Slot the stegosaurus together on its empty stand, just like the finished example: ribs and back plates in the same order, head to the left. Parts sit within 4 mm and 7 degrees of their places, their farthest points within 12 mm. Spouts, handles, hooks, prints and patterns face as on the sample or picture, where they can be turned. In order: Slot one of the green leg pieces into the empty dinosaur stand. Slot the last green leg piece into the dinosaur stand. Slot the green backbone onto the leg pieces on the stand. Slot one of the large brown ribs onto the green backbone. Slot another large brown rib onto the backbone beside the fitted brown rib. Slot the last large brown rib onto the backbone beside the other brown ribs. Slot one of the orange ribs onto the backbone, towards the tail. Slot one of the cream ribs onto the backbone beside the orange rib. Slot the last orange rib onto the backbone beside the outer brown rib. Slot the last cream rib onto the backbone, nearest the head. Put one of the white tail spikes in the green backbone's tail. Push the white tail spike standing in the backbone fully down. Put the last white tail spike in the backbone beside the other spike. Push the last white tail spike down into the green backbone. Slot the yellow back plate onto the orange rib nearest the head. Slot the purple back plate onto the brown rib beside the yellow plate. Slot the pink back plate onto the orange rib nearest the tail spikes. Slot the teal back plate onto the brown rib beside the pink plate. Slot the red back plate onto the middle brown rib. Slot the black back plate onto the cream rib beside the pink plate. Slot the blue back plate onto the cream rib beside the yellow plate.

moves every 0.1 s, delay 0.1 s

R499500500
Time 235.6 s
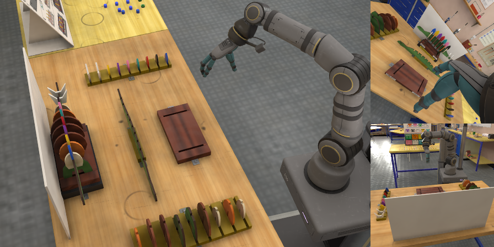C549 R524725502500600500403500477081t513490603i518589604m503590605e605687457

B501496501
B505486505
B510471509
B516458513
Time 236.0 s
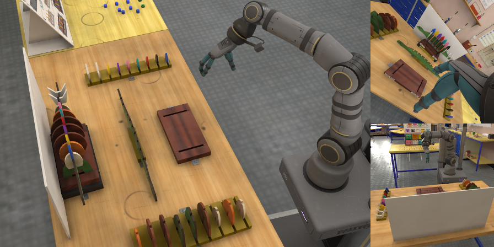C549 R522724503500600500403500476081t513490603i518589604m503590605e604687459

B519448516
B521443518
B522441519
B521444518
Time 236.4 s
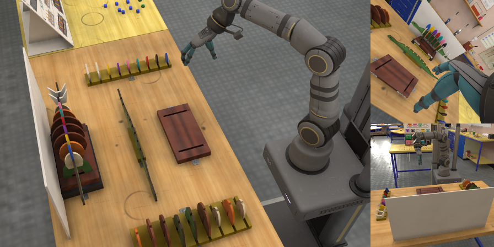C549 R507725518500600500404500472081t513490603i518589604m503590605e592687475

B518451516
B514462512
B509475508
hold
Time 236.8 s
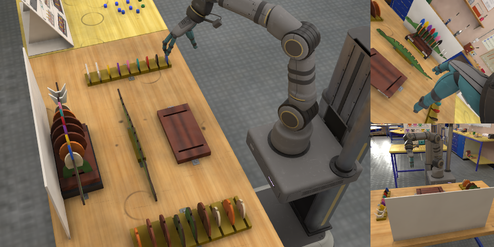C549 R493725530500600500405500468081t513490603i518589604m503590605e579687492

hold
hold
hold
hold
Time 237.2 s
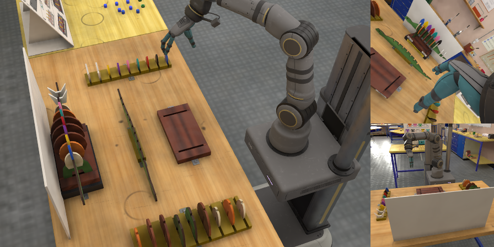C549 R492725530500600500405500468081t513490603i518589604m503590605e577687494

hold
hold
R499499500
R499494500e500494500
R499486500e500485500
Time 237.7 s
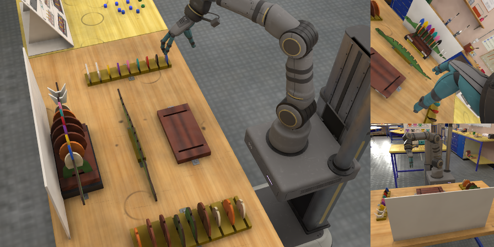C549 R492724530500600500405500468081t513490603i518589604m503590605e577687494

R500478500e500477500
R500475500e500474500
R500479500e500478500
R499487500e500486500
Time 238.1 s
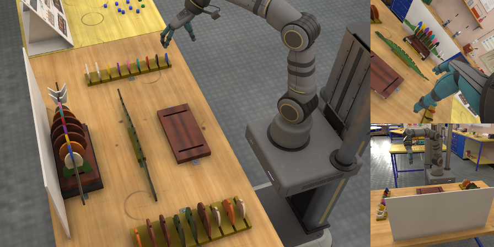C549 R492717530500600500405500468081t513490603i518589604m503590605e577681494

hold
hold
hold
R500499488t500504501i500496501m500496500
R500499474t500510501i500490501m500490500
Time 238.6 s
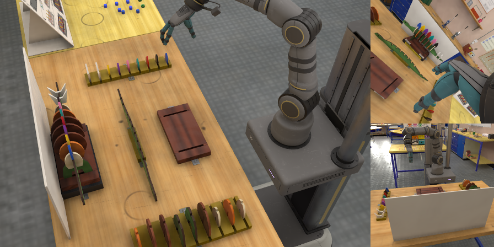C549 R492715530500600500405500468081t513490603i518589604m503590605e577677494

R500505458t500511501i500488501m500488500
R500512448t500513500i500488500m500488500
R500518442t500511500i500489500m500488500
R501519439500500501500t500511500i500489500m500488500
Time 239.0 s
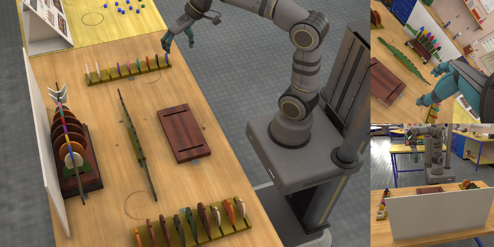C549 R492717518500600500405500468063t513501605i518576606m503577605e582676488

R501520439499500501500t500513500i500489500m500488500
R501520439499500501500t500512500i500488500m500488500
R500520440499500501500t500510500i500487500m500488500
R500520440t500510500i500493500m500489500
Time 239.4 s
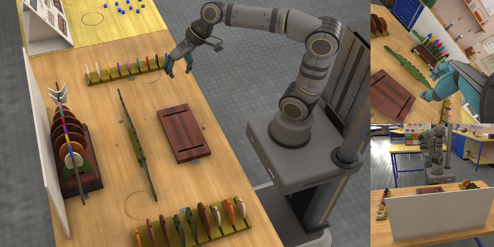C549 R492724495499600500405499468034t513516605i518562606m503563605e591676482

R500520439499500502500t500508500i500493500m500494500
R500520439t500504500m500496500e508502490
R501520439t500500499
R501520440499499501500t501506498i500495498m500497499
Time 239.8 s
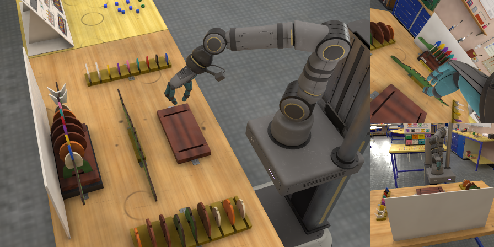C549 R492731473497600499405497468015t513525605i518553606m503553606e595677478

R501520440499499502500t500502500i500500499m500499500
R500521440i500501500
R500521439m500501500
R500520441499500501500
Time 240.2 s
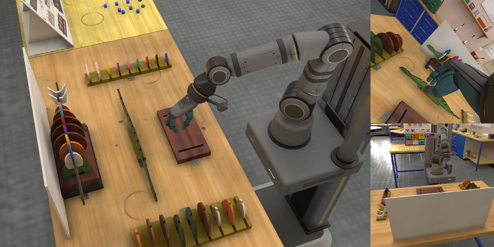C549 R493739451495600499406495467011t513527604i518551605m503551605e594677476

R500516451e482500497
R500512463e483500500
R500509471e480499507
R501507473499500501500e473499520
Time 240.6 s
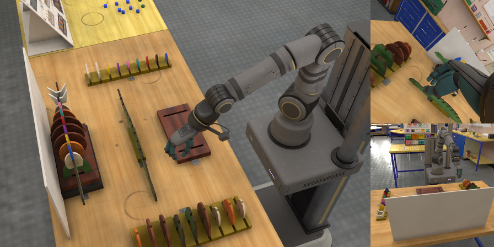C549 R493745433495600499405494468012t513527605i518552605m503552605e587677476

R500508468e460502527
R500514456499499501500e447508520
R499520445e440514504
R499523440500500501500e444519487
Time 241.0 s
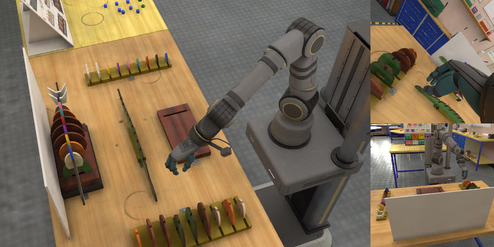C549 R493748421494600498406494467012t513527605i518552605m503552605e574678484

R500521442e452522477
R501519448e463522473
R501517459499500501500e473519475
R500516472e482515481
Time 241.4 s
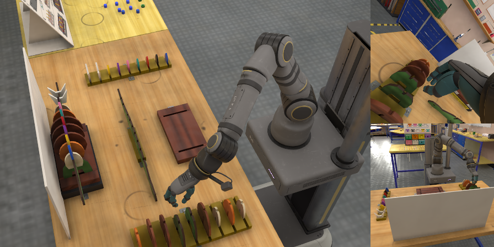C549 R493756400493600498406493468012t513527605i518552605m503552605e555685477

R500514485
hold
hold
hold
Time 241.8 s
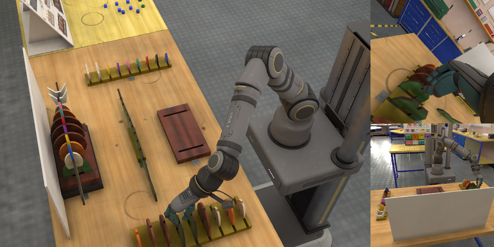C549 R493762392493600498406492468012t513527605i518552605m503552605e550689472

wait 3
R499499501
hold
hold
R499504502
R499508503
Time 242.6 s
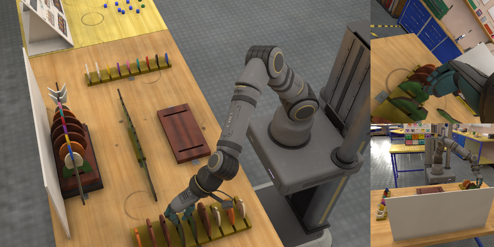C549 R492761393493600497406492468012t513527605i518552605m503552605e550689472

R500513503
R500515502
R500516501
R500515500
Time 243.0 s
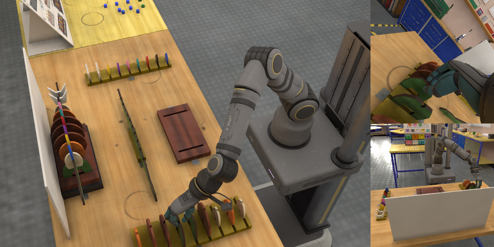C549 R492766393493600497406492468012t513527605i518552605m503552605e550690472

R500511500
R500507501
hold
hold
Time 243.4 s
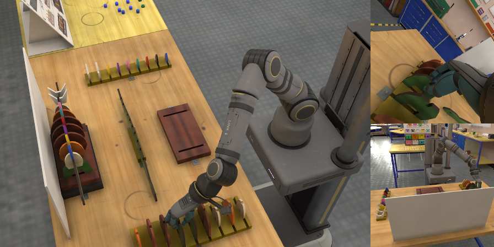C549 R492770393493600497406492468012t513527605i518552605m503552605e548691470

hold
Rt500503500i500497500m500498500
Rt500506500i500495500m500495500
Ri500495500
Rt500505500i500494500m500495500
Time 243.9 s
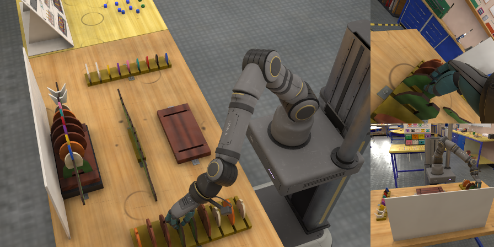C549 R493770393493600497406492468006t513530605i518549606m503549605e548691470

Rt500501500i500495500m500495500
Rt500505498i500497498m500499499
Rt501510496i499496497m500499498
Rt501511496
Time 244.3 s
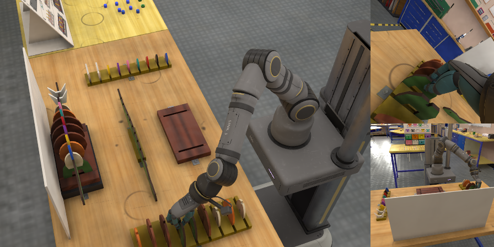C549 R493770393493600497406492468003t513531605i518546606m503546605e548691470

Ri499495498m500498499
Ri500493498m500497499
hold
hold
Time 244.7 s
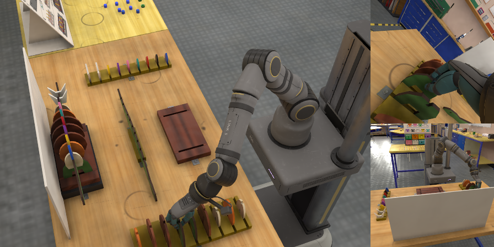C549 R493770393493600497406492468002t513533604i518547605m503548605e548691470

R499493501
R499486502500501500500
R500478509500506501500
R502476518501513502500
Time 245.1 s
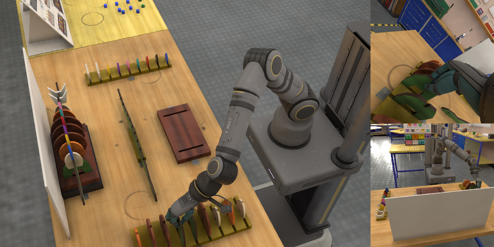C549 R492767394493600497406492468002t513533604i518547606m503547605e549690471

R504480529501518503500
R505486535501521503500
R505493539501522503500
R504497538501522503500
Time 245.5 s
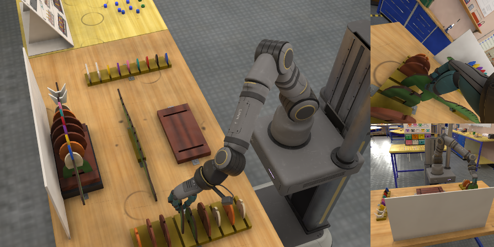C549 R494761404489599500401489490002t513533604i518547605m503547605e556685473

R504499536502522502500
R504500535502522502500e506496503
R504500534503522502500
R503500534502522503500
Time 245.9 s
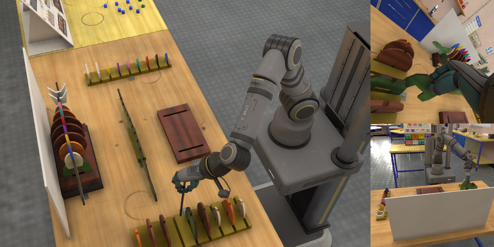C549 R496760417486599506402486517002t513533604i518547605m503547605e561682474

R504500533503522502500
R503500532503522502500
R503499532503522501500
R503500532503522502500
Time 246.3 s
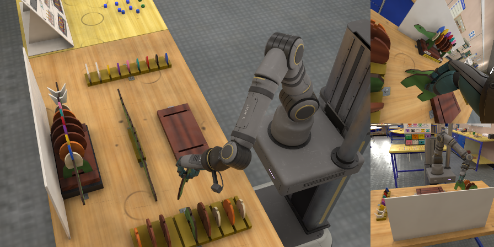C549 R497760429486598513411482542002t513533604i518547605m503547605e563682475

R503500533503522502500
R504500533503522501500
R503500534503522501500
R503499535503522501500
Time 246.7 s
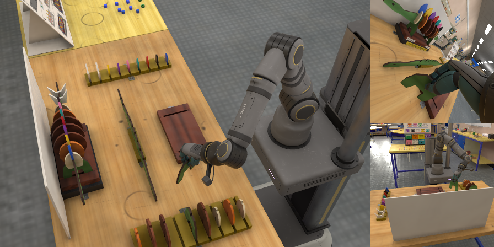C549 R499760441489597519426479564002t513533604i518547605m503547605e563682475

R503500536503522501500
R503500537503522500500
R503500539503522500500
R503501539503521500500
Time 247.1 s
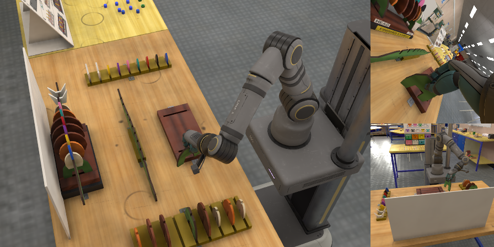C549 R501760454494597525447475581002t513533604i518547605m503547605e562682475

R503505535503518500500
R502509527503514500500
R501510515502509499500
R500508507t501508498m501496499
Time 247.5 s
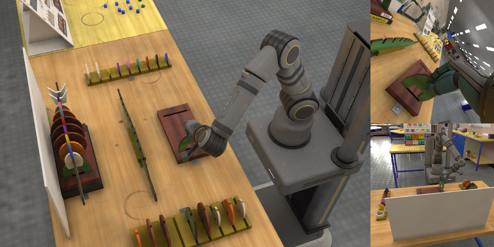C549 R502762466499596529465472590002t513533604i518547605m503547605e560682477

R500504502
R500502500
R500501500
hold
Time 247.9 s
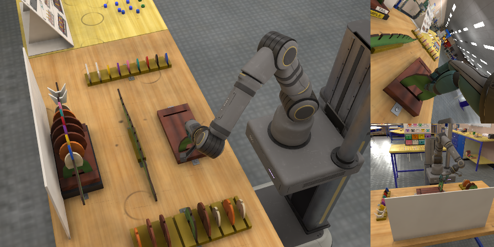C549 R502764467501595530467472590002t513532605i518546605m504547605e559683477

hold
hold
R499501500503501500500
R498503500506502499500e486508497
R498504499506501499500
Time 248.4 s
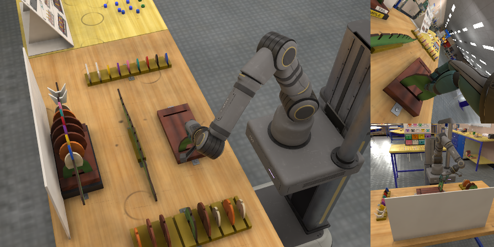C549 R502764467501595530468471590002t513532605i518546605m504547605e558683476

R499503500
R500502500501500500500
R500503500
R499502500496501498500
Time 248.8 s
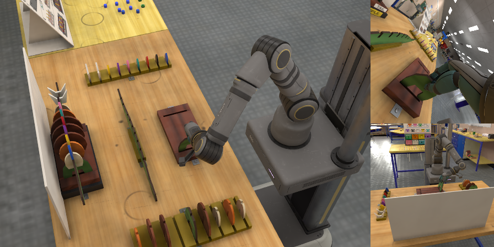C549 R502766467502593536468467589002t513532605i518546605m504547605e555685476

R499501500493501497500
R499499501492501498500
R499500502494500498500
R497500505493500498500
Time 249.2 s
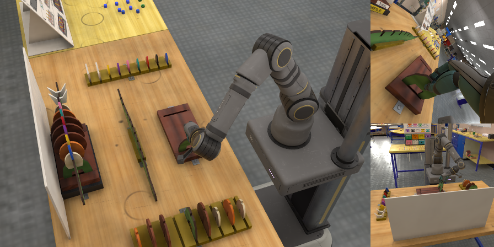C549 R502766466505596529469474591002t513532605i518546605m504547605e555685477

R495500509491499497500
R494500511490500498500
R494501511492501498500
R496502507
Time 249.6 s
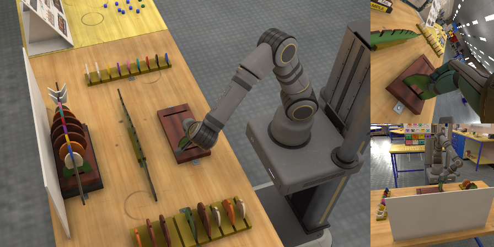C549 R501766469507598519468485593002t513532605i518546605m504546605e559683479

hold
hold
hold
R499499501
R500497500
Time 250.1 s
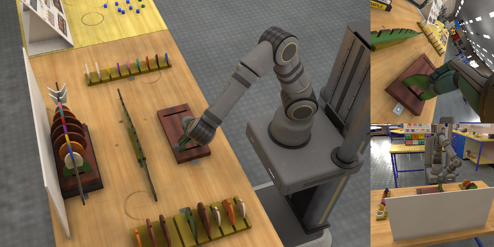C549 R500766470508598516468487594002t513532605i518546605m504546605e559682480

R501496498504499502500
R503496495508499504500
R504496494510498506500
R505496494510499505500
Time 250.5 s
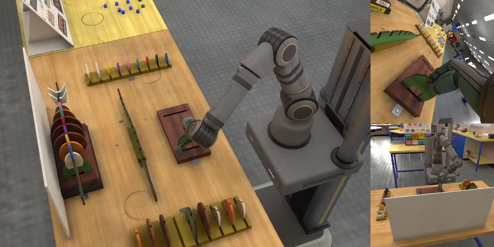C549 R501765469505597522468481593002t513532605i518546605m504547605e559682480

R504498496507499504500
R502500498
hold
hold
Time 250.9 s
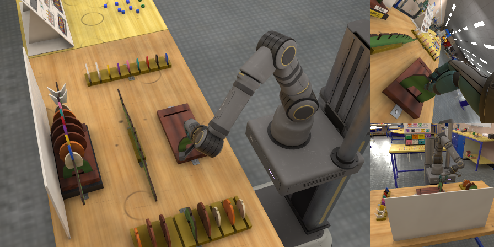C549 R502765468500596529468472591002t513532605i518546605m504547605e558683477

hold
hold
R502498497505499502500
R503496494509498504500
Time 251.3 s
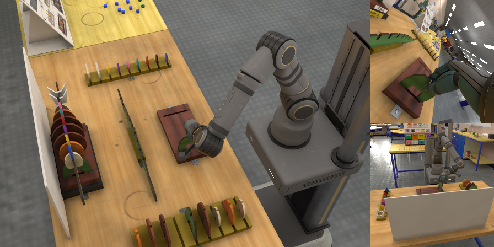C549 R502765468500596530468472591002t513532605i518546605m504547605e558683477

R503497494509498503500
R502499498
R501502501
R500503501499500500500
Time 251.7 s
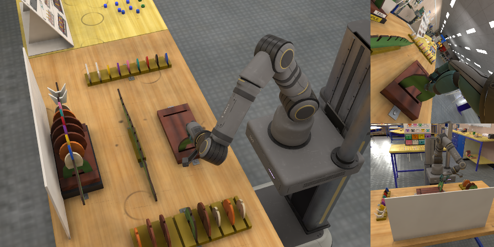C549 R503764466497592538467463587002t513532605i518546605m504546605e557684475

R500502500496500499500
R499501500493501498500
R499500501493501498500
R498499502494501498500
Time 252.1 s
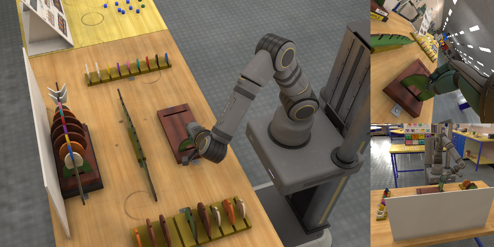C549 R503765466498594533467468589002t514532605i518546605m504546605e557684476

R497499505493500498500
R494499509490499497500i499495498
R494500512490500497500
R495501511492501498500
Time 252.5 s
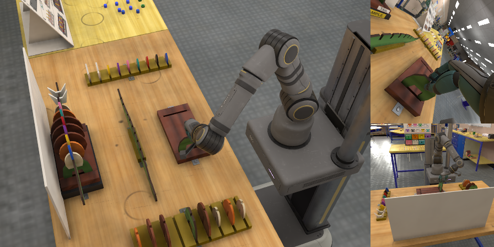C549 R502765468501597524466478592002t513532605i518546605m504546605e560682478

R497502507
hold
R498501501
hold
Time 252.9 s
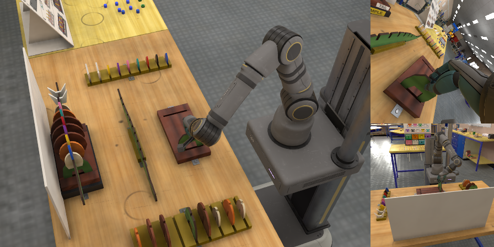C549 R501765470502598519467483593002t513532605i517546605m504546605e562681480

hold
R500502496505501500500t502512496i500494498m500497498
R502503492510502501500t503517493i500491496m500495497
R503505489513503503500t503520491i499489495m500494496
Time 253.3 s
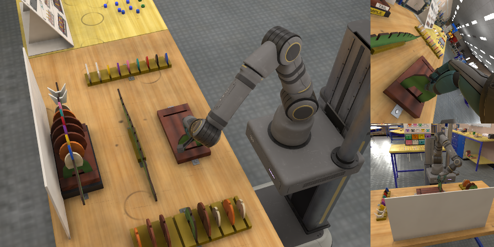C549 R501765469502598521468481593002t513532605i518546605m504547605e562681480

R504505489513502506500t503519492i499488495m500493496e481512489
R505504494508501507500
R506504499503499507500
R506503504497499507500
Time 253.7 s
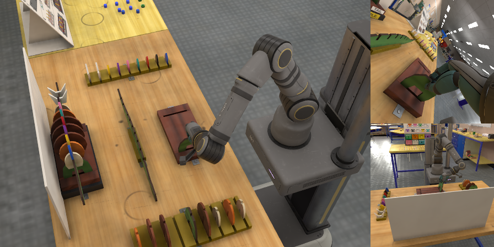C549 R502766466497594534472467590001t513533604i517546605m504547605e556685476

R505502507494498506500
R501501512489498501500
R499500515486497497500
R498501513488497496500
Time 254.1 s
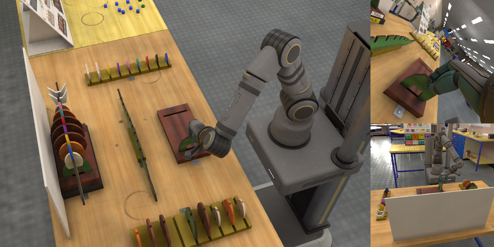C549 R503766469491596525471473592001t514533604i518546605m504547605e561682478

hold
hold
hold
R500500501t501517493i499489495m500493497
R500497500501500499500t501514495i499490497m500494498
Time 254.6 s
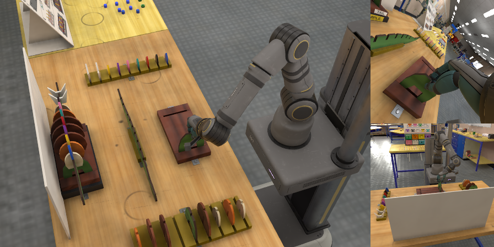C549 R503766471493598517468482593001t514533604i518546605m504547604e567680480

R499496496506500499500t501512495i500491497m500495498
R499495492512499498500t501511496i500492497
R498495488517498498500t501510496m500496498
R498496488517497498500i499494497
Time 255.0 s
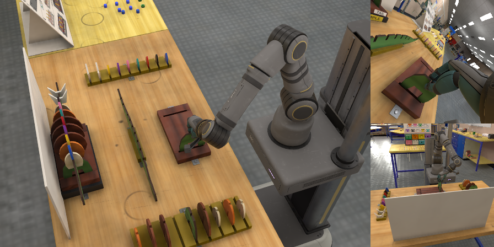C549 R503765470494597523467476592001t513533604i518546606m504547605e564681479

R498499492512498499500t501510497i499494498
R499501497
Rt500509497
hold
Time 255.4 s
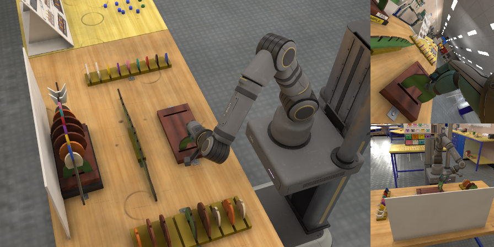C549 R503764467495592538465463586002t513532605i518547606m504547605e558684476

Rm500497499
hold
Ri500494498
hold
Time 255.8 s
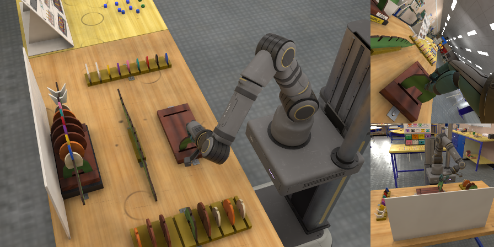C549 R503764467495592538465463586002t513532604i517546606m504547605e558684476

hold
R499500499499501501500
R499500499499501502500
R499501499
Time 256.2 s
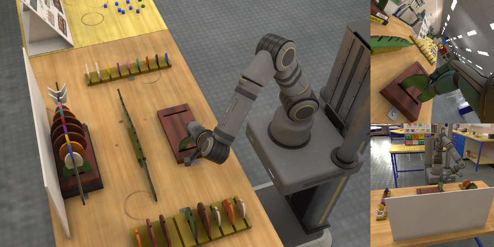C549 R503764467495592538465463586002t513532604i518546606m504547605e557684476

R500502500
R500503500
R500503500499500500500
R500502500496501499500
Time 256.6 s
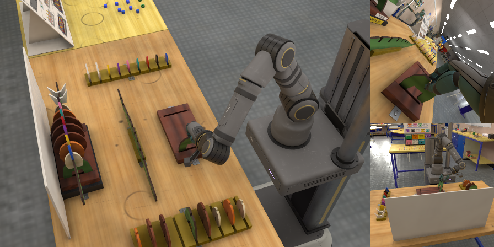C549 R503764466494592538466463586002t513532604i518546606m504547605e557684476

R500501500493501497500
R499500501493501497500
R498499502494500498500
R496499506493500498500
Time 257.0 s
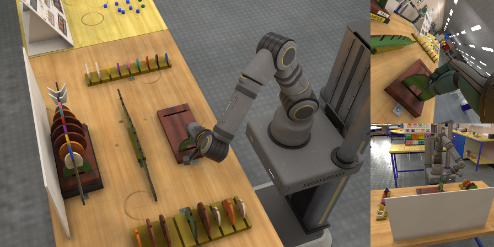C549 R503765466496595532466469589002t513532604i518547606m504547605e558683477

R495499509490500497500
R494500511490500498500
R494502510492501499500
R496502507
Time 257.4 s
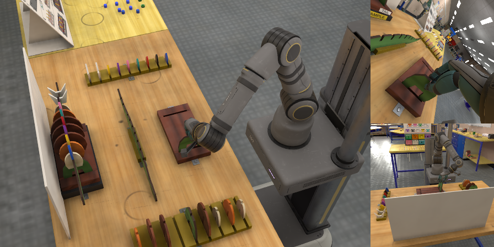C549 R502765468499598521466479592002t513532604i518547606m504547605e562681479

hold
Rt502508497
R499502500
hold
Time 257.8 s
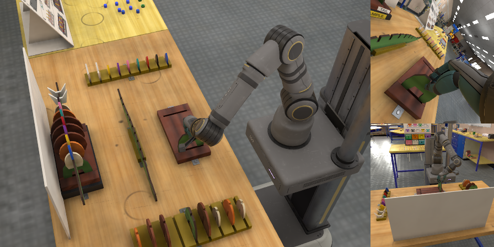C549 R501765470499598518466483593002t513532604i518547606m504547605e563681480

R499502499t501510497i499493497m500496498
R500502496505501500500t502516494i499489495m500494497
R501503492510502500500t503519493i499487495m500493497
R503504489513503502500i499488495
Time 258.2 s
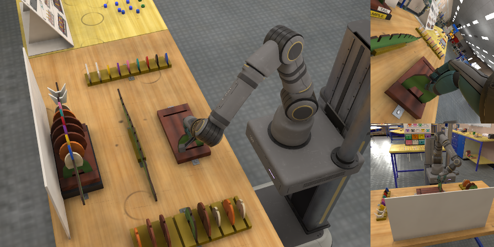C549 R501765470499598519467482592001t513532604i518546605m504546605e562681480

R504505489513502505500
R506505494508501507500m500493496
R506504499503499508500
R506503504498498507500
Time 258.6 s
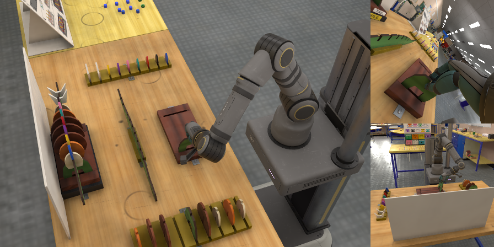C549 R502766466495594533470467590001t513533604i518546606m503547605e557685476

R505503506494498505500
R502501511489498501500
R498500514485497497500
R497499512488497496500
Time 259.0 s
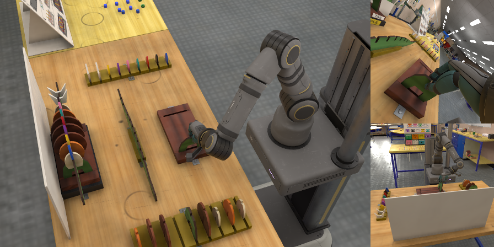C549 R504767468488596527470471591001t513533604i518546606m502547605e562682477

hold
hold
hold
R498503504496499498500t502521491i499485493m501492496
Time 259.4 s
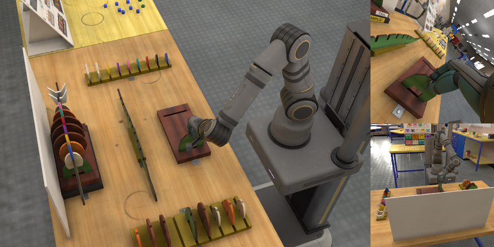C549 R503767471491598517467481593001t513533604i518546606m502547605e567679480

R496505507492498496500t503524488i498483491m502491495
R496507507t503525488
R497509504496499498500t501526487i494484492m501492496
R499510501
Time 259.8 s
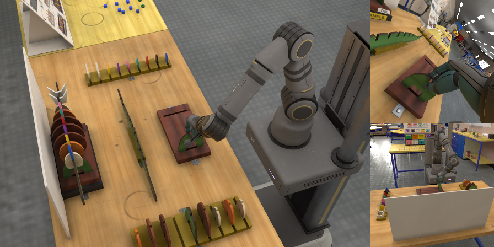C549 R503768472494599510465489593000t515533605i521545605m504546604e569679481

R499508501
Rt503524488i500482491
hold
hold
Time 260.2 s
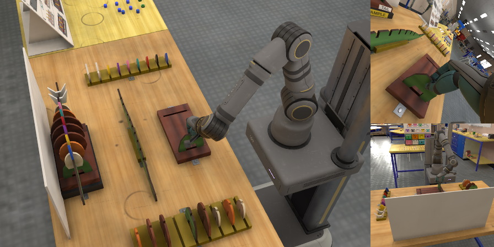C549 R502770472494599509465490593000t513534604i516546605m504546605e568679481

Rt502519492i500486494m500493497
R499500500t500507498i499495498m500498499
R499499500500501500500t499500500i499500500m500501500
R499498500500502500500t500499500i499501500m500501500
R499491501500502500500t500499500i499502500m500502500
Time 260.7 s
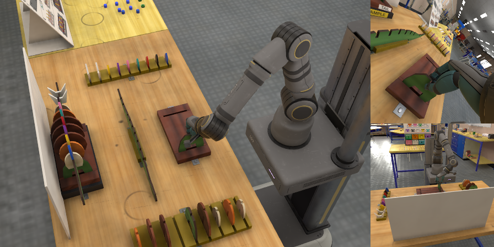C549 R502770472494599509465490593002t513533605i517547606m503547605e568679481

R499484499t500498499i499502499m500502499
R499479489500495500500t500497499i499503499m500503499
R499482478499488500500i500503500m500502500
R499487467499481499500t500498500
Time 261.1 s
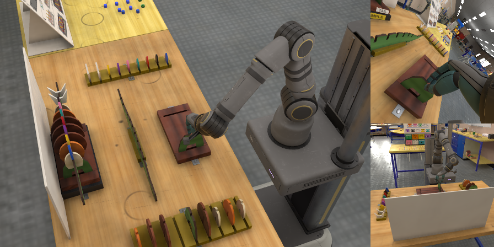C549 R502765471494599509466490593007t513530604i516550605m503550604e570678481

R499493463499479499500t500498500
R499496461499478499500i501500500
R499498462499478499500
R499498463498477499500
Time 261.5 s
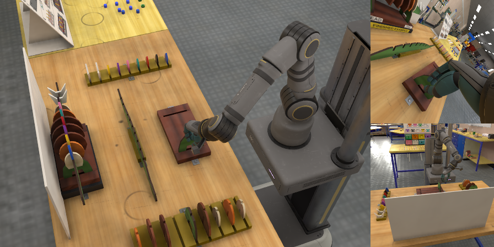C549 R502762459494600506444491582011t513528604i517552605m503551605e573678480

R499498465499477498500
R499497467499477498500
R499498467499477499500
R499498468499478499500
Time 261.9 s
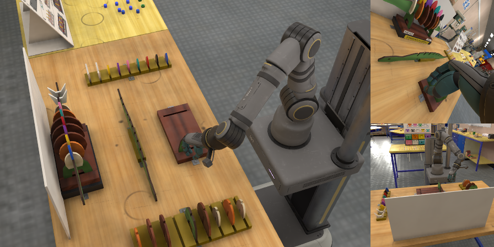C549 R502761445494600503423493563011t513527604i517551605m503551605e574678479

R499498468499478499500m500501500
R499497467499478498500
R499497467499477498500e494501501
R499497467499477499500
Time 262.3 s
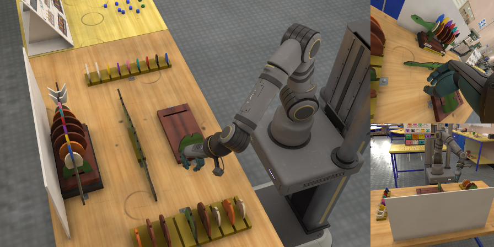C549 R501760433495600501408495539012t513527604i517551605m503552605e573678478

R499498467500478499500
R499498466500478499500
R499498465500478498500
R499497464500477498500
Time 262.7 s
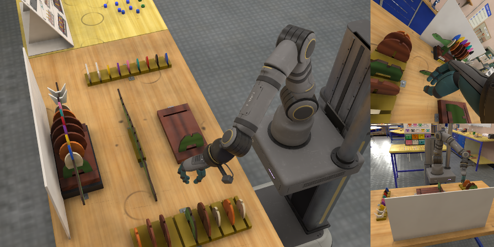C549 R501759421497600500401497512012t513527604i517551605m503552605e570679478

R499498463500478498500
R499498461500478499500
R499500462500480499500
R499504470500484499500
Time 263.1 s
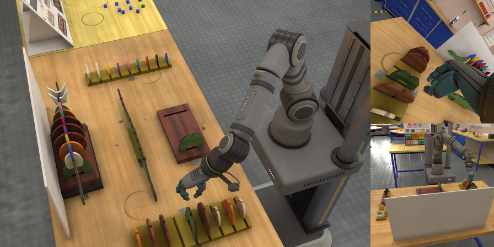C549 R501759407499600500401499484012t513527604i517551605m503552605e563681476

R499508481499489499500
R499507492499494500500
hold
R500501500
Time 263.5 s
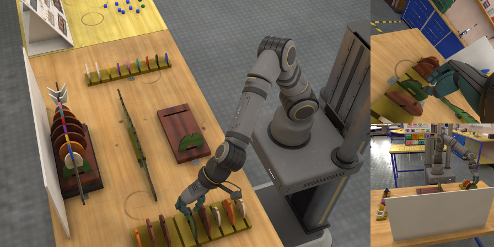C549 R501761399500600500405500468012t513527604i517551605m503552605e558684474

hold
hold
hold
R500503501
R500508502
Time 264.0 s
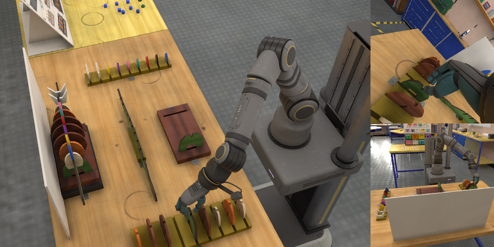C549 R501761398500600500405500467012t513527604i517551605m503552605e558684474

R500514502501500499500
R500517502
R500517501
R500516501e493505498
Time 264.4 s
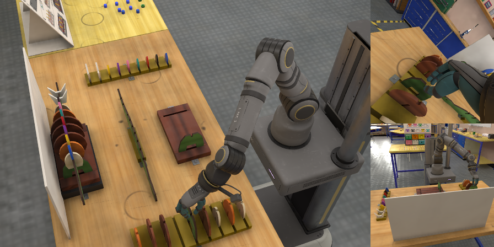C549 R501765399501600501405501467012t513527604i517551605m503552605e556685473

R500511500e494504499
R499507501
hold
R500501501
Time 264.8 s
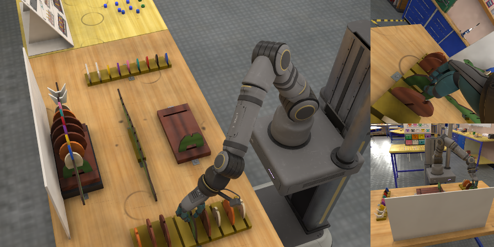C549 R501770399501600501405501468012t513527604i517551605m503552605e554687473

hold
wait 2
Rt500503500i500495500m500496500
hold
Rt500503501i500495500m500496500
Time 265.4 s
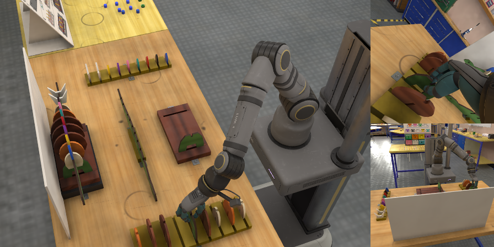C549 R501770399501600501405501467011t513528604i517551605m503551605e554687473

Rt500503501i500495500m500496500
Rt500503500i500495500m500496500
Rt500499500i501500500m500495501
Rt500503499i500498499m501500500
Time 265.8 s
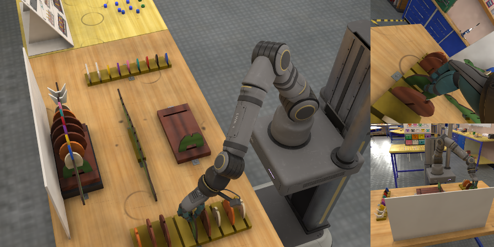C549 R501770399501600501405501467004t513530605i517546606m503546605e554686473

Rt501508498i500495498m500500499
Rt501512496i499493497m500499498
Rt501511497
Rt501509497
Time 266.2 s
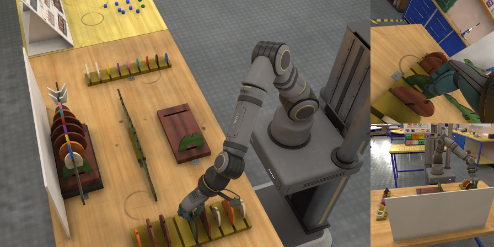C549 R501770399501600501405501467002t513531605i518545606m503546605e554687473

Ri500493498m500497499
hold
hold
R499493500
R499485502
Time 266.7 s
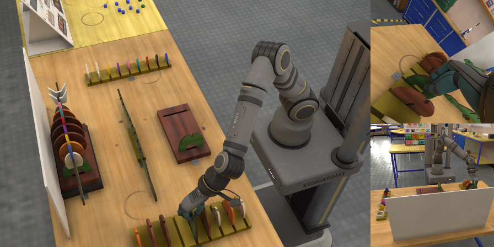C549 R501770399501600501405501467002t513531605i518545606m503546605e554687473

R496473509500504501500
R493466519500510502500
R488465533500515503500
R485469545500518504500
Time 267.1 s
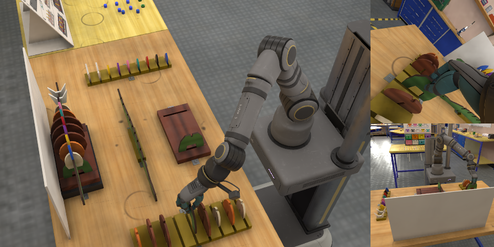C549 R499761403499600501403499474002t513531605i518545606m503546605e558684475

R485476554501520504500
R487481556501521504500
R489485556502521503500
R491487555502521503500
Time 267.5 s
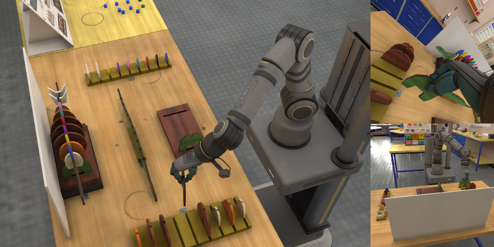C549 R495753419495600502400495495002t513531605i518545606m503546605e570679479

R493488554502522503500
R494489553502522504500
R494490552503522504500
R495492552503521503500
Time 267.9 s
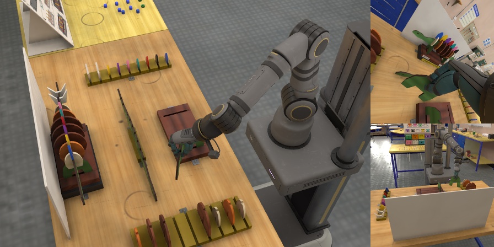C549 R492748441491599506404490525002t513531605i518545606m503546605e579677480

R495492551503521503500
R496492551503521503500
R495492551504522503500
R495493552504522502500
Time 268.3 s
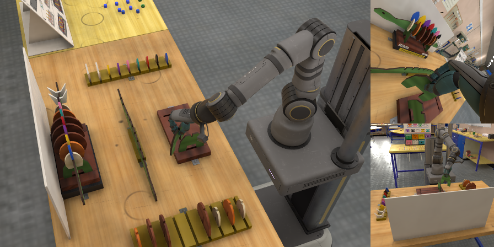C549 R491745460489599512414485549002t513531605i518545606m503546605e584676481

R495495553504522502500
R495496554504521502500
R495500555504521502500
R495505555504521501500
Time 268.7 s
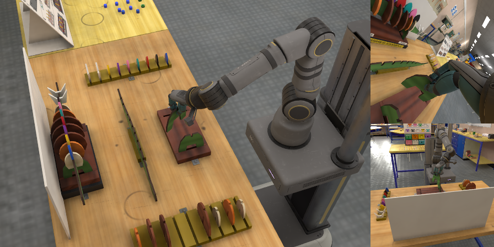C549 R490743479491598519431480570002t513531605i518545606m503546605e583676482

R495514555504521501500
R495522554504521501500
R495532545504519501500i499493497m501496497
R496539534504517500500e461509514
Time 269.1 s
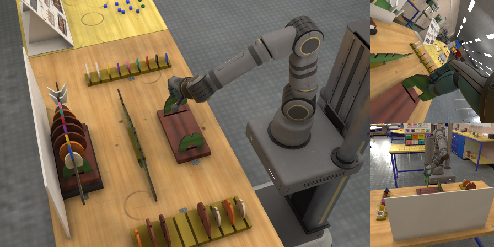C549 R489749499496597525452476584002t513531605i518545606m503546605e576677484

R498539520503513500500e463511513
R499534510502510500500m500497499
R499522503
R499513500
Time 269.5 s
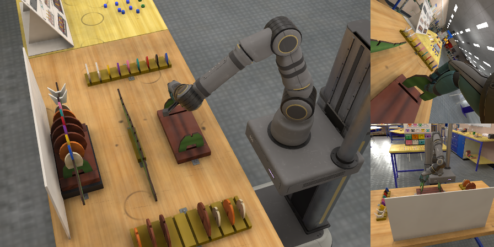C549 R488762507500596529466473590002t513531605i518544605m504546605e563681489

hold
R500502500500500500500
hold
hold
hold
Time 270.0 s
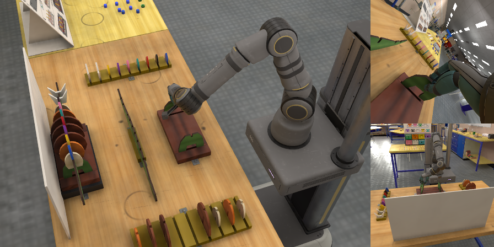C549 R488764507500596529467473590002t513531605i518544605m504546605e561682489

hold
R500500500
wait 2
R499502501501502502500
R499503501502504503500
R499504501
R500503501501502501500
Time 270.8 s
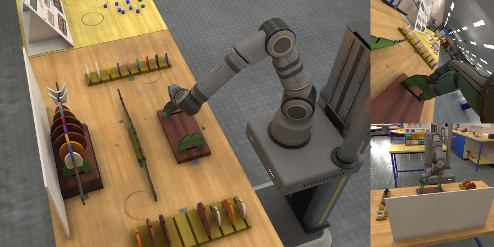C549 R488765507499595531470470591002t513531605i518544605m504546605e560682489

R500503501
R500503500
R500502500496500499500
R500501500493501498500
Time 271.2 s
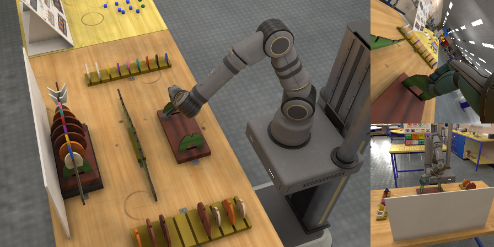C549 R488766507499595531471470591002t513531605i518544605m504546605e559683489

R499500500493501498500
R498500501494500498500
R496499505493500498500
R495499509490500497500
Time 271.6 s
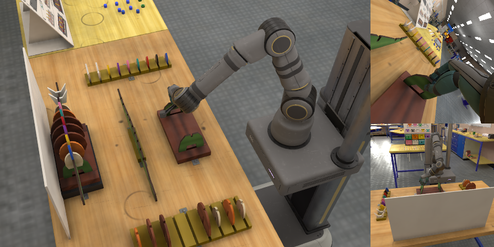C549 R488766507501597523471478593002t513530605i518545605m504545605e560682490

R494500511490500497500
R494502510492500498500
R496503507
R497503503498501500500t503510497
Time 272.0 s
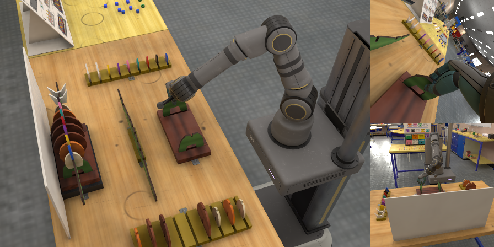C549 R486766510504599512471490595002t512530605i518544605m504545605e561682492

hold
R499502500
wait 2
R499500500
R499498499501500500500
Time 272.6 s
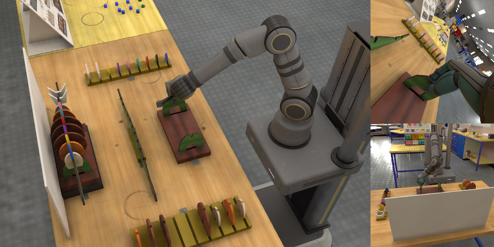C549 R486766510504599511472491595002t512530605i518544605m504545605e561682492

R500497496505499501500
R502497493510499503500
R504497491513498504500
R503497491514498504500
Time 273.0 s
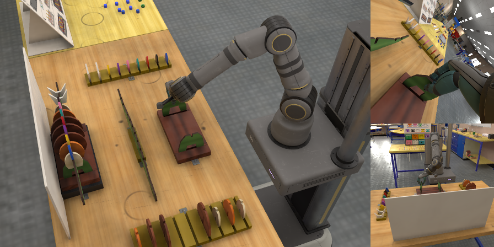C549 R486765509503599516471485595002t513530605i518544605m504545605e561682491

R502499494
R501502497505500501500
hold
hold
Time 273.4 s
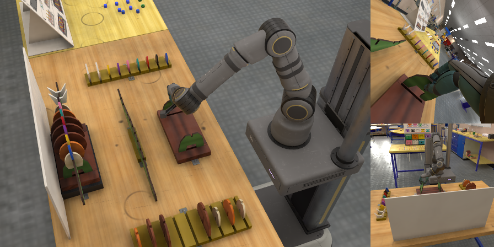C549 R487765507499596529470472591002t513530605i518544605m504545605e560682489

hold
R500502500499498500500
R501504501499497500500
R502505501
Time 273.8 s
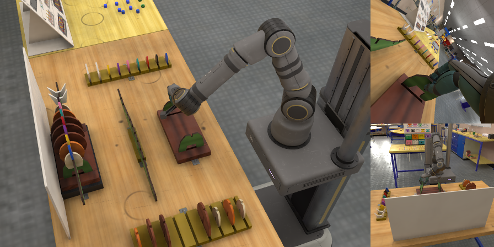C549 R487765507499596529470472591002t513530605i518544605m504545605e560682489

R501504500499499500500
R500503500496500499500
R499502500493500498500
R499500500493500498500
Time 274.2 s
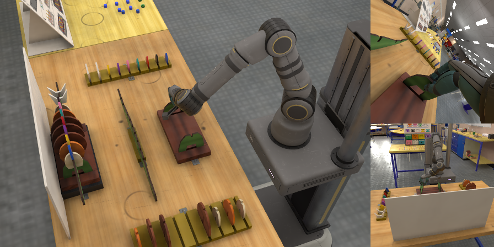C549 R488767507498596527468474591002t513530605i518544605m504545605e560682489

R498500501494500498500
R496500505493500498500
R494500509490500497500
R494501511490501498500
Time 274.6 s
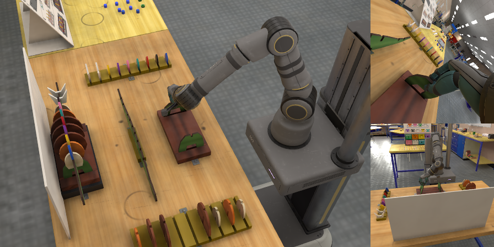C549 R488767507501598519468483593002t513530605i518544605m504545605e562681490

R494503510492501498500
hold
R497503503
hold
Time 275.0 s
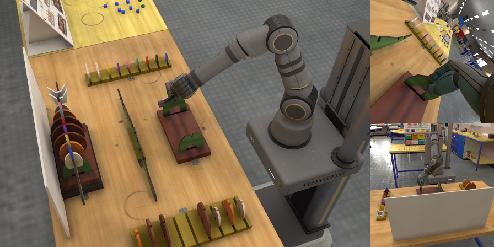C549 R486767510503600509468493595002t513530605i518544605m504545604e562681492

hold
R499500500
R499498499501500500500
R501496495507500501500
R502495491513499503500
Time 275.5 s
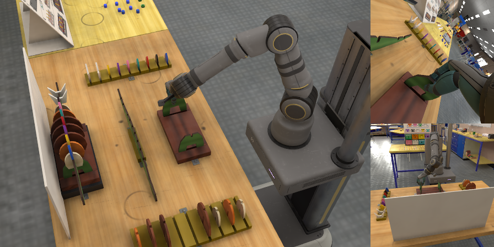C549 R486767510503600509468493595002t513530605i518544605m504545605e562681492

R503497491512499503500
hold
R500501500
hold
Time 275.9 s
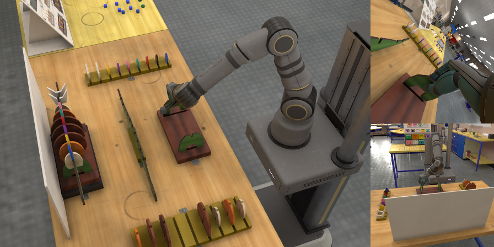C549 R487766508500598521468480593002t513530605i518544605m504545605e561681490

hold
R500500500
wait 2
R501500498503500501500
R502501496505499502500
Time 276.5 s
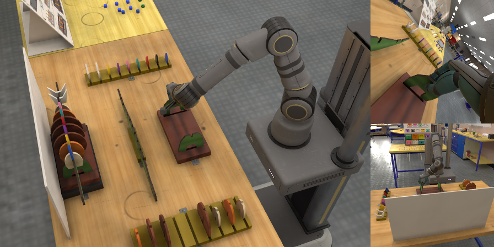C549 R487766508500598521468480593002t513530605i518544605m504545605e561681490

R502502496505499501500
R501502498
R500503500t503510497i499495498m500498499
R500503500
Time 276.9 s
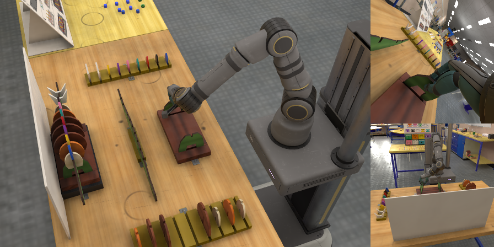C549 R488766507499597526467475591002t513530605i518544605m504545605e561682489

R500502500496500499500
R500501500493500498500
R499500500493501498500
R498500501495500498500
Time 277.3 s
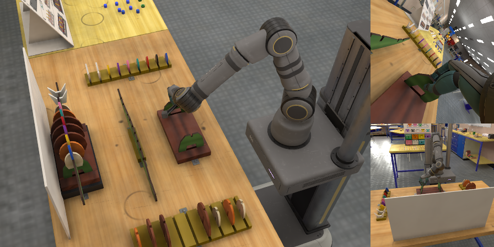C549 R488767507500597522467479592002t514531605i517545606m504545605e561682490

R496500505493500498500
R495500509490500497500t501510497i500493498
R494501511490500498500
R494502509492501498500
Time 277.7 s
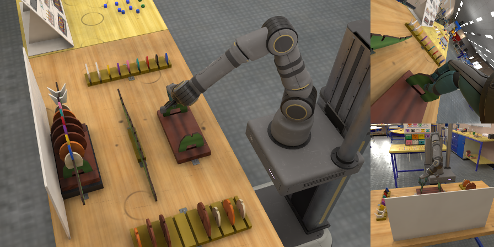C549 R487767508503599513467488594002t514531605i517545606m504545604e562681491

R496503506
hold
hold
hold
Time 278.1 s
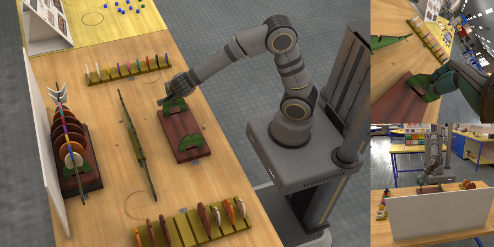C549 R486767510504600506468495595002t514531605i518545606m504545604e562682492

R499499500
R499497499501499500500
R500497496506497501500
R502497493512494503500t500509497
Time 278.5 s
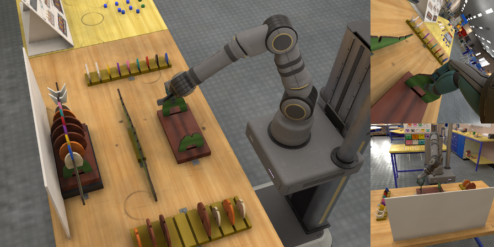C549 R486767510504600507467495594002t514531605i518545606m504545605e562681492

R504497490516492504500
R504497490516492504500
R502499493512494503500
R500502497
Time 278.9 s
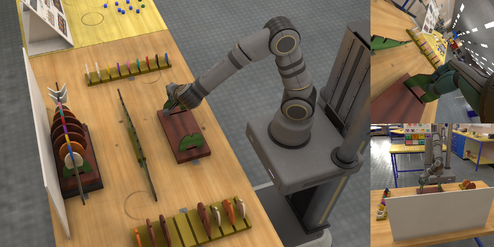C549 R487766508499597525460476588002t514531605i518545606m504545605e563681489

hold
hold
hold
R501501500501503501500e496502504
R502502499503504502500
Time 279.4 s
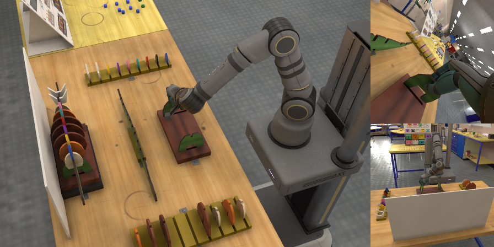C549 R487766507497596528458473587002t514531605i518545606m504545605e562681489

R501503499503504502500
R500503499
R500503500
R500503500
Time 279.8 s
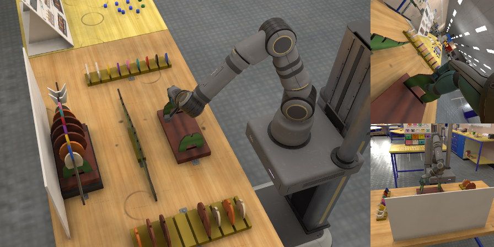C549 R487767507497595531463470588002t514531605i518545606m504545605e560682490

R500503500497500498500
R500502500493501497500
R499500501493501497500
R498500502494500498500
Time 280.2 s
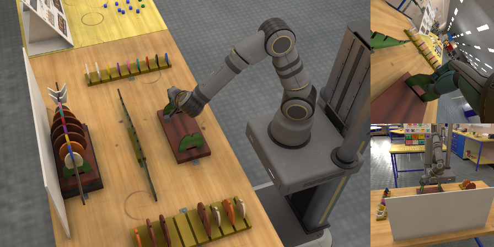C549 R488768507498596528463473589002t513531605i518545606m504545605e560682490

R496500504493500498500
R495500508490500498500
R494501510490500498500
R494502510492500499500
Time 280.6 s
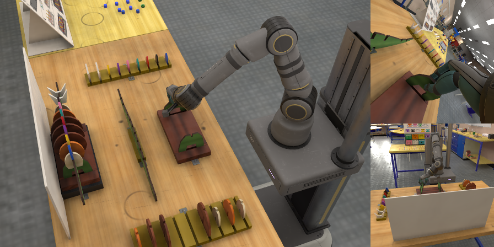C549 R487768508501598519463483591002t513531605i518545606m504545604e561682491

R496503506495501499500
hold
hold
hold
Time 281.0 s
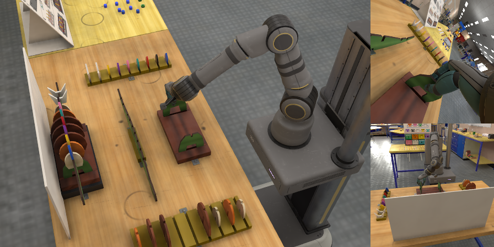C549 R486768510502599512463490592002t512531605i518545606m504545605e562681492

R498500500
R498497499501500500500
R499496497505500501500
R501496494510500502500
R503497491513500502500
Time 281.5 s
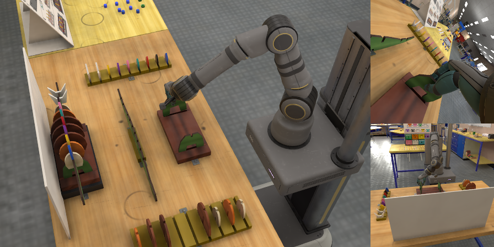C549 R485767510502599513463489592002t513531605i518545606m504545605e562681492

R503498491513500502500
R501500494509500501500
R500501498
hold
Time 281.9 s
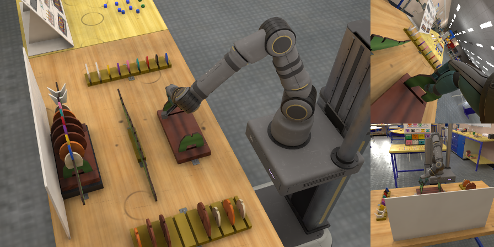C549 R486766507500596528463474589002t513531605i518545606m504545605e560682490

R500501500
hold
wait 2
R500501500501501501500
R501503500502502502500
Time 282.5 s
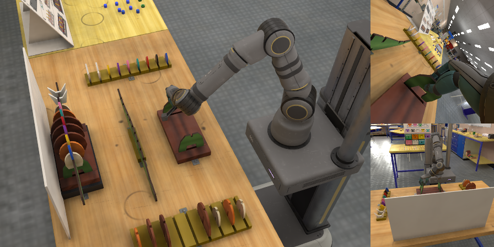C549 R486767507500596529463473589002t513531605i518545606m504545605e559682490

R501504500
R501504500500501500500
R500503500496500498500
R500501500493501497500
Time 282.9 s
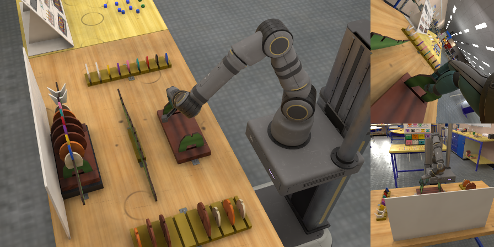C549 R487768507499595530466471589002t513531605i518545606m504545605e558683490

R499500500493501498500
R498500501495500498500
R497500504493499498500
R495500507490499497500
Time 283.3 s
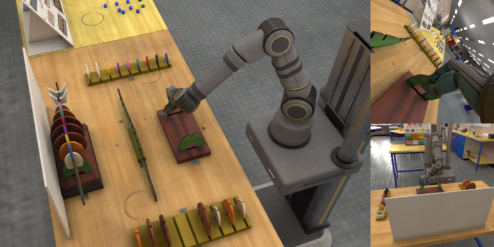C549 R487768507502597523466479591002t513531605i518545606m504545605e559683490

R494501510490500498500
R494502509492501499500t502509497i499492497m500499499
R496503506
hold
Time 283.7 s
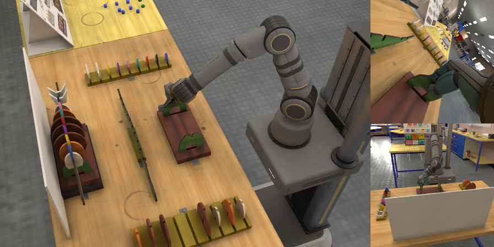C549 R485768510504599512465490593002t512531604i518545606m504545605e560682492

hold
hold
R500503496505502499500t503514495i500489495m500497499
R501504493510503500500t503519493i499486494m500495499
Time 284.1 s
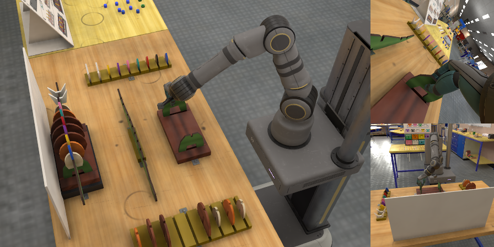C549 R485768510504599511465491593002t512531604i517545606m504546604e560682493

R503504490513503503500m500495498
R504504490513502506500i500486494
R505504494508501507500t505519493
R505504499503500507500
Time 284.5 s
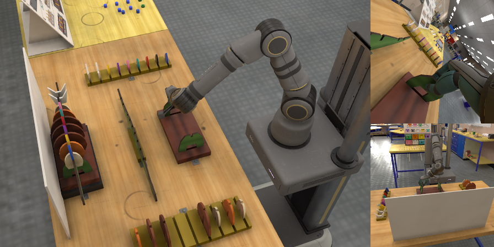C549 R486769508500597525469476592001t512532604i516545606m503546605e557683490

R505503503497498507500
R504503506494498505500
R502503509489497501500
R499502512486496496500
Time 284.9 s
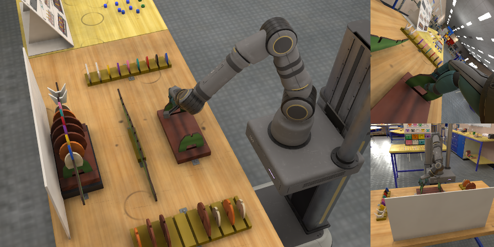C549 R488770508493597522470477592001t514532605i520545606m503546605e561682490

R498501510488497496500
R498502507
hold
hold
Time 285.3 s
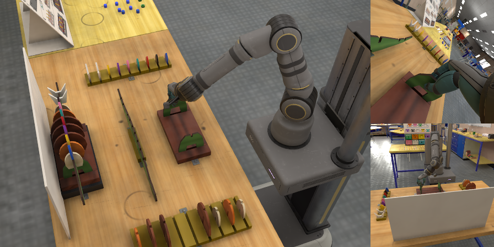C549 R487769511495599509466490593001t515532605i520545606m503546605e564680491

Rt501518492i497485493
R500503500501500499500
R497502496506501495500
R494501492511503491500
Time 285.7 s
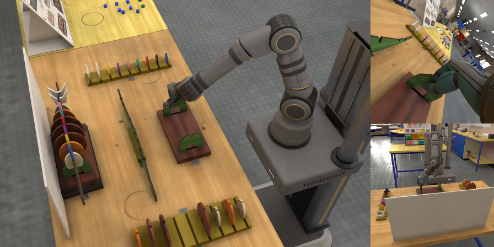C549 R487769511496599510466489593001t514532604i514545606m503546605e564680491

R495501489514504495500
R499501488514503501500
R504502493509501506500
R505502497503500507500
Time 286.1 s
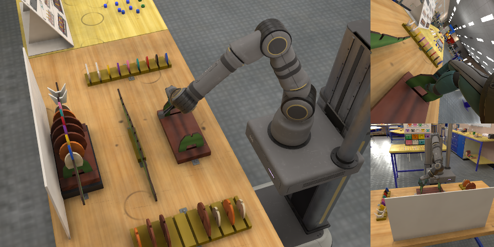C549 R486769508501597525469476592001t513533604i514546606m503547605e557683490

R506502501497499507500t501516494m501492497
R506502503493498506500
R504502508488497501500
R501501511486497496500
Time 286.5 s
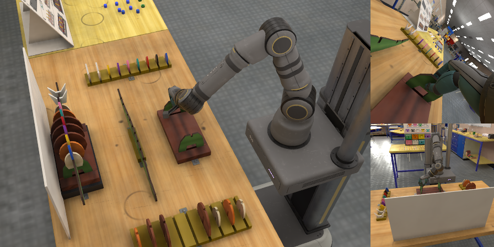C549 R487770509492597522469477592001t513533604i514546606m504547605e560682489

R499500509489497496500
hold
R500500502
hold
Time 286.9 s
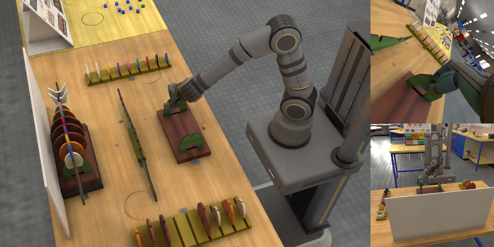C549 R487770511495599510466489593001t513532604i514545605m504545605e564680491

hold
R499502504495500498500t501523489i502480490m500493496
R498505506490500496500t501525488m500492495
R497507506e497502510
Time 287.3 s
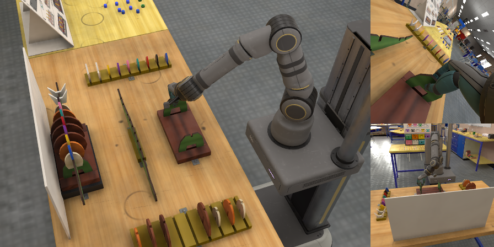C549 R487770511496600507466493594000t513532604i516545606m504545605e564680491

R498510503
R500510501
R500509500499500500500
hold
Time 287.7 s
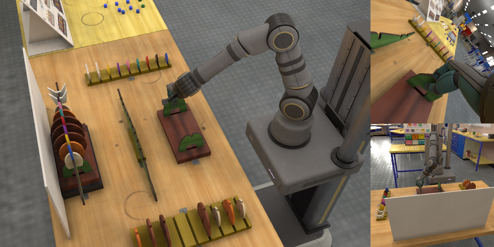C549 R487772512498600501466499594000t513532604i517545606m504545604e563681493

hold
hold
R501506500501500502500t501528485i498478488m500491495
R502508500501500503500t502533481i498475485m500489494
R502508500501500503500t503534480i497474485
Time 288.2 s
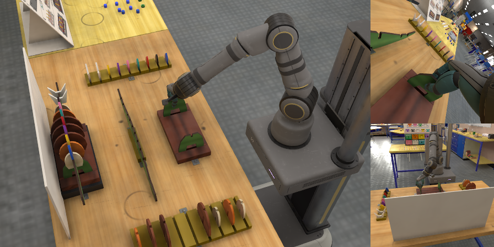C549 R487773512498600500466499594000t513532604i517545606m504545604e563681494

hold
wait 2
R500505500t501519492i498486494m500494498
R500503499t499500500i499500500m500499500
R500502499t500499500i500501500m500501500
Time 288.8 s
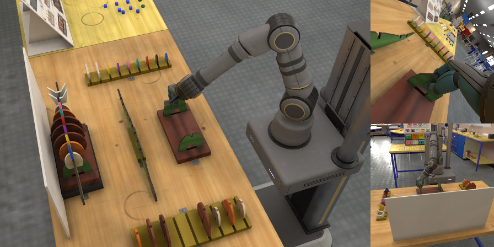C549 R487773512494600502466497594000t513532604i518545606m504545604e564681493

R500500499500501500500t500499500i501501500m500501500
R500492500t500499499i501502499m500502499
R500482499500500500500t500498499i500502499m500503499
R498473498500496500500t500496500i500506499m500505500
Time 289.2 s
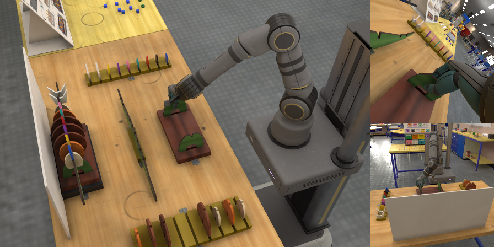C549 R487773512495600501466497594005t513530605i518547606m504547605e564681493

R496469496500492499500i500505500m500504501
R490474490500486499500t500498500i500503500m500502501
R486482485500481499500
R482491482500478499500
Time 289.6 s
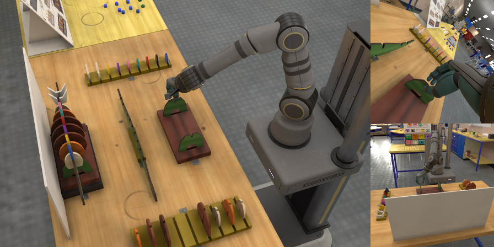C549 R486763511495600501458497591013t513526604i518552605m504552605e570679490

R482496482500477499500t500501500
R482499482500477499500
R483500482500477500500
R483501482500478500500
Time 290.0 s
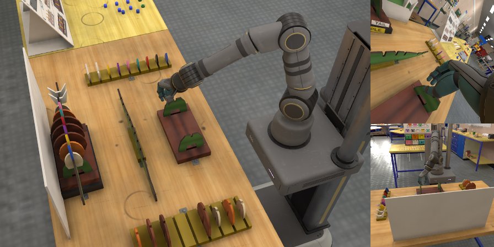C549 R480761504497600500435498576012t513527604i518552605m504551605e570678490

R484502483500478500500
R484502484500478499500
R485502484500477499500
R484502484500477499500
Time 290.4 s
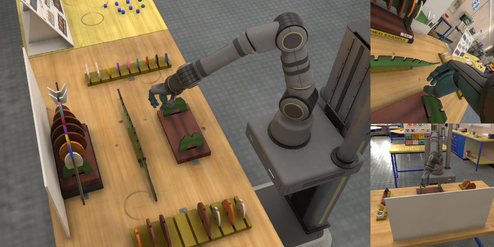C549 R474761498497600499416498555012t513527604i518552605m504551605e568679491

R484503484500477500500
R484502484500478500500
R484502484500478500500e488508518
R484502483500477499500
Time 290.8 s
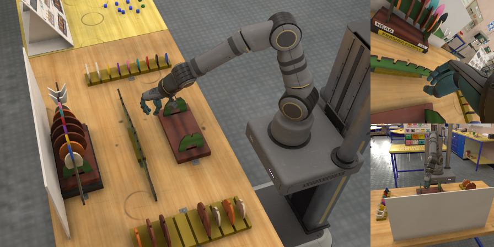C549 R468762492498600499404499529012t513527604i518552605m504551605e565681495

R484502483500477499500
R483502482500477500500
R483503482500478500500
R481504481501478500500
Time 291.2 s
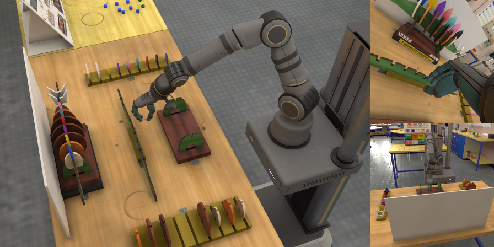C549 R462763485500600499400500500012t513527604i518552605m504551605e559685502

R482506480501478500500
R485509484500481500500
R490511489500486500500
R495509495
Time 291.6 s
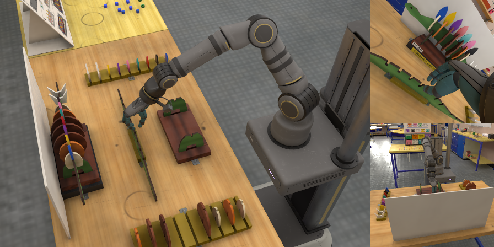C549 R456765479500600500404500474012t513527604i518552605m504551605e551692510

hold
hold
hold
R500504500500499500500
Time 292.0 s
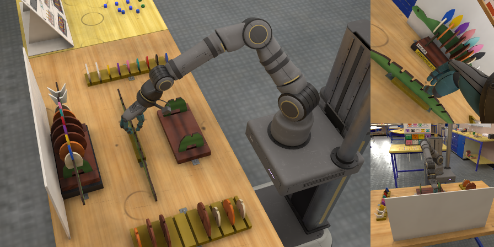C549 R455767477500600500405500468012t513527604i518552605m504551605e549695511

R501509500
R501517500
R500522500
R500527500
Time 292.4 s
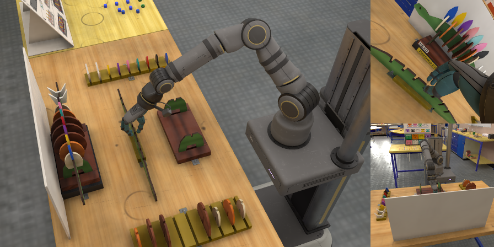C549 R455770478500600500406500467012t513527604i518552605m504551605e548696512

R500527500
R500521500
R500514500
hold
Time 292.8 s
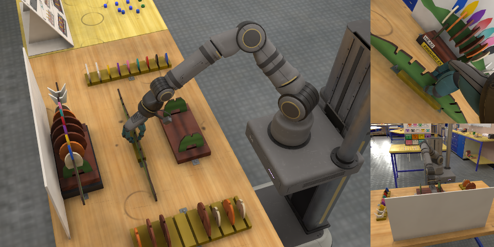C549 R455780477500600500406500467012t513527604i518552605m504551605e545698511

hold
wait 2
Rt500503500i500496500m500496500
hold
Rt500503500i500496500m500496500
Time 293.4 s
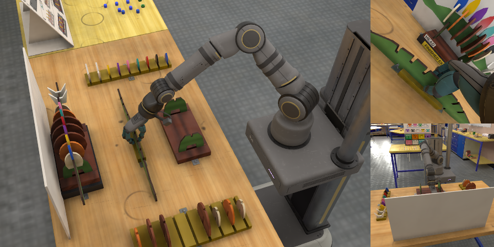C549 R455781477500600500406500467010t513528604i518551605m504551605e545698511

Rt499503500i500495500m500495500
Rt499503500
Rt500499500i500495500m500501500
Rt500503499i499498499m500499499
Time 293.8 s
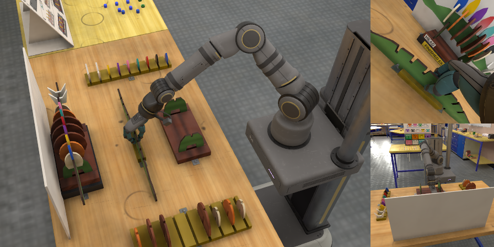C549 R455781477500600500406500467004t513530605i518546606m504546606e545698511

Rt501509497i499496498m500498499
Rt501514495i499493496m500495498
hold
Ri499492497
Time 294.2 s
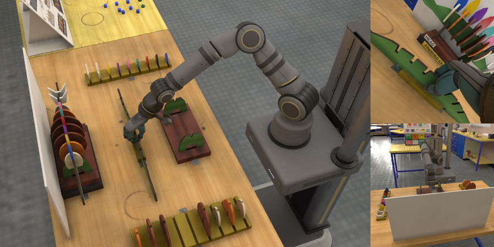C549 R455781477500600500406500467002t513531604i518545605m504546605e545698511

hold
hold
R500493500
R501486501
R506477503
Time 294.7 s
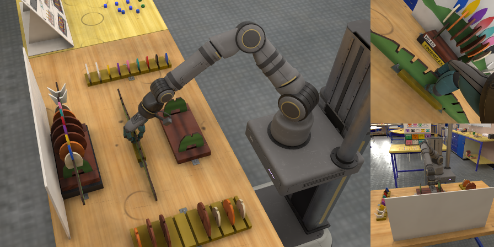C549 R455780477500600500406500467001t512532604i517545605m503546605e545698511

R514472505
R527468510e533480510
R539467515
R547467518
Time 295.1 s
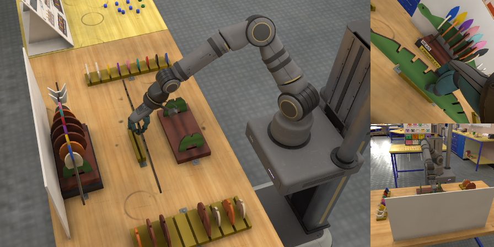C549 R461770480500600500406500467001t512532604i517545605m503546605e552693512

R550467519
R550468518
R550469518e559489507
R547474517
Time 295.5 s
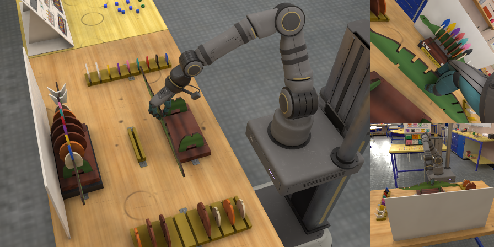C549 R479758486500600500406500467001t512532604i517545605m503546605e572685514

R541481516
R531494512
R520505508
R510509503
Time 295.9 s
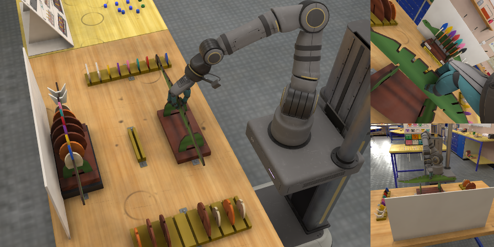C549 R493753491500600500406500467001t512532604i517545605m503546605e590684517

R503508501
hold
R499502500
R499501500
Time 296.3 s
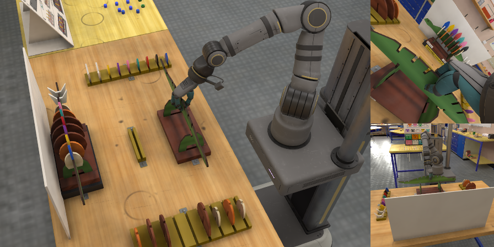C549 R495756492500600500406500467001t512532604i517545605m503546605e592685518

hold
hold
hold
R501503499499499505500t501514495i500490496m500494497
R502506498499499508500t503522490i500485492m501491495
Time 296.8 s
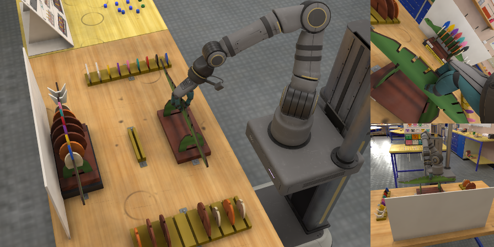C549 R495756492500600500406500467001t512532604i517545605m503546605e591685518

R503507499499499508500t503524489i500484492
R501505499i500484492m501491495
R499505500i501483492
R499505500
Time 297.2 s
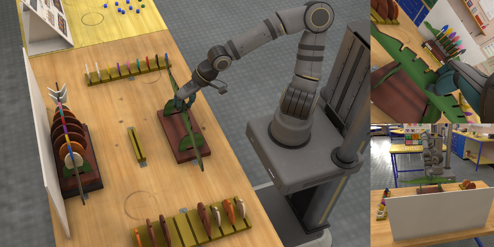C549 R496758491492600499406492466000t513532604i516545605m504545604e594686519

R499505499i499485493
R500504499
hold
Rt502525488i496487493
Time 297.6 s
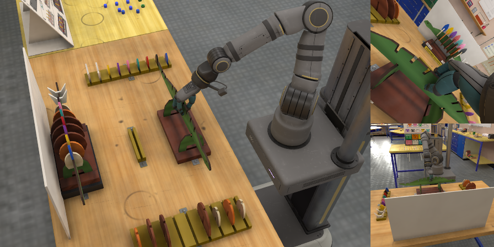C549 R496760491492600499406492466000t513532604i521544605m505545604e593685519

hold
R499500500
Rt503525488i493488495
hold
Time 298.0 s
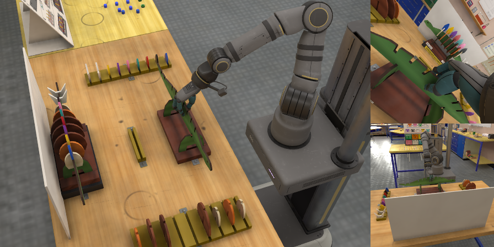C549 R496760491492600499406492466000t513531604i523543604m505545605e593685519

Rt504525488i495487493
R498501500501502498500i500484492m499490495
R497502500502504496500
R497504499502504495500
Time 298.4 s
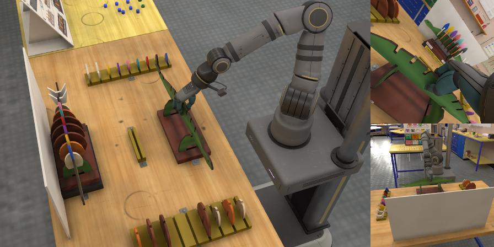C549 R495760491493600500406494467000t512532604i518544605m503545605e593685519

R498505500
R500506500
R500507500
R500510501500500501500
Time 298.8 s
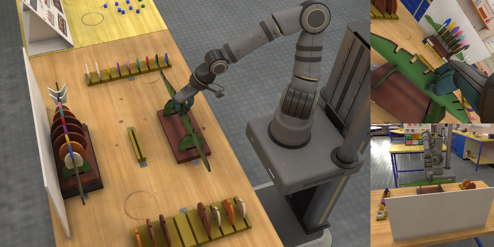C549 R495761491497600501405497469000t512532604i519544605m501545605e590683516

R500513501499500502500
R501513501
R501511501
Rm503492496
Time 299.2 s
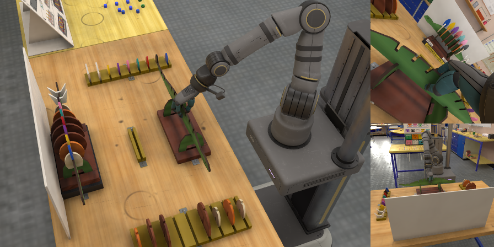C549 R495763491494600500405494469000t512532604i519544605m501545605e590683516

hold
hold
hold
hold
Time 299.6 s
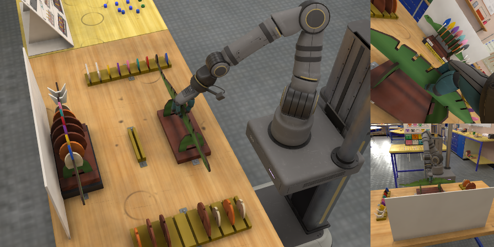C549 R495764491494600500405494470000t512532604i519544605m504545605e590683516

R501502501500501500500
R501500501500502501500
R501500501
R501500500500501500500
R500502500
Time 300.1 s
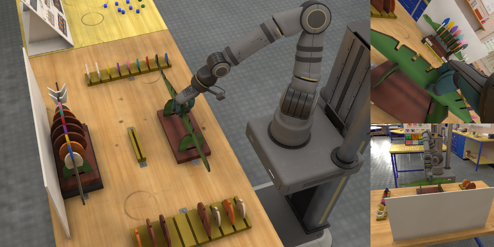C549 R495764492493600500404493471000t512532604i519544605m504546605e591683515

R500503500
R500505500
R500508500
R501510499500500501500
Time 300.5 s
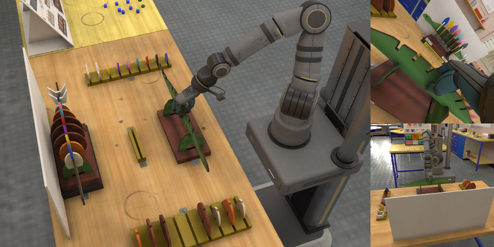C549 R495764492493600500404494472000t512532604i519544605m504546605e591683515

R500510500499500503500
R500508500
R500506500
hold
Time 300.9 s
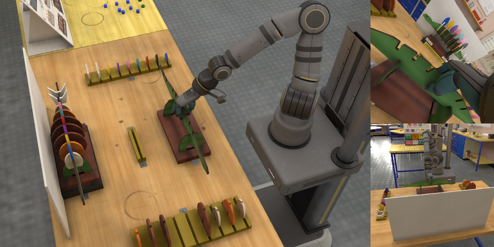C549 R495767491490600499405491472000t513532604i519544605m504546605e590683515

hold
R500504500t503519492i498488495m500493497
R501502500t501507498i499496498m500498499
R501501500500498499500t500499500i500501500m500501500
R501500500501497499500t500499500i500501500m500501500
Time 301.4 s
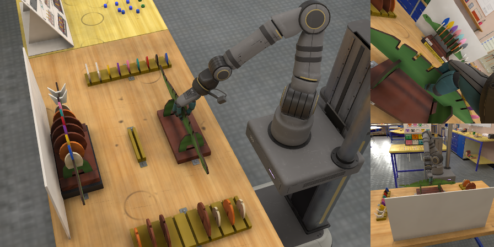C549 R495767491490600499405490472001t513532604i519545605m504546605e590683515

R501493500501497500500t500498500i500501500m500501500
R500483501t500497500i500501500m500502500
R500471500t500497500i500502499m500502499
R499464499m500502499
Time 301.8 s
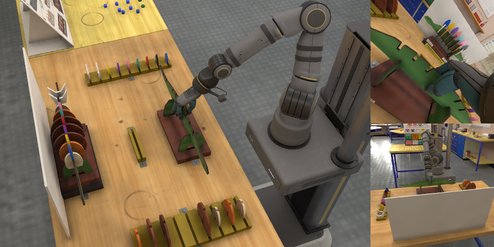C549 R496765492491600500405491469006t512530604i519548606m504549605e592684516

R497464492
R495470483i500501500
R492480467i499502500
R489490453499500499500m500501501
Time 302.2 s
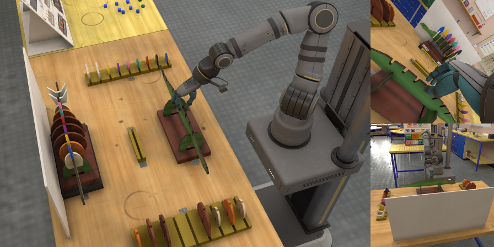C549 R495752489491600500405491469010t512528604i519550605m504551604e596684516

R487498442i499501501
R486503438500499498500
R486505437500499498500
R486506437500499498500
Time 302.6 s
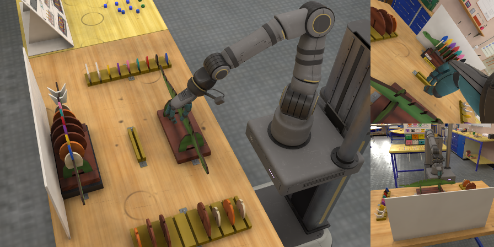C549 R491750471492600499405492469011t512528604i518551606m504552605e588679506

R487506438
R486505438500500499500
R486504439500500498500e487504432
R485504438
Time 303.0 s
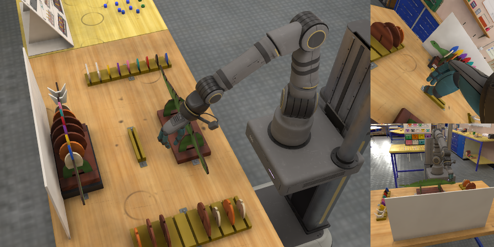C549 R486752448495600500405495468011t512528604i518551606m504552605e580676486

R486506439499500498500
R486506438499499498500e487520445
R486506438500499498500e488525446
R486506438500499498500e488530449
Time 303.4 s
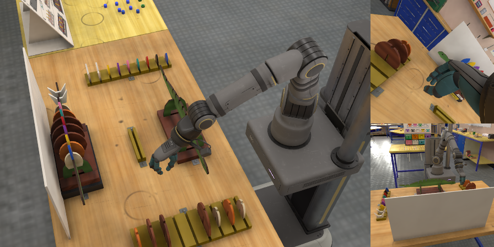C549 R481754428497600500405497468011t512528604i518551606m504552605e575681463

R487506438e488534452
R487505440499500499500e486536458
R488505445
R489506454
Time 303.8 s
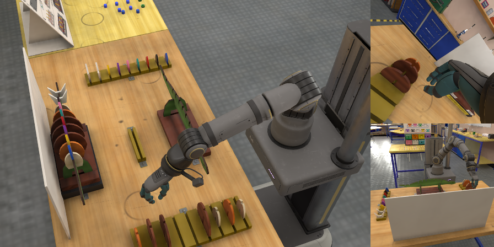C549 R476756403500600501405500468011t512528604i518551606m504552605e570693445

R492509468e489527480
R496511481e494519486
R498508492
R499503498
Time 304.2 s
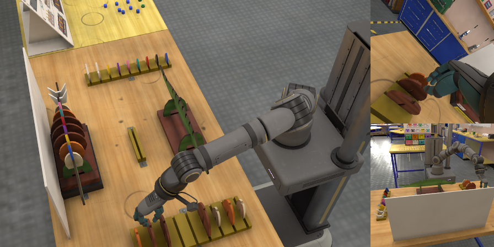C549 R473759389500600500405500468011t512528604i518551606m504552605e565704437

hold
hold
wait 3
R499499502
hold
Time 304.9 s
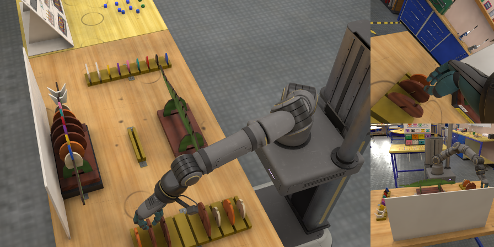C549 R473760388500600500405500468011t512528604i518551606m504552605e565704436

hold
hold
R500504503500499499500
R500509504
R500516504
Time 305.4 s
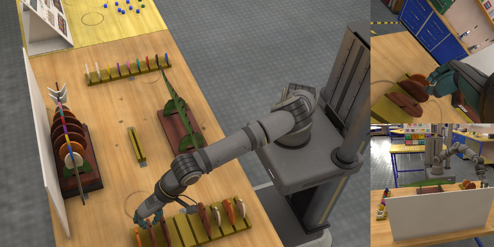C549 R472760388500600500405500467011t512528604i518551606m504552605e565704436

R500519502
R500517501
R500511501
R500505501
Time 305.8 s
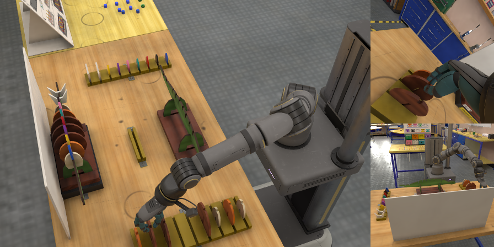C549 R473767389501600500406501467011t512528604i518551606m504552605e565705436

hold
hold
hold
Rt500501501i500496500m500497500
Rt500503501i500494500m500495500
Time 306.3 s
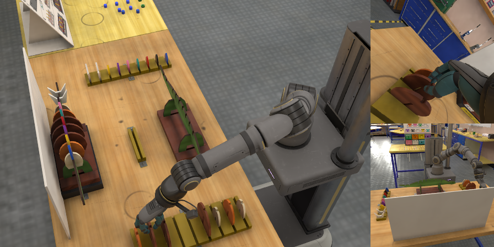C549 R473768389501600500406500467011t512528604i518551606m504552605e565706436

Rt500504501i500493500m500495500
Rt500506500i500493500m500495500
Rt500502499i500497499m500495499
Rt501505498i499495498m500499499
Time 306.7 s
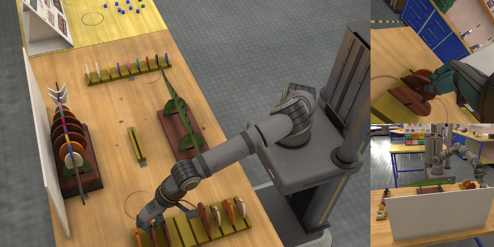C549 R473768389500600500406500467004t512530605i518546607m504547606e565706436

Rt501510497i499494498m500499499
Rt502513496i499495498
Rm500499499
Rt501512496
R499499501
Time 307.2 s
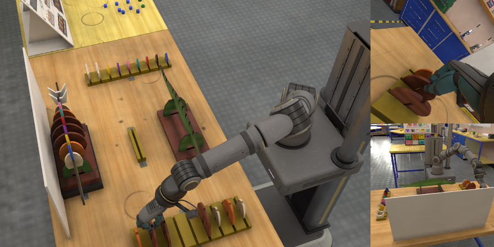C549 R473768389500600500406500467002t512530605i517543606m504545605e565706436

R499493501
R499485501500501499500
R500472504500505500500
R502462508500510500500
R504454517500515500500
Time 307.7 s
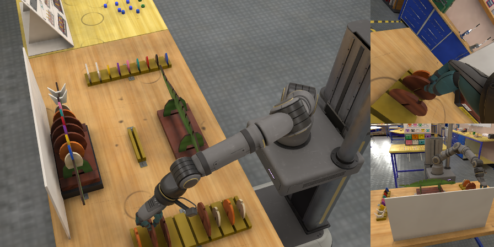C549 R473764389501600500405501469002t511530605i517543606m504546605e565705436

R506453526500519500500
R508458536500521500500
R509465541501521500500
R510473544501521500500
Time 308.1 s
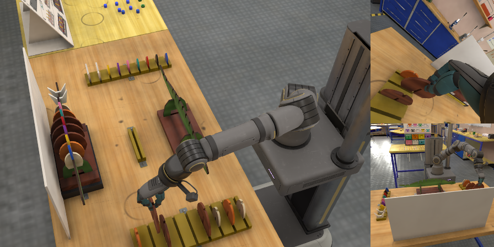C549 R475748397500600500401500490002t511530605i517543606m504546605e571701437

R510478545501521500500
R511483546500521500500
R511486546500521499500t504511497i500497499m500497499
R511488545500522499500
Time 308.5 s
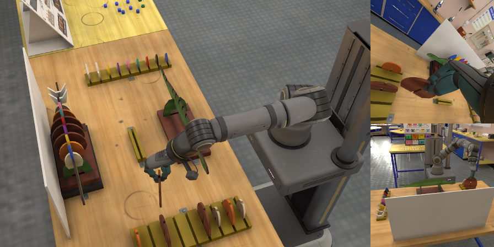C549 R479739413500600500401500516002t511530605i517543606m504546605e579696439

R510490545501522500500
R510492545501521500500e512497503
R511493546501521500500e510497503
R511494546500521499500
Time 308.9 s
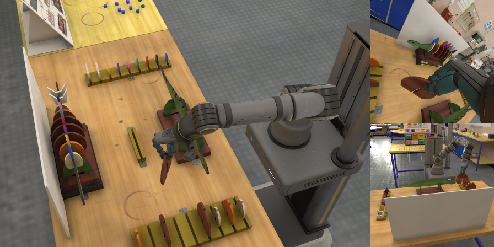C549 R483735429500600500409500541002t512530605i518543606m504546605e584695440

R511495546501521499500
R511495546501521500500
R511495546501521500500
R511494548500522500500
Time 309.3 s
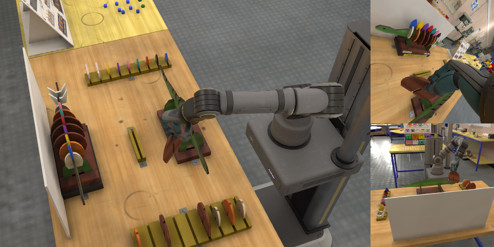C549 R487733445500600500423500564002t512530605i518543606m504546605e587694441

R511494550500522499500
R512494552500521500500
R513494553501521500500
R513495552501519500500
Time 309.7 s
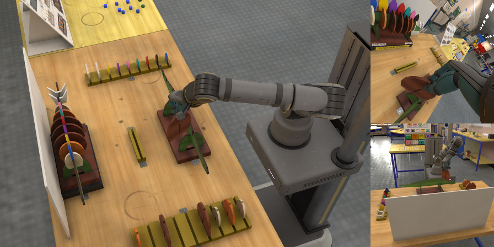C549 R492731463500600499443501582002t512530605i518543606m504546605e587694440

R511496548500517499500
R508501539500513499500
R506506529500510500500
R503508516501506500500
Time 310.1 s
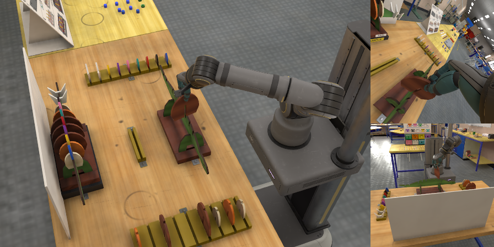C549 R497730480500600499462501593002t512530605i518544606m504546605e585694441

R501507507
R500505501
hold
hold
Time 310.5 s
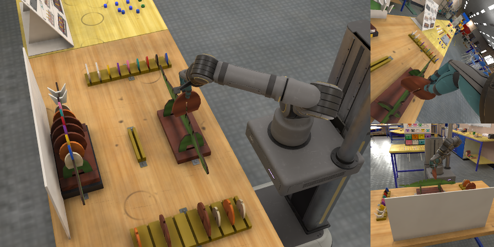C549 R498732484500600500467500594002t512530605i518544606m504546605e584694440

R499500501
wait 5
R499500500
hold
hold
R500502501500506500500
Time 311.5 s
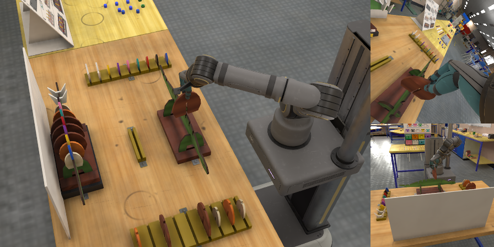C549 R498733484500600500467500594002t512530605i518544606m504546605e584695440

R500503502500510501500
R499504501501510501500
R499504501
R499504501
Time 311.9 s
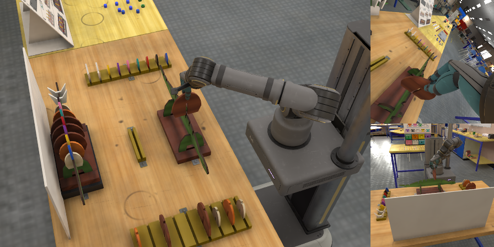C549 R498734484500600501476499597002t512530605i518544606m504546605e582696439

R500504501
R500503501
R500502500
hold
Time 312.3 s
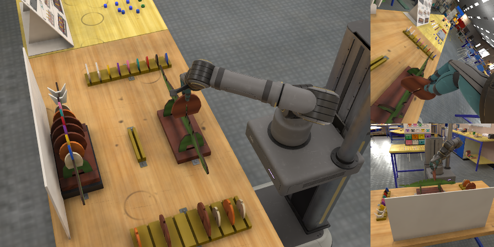C549 R498735484499600501477499597002t512530605i518544606m504546605e582697438

hold
R499503501t503518493i499492496m500495497
R499506501t504526488i499486493m500492495
R500512501t505529486i498484492m500491495e501505494
R500517500
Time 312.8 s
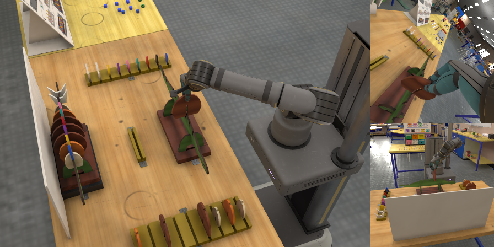C549 R498736484499600501477499597001t512531605i516543606m504545604e582697438

R499520500501499500500
R499521501m501492496
R499520501500500500500
R499519501
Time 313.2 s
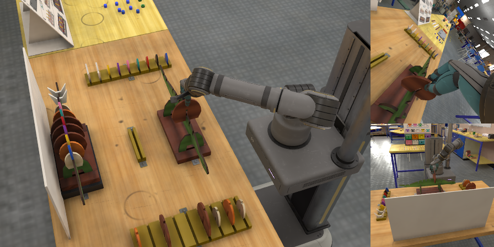C549 R498742484499600502476498597000t512531605i519543606m503545604e582699436

R499514501
R499509501
hold
R499502500
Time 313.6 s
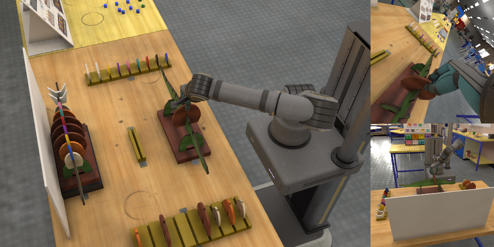C549 R498747484500600502477498597000t512531605i519543606m504545604e582700435

hold
hold
R499502501499500500500
R499502502498500500500
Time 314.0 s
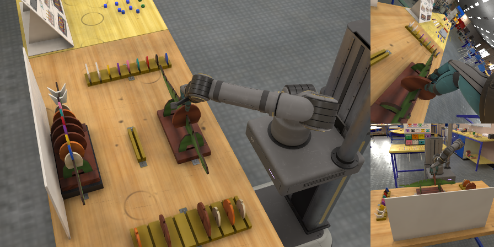C549 R498747484500600501477498597000t512532605i519543606m504545604e582700435

R499504502
R499505502
R499509501501500500500
R499512500502500501500
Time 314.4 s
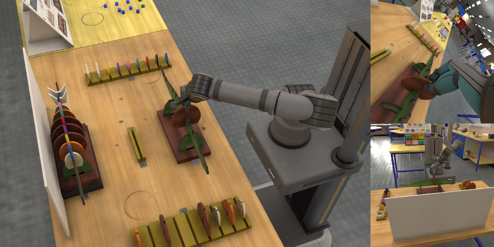C549 R498748485500600500477500597000t512532605i519543606m504545604e582699436

R499515499502500501500
R499516499502500501500
R499512500
R499508500
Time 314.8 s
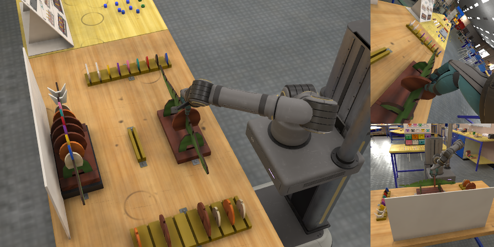C549 R498752484499600502477497597000t512532604i519543606m504545604e582701434

hold
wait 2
R499503500t503515495i498492497m500495498
R499502499t500499500i500499500m500499500
R499501499500496499500i500501500m500501500
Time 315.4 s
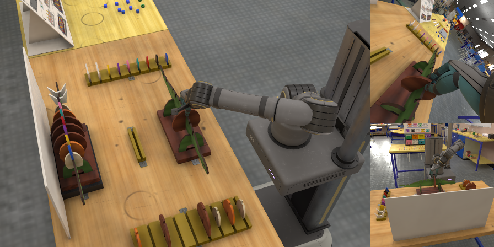C549 R498753484498600503477497597000t512531605i519543606m504545604e582702434

R499500499500493499500t500498500i500501500m500501500
R500492499500493500500t500499500i500502500m500502500
R499484498t500498500i500502500m500503500
R498478492500494500500t500497500i500507499m500505500
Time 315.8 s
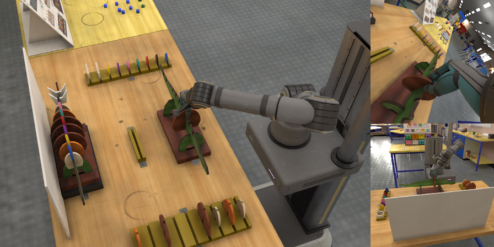C549 R498753484499600503471497596005t512529605i520546606m504547605e583700435

R496479482500490500500i500507498
R494486468499485500500t501499500i499506498
R493494458499481500500i498502500m500500501
R492501453499479499500i498499501
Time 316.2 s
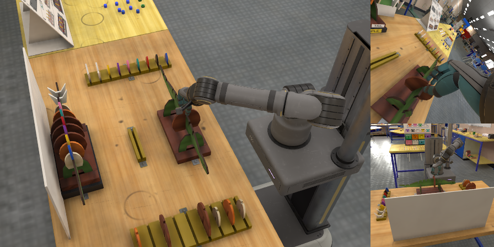C549 R497745478498600503460497592013t512526605i520553605m504552605e587698436

R492505454500478499500
R492506456500479500500
R492507458499478500500
R493506459499478500500
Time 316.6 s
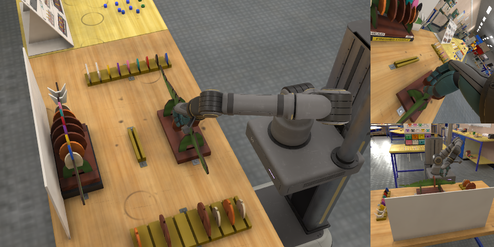C549 R494746461498600502438497578013t513527605i518552606m504552606e592697438

R493506460499478500500
R493506460499478500500
R493506461499479499500
R492506461500478499500
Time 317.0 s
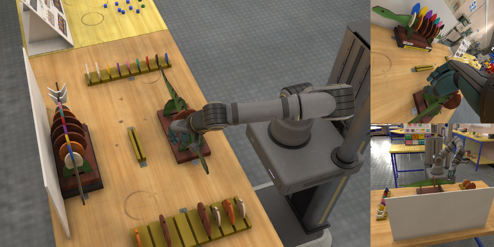C549 R492749446498600501419498558013t513527605i518552606m504552606e593695440

R493506462500478500500
R493506461499478500500
R493506461499479500500
R493506461499479499500
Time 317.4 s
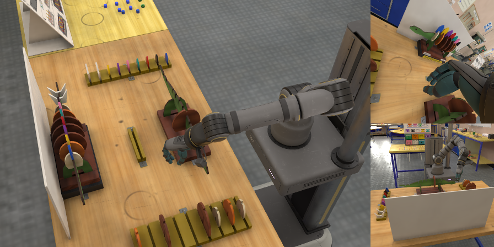C549 R489751432499600501406498534013t513527605i518552606m504552606e591692442

R493506460500478499500
R493506459500478499500
R492506458499478500500
R492507456499479500500
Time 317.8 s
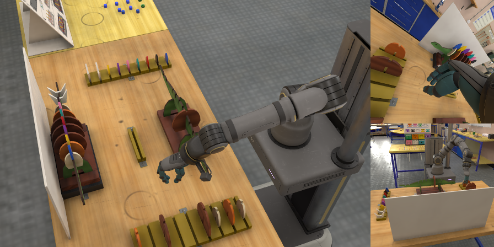C549 R486753417500600501400500507013t513527605i518552606m504552606e585691443

R492507455499479500500
R492508455500480500500
R492509459500482499500
R494511469499486499500
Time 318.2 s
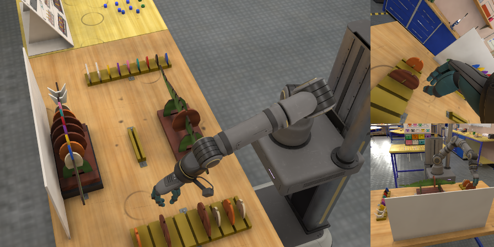C549 R484756400500600500402500481013t513527605i518552606m504552606e578694442

R496512481499491500500
R498509493
hold
hold
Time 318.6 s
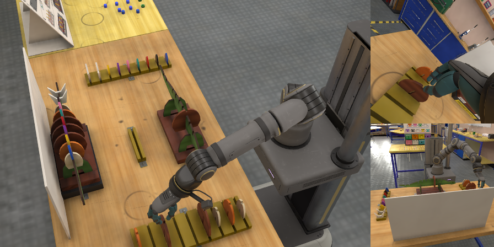C549 R482760392500600500405500468013t513527605i518552606m504552606e573697440

hold
hold
hold
R501504502500499499500
R501509503
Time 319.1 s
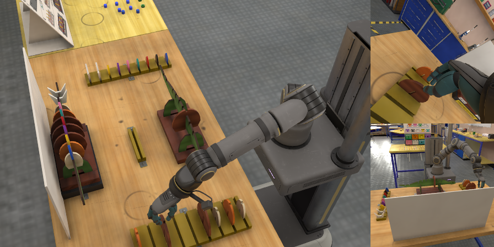C549 R482760392500600500405500468013t513527605i518552606m504552606e573697440

R501515503
R500518502
R500517501
R499512501
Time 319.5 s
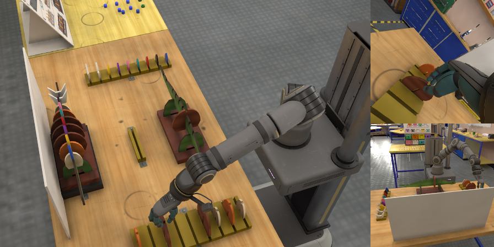C549 R482766392501600500406501467013t513527605i518552606m504552606e573697439

hold
hold
hold
Rt500504500i500496500m500496500
Rt500506500i500494500m500494500
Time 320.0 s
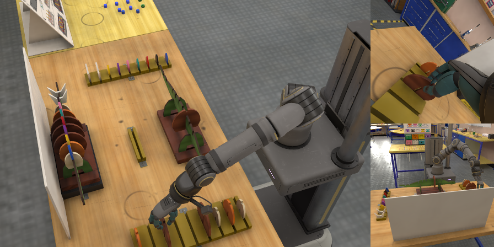C549 R482768392501600500406501467012t513527605i518552606m504551606e572698439

Rt500506500i500494500
Rt500506500i500493500m500494500
Rt500503499i500498499m500498499
Rt501507497i500496498m500498498
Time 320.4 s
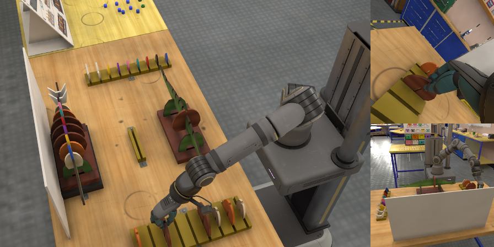C549 R482768392501600500406501467003t513531606i518546606m504546607e572698439

Rt501510496i500495497m500498498
hold
Rt501510497i499494498m500496498
hold
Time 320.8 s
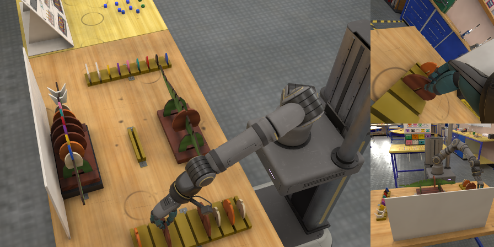C549 R482768392501600500406501467002t513532605i518546605m503547606e572698439

hold
R500493501
R500486502
R502478510500504500500
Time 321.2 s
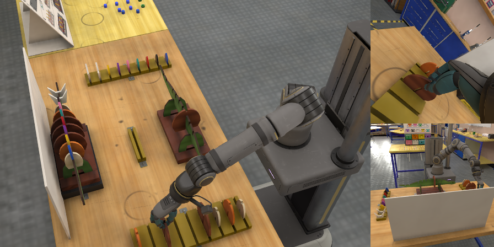C549 R482767392501600500406501467002t513532605i517546606m503546605e572698439

R504475521500509500500
R508473536500515500500
R510473546500518500500
R511474551500520500500
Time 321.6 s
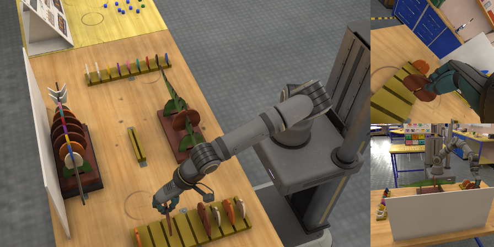C549 R484758400500600500402500479002t513532605i517546606m503546605e577694441

R511475551500521499500
R511477549501522499500
R511478547501522499500
R510478546501522500500
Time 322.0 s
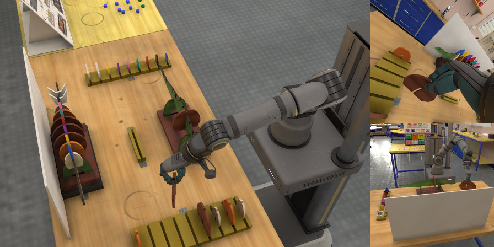C549 R489750418501600499400501504002t513532605i517546606m503546605e586689446

R510478545501522500500
R510479544501522500500
R509479543501522500500
R509480543501522500500
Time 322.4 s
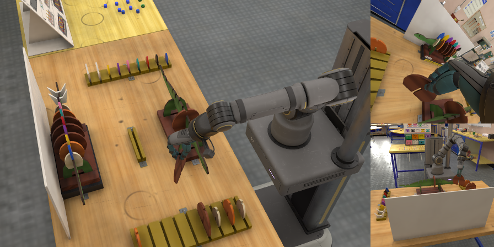C549 R493742434501600499405501531002t513532605i517546606m503546605e594689447

R509479543501522500500
R509480544501522500500
R509480543500521500500
R508480544500521499500
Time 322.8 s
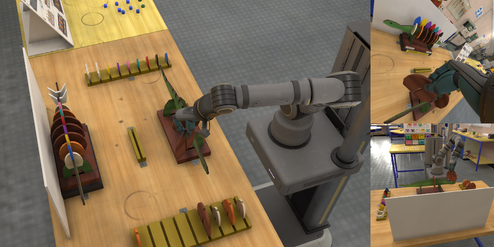C549 R497735449500600500417500556002t513532605i517546606m503546605e598690446

R507481546500521499500
R504482548501522499500t500509497m500496499
R502483550501522500500
R498486552501522500500
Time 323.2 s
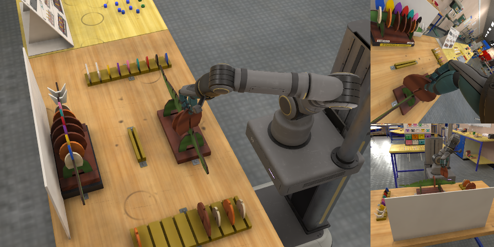C549 R499728466501600499435501576002t513532605i517546606m503546606e597691445

R493490554500521500500
R488498552500519500500
R486506546501517500500
R488515534501513500500
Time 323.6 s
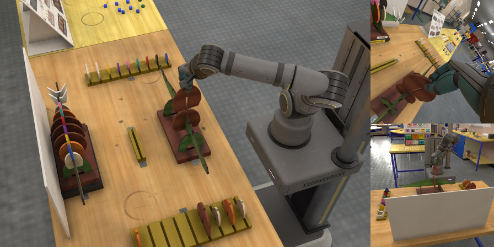C549 R497725485500600499456501590002t513532605i517546606m503546606e588689446

R492519521501510500500
R496517510
R498511503
R499505501
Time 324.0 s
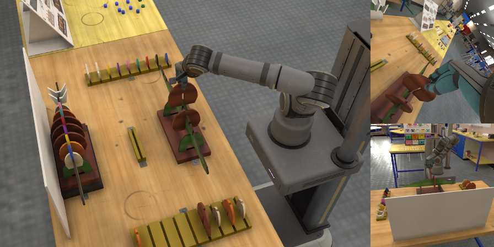C549 R495731492501600500467500594002t513532605i517546606m503546606e581690446

R499502500
R500501500
hold
hold
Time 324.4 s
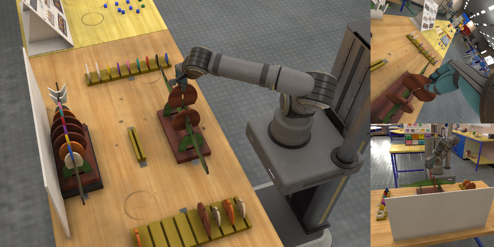C549 R495732492500600500467500594002t513532605i517546606m503546606e581690446

hold
R499501500501498500500
R500502500502497500500
R500503500503497500500
R500504501
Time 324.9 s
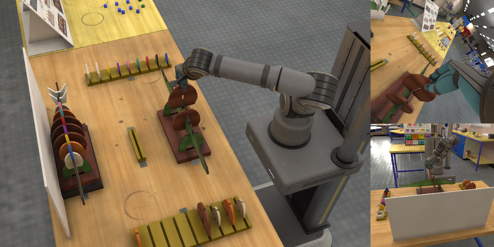C549 R495732492500600502465498593002t513532605i517546606m503546606e582690445

R499505501
R499505501
hold
R500502500
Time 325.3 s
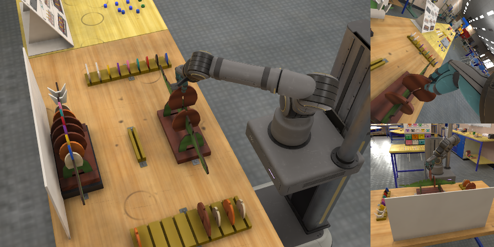C549 R495734492500600503464497593002t513532605i517546606m503546606e582691445

hold
hold
hold
R499502500500499500500t500511496i500492497m501495498
R499506500501499500500t501519492i499486494m501492496
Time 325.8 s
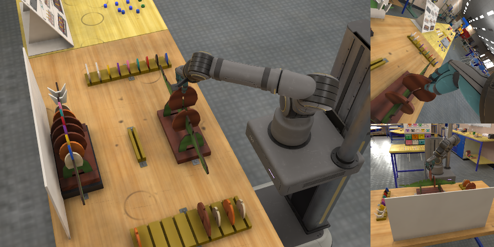C549 R495734492500600503464497593002t513532605i517546606m503546606e582691445

R499511500t502526487i499482491m501490494
R499517500t502526487
R499519501m500491495
R500521501
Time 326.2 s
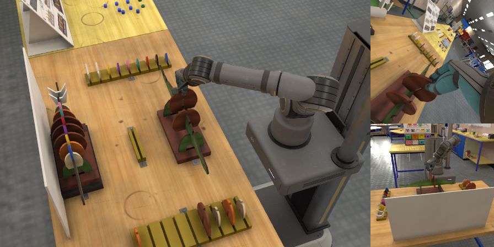C549 R495738492500600504463496593000t512533604i516545605m504545605e582691444

R500521501
R500520501499500500500e498505495
R499515501
R499509501
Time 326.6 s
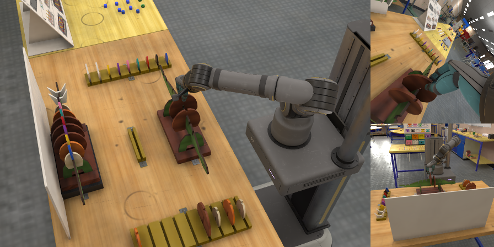C549 R495745492500600504463497593000t512533604i516545605m502545605e582692443

hold
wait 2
R499502502499500499500
R499503502498500499500
R498505503498500499500
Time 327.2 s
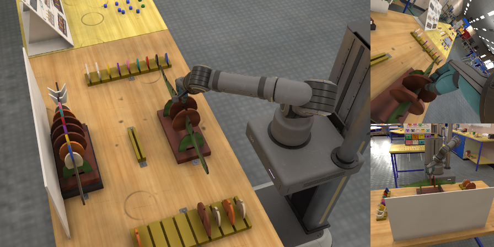C549 R495746492500600503463497593000t512533604i516545605m502545605e581693442

R499507502
R499510500501500500500
R500513499503500501500
R500515499
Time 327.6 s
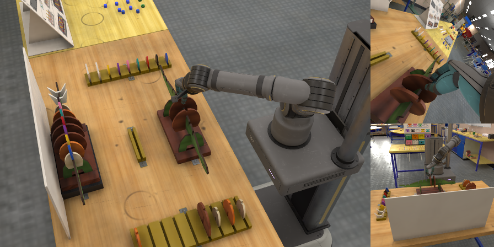C549 R495748492501600502463499593000t512533604i516545605m502545605e580693443

R500516500503500501500
R500513500
hold
hold
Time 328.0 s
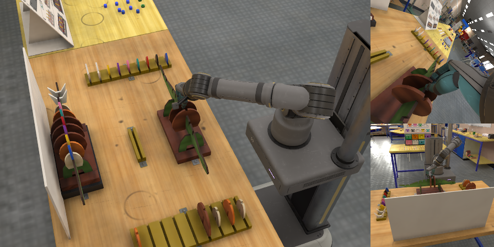C549 R495752492499600506463494593000t512533604i516545605m502545605e580695440

hold
R499503500t501514495i500491496m501495498
R499501500t500501500i500500501m500499500
R500499500500502499500t500499500i500501500m500501500
R500497500500503500500t500499500i500501500m500501500
R500491500500503500500t500498499i500501499m500502499
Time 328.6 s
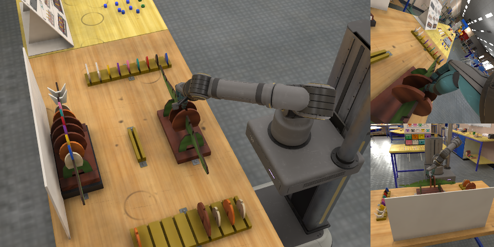C549 R495752492499600506463494593003t512531605i516547606m502547605e580695440

R500484499t500498499i500502499m500502499
R501479492499496500500t500496499i500504499m500504499
R502479483499491500500t500497500m500503500
R505486470499485500500
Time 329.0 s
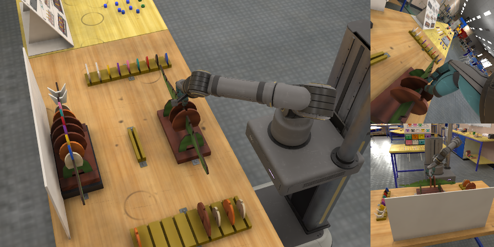C549 R495748491499600506465495593008t512529604i516550605m502549604e581694440

R507494460500482500500i500500501
R508502454500479499500t501500501i501500501m501500501
R508505454499479499500
R507507457499479499500m501500500
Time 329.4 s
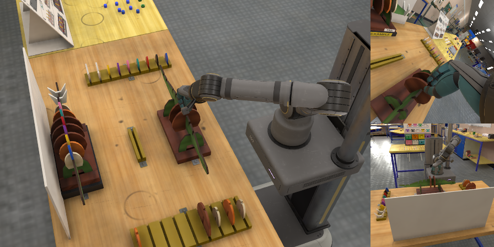C549 R497744478498600505446495584012t512527604i517552605m502551605e592693442

R507507459499479500500
R507507460499479500500
R507507460499479499500
R507507461499479499500
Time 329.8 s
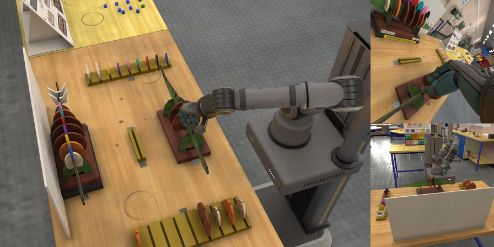C549 R500747462497600504425496567012t512527605i517552606m503551605e600692445

R506507462499479499500
R506506462499479499500
R506506462499479499500
R506506462499478499500
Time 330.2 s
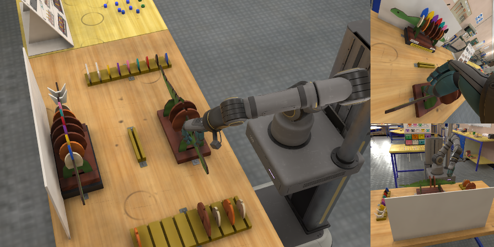C549 R502749448498600503411497545012t512527605i517552606m503551605e604690449

R506507462499478499500
R506507462499479499500
R507507461499479499500
R507507459499479499500e493494508
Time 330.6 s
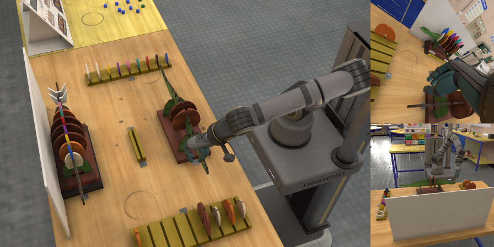C549 R505752434499600501402498519012t512527605i517552606m503551605e604687454

R507507458499479499500e490494506
R507507456499479499500e487495504
R507507456499479499500
R507508456499480499500
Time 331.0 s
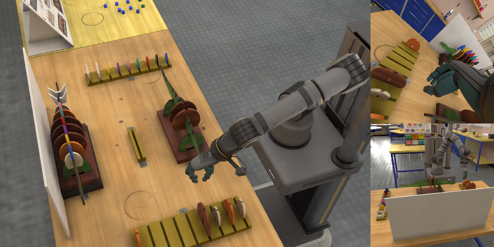C549 R508754418499600501400499493012t512527605i517552606m503551605e601685456

R506509460499483499500
R505511471499487500500
R503512483499491500500
R501509493
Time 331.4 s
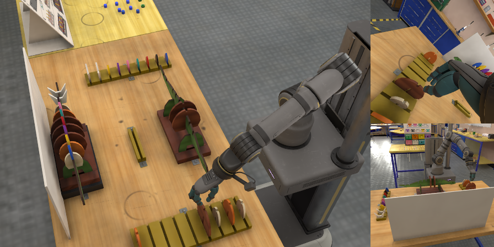C549 R510758403500600500404500471012t512527605i517552606m503551605e595684455

hold
hold
hold
hold
hold
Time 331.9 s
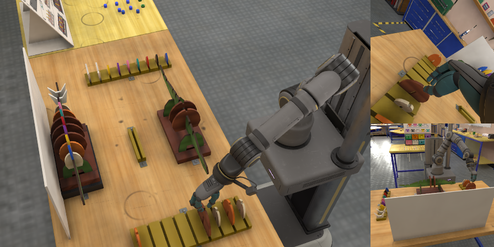C549 R510760401500600500406500467012t512527605i517552606m503551605e594684454

R499504502
R500509503501500499500
R500516503
R500519502
R499517501
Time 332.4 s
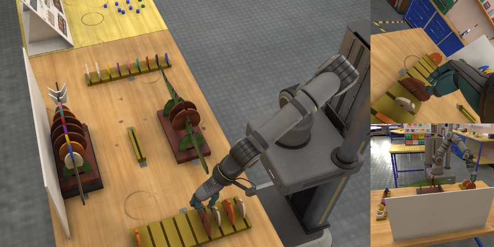C549 R511763402501600500406501467012t512527605i517552606m503551605e594685454

R499512501
hold
R499502501
hold
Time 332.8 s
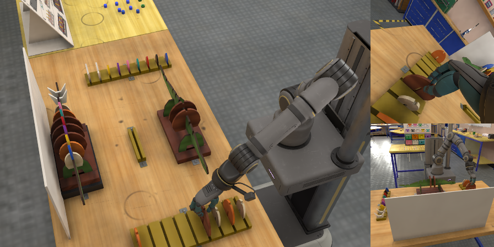C549 R511768402501600501406501467012t512527605i517552606m503551605e593686451

hold
Rt500506500i500494500m500496501
hold
Rt500506500i500493500m500495500
Rt500505500i500495500m500494500
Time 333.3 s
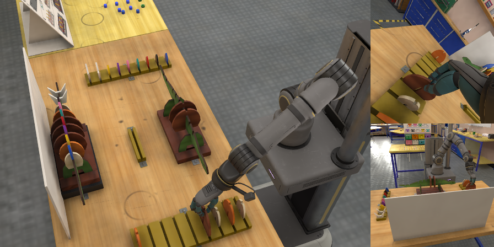C549 R510768402501600501406501467005t512531605i517548606m503549606e593686451

Rt501504499i500497499m500498499
Rt501508497i500495498m500498499
Rt501511496i500494497m500498498
Rt501512496i500495498
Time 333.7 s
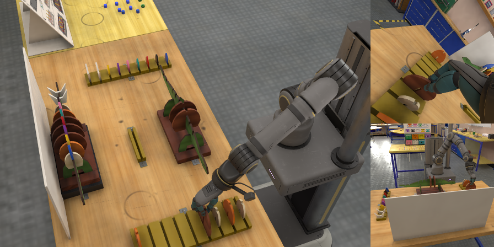C549 R510768402501600500406501467003t512531606i517545606m503546606e593686451

Rt501511497i500496498
Rt501511496i499496497
hold
hold
hold
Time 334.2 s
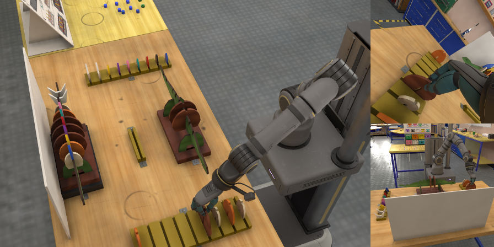C549 R510768402501600501405501467002t512532605i517546606m503546605e593686451

hold
R500493501
R499486502500501500500
R496475509500505500500
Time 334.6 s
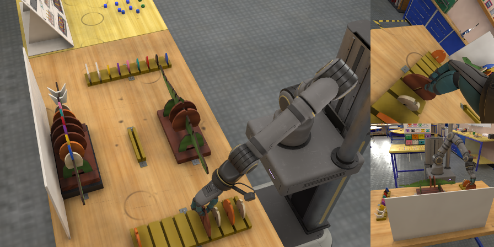C549 R511768402501600501406501467002t512532604i517547605m503547605e593686452

R492467519500510500500
R488462531500515500500
R485461539500518500500
R485464544500520500500
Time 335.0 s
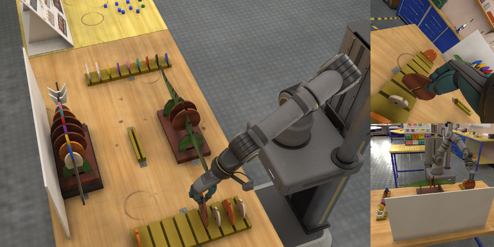C549 R508757408501600500403501477002t512532604i517547605m503547605e596684455

R486467546500521500500
R488471546500522500500
R489474546501522500500
R490477545501522500500
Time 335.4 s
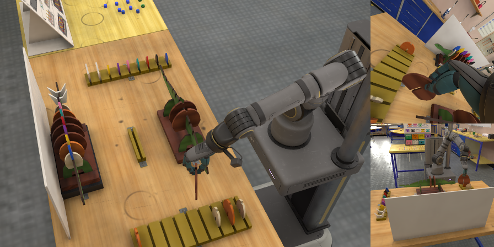C549 R504745424501600499400501503002t512532604i517547605m503547605e600684458

R490479545501521500500
R491480545500521500500
R491481545500521500500
R492481545501522500500
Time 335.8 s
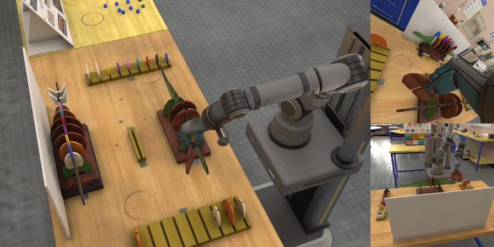C549 R501737440501600500404501529002t512532604i517547605m503547605e602685456

R492482545501522500500
R492482546501522500500
R492483546500521500500
R492483547500521500500
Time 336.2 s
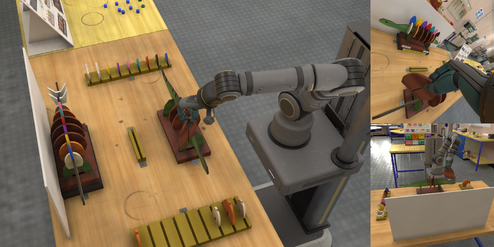C549 R498730456500600500416501554002t512532604i517547605m503547605e600686453

R492484548500521500500e481500494
R491485550501521500500
R491488551501521500500t500508498i500493498
R491492554501521500500
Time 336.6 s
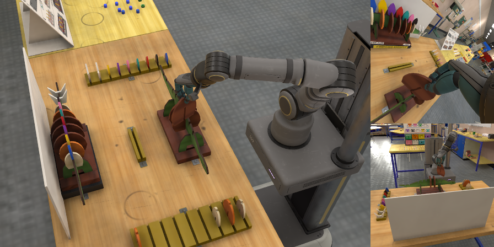C549 R496724473500600499433501574002t512532604i517547605m503547605e593686452

R491497555500521500500
R492506550500519500500
R493516541500516500500
R495524528501513500500
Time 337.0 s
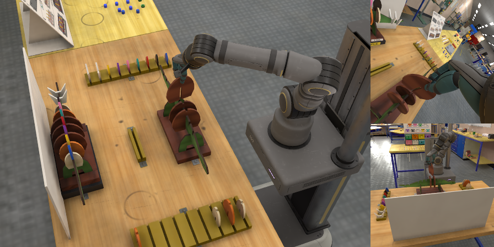C549 R493723492500600499455501589002t512532605i518546606m503547606e583685454

R497526516500510500500t501510497
R498520506
R499512502500502500500
R499505500
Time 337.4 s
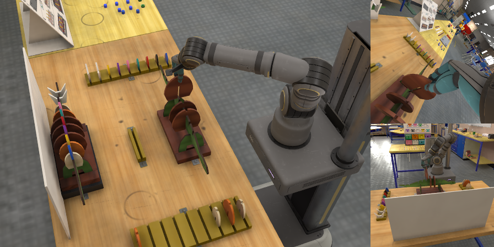C549 R492731500501600499467501594002t512532605i518546606m503547606e578685453

hold
R500501500
hold
hold
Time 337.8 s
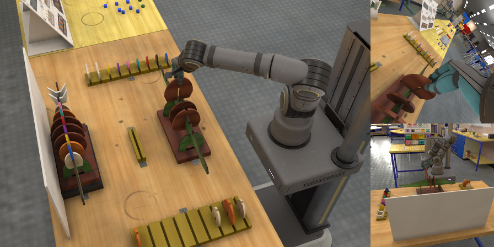C549 R492733500501600500467500594002t512532605i518546606m503547606e578686453

hold
R499500501501501497500
R499501501501503495500
R499502501
R499502500501501498500
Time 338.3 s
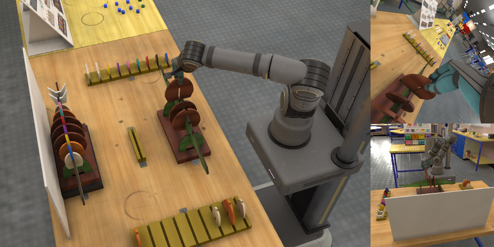C549 R492733500503600501468500595002t512532605i518546606m503547606e576686453

R500502500
R500503501
R500504501
R499505501
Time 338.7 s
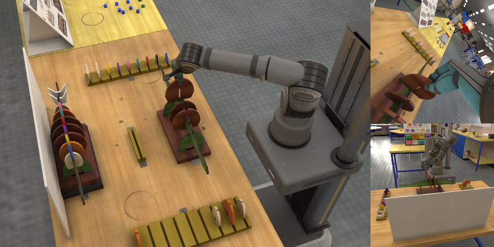C549 R492734500505600502469500595002t512532605i518546606m503547606e576686452

hold
R499502500
hold
hold
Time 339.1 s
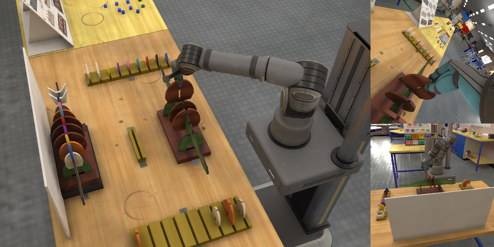C549 R492735500505600502469500595002t512532605i518546606m503547606e575687452

hold
R500502501t502516494i499489496m501495498
R500506501501500500500t503524488i499484492m501492496
R500511501t504527486i499482491m501491495
R499517500
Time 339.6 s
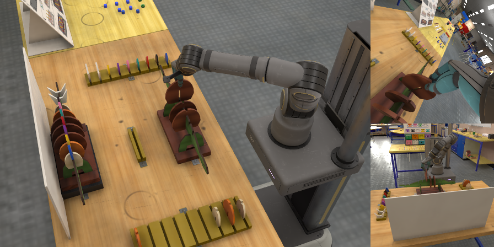C549 R492736500505600502469499595000t512533604i516546605m503547605e575687452

R499520500
R500521500
R500521500
R500520500
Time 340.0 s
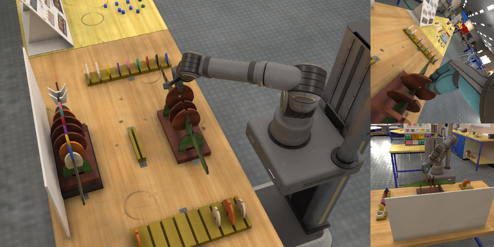C549 R492742500505600503469499595000t512534604i517546605m504547605e575688450

R499515500
R499509500
hold
hold
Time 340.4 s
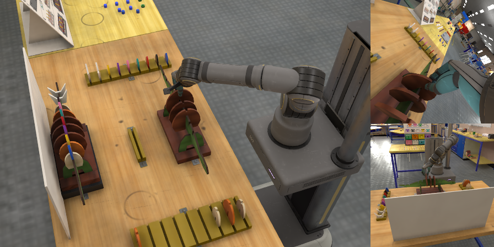C549 R492747500505600503469499595000t512534604i517546605m504547605e574689449

hold
R500502500500499499500
R499503501
R499506501
R499508501500499500500
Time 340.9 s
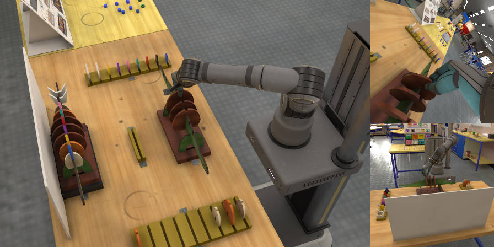C549 R492747500506600503468499595000t512534604i517546605m504547605e574689449

R500510500501499500500
R500512499502499501500
R500515499502500501500
R500517499502500501500
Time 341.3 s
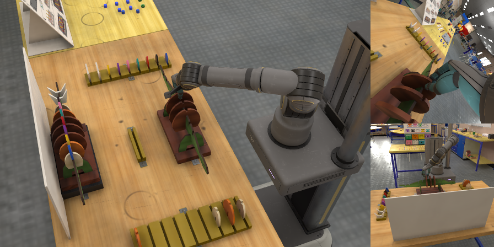C549 R492750500505600504467497594000t512534604i517546605m504547605e574689449

R500513500
R499508500
hold
hold
R500504500t502519492i500485494m500494498
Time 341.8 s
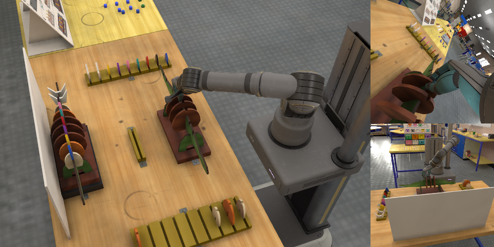C549 R492753500504600506467496594000t512534604i517546605m504547605e573691447

R500502500t501507498i500495498m500498499
R499501500t500499500i499500500m500501500
R499499500t500499500i499501500
R499492500t500498500i499502500m500502500
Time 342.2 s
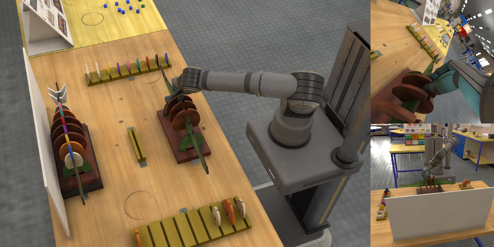C549 R492753500504600506467496594003t512532604i517548606m503548605e573690447

R499483499500499500500t500498500m500502500
R497474492500495500500t500497499i499503499m500504499
R495471482500491500500m500502500
R492477466499486500500i500502500
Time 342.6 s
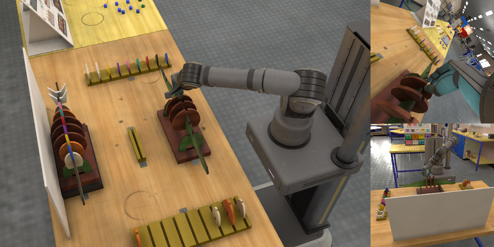C549 R492747498504600506464496593008t512530604i516550605m503551605e575689448

R488486452499483500500t501498500i501501500
R486497443499480500500t501498501
R485504440499479500500i501500500
R486508442499478500500
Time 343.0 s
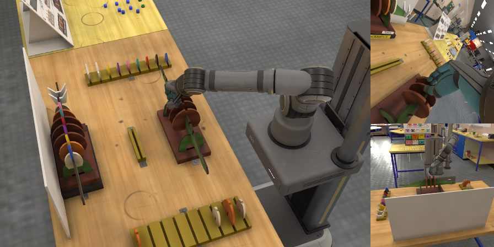C549 R487742481503600506445497583012t513527604i517551605m503552605e580688449

R486510444498477500500
R486511446498477500500
R486511447498478501500
R487510448499478501500
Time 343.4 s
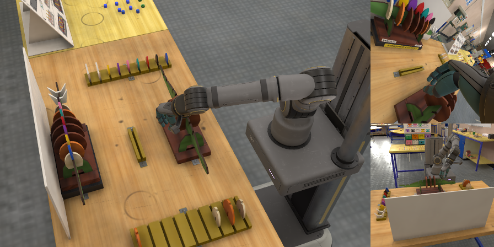C549 R482746460501600505424498565012t513527605i517552605m503552605e581688448

R487510449498478500500
R487510450498478500500
R487510450498478500500
R487510450499478500500
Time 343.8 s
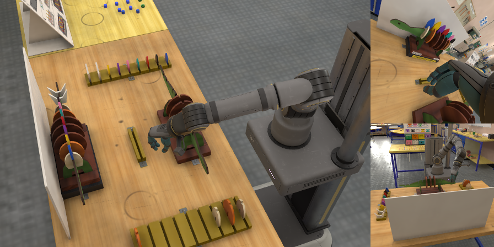C549 R477749442500600504409498542012t513527605i517552605m503552605e579689447

R487510449499477500500
R487510448498477500500
R487510447498478500500
R486511446498478500500
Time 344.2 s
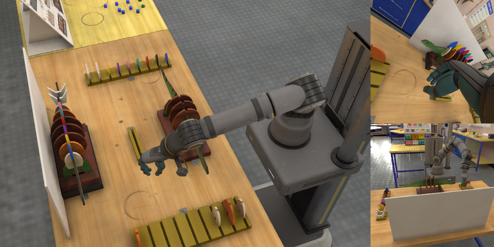C549 R473753423499600503401499514012t513527605i517552605m503552605e573692445

R485511445498478499500
R485511443498478499500e475528484
R485511443499479499500e475536480
R487512446499481500500e476539481
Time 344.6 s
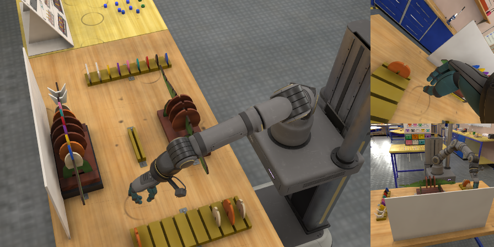C549 R467757402500600501401500487012t513527605i517552605m503552605e565699442

R488512454499485500500e476537487
R491513468499489500500e482531491
R494514481499493500500e489523493
R497510492499496500500
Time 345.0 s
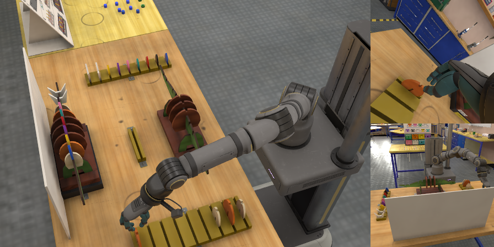C549 R463762386500600501405501470012t513527605i517552605m503552605e556712436

hold
hold
hold
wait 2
R500499501
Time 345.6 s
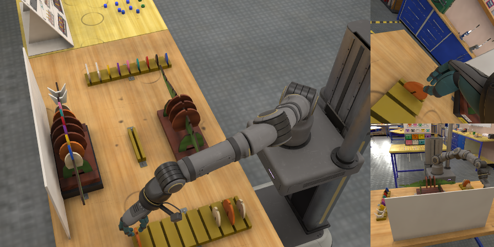C549 R463764385500600500405500467012t513527605i517552605m503552605e555715435

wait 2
R501504503
R501509504
R501515503500499500500
R500518502
R500516501
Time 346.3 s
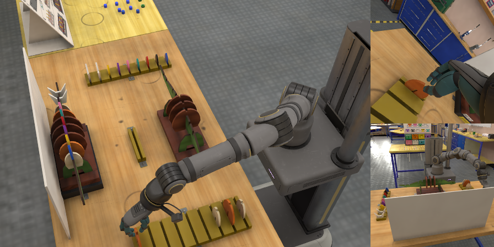C549 R463767386500600500406500467012t513527605i517552605m503552605e556715435

R500512501
hold
hold
hold
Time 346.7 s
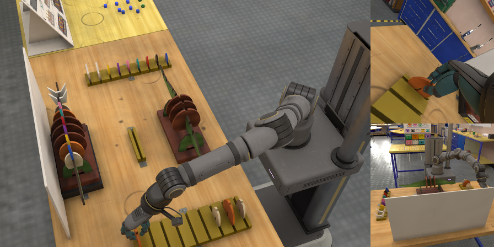C549 R463772386500600500406500467012t513527605i517552605m503552605e556716434

Rt500503500i500497500m500497500
Rt500505500i500494500m500495500
Rt500505500m500495500
Rt500505500i500494500m500495500
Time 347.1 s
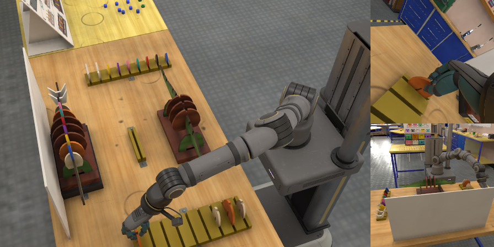C549 R463772386500600500406500467006t513530605i517548606m503548605e556716434

Rt500501500i500495500m500495500
Rt500504499i500497499m500499499
Rt501508497i500495497m500499498
Rt501511496i500495497m500499498
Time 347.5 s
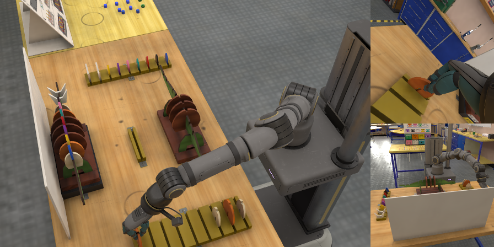C549 R463771386500600500406500467003t513530605i518545606m503546606e556716434

Rt501512496i500494497m500497499
Rt501510497i499493497m500496499
hold
hold
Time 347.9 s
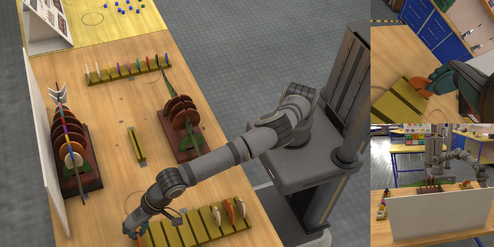C549 R463772386500600500406500467002t513532605i518546606m503546605e556716434

R500493501
R500485503500501500500
R502477513500504500500
R505474526500509500500
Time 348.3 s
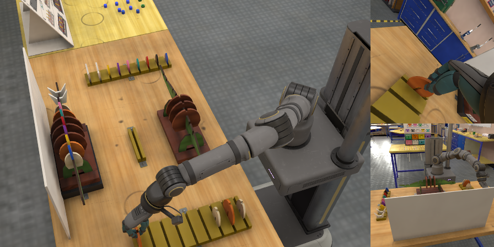C549 R463769386500600500405500467002t513531605i517546606m503546605e556716434

R508474543500513500500
R510475554500517500500
R511476560500519500500
R511476562500521500500
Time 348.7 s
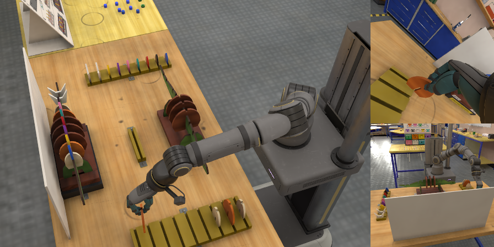C549 R467760401500600500401500483002t513531605i517546606m503546605e564706435

R512476562501521499500
R512476562501522499500
R511476560501523500500
R511477559501523500500
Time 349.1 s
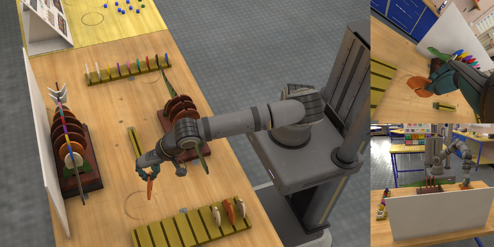C549 R471751423500600499400500510002t513532605i517546606m503546605e573698438

R510477558501523500500
R510478558500523499500
R510478557500523500500
R510478557501523500500
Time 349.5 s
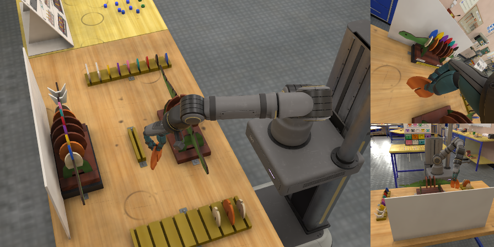C549 R476743444500600499407501538002t513532605i517546606m503546605e579696440

R511477557501523500500
R511477557501523499500
R511478558501523499500
R511478559501523500500
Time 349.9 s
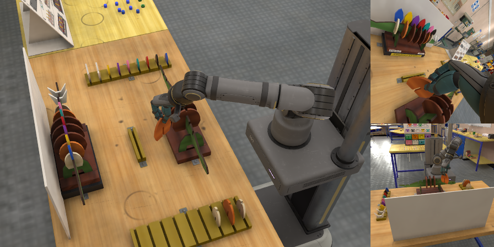C549 R480735464500600499422501562002t513532605i517546606m503546605e580695440

R511480561501523500500
R511481562500522500500
R511486563500521499500
R512492562500520500500
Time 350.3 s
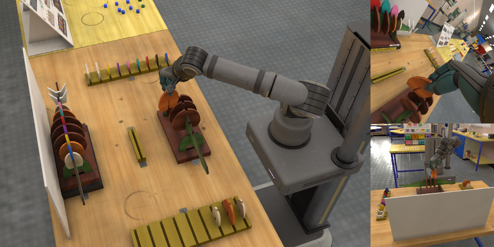C549 R485728486500600499442500582002t513532605i517546606m503546605e576694442

R511502557501518500500
R509513548501515500500
R506522533501512499500
R503527519500509500500
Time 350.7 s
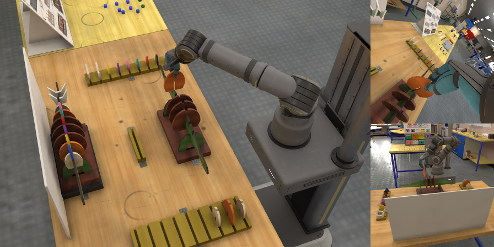C549 R489729505500600500461500592002t513532605i517546606m503546605e570693445

R501521507
R500513502500502500500
R500505500
R500503501t500510497
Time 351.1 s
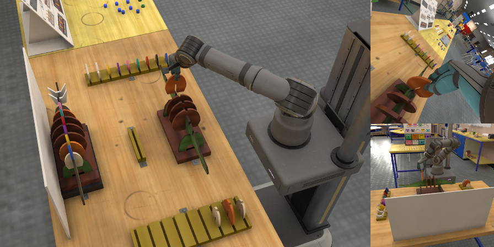C549 R489736508500600500467500594002t513532605i517546606m503546605e568695444

hold
hold
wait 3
R499500500
hold
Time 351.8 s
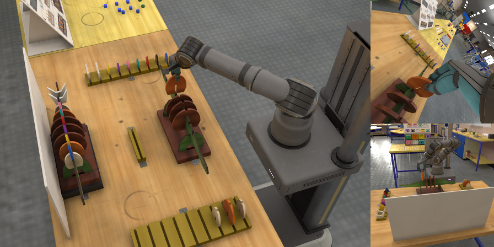C549 R489737508500600500467500594002t512532605i517546606m503546605e567695444

hold
R499500500
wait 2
R499500501501499497500
R499501501501498495500
hold
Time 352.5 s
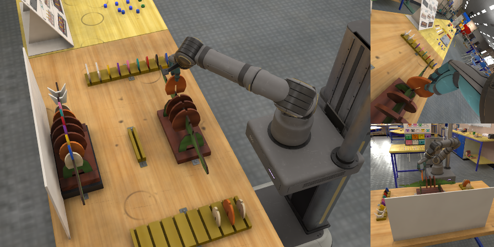C549 R489737508502600501467500594002t512532605i517546606m503546605e567695444

R499502501
R499502501
R500504501
R500504500
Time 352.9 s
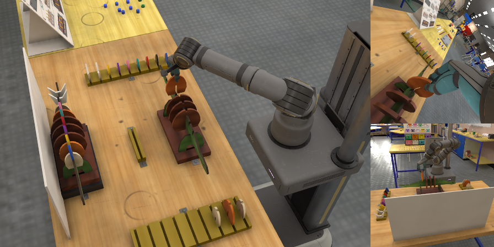C549 R489737508505600501466501594002t512532605i517546606m503546605e566695445

R500505500
hold
hold
R499501500
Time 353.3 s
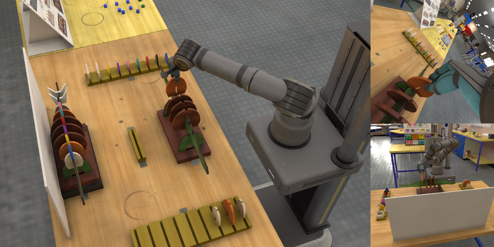C549 R489739508505600501466501594002t512532605i517546606m503546605e566695444

hold
hold
hold
R500502501501500499500t501516494i499488496m501494497
R500505501t502525489i499483493m501491496e498505496
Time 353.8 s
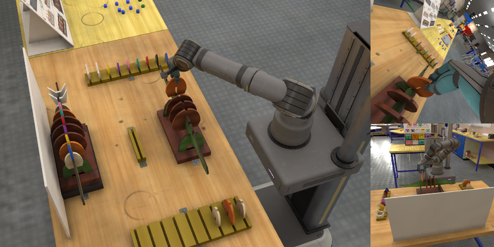C549 R489739508505600501466501594002t512532605i517546606m503546605e566695444

R500511501t503527487i499481491m501490495
R500516500t504528487
R500520500
R499520500
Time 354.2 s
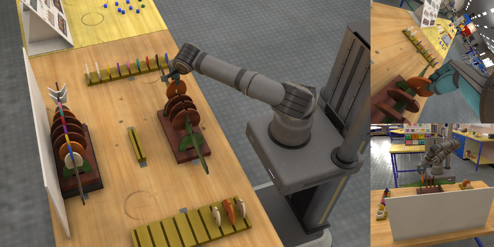C549 R489743508505600502466500594000t512532605i517544606m504545605e565697443

R499516501499500500500
hold
hold
R500502500
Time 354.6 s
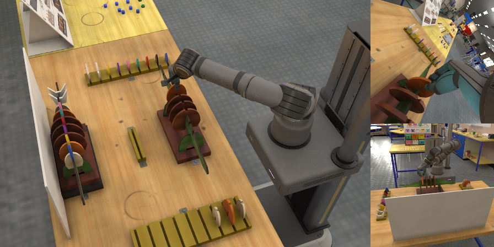C549 R489747508505600501466501594000t512532605i517544606m504545605e565698442

hold
hold
R499502500499503499500
R499503501499505499500
R499505501
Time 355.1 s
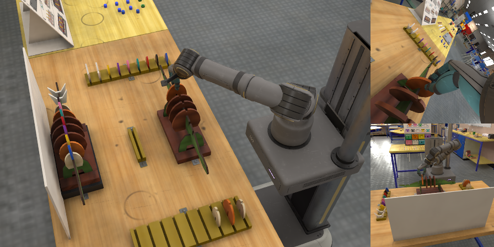C549 R489748508506600500467501595000t512532605i517544606m504545605e564698442

R499507501
R500510500501501501500
R500513499502500501500
R500515499503500501500
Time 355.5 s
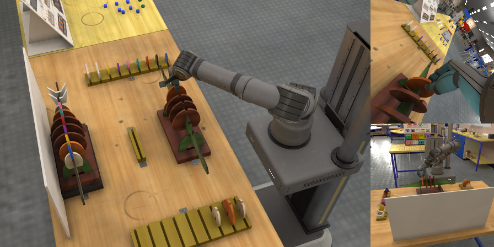C549 R489750509505600501470501595000t512532605i517544606m504545605e563699442

R500516499
R500513500
R499508500
R499506500
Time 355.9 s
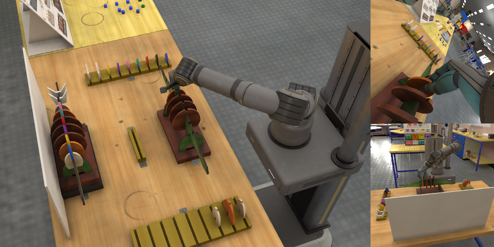C549 R489754508504600503470498595000t512532605i517544606m504545605e563701440

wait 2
Rt506535479i498478487m500489494e502497502
Rt507537477i498477486m500488493e505486511
Re508477519
Rm501488494e509473525
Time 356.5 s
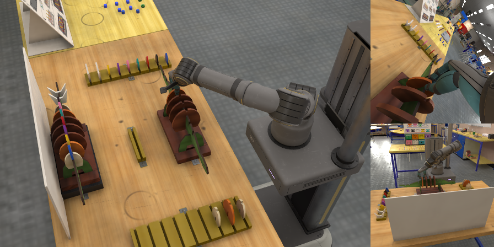C549 R489754508505600503470498595000t512532605i518544605m504545605e564699441

Re509474528
Rt505532482i498480489m500489495e508476529
R500504499t502515495i499491497m503495498e506483522
R500502499t501500500i501500500m503500500e504491512
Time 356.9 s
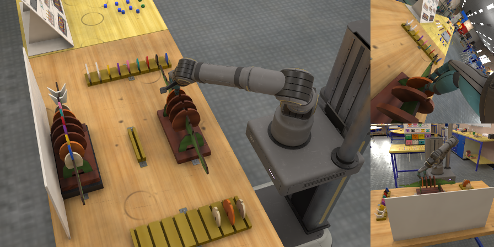C549 R489754508505600503470498595000t512532605i518544605m502545605e567690451

R499501499500499500500t500499500i500501500m500501499
R499500498500498500500t500498500i500501499m500501499
R499493498t500498500i500501499m500502499
R500485498500498500500t500495500i500504500m500504500
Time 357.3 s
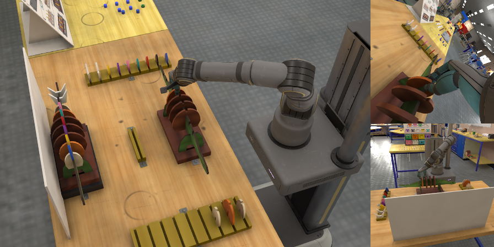C549 R489754508504600503469498595004t512531605i518547606m505547605e568687454

R502476493500495500500i500505500m499505500
R505472485500491500500t500497500i499505500
R509475469499486500500m499501500
R513484456499482500500t500501500i499500500
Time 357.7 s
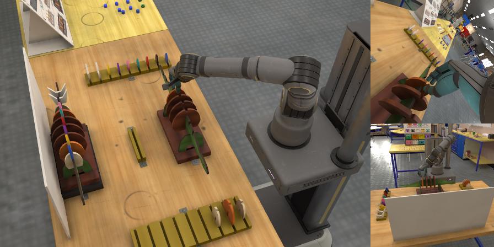C549 R490746506504600504464498593013t512526605i518552605m505552605e573685456

R515494447499480500500i500499500m499499500e541495502
R516502446500479500500
R515506448499478500500
R514508450499478500500
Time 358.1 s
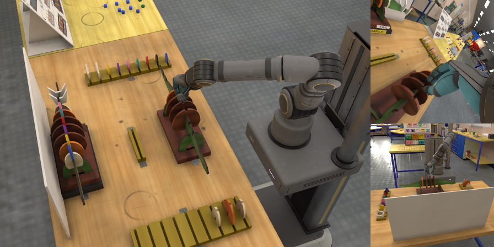C549 R495743488503600504443498582012t512527605i518552605m504552605e588683456

R514509451499478500500
R513509452499478500500
R513509453499478500500
R513508455499478500500
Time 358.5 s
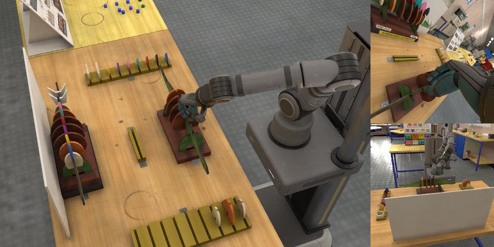C549 R500746470501600504423498563012t512527605i518552605m503552605e598684457

R513509455499479500500
R513509455499479500500
R513509454498478499500
R513509455498478499500
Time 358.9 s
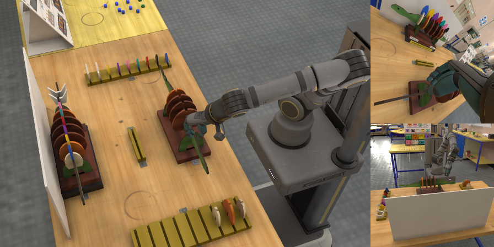C549 R505749453500600503408498540012t512527605i518552605m503552605e605684460

R513510455499478499500
R513511454499478500500
R514512452499478500500
R514513451498478500500
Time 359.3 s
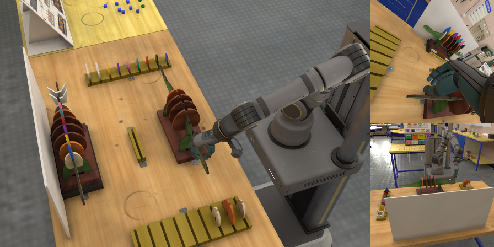C549 R510752436500600502401499513012t512527605i518552605m503552605e605683464

R515516450498479499500
R516519450499479499500e488499494
R516521453499480499500e489501489
R515521458499483500500e490503486
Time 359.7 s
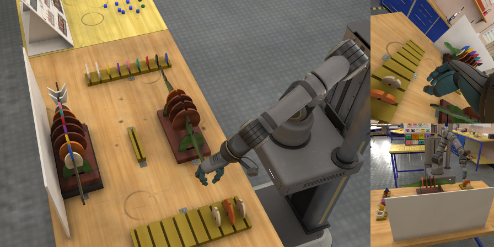C549 R515758418500600501401500486012t512527605i518552605m503552605e601681464

R510520469499487500500e490502489
R506518482499492500500e491502491
R502513492499495499500e494501494
Re497500498
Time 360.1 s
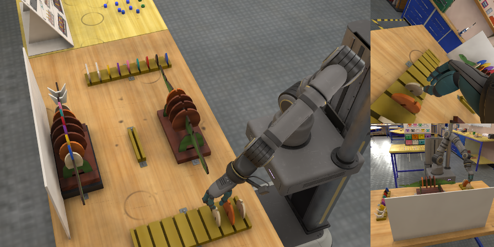C549 R520766405500600501405500469012t512527605i518552605m503552605e598683460

hold
hold
hold
hold
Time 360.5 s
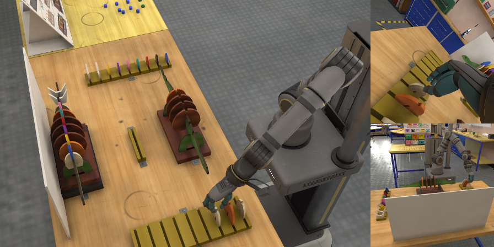C549 R520767405500600500406500467012t512527605i518552605m503552605e597683459

R499504502
R499509504
R499515503
R499518502
R499516501
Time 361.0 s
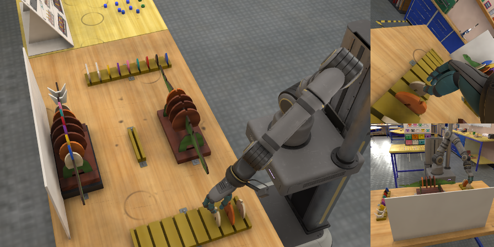C549 R520770405500600500406500467012t512527605i518552605m503552605e597683458

R499512501
hold
hold
hold
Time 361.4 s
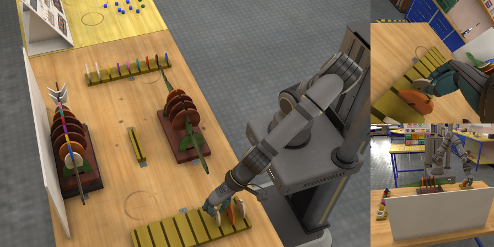C549 R520775406500600500406500467012t512527605i518552605m503552605e596684455

Rt500504500i500497500m500498500
Rt500506500i500495500m500496500
Rt500506500i500495500m500496500
Rt500506500i500494500m500496500
Rt500501499i500498500m500495500
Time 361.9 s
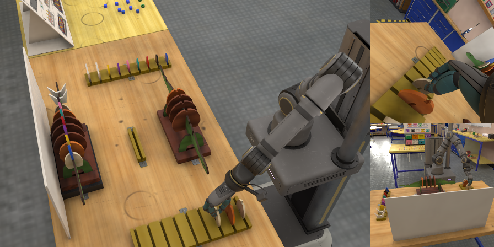C549 R520775406500600500406500467004t512531605i518548606m503549605e596684455

Rt501505498i500497499m500499500
Rt501510497i499495498m500499499
Rt501512496
Ri499494498m500498499
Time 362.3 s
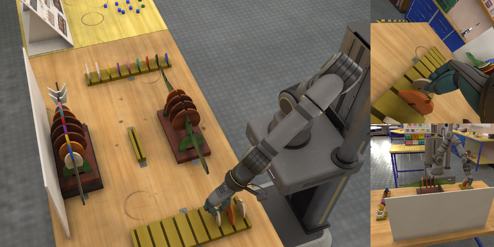C549 R520775405500600500406500467003t513532605i518547606m503547606e596684455

Rt501510497
R499499500t501509497i500493497m500496498
R499493500
R499485501500501500500
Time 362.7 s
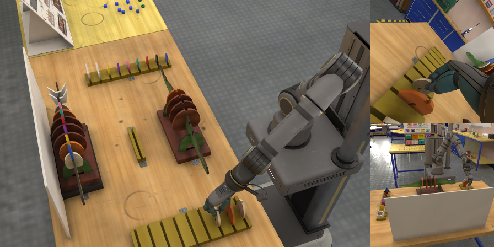C549 R520775405500600500406500467002t512533605i518547606m503548605e596684455

R498471505500505500500
R496459511500510500500
R493451521500514500500
R490451532500517500500
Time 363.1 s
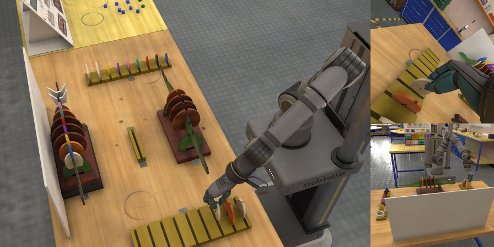C549 R519764408500600500403500474002t512533605i518547605m503547605e599683459

R486455542500519500500
R484461549500520500500
R482467553501521500500e511500511
R482472556501522500500e507500508
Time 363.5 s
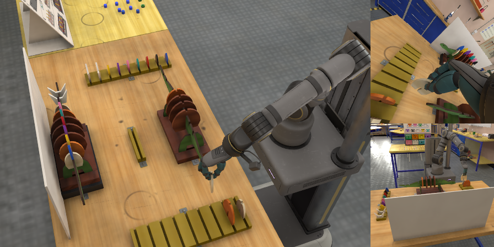C549 R515748422500600499400500497002t512533605i518547605m503547605e605682465

R481476557501523500500e502498508
R481480557501523500500e500499503
R482483556501522500500
R482485556501522500500
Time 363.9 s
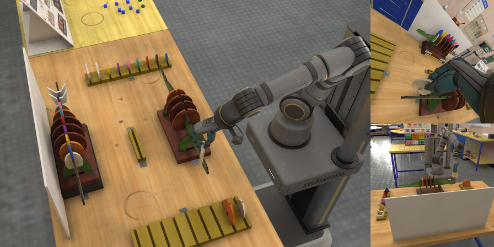C549 R509740442500600499403501525002t512533605i518547605m503547605e606681468

R482486556501522500500
R481487556500523500500
R481488556500523500500
R482489556500523500500
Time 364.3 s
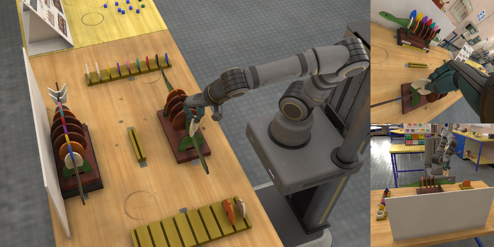C549 R503735463500600499414501551002t512533605i518547605m503547605e604681467

R482489557501522500500
R481490558501522500500
R480491560501522500500
R480494561501522500500
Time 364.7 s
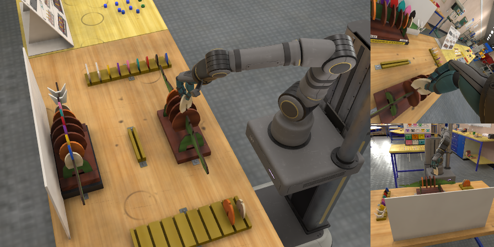C549 R496731483500600499432501573002t512533605i518547605m503547605e596679468

R480498561501521500500
R481504560500520500500
R483514554500518501500
R485522546500515501500
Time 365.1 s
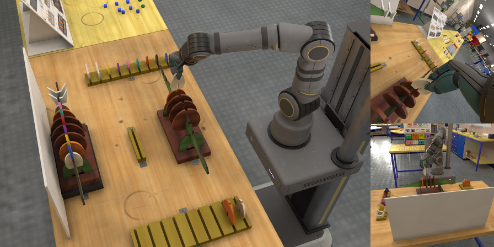C549 R490730505501600499453501588002t512533605i518547605m503547605e584677478

R490528530501512500500
R494529517501509500500
R498523506
R499513502
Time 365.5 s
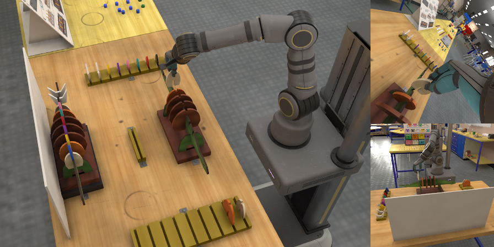C549 R487740516501600500467500594002t512533605i518547605m503547605e575678491

R499505500
R499502500
hold
hold
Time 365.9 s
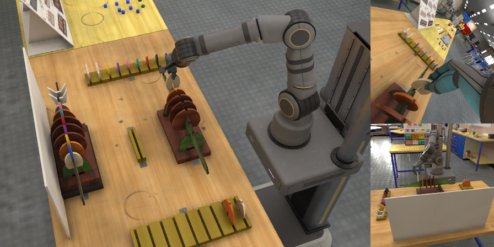C549 R487743516500600500467500594002t512533605i518547605m503547605e574678493

hold
R500501499500501500500
R501502499501502501500e499500504
R501504499e499500504
R500505500e499500504
R500505500e498501502
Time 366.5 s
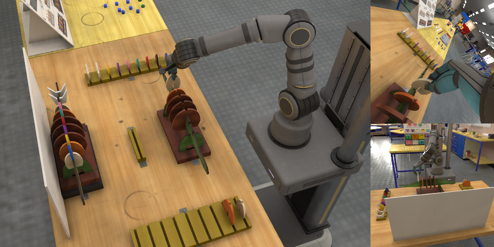C549 R487743516500600501468499595002t512533605i518547605m503547605e574678494

R500505500e498501501
Re499501501
R499502500
hold
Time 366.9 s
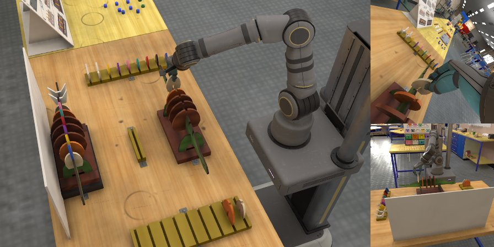C549 R487745516499600501469499595002t512533605i518547605m503547605e574678494

hold
hold
R500503500t500512495i499492497m501496498
R499507500t501520492i499487495m501493497
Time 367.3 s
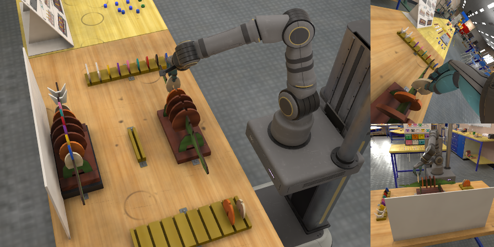C549 R487745516499600501469499595002t512533605i518547605m503547605e574678495

R499513501499500499500t503527487i499483492m501491496
R499517501498500499500i499483492
R499515502498500499500m500491495
R499509501
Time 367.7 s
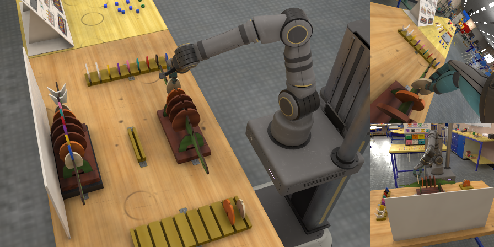C549 R487749516500600500469500595000t511534604i515546605m504547605e572679496

hold
hold
hold
R499502501499498499500
R499503501498496498500
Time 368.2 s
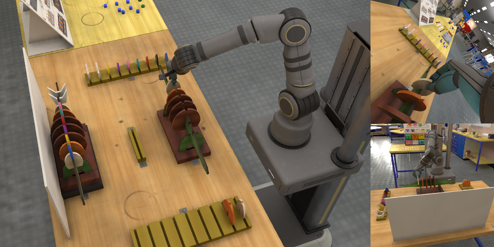C549 R487750516500600499469501595000t511534604i515546605m503547604e572679497

R499505501
R500507501
R500510500502500500500
R500513498504500501500
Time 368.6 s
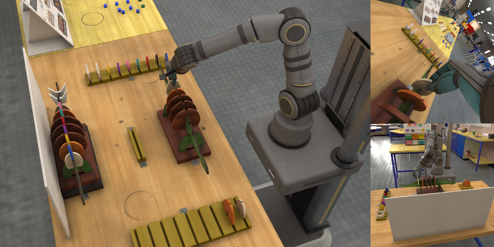C549 R486751517502600498465503594000t511534604i515546605m503547604e572679498

R500515498505500502500
R500516498
R501513500502500501500i502482491m501492496
R500509500
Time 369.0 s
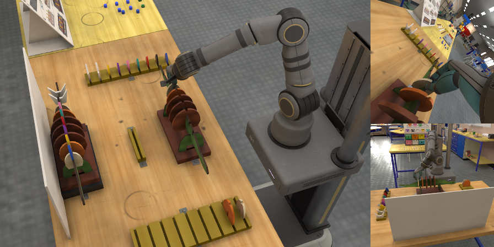C549 R486755516500600503465497594000t511534604i515546605m503546604e570680498

hold
hold
R500506501t503520491i500486494m501494497
R499504501t501507497i500495498m500498499
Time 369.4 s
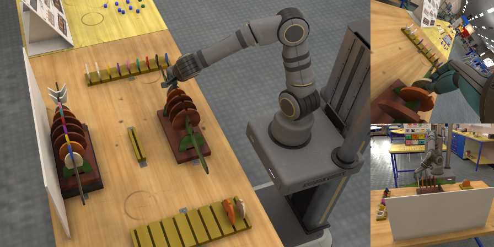C549 R487756516499600503465496594000t511534604i516547605m503547604e570679498

R499502501t500499500i500501500m500501500
R499500502t500499500
R500493501t500498500i500502500m500502500
R500484499500499500500t500498500i500502500m500502500
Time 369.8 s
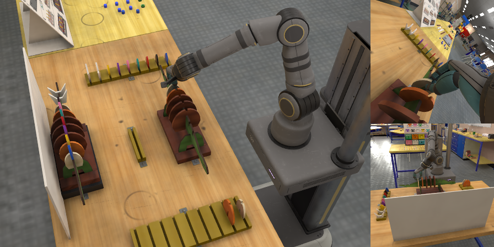C549 R487755516499600503465497594003t511533604i516548605m503549605e571680498

R503472492500495500500t500497500i500503500m500503500
R507466482500490500500m500501500
R513469468500485500500t501497500
R518477455500482500500i501501500
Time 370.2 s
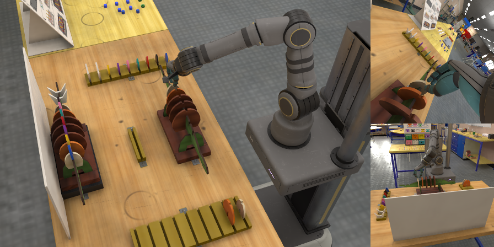C549 R488747514499600503461497592009t511529604i516551605m503551605e576677491

R521488446500480500500m500501500
R522496444499479499500t501499500i501500500
R522503445499478499500i501500500
R521507448499478499500
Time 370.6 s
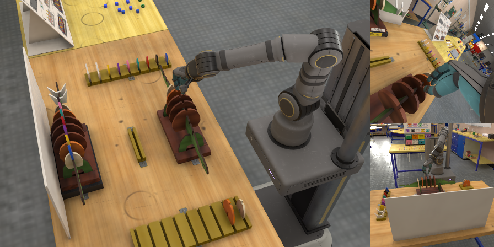C549 R495742496498600503440497580011t512528604i517552605m503551605e590678470

R521509449499478499500
R520510450499478499500
R519511451499478499500
R519512452499479499500
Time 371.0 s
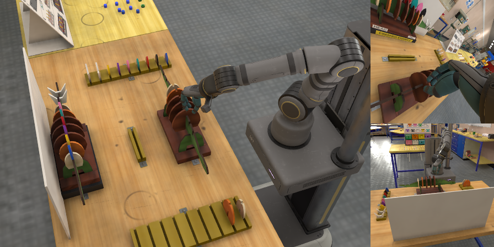C549 R502744477498600502420498560012t513527604i518552605m503552605e602681466

R519512453499479499500e516501514
R519511452499478500500
R519511452499478499500
R518511452499478499500
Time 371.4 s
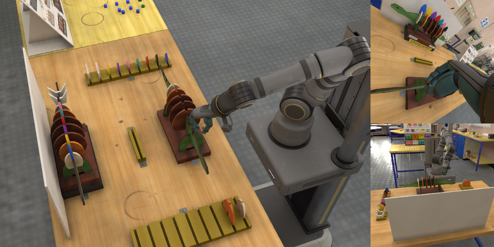C549 R509749459499600501407498536012t513527604i518552605m503552605e609682470

R519512451500478499500
R519512450500478499500
R520512448499478499500
R521513446499478499500
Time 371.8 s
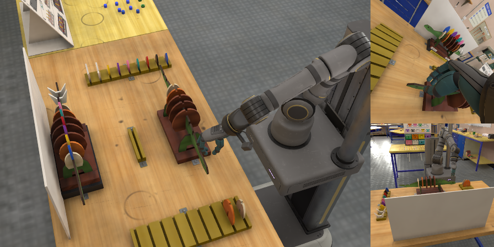C549 R516753441499600501400499509012t513527604i518552605m503552605e610681473

R521513445499479499500
R522513445499480499500
R519512451499483499500
R516512458499486500500
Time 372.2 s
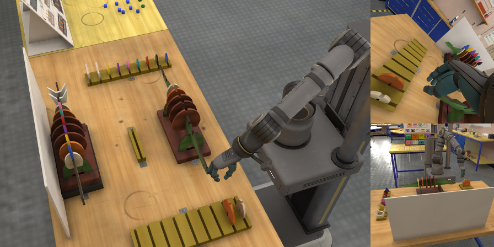C549 R524758421500600501401500483012t513527604i518552605m503552605e605680474

R511513471499490500500
R506514482499493500500
R502510492
R500505498500498499500
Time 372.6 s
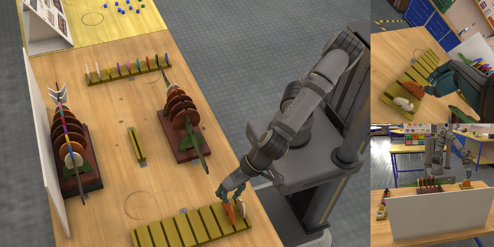C549 R529762409499600500405500469012t513527604i518552605m503552605e600679471

hold
hold
hold
hold
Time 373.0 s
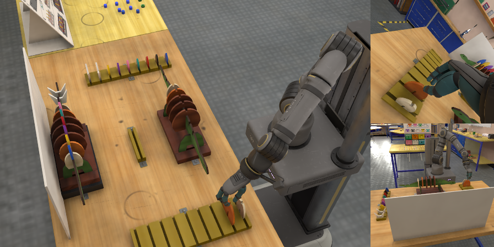C549 R529764408500600500406500467012t513527604i518552605m503552605e599679470

R499504502
R500509503
R500515503
R499518502
R499517501
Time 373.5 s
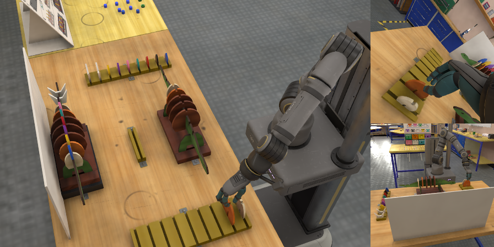C549 R530767409500600500406500467012t513527604i518552605m503552605e599679469

R499512501
hold
R499502500
hold
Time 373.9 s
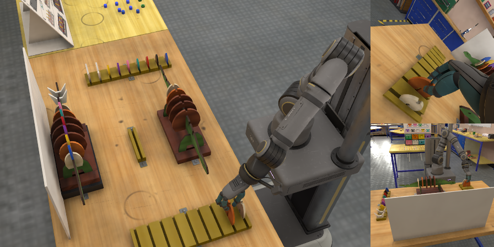C549 R529771409500600500406500467012t513527604i518552605m503552605e599680466

hold
hold
R499499501t500503500i500497500m500498501
Rt500505500i500495500m500496501
Ri500495500m500496500
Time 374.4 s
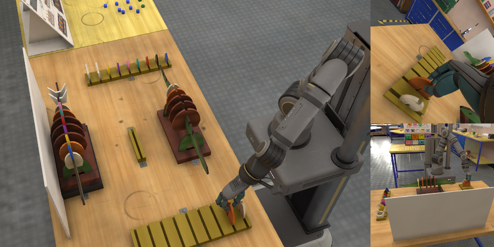C549 R529772409500600500406500467010t513528604i518550605m503551605e599680465

Rt500505500i500494500m500494500
Rt500503500m500494500
Rt500501500i500498500m500499500
Rt501506498i500496498m500499499
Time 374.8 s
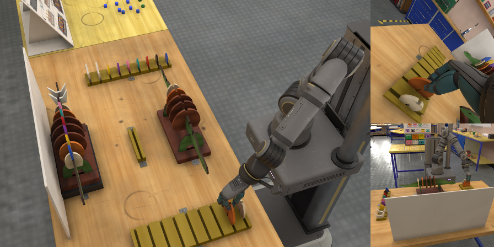C549 R529771409500600500406500467003t513530605i518546606m503546606e599680466

Rt501511496i499494497m501499498
hold
Ri499493498m500496498
hold
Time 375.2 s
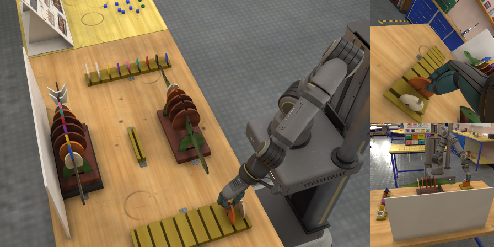C549 R529772409500600500406500467002t513532604i517546606m504547605e599680466

hold
R499493501
R499485501500499500500
R496474506500494500500
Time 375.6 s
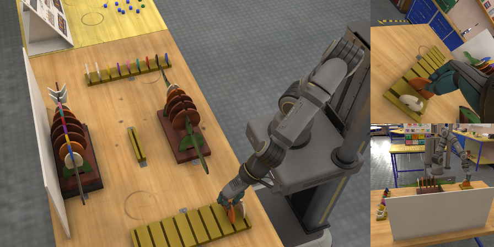C549 R529770409500600500406500467002t513532604i517546606m503546605e599680466

R493469513500488500500e496492532
R489469522500483499500e500493535
R486471529500480500500
R484473532500479500500
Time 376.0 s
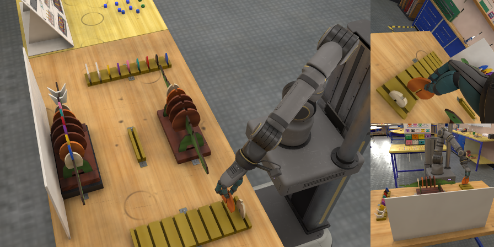C549 R527760414501600500412501453002t513532604i517546606m503546605e598678476

R483476533500478501500
R483479533500478500500
R483480532500478500500
R484481531500478500500
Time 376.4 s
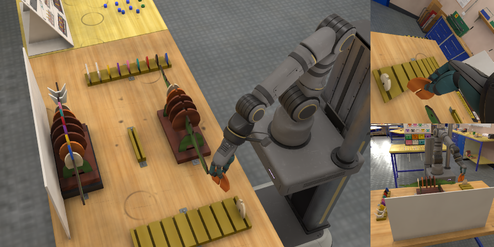C549 R522751425501600499428500431002t513532604i517546606m503546605e598677487

R484481530500478501500
R484482530501478501500
R484483530501478501500
R485484530501478500500
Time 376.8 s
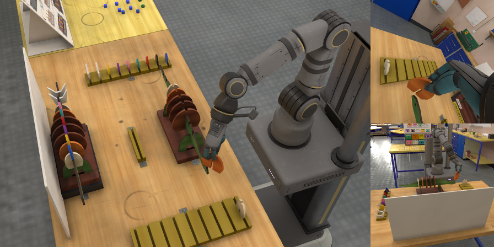C549 R517745436500600500449500414002t513532604i517546606m503546605e596677491

R485484530500478500500
R485484531500478500500
R485485531500478500500
R485485532501478500500
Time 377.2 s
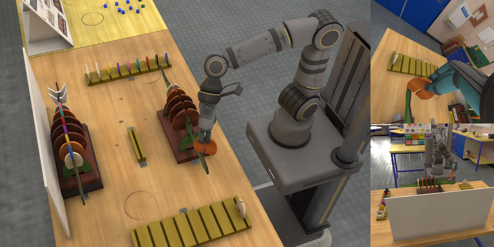C549 R512739447500600499475499403002t513532604i517546606m503546605e591676491

R485487533501478500500
R485488535500478500500
R484491537500478500500t500509497i500493497m501498499
R484494540500478500500
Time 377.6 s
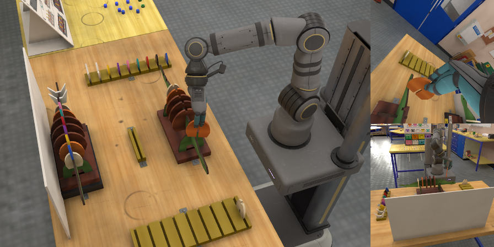C549 R507734459500600499502499400002t513532604i517546606m503546605e582676487

R484498541501478500500
R486504537500482500500
R489510529500486500500
R494511517500491500500
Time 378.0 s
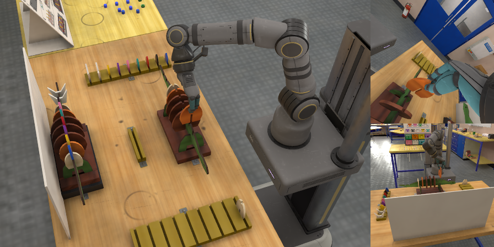C549 R502734473500600499527499404002t512532604i518545606m504547605e569679483

R497509508
R499505502
hold
hold
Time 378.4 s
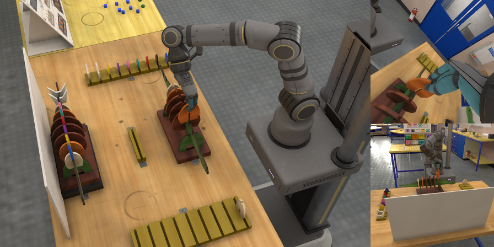C549 R501737476500600499533499406002t512532604i518545606m504547605e564680483

hold
R501501500498505498500
R501502501496508497500
R501503502496508498500
R500502502498504499500
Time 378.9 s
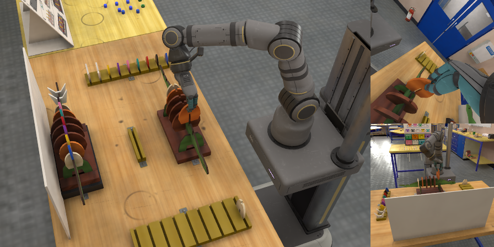C549 R501737476501600497528497404002t512532604i518545606m504547605e565680483

R500503500t502509498m500496499
R500503500
R500504500
R500504500
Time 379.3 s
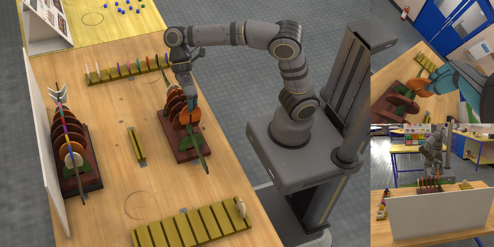C549 R501738476502600496525495403002t513531605i518545606m504547606e565680484

R499504500
R499503500
hold
hold
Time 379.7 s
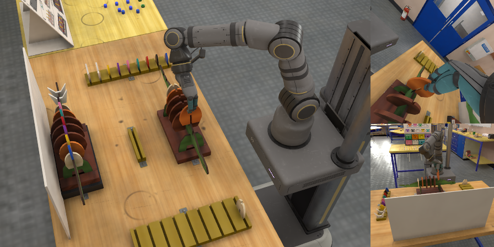C549 R501739476502600496525495403002t513531605i518545605m504546606e565680484

hold
R500498500
R499496500
R499494499502498502500
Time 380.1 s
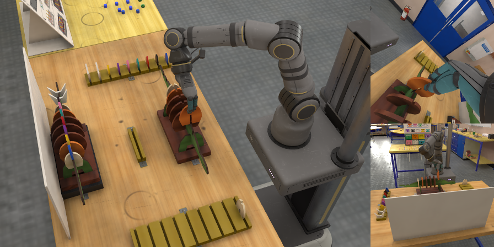C549 R501739476502600496525495403002t513531605i518545605m504546606e565680484

R499493498504496503500
R500494498503496503500
hold
hold
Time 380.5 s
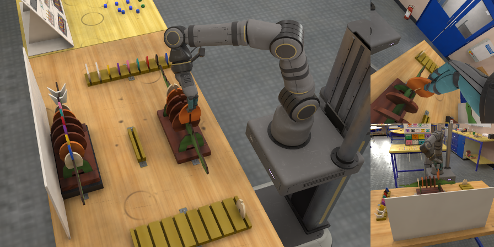C549 R501737476499600499528499404002t513531605i518545605m504546606e566680483

hold
hold
R500501500t502510496i499495498
R500503500500499500500
R499504500
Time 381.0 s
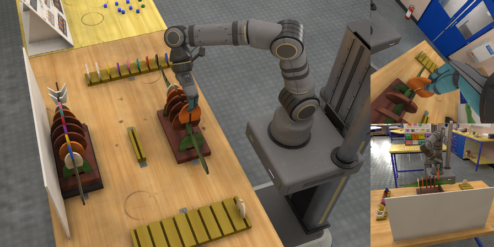C549 R501737476499600499529499404002t513531605i518545606m504546606e566680483

R499505500
R499504500
R500503501
hold
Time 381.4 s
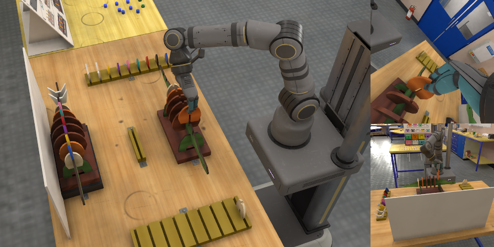C549 R501739476499600499530499404002t514532604i517546606m504546606e566680483

hold
R499500500
hold
Rt500509497i500493498m500497498
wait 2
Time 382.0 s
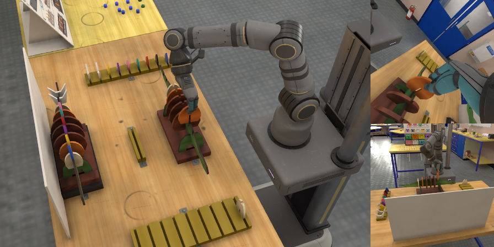C549 R501739476499600499530499404002t513532604i518546606m503546606e565680483

R500498500
R500496500
R499494501497496498500
R499493502494493496500
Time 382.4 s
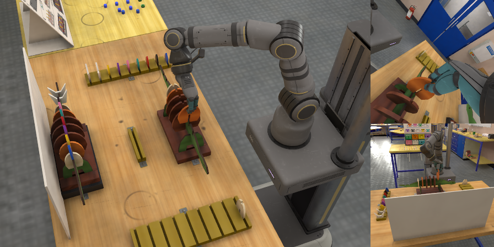C549 R501738476499600499530499405002t513532604i518546606m503546605e566680483

R498495502494493496500
hold
R500499500
hold
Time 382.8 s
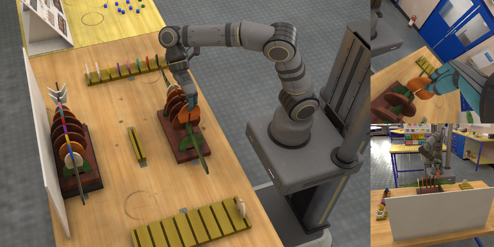C549 R501737476503600493536492407002t513532604i518546606m503546605e562681483

hold
hold
R499501500500502497500
R499502500500504495500
R499502500500504495500
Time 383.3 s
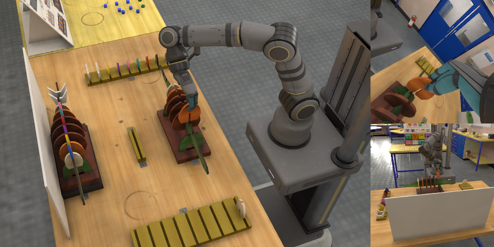C549 R501737476504600493536492407002t513532604i518546606m503546605e561681483

R499502500
R499503500
R500504500
R500504500
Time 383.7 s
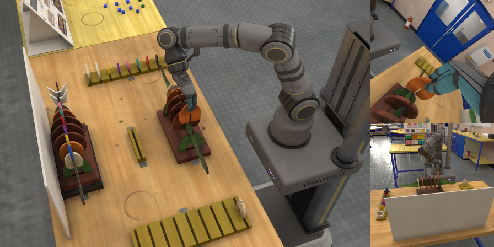C549 R501738476508599493532491406002t513532604i518546606m503546605e560682483

R500504500
hold
R499502500
hold
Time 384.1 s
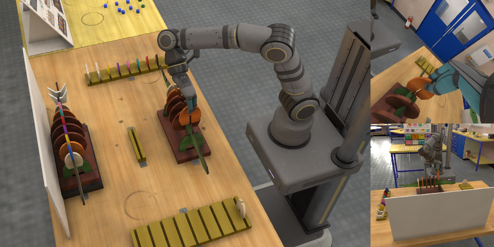C549 R501739476508599493532490406002t513532604i518546606m503546605e560682483

hold
R500500501
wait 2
R500502500499500500500t501512496i499492496m500496498
R500505500t502520492i498486494m500493497
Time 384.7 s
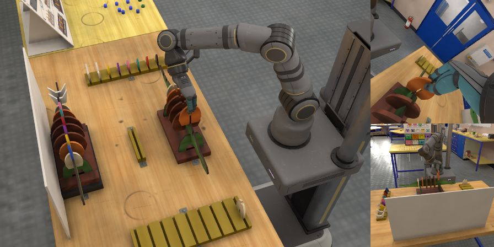C549 R501739476508599493532490406002t513532604i518546606m503546605e560682483

R500511501499499499500t503527487i498482491m501491495
R499516501
R499520501498500499500i500481491m501492496
R499520502497500499500
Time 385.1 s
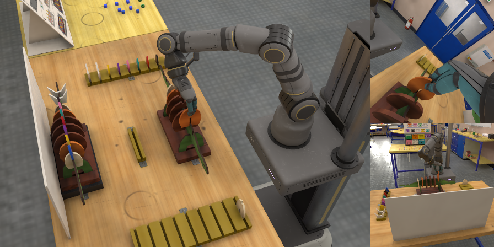C549 R501743476509599491533489406000t513533604i518545606m504546605e559683483

R499515502
hold
hold
R500502501
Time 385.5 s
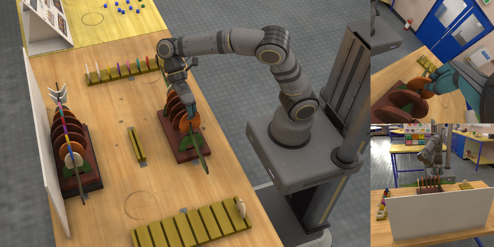C549 R501748476509599489533486407000t513533604i518545606m504546605e556684483

hold
hold
hold
R499501500500502499500
R499502501499503498500
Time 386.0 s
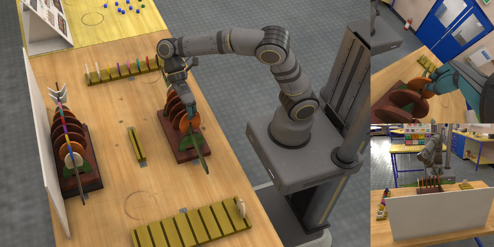C549 R501748476509599489533486406000t513533604i518545606m504546605e556684483

R499504501499503499500
R500507501500502499500
R500510500502501500500
R500512499504500501500
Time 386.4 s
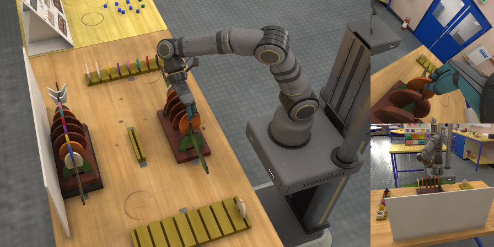C549 R501749476510599488530485406000t513533604i518545606m504546605e556684483

R500515499505500502500
R500516499
R500513499
R499507500501500500500
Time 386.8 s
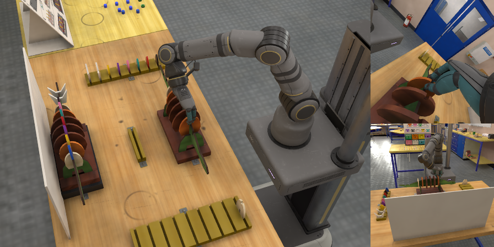C549 R501753476508599492530490405000t513533604i518545606m504546605e556684482

hold
hold
R500506500t504529484i497479489m500489494
Rt505534480i497475486m500487493
Rt505535479e497503492
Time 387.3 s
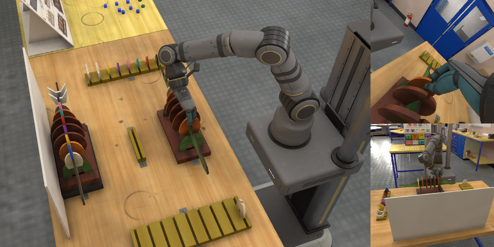C549 R501754476508599493530491405000t513533604i518545606m504546605e556684482

Ri497475485e495504486
Rt504532482i498477487m500488494e494505483
R499505500t502515494i499489496m500494498
R499502500t500499500i500501500m500501500
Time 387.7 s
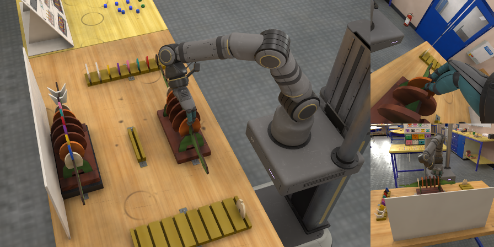C549 R501754476508599493530491405000t513533604i518545606m504546605e556685479

R499501500
R499499500500498500500t500498500i500501500m500501500
R500493500t500498500i500501500m500502500
R500485500t500496500i500503500m500504500
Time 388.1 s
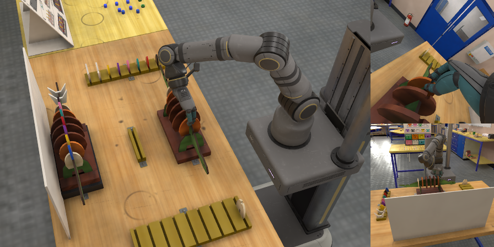C549 R501753476508599493530491405004t513532604i518548606m504548606e555685478

R502477494500504500500t500495500i500505499m500504499
R505474486500511500500t500497500i500504499m499502499
R510478474501517500500i500502499
R513486466501521501500
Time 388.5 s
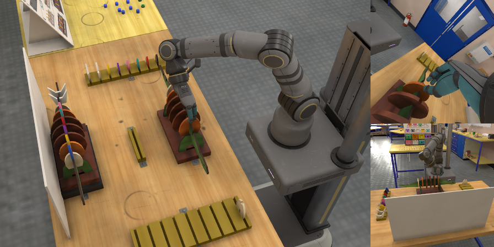C549 R501747474508599493527491404012t513527604i518552605m504552605e559683479

R515495461501522501500
R516501461501523501500
R518505464501522501500
R519508466501522501500
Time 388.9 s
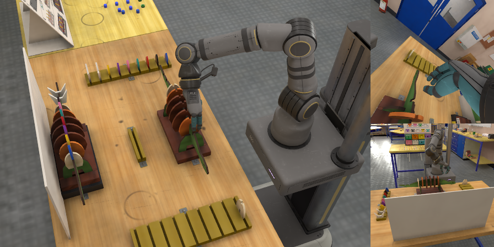C549 R506744461505600493500493400012t513527604i518552605m503552605e575677484

R519509468501522501500
R518510470501523501500
R518511471501523501500
R518511471501523500500
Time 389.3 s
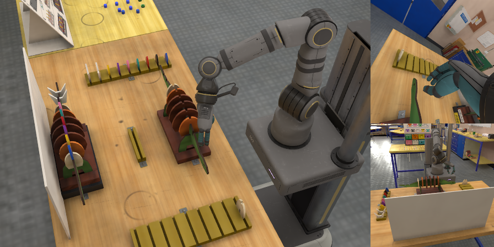C549 R513747449502600494473495404012t513527604i518552605m503552605e589676493

R518512471501522500500
R519512472501522500500
R519513472501523500500
R520513472501523500500
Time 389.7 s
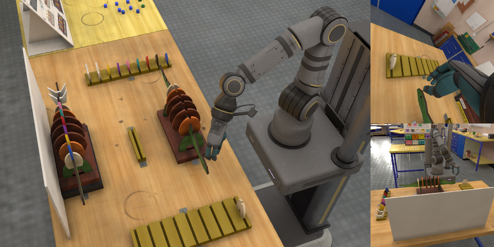C549 R520751438500600496447496415012t513527604i518552605m503552605e596678496

R520514471501523500500
R521514470501523499500
R522514468501523499500
R523514467500522499500
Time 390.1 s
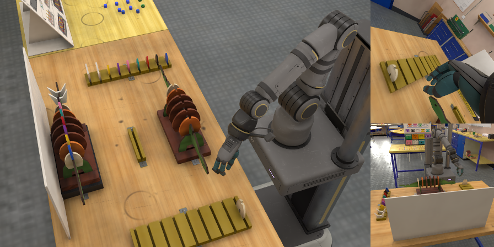C549 R527756428499600498425498434012t513527604i518552605m503552605e603678491

R524516466500521499500
R524519467500521499500
R519520474501517499500e511508468
R513519483500512499500e504506476
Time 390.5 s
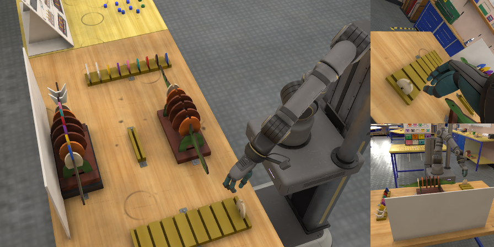C549 R535762416499600500410499457012t513527604i518552605m503552605e610680478

R506514492500507499500e498502487
R502507497e498501494
Re498500499
hold
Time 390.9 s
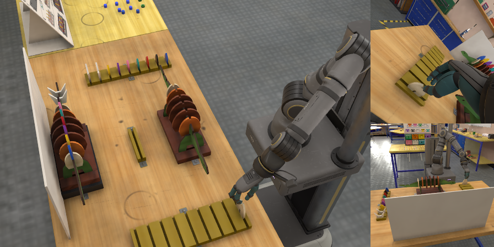C549 R539768412500600500405500468012t513527604i518552605m503552605e610682471

hold
R499504500499499499500
R499508500
R499515501
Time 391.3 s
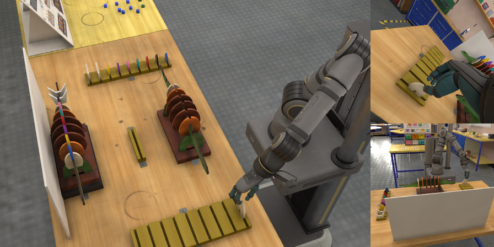C549 R539768411500600500405500467012t513527604i518552605m503552605e610682472

R500518501500500499500
R500517501
R499511501
R499506501
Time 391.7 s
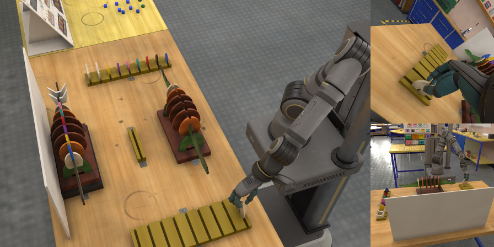C549 R539774411501600500406501467012t513527604i518552605m503552605e609682468

hold
hold
hold
Rt500502500i500499500m500498500
Rt500504500i500497500m500496500
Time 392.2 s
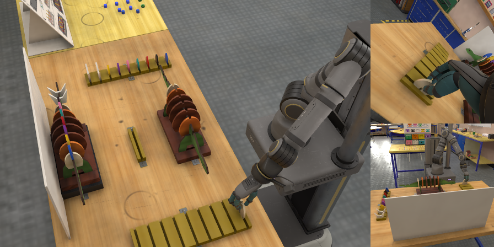C549 R539775412501600500406501467012t513527604i518552605m503552605e608682467

hold
Rt500504500i500496500m500496500
Rt499504500i500496500m500496500
Ri500496500m500498500
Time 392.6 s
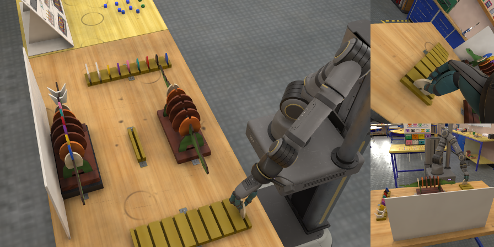C549 R539775412501600500406501467005t513531604i518548605m503548605e608682467

Rt500499500m500501500
Rt501504498i499499499m500499499
Rt501509497i499497498m500497499
hold
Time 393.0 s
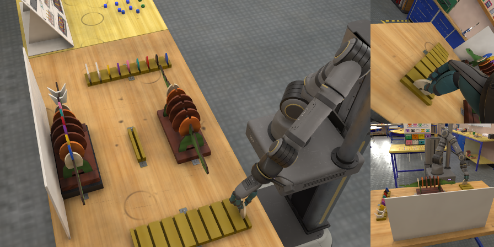C549 R539775412501600500406501467003t513531604i518547605m503547605e608682467

Ri500496499
hold
hold
R499493500m501497498
R498485502500499500500
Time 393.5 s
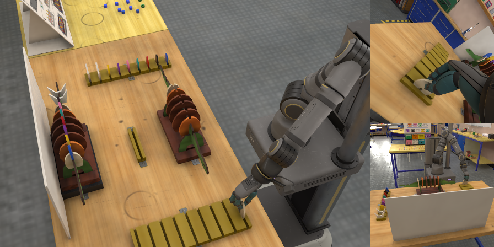C549 R539775412501600500406501467002t513532604i518547605m503547606e608682467

R496477509500494500500
R492474518500487500500
R489476527500482500500
R487479531500479500500
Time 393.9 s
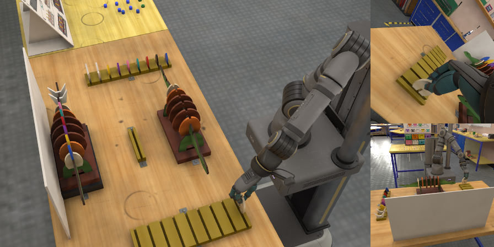C549 R538768414501600500408501461002t513532604i518547605m504547605e607680475

R487482532500479500500
R486483531500479500500
R485484530500479500500
R484485529500478501500
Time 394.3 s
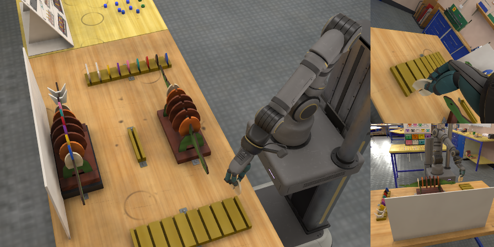C549 R534761425501600500421501438002t513532604i518547605m504547605e603678491

R483486527500478501500
R482486526500478501500
R482487526501478500500
R481487525501478500500
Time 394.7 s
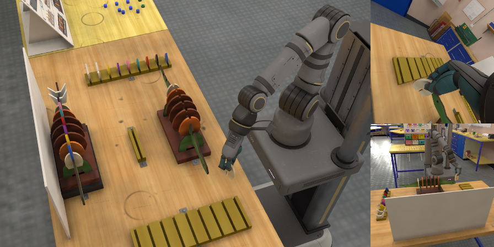C549 R529756435501600499441500419002t513532604i518547605m504547605e599679502

R481487525500478501500
R480487524500478501500
R480487524500478501500
R480488524501478500500
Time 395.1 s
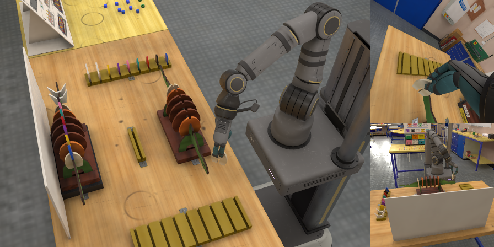C549 R523751444500600499466499406002t513532604i518547605m504547605e593679505

R480488524501478500500
R480488524501478500500
R479487525500478500500
R478487527500479500500
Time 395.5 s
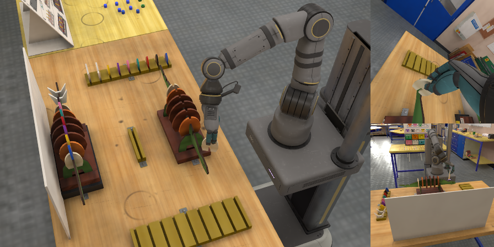C549 R516747452501600500493500400002t513532604i518547605m504547605e586678500

R477485528500479500500
R476485527501479501500
R479492524501481500500
R483501520500485500500
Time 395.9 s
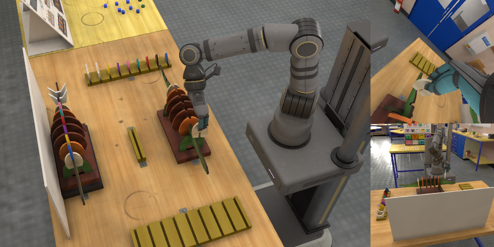C549 R509742461501600499516499401002t513532604i518547605m504547605e575678478

R490506513500491499500
R495506506
R499504502
R500503501
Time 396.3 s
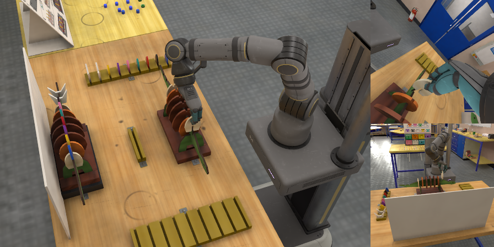C549 R504742467500600500533500406002t513532604i518547605m504547605e565682470

hold
hold
hold
R500500501499498498500
R501501502499496496500
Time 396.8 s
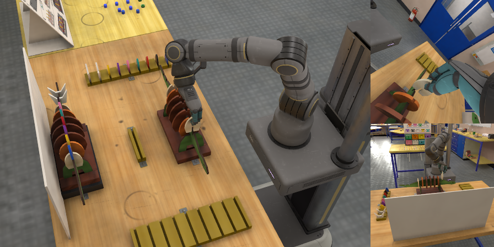C549 R504743468500600500533500406002t513532604i518547605m504547605e565682470

R500502502499496496500
R500502502
R500502501
R500503501
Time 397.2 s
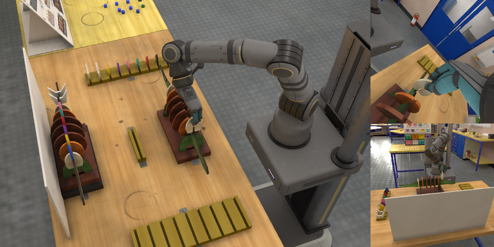C549 R504743468504600499537498407002t513532604i518547605m504547605e562683468

R500504501
R499505500
hold
R499502500
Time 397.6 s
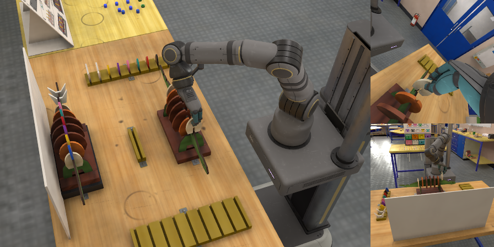C549 R504745468504600499537498407002t513532604i518547605m504547605e562684468

hold
hold
hold
R500502501499500499500t501513495i499491496m500496498
R500505501t502521491i499485493m500493497
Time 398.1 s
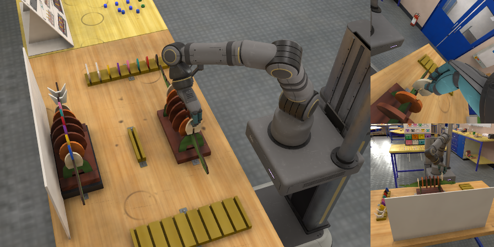C549 R504745468504600499537498407002t513533604i518547605m504547605e562684468

R500511502498500498500t503524488i499484492m500492496
R500515502
R499514501498500499500
Ri501483492e496504495
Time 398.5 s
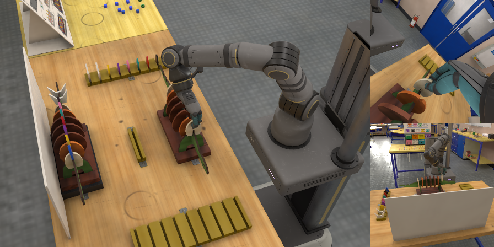C549 R504749469506600497537495407000t513534604i515547605m503546604e560685468

R499504500t502522489i501482491m501493497
hold
hold
Ri498485493
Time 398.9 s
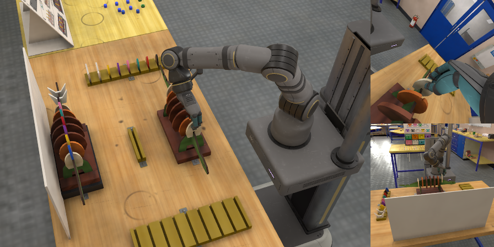C549 R504750468506600496537494407000t514533604i519546604m504546605e559686467

hold
hold
R499502500501502498500
R498503500501504497500
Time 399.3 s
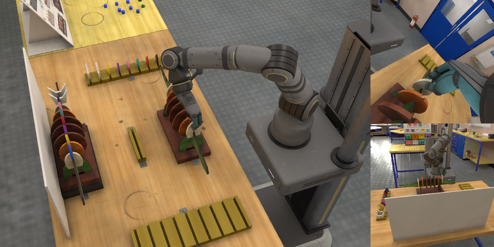C549 R504750469506600496537494407000t514533604i521546604m504547605e559686467

R498506500501504497500
R499508500
R500511500502500500500
R500513500
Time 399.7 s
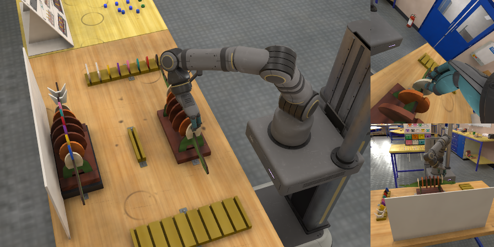C549 R504751468509600497533494406000t514533604i521546604m504547605e558686466

R500515500502500500500
R500516500502500500500
R500513500
R500508500t503523489m499491496
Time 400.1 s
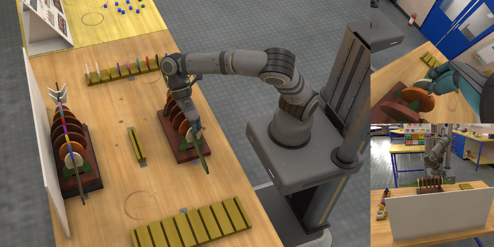C549 R504756468508600499533496406000t514534604i521546604m504547605e557687465

hold
Rt503523488
hold
hold
R499505500t501512495i497492497m501495498
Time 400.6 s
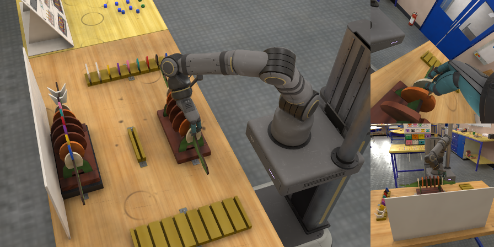C549 R504756468508600500533497406000t513534603i521546605m502547605e557687465

R499503500t500500501i500499500m501500500
R500502500500498500500t500499500i501501500m500501500
R500500500500496500500t500498500i501501500m500502500
R500495500499496500500t500497500i500502500m499502500
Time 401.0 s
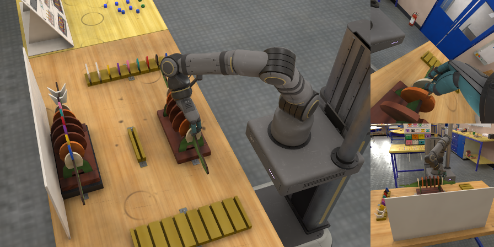C549 R504756468508600500535497406003t514533604i521548605m503549606e557687465

R499486500t500497500m500503500
R499475500500499500500t500498500i500502499
R499467501i500501500m500501500e507494504
R500467501t500498501i499501500e507495503
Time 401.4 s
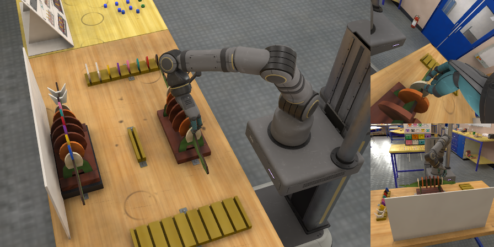C549 R504750468508600500537497407008t513530604i521550605m502552606e558686466

R500473500i498501501m501500500
R500484500i498501500
Rt499499500i498501500
hold
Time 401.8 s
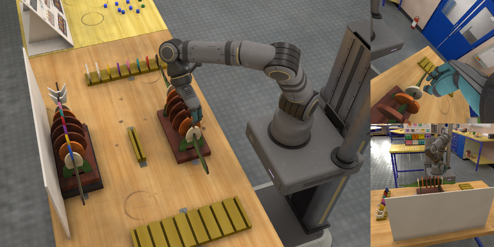C549 R504741468508600500538497407011t513528604i519551605m503552606e561685467

hold
hold
B500498500
B500490500
B500478500
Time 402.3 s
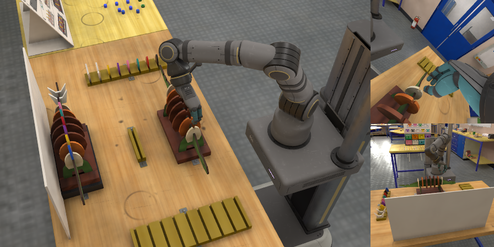C549 R504741468508600500538497407012t512527604i518551605m503552606e561685468

B500466500
B501455500
B501447501
R499499501 B501439501
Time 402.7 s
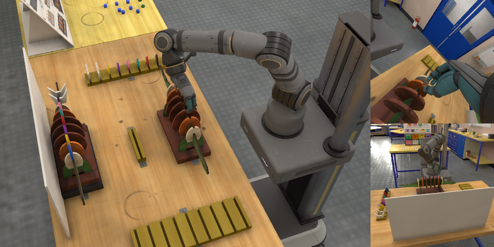C549 R499741482508600500538497407012t512527604i518551605m503552606e556685479

B501434501
B501430500
R499500501 B501430500
B500431501
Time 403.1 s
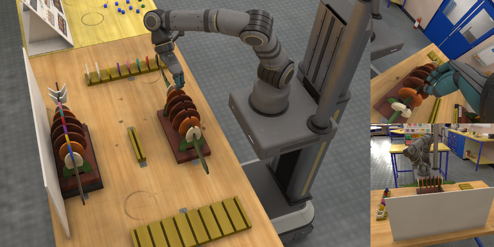C549 R490741508508600500538497407012t512527604i518551605m503552606e548685504

B500434501
B501439501
B501446500
B501455500
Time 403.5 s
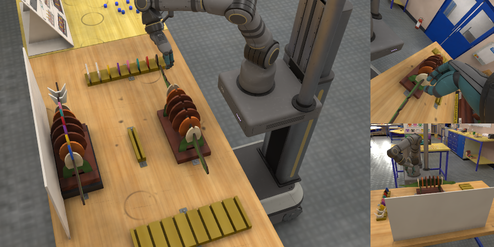C549 R481741533508600500538497408012t512527604i518551605m503552606e539685529

B500465500
B500477500
B500489500
hold
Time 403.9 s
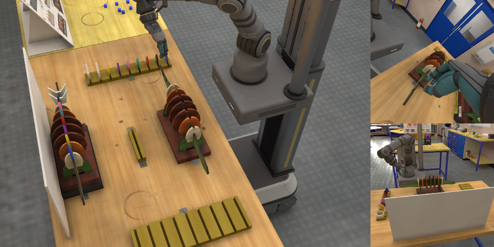C549 R477741545508600500538497408012t512527604i518551605m503552606e534685544

hold
hold
hold
R490499503500505500500
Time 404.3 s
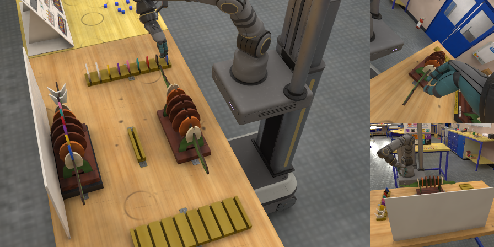C549 R477741545508600500538497408012t512527604i518551605m503552606e533685544

R479499505500510500500
R468504507500516501500e481508504
R464510508500520501500
R463513508500522502500
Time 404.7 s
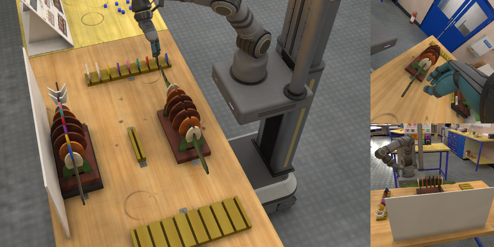C549 R469742546508600499525497403012t512527604i518551605m503552606e529687544

R463514508500522501500
R464513507500522502500
R466513507500522501500
R467513507501522502500
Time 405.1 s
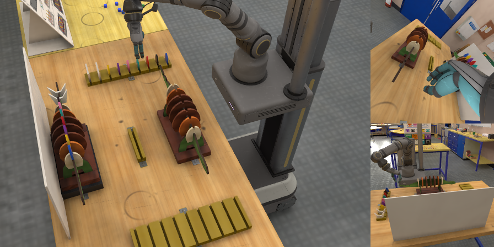C549 R456747549506600497498498400012t512527604i518551605m503552606e522691545

R468513507501522501500
R469512507501522502500
R469512506500522501500e489512497
R469511507501522502500
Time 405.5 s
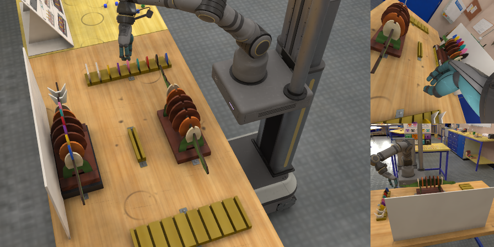C549 R444751552504600497471498404012t512527604i518551605m503552606e517695546

R469512507501522501500
R469512507501522501500
R469512506501521501500
R469512506501521501500
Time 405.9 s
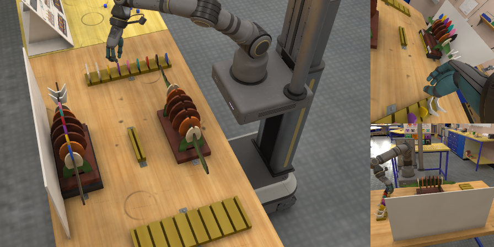C549 R433756554503600497446499416012t512527604i518551605m503552606e513699545

R468512506501522502500
R468513507501522501500
R466513507501522501500
R465514507501522501500e485523498
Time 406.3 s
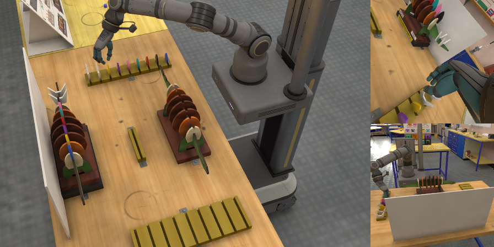C549 R422760557502600498425500434012t512527604i518551605m503552606e509704545

R464514507501522501500
R464515507501521501500
R465516507501519501500
R473517506501515501500
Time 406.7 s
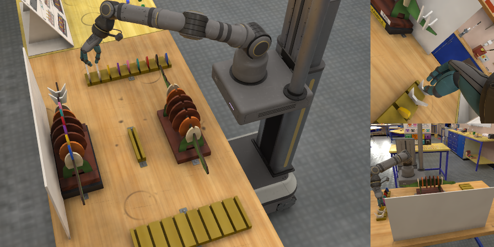C549 R409766559501600499410500456012t512527604i518552605m503552606e504713545

R484515503501510501500
R493510501
hold
hold
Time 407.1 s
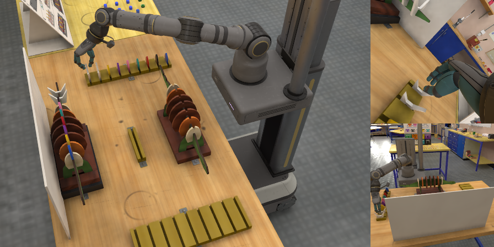C549 R403771560500600500406500467012t512527604i518552605m503552606e500719547

R500500501500500500500
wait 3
R500503501501500500500
R500508503
R500516503
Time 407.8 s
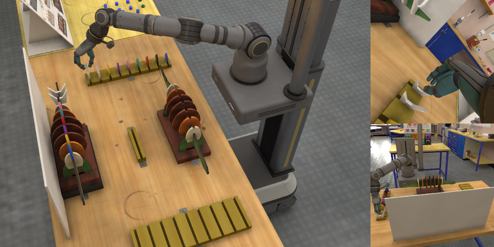C549 R403772561500600500406500467012t512527604i518552605m503552606e500719547

R501521502
R501524501
R500523500501500500500
R500518500
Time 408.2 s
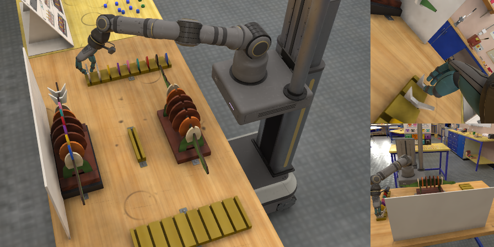C549 R403779561500600501406500467012t512527604i518552605m503552606e500721547

R500511500
R500505500
hold
hold
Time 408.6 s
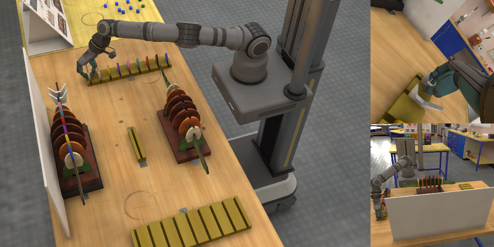C549 R403783561500600501406501467012t512527604i518552605m503552606e499723546

hold
Rt500502500i500498500m500497500
Rt500505500i500495500m500494500
hold
Rt500504500i499495500m500494499
Rt500499500i499495500m500499499
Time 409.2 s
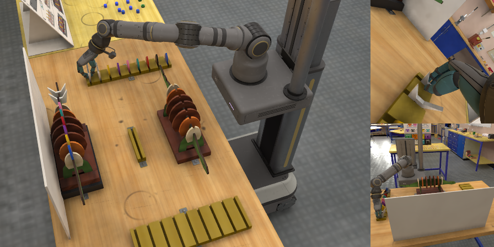C549 R403783561500600501406501467004t512531605i518548605m503547606e499723546

Rt500503499i500498499m500498499
Rt501507497i500497498m500497498
R501500501t501508498
Ri499496499
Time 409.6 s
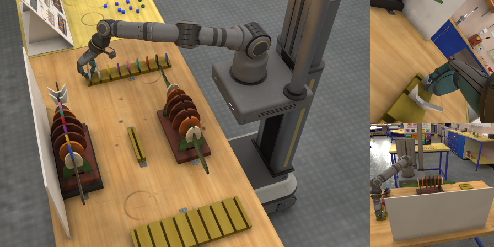C549 R403783561500600501406501467003t513531604i518547605m503547605e499723546

hold
hold
Ri500495498
hold
hold
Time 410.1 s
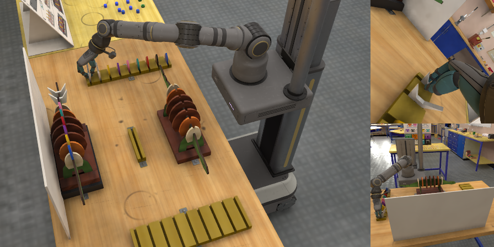C549 R403783561500600501406501467002t513532604i518546605m503547605e499723546

R500493501
R501485500500501500500
R505471499500507500500e508487488
R511463496500513500500e515480477
R521460492500518500500e524474466
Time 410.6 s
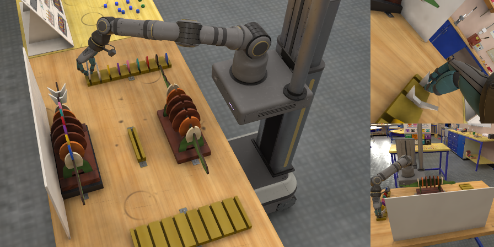C549 R403779561500600501405501469002t513532604i518546605m503547605e500721545

R529464489500521500500
R535471487500522500500
R538477487500522500500
R539482487500522500500
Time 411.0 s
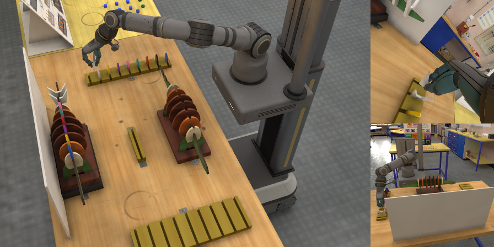C549 R412766558500600501400500493002t513532605i518546605m503547605e510711532

R539485487500522500500
R538488487500522500500e538501465
R537490487500523500500
R537492488500523500500
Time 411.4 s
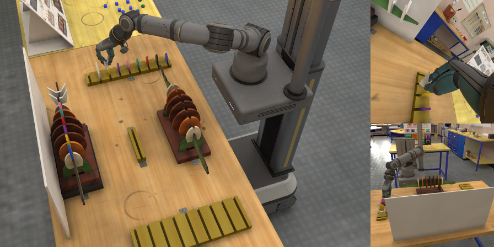C549 R426760553500600500402500521002t513532605i518546605m503547605e524707520

R537493488501523500500t500507498m501497500
R538494488501522499500
R538494487500522499500
R538495487500522499500e530524479
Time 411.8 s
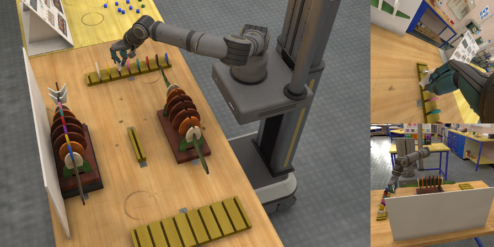C549 R440757548499600501412499547002t512532605i518546605m504547606e537712509

R538495487500522500500e529527481
R538495487500523499500
R539495487500523499500
R541495487500523499500
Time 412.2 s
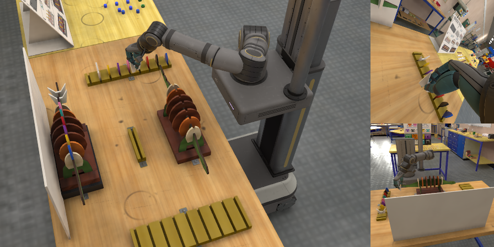C549 R454755543499600500428500569002t512532605i518546605m504547606e548720502

R543495486501522499500
R545494485501522499500
R544495485500521499500
R537500488500518499500
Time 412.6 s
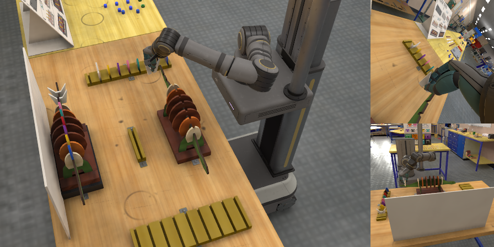C549 R469753538500600500450500587002t512532605i518546605m504547606e558727499

R528506491500513499500
R516509495501508499500
R507508498
hold
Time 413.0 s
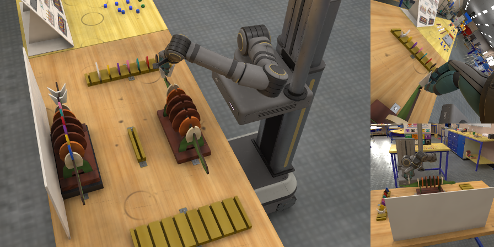C549 R480754534500600500467500594002t512532605i518546605m504547606e566732498

R499503501e499505499
hold
hold
hold
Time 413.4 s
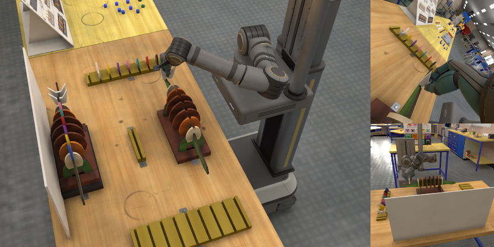C549 R481756534500600501467499595002t512532605i518546605m504547606e566733498

R496502501500499496500
R494503502501499492500
R494504502i500497499m500496498
hold
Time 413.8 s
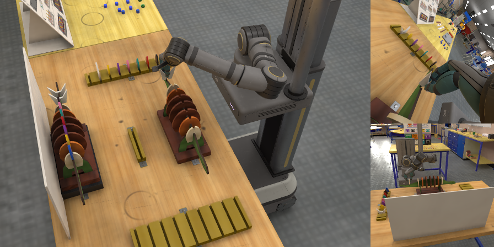C549 R480756534503600501467500594002t512532605i518546605m504547606e563732498

R499503501500500499500
R500503501
R499505501
R499505501
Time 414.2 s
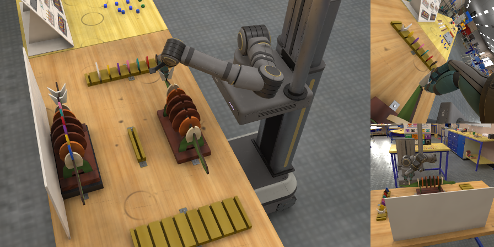C549 R480758534508600502467501594002t512532605i518547605m504546606e562732498

R499504501
hold
hold
R500501501
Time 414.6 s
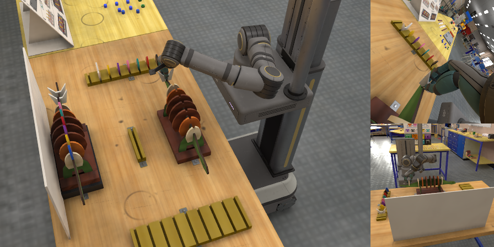C549 R480759534507600502467501594002t512532605i518547605m504546606e562733498

hold
hold
hold
Rt500503499i500498499m500498499
Rt500499500i500499500m500499500
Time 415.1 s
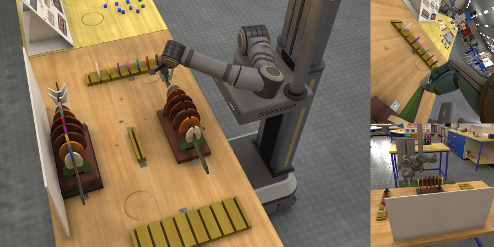C549 R480759534507600502467501594002t512532605i518547605m504546606e562733498

R499501500i500501500m500501500
Rt500499500i500502500m500502500
Rt500498500i500503500m500503500
Rt500497500i500503500m500503500
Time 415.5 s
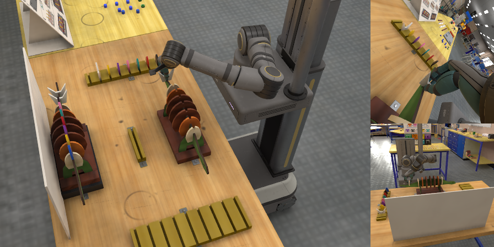C549 R480759534508600502467501594005t512530605i518548605m504547606e562733498

Rt500492500i500508500m500509500
Rt500488500i500513500m500513499
Rt500484500i500517500m500515499
Rt500482500i500518500m500517500
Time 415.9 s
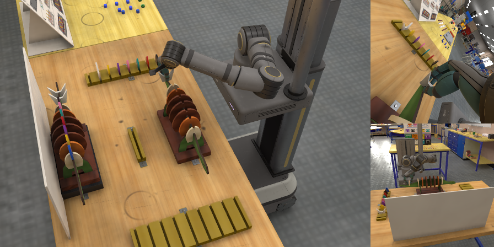C549 R480759534508600502467501594020t512523605i518555605m504556606e562733498

Ri500513500m500514500
hold
hold
Rt501497500
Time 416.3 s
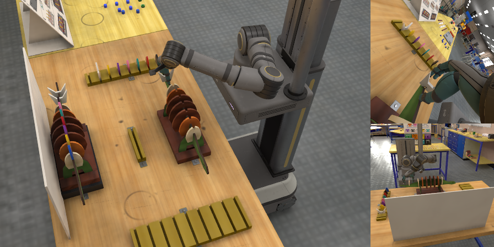C549 R480759534507600502467501594054t512507605i518573606m504573606e562733498

R500500501500501500500
R500500500500504500500t501497499
R500496500500505500500t500497499
R499490500t500497499
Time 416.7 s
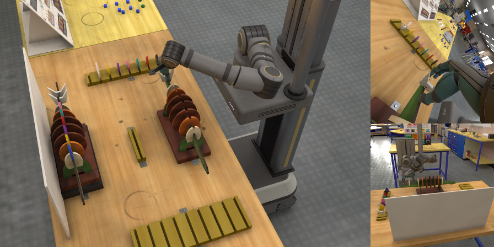C549 R480759534507600501469501595057t513505604i518574606m504574605e562733498

R499484502496502500500t500499500
R499482505489502500500t500501501
R500484509483503500500
R501488512480504501500t500501500
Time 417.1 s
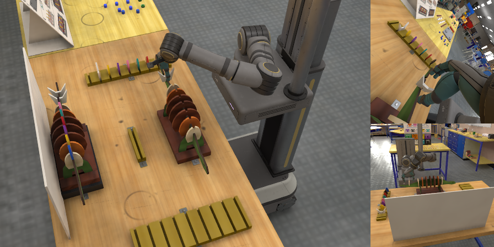C549 R480754534507600493472508596058t513503605i518574606m504574605e560729498

R501492514479504501500e492475508
R501495515479504501500
R501497516479504500500
R501499516479504500500
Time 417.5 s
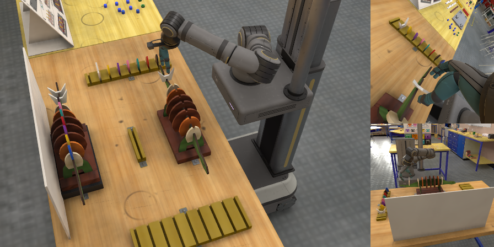C549 R480751538505594468477533592057t513504604i518574606m504574605e557719501

R502501516479504500500
R502502516480504501500
R501503515480504501500
R501504514480504501500
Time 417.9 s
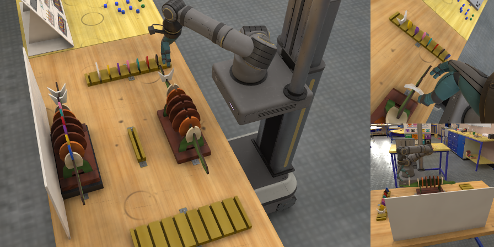C549 R481751543502583444481555581057t513504604i518574606m504574605e554710506

R501505514479504500500
R502506514479504500500
R501507513479504500500
R501508512479504501500e482480522
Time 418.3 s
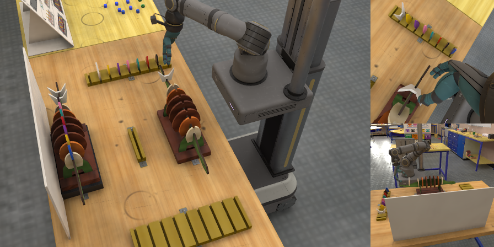C549 R482752547498565424484575565057t513504604i518574606m504574605e549701513

R501510511480504501500
R501511510480504501500
R501513509480504500500
R501514508479504500500
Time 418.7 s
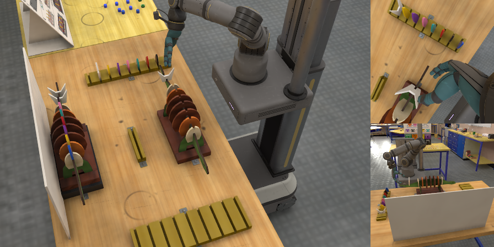C549 R482755550493544410485589544057t513504604i518574606m504574605e542693522

R501515506479504500500
R501516505479504501500
R501517504480504501500
R500517503481504501500
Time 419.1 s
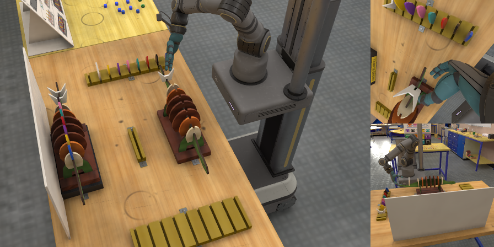C549 R482760552488518402486597520057t513504604i518574606m504574605e535687535

R500515502485504500500
R500509501491502500500
R500504500
hold
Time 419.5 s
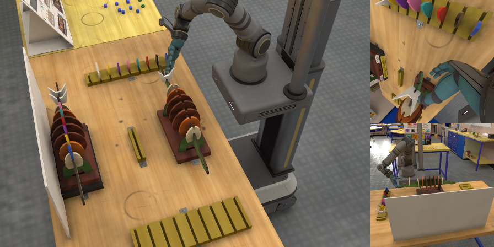C549 R482764552485501401486599503057t513504604i518574606m504574605e526689544

R500501500
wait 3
R498499494501501501500
R496498487502501502500
R495498477
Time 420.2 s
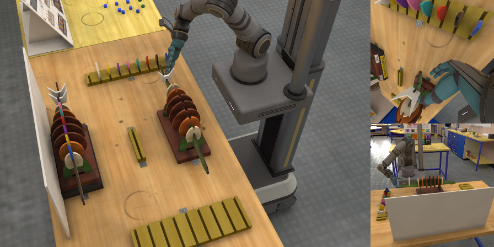C549 R482764552484501401486599504057t513504604i518574606m504574605e526689544

R495500472e516496489
R496501471e515497489
R496501474e513498490
R497500479
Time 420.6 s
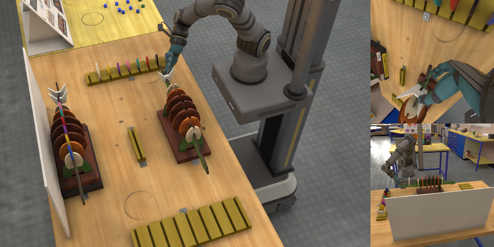C549 R481764543484503401484599505057t513504604i518574606m504574605e532687540

R497500486
R498500492
R498500496
R499500498
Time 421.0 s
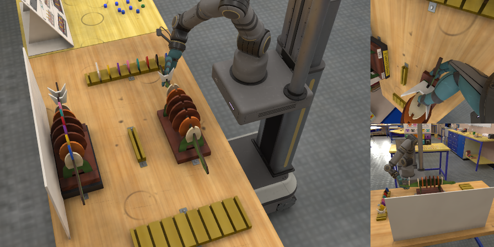C549 R480764537484503401484599505057t513504604i518574606m504574605e535686538

hold
hold
hold
R500500500501500502500t500506500i499495500m500494500
R500500500501500504500t500512500i499490500m500489500
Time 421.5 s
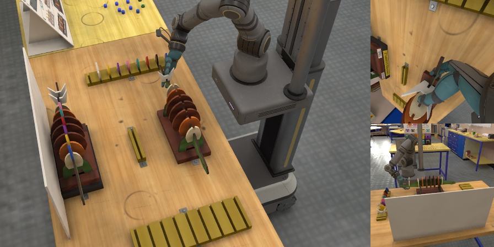C549 R480764536484503401484599505057t513504604i518574606m504574605e535686538

R500501500502500505500t500513500i500489500m500488500
R500502500502500505500t500512500i500489500m500494500
R500503500502500506500t500501500i500499500m500498499
R500503500502499506500t500509499i500496499m500496499
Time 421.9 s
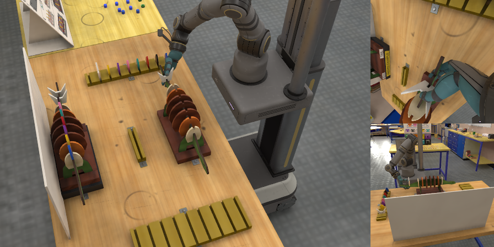C549 R480765536484504401479598507039t513513605i518562606m504567606e536685538

R500504500502500507500t500520495i500491497m500493497
R500504500502500507500t501530492i500485496m500491498
R500503500502500507500t500526493m500492498
R500502500502500506500t500527491i499488496m500487497
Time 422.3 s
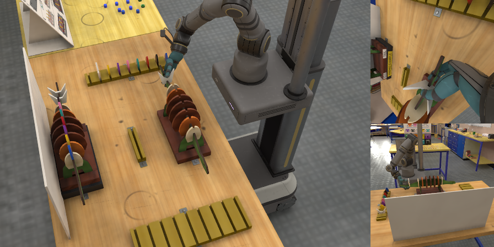C549 R480766536484505401472596509030t514517604i518556604m503564605e537685539

R500501500502500504500t499524492i499489497m501486497
Ri499489497m501486496
Rt499521492m501486496
R500500500t499523491i500490497m501486496
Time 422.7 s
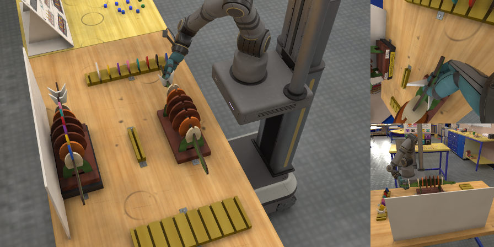C549 R480766536483506402465593511016t515525603i517549602m503559605e538685539

Rt498520493i500493498m501489497
Rt498514496i500496499m500493498
R500500500502500502500t499505499i499499500m500497499
R500500499504500504500t500501500i499500500m500500499
R501500499503500504500
Rm500499500
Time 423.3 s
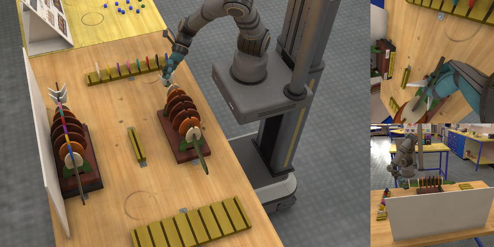C549 R480766536484507402463592513019t515523604i517549603m503559605e539684539

Rt500502499
Rt497501500i501506502m500500501
Rt498507499i500503502m500498500
Rt499513497i500498500m500496498
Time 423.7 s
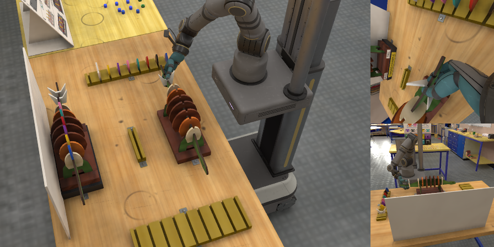C549 R480766536484508402461591513020t516522604i517550603m503560605e539684539

Rt500517495i500491497m500495498
R500500499501500501500t499511497i500495498m501496498
R500500499502500502500t498508498i500498499m501497499
R500501499504500504500t498506498
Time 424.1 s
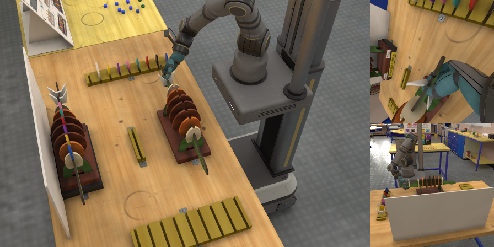C549 R480766536484508402461591514018t516524604i518551604m503560605e540684539

Rm500497499
Rt498509498i499497500
Rt498513497i499495499m500496499
Rt498516495i500493498m500495498
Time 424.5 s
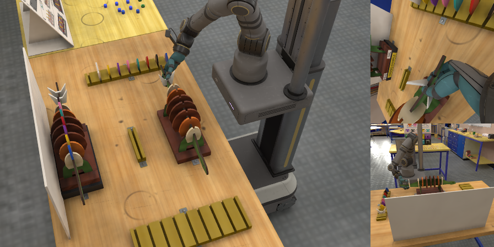C549 R480766536483510402458589516019t516524604i518552604m503560605e541683539

Rt498514496i500494498m500496499
Rt498511497i500497499m500497499
Rt497509498i500498500
Rt498506499i500499500m500498500
R500501500498501495500t499502500i500499500m500499500
R499501500496501491500t500500499i500500499m500501500
R498501501494501487500t500499500i500501500m500501500
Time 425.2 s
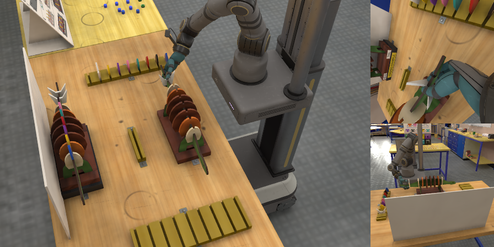C549 R480766536483509402461591515020t516523605i518551604m503560605e541683539

R498500501494500486500t500499500i500502500m500502500
R498500503493500484500t500498500i500503501m500503500
R498500504492500484500t500494500i500507501m500506500
R497500506494501488500t499491500i500511501m500507500
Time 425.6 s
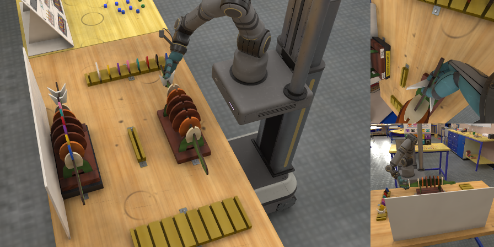C549 R480766536484504401478597507025t516521604i518554604m503562605e536685539

R497500507t498492500i500511501m500504500e487507498
R498500511t498495500
R500500516t498497500i500504500
R503499527i500502500
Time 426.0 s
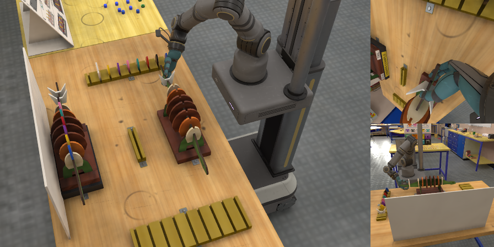C549 R479766539484501401485599503041t514513604i518565605m503568605e531688539

R506499535
R508499534m501500500
R507500526
R505500514
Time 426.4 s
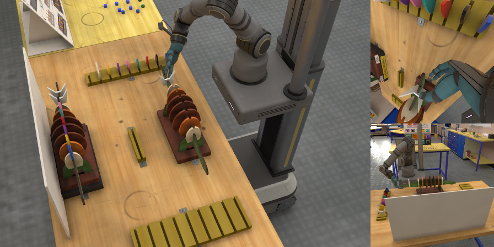C549 R482766550484501401485599503043t513511604i518567605m503568605e526689543

hold
R500500501
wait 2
R498487501503495503500t500506500i500495500m500494500e509496497
R497475501507491507500t500511500i500489500m500489500e520490496
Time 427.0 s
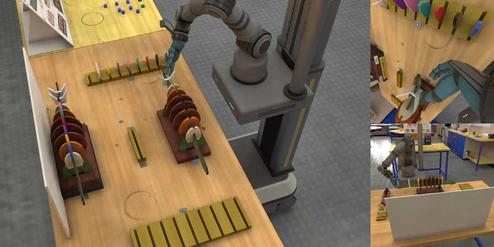C549 R482766553484501401485599504043t513511604i518567605m504568605e524690544

R494465501510488511500t500512500i500488500m500488500e527486496
R491463500511487512500t500511500i500490500m500489500e526487497
R487465501511486512500t500508498i499495499m500497499
R483468502512485512500t499500500i500499500m500498500
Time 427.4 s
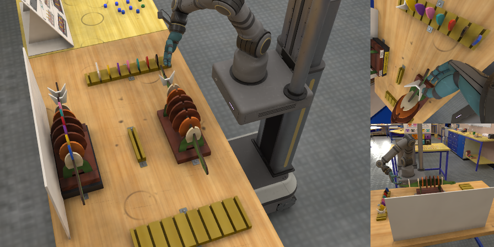C549 R481756553496511401473596511019t513523605i518555605m504555605e532686543

R479473503512486513500t500501500i500499500
R475478503512486513500t501512497i500492498m500494499
R472484503511486513500t500500501i500499500m500498500
R471490503511486512500t500506498i500497499m500497499
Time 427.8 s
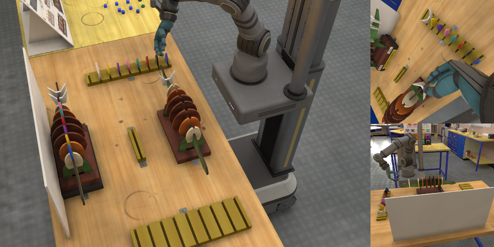C549 R475746554511527404456588519011t513528604i518551605m504552605e535684542

R470495503511486512500t499495501i500503501m500501500
R470498503512486512500i500502501e482511497
R471501503512486513500m500501501e482512496
R472504503512486513500
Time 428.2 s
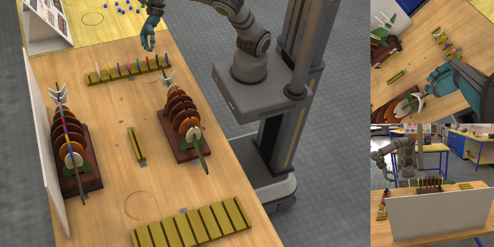C549 R465744555523543412440577522010t513529604i518551605m504551605e530687542

R473506502511486513500
R473507502512486513500
R474508502512486513500
R474509502512486512500
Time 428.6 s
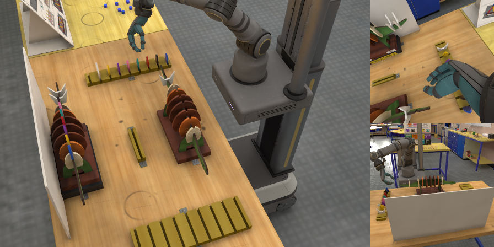C549 R455746557529559425425563520012t512527604i518552605m504551605e524691542

R475509502512486512500
R475510502512486513500
R476511502512486513500
R475511502511486513500e489512496
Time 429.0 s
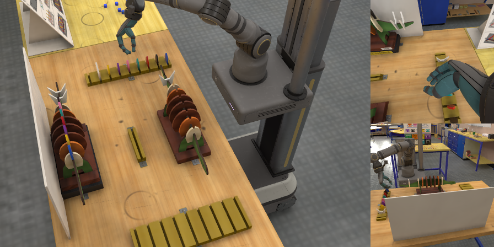C549 R446750558531574441413548514012t512527604i518552605m504551605e520695541

R475511502512486513500
R475511502512486513500
R475512502512486513500
R474512502512486512500
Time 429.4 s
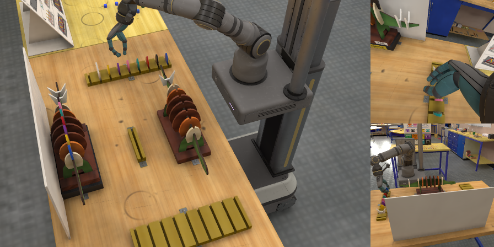C549 R438754559528585456406534505012t512527604i518552605m504551605e516699540

R473512502512486513500
R473513502512486513500
R473514503511486513500
R472515503511486513500
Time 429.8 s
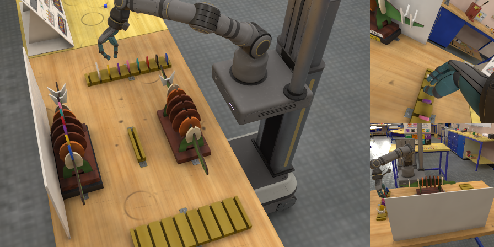C549 R427760561519595477402517490012t512527604i518552605m504551605e512703541

R470516504512486513500
R471517503512487512500
R478518502509490510500e489516501
R486517502506493507500
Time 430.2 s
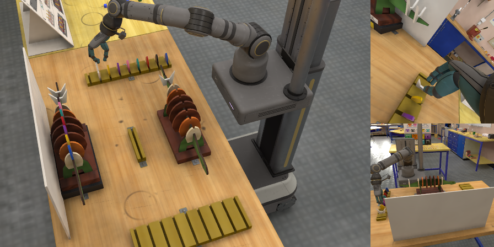C549 R416766563507600494404505474012t512527604i518552605m504551605e508708542

R493511501503496504500
R497505500502498502500
hold
hold
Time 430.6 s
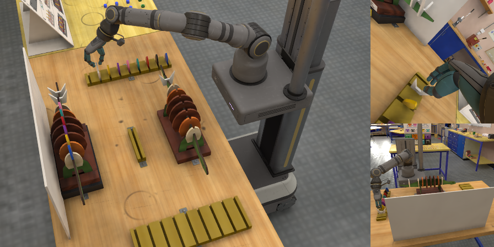C549 R412770563501600500405500468012t512527604i518552605m504551605e506711542

hold
hold
R501504501
R502509500
R501516500
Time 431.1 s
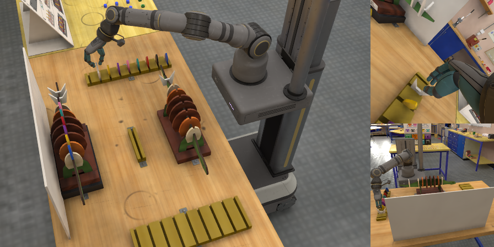C549 R412771563500600500405500467012t512527604i518552605m504551605e506711542

R501521500
R500525501
R500525501
R500519500
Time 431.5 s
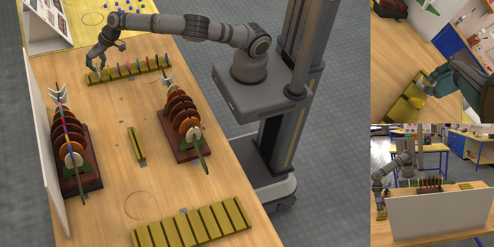C549 R412778563500600500405500468012t512527604i518552605m504551605e505713542

R500512500
hold
hold
hold
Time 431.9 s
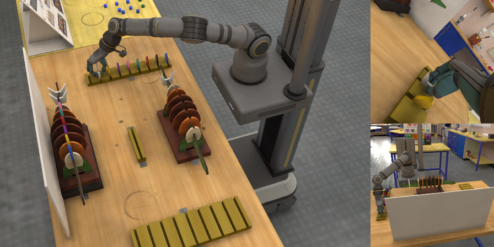C549 R412783563500600500405500468012t512527604i518552605m504551605e504715542

Rt500501501i500497500m500497500
Rt500504501i500495500m500495500
Ri500495500m500495500
Rt500506500i500495500m500494500
Rt500506500i500495500m500494500
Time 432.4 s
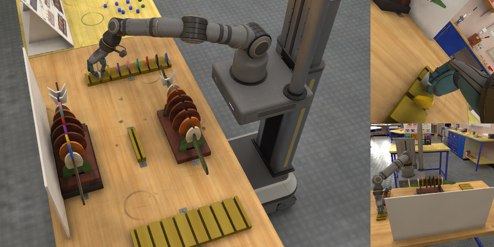C549 R412783563500600500405500468006t513529605i518548605m504547606e504715542

Rt500503499i500497500m500499499
Rt501507497i499497498m500498498
Rt501509496i499496497m500497497
hold
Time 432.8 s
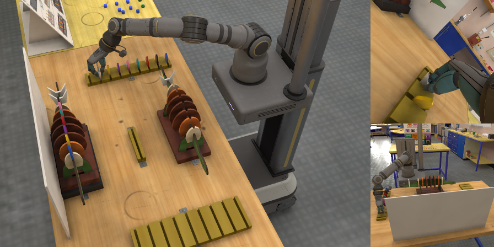C549 R412783563500600500405500468003t512531605i518546606m504546606e504715542

Rt501507498
Ri500496499
hold
hold
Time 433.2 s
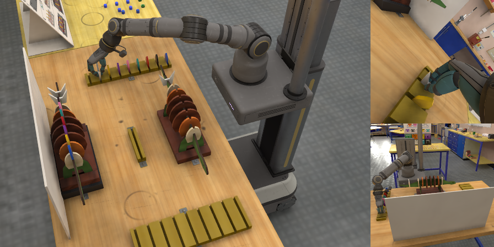C549 R412783563500600500405500468002t512531605i517546605m504546605e504715542

R500493501
R501485500500501500500
R504473499500506500500e509489491
R509465498500513500500e516484483
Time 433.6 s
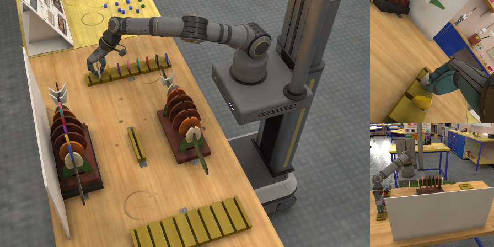C549 R412781563500600500405500468002t513531605i518546605m504546605e504714542

R516462495500519500500
R522466493500521500500
R527472491500522500500
R530477491500522500500
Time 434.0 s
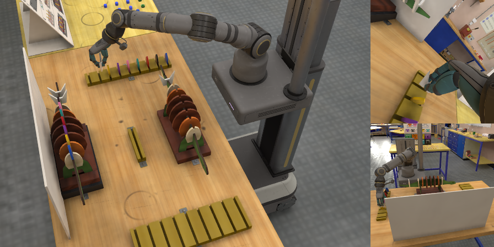C549 R417769562500600500401500487002t513531605i518546605m504546605e512707535

R531482491500522500500
R531485491500522500500e534498468
R531489490500522499500e532506467
R532491490501522499500
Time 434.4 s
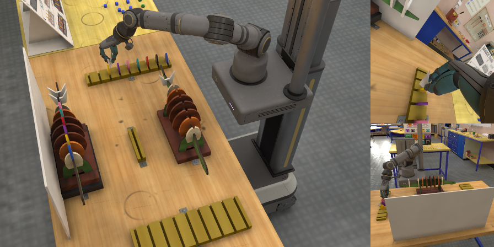C549 R428762558500600499401500515002t513531605i518546605m504546605e524702524

R532492490501522499500
R532493490501522500500
R531494490500522499500
R531495490500522499500
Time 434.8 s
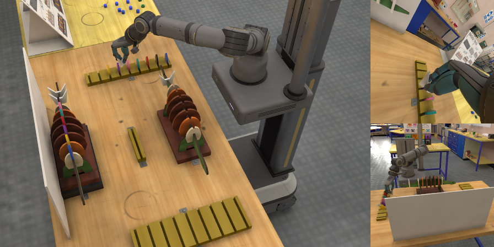C549 R440759554500600500409500541002t513531605i518546605m504546605e536706513

R532495491500522499500
R532495491500522500500
R533495490500522500500
R533495490500522499500e522526485
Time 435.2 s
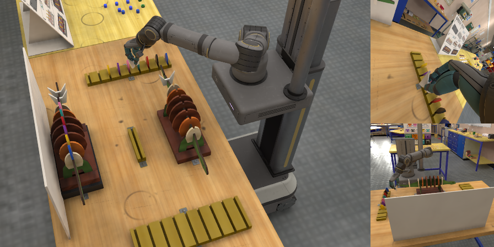C549 R452757550500600500424500564002t513531605i518546605m504546605e545714505

R535495489500522499500
R536495489500522499500
R538495488500521499500t499507498i500495498m500498499
R538496489500521499500
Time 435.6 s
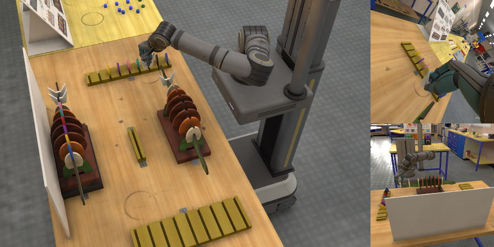C549 R464755546499600500444500583002t513531605i518546605m504546605e554723500

R533501491500518499500
R525507493500514499500
R514509496500508499500
R506507498
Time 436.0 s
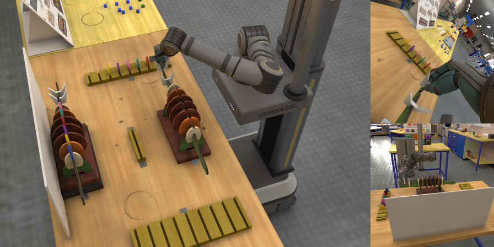C549 R477755542499600500464500593002t512531605i518545605m503546605e562729498

R501504501
R499503501500500499500
Rt501508498i499497499m500497499
hold
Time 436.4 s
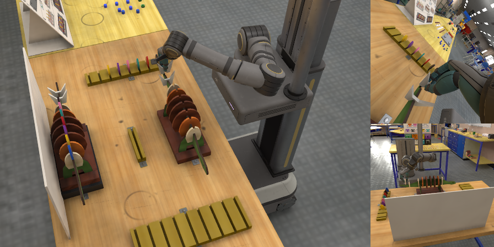C549 R478757542500600500467500595002t512531605i518545605m503546605e563730498

hold
hold
R497501501500501499500
R496501501501503499500
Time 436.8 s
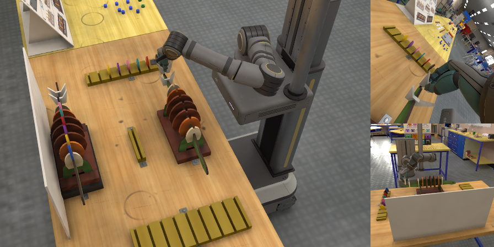C549 R478757542500600500467500595002t512532605i517546605m503547606e562730498

R496502501
hold
R499502501
R499503501
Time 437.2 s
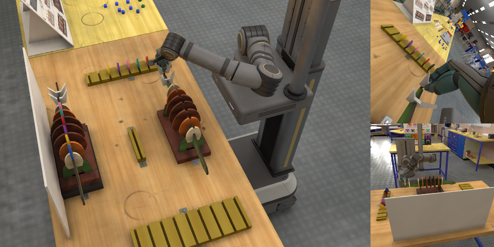C549 R477757542501600501470499595002t512532605i517546605m503547606e561731498

R499505501
R499506501
Re501505499
hold
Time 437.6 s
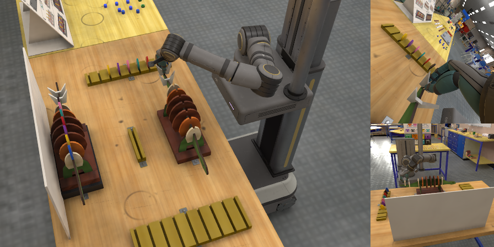C549 R477759542501600501470499595002t512532605i517546605m503547606e561731498

R500501501
hold
hold
R499501500t500503499i500497499m500498499
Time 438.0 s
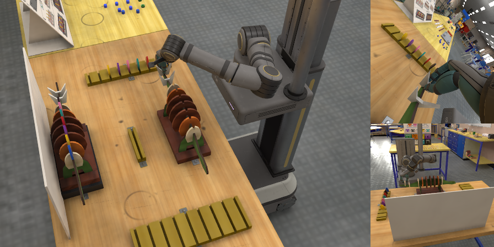C549 R477759542501600501470499595002t512532605i517546605m503546606e561732498

Rt499500500i500499500m500499500
Rt500499500i500501500m500501500
Rt500499500i500502500m500502500
Rt500498500i500503500m500503500
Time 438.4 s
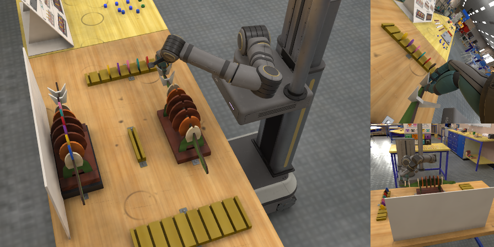C549 R477760542501600501470499595004t512530605i517547605m503547606e561732498

Rt500497500i500503500m500503500
Rt500492500i500508500m500508500
Rt501488500i500513500m500513500
Rt501485500i500517500m500515500
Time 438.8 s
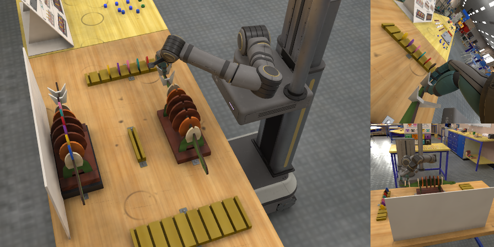C549 R477760542501600501470499595012t512527605i517551605m503551606e561732498

Rt501486499i500515500m500515500
Rt500490499
hold
hold
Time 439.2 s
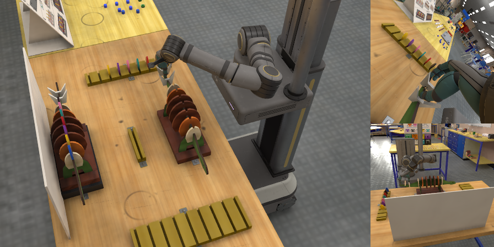C549 R477760542501600501470499595042t513512605i518567605m503567606e561732498

hold
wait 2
R500500501500501500500
R500500500500502500500
R500496500
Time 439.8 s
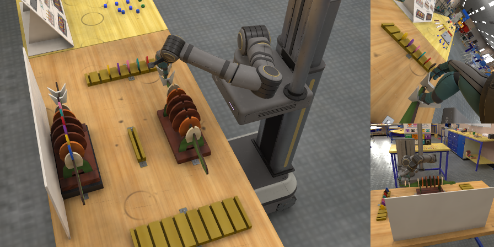C549 R477760542501600501471499596049t512508604i518570605m503570606e561732498

R499489500
R499485503495501500500
R500485507488502500500
R501488512482503501500
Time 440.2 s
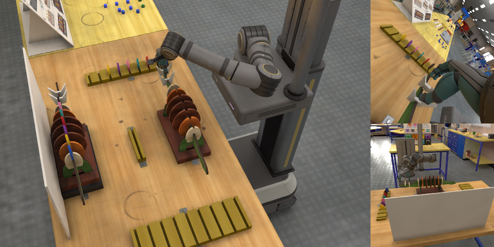C549 R477756542501600498472502596049t512508604i518570605m503570606e560731498

R501491515479503501500
R500494515479503501500
R500496515479503501500e487472511
R501497515479503501500
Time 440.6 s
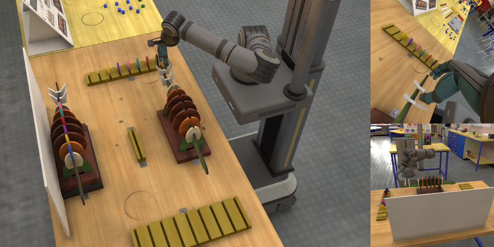C549 R478753545499596473475526593049t512508604i518570605m503570606e557719501

R501498515478503501500
R501499515478503500500
R501499514479503500500
R501500514479503500500
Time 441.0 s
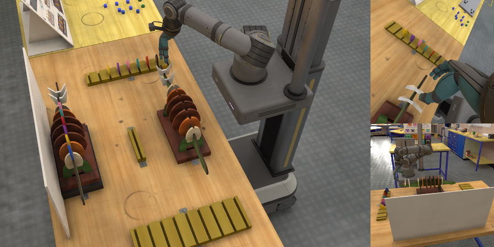C549 R478752550496585448478550584049t512508604i518570605m503570606e552709506

R501501513479503501500
R501503513479503501500
R501505512479503501500
R501508512479503501500
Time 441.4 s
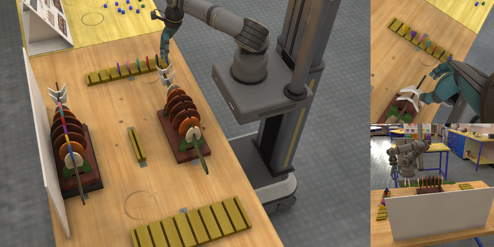C549 R479752554493569428480570568049t512508604i518570605m503570606e547699514

R501510511479503500500
R501511509479503501500
R501512507479503501500e482483535
R501513506479503501500e481485537
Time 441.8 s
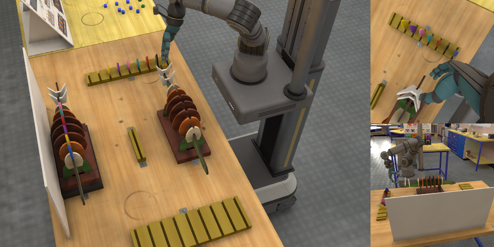C549 R479755556489547412481586548049t512508604i518570605m503570606e541690526

R500514505479503500500e480488539
R500515504479503500500e478492539
R500516502479503501500e475499534
R500514501483502501500e477504524
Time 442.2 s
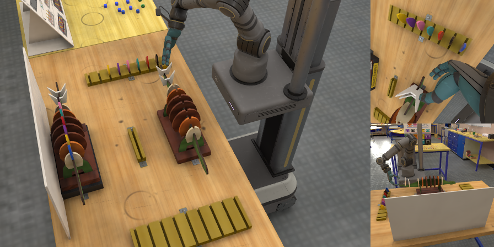C549 R479759558486521403482595524049t512508604i518570605m503570606e534686540

R500509501e485504513
R500505501
hold
hold
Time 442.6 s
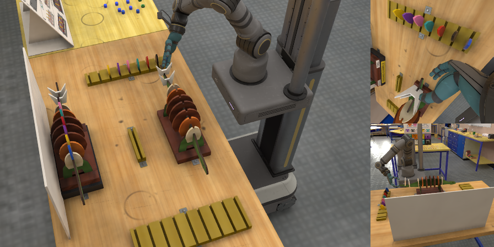C549 R480762558484510402481597513049t512508604i518570605m503570606e528687546

hold
R499500493502500502500
R498500486504501503500
R497500479
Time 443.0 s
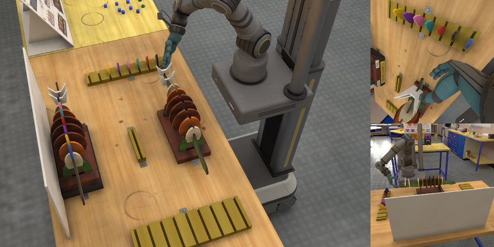C549 R479762557484511402480597514049t512508604i518570605m503570606e529686546

R496501478
R496502479500500501500
R496503481
R497502484
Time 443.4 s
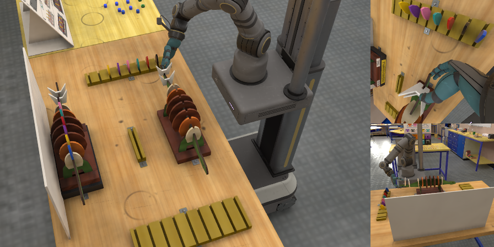C549 R478763549483513402478596516049t512508604i518570605m503570606e534684543

R497502488
R498501492e502501494
R499501495
hold
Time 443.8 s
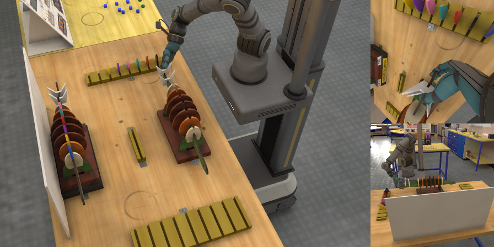C549 R477764545483513402478596516049t512508604i518570605m503570606e536684542

hold
R499499501
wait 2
R499500500503500503500t500504500i500497500m500497500
R500500500505500506500t500509500i500492500m500491500
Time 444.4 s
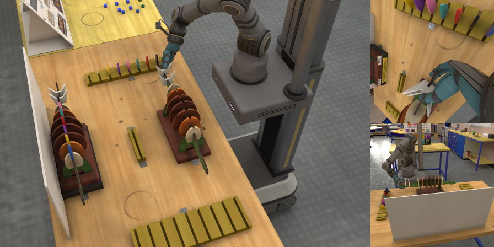C549 R477764544483513402478596516049t512508604i518570605m503570606e536684541

R501501500506500508500t500513500i500488500m500487500
R501502500506500509500t500511500i500488500m500487500
R500503500506500510500t500499500i500493500m500498499
R501503499507500511500t500507499i500499499m501498498
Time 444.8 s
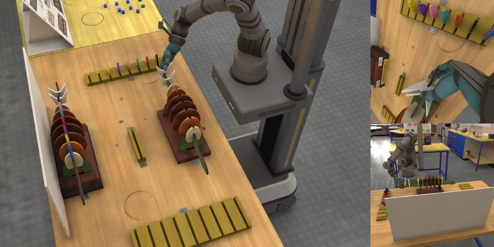C549 R477764544482518403470593523033t513515605i518559606m503562607e540683541

R501502499508500512500t500518495i500495497m501496497
R501502499509500513500t501529491i500488495m501492497
R499502499508500513500t500528491i500488496m500490497
R499502500506500509500t498527491i499487496m500487496
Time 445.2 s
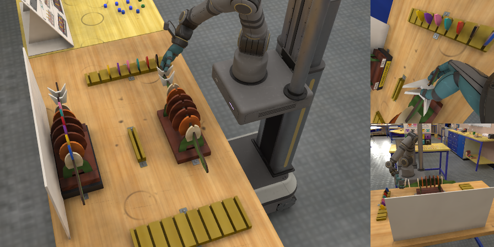C549 R478765544479523405459586530029t515517604i518555604m504562605e545682539

R499501500i499488497m500487496
Rt495523492i499490497
Rt494524492m501490497
Rt493525491i500493498
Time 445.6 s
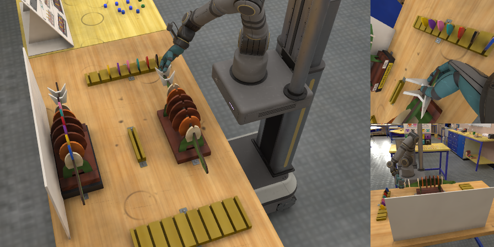C549 R477765544477526406450580534019t519522603i517549602m502558605e547682538

hold
Rt492524491
Rt491524491
Rm502490496
Rt490524490
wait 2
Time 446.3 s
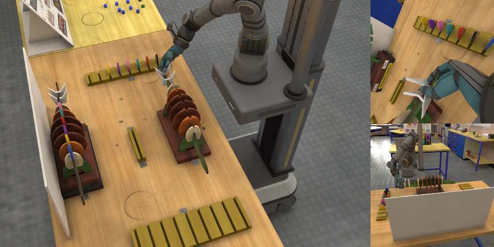C549 R477765544477526406451580534019t519522604i517549603m503558605e547682538

Rt490524490
Ri500494498
Rt490524490
hold
Rt490524490
Rt489524490
hold
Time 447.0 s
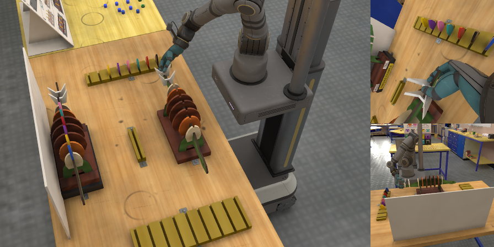C549 R477765544476525406451580534018t516523603i517548602m505557605e547682538

Ri500495499
hold
Rt489524490
hold
hold
hold
Rt489524490
Ri501494498
hold
hold
Ri500496499
hold
hold
hold
hold
hold
hold
hold
hold
hold
hold
hold
hold
hold
hold
hold
hold
hold
hold
hold
hold
hold
hold
hold
hold
hold
hold
hold
hold
Rm499491496
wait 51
Rm499490495
hold
hold
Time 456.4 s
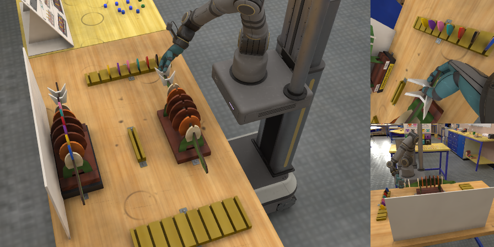C549 R477765544476525406451580534017t515523603i517549602m504556605e547682538

Rm500491496
hold
Rt506521492i499490497m500491499
Rm500490498
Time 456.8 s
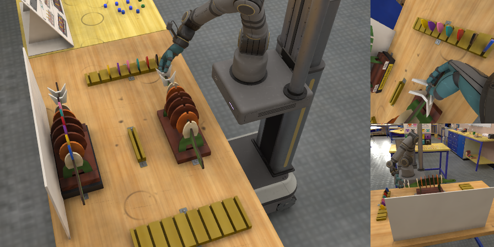C549 R477765545476526406450579535007t509530601i518545601m504554603e547682538

Rt502509497i500497499m500495499
R501503496t495497500i501503500m500501499
Rt495496500i501504500m500502499
Rt495496500i500505501m500503500
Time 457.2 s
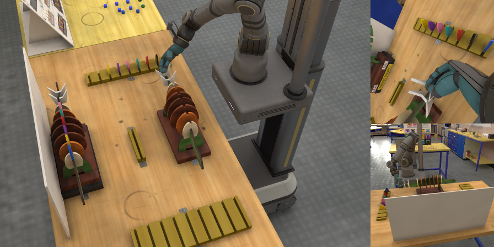C549 R477765545476527407450579536003t514532601i517542601m504553603e547682538

Rt495497500i500504501m500504500
Rt495496500i500504501m500504500
Rt496487502i500513503m500510502
Rt497484502i500518503
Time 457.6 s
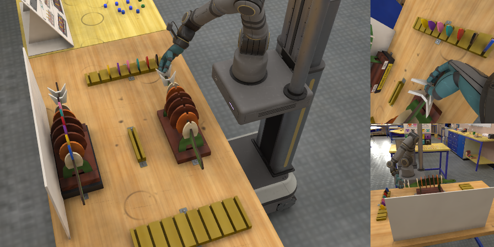C549 R477765545477527407450579535011t513528601i518548602m504557602e547682538

Rt498483502i500519502m499505502
Rt500487501i500510501
Rt501491501i500501501
hold
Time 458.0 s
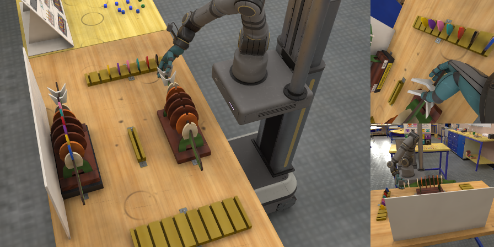C549 R477766544477527407450579535040t511513604i518566605m504565605e547683537

R500501500t501502500i500497500
Rt501507500
R499503501498500497500t501507500
R499504502495500493500t501506500
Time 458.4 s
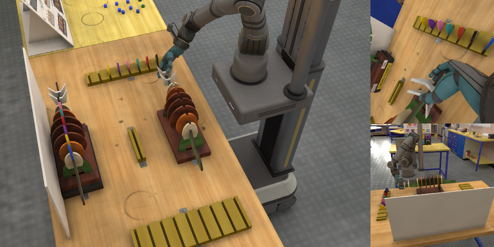C549 R478766544477527407450579535044t512508604i518565606m503565605e547682537

R499504503491500488500t500504500
R499504503490500486500t500503500
R499503503489500485500t500501500
R499503503490499485500
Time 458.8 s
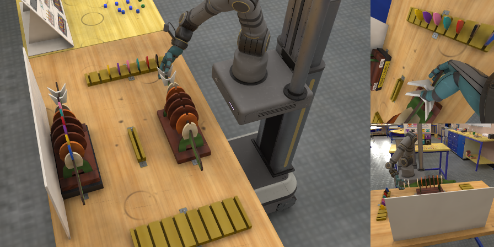C549 R478767544480521404460587528037t513515604i518564605m503565605e542682542

R499503502492499487500t500499500
hold
R499501500498500497500
hold
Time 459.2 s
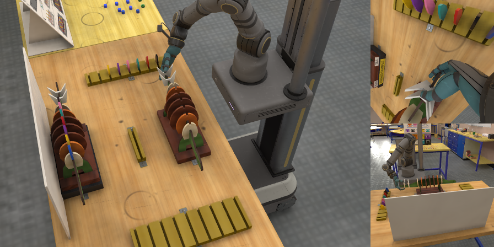C549 R477768545483514402474595519037t513514604i518564605m503565605e534685543

hold
hold
R500498502498500498500t500498500i500502500m500502500
R501497504497500496500
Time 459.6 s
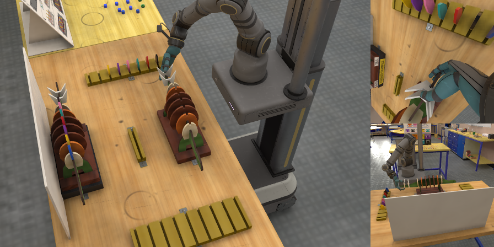C549 R477768545483514402475595518038t513514604i518564605m503565605e534685543

R501497505496500495500i500502500
R501498505497500495500
R499499506498500497500
R498499508
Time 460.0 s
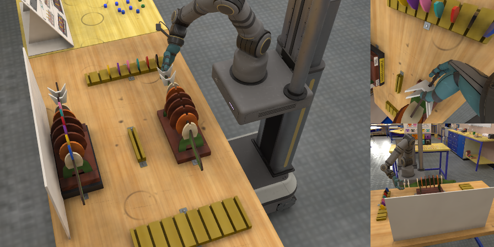C549 R478767547484510402481597513042t513512604i518566605m503567605e532686544

R498499511
R500498515
R503498521e490505504
R505497524
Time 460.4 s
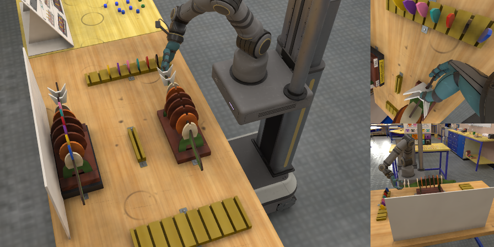C549 R478766551484510402481597513042t513512604i518566605m503567605e529686545

R506497524
R506497521
R505498514
R502499506
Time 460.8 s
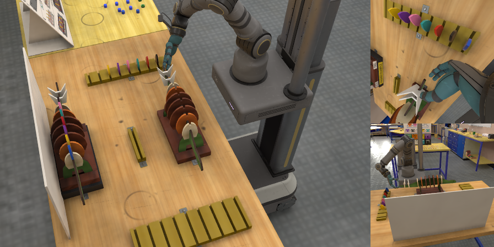C549 R480765559484510402481597513042t513512604i518566605m503567605e526688547

hold
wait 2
B500501500
B497508500
B494517500
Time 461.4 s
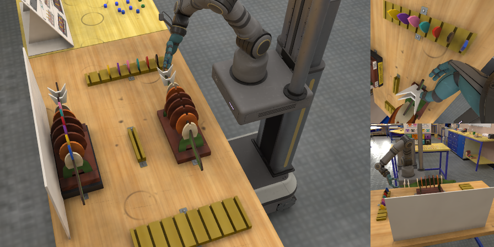C549 R480765560484510402481597513042t513512604i518566605m503567605e526688548

B492522500
B494517500
hold
hold
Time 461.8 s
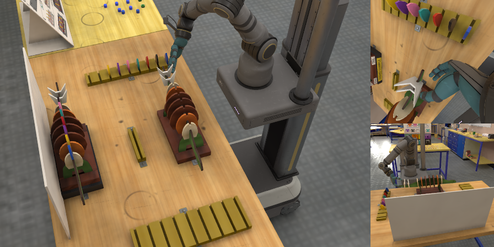C549 R486765553484510402481597513042t513512604i518566605m503567605e531688542

hold
hold
hold
hold
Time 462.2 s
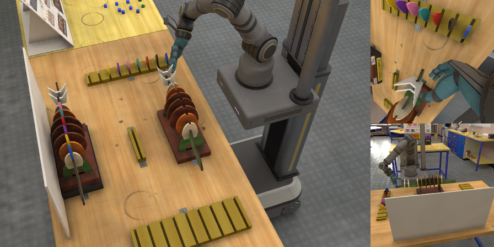C549 R485765554484510402481597513042t513512604i518566605m503567605e531688542

R499499500t500501500i500499500
R500492500t500507500i500494500m500494500
R500483500t500512500i500488500m500489500
R500470498503496503500t500512500i500488500m500488500
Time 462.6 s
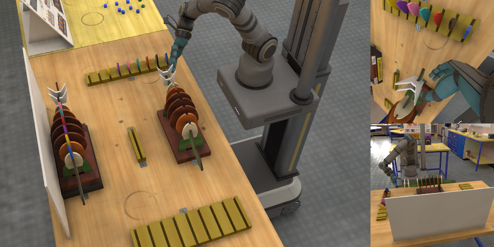C549 R485764554484510402481597513035t513515605i518563605m503564605e531687542

R499461496507492507500t500504500i500497500m500499500e535484498
R499457490510488510500t501515496i499490497m500495499e539486491
R500459483511486510500t500503500i500498500m500497500e534494480
R501465476511486510500t501509497i500492498m500495499
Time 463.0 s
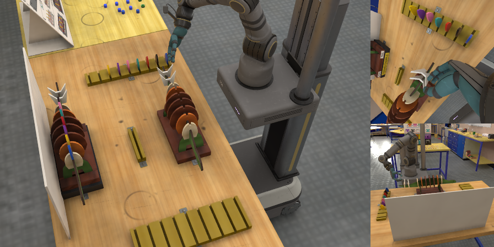C549 R486751552493518402471594520013t513529603i517552604m503556605e543682541

R502471470512486511500t500496501i500502501m500499500
R503477467511486512500t500505499i500497499m500498500
R504482465511485511500t501515494i499491496m501494498
R504487465511485511500t500501500i500499500m500499500
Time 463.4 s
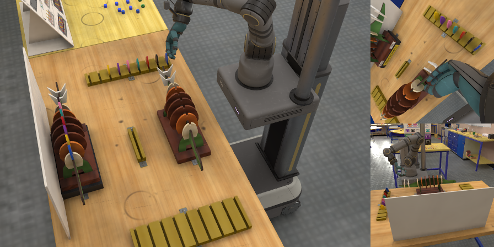C549 R487741541506533406455585527007t513531603i517549604m503552605e552684528

R503491465512485511500t499492503i500506502m500502501
R503494465512486511500
R504497465511486511500t500493502
R504499465511486511500
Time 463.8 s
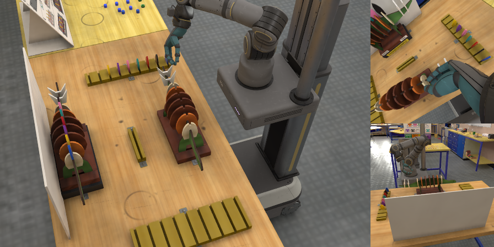C549 R489738528517549414439574530012t512528604i517552605m503553605e560690517

R504500466511486511500
R504500466512486511500
R504501467512486511500
R504501466511486511500
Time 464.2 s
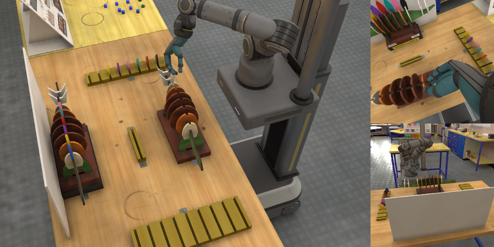C549 R490739516523564427425560528014t513526605i517553605m503553605e569696510

R504502467511486510500
R504502466511486510500
R504502466512486511500
R505502466512486511500
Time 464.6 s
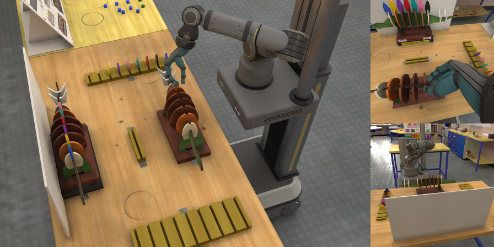C549 R492740504526577441413545521014t513526605i517553605m503553605e577702506

R505502466512486511500
R505502466511486511500
R506503465511486511500
R507503465511486511500e515520494
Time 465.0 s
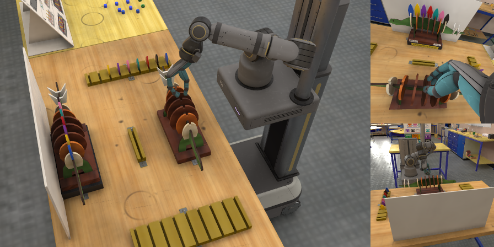C549 R494741492523588459405530511014t513526605i517553605m503553605e584708503

R507504464512486511500
R508504463512486511500
R509505462512486511500
R511506462511486511500
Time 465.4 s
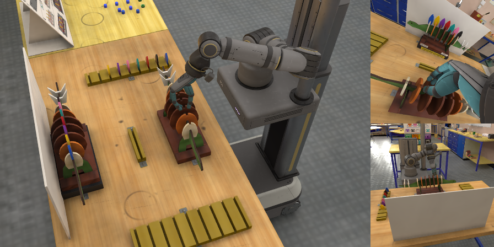C549 R497743479516596477401516497014t513526605i517553605m503553605e589716501

R512507461511486511500
R513509461511486510500e509521497
R513510463510487509500
R509513472508490507500
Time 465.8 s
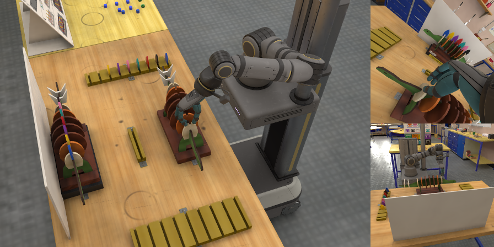C549 R501746465506600493402505481014t513526605i517553605m503553605e593722501

R506513483505494505500
R502509493502497503500
R500504498
hold
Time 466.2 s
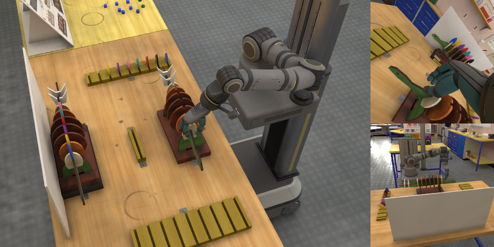C549 R503750459500600500404500474014t513526605i517553605m503553605e595727500

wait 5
R499499501
hold
hold
R500504503
R500509504501499500500
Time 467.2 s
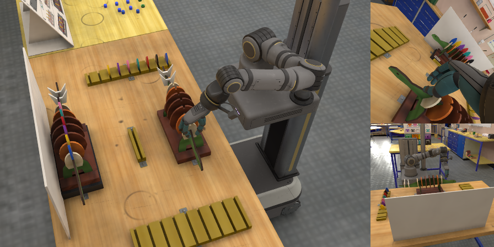C549 R503750459500600500404500474014t513526605i517553605m503553605e595727500

R500516503
R499519502
R499522501
R499521501e504511500
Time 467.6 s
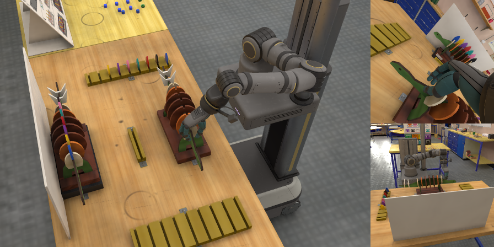C549 R503756460500600501404500473014t513526605i517553605m503553605e596729500

R500517501e502511499
R500510501e502507500
R499504500
hold
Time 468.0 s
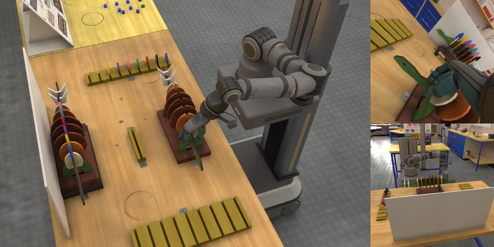C549 R503761460500600501404500473014t513526605i517553605m503553605e597732500

hold
R499500501
hold
Rt500503500i500498500m500497500
Rt500505500i500495500m500495500
Rt500505500m500495500
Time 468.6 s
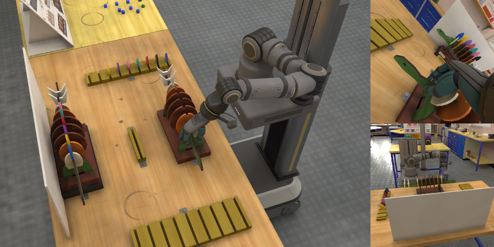C549 R503762460500600501404500473014t513526605i517553605m503553605e597732500

Rt500505500i500495500m500495500
Rt500505500i500495500m500495500
Rt500500499i500495500m500499500
Rt500505498i500497499m500498499
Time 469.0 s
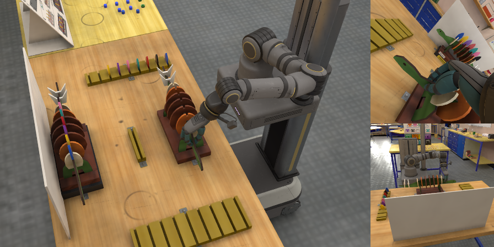C549 R503762460500600501404500473004t513531605i517547606m503547606e597732500

Rt501512495i500493496m500496497
Rt502519493i499490495m501494497
Rt502519492i499489495m501494497
hold
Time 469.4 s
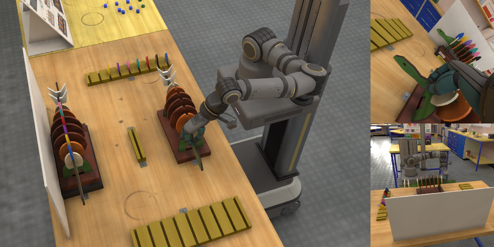C549 R503762460500600501404500473001t513533604i517546605m504547605e597732500

hold
R501499502499499500500
R503499502499498500500
R505499502500497499500
R505499502501497499500
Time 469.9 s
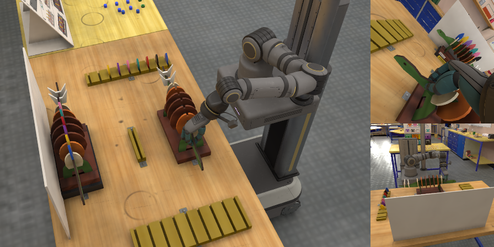C549 R504762460500600500404500471001t513533604i517547605m504547605e598732501

R504501502501498500500
R502502501501499501500
R501504500502499501500
R501504500
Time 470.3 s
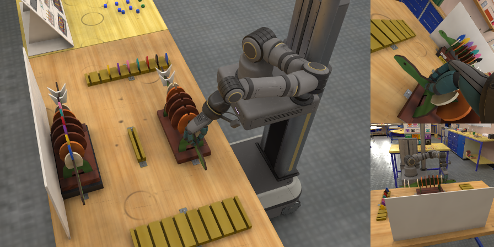C549 R505762460500600501405500469001t513533604i517547605m504547605e599732502

hold
R500502501501500500500
hold
hold
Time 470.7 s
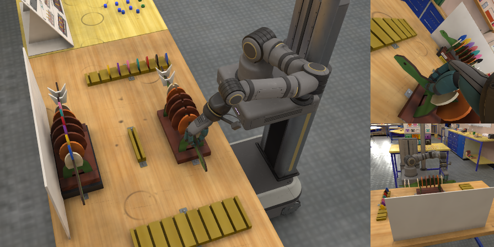C549 R506763460499600503405500468001t513534604i517547605m504547605e600732502

R499500502
Rt502520492i500486494m500492496
R500503502501499500500t503525488i500482492m500490495
R501506501503499500500t503526487i499482491
R502510501504499501500
R502511502504499500500m500489495
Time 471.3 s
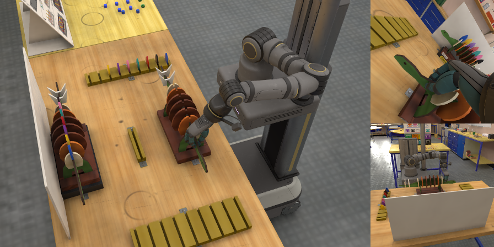C549 R506764460499600505406500467000t513534604i517547605m504547605e600733502

R501508502502499500500
R500505501
hold
hold
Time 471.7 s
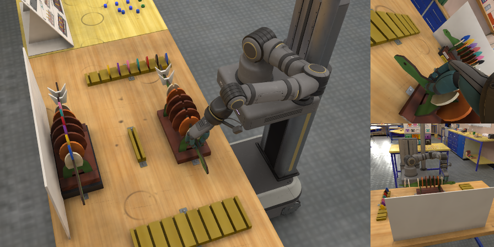C549 R507766460498600507406501466000t513534604i518546605m502546605e600734502

hold
R499502501t501514494i499491496m501495497
R499500501t500501500i500499500m500499500
Rt500499500i500501500m500501500
R499498501t500499500i500501500m500502500
R499491501t500498500i500502500m500502500
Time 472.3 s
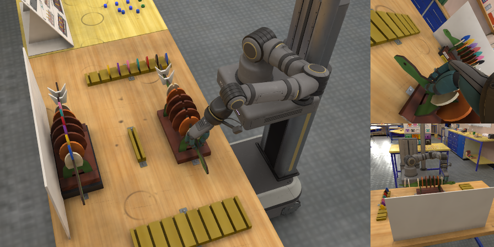C549 R507766460498600508406501466004t513532605i517548605m502548606e600734502

R499482501500501500500t500498500i500502500m500503500e498497499
R499468502500505500500t500497500i500503500e496495498
R498458504499510500500i500502500m500502500
R495453511499516500500t500498500m501501500
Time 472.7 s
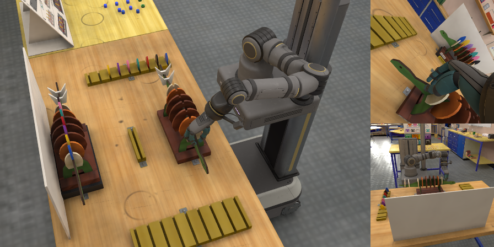C549 R507759460499600508405501470009t513529604i517551605m502551605e599733501

R492455519499519501500
R488466529499521501500t500499500
R486479536499522501500e493501496
R484491541499522501500e493506495
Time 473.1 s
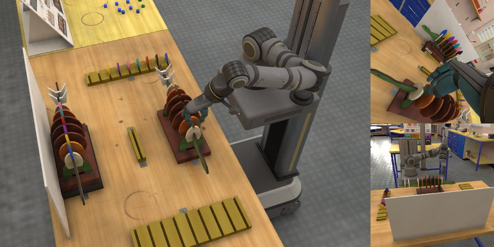C549 R504744468499600506400500493011t512528604i517551605m503551605e596728500

R484497542499522501500e492509494
R484500542499522501500
R484501541499522501500
R484502540500522501500
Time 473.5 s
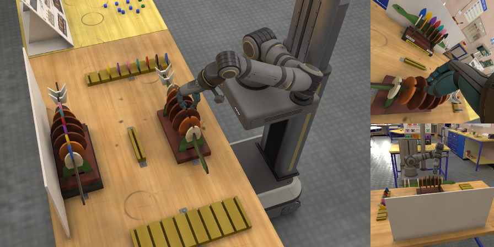C549 R499743482500600505402499520011t512527604i517551605m503551605e593731498

R484502539500521501500
R484502539500521501500e484508492
R485502539499522502500
R484502539500522502500
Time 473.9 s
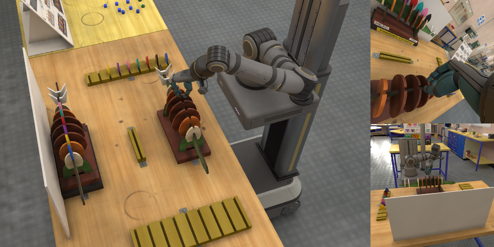C549 R493743497499600504411497546011t512527604i517551605m503551605e588732496

R484503539500522501500
R484503540500521501500
R484503541500522501500
R484502542500522502500e473504494
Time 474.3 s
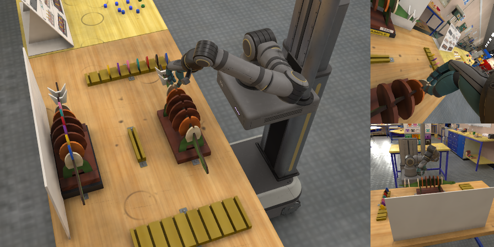C549 R488744511499600504427496568011t512527604i517551605m503551605e581734493

R483502543500522502500e469506494
R482502544500521502500
R482503546501521501500
R482504545501520501500
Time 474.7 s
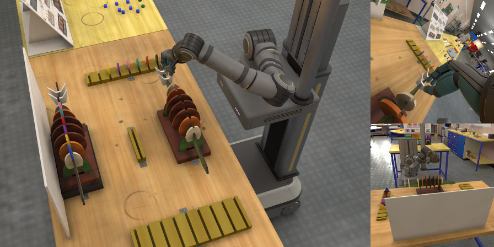C549 R482745526498600505448495586011t512527604i517551605m503551605e570735491

R484505542501518501500
R487508531500513501500
R492511520500509501500
R496509510
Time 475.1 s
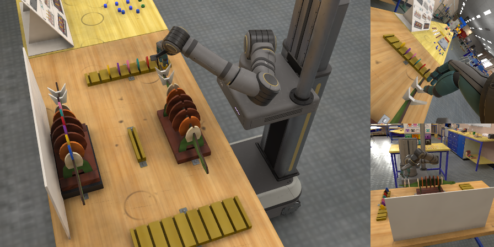C549 R477748540498600505467494594011t512527604i517551605m503551605e558734492

hold
hold
hold
R499504500501500499500e498505500
R499509501501499498500e500509499
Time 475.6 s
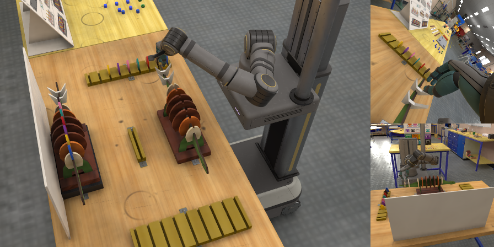C549 R477749541498600506470494595011t512527604i517551605m503551605e557735492

R499516502
R499520503
R499523502500500500500
R499523502
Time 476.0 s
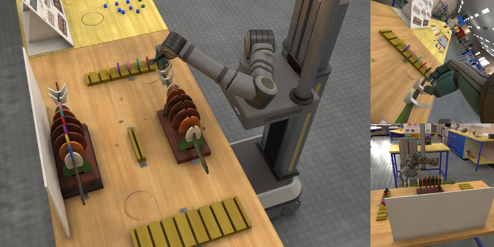C549 R477754542499600507469493595011t512527604i517551605m503551605e557738491

R499518502
R499511501
R499505501
hold
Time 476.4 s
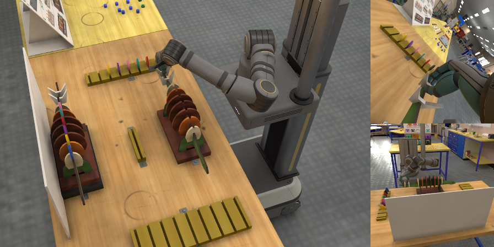C549 R477761542499600507469493595011t512527604i517551605m503551605e558741491

hold
hold
Rt500503500i500497500m501497500
Rt500505500i500495500m501494500
Rt500505500i500494500
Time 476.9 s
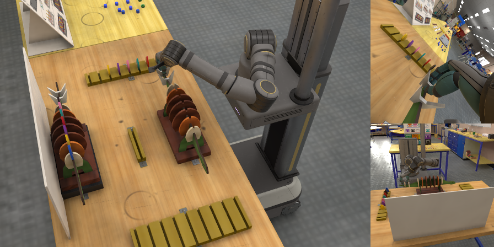C549 R477762542499600507469493595010t512528604i517551605m503551605e558741491

Rt500505500i500494500m500494500
Rt500501500m500498500
Rt501506498i500497498m500498499
Rt501510496i500495497m500498498
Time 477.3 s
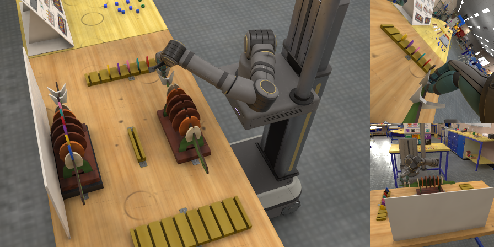C549 R477761542499600507469493595003t512530605i517546606m504546606e558741491

Rt501511496i500495497m500497498
Rt501511496i500493498m500496498
hold
R500499501t501512496i499492497m500495498
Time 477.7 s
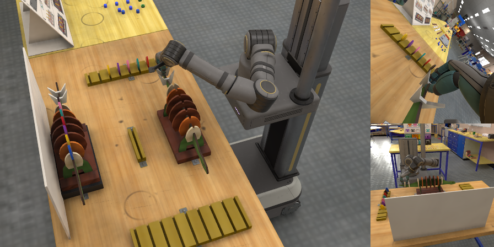C549 R477762542499600507469493595002t513532604i518546605m504546606e558741491

R500499502498499500500t502515495i499490496m500494498
R501499503497498500500t502516494m500494497
R501499503496499500500
R502500503497499500500
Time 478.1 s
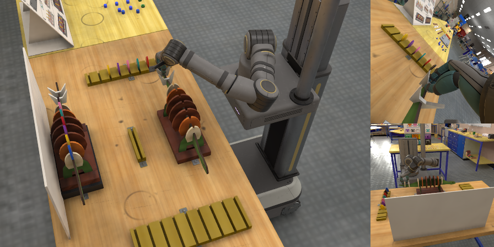C549 R477762542499600505468495595001t513531605i518545605m503545606e559741491

R501500503498500499500
R501501502498500499500
R500502501
R500503501
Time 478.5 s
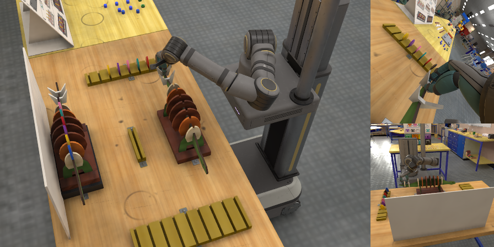C549 R477762543499600502467498595001t513531605i519545605m503545605e558739491

hold
hold
hold
R500500501499498499500
R500499502499496498500
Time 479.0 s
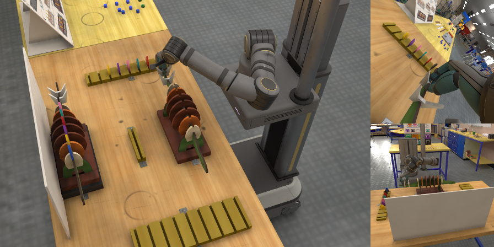C549 R477762543500600501468499595001t513532605i519545606m503545605e558739491

R500498502498496498500
R501498502498498499500
R501497502498499499500
R501497502498500499500
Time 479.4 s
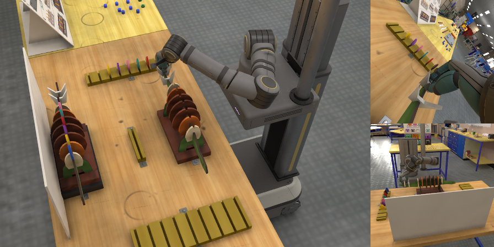C549 R477762543501600499464501593001t513532605i519545606m503545605e558737491

hold
Rt500516494i498490496
hold
hold
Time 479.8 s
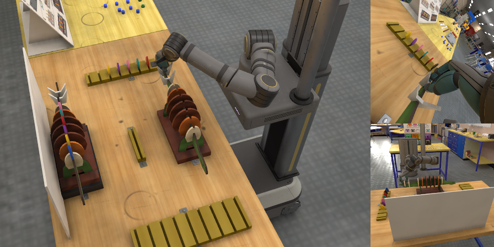C549 R478761543502600498464503593001t513532605i519545606m503545605e558736491

R500499502t501523490i499485493m501493497
R500498502t502527487i499483491m501491495
R500497502
R500497501m500492496
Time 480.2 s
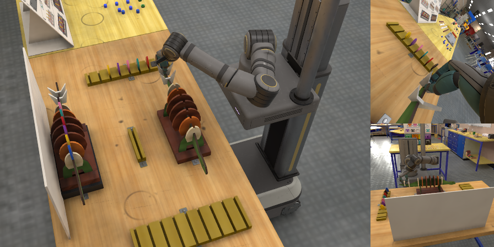C549 R478761543502600498464503593000t513532604i514545605m504544605e558736492

Ri501483492
R500498501
hold
hold
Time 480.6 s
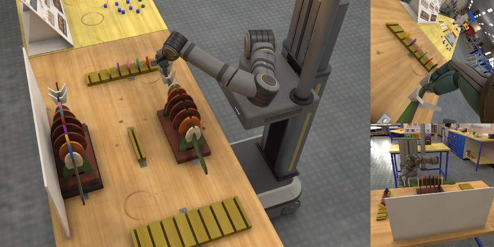C549 R478760543502600498464503593000t513532604i517545605m502544605e558735492

hold
R500501501500500501500
R500503501499500503500
R501503502498500506500e508506499
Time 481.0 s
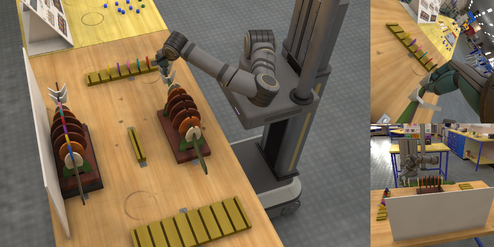C549 R478760543501600498464503593000t513532604i518545605m502544605e558735492

R502502503496500510500t501527486m502491495
R504501503495500513500
R505501503494500515500
R504502502495500513500
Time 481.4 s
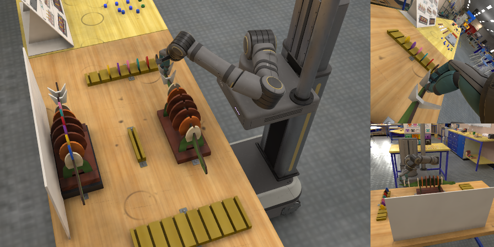C549 R479761543488599493464502593000t513532604i518545605m504545605e563737491

R503502502496500511500
R502501502498500507500
Rt501526487m500492496
hold
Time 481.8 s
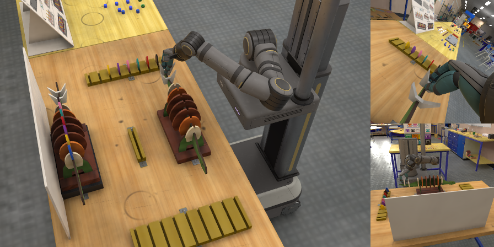C549 R479761544476596489463501593000t513533604i518545605m504545605e569739491

hold
R498501501502500494500e491501499
R496500500504500488500
R494500499505500483500
R494501499505500482500
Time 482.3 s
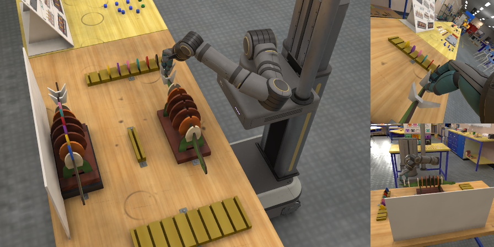C549 R479761544481598491464501593000t513533604i518545605m504545605e567740491

R494501499505500484500
R495501499505500486500
R496501499504500491500
R498501500502500495500m500490494
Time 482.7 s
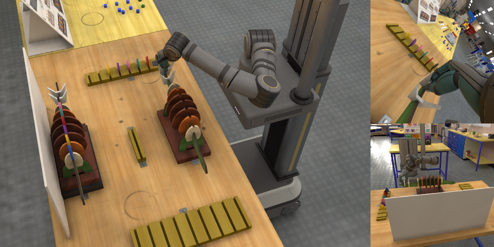C549 R478761543501600497464503593000t512533604i518545605m504546606e558736491

hold
R499500501
hold
hold
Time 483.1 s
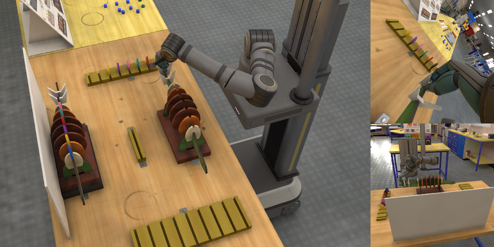C549 R478761543506600499464503593000t512533604i518545605m503546605e557736492

hold
R502500502497500506500
R504499503495500512500
R506499503494500517500e526508498
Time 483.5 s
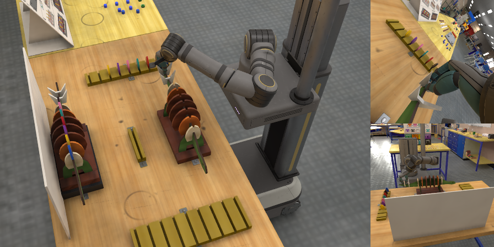C549 R478761543504600499464503593000t512533604i518545605m503546605e557736492

R507500503494500518500e527512499
R506500503494500517500
R505500503495500514500
R503501503496500510500
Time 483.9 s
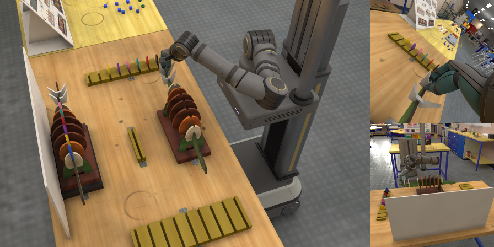C549 R479761543485599492464502593000t512533604i518545605m503546605e566739491

hold
R499500501501500496500
R496500499504500488500
R494500498507500482500
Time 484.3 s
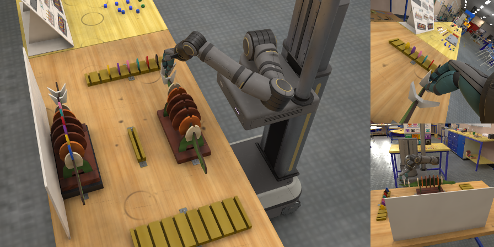C549 R480761544475596488463502593000t512533604i518545605m503546605e570740491

R492500498507500480500
R493500498507500481500
R493500499506500483500e474496502
R496501499504500489500
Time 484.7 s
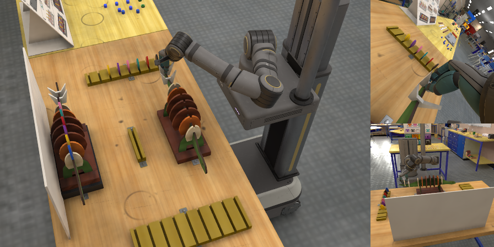C549 R478761543498600496464503593000t512533604i518545605m503546605e560736491

R497501500502500494500
hold
Rt504526488i498482491m501489495
hold
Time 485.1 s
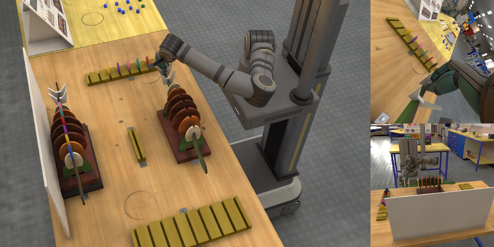C549 R478761543509600500464503593000t512533604i518545605m503546605e556736492

hold
R502500502497500507500
R505499502494500515500
R507499503493500520500
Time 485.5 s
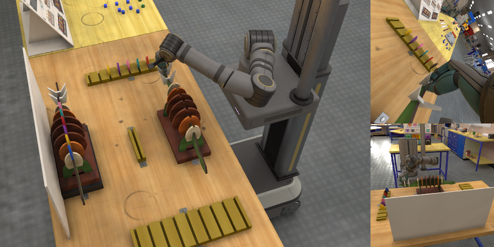C549 R478761543507600500464503593000t512532605i519544605m503545605e556736492

R507500503493500521500
R506501503493500520500
R506501503493500518500e527513501
R505501503494500515500
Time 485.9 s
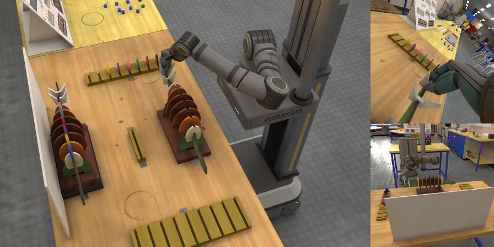C549 R479761543481598491463502593000t513532605i519544605m503545605e567738491

R504501503495500512500
R502501502497500508500
R500501501499500503500
R497500500502500494500
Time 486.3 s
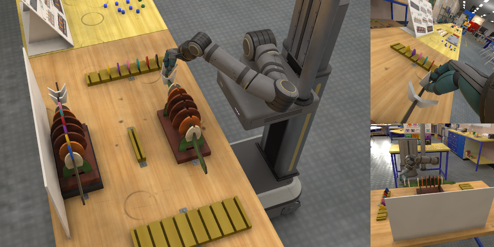C549 R481761544465593485463501593000t513532605i519544605m503545605e574742492

R495500499505500486500
R493499498507500481500
R492499498508500479500
R492499498507500480500
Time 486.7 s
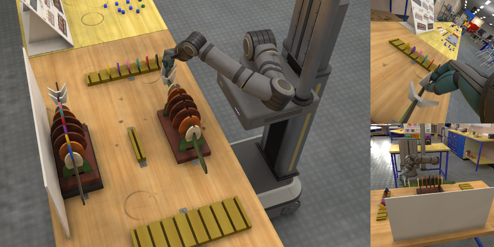C549 R480761544477597489463502593000t513532605i519544605m503545605e569739491

R493500499506500481500
R494500499505500485500
R496500499504500489500
R497501500502500494500
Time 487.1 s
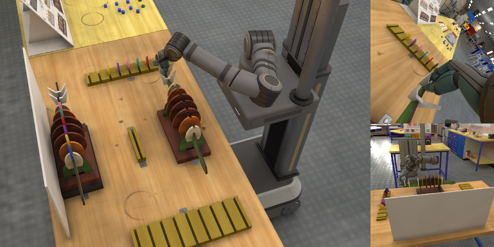C549 R478761543501600497464503593000t513532605i519544605m503545605e559735492

hold
R499500501500500499500
hold
hold
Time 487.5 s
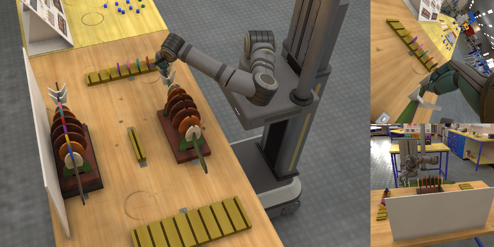C549 R478761543506600499464503593000t513532605i519544605m503545605e557735492

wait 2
R499500500t501515494i498491496m501495497
Rt500501500i500499500m500499500
R500500499500499500500t500499500i500501500m500501500e501505499
Rt500499500i501502500m500502500e502504499
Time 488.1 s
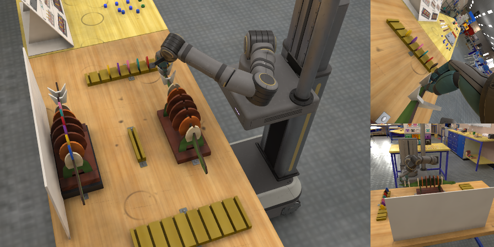C549 R478761543506600499464503593002t512530605i518544605m503545605e557735492

R500496499t500499500i500502500m500503500
R500490500t500498500i500503500m500503500
R499482500t500496500i500505500m500505500
R499477501t500498500
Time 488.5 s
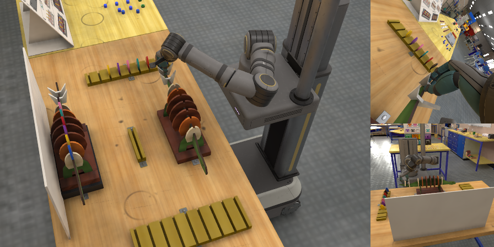C549 R478760542506600499463503593007t512529605i519547606m503548606e557735492

R499477501t500499499i499503500
R500481501m501501500
R500488501
hold
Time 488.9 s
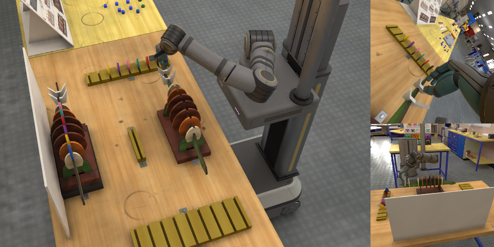C549 R478752542506600499463503593012t512527605i518551605m503552605e556731492

hold
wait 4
R499501500
hold
hold
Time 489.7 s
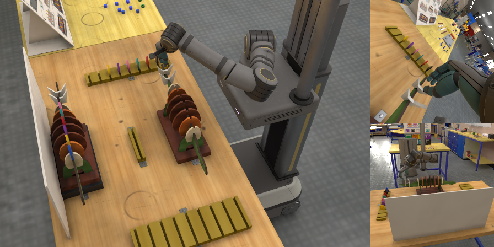C549 R478751542506600499463503593013t512526604i518552605m504552605e556730493

hold
hold
Re506486502
Re512470506
R500500501e517458510
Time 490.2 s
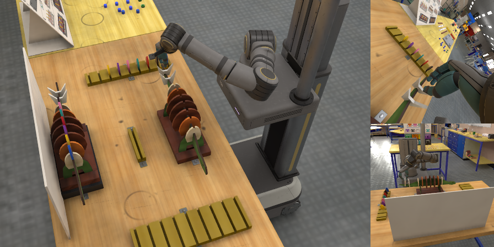C549 R478751542506600499463503593013t512526604i518552605m504552605e556730493

Re516454515
Rt500501500e514455518
Re511457521
Re509459524
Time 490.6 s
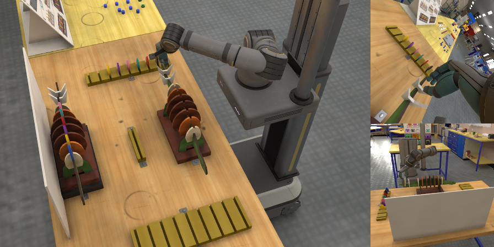C549 R478751542507600499463503593012t512527604i518552605m504552605e562714497

Re507461526
Re504468524
hold
hold
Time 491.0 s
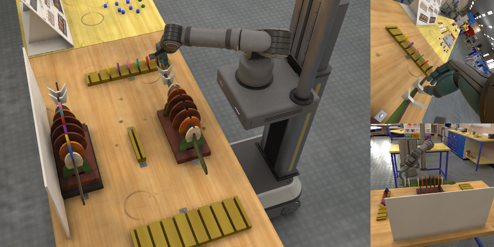C549 R478751542507600499463503593012t512527604i518552605m504552605e565700506

hold
R499499501500499500500t500499500i500501500
R499497502498493503500t500493500i500506500m500506500
R499494503497486505500t500488500i500512500m500512500
R498493505496482507500t500488500i500511500m500512500
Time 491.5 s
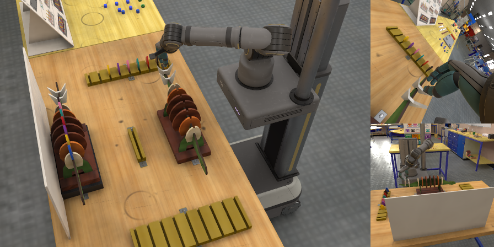C549 R478751542506600499461503592015t512526604i518553605m504553605e566698508

R498494507496480507500
R497496508495480507500i500503500
R497498508494480507500
R496499507494481506500
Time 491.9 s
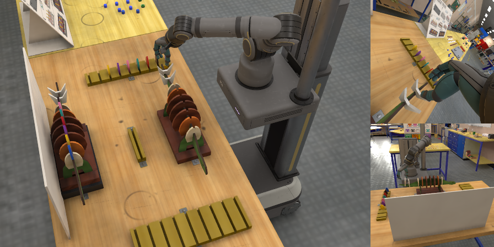C549 R477749544498600494440503580037t512515604i518564605m504565605e573692514

R496499507494480506500
R496500508494480505500
R497501508493480505500
R497503507493481505500
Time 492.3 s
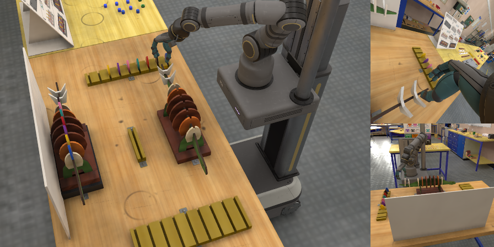C549 R476748546493599485422503562038t512514604i518564605m504565605e577685525

R497504506493481504500e499486535
R497505506493481504500e495489531
R497506506492480503500e490492523
R497506505492480502500e486494515
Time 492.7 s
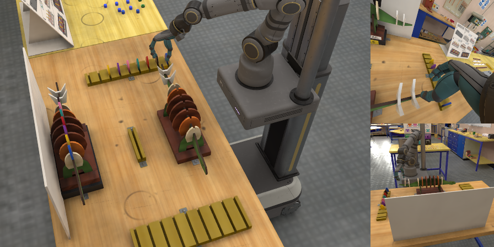C549 R475749548492596475409503541038t512514604i518564605m504565605e577680538

R497506505492480502500e481495510
R497505504492480502500e478495512
R497506503492480502500e476495517
R497506503492480501500e474495522
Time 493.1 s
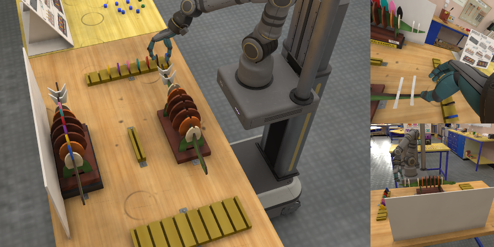C549 R475751549497593463402504517038t512514604i518564605m504565605e571678543

R497507503491480501500e473496526
R497507502491480500500e472498530
R497507502491480499500
R497507501492480498500
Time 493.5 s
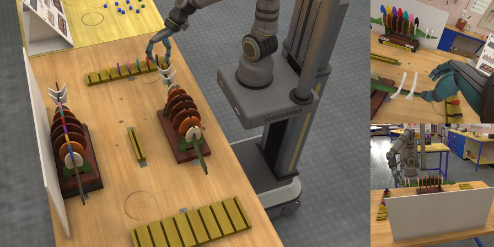C549 R474754550506588454400503492038t512514604i518564605m504565605e562676552

R498508501492480498500
R498509501492480497500e475510545
R498509501492480497500e476514549
R497508501492480496500e477519550
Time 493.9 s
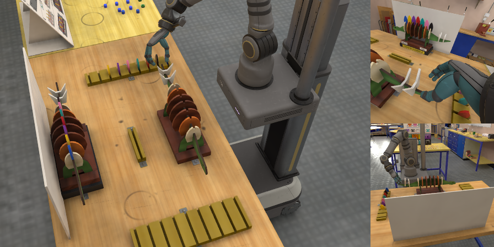C549 R474756550521583448406503467038t512514604i518564605m504565605e552678566

R497508500493482496500e478522544
R498507500495487497500e484518531
R499505500e493510518
Re499504508
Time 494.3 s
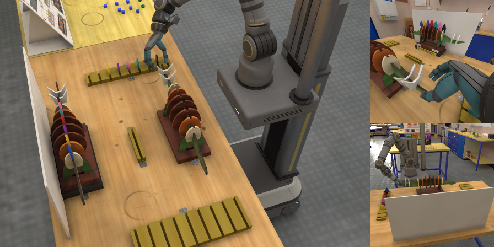C549 R474759550536577447416503446038t512514604i518564605m504565605e545685583

hold
hold
hold
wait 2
R501503497500504499500e505499503
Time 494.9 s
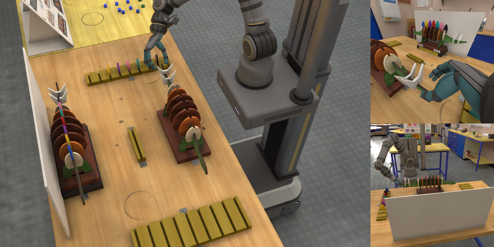C549 R474760550537577448417503445038t512514604i518564605m504565605e545686585

R503506494500507499500e509499504
R505510490500507499500e508499504
R505512489
R503512490
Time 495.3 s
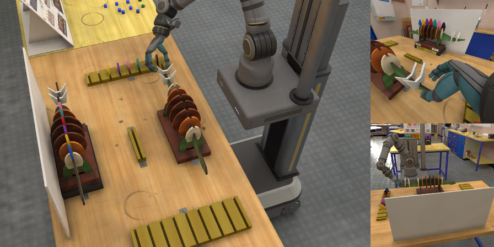C549 R475762548534576445413504451038t512514604i518564605m504565605e547686586

R502510492
R502506494
R501504496
R500502498
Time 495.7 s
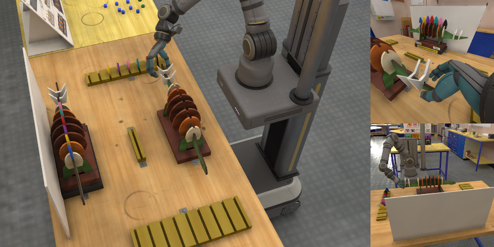C549 R476766545534576445413504451038t512514604i518564605m504565605e546687587

R500502499
R500501499
hold
hold
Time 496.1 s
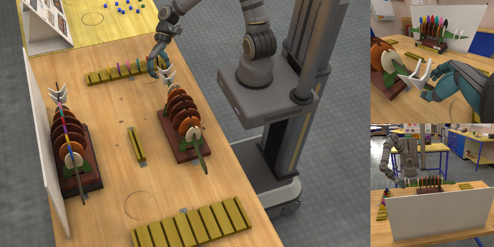C549 R476766544534576445413504451038t512514604i518564605m504565605e546687587

hold
R500499500t500505500i500495500m500495500
hold
Rt500505500i500495500m500495500
Rt500504500i500494500m500495500
Rt500504500m500495500
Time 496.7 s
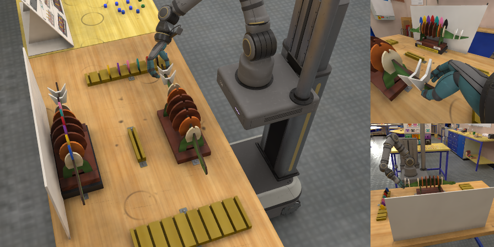C549 R476766544534576445413504451029t512518604i518560605m504560605e546687587

hold
Rt500499500m500499500
Rt501507498i500493498m500498499
Rt502517495i500487496m500495498
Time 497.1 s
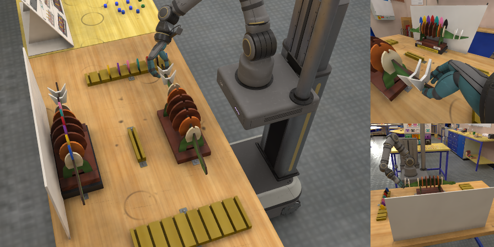C549 R476766544534576445413504451023t513521604i518557606m504556605e546687587

Rt503524491i499482493m500492496
Rt502522492
R500499499t501518494i499484495m500496499
R500499499499499500500t500512496i500488496m500501501
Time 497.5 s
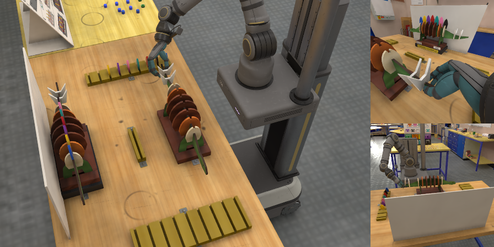C549 R476766544534576445413504451013t513526603i517554605m504549602e546687587

Rt500510498i500490498m500502502
Rt500506499i500492498m500503502
R500499500500500500500t500503499i500494498m500503501
Rt500501500i501495499m500503501
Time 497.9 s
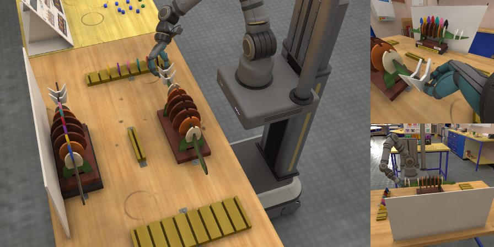C549 R476766544535576445413503450014t512525604i517555606m504550604e546687587

Rt500501500i501496499m500503501
Rt501499501i501500500m500503501
hold
Rm500502500
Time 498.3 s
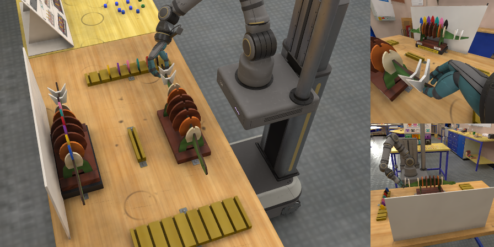C549 R476766544534576445413503451018t512523604i518555606m504553605e546687587

Rt501494500i499506499m500507500
Rt501487499i499513499m500512500
Ri499513499
Rt500493500i500507500
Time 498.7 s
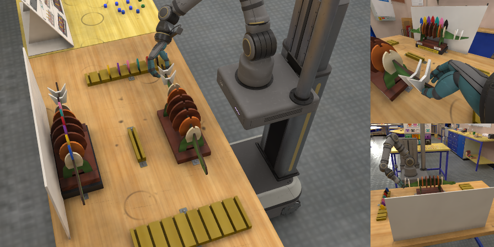C549 R477766544534576445413503451030t513518605i518561605m504560605e546687587

Rt499498500i500501500
Rt499501500
R499499500
R499498501i500499500
R498496503
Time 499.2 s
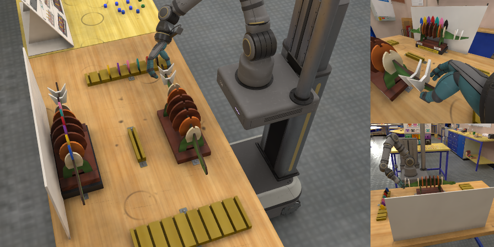C549 R477766544534576445413503451042t513512604i517567605m504566605e546687587

R497492507
R496489510
R495486512
R495485512
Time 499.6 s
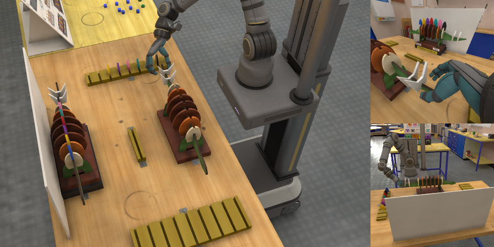C549 R476763547534576445413503451042t513512604i517567605m504566605e547686587

R495485513
R496488510
hold
hold
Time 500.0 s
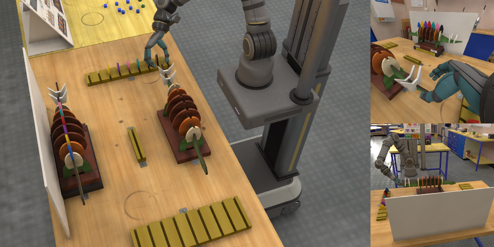C549 R474758551534576445413503451042t513512604i517567605m504566605e548686586

hold
R499499500500501499500
R499496500499505494500
R499492501497510489500
R500490501496513485500e501494489
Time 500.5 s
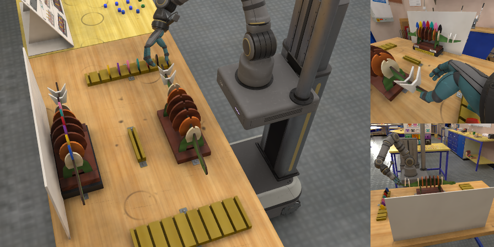C549 R474757551535574443412506453042t513512604i517567605m504566605e548685586

R500490502495515484500e503496492
R500490502495515483500e504497496
R501491503495515483500
R501492504495514483500
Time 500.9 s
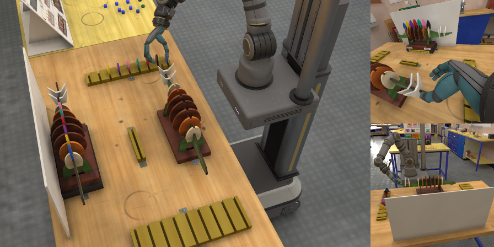C549 R474753551538563432407522469042t513512604i517567605m504566605e549684583

R502493504495514484500
R503495506495514484500
R504498507495515484500e506498499
R505501508495515483500e505499501
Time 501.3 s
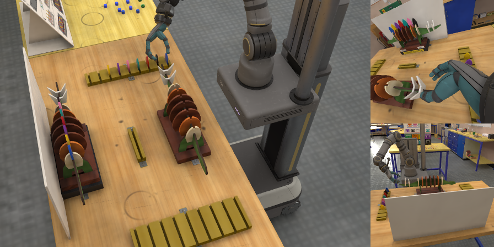C549 R475750553536550422410540484042t513512604i517567605m504566605e550683581

R505503508496514483500
R505505507496514483500
R504506507496514484500
R504507506495515484500e504501505
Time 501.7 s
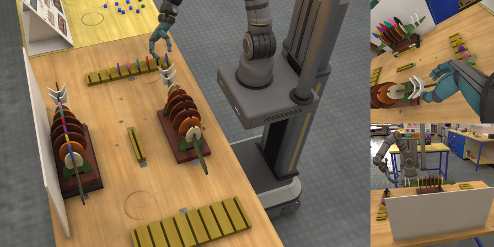C549 R477751555530538413418558497042t513512604i517567605m504566605e552682581

R504507506495514484500e504502505
R504508506495514484500
R504508506496514484500
R504508505496515483500e503501503
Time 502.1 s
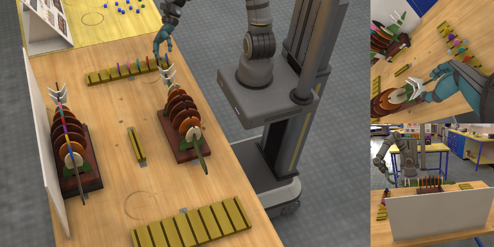C549 R478753557520527406432573506042t513512604i517567605m504566605e553683582

R504509504496515483500
R503509504495515484500
R503510504495514484500
R503511503495514484500e501501504
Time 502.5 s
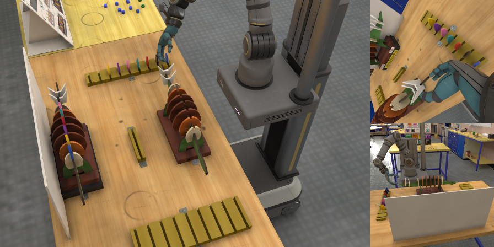C549 R479756559507518402450586513042t513512604i517567605m504566605e554683583

R503512502496514484500e502502505
R502512501496514484500
R502512501496514484500
R501509501497509489500
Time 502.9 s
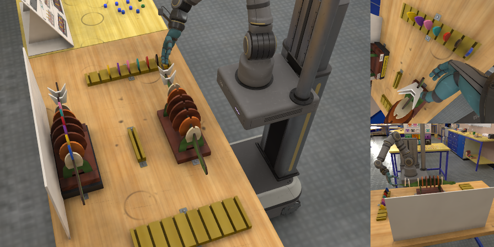C549 R480760560493512401471595514042t513512604i517567605m504566605e554683585

hold
R500502500500501499500
hold
hold
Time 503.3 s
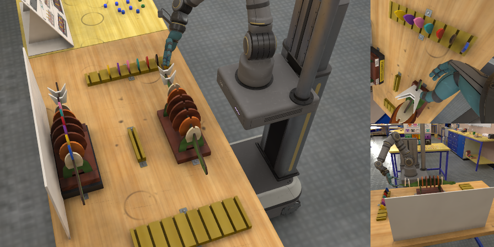C549 R480762560487511401479597514042t513512604i517567605m504566605e554684585

hold
R498500492502500502500
R497500484503500503500
R497501476503500503500
R497503474
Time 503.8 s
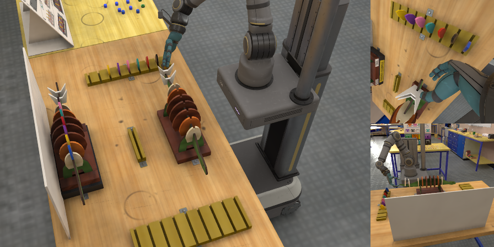C549 R480762558487513402477596516042t513512604i517567605m504566605e554683583

R497503475
R496503477
R497503482
R498502486
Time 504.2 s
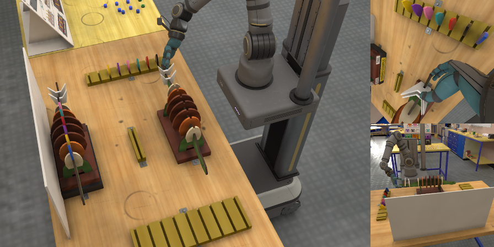C549 R479763549487514402476596517042t513512604i517567605m504566605e554682581

R499501491
R499500495
R499500498
R499500499
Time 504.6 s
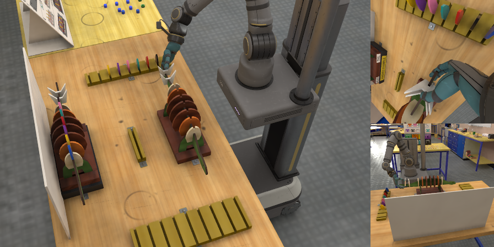C549 R478764545487514402476596517042t513512604i517567605m504566605e553682581

hold
hold
R500500500503500504500t500505500i500495500m500495500
R500500500506500508500t500511500i500489500m500489500
R501500499508500512500t500512500i500488500m500488500
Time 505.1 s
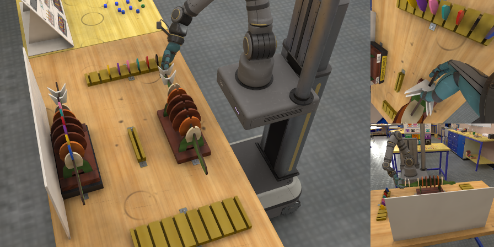C549 R478764544486515402473595519037t513514604i517564605m504564605e553682580

R501501499508500513500t500511500i500489500m500495500
R501501499509500514500t500504499i500500499m500498499
R501501498510500515500t501514496i500497498m500495497
R501501499510500515500t501524491i500491496m500492496e507492470
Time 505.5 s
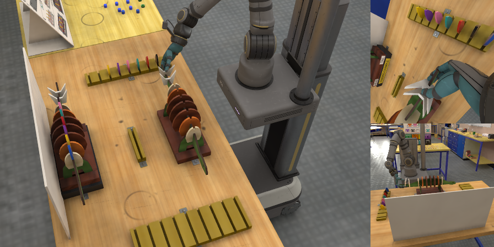C549 R479764544483523404458586528025t514519605i517555605m503560606e557679574

R502502499508501514500t500526490i500488496m500491496e505494470
R501502500505501509500t499524491i500487496m501487496
Rt499517493i499488496m501486495e500499489
Rt498517494m501485495
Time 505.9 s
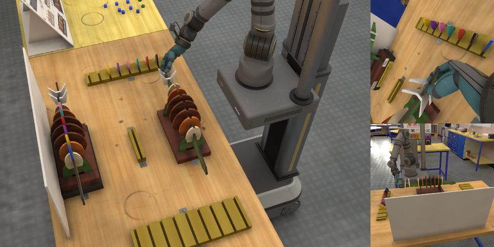C549 R479765544478529407446576536011t516529602i518549602m503558605e558677564

Rt498518493i499491497
Rt497519492
hold
R500502500499500498500e486501470
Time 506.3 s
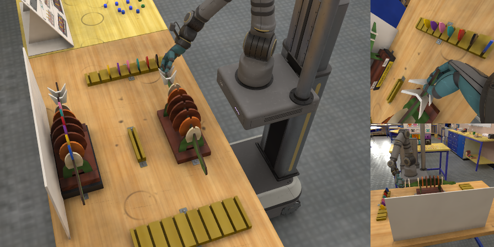C549 R479765544479529407446576536011t515529603i517547602m502557605e558677563

R499504500498500497500e472505445
R498505500498500497500e472507448
Rt497519492i500494498m502486494e484506474
hold
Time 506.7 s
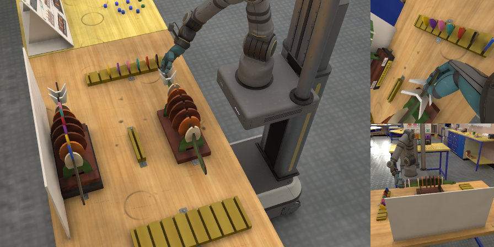C549 R479766544480528406449579534010t515529603i517546602m502557605e551678549

hold
Rt496519492
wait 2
R499500500497500495500t497510497i499497499m501492497
R498501501493500489500t501500500i500499500m500499500
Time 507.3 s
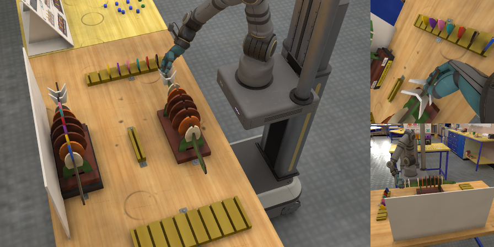C549 R479766544480527406449579534010t515529603i518547602m502557606e550679547

R497502502491500485500t500499500i500501500m500501500
R497502502490500484500t501499500i500502500m500502500
R498501503491500486500t500499500i500503500m500503500
R498501503492500487500t500498500i500504501m500503500
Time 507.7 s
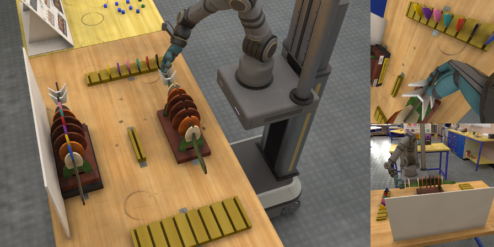C549 R478766545485520403464590524014t515526603i518548602m502558606e541682543

R498500503493499489500t499491501i500509502m500505500
R498500503494499490500t499491501i500510502m501503500
R497500505496500493500t499493501i500509502
R497500507i500506501
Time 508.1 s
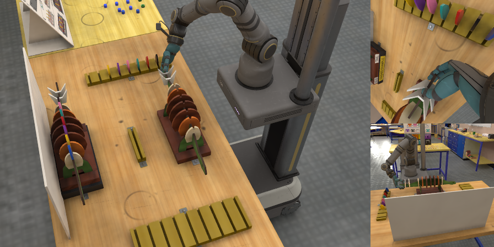C549 R478766546488513402476596516029t514519604i518557604m503563606e534686542

R498499511t499498500
R500498515t499499500i500502500
R502497523m500500499
R505496529
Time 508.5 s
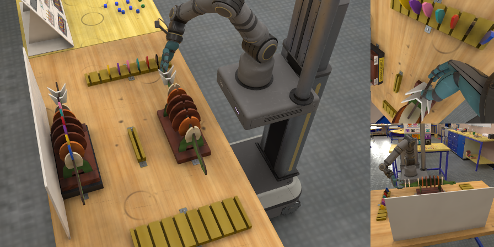C549 R478766550487512402478596515033t513516604i518562605m503563606e531687543

R506496529e488505509
R506496524e490505507
R503497514
hold
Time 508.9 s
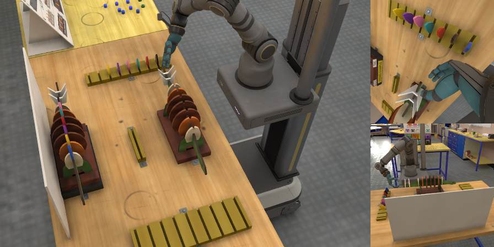C549 R480764559487512402478596515034t513516604i518562605m503563605e527689546

R500500501
hold
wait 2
R492495501504495504500t500503500i500498500m500498500
R484492501507490508500t500508500i500492500m500492500
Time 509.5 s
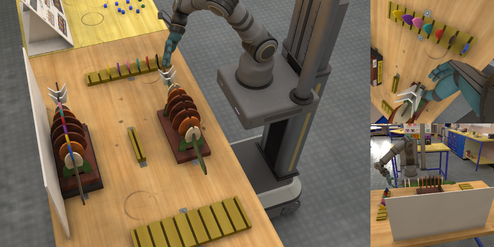C549 R480764560487513402478596515034t513516604i518562605m503563605e527689546

R476492502511486511500t500504500i500496500m500496500
R474496502511486511500t501510498i499494499m500497499
R474499502512486512500t500501500i500498500m500499500
R476500502512486512500t500502500i500496500m500496500
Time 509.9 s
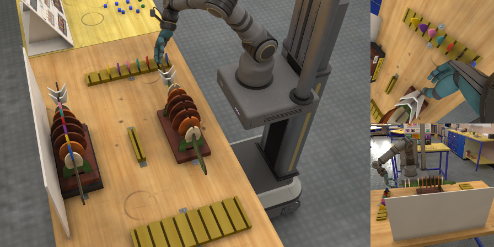C549 R472762561501525403463590522020t513524604i518556605m503557604e526690546

R477501501512485512500t499501501
R477500501512485512500i500497500m500496500
R477501501511486512500t500501500i500499500m501500500
R478500501511486512500t501516495i499490497m501495499e493508496
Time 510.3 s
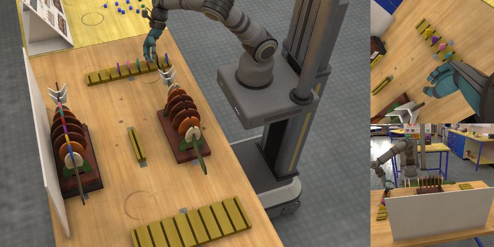C549 R464763562514540410445579527015t513525604i518552605m503553605e523693545

R479501501512486512500t500502500i500499500m500499500
R480500501512486512500t501508498i500496499m500498500
R480500501512486512500t502515494i500490496m500494498
R481500501512486512500t500495502i500503501m500500501
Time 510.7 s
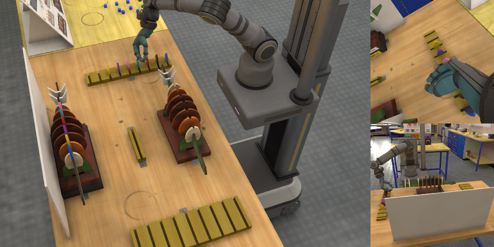C549 R457764563523556420430566526004t513533603i518548604m504551605e520695544

R481500501512485512500t499491503
R481500500512485512500
R481501500512485511500
R481501500512486511500
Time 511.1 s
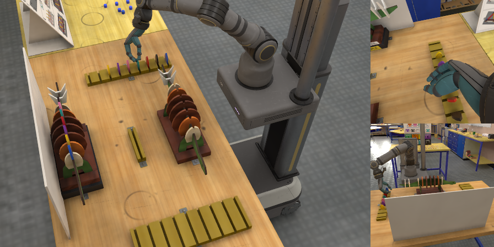C549 R450764564527571435417551521010t513528604i518551605m504551605e519697543

R481501500511486512500
R481500500511486512500
R481500501512486512500e496506495
R481501501512486512500
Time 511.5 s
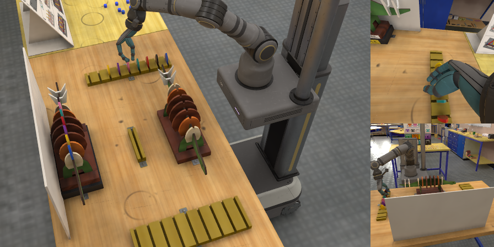C549 R443765564526583451407536511011t513527605i517551605m504551605e518698543

R481501500512485512500
R480501500512485512500
R480501500512485512500
R480501500512486512500
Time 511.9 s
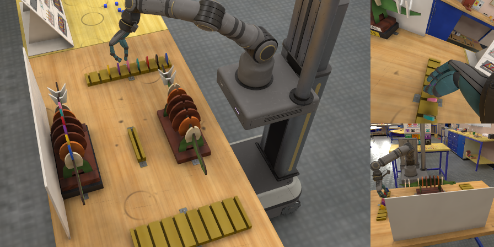C549 R436766565521593469402521498011t513527605i517551605m504551605e516700541

R479502501512486512500
R478502501512486512500
R478504501511485511500
R478505501511486511500
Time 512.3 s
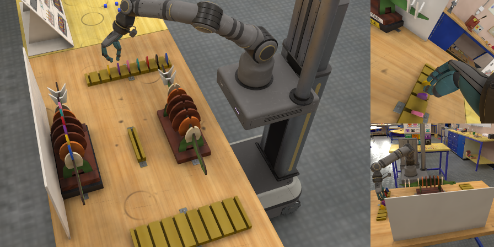C549 R428767566511599487402509482011t513527605i517551605m504551605e515702542

R482508501510488510500
R488510501508491508500
R494508500
hold
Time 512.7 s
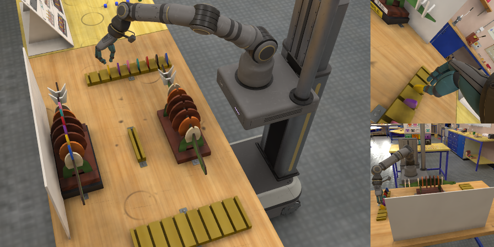C549 R422770567501600499405501468011t513527605i517551605m504551605e513705542

hold
hold
R500504501500499500500
R499509501500498501500
R499515501
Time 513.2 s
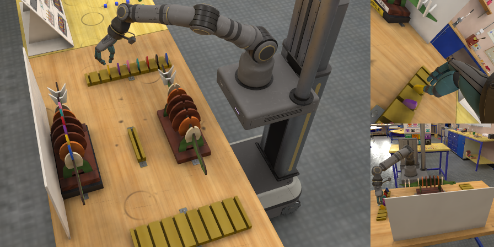C549 R422771566500600500405500468011t513527605i517551605m504551605e512705542

R500519500e495508498
R500521500
R500520500
R500515500
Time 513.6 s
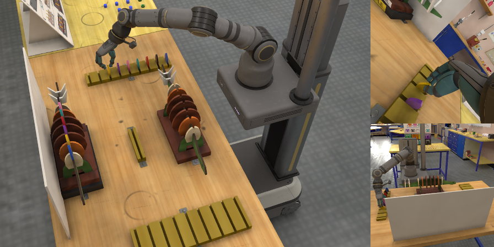C549 R421777567499600500406499466011t513527605i517551605m504551605e511707542

R500509501
hold
hold
R500500500
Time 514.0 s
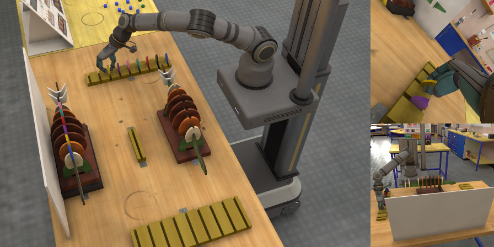C549 R421781567499600500406499466011t513527605i517551605m504551605e510709543

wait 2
Rt500506500i500496500m500495500
hold
Rt500506500i500495500m500494500
Rt500504500i500495500m500494500
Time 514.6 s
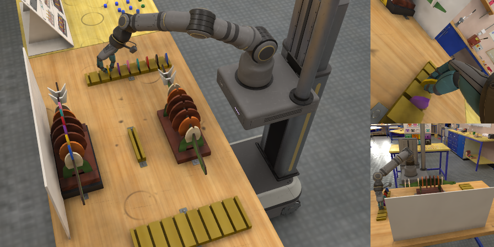C549 R421781567499600500406499466004t513531605i518548605m504548606e510709543

Rt500503499i500499500m500499499
Rt501508497i500498498m500498498
Rt501510496i500497498
Ri500495498m500496498
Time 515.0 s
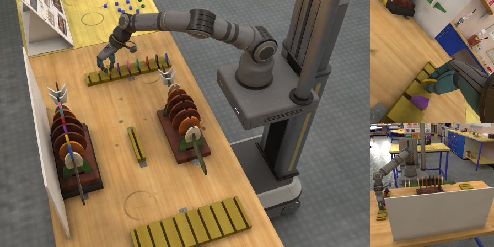C549 R421781567499600500406499466003t513531605i518547605m503547606e510709543

hold
Rt500508498
hold
hold
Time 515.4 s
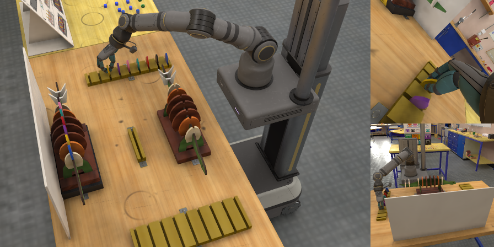C549 R421781567499600500406499466002t513532605i518547605m503547606e510709543

Re501497503
R500500500e502492511
Re504487519
Re505486523
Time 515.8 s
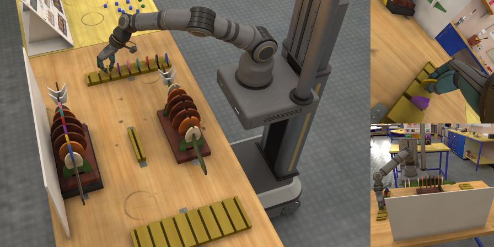C549 R421781567499600500406499466002t512532605i518547605m503547606e510708544

Re505487524
Re504490523
R500496500e505491520
R500490500e505492513
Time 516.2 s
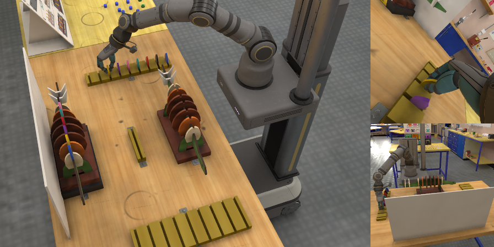C549 R421782567499600500406499466002t512532605i518547605m503547606e512703552

R502479497e508489504
R507468492
R515462483
R525462473
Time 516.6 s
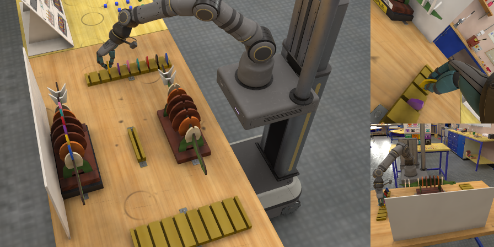C549 R423773565499600500406499466002t513532605i518547605m503547606e515699555

R532467465
R537472460
R538477458500500499500
R539480456
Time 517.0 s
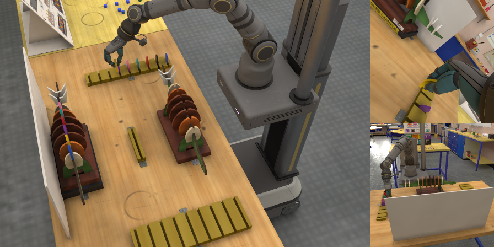C549 R434762552499600500406499466002t513532605i518547605m503547606e528688550

R539482456
R540483456
R540483456
R540483455
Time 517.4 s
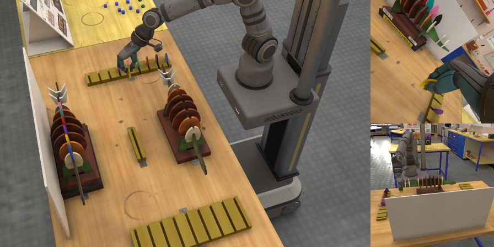C549 R448755536499600500406499466002t513532605i518547605m503547606e543680548

R539483455
R539483455
R539483456
R539483456
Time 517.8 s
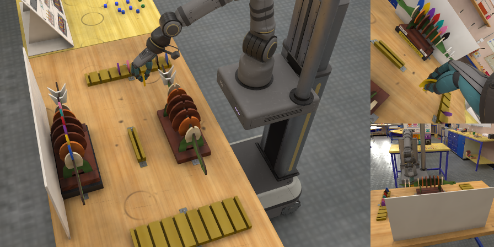C549 R463749519499600500406500466002t513532605i518547605m503547606e556677553

R539483456
R539483456499501499500
R539483456
R539483456t502509497
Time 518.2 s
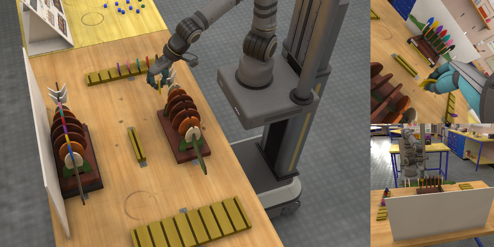C549 R477743503500600500406500467002t513532605i518547605m503547606e562676558

R539483455
R539483455
R536486458
R533492462
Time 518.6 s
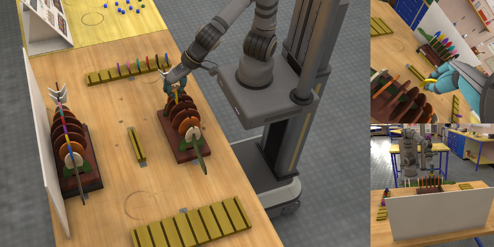C549 R491737487500600500406500467002t513532605i518547605m503546605e564676558

R527500470
R519509479
R511514488
R504512495
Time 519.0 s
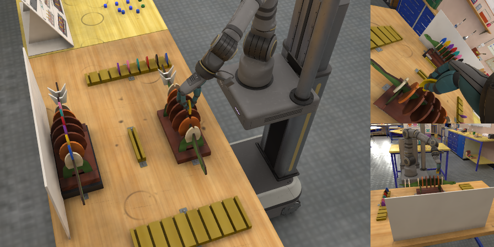C549 R500737477500600500405500467002t513532605i518547605m503546605e563676555

R501507499
R499503500
Rt500508497
hold
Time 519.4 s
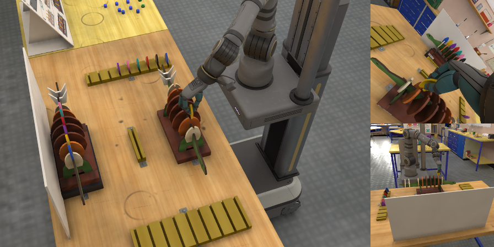C549 R501740475500600500406500467002t513532605i518547605m503546605e563676553

R499500501
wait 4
R498500501
hold
hold
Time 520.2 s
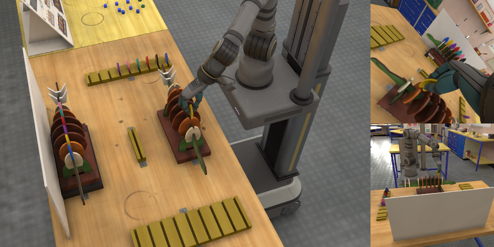C549 R501740475500600500406500467002t513532605i518547605m503546605e563676553

hold
R499501502499497503500t500511497i499494498
R500502504498495505500t501517494i499490496m501494498
R500504504498495505500t502521491i499487495m501492497
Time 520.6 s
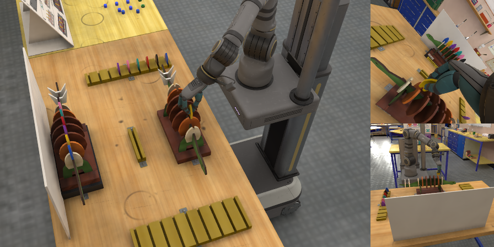C549 R501741475498600499406498465002t513533605i518547605m503546605e563676554

R499504502i499487494
R499505500t502521491i499487494m500492496
R499505500
R499504501
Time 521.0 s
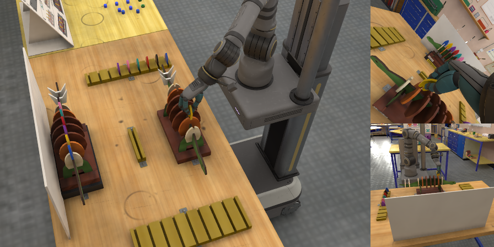C549 R501742476495600498408494462000t513533605i518546605m504546606e564676555

R499502501
hold
hold
R500503500501502501500
R500505499503504502500
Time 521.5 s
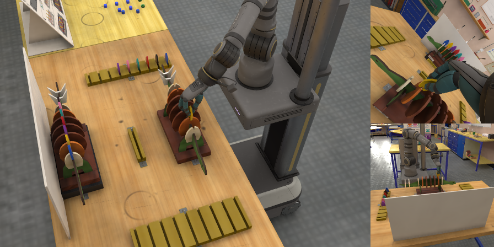C549 R501743476495600498407494462000t513533605i519546605m504546606e564676555

R500507499503504503500
R500507500
R499508501
R499508501
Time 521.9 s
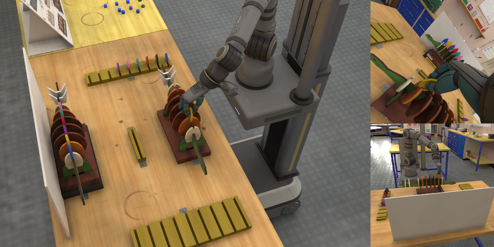C549 R501745476492600501406493466000t513533605i519546605m504546606e563676553

R498510501500500499500
R499511502
R498509502
R499506502
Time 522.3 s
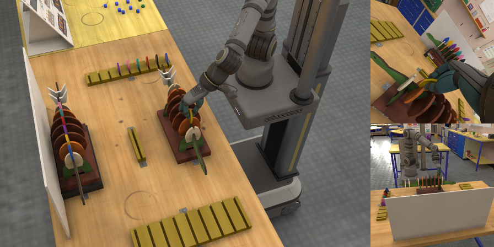C549 R501747476492600501406493466000t513533605i519546605m504546606e563676553

R498506501
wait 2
R498504501t502516493i498491496m500494497
R498502501t501506498i499497499m500498499
R498501502t500499500i501500500m500501500
R498499502500501500500t500499500i501501500
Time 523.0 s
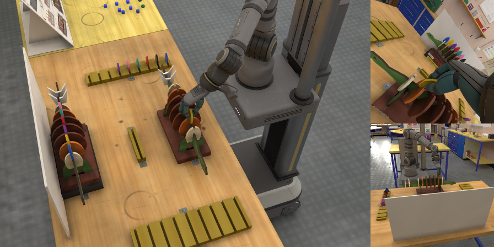C549 R501748476492600501406493466002t513532605i518546605m504546605e563676553

R499493502t500499500i501502500m500502500
R499484501t500498500i500503500m500503500
R497476503t500497500i500504500m500504500
R493475508i500503500
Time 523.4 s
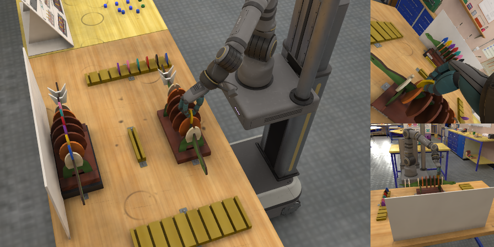C549 R501744476492600501406493467007t513529605i519549605m504549606e563676554

R485485519t500497500i500501500
R476498531
R468509541t500500499i499500500
R464513546500500499500
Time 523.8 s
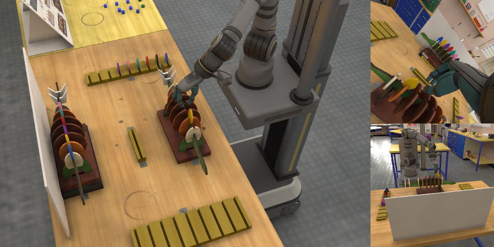C549 R495740484492600501406493467012t513526605i519551605m504551606e565676558

R463515548e499500511
R463515548e496500509
R463515548500500499500e494500505
R462515548i500501500e493501500
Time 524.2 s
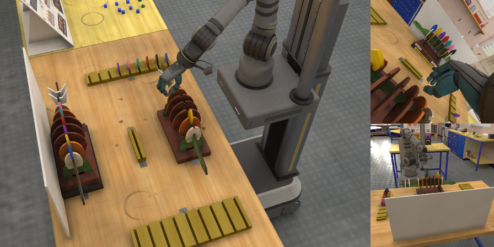C549 R483745501493600500406494466011t513527604i518551605m504552606e565676562

R462515548500501498500
R462515548
R463515548
R463516548501500499500
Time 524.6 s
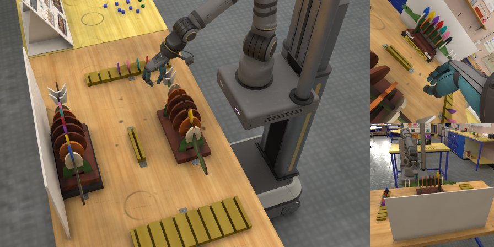C549 R470751518496600500406496467012t513527604i518552605m504552606e562676561

R463515548501500498500
R462515548
R462514548
R462515548500500500500
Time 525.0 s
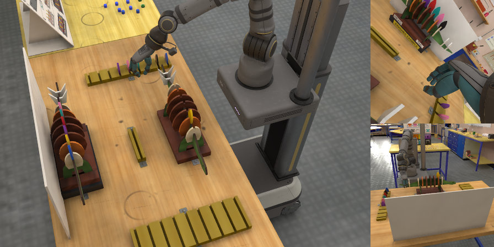C549 R457756536498600500405499467012t513527604i518552605m504552606e554677552

R462515547
R463516547500500499500
R463515547
R465515546500500499500
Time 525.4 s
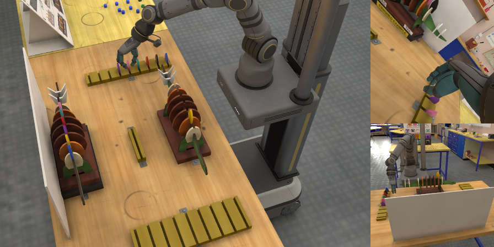C549 R444762553500600500405500468012t513527604i518552605m504552606e539683545

R469514541
R474514534e467523508
R482514523e476518506
R489514514
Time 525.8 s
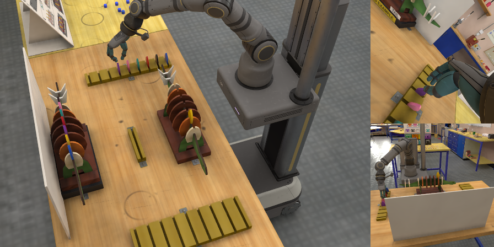C549 R433767568500600500405500467012t513527604i518552605m504552606e524691548

R495509506
hold
hold
R500500500
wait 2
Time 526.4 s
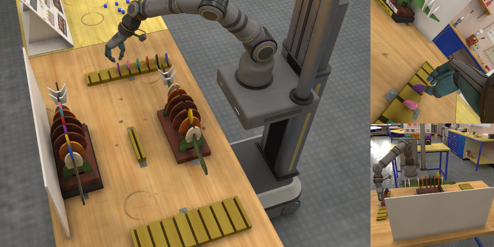C549 R431770570500600500405500467012t513527604i518552605m504552606e520695549

hold
hold
hold
R501500499
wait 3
R500504500
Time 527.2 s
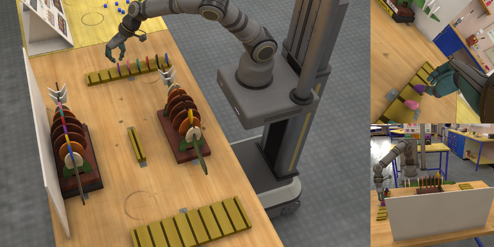C549 R431770570500600500405500468012t513527604i518552605m504552606e520694549

R500508500499499500500
R501515500
R501518500
R500520500
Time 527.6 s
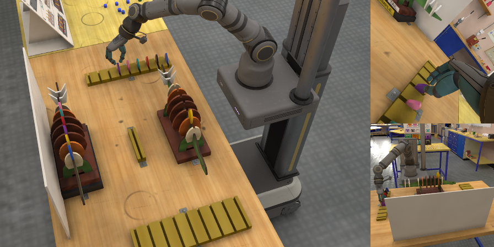C549 R431774570500600499406500467012t513527604i518552605m504552606e519695549

R500519500
R500515500
R500510501
R500504500
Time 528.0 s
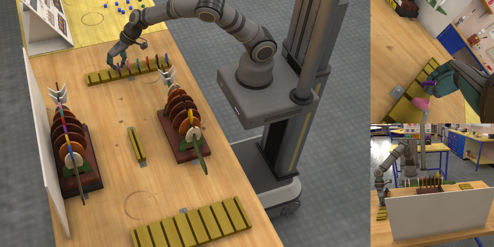C549 R431780570500600499406500467012t513527604i518552605m504552606e517697550

hold
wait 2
Rt500501500i500499500m500496499
Rt500504500i500497500m500494499
hold
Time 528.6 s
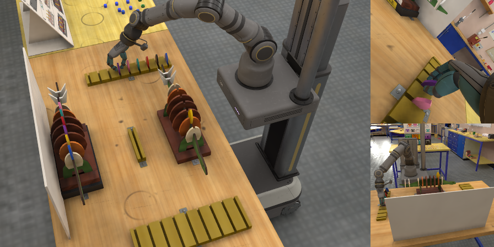C549 R431781570500600499406500467011t513527604i518552605m504551606e517697550

Ri500496500m500495500
Ri500496500m500501500
Rt500499500i500496500m500501500
Ri500496500
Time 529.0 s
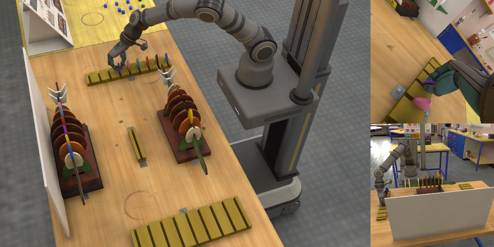C549 R431781570500600499406500467004t513530604i518548605m504546605e517697550

Rt500502500i500499500m500499500
Rt500508498i500498499m500497499
hold
Ri499497498m500497499
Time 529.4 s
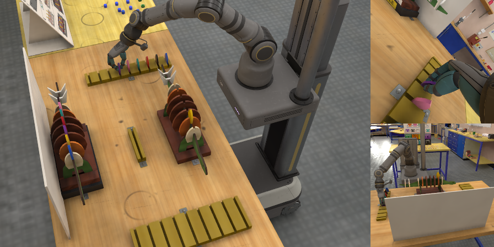C549 R431781570500600499406500467004t513530604i518546605m504547605e517697550

Rt501506498i499496498
hold
Ri500496499
hold
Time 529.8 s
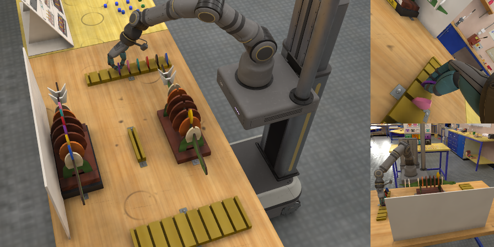C549 R431781570500600499406500467002t513531604i517546605m504546605e517697550

hold
R500493500
R500486500
R504473496
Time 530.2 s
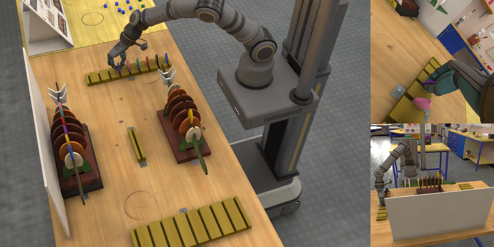C549 R431781570500600499406500467002t513531604i518546605m503546605e517697550

R510465490
R519459480
R528461470e540472487
R534466464
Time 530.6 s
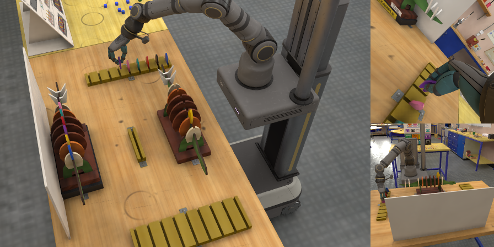C549 R434769566500600500406499467002t513531604i518546605m504546605e524691548

R538471460
R539475459
R540477458
R540479458
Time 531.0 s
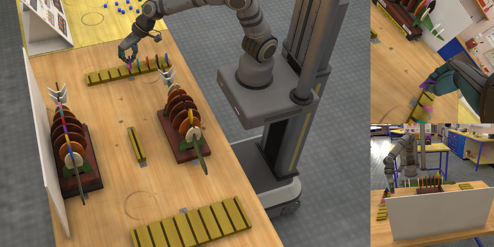C549 R447758552499600500406499467002t513531604i518546605m504546605e541681547

R540480457500500499500
R540480457
R539480457
R539479458
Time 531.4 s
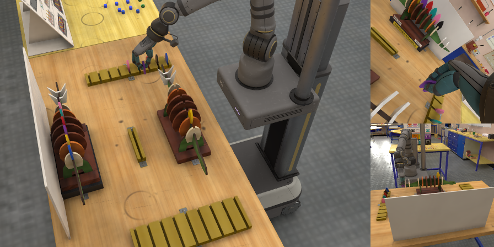C549 R462751536500600499406500467002t513531604i518546605m504546605e558676559

R539479458
R539479458
R539480457
R538482455
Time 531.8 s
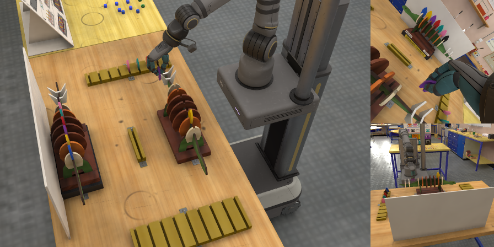C549 R476743521500600500406500467002t513531604i518546605m504546605e567677567

R537484453
R534487451
R531489450
R525494450
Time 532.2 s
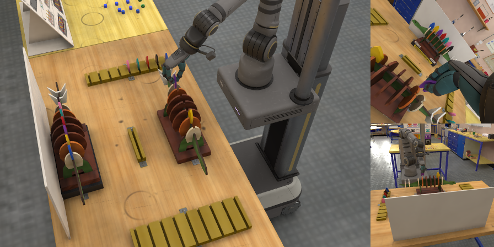C549 R490737504500600500406500467002t513531604i518546605m504546605e571677567

R520499453
R514505463
R509509474
R504510487t499505499m500497499
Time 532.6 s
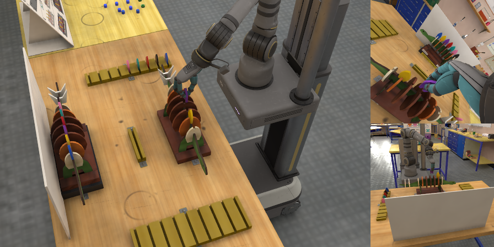C549 R498736487500600500406500467002t513531604i518546605m504546605e567676560

R501508494
hold
R499502501
hold
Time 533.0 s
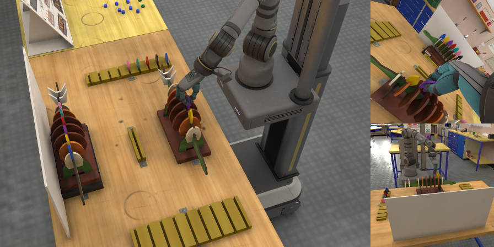C549 R499739483500600500406500467002t512531605i518546605m503546605e566676558

hold
Rt501506498
hold
hold
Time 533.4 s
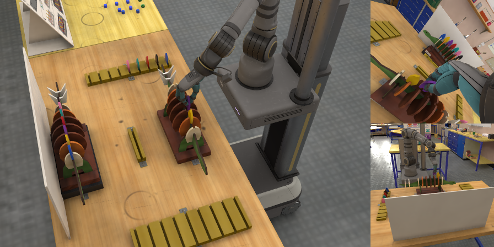C549 R499739483500600500406500467002t513531604i518546605m503546605e566676558

hold
hold
R498500501
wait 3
R499502500501499501500t500508497i500495498m500497498
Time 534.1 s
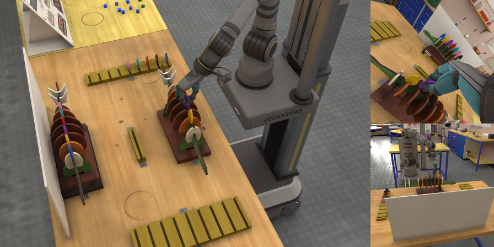C549 R499739483500600500406500467002t513531604i518546605m503546605e566676558

R499503500502498501500t501514494i499491496m500495497
R499505500t502519492i499488494m501493496
R499504500501499500500i499488495
R499505500
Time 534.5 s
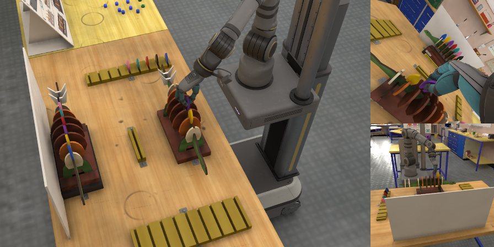C549 R499741483499600502406500465001t513532604i518545605m504545605e566676557

R499505500
hold
R499502501
hold
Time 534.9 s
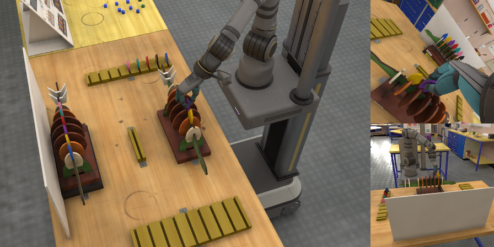C549 R499742483499600502406500465001t513532604i518545605m504545605e565676557

hold
hold
R497503501501502496500
R495505500501504492500
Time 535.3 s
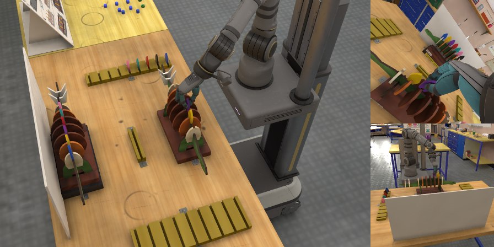C549 R499742483499600502406500465001t513532604i518545605m504545605e565676557

R495507500501504492500
R497508500500503496500
R500508502499501503500
R502508502497500508500
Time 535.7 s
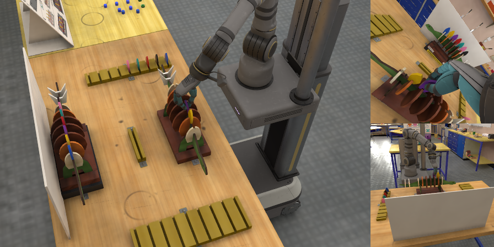C549 R498744483507600503405507469001t513532604i518545605m504545605e563676554

R501509503497500509500
R499510503497500507500
R498509502498500504500
R498506501499500502500
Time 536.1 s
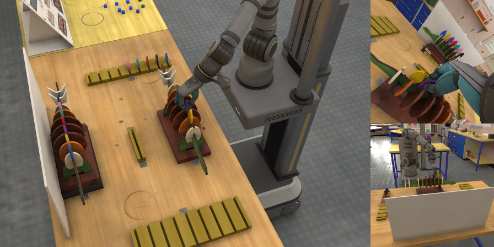C549 R498746484497600499405497470001t513532604i518545605m504545604e565676556

hold
R498506501
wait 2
R499504501t501510497i499494498m500497499
R499502501t500499500i500499500m500499500
R499502501i500501500m500501500
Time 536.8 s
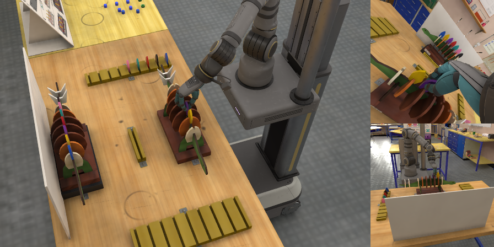C549 R498746484495600498405495470001t513532604i518545605m504546605e565676557

R500500501500499500500t500499500i500502500m500502500
R500493501t500499500i500502500m500503500
R500484501500499500500t500498500i500503500m500503500
R498476504
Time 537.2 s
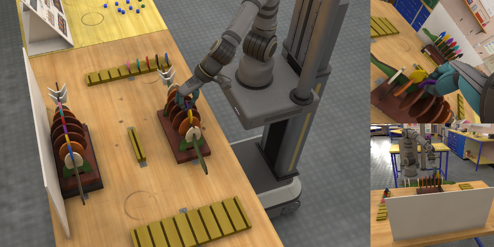C549 R498745484495600499405495469006t513529604i518547605m504548605e566676557

R496474511i500502500m500502500
R490480525i500502500
R484490539m499502500
R478500550i499502500
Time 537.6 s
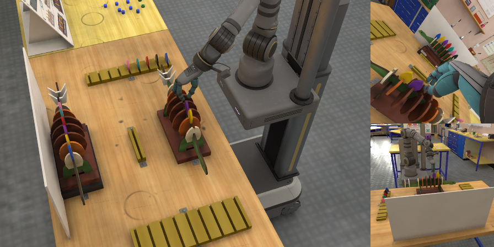C549 R496737489496600499405495469010t513528604i518550605m504550605e568676561

R474505554e508504522
R470510555501500499500t500499500
R468514553
R465517551501500499500
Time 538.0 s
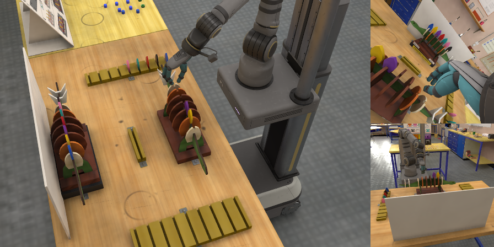C549 R487740508496600499405496468011t513527604i517551605m503551605e572678569

R465519549
R464520549500500499500
R464521548
R463520548501500499500
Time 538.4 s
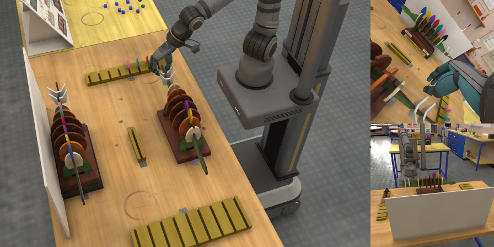C549 R475746526498600498405498468012t513527604i517551605m503551605e569678570

R464520546
R471516538
R479512528501500500500
R484508521e486500490
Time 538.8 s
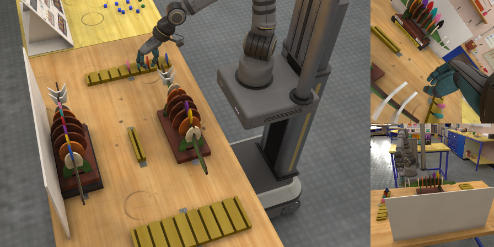C549 R464753541499600499405499468012t513527604i517552605m503551605e560677565

R485507519e486502500
R485507519
R481510525
R474515535
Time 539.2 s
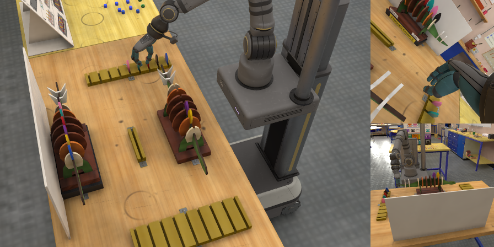C549 R459756548499600499405499468012t513527604i517552605m503551605e555677565

R467520543
R464523547501500499500
R466522544
R471520539
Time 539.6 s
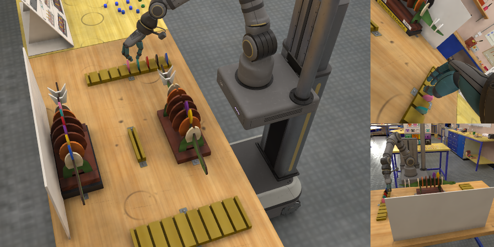C549 R448763563500600500405500467012t513527604i517552605m503551605e545684579

R479518530
R487517519
R493513510
hold
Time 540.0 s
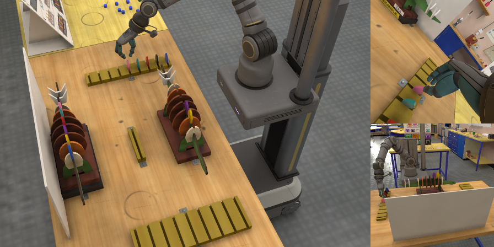C549 R441769574500600500405500467012t513527604i517552605m503551605e537691587

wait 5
R500499499
hold
hold
hold
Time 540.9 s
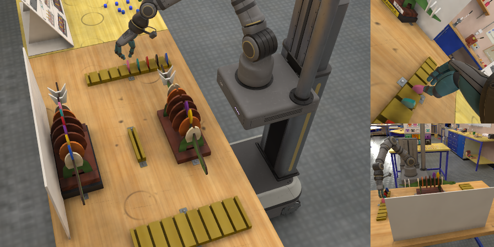C549 R440770574500600500405500468012t513527604i517552605m503551605e536692588

R501505500
R501509500500499499500
R501515500
R500519499
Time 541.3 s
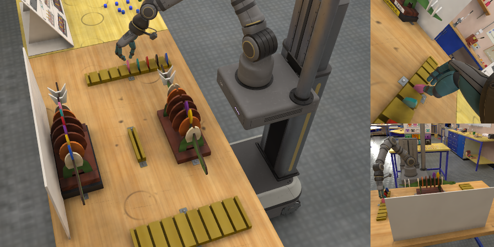C549 R441772574500600500406500467012t513527604i517552605m503551605e536692588

R500521499
R500520499
R500515500
R500509500
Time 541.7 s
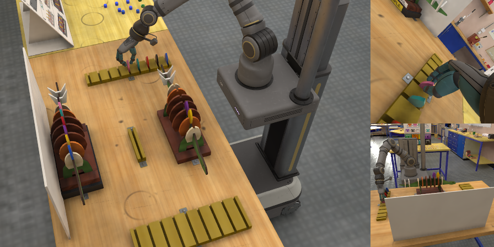C549 R441779574501600500406501467012t513527604i517552605m503551605e533695590

hold
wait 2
Rt500502500i500498500m500498500
Rt500504500i500496500m500496500
Rt500504500i500496500
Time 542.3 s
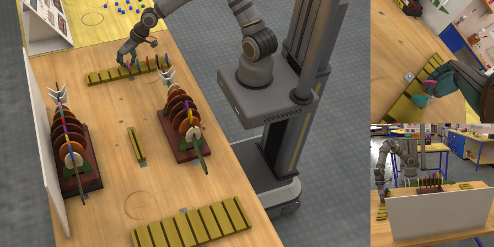C549 R441781574501600500406501467012t513527604i517551605m503551605e532696590

Rt500504500i500495500m500496500
Rt500504500i500495500m500496500
Rt500499500m500496500
Rt500503499i500498499m500500499
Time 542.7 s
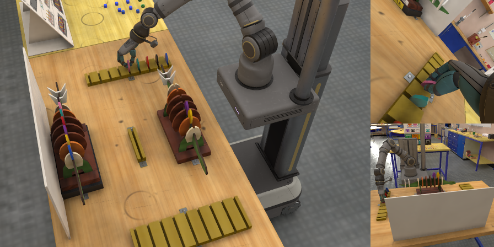C549 R441781574501600500406501467004t513531605i518547606m503547605e532696590

Rt501508497i500497498m500500499
hold
Ri500496499m500498500
hold
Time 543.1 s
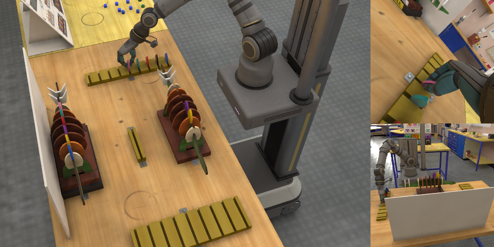C549 R441781574501600500406501467003t513532604i518546605m503547605e532696590

Ri499495498m500497499
hold
hold
hold
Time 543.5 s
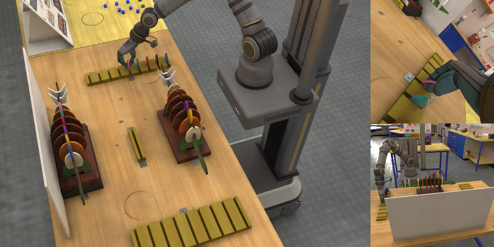C549 R441781574501600500406501467002t513532604i517546605m503547605e532696590

Re501503506
Re502507511
Re503510516
Re504511516
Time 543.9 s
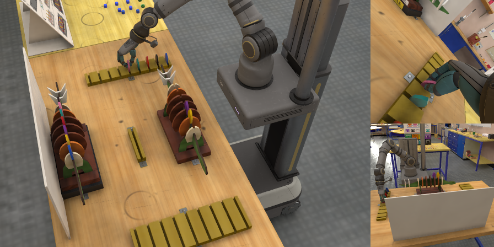C549 R441781574501600500406501467002t513532604i517546605m503547605e533697592

R500494500
R500486499
R503477491
R506470480
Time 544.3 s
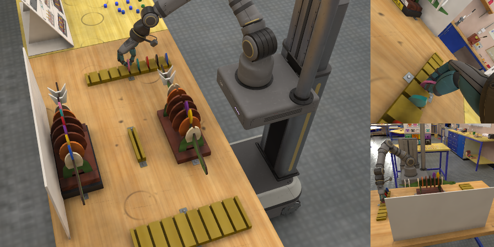C549 R441779574501600500406501467002t513532604i517546605m503547605e534699596

R512466466
R517464457t500506499
R523465451499500500500
R528467451
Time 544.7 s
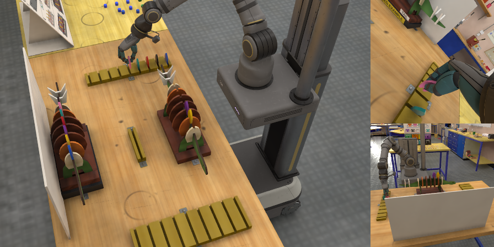C549 R444768564501600500406501467002t513532604i517546605m503547605e539691589

R532470452
R535472453500500500500
R538474454
R540477455
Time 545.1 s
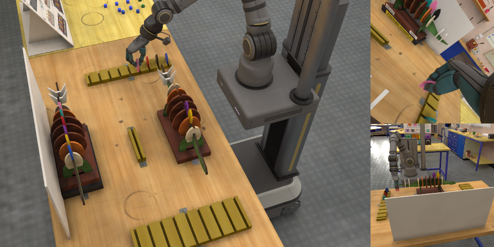C549 R455756546500600500406500467002t513531605i517546605m503547605e549682578

R541478456
R542478456
R542476457
R542475457
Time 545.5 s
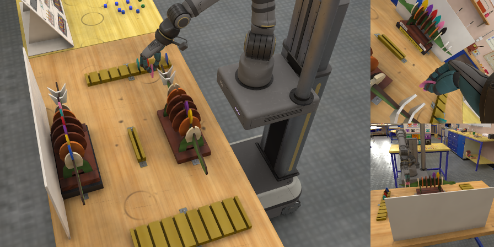C549 R470748530500600500406500467002t513531605i517546605m503547605e562678571

R540476459
R537479461
R530487468e504501504
R523496476
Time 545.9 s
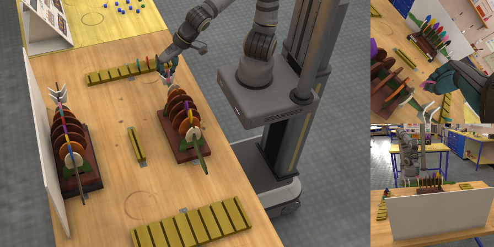C549 R484740514500600500406500467002t513531605i517546605m503547605e568679574

R513503487
R505505495
R500504499
hold
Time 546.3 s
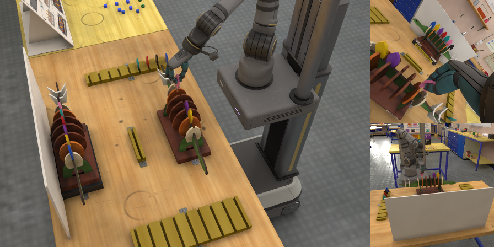C549 R491740508500600500406500467002t513532605i517546605m503547605e569679574

hold
hold
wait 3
R498501501
hold
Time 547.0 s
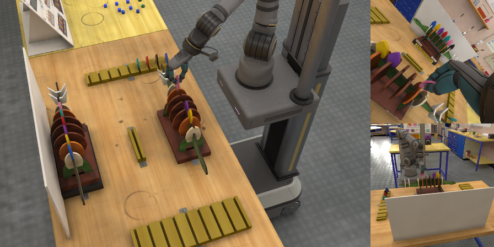C549 R491740508500600500406500467002t513532605i517546605m503547605e568679574

hold
Rt499506497i500496499
hold
hold
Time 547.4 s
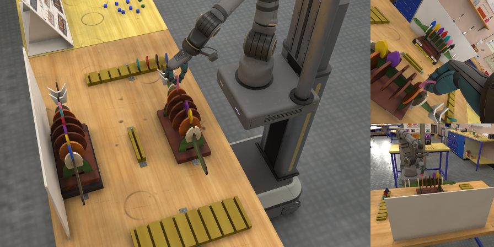C549 R490741508500600500406500467002t512532604i517546605m503547605e568679574

R500500499502500499500
R500501499504499498500t501511497i500493498m501495498
R500503499504499498500t502518493i500489495m501493496
R499504500t502519493i499488495
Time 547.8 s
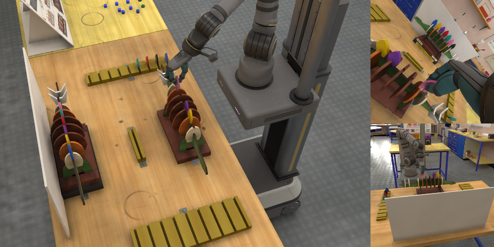C549 R491741508501600503406502467002t512532604i518546605m504546605e568678573

R499505500t502519492m500492496
R499505500
hold
R499502500i500487494
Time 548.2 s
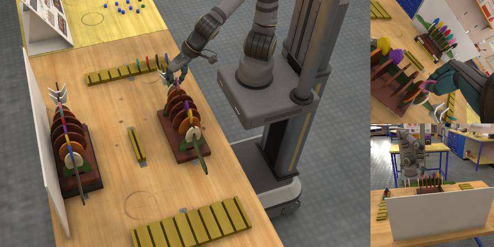C549 R491743507502600504406503466001t512533604i517546605m503546605e567678572

hold
hold
R498503500499500499500
R498505500499499498500
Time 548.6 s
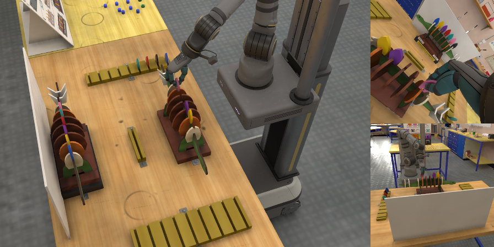C549 R491743507502600504406503466001t512533604i517545605m503546605e567678571

R498507500
R499507500
R500508501498500504500
R501508501497500508500
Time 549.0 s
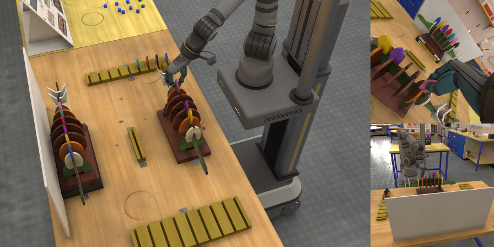C549 R490745507503600503406504466000t512533604i517545605m503546605e567678571

R500510502497500509500
R499512502498500507500
R498512502
R498509501499500502500
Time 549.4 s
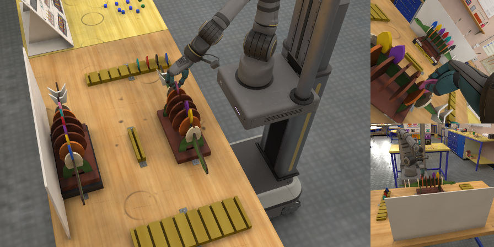C549 R490747508493600499406493466000t512533604i517546605m503546605e569678572

hold
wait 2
R499503501t501509497i500493498m500496498
R499502501t500501500i500499500m500499500
R499501500t500499500i500501500m500501500
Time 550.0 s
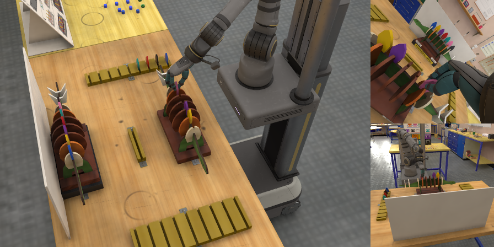C549 R490747508492600498407492466001t512533604i517546605m503546605e570678572

R499499500500501499500t500499500i500501500m500502500
R499493500t500498500i500502500m500502500
R499485501t500498500i500503500m500503500
R498477504
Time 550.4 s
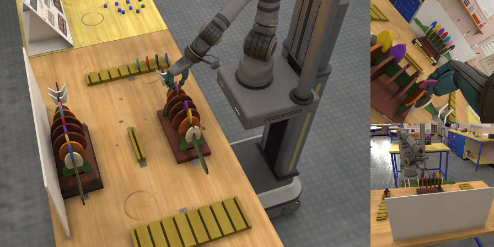C549 R490747508493600499406493466005t512530604i517548606m503549605e570678573

R496475510
R490480524t501499500i500501500
R485490538t501498500i500501500m500501500e504508522
R479500549e503509522
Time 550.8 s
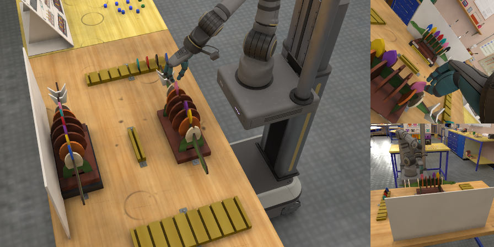C549 R489739511493600499406493466009t512529604i517551606m503551605e571680577

R476508552501500499500e501508519
R472514552501501498500e497506512
R471519550e492503509
R469522549501501498500e487502506
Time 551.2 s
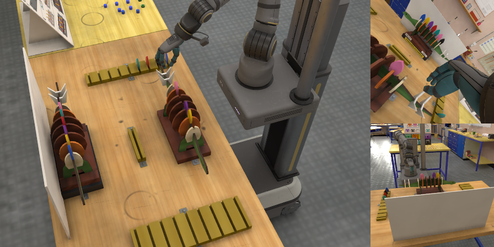C549 R481740529494600499406494466011t513527604i517551606m503552605e572683584

R468524548501500498500
R468526546501500498500
R467527545500500498500
R468527545
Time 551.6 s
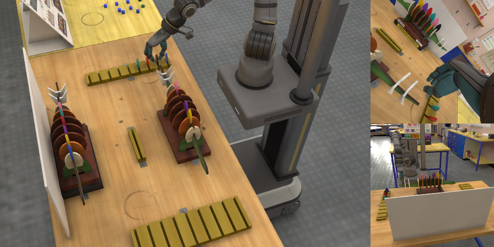C549 R470749546497600499406497466012t513527604i517551606m503552605e566684587

R468528545501501498500
R468527545e471518522
R469527544501501499500
R472526539
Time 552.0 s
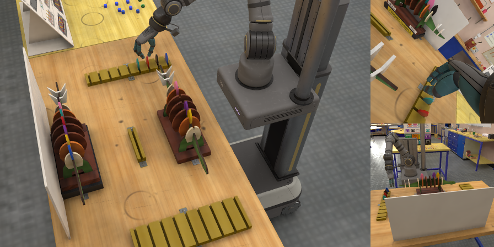C549 R459759563499600499406499467012t513527604i517551606m503552605e555688592

R477524532
R485521521
R491517512
R496510505
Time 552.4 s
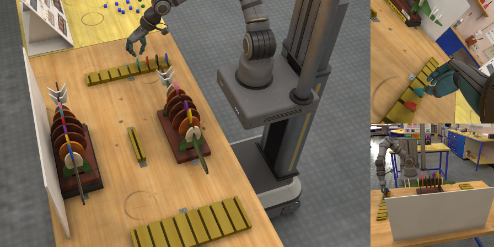C549 R451768575500600499406500467012t513527604i517551606m503552605e548696600

hold
hold
hold
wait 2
R501500499
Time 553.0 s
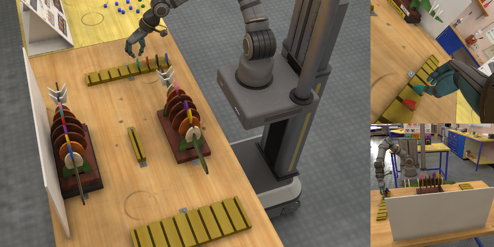C549 R450770576499600500406499467012t513527604i517551606m503552605e546697601

hold
hold
hold
R500504500500500499500
R500509500501500498500
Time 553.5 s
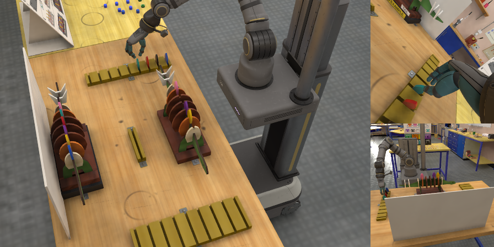C549 R450770576499600500406499467012t513527604i517551606m503552605e547697600

R500515500
R500518500
R500520500
R500520500
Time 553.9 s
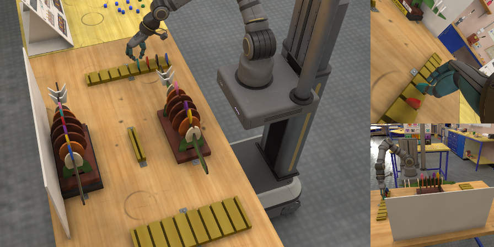C549 R450775576501600500406501467012t513527604i517551606m503552605e545697600

R500515500
R500510500
hold
hold
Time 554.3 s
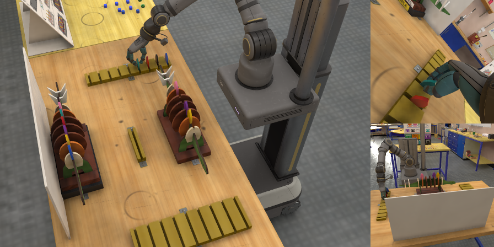C549 R451781576501600500406501467012t513527604i517551606m503552605e543699601

hold
Rt500502500i500496499m500498500
Rt500504500i500494499m500495500
Ri500495500
Rt500504500i500496500m500495500
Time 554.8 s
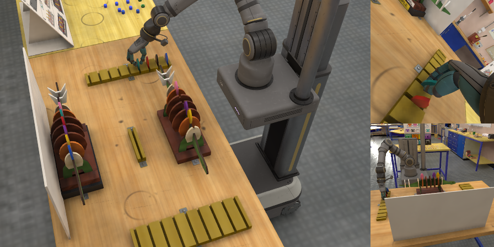C549 R451781576501600500406501467008t513529604i517548605m503550605e542699601

Rt500499500i500501500m500495500
Rt499500500i500499500m500499500
Rt500505499i500497499
Rt501508497i500494498m501499498
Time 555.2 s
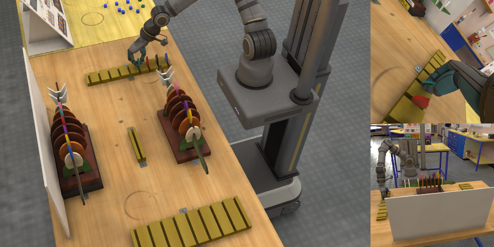C549 R450781576501600500406501467005t513529605i518547605m503546606e542699601

Rt501508498
Rm500497499
hold
hold
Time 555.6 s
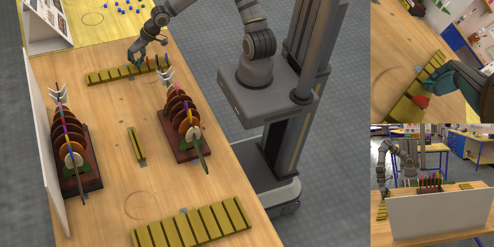C549 R451781576501600500406501467003t513531604i518546605m504546605e542699601

hold
R500494500
R500486499
R501473494
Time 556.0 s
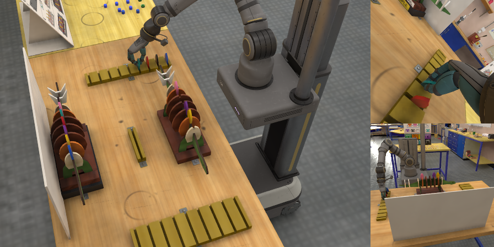C549 R451781576501600500406501467002t513531604i518546605m503546605e543699601

R503464486
R508457476
R512456466
R515457459
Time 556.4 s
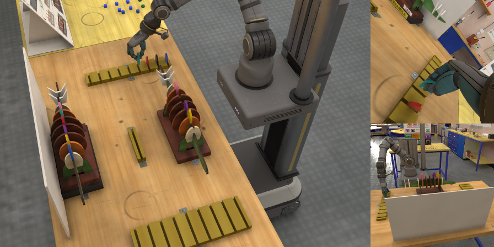C549 R452769572501600501406501467002t513531604i518545605m503546605e547694598

R518461456499500500500
R521464455
R523467454
R525469453
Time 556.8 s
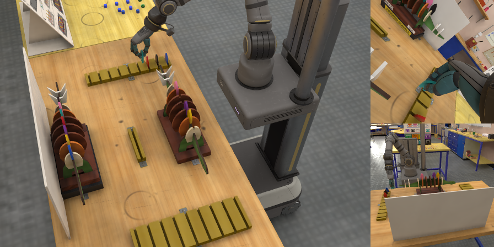C549 R458754557501600500405501468002t513531604i518545605m503546605e554686589

R527470453e520490484
R528471453e518494490
R529472453e515496494
R529473452e512497494
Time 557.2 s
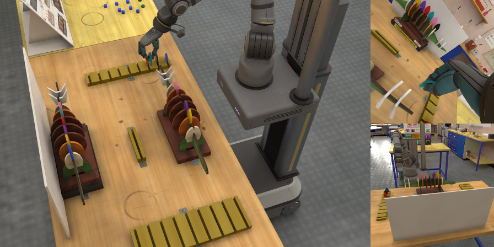C549 R467743540501600500405501468002t513531604i518545605m503546605e561681582

R530473452e509498494
R530475451e506498493
R531478451e503497492
R531484451
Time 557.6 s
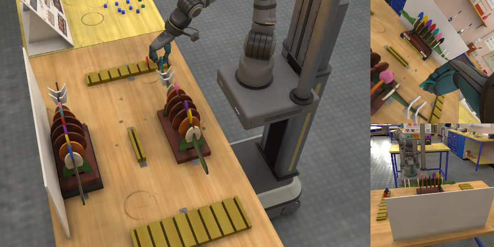C549 R478734523500600500405500468002t513531604i518545605m503546605e565680579

R531491453
R526504459
R521515467
R513523479
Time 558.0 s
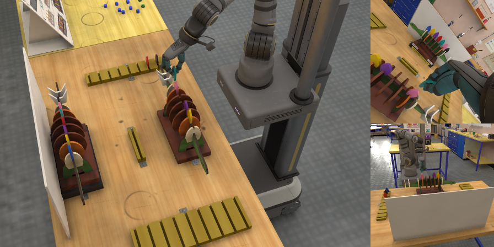C549 R489730505500600500405500468002t513531604i518545605m503546605e565679574

R507525489
R502520496
R500512499
R499505500
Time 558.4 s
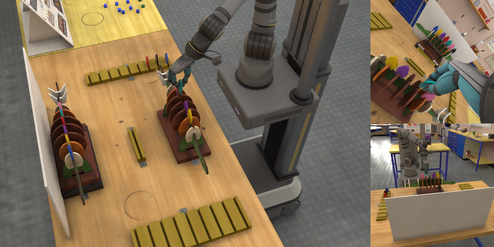C549 R493738499501600500405501468002t513531604i518545605m503546605e565678571

R499502501
hold
hold
hold
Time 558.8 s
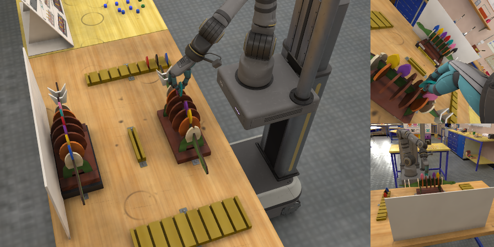C549 R493740499501600500405501467002t513531604i518545605m503546605e565678570

hold
hold
R498500501
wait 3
R499501500502500499500t502509497m501496498
R498502500504500497500t503515494i499491497m501494497
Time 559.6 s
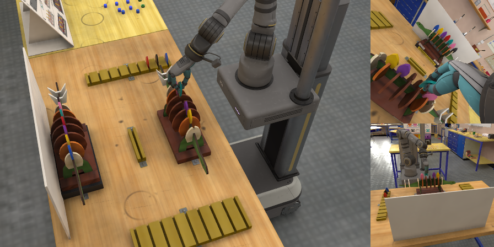C549 R493740500501600500405501467002t513531604i518545605m503546605e565678570

R497504500t503520491i499487495m501493496
R498505500502500498500
R499505501i498486494m500493496
R499505501
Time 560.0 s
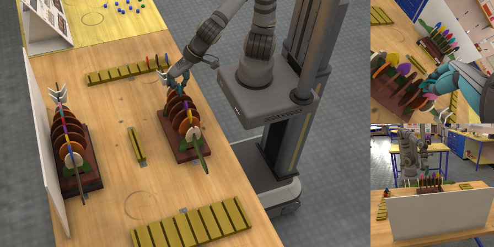C549 R492741500504600504406504468000t514533604i519545606m504546605e564677568

Rt502518492
hold
hold
R500499501
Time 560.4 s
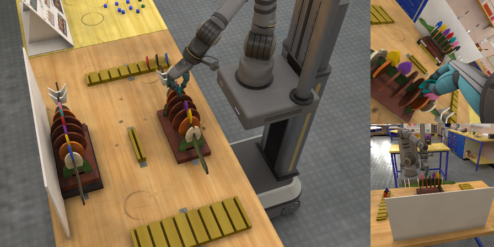C549 R492742500504600504406505468000t514533604i515546606m504545604e564677567

R500498501
R501496501497496503500t500518492m500494497
R501495501494493507500
R502495502492490510500
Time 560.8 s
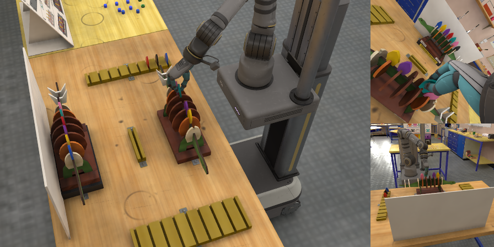C549 R492742500503600503406504467000t514533604i515546606m504545604e564677568

R502496502493490510500
R501497501495493506500
hold
Rt500517493i501485493
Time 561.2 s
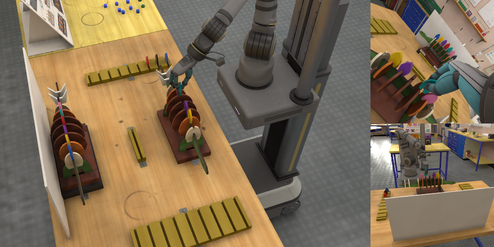C549 R493740500492599494411490456000t514533604i515546606m503545604e567679576

R499500500500500500500
hold
hold
R499500501497495499500e495503509
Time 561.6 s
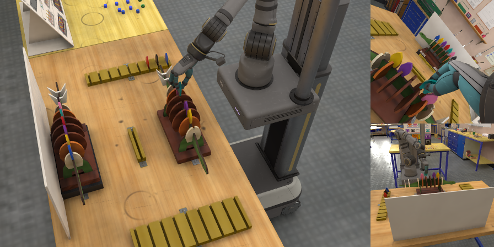C549 R493740500491599494411489456000t513532604i514546605m503544604e567679576

R498501501495491498500t500518492i503485493m501496498
R498503501495492499500
R499504501
R500505500499499500500
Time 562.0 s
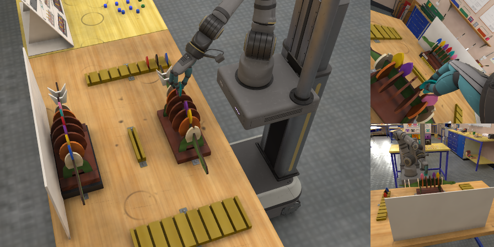C549 R492740500493599489414488450000t513532604i514546605m504544604e566680580

R500504500
R499504500
hold
Rt499518493
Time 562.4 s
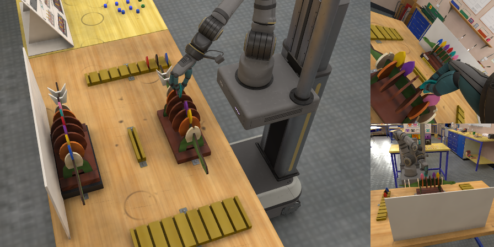C549 R493742500493599487415488449000t513532604i514545605m504544604e566680580

hold
hold
R499499501
R499497501501500499500
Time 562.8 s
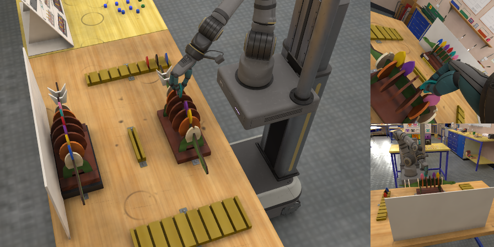C549 R493742500493599487415488449000t511532604i514545605m504545605e566680580

R499495500502502498500
R499493498504504496500t502519492m500494497
hold
R499497499502502498500
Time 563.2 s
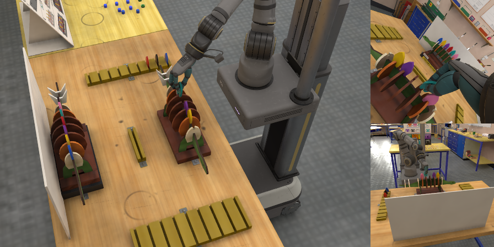C549 R493741500495599490414491450001t510532604i514544605m504545605e565680579

hold
hold
hold
R499500500502506499500
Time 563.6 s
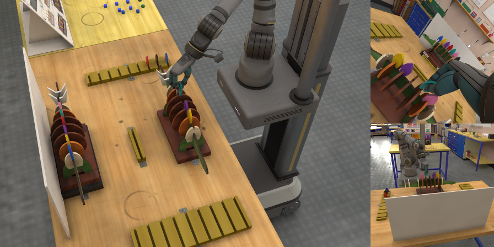C549 R493740500497600492413493452001t510532604i514544605m504545605e565680578

R498501499504511499500
R498501499506515498500
R499501498506515498500
R499502499504511499500
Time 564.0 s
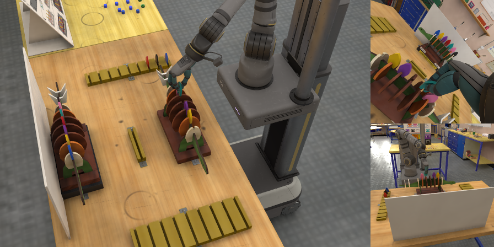C549 R492740499498600497407497463001t510532604i514544605m504545605e565678573

R499504500t503519492
R499505500
R499504501
R499503500
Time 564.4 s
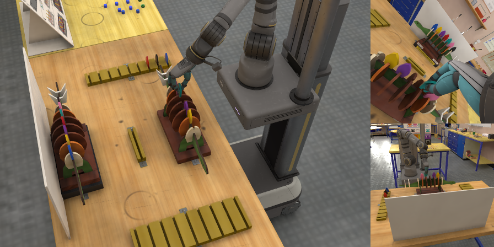C549 R492742499498600500405498470001t511532604i514545605m504545605e565677570

R499502501
hold
hold
R500503500500500502500
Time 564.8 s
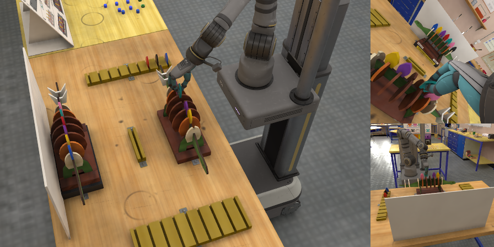C549 R492742499498600500405498470001t511532604i514545605m504545605e565677569

R501505500499499504500
R502507501499499504500
R501508501t504519492i502486494
R499509500500500499500
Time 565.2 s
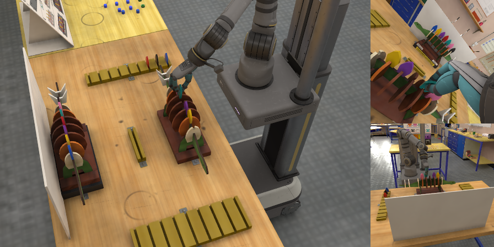C549 R493743499494600499405494469001t511532604i514545605m504545605e566678570

R498509500501500497500i501487495
R498509499501500497500i498493497
R498510500501500497500
R498508500
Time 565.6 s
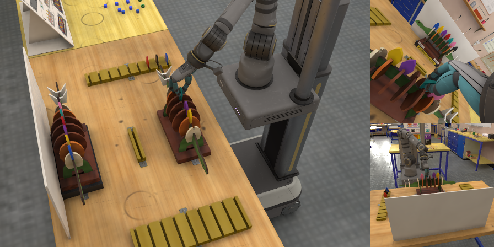C549 R493746499496600500405496470001t512532604i519544605m504546605e566677569

R498506500t503520492i498490496
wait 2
R499503500t502515494i499492497m500495498
R500501500t501505498i500497499m500498499
R500500500500497500500t500499500i500501500m500501500
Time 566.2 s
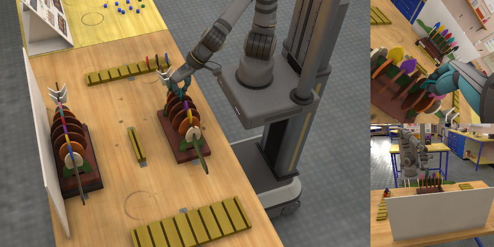C549 R493746499497600500405497469001t512532604i518545605m504546605e565677568

R500499501500495500500t500499500i500501500m500501500
R500493501500495500500t500498500i500502500m500502500
R499485501t500498500i500502500m500502500
R499475502t500497500i500503500m500503500
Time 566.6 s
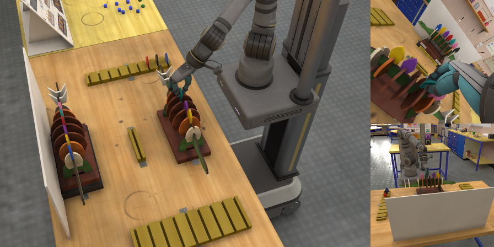C549 R493746499497600500406498465005t512530604i518547606m504548605e565677569

R497470505e499503513
R493472517t500499500i500503500
R488479531t501500500m500501500
R483490545m500501500
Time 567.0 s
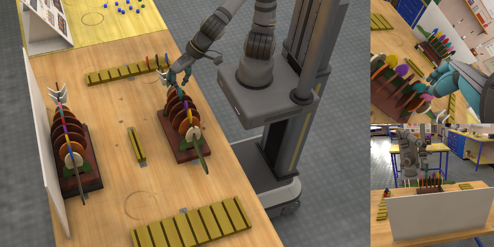C549 R492736501497600500407497465010t512527604i518550606m504550605e565678574

R480500552
R477510555501501499500
R477517554e504510521
R476522553
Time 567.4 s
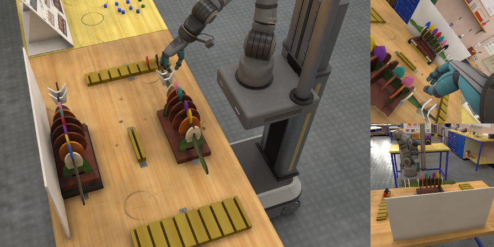C549 R486735519498600499406498465011t512527604i518551606m504551605e568682583

R477524551500501500500
R477526551
R477527550500501499500
R476527550e491507513
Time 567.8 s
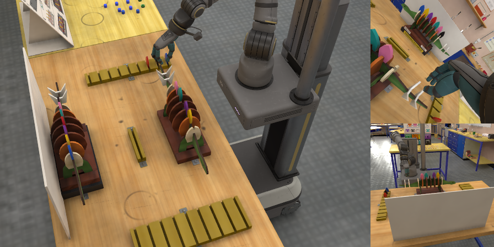C549 R478743538499600500406498466011t513527604i518551606m504551605e569685589

R476528549e488508514
R477528549501501500500e486510516
R477528549e485512517
R477527549e484515519
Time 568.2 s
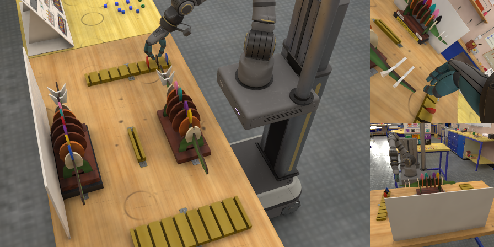C549 R470754556500600499406499466011t513527604i518551606m504551605e565688594

R477527547500501500500e483518520
R480526542e485519519
R484524535e487518517
R489521524e490513511
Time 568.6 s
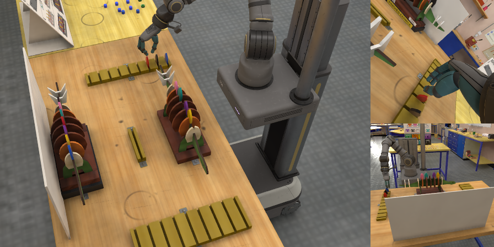C549 R462764573500600499406500467011t513527604i518551606m504551605e559694601

R493517514e492508507
R497510505e495503502
R499504502e498501501
Re500500499
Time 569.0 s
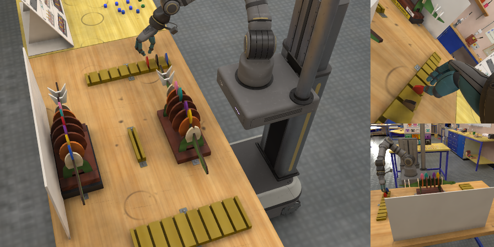C549 R459770580500600499406500467011t513527604i518551606m504551605e556698605

hold
hold
hold
hold
hold
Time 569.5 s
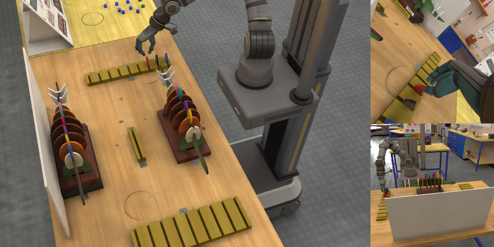C549 R459770580500600500406500467011t513527604i518551606m504551605e556698605

hold
R500500499
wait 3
R499504500
R500509500501500499500
R500515499
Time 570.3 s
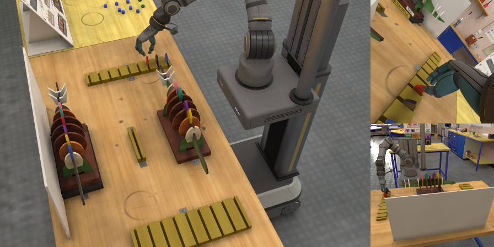C549 R460771580500600500406500467011t513527604i518551606m504551605e556698605

R500518499
R500521500
R499520500
R499515499
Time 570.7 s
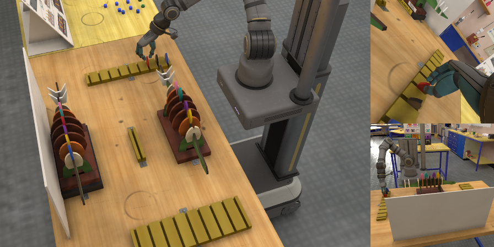C549 R460777580501600500406501467011t513527604i518551606m504551605e554699605

R499509499
R500504500
hold
hold
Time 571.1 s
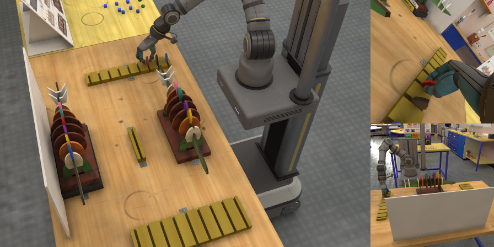C549 R460781580501600500406501467011t513527604i518551606m504551605e552699605

hold
Rt500502500i500496500m500498500
Rt500504500i500494500m500495500
Rt500504500i500494500
Rt500504500i500493499m500495500
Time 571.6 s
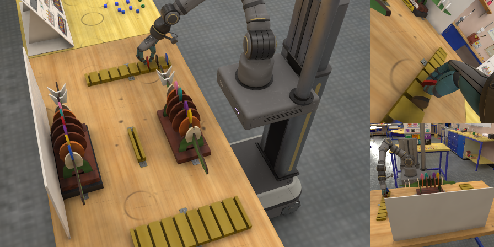C549 R460781580501600500406501467008t513529604i518548606m504549605e552699605

Rt500499500i499498499m500495500
Rt500501500i499497499m499500500
Rt501507498i499496498m500500499
Rt501509497i500495498
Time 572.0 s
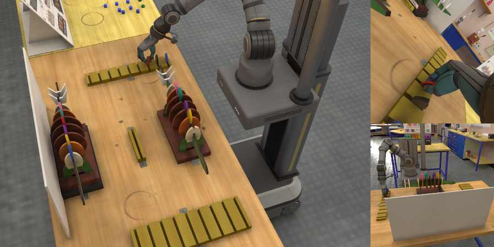C549 R460781580501600500406501467004t512528605i518545606m504545606e552699605

Ri500494498m500498499
hold
hold
R500493499t500507498
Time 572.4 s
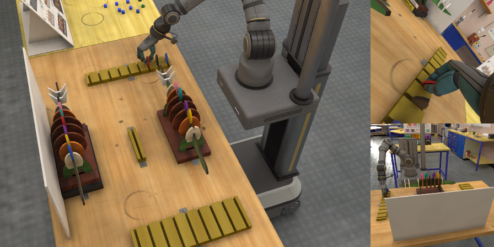C549 R460781580501600500406501467002t513531604i518545606m503546605e552699605

R500484499
R501469496
R502458490
R506450480
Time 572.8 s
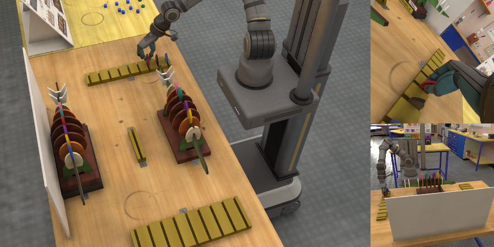C549 R460776579501600500406501467002t512530604i518544606m503546605e554698604

R510449469e518483486
R515453459
R517458453
R519464449
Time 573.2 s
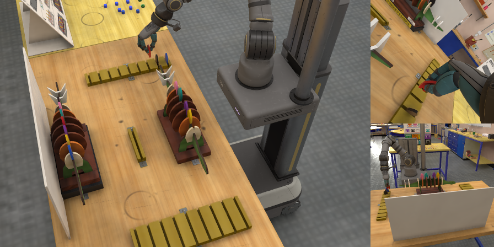C549 R463758570500600501405500467002t512530604i518544605m503546605e560692599

R521467447499500500500
R522470445e512488482
R523472444e509491485
R523474444e506492486
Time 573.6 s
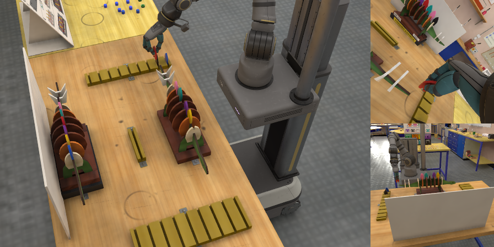C549 R470746551500600501405500468002t512530604i518544605m503546605e566686591

R524475444e503492485
R524476444e501492484
R524476443e498492482
R524478443e496492480
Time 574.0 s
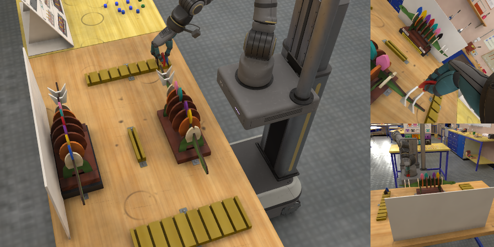C549 R479736530500600501405500468002t512530604i518544605m503546605e567683585

R524481442e495491478
R525486442e494491475
R525492443e493491472
R522504449
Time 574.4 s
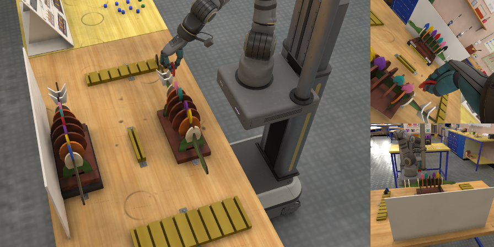C549 R488729509500600500405500468002t512530604i518544605m503546605e566679577

R518515458
R512524472
R506526485
R502521495
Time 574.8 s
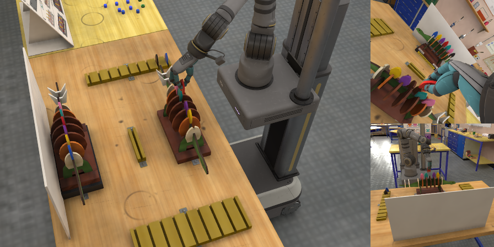C549 R495733493500600501405500468002t512530604i518544605m503546605e564677567

R499513499
R499506500
hold
hold
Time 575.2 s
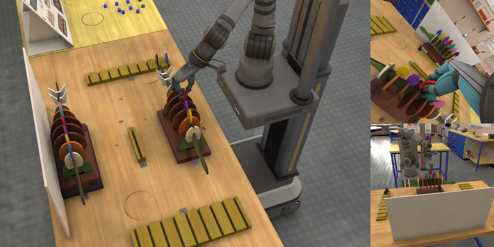C549 R495739491500600500405500467002t512530604i518544605m503546605e563677565

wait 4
R499500501
hold
hold
R499501502500505501500t502512496i499492497m500495497
R498502502500509502500t503519493i498488495m501493496
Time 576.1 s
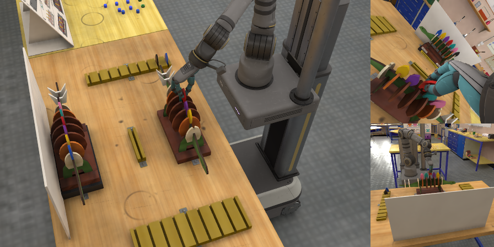C549 R495739491500600500405500468002t512530604i518544605m503546605e563677565

R498504502500508502500t503520492i498487494m501493496
R498505501
R499505501501501500500
R500505501
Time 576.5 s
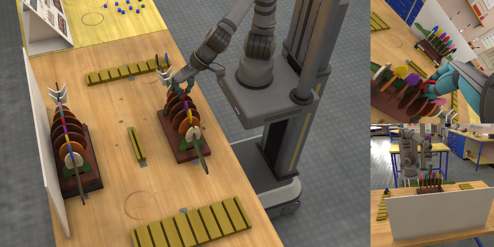C549 R495741492498600500403498475001t512531604i515544605m504545604e564677564

Ri502486494m500495498
R499502500
hold
hold
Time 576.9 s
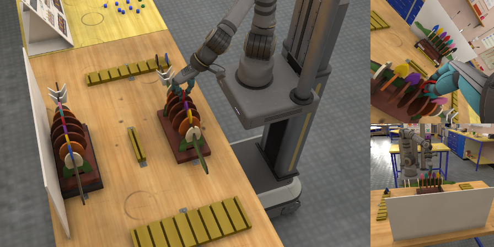C549 R495741492498600501403498476001t512531604i515544605m504545604e564676564

hold
R499499500
R499497500499499500500
R499496500497496499500
R500495500495493498500
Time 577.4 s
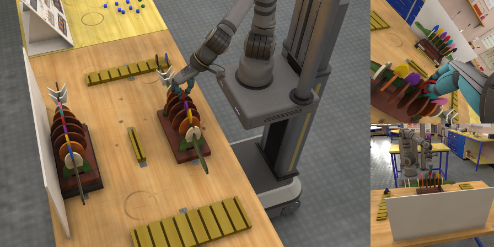C549 R495741492498600501403498475001t512531604i515545605m504545604e564677564

R500494500494490498500
R499495500494490498500
R499497500496493499500t502519492
R499498500
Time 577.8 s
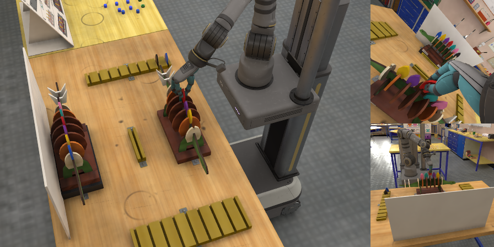C549 R495739491501600494407498464001t512531604i515545605m504545604e564677568

hold
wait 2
R499501501500499501500
R500502501501499502500
R500503501
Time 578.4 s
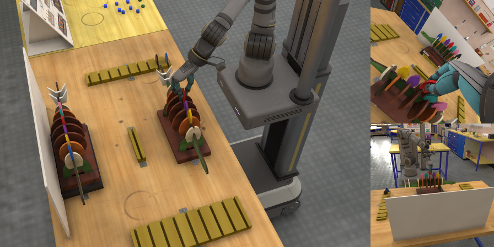C549 R495739491501600493407498463001t512531604i515545605m504545604e564677569

R500504500
R499505500500500501500t501519492i501485494
R499505500
R499504501i500486494
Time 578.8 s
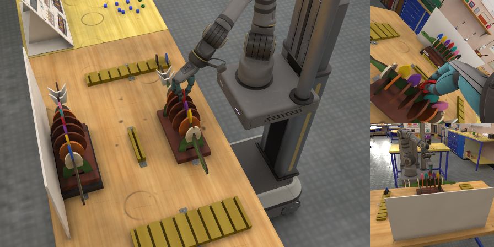C549 R495741491499600494408497462001t512531604i517544606m504545605e564677568

Ri496492496m500492496
Rt504519492i495495498
hold
Rt505519492i498490495
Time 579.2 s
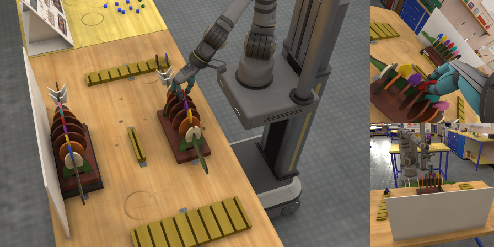C549 R495741491498600493408496462001t510532604i519543605m504547605e564677568

Rt504518493i498486494
hold
hold
R499498501t505519492i502485493m500493496
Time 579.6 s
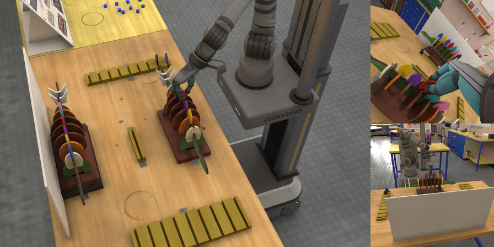C549 R495742491498600493408496462001t511532604i514545606m504546605e564677568

R499495501500501500500
R499494500501506502500
R500494500501511504500i500487494m500495497
R501495499502515506500
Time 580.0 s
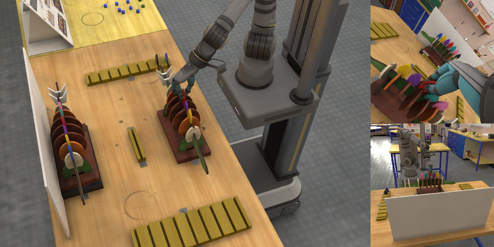C549 R495741492498600494407496464001t511531604i517544605m504545605e565677568

R501495500502515507500
R501496500502511505500i502485494
hold
Rt503519492i502484493
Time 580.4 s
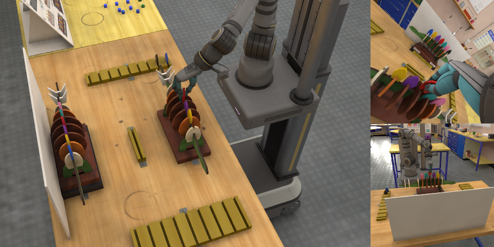C549 R495739491489599497403489481001t512532604i514545605m504545604e566677565

hold
hold
R498500500499494498500i499489495
R497500500499488496500
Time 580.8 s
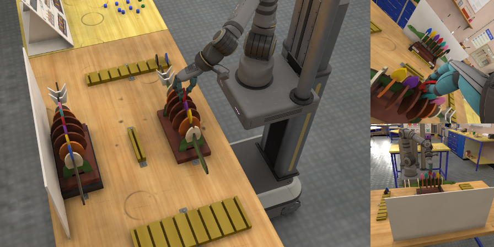C549 R496739491489599498402489482001t511532604i519543605m504546605e566677565

R497500501498483494500i498491496m500492497
R497501501498483494500e494502512
R498502501499488496500
R499504500t505519492i497490496m500492496
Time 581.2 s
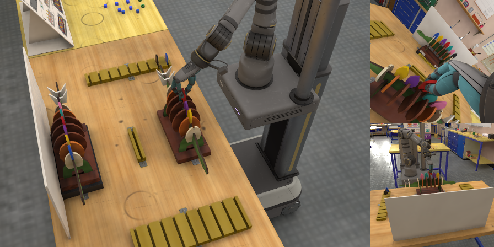C549 R495739491495600495406494465001t511532604i519544606m504546605e565677568

R499505500
R500505500t505519492i498488495
Ri499486493m500493496
R499502501
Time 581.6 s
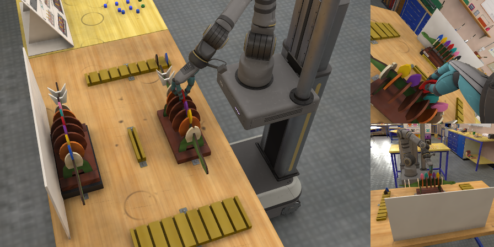C549 R495741491497600494408495461001t512532604i517545606m503546605e564677569

hold
R499501500i502483493m501496498
hold
hold
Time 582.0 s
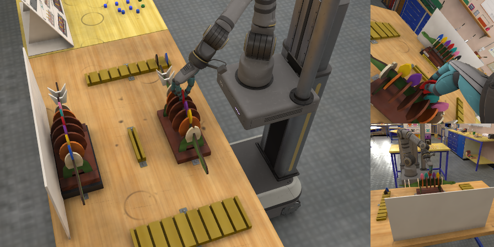C549 R495741491497600494408495461000t513532604i515546606m503544604e564677569

R499502501499493500500t502519493i500485494m500495498
R500504501499487500500
R500506501499488500500
R499508501t503518492i502483492
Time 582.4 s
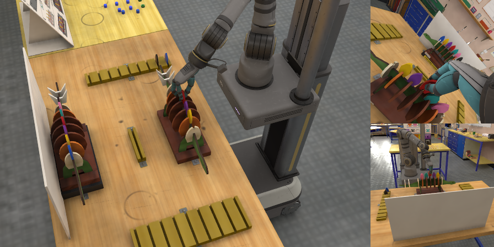C549 R495741491498600494411495454000t512532604i514545606m503545605e564677570

R500508501500498501500
R500508501499500503500
R500510500499500503500t503519492i500486494m501496498
R500513500499500502500
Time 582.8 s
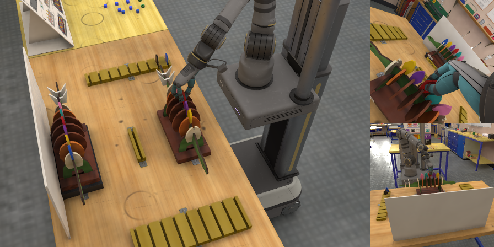C549 R495743491496600493414493450000t512531604i518544606m503545605e564678571

R499513500500500501500i497490496
Rt501520492i494495498m500495498
Ri494492497
Rt501518493i497486494
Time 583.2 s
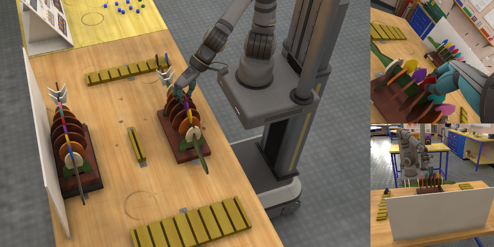C549 R496746491494599492414490450001t513533604i520546606m504546605e564677570

Rt501516493i498483492m500494497
hold
hold
Rt501517493i502482492m501495498
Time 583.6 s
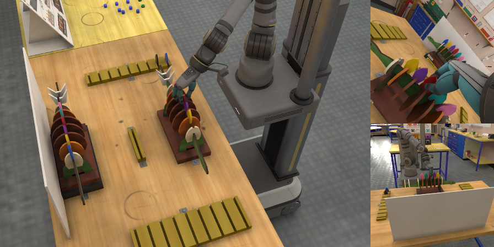C549 R496746491494599492414490450000t513533604i514546606m503545604e564677570

hold
Rt500509497i502490496m501498499
R498501501t499500500i497499500m499500500
R499500500t500499500i496501500m499501500
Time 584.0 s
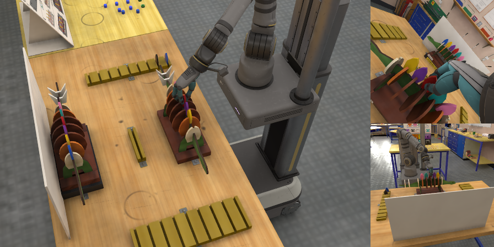C549 R496746491494599492414491450000t514532604i518546606m503545605e564677570

R499499500t500499500i497501500m499502500
R499498499504501500500t500498499i499502499
R499497498510504501500t500498500i499503499m500503500
R500496496515506501500t500497500i499504499m500503500
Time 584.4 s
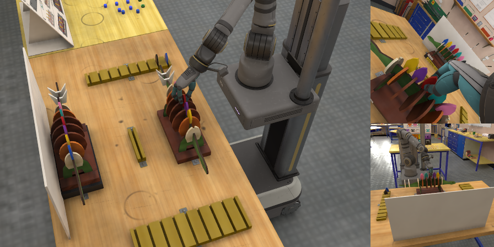C549 R496746491494600493414491450005t513530604i514548606m502547605e564677569

R500496495517507501500t500498500
R501496495518507501500t500499500i502503500m501502500
R500497496519507502500i502501500
R500498496515506501500i503500500
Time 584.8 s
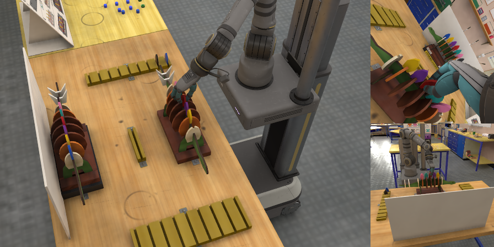C549 R496745490493599514410500456011t513528604i513551605m502550605e563676561

R500499498509504501500i502500500
Ri502500500
hold
Rt500499500i501500500
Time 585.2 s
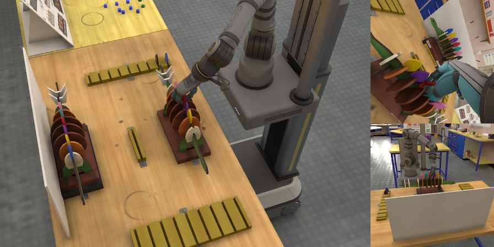C549 R496744490493596528408505462011t513528604i517552605m503551605e561676554

R499500500
Rt500503500i501496500m500496500
hold
Ri500496500m500496500
Rt499503500i500495500m500496500
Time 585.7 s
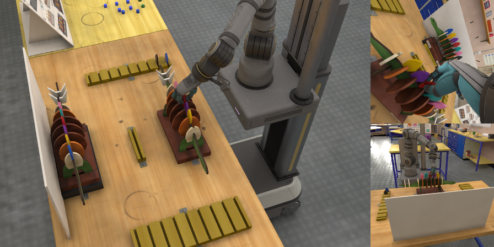C549 R496744490493596528408504462006t513530604i518549605m503548605e561676554

Rm500496500
Rt500498500i500495500m501501500
Rt501503499i499498499m501499499
Rt501510496i499495497m501497498
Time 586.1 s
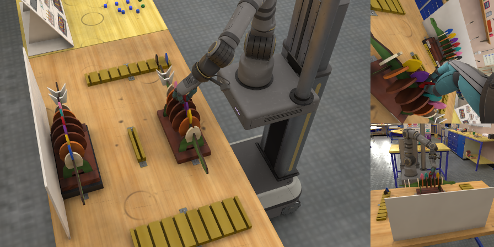C549 R496744490493596528408504462005t513529604i518545606m503547605e561676554

Rt502517494i499492496m500495498
hold
Ri499491496
Rt501513495m500495498
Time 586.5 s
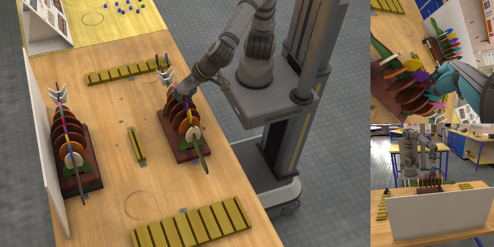C549 R496744490493596528408504462001t513532604i518545605m503546605e561676554

hold
hold
R498499502496504498500t502516493i500489495m501494497
R497498504492507497500t502517493i500488495
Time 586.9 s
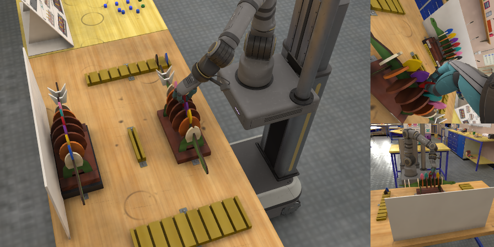C549 R496744490493596528408504462001t513532604i517545605m503546605e561676554

R496498505489507496500t502518493m501493497
R497498505489504496500
R497499505490501496500
R498499504492500497500
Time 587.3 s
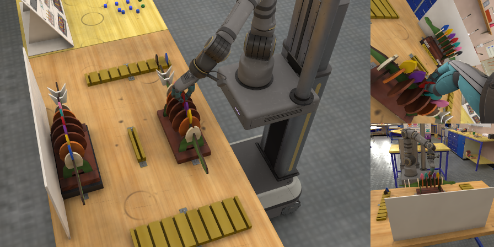C549 R495744491499599516405504468001t513532604i518545605m504546605e562676557

R498500503494500498500
hold
hold
hold
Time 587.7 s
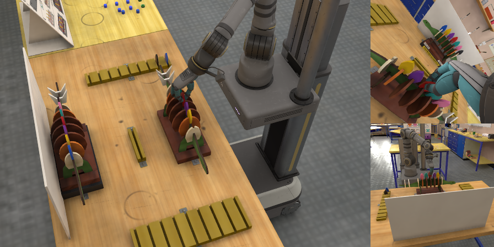C549 R495744491501600509406504467001t513532604i518545605m504545605e563676560

R500503501499500501500t502520491i499486494m500492496
R501505501498500502500t502521490i499486493
R500507501498500502500
R500507501
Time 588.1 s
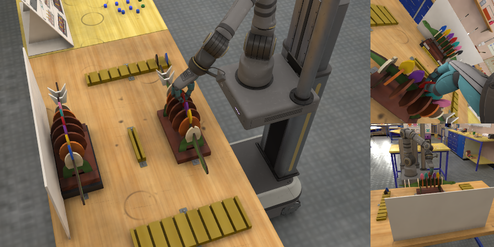C549 R495744491500600507405502467000t513532604i520544605m505546605e563676561

R499506501
hold
hold
R499504500501505502500
R499504499501509503500
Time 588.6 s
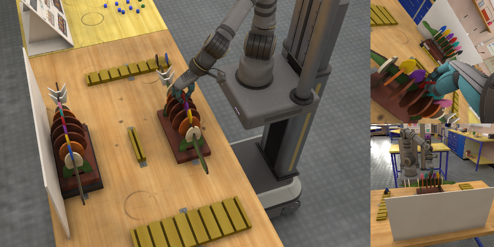C549 R495745491499600507405501467000t513532604i520544604m505545605e563676561

R499504499501508503500
Rt504521490i497488494m499491495
hold
hold
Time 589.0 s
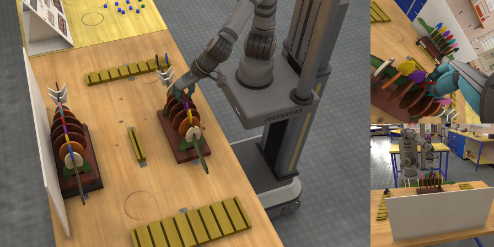C549 R495745491496600508403498475000t512532604i521543604m504546605e563676559

R497506501500504500500t506531483i493484492m501488494
R494509502500506500500t507533481i493483491m502487493
R493509502501506500500i494482490m503486492
Rt509530483i496482489m504484491
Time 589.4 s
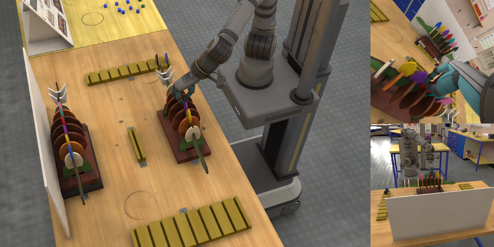C549 R495746490496600507402498478000t510535602i520542604m500546605e563676558

R496507505501502500500t508530483i497482489m503486493
R496507506i498482489
hold
hold
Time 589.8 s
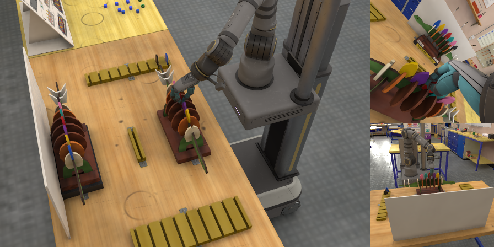C549 R495746490495600507402497481000t508536602i518540603m506548606e562676557

hold
Rt508525485i499493496m497480490
R497505503t504513494i500497498m497489496
R498503502500501499500t500499500i500501500m501500500
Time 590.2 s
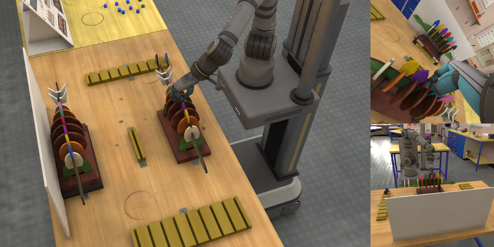C549 R494746490495600508402497481000t509539601i516531599m507551607e562676557

R498501501i500501500m502501500
R499500500t501499500i500502500m501501500
R499499500500501500500t501499500i500503501m501502500
R499498502t502498500i500504500m501502499
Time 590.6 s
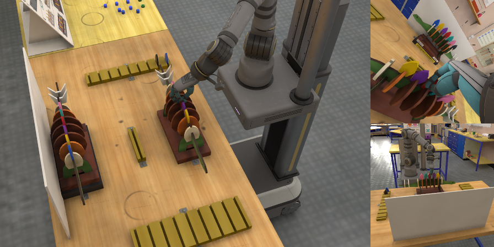C549 R494746490496600508402497482000t507537601i516532599m507553607e562676557

Rt502497500i500505501m502503499
R499499502i500504501m501501500
Rt503494503i500511505m498499500
Rt504492504i500514506m497498499
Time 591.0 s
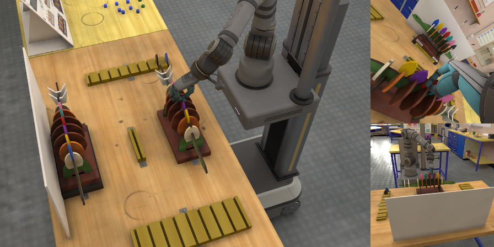C549 R495746491495600508402497482000t507537600i517534598m509555607e563676557

Rt505492504i501516507m496498499
Ri501517506
R498500501i502518506m499497499
R498499501t501499500i502519505m499496498
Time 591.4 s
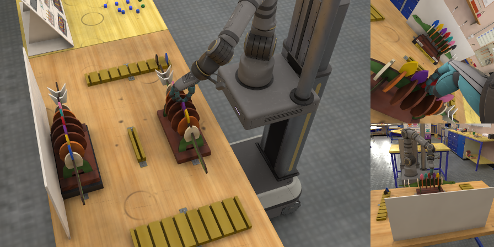C549 R495745490495600508402497482006t511529604i517539601m505555607e563676557

R497497499i502520506m499495498
R497495499i502521505m499493497
R498492499i502521505m500491497
R498489499i502521504m500489496
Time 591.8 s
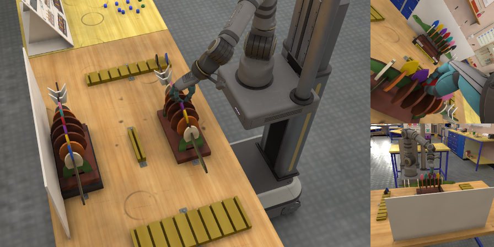C549 R495745490496600508402497482011t512528604i518544603m504559607e563676557

R498485499i502521504m500486495
R498483501i500508501m500491496
R499482502i499491499m500497499
R499484504i498486498m501500500
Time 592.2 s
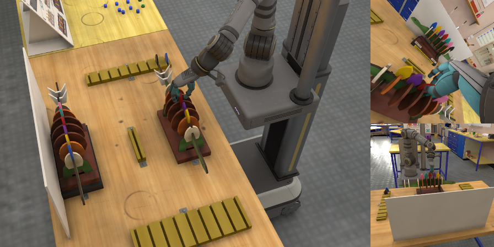C549 R494740490496600508402497482016t512528604i519564607m504549604e563676558

R498488503i499489498m501502501
R498493502t500499500i499495499m500504502
R498497501i500499500
Ri500501500
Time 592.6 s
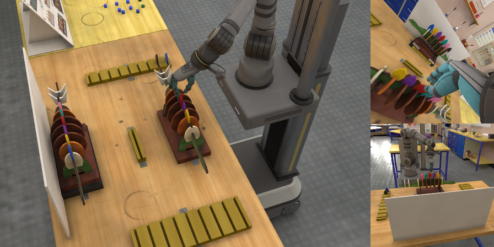C549 R494735491496600508402497482010t512528604i518551605m504550604e563676560

hold
Ri500501500
Rt501499501
hold
R499501502498497498500
R497502506494491496500
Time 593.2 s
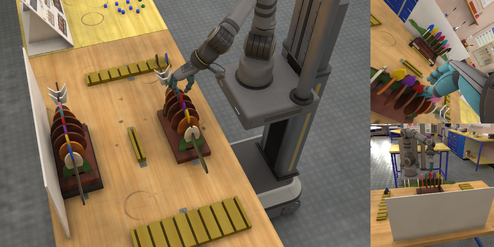C549 R494735491496600508402497482013t512526605i518552605m504552605e563676560

R497507507493489495500
R497513506495492496500
R499518502
R499520500
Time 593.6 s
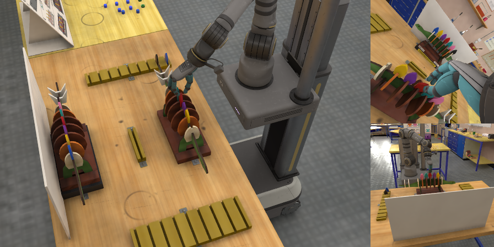C549 R494738492500600501404500472013t513526605i518552605m504552605e564677564

R499517500
R499512501
R499506500
hold
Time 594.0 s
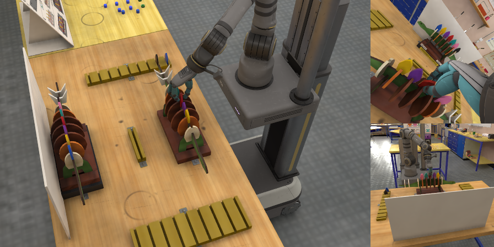C549 R494744492500600501404501472013t513526605i518552605m504552605e564676562

hold
hold
Rt500504500i500498501m500497500
Rt500507500i500496501m500495500
R500500501i500495500m500495500
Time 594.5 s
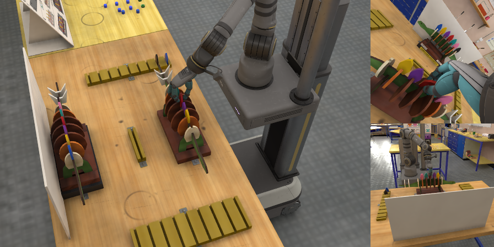C549 R494744492500600501404501472011t513528605i518551606m504551606e564676562

Rt500507499i500493499m500494499
Rt500502499i500493499
Rt500505498i500496498m500498499
Rt501510496i499494497m500498498
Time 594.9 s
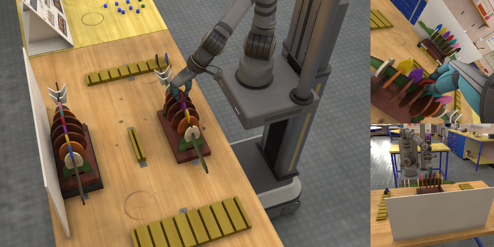C549 R494744492500600500404501472003t513532605i518547606m504547606e564676562

hold
Rt501510497
Rm500497499
Rt501511497i500493498m500496499
R501500500499498500500t502517494i500489496m500494498
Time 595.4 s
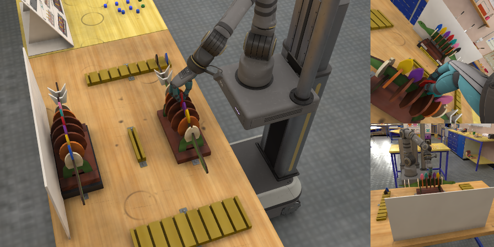C549 R494745492500600501404501472002t513533604i517547605m504548605e564676562

R503502500499496500500t502519492i500487495m500493497
R504503500500496500500t502519492
R504504500500497500500e498501505
R502505500
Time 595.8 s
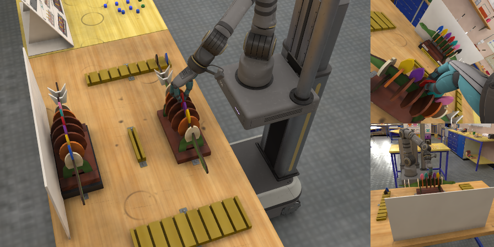C549 R495745492500600500405500469001t513533605i519546606m503547605e564676563

hold
R500504501
hold
hold
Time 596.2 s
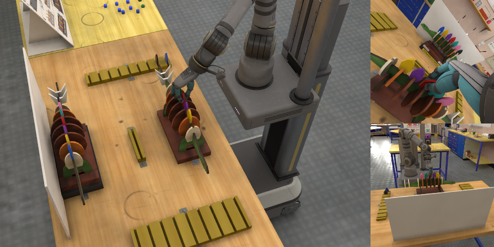C549 R495745492500600500406500467001t513533605i520546605m503547605e564677564

hold
R499502500t502515494i498490496m500495498
R499501500t501505498i499497499m500498499
R499500500501498500500t500499500i500501500m500501500
R500499500500496500500t500499500i500502500
R500492500500496500500t500499500i501502500m500502500
R499483501t500498500i500502500m500503500
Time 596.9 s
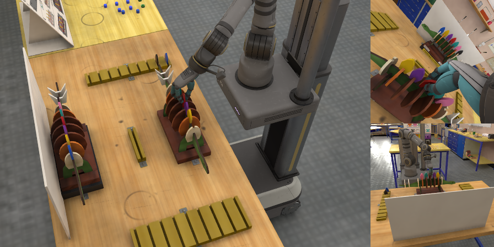C549 R495745492500600500406500465004t512531605i519548606m503548605e564677565

R498473503t500496500i500504500m500504500
R496469509i500503500m500503500
R491473523i499502500m500501500
R485481538
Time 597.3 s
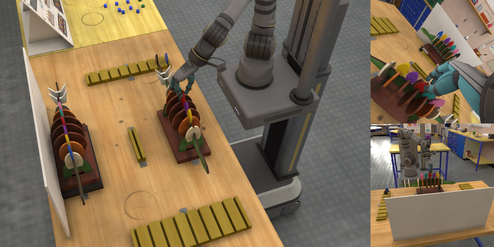C549 R495739492500600500407500463010t512529605i520551606m503552605e564677568

R481493551
R480504556i499500500e507510532
R480513558500501500500e507511531
R481519559
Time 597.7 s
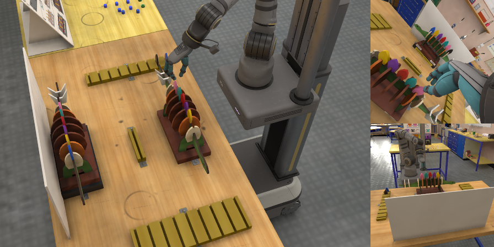C549 R490733509500600500407500463012t512527605i519552606m503552605e567680578

R481522558
R482525557501501500500
R483526556501502500500
R483527556e504510517
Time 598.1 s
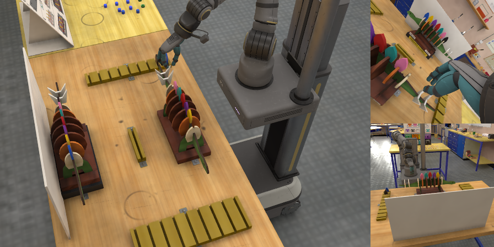C549 R483741530500600499407500464012t512527605i518552606m503552605e570684587

R483527556e501511517
R483528555500501500500e498511517
R484528555e497511516
R484528555501502500500e495512517
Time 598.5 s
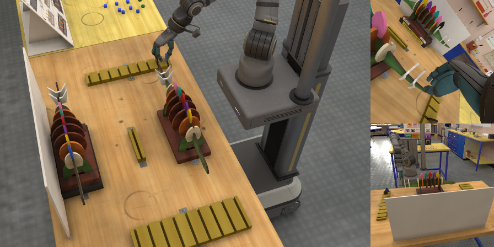C549 R478751550500600499406500465012t512527605i518552606m503552605e571688593

R484528555
R484527554
R485525549
R487524542
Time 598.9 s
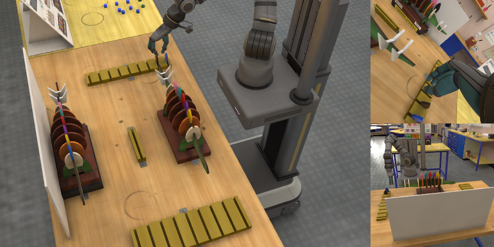C549 R473761570500600500406500467012t512527605i518552606m503552605e569693600

R491521529
R494518517
R497511507
hold
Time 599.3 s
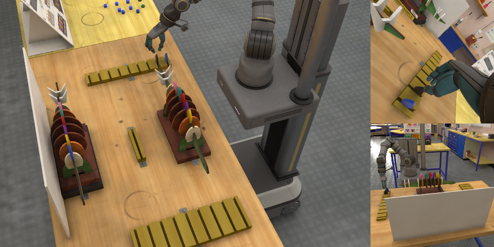C549 R469769583500600500406500467012t512527605i518552606m503552605e566698606

hold
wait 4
R500500499
hold
hold
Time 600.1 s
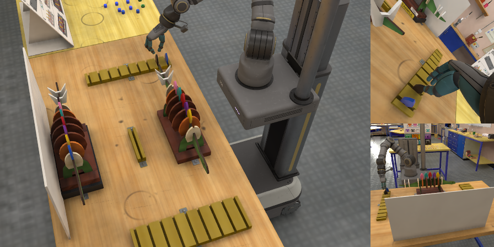C549 R469770583500600500406500467012t512527605i518552606m503552605e566698606

hold
R499504499
R500509499
R500515499
R500518500
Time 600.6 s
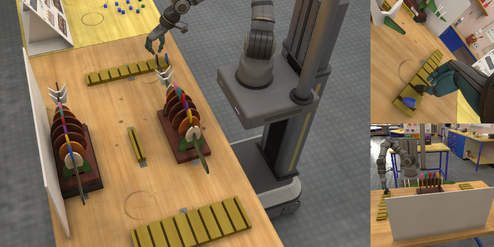C549 R469771583500600500406500467012t512527605i518552606m503552605e565698606

R499520500
R499520500
R499515500
R500510499
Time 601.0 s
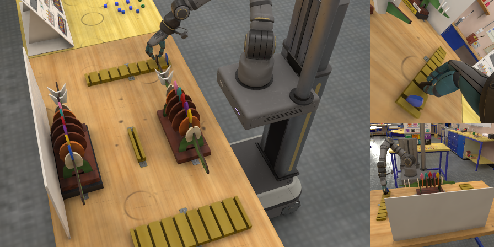C549 R469779583500600500406500467012t512527605i518552606m503552605e563699606

hold
hold
hold
Rt500504500i500496500m500497500
Rt500506500i500494500m500495500
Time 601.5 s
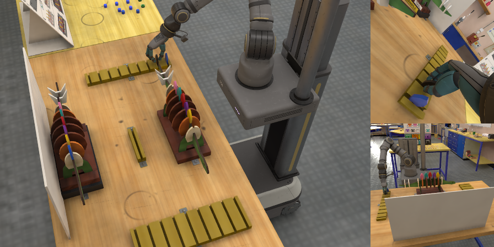C549 R469781583500600500406500467012t512527605i518552606m503552605e562699606

Rt500506500i500493500m500495500
Rt500506500i500493500m500495500
Rt500502499i500497499m500499500
Rt501507498i499495498m500499499
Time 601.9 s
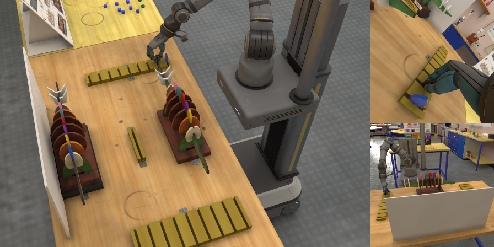C549 R469781583500600500406500467003t512531605i518547606m503547606e562699606

Rt501510496i499495497m500499498
Rm500498499
Rt501508497
Ri499494498
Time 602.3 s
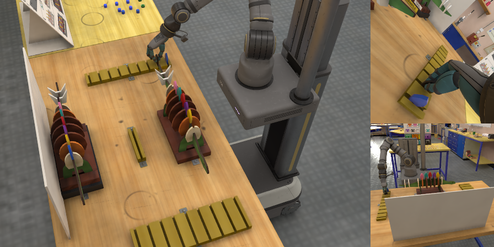C549 R469781583500600500406500467002t512532605i518546606m503548605e562699606

hold
hold
R499494500
R500486499
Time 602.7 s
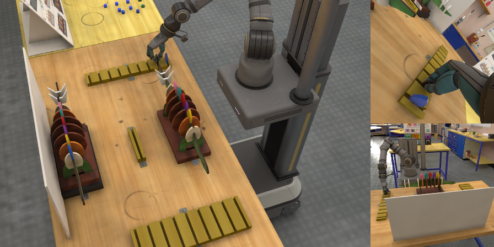C549 R469781583500600500406500467002t512532605i517546606m503548605e562699606

R500475496
R502466490
R504459480e514490491
R506457469
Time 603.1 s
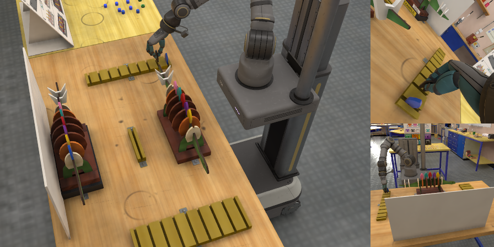C549 R469774581500600500406500467002t512532605i517546606m503548605e565697605

R508458460
R510462455
R511465452499500499500
R511468451
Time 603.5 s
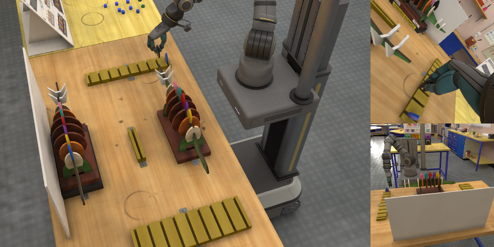C549 R472758569500600501406500467002t512532605i517546606m503548605e569691599

R511470450e503489484
R511471449e502491485
R512473448e500491485
R513475447e498490483
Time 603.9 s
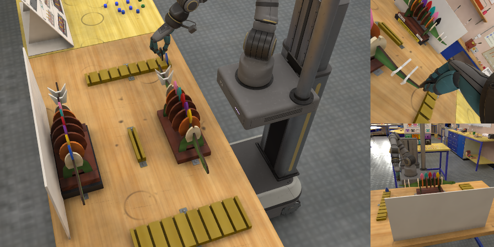C549 R476747551501600500405501467002t512532605i517546606m503548605e571687592

R514480446e497489482
R515485446e495490481
R516492448e494490481
R516497453e495491481
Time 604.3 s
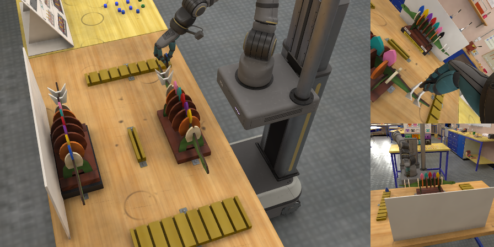C549 R481739531500600500405500468002t512532605i517546606m503548605e570683585

R512504464e496493484
R508509475e496495487
R504510487
R501508495
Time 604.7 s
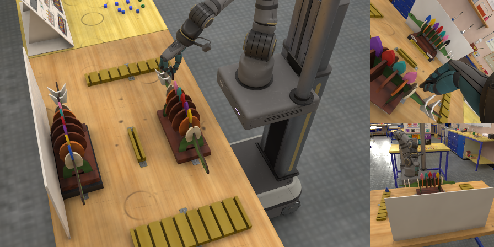C549 R486740517500600500405500468002t512532605i517546606m503548605e568680579

hold
R499502501t500507498m501497498
R499501500
hold
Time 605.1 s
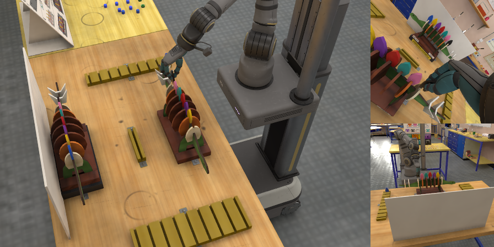C549 R487742515501600500405500467002t512532605i517546606m503547605e567680578

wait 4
R499500501
hold
hold
R499502502500503501500t502513495i500492497m500496498
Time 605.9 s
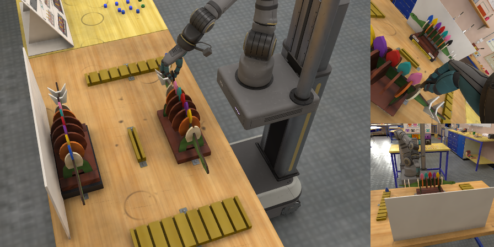C549 R486742515501600500405500467002t512532605i517546606m504547605e567680578

R499504502499506501500t503520492i499488495m500494497
R499506502t503521491i499487494
R499506501m500493497
R500505500500501500500i500486494
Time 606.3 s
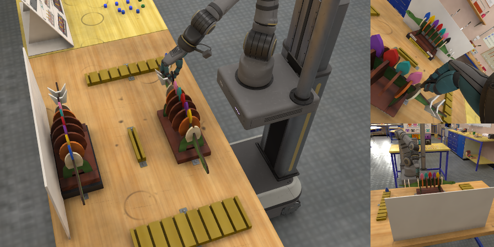C549 R486744516499600499404499472001t512533604i517546605m504547605e568679577

R500504500
R499503500
R499502500
hold
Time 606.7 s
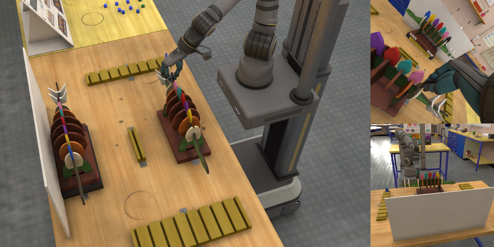C549 R486745516499600499404499473001t512533604i518545605m504547605e568679576

R499501500
hold
hold
R498503499502500497500
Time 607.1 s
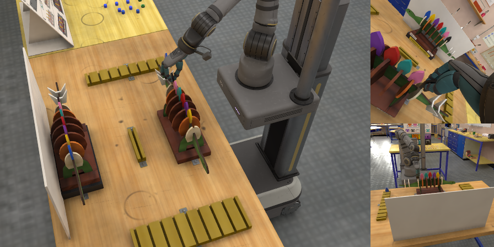C549 R486745516499600499404499473001t512533604i518545605m504547605e568679576

R497505499504501494500
R497506498504501494500
R498507500
R500507501499500503500
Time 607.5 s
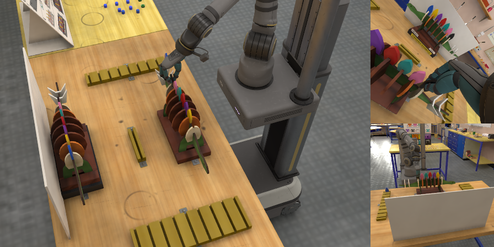C549 R486746515505600503404506474001t512533604i518545605m504547605e566678573

R502508502497500508500
R503510501497500510500
R504511501497500508500
R503510500
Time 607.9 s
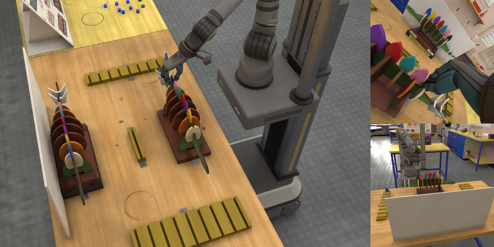C549 R486749516496600500404496474001t512533604i518545605m504547605e568679574

hold
hold
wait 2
R500503501t502511497i499494498m500497499
R500501501t500501500i500500501m500499500
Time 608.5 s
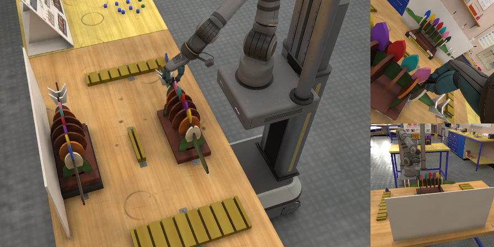C549 R487750516494600499404493474001t512533604i518545605m504547604e570679574

R500501501501497500500t500499500i500501500m500501500
R500499500501495500500t500499500i500501500m500502500
R500492500500495500500t500498500i500502499m500502500
R499484501t500498499i500502499m500503499
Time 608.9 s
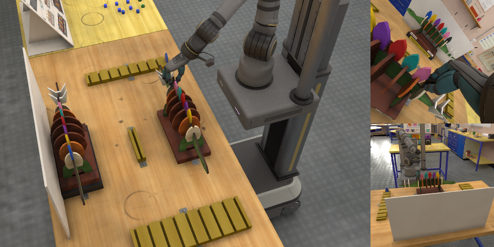C549 R487750516494600499404494471004t512531605i518547606m504548605e570679575

R498476504t500497499i500503499m500503500
R495474509m500501500
R491480523i500503500e502508519
R486490538t501499500e503510522
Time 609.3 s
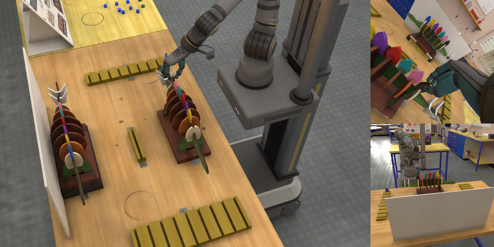C549 R487743517494600499405494469010t512528604i518550605m504551604e571680579

R483501551500500499500m500500501e505512525
R484509557501500498500e507513524
R487516558m500501500
R490521558501500498500
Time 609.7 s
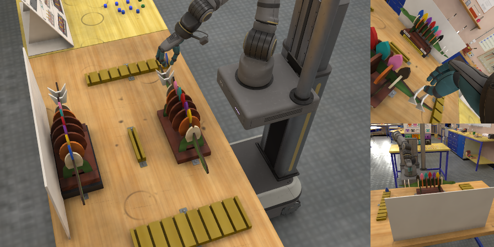C549 R482742533495600499405495469011t512528604i518552605m504551605e573685588

R493525557
R494527556501499498500
R496528555501499498500e505518521
R496529554e504519522
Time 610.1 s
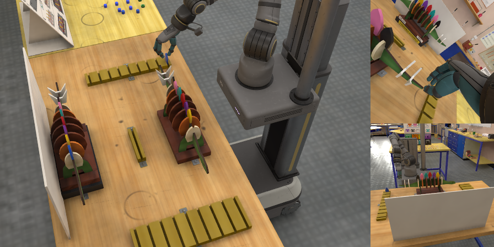C549 R480750554497600499405497468012t512528604i518552605m504552605e576690595

R497530554501500498500e503520521
R497530553
R498528547
R498525539501500499500
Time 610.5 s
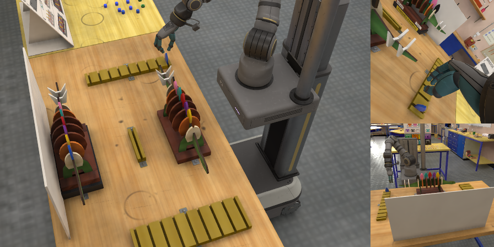C549 R479761573499600499405499467012t512528604i518552605m504552605e577697603

R498521526
R498517514
R499511505
hold
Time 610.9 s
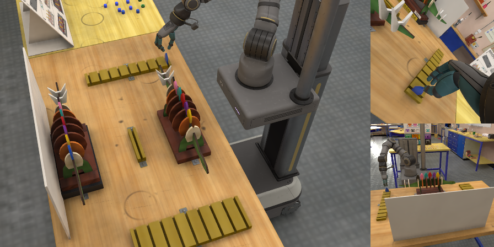C549 R479769585500600500406500467012t512528604i518552605m504552605e577702607

hold
hold
R499504500
R500509500
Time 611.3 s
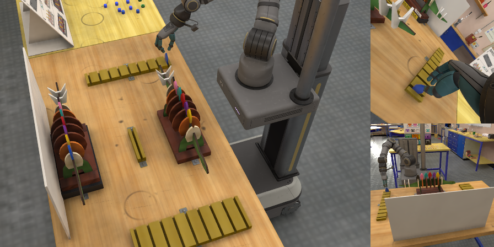C549 R479770585500600500405500467012t512528604i518552605m504552605e577702607

R500515500
R500519500
R499521500
R499521500
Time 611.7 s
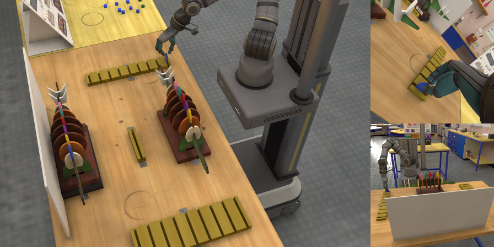C549 R479776585500600500405500467012t512528604i518552605m504552605e575702607

R499516499
R500510500
hold
R499501500
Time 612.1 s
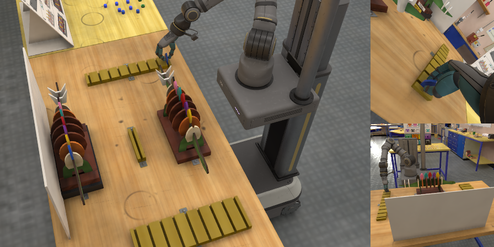C549 R479781585500600500405500467012t512528604i518552605m504552605e573702608

hold
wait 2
R500500500t500501500i500498500m500498500
Rt500503500i500496500m500496500
Ri500496500
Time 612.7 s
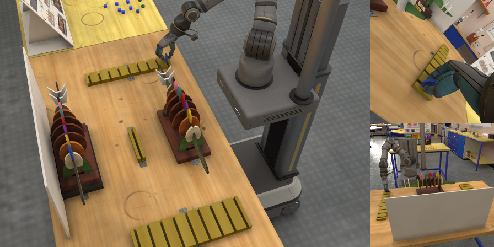C549 R479782585500600500405500467011t512528604i518552605m504551605e572702608

Rt500503500i500495500m500496500
Rt500503500i500495500m500496500
Ri500495500m500496500
Rt500501500i500499500m500501500
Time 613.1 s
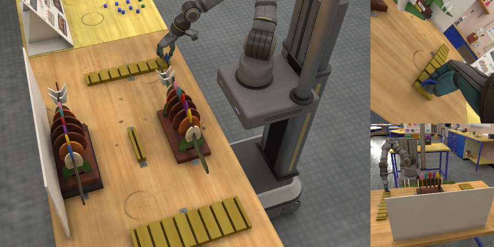C549 R479782585500600500405500467004t513530604i518547606m504547605e573702608

Rt501505498i500497498m500500499
Rt501507498m500499499
Rt501507498i499495498m500497499
hold
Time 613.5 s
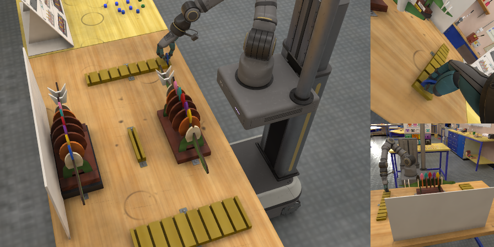C549 R479782585500600500405500467003t513531604i518546605m503547605e573702608

hold
hold
R499493499
R500485498e507502500
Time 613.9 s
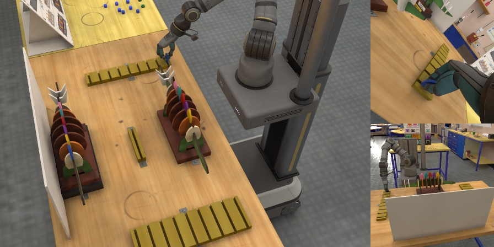C549 R479782585500600500405500467002t513531604i517546605m503546605e573702608

R503473489
R507465478
R511460466
R514459458
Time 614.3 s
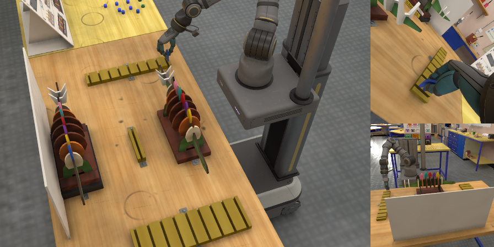C549 R480773582500600500405500468002t513531604i517546605m503546605e576700606

R514461452e514488484
R514464448
R513467445
R513469444
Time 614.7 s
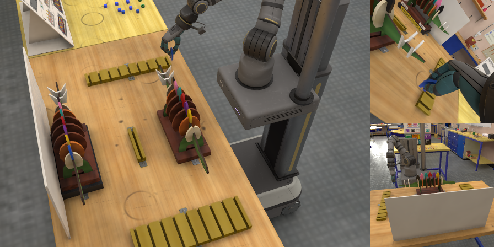C549 R484761568500600501405500468002t513531604i517546605m503546605e582695599

R512471443e495488487
R511473442e491488488
R511474441
R511474441
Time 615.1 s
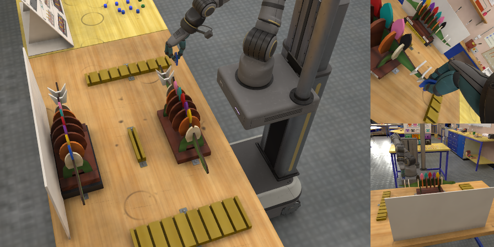C549 R489748545500600501405500468002t513531604i517546605m503546605e581690594

R511475441
R510476441
R510476440
R510476440e481485472
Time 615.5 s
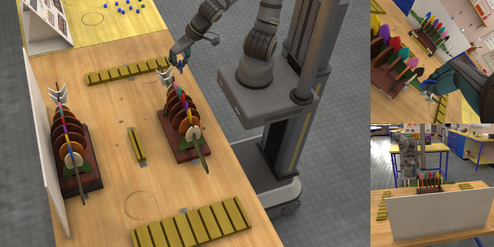C549 R493739524500600501405500468002t513531604i517546605m503546605e576684586

R511478440t500506498
R511480440
R511483439
R511487438
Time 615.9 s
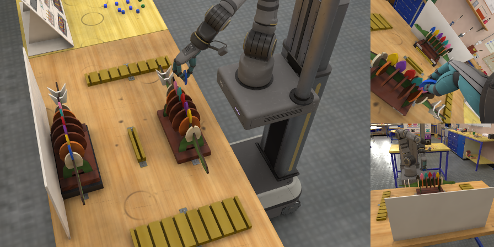C549 R497731502500600501405500468002t512531604i517546605m503546605e569679574

R511495438
R510504440
R509517449
R506528461
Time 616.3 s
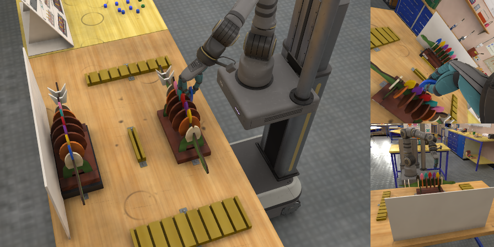C549 R501728479500600501405500468002t512531604i517546605m503546605e564676558

R504533477
R502532488
R500523497
R499513500
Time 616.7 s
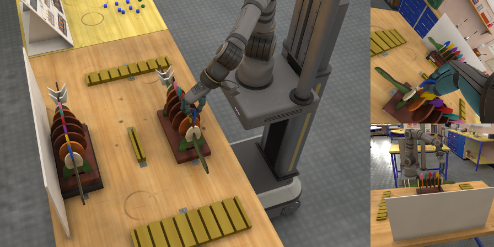C549 R503739468500600501405500468002t512531604i517546605m503546605e561677548

R499505501
R499502501
R499501501
hold
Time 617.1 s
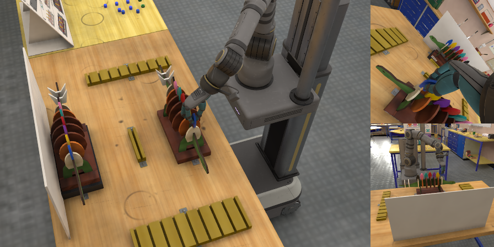C549 R503743468500600500405500468002t512531604i517546605m503546605e560677547

hold
hold
R499501502t500511496i500493497m500496498
R500504502500500501500t501518493i500488495m500494497
R500505502t502519492m501493497
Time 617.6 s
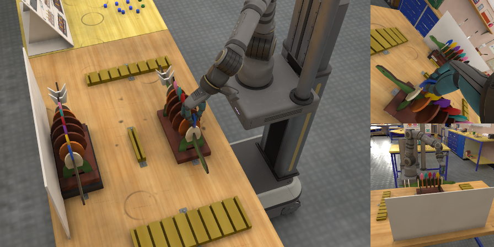C549 R503743468500600500405500468002t512531604i517546605m503546605e560677547

R500505501
R499505501
R499505501m500492496
hold
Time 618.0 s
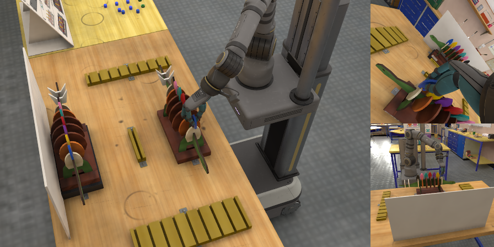C549 R503745468499600500405499468001t512532604i520544605m504547605e561677547

R499502501
hold
hold
hold
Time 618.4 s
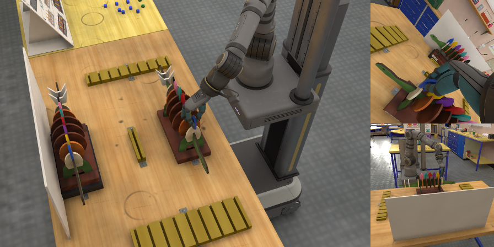C549 R503746468499600500405499468001t512532604i520544605m504547605e560677547

R498502499502506497500
R496504499504512494500
R496506499504511494500t504518492i497489495
R498507500502506497500
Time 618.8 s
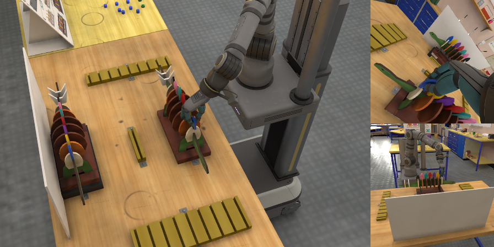C549 R503746468502600502404503474001t512532604i520544605m504546605e560678544

R501507501499501503500
R502508502497500508500
R503509501497500509500
R502510501497500508500
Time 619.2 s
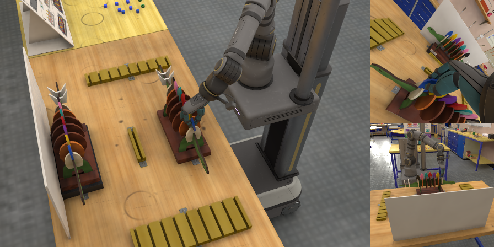C549 R503748468501600503402501479000t513533603i518545605m504546605e559678543

R502510500
R501510501
hold
hold
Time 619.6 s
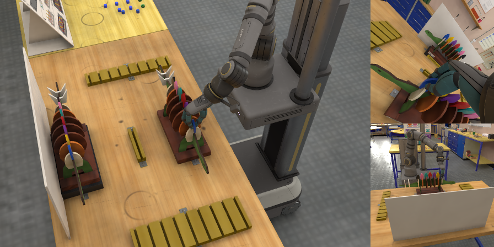C549 R503750468494600500402494479000t512533603i518545605m504547605e560678544

R499502501497499504500
R500500501494498508500
R501500502492498509500
R501501501492498508500
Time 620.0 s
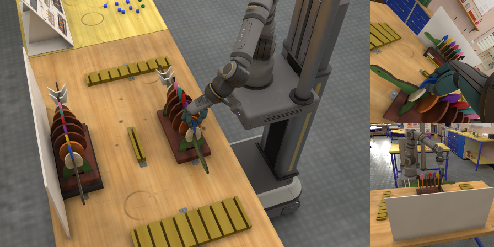C549 R503750468489599497403489478000t513533603i518546605m504547605e561677545

R501503501
R500505500
Rt503516494i499487494m500491496
R499505500
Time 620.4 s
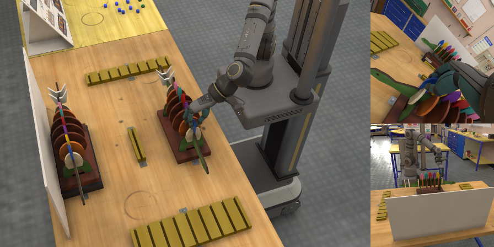C549 R504750468482598490405480478000t513533603i518546605m504547605e562677548

hold
hold
R499503501t502514495i497490496m501494497
R499502501t501505499i498497499m500498499
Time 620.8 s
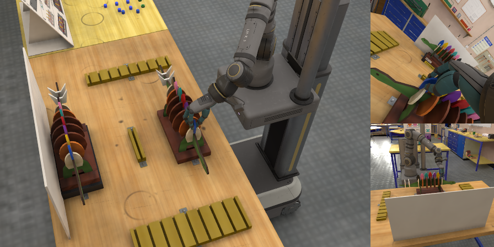C549 R504750468482598490405480478001t513532604i520545605m503546605e562677548

R499501501500498500500t500499500i500501500m500501500
R500500500i501501500m500501500
R499493500501498500500t500498500i501501500m500502500
R499483501t500498500i501502500m500502500
R499471504t500494500i500507500m500506500
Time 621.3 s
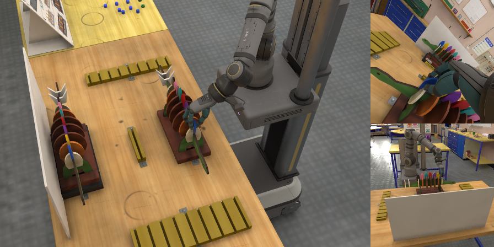C549 R504750468482598490405480476005t513530604i521547606m503548605e562677549

R500464510t500488500i499513500m500512500
R501463524501499498500t500484500i500516500m500515500
R501466540502498496500t500488500i498512500m501512500e507501545
R501472554504497493500i498507500e507505554
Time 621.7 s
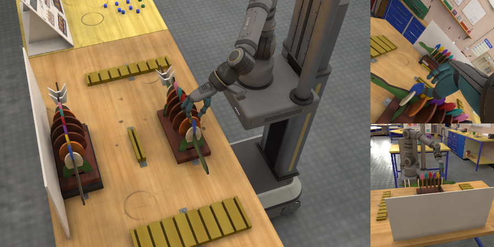C549 R504738471483598490405481475027t513520604i520559606m503559605e564676555

R502477560505497492500e506509556
R502480562506497491500i499501500
R502481562506497491500
R501483558505497492500
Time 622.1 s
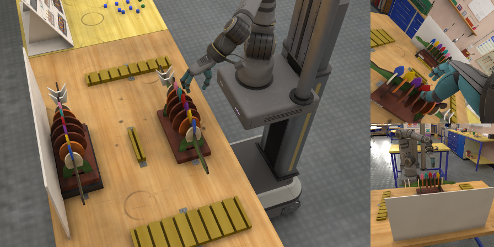C549 R506729491492599494405490471040t513513604i518565606m504565605e566679575

R501486552505498494500
R501493541e505517530
R501500529502500498500
R500503516
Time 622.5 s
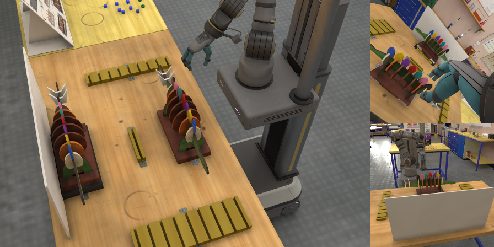C549 R507724510499600499405499467040t513513604i518565606m504565605e570685590

hold
hold
hold
hold
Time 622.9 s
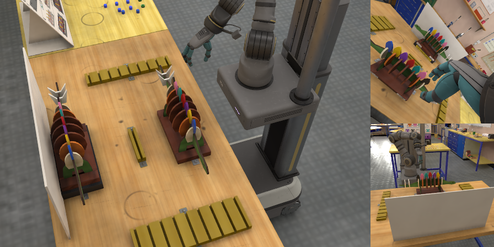C549 R507725515500600500405500467040t513513604i518565606m504565605e570688593

hold
hold
hold
hold
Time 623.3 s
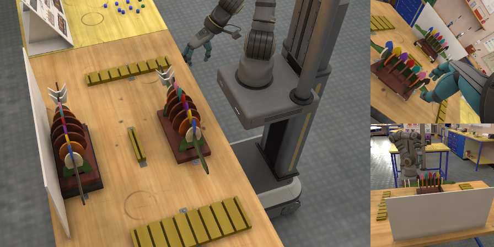C549 R507725514500600500405500468040t513513604i518565606m504565605e570688593

hold
hold
hold
hold
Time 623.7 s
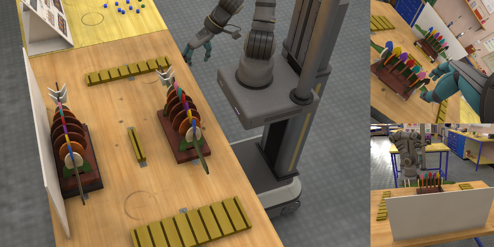C549 R507725514500600500405500468040t513513604i518565606m504565605e570688593

done
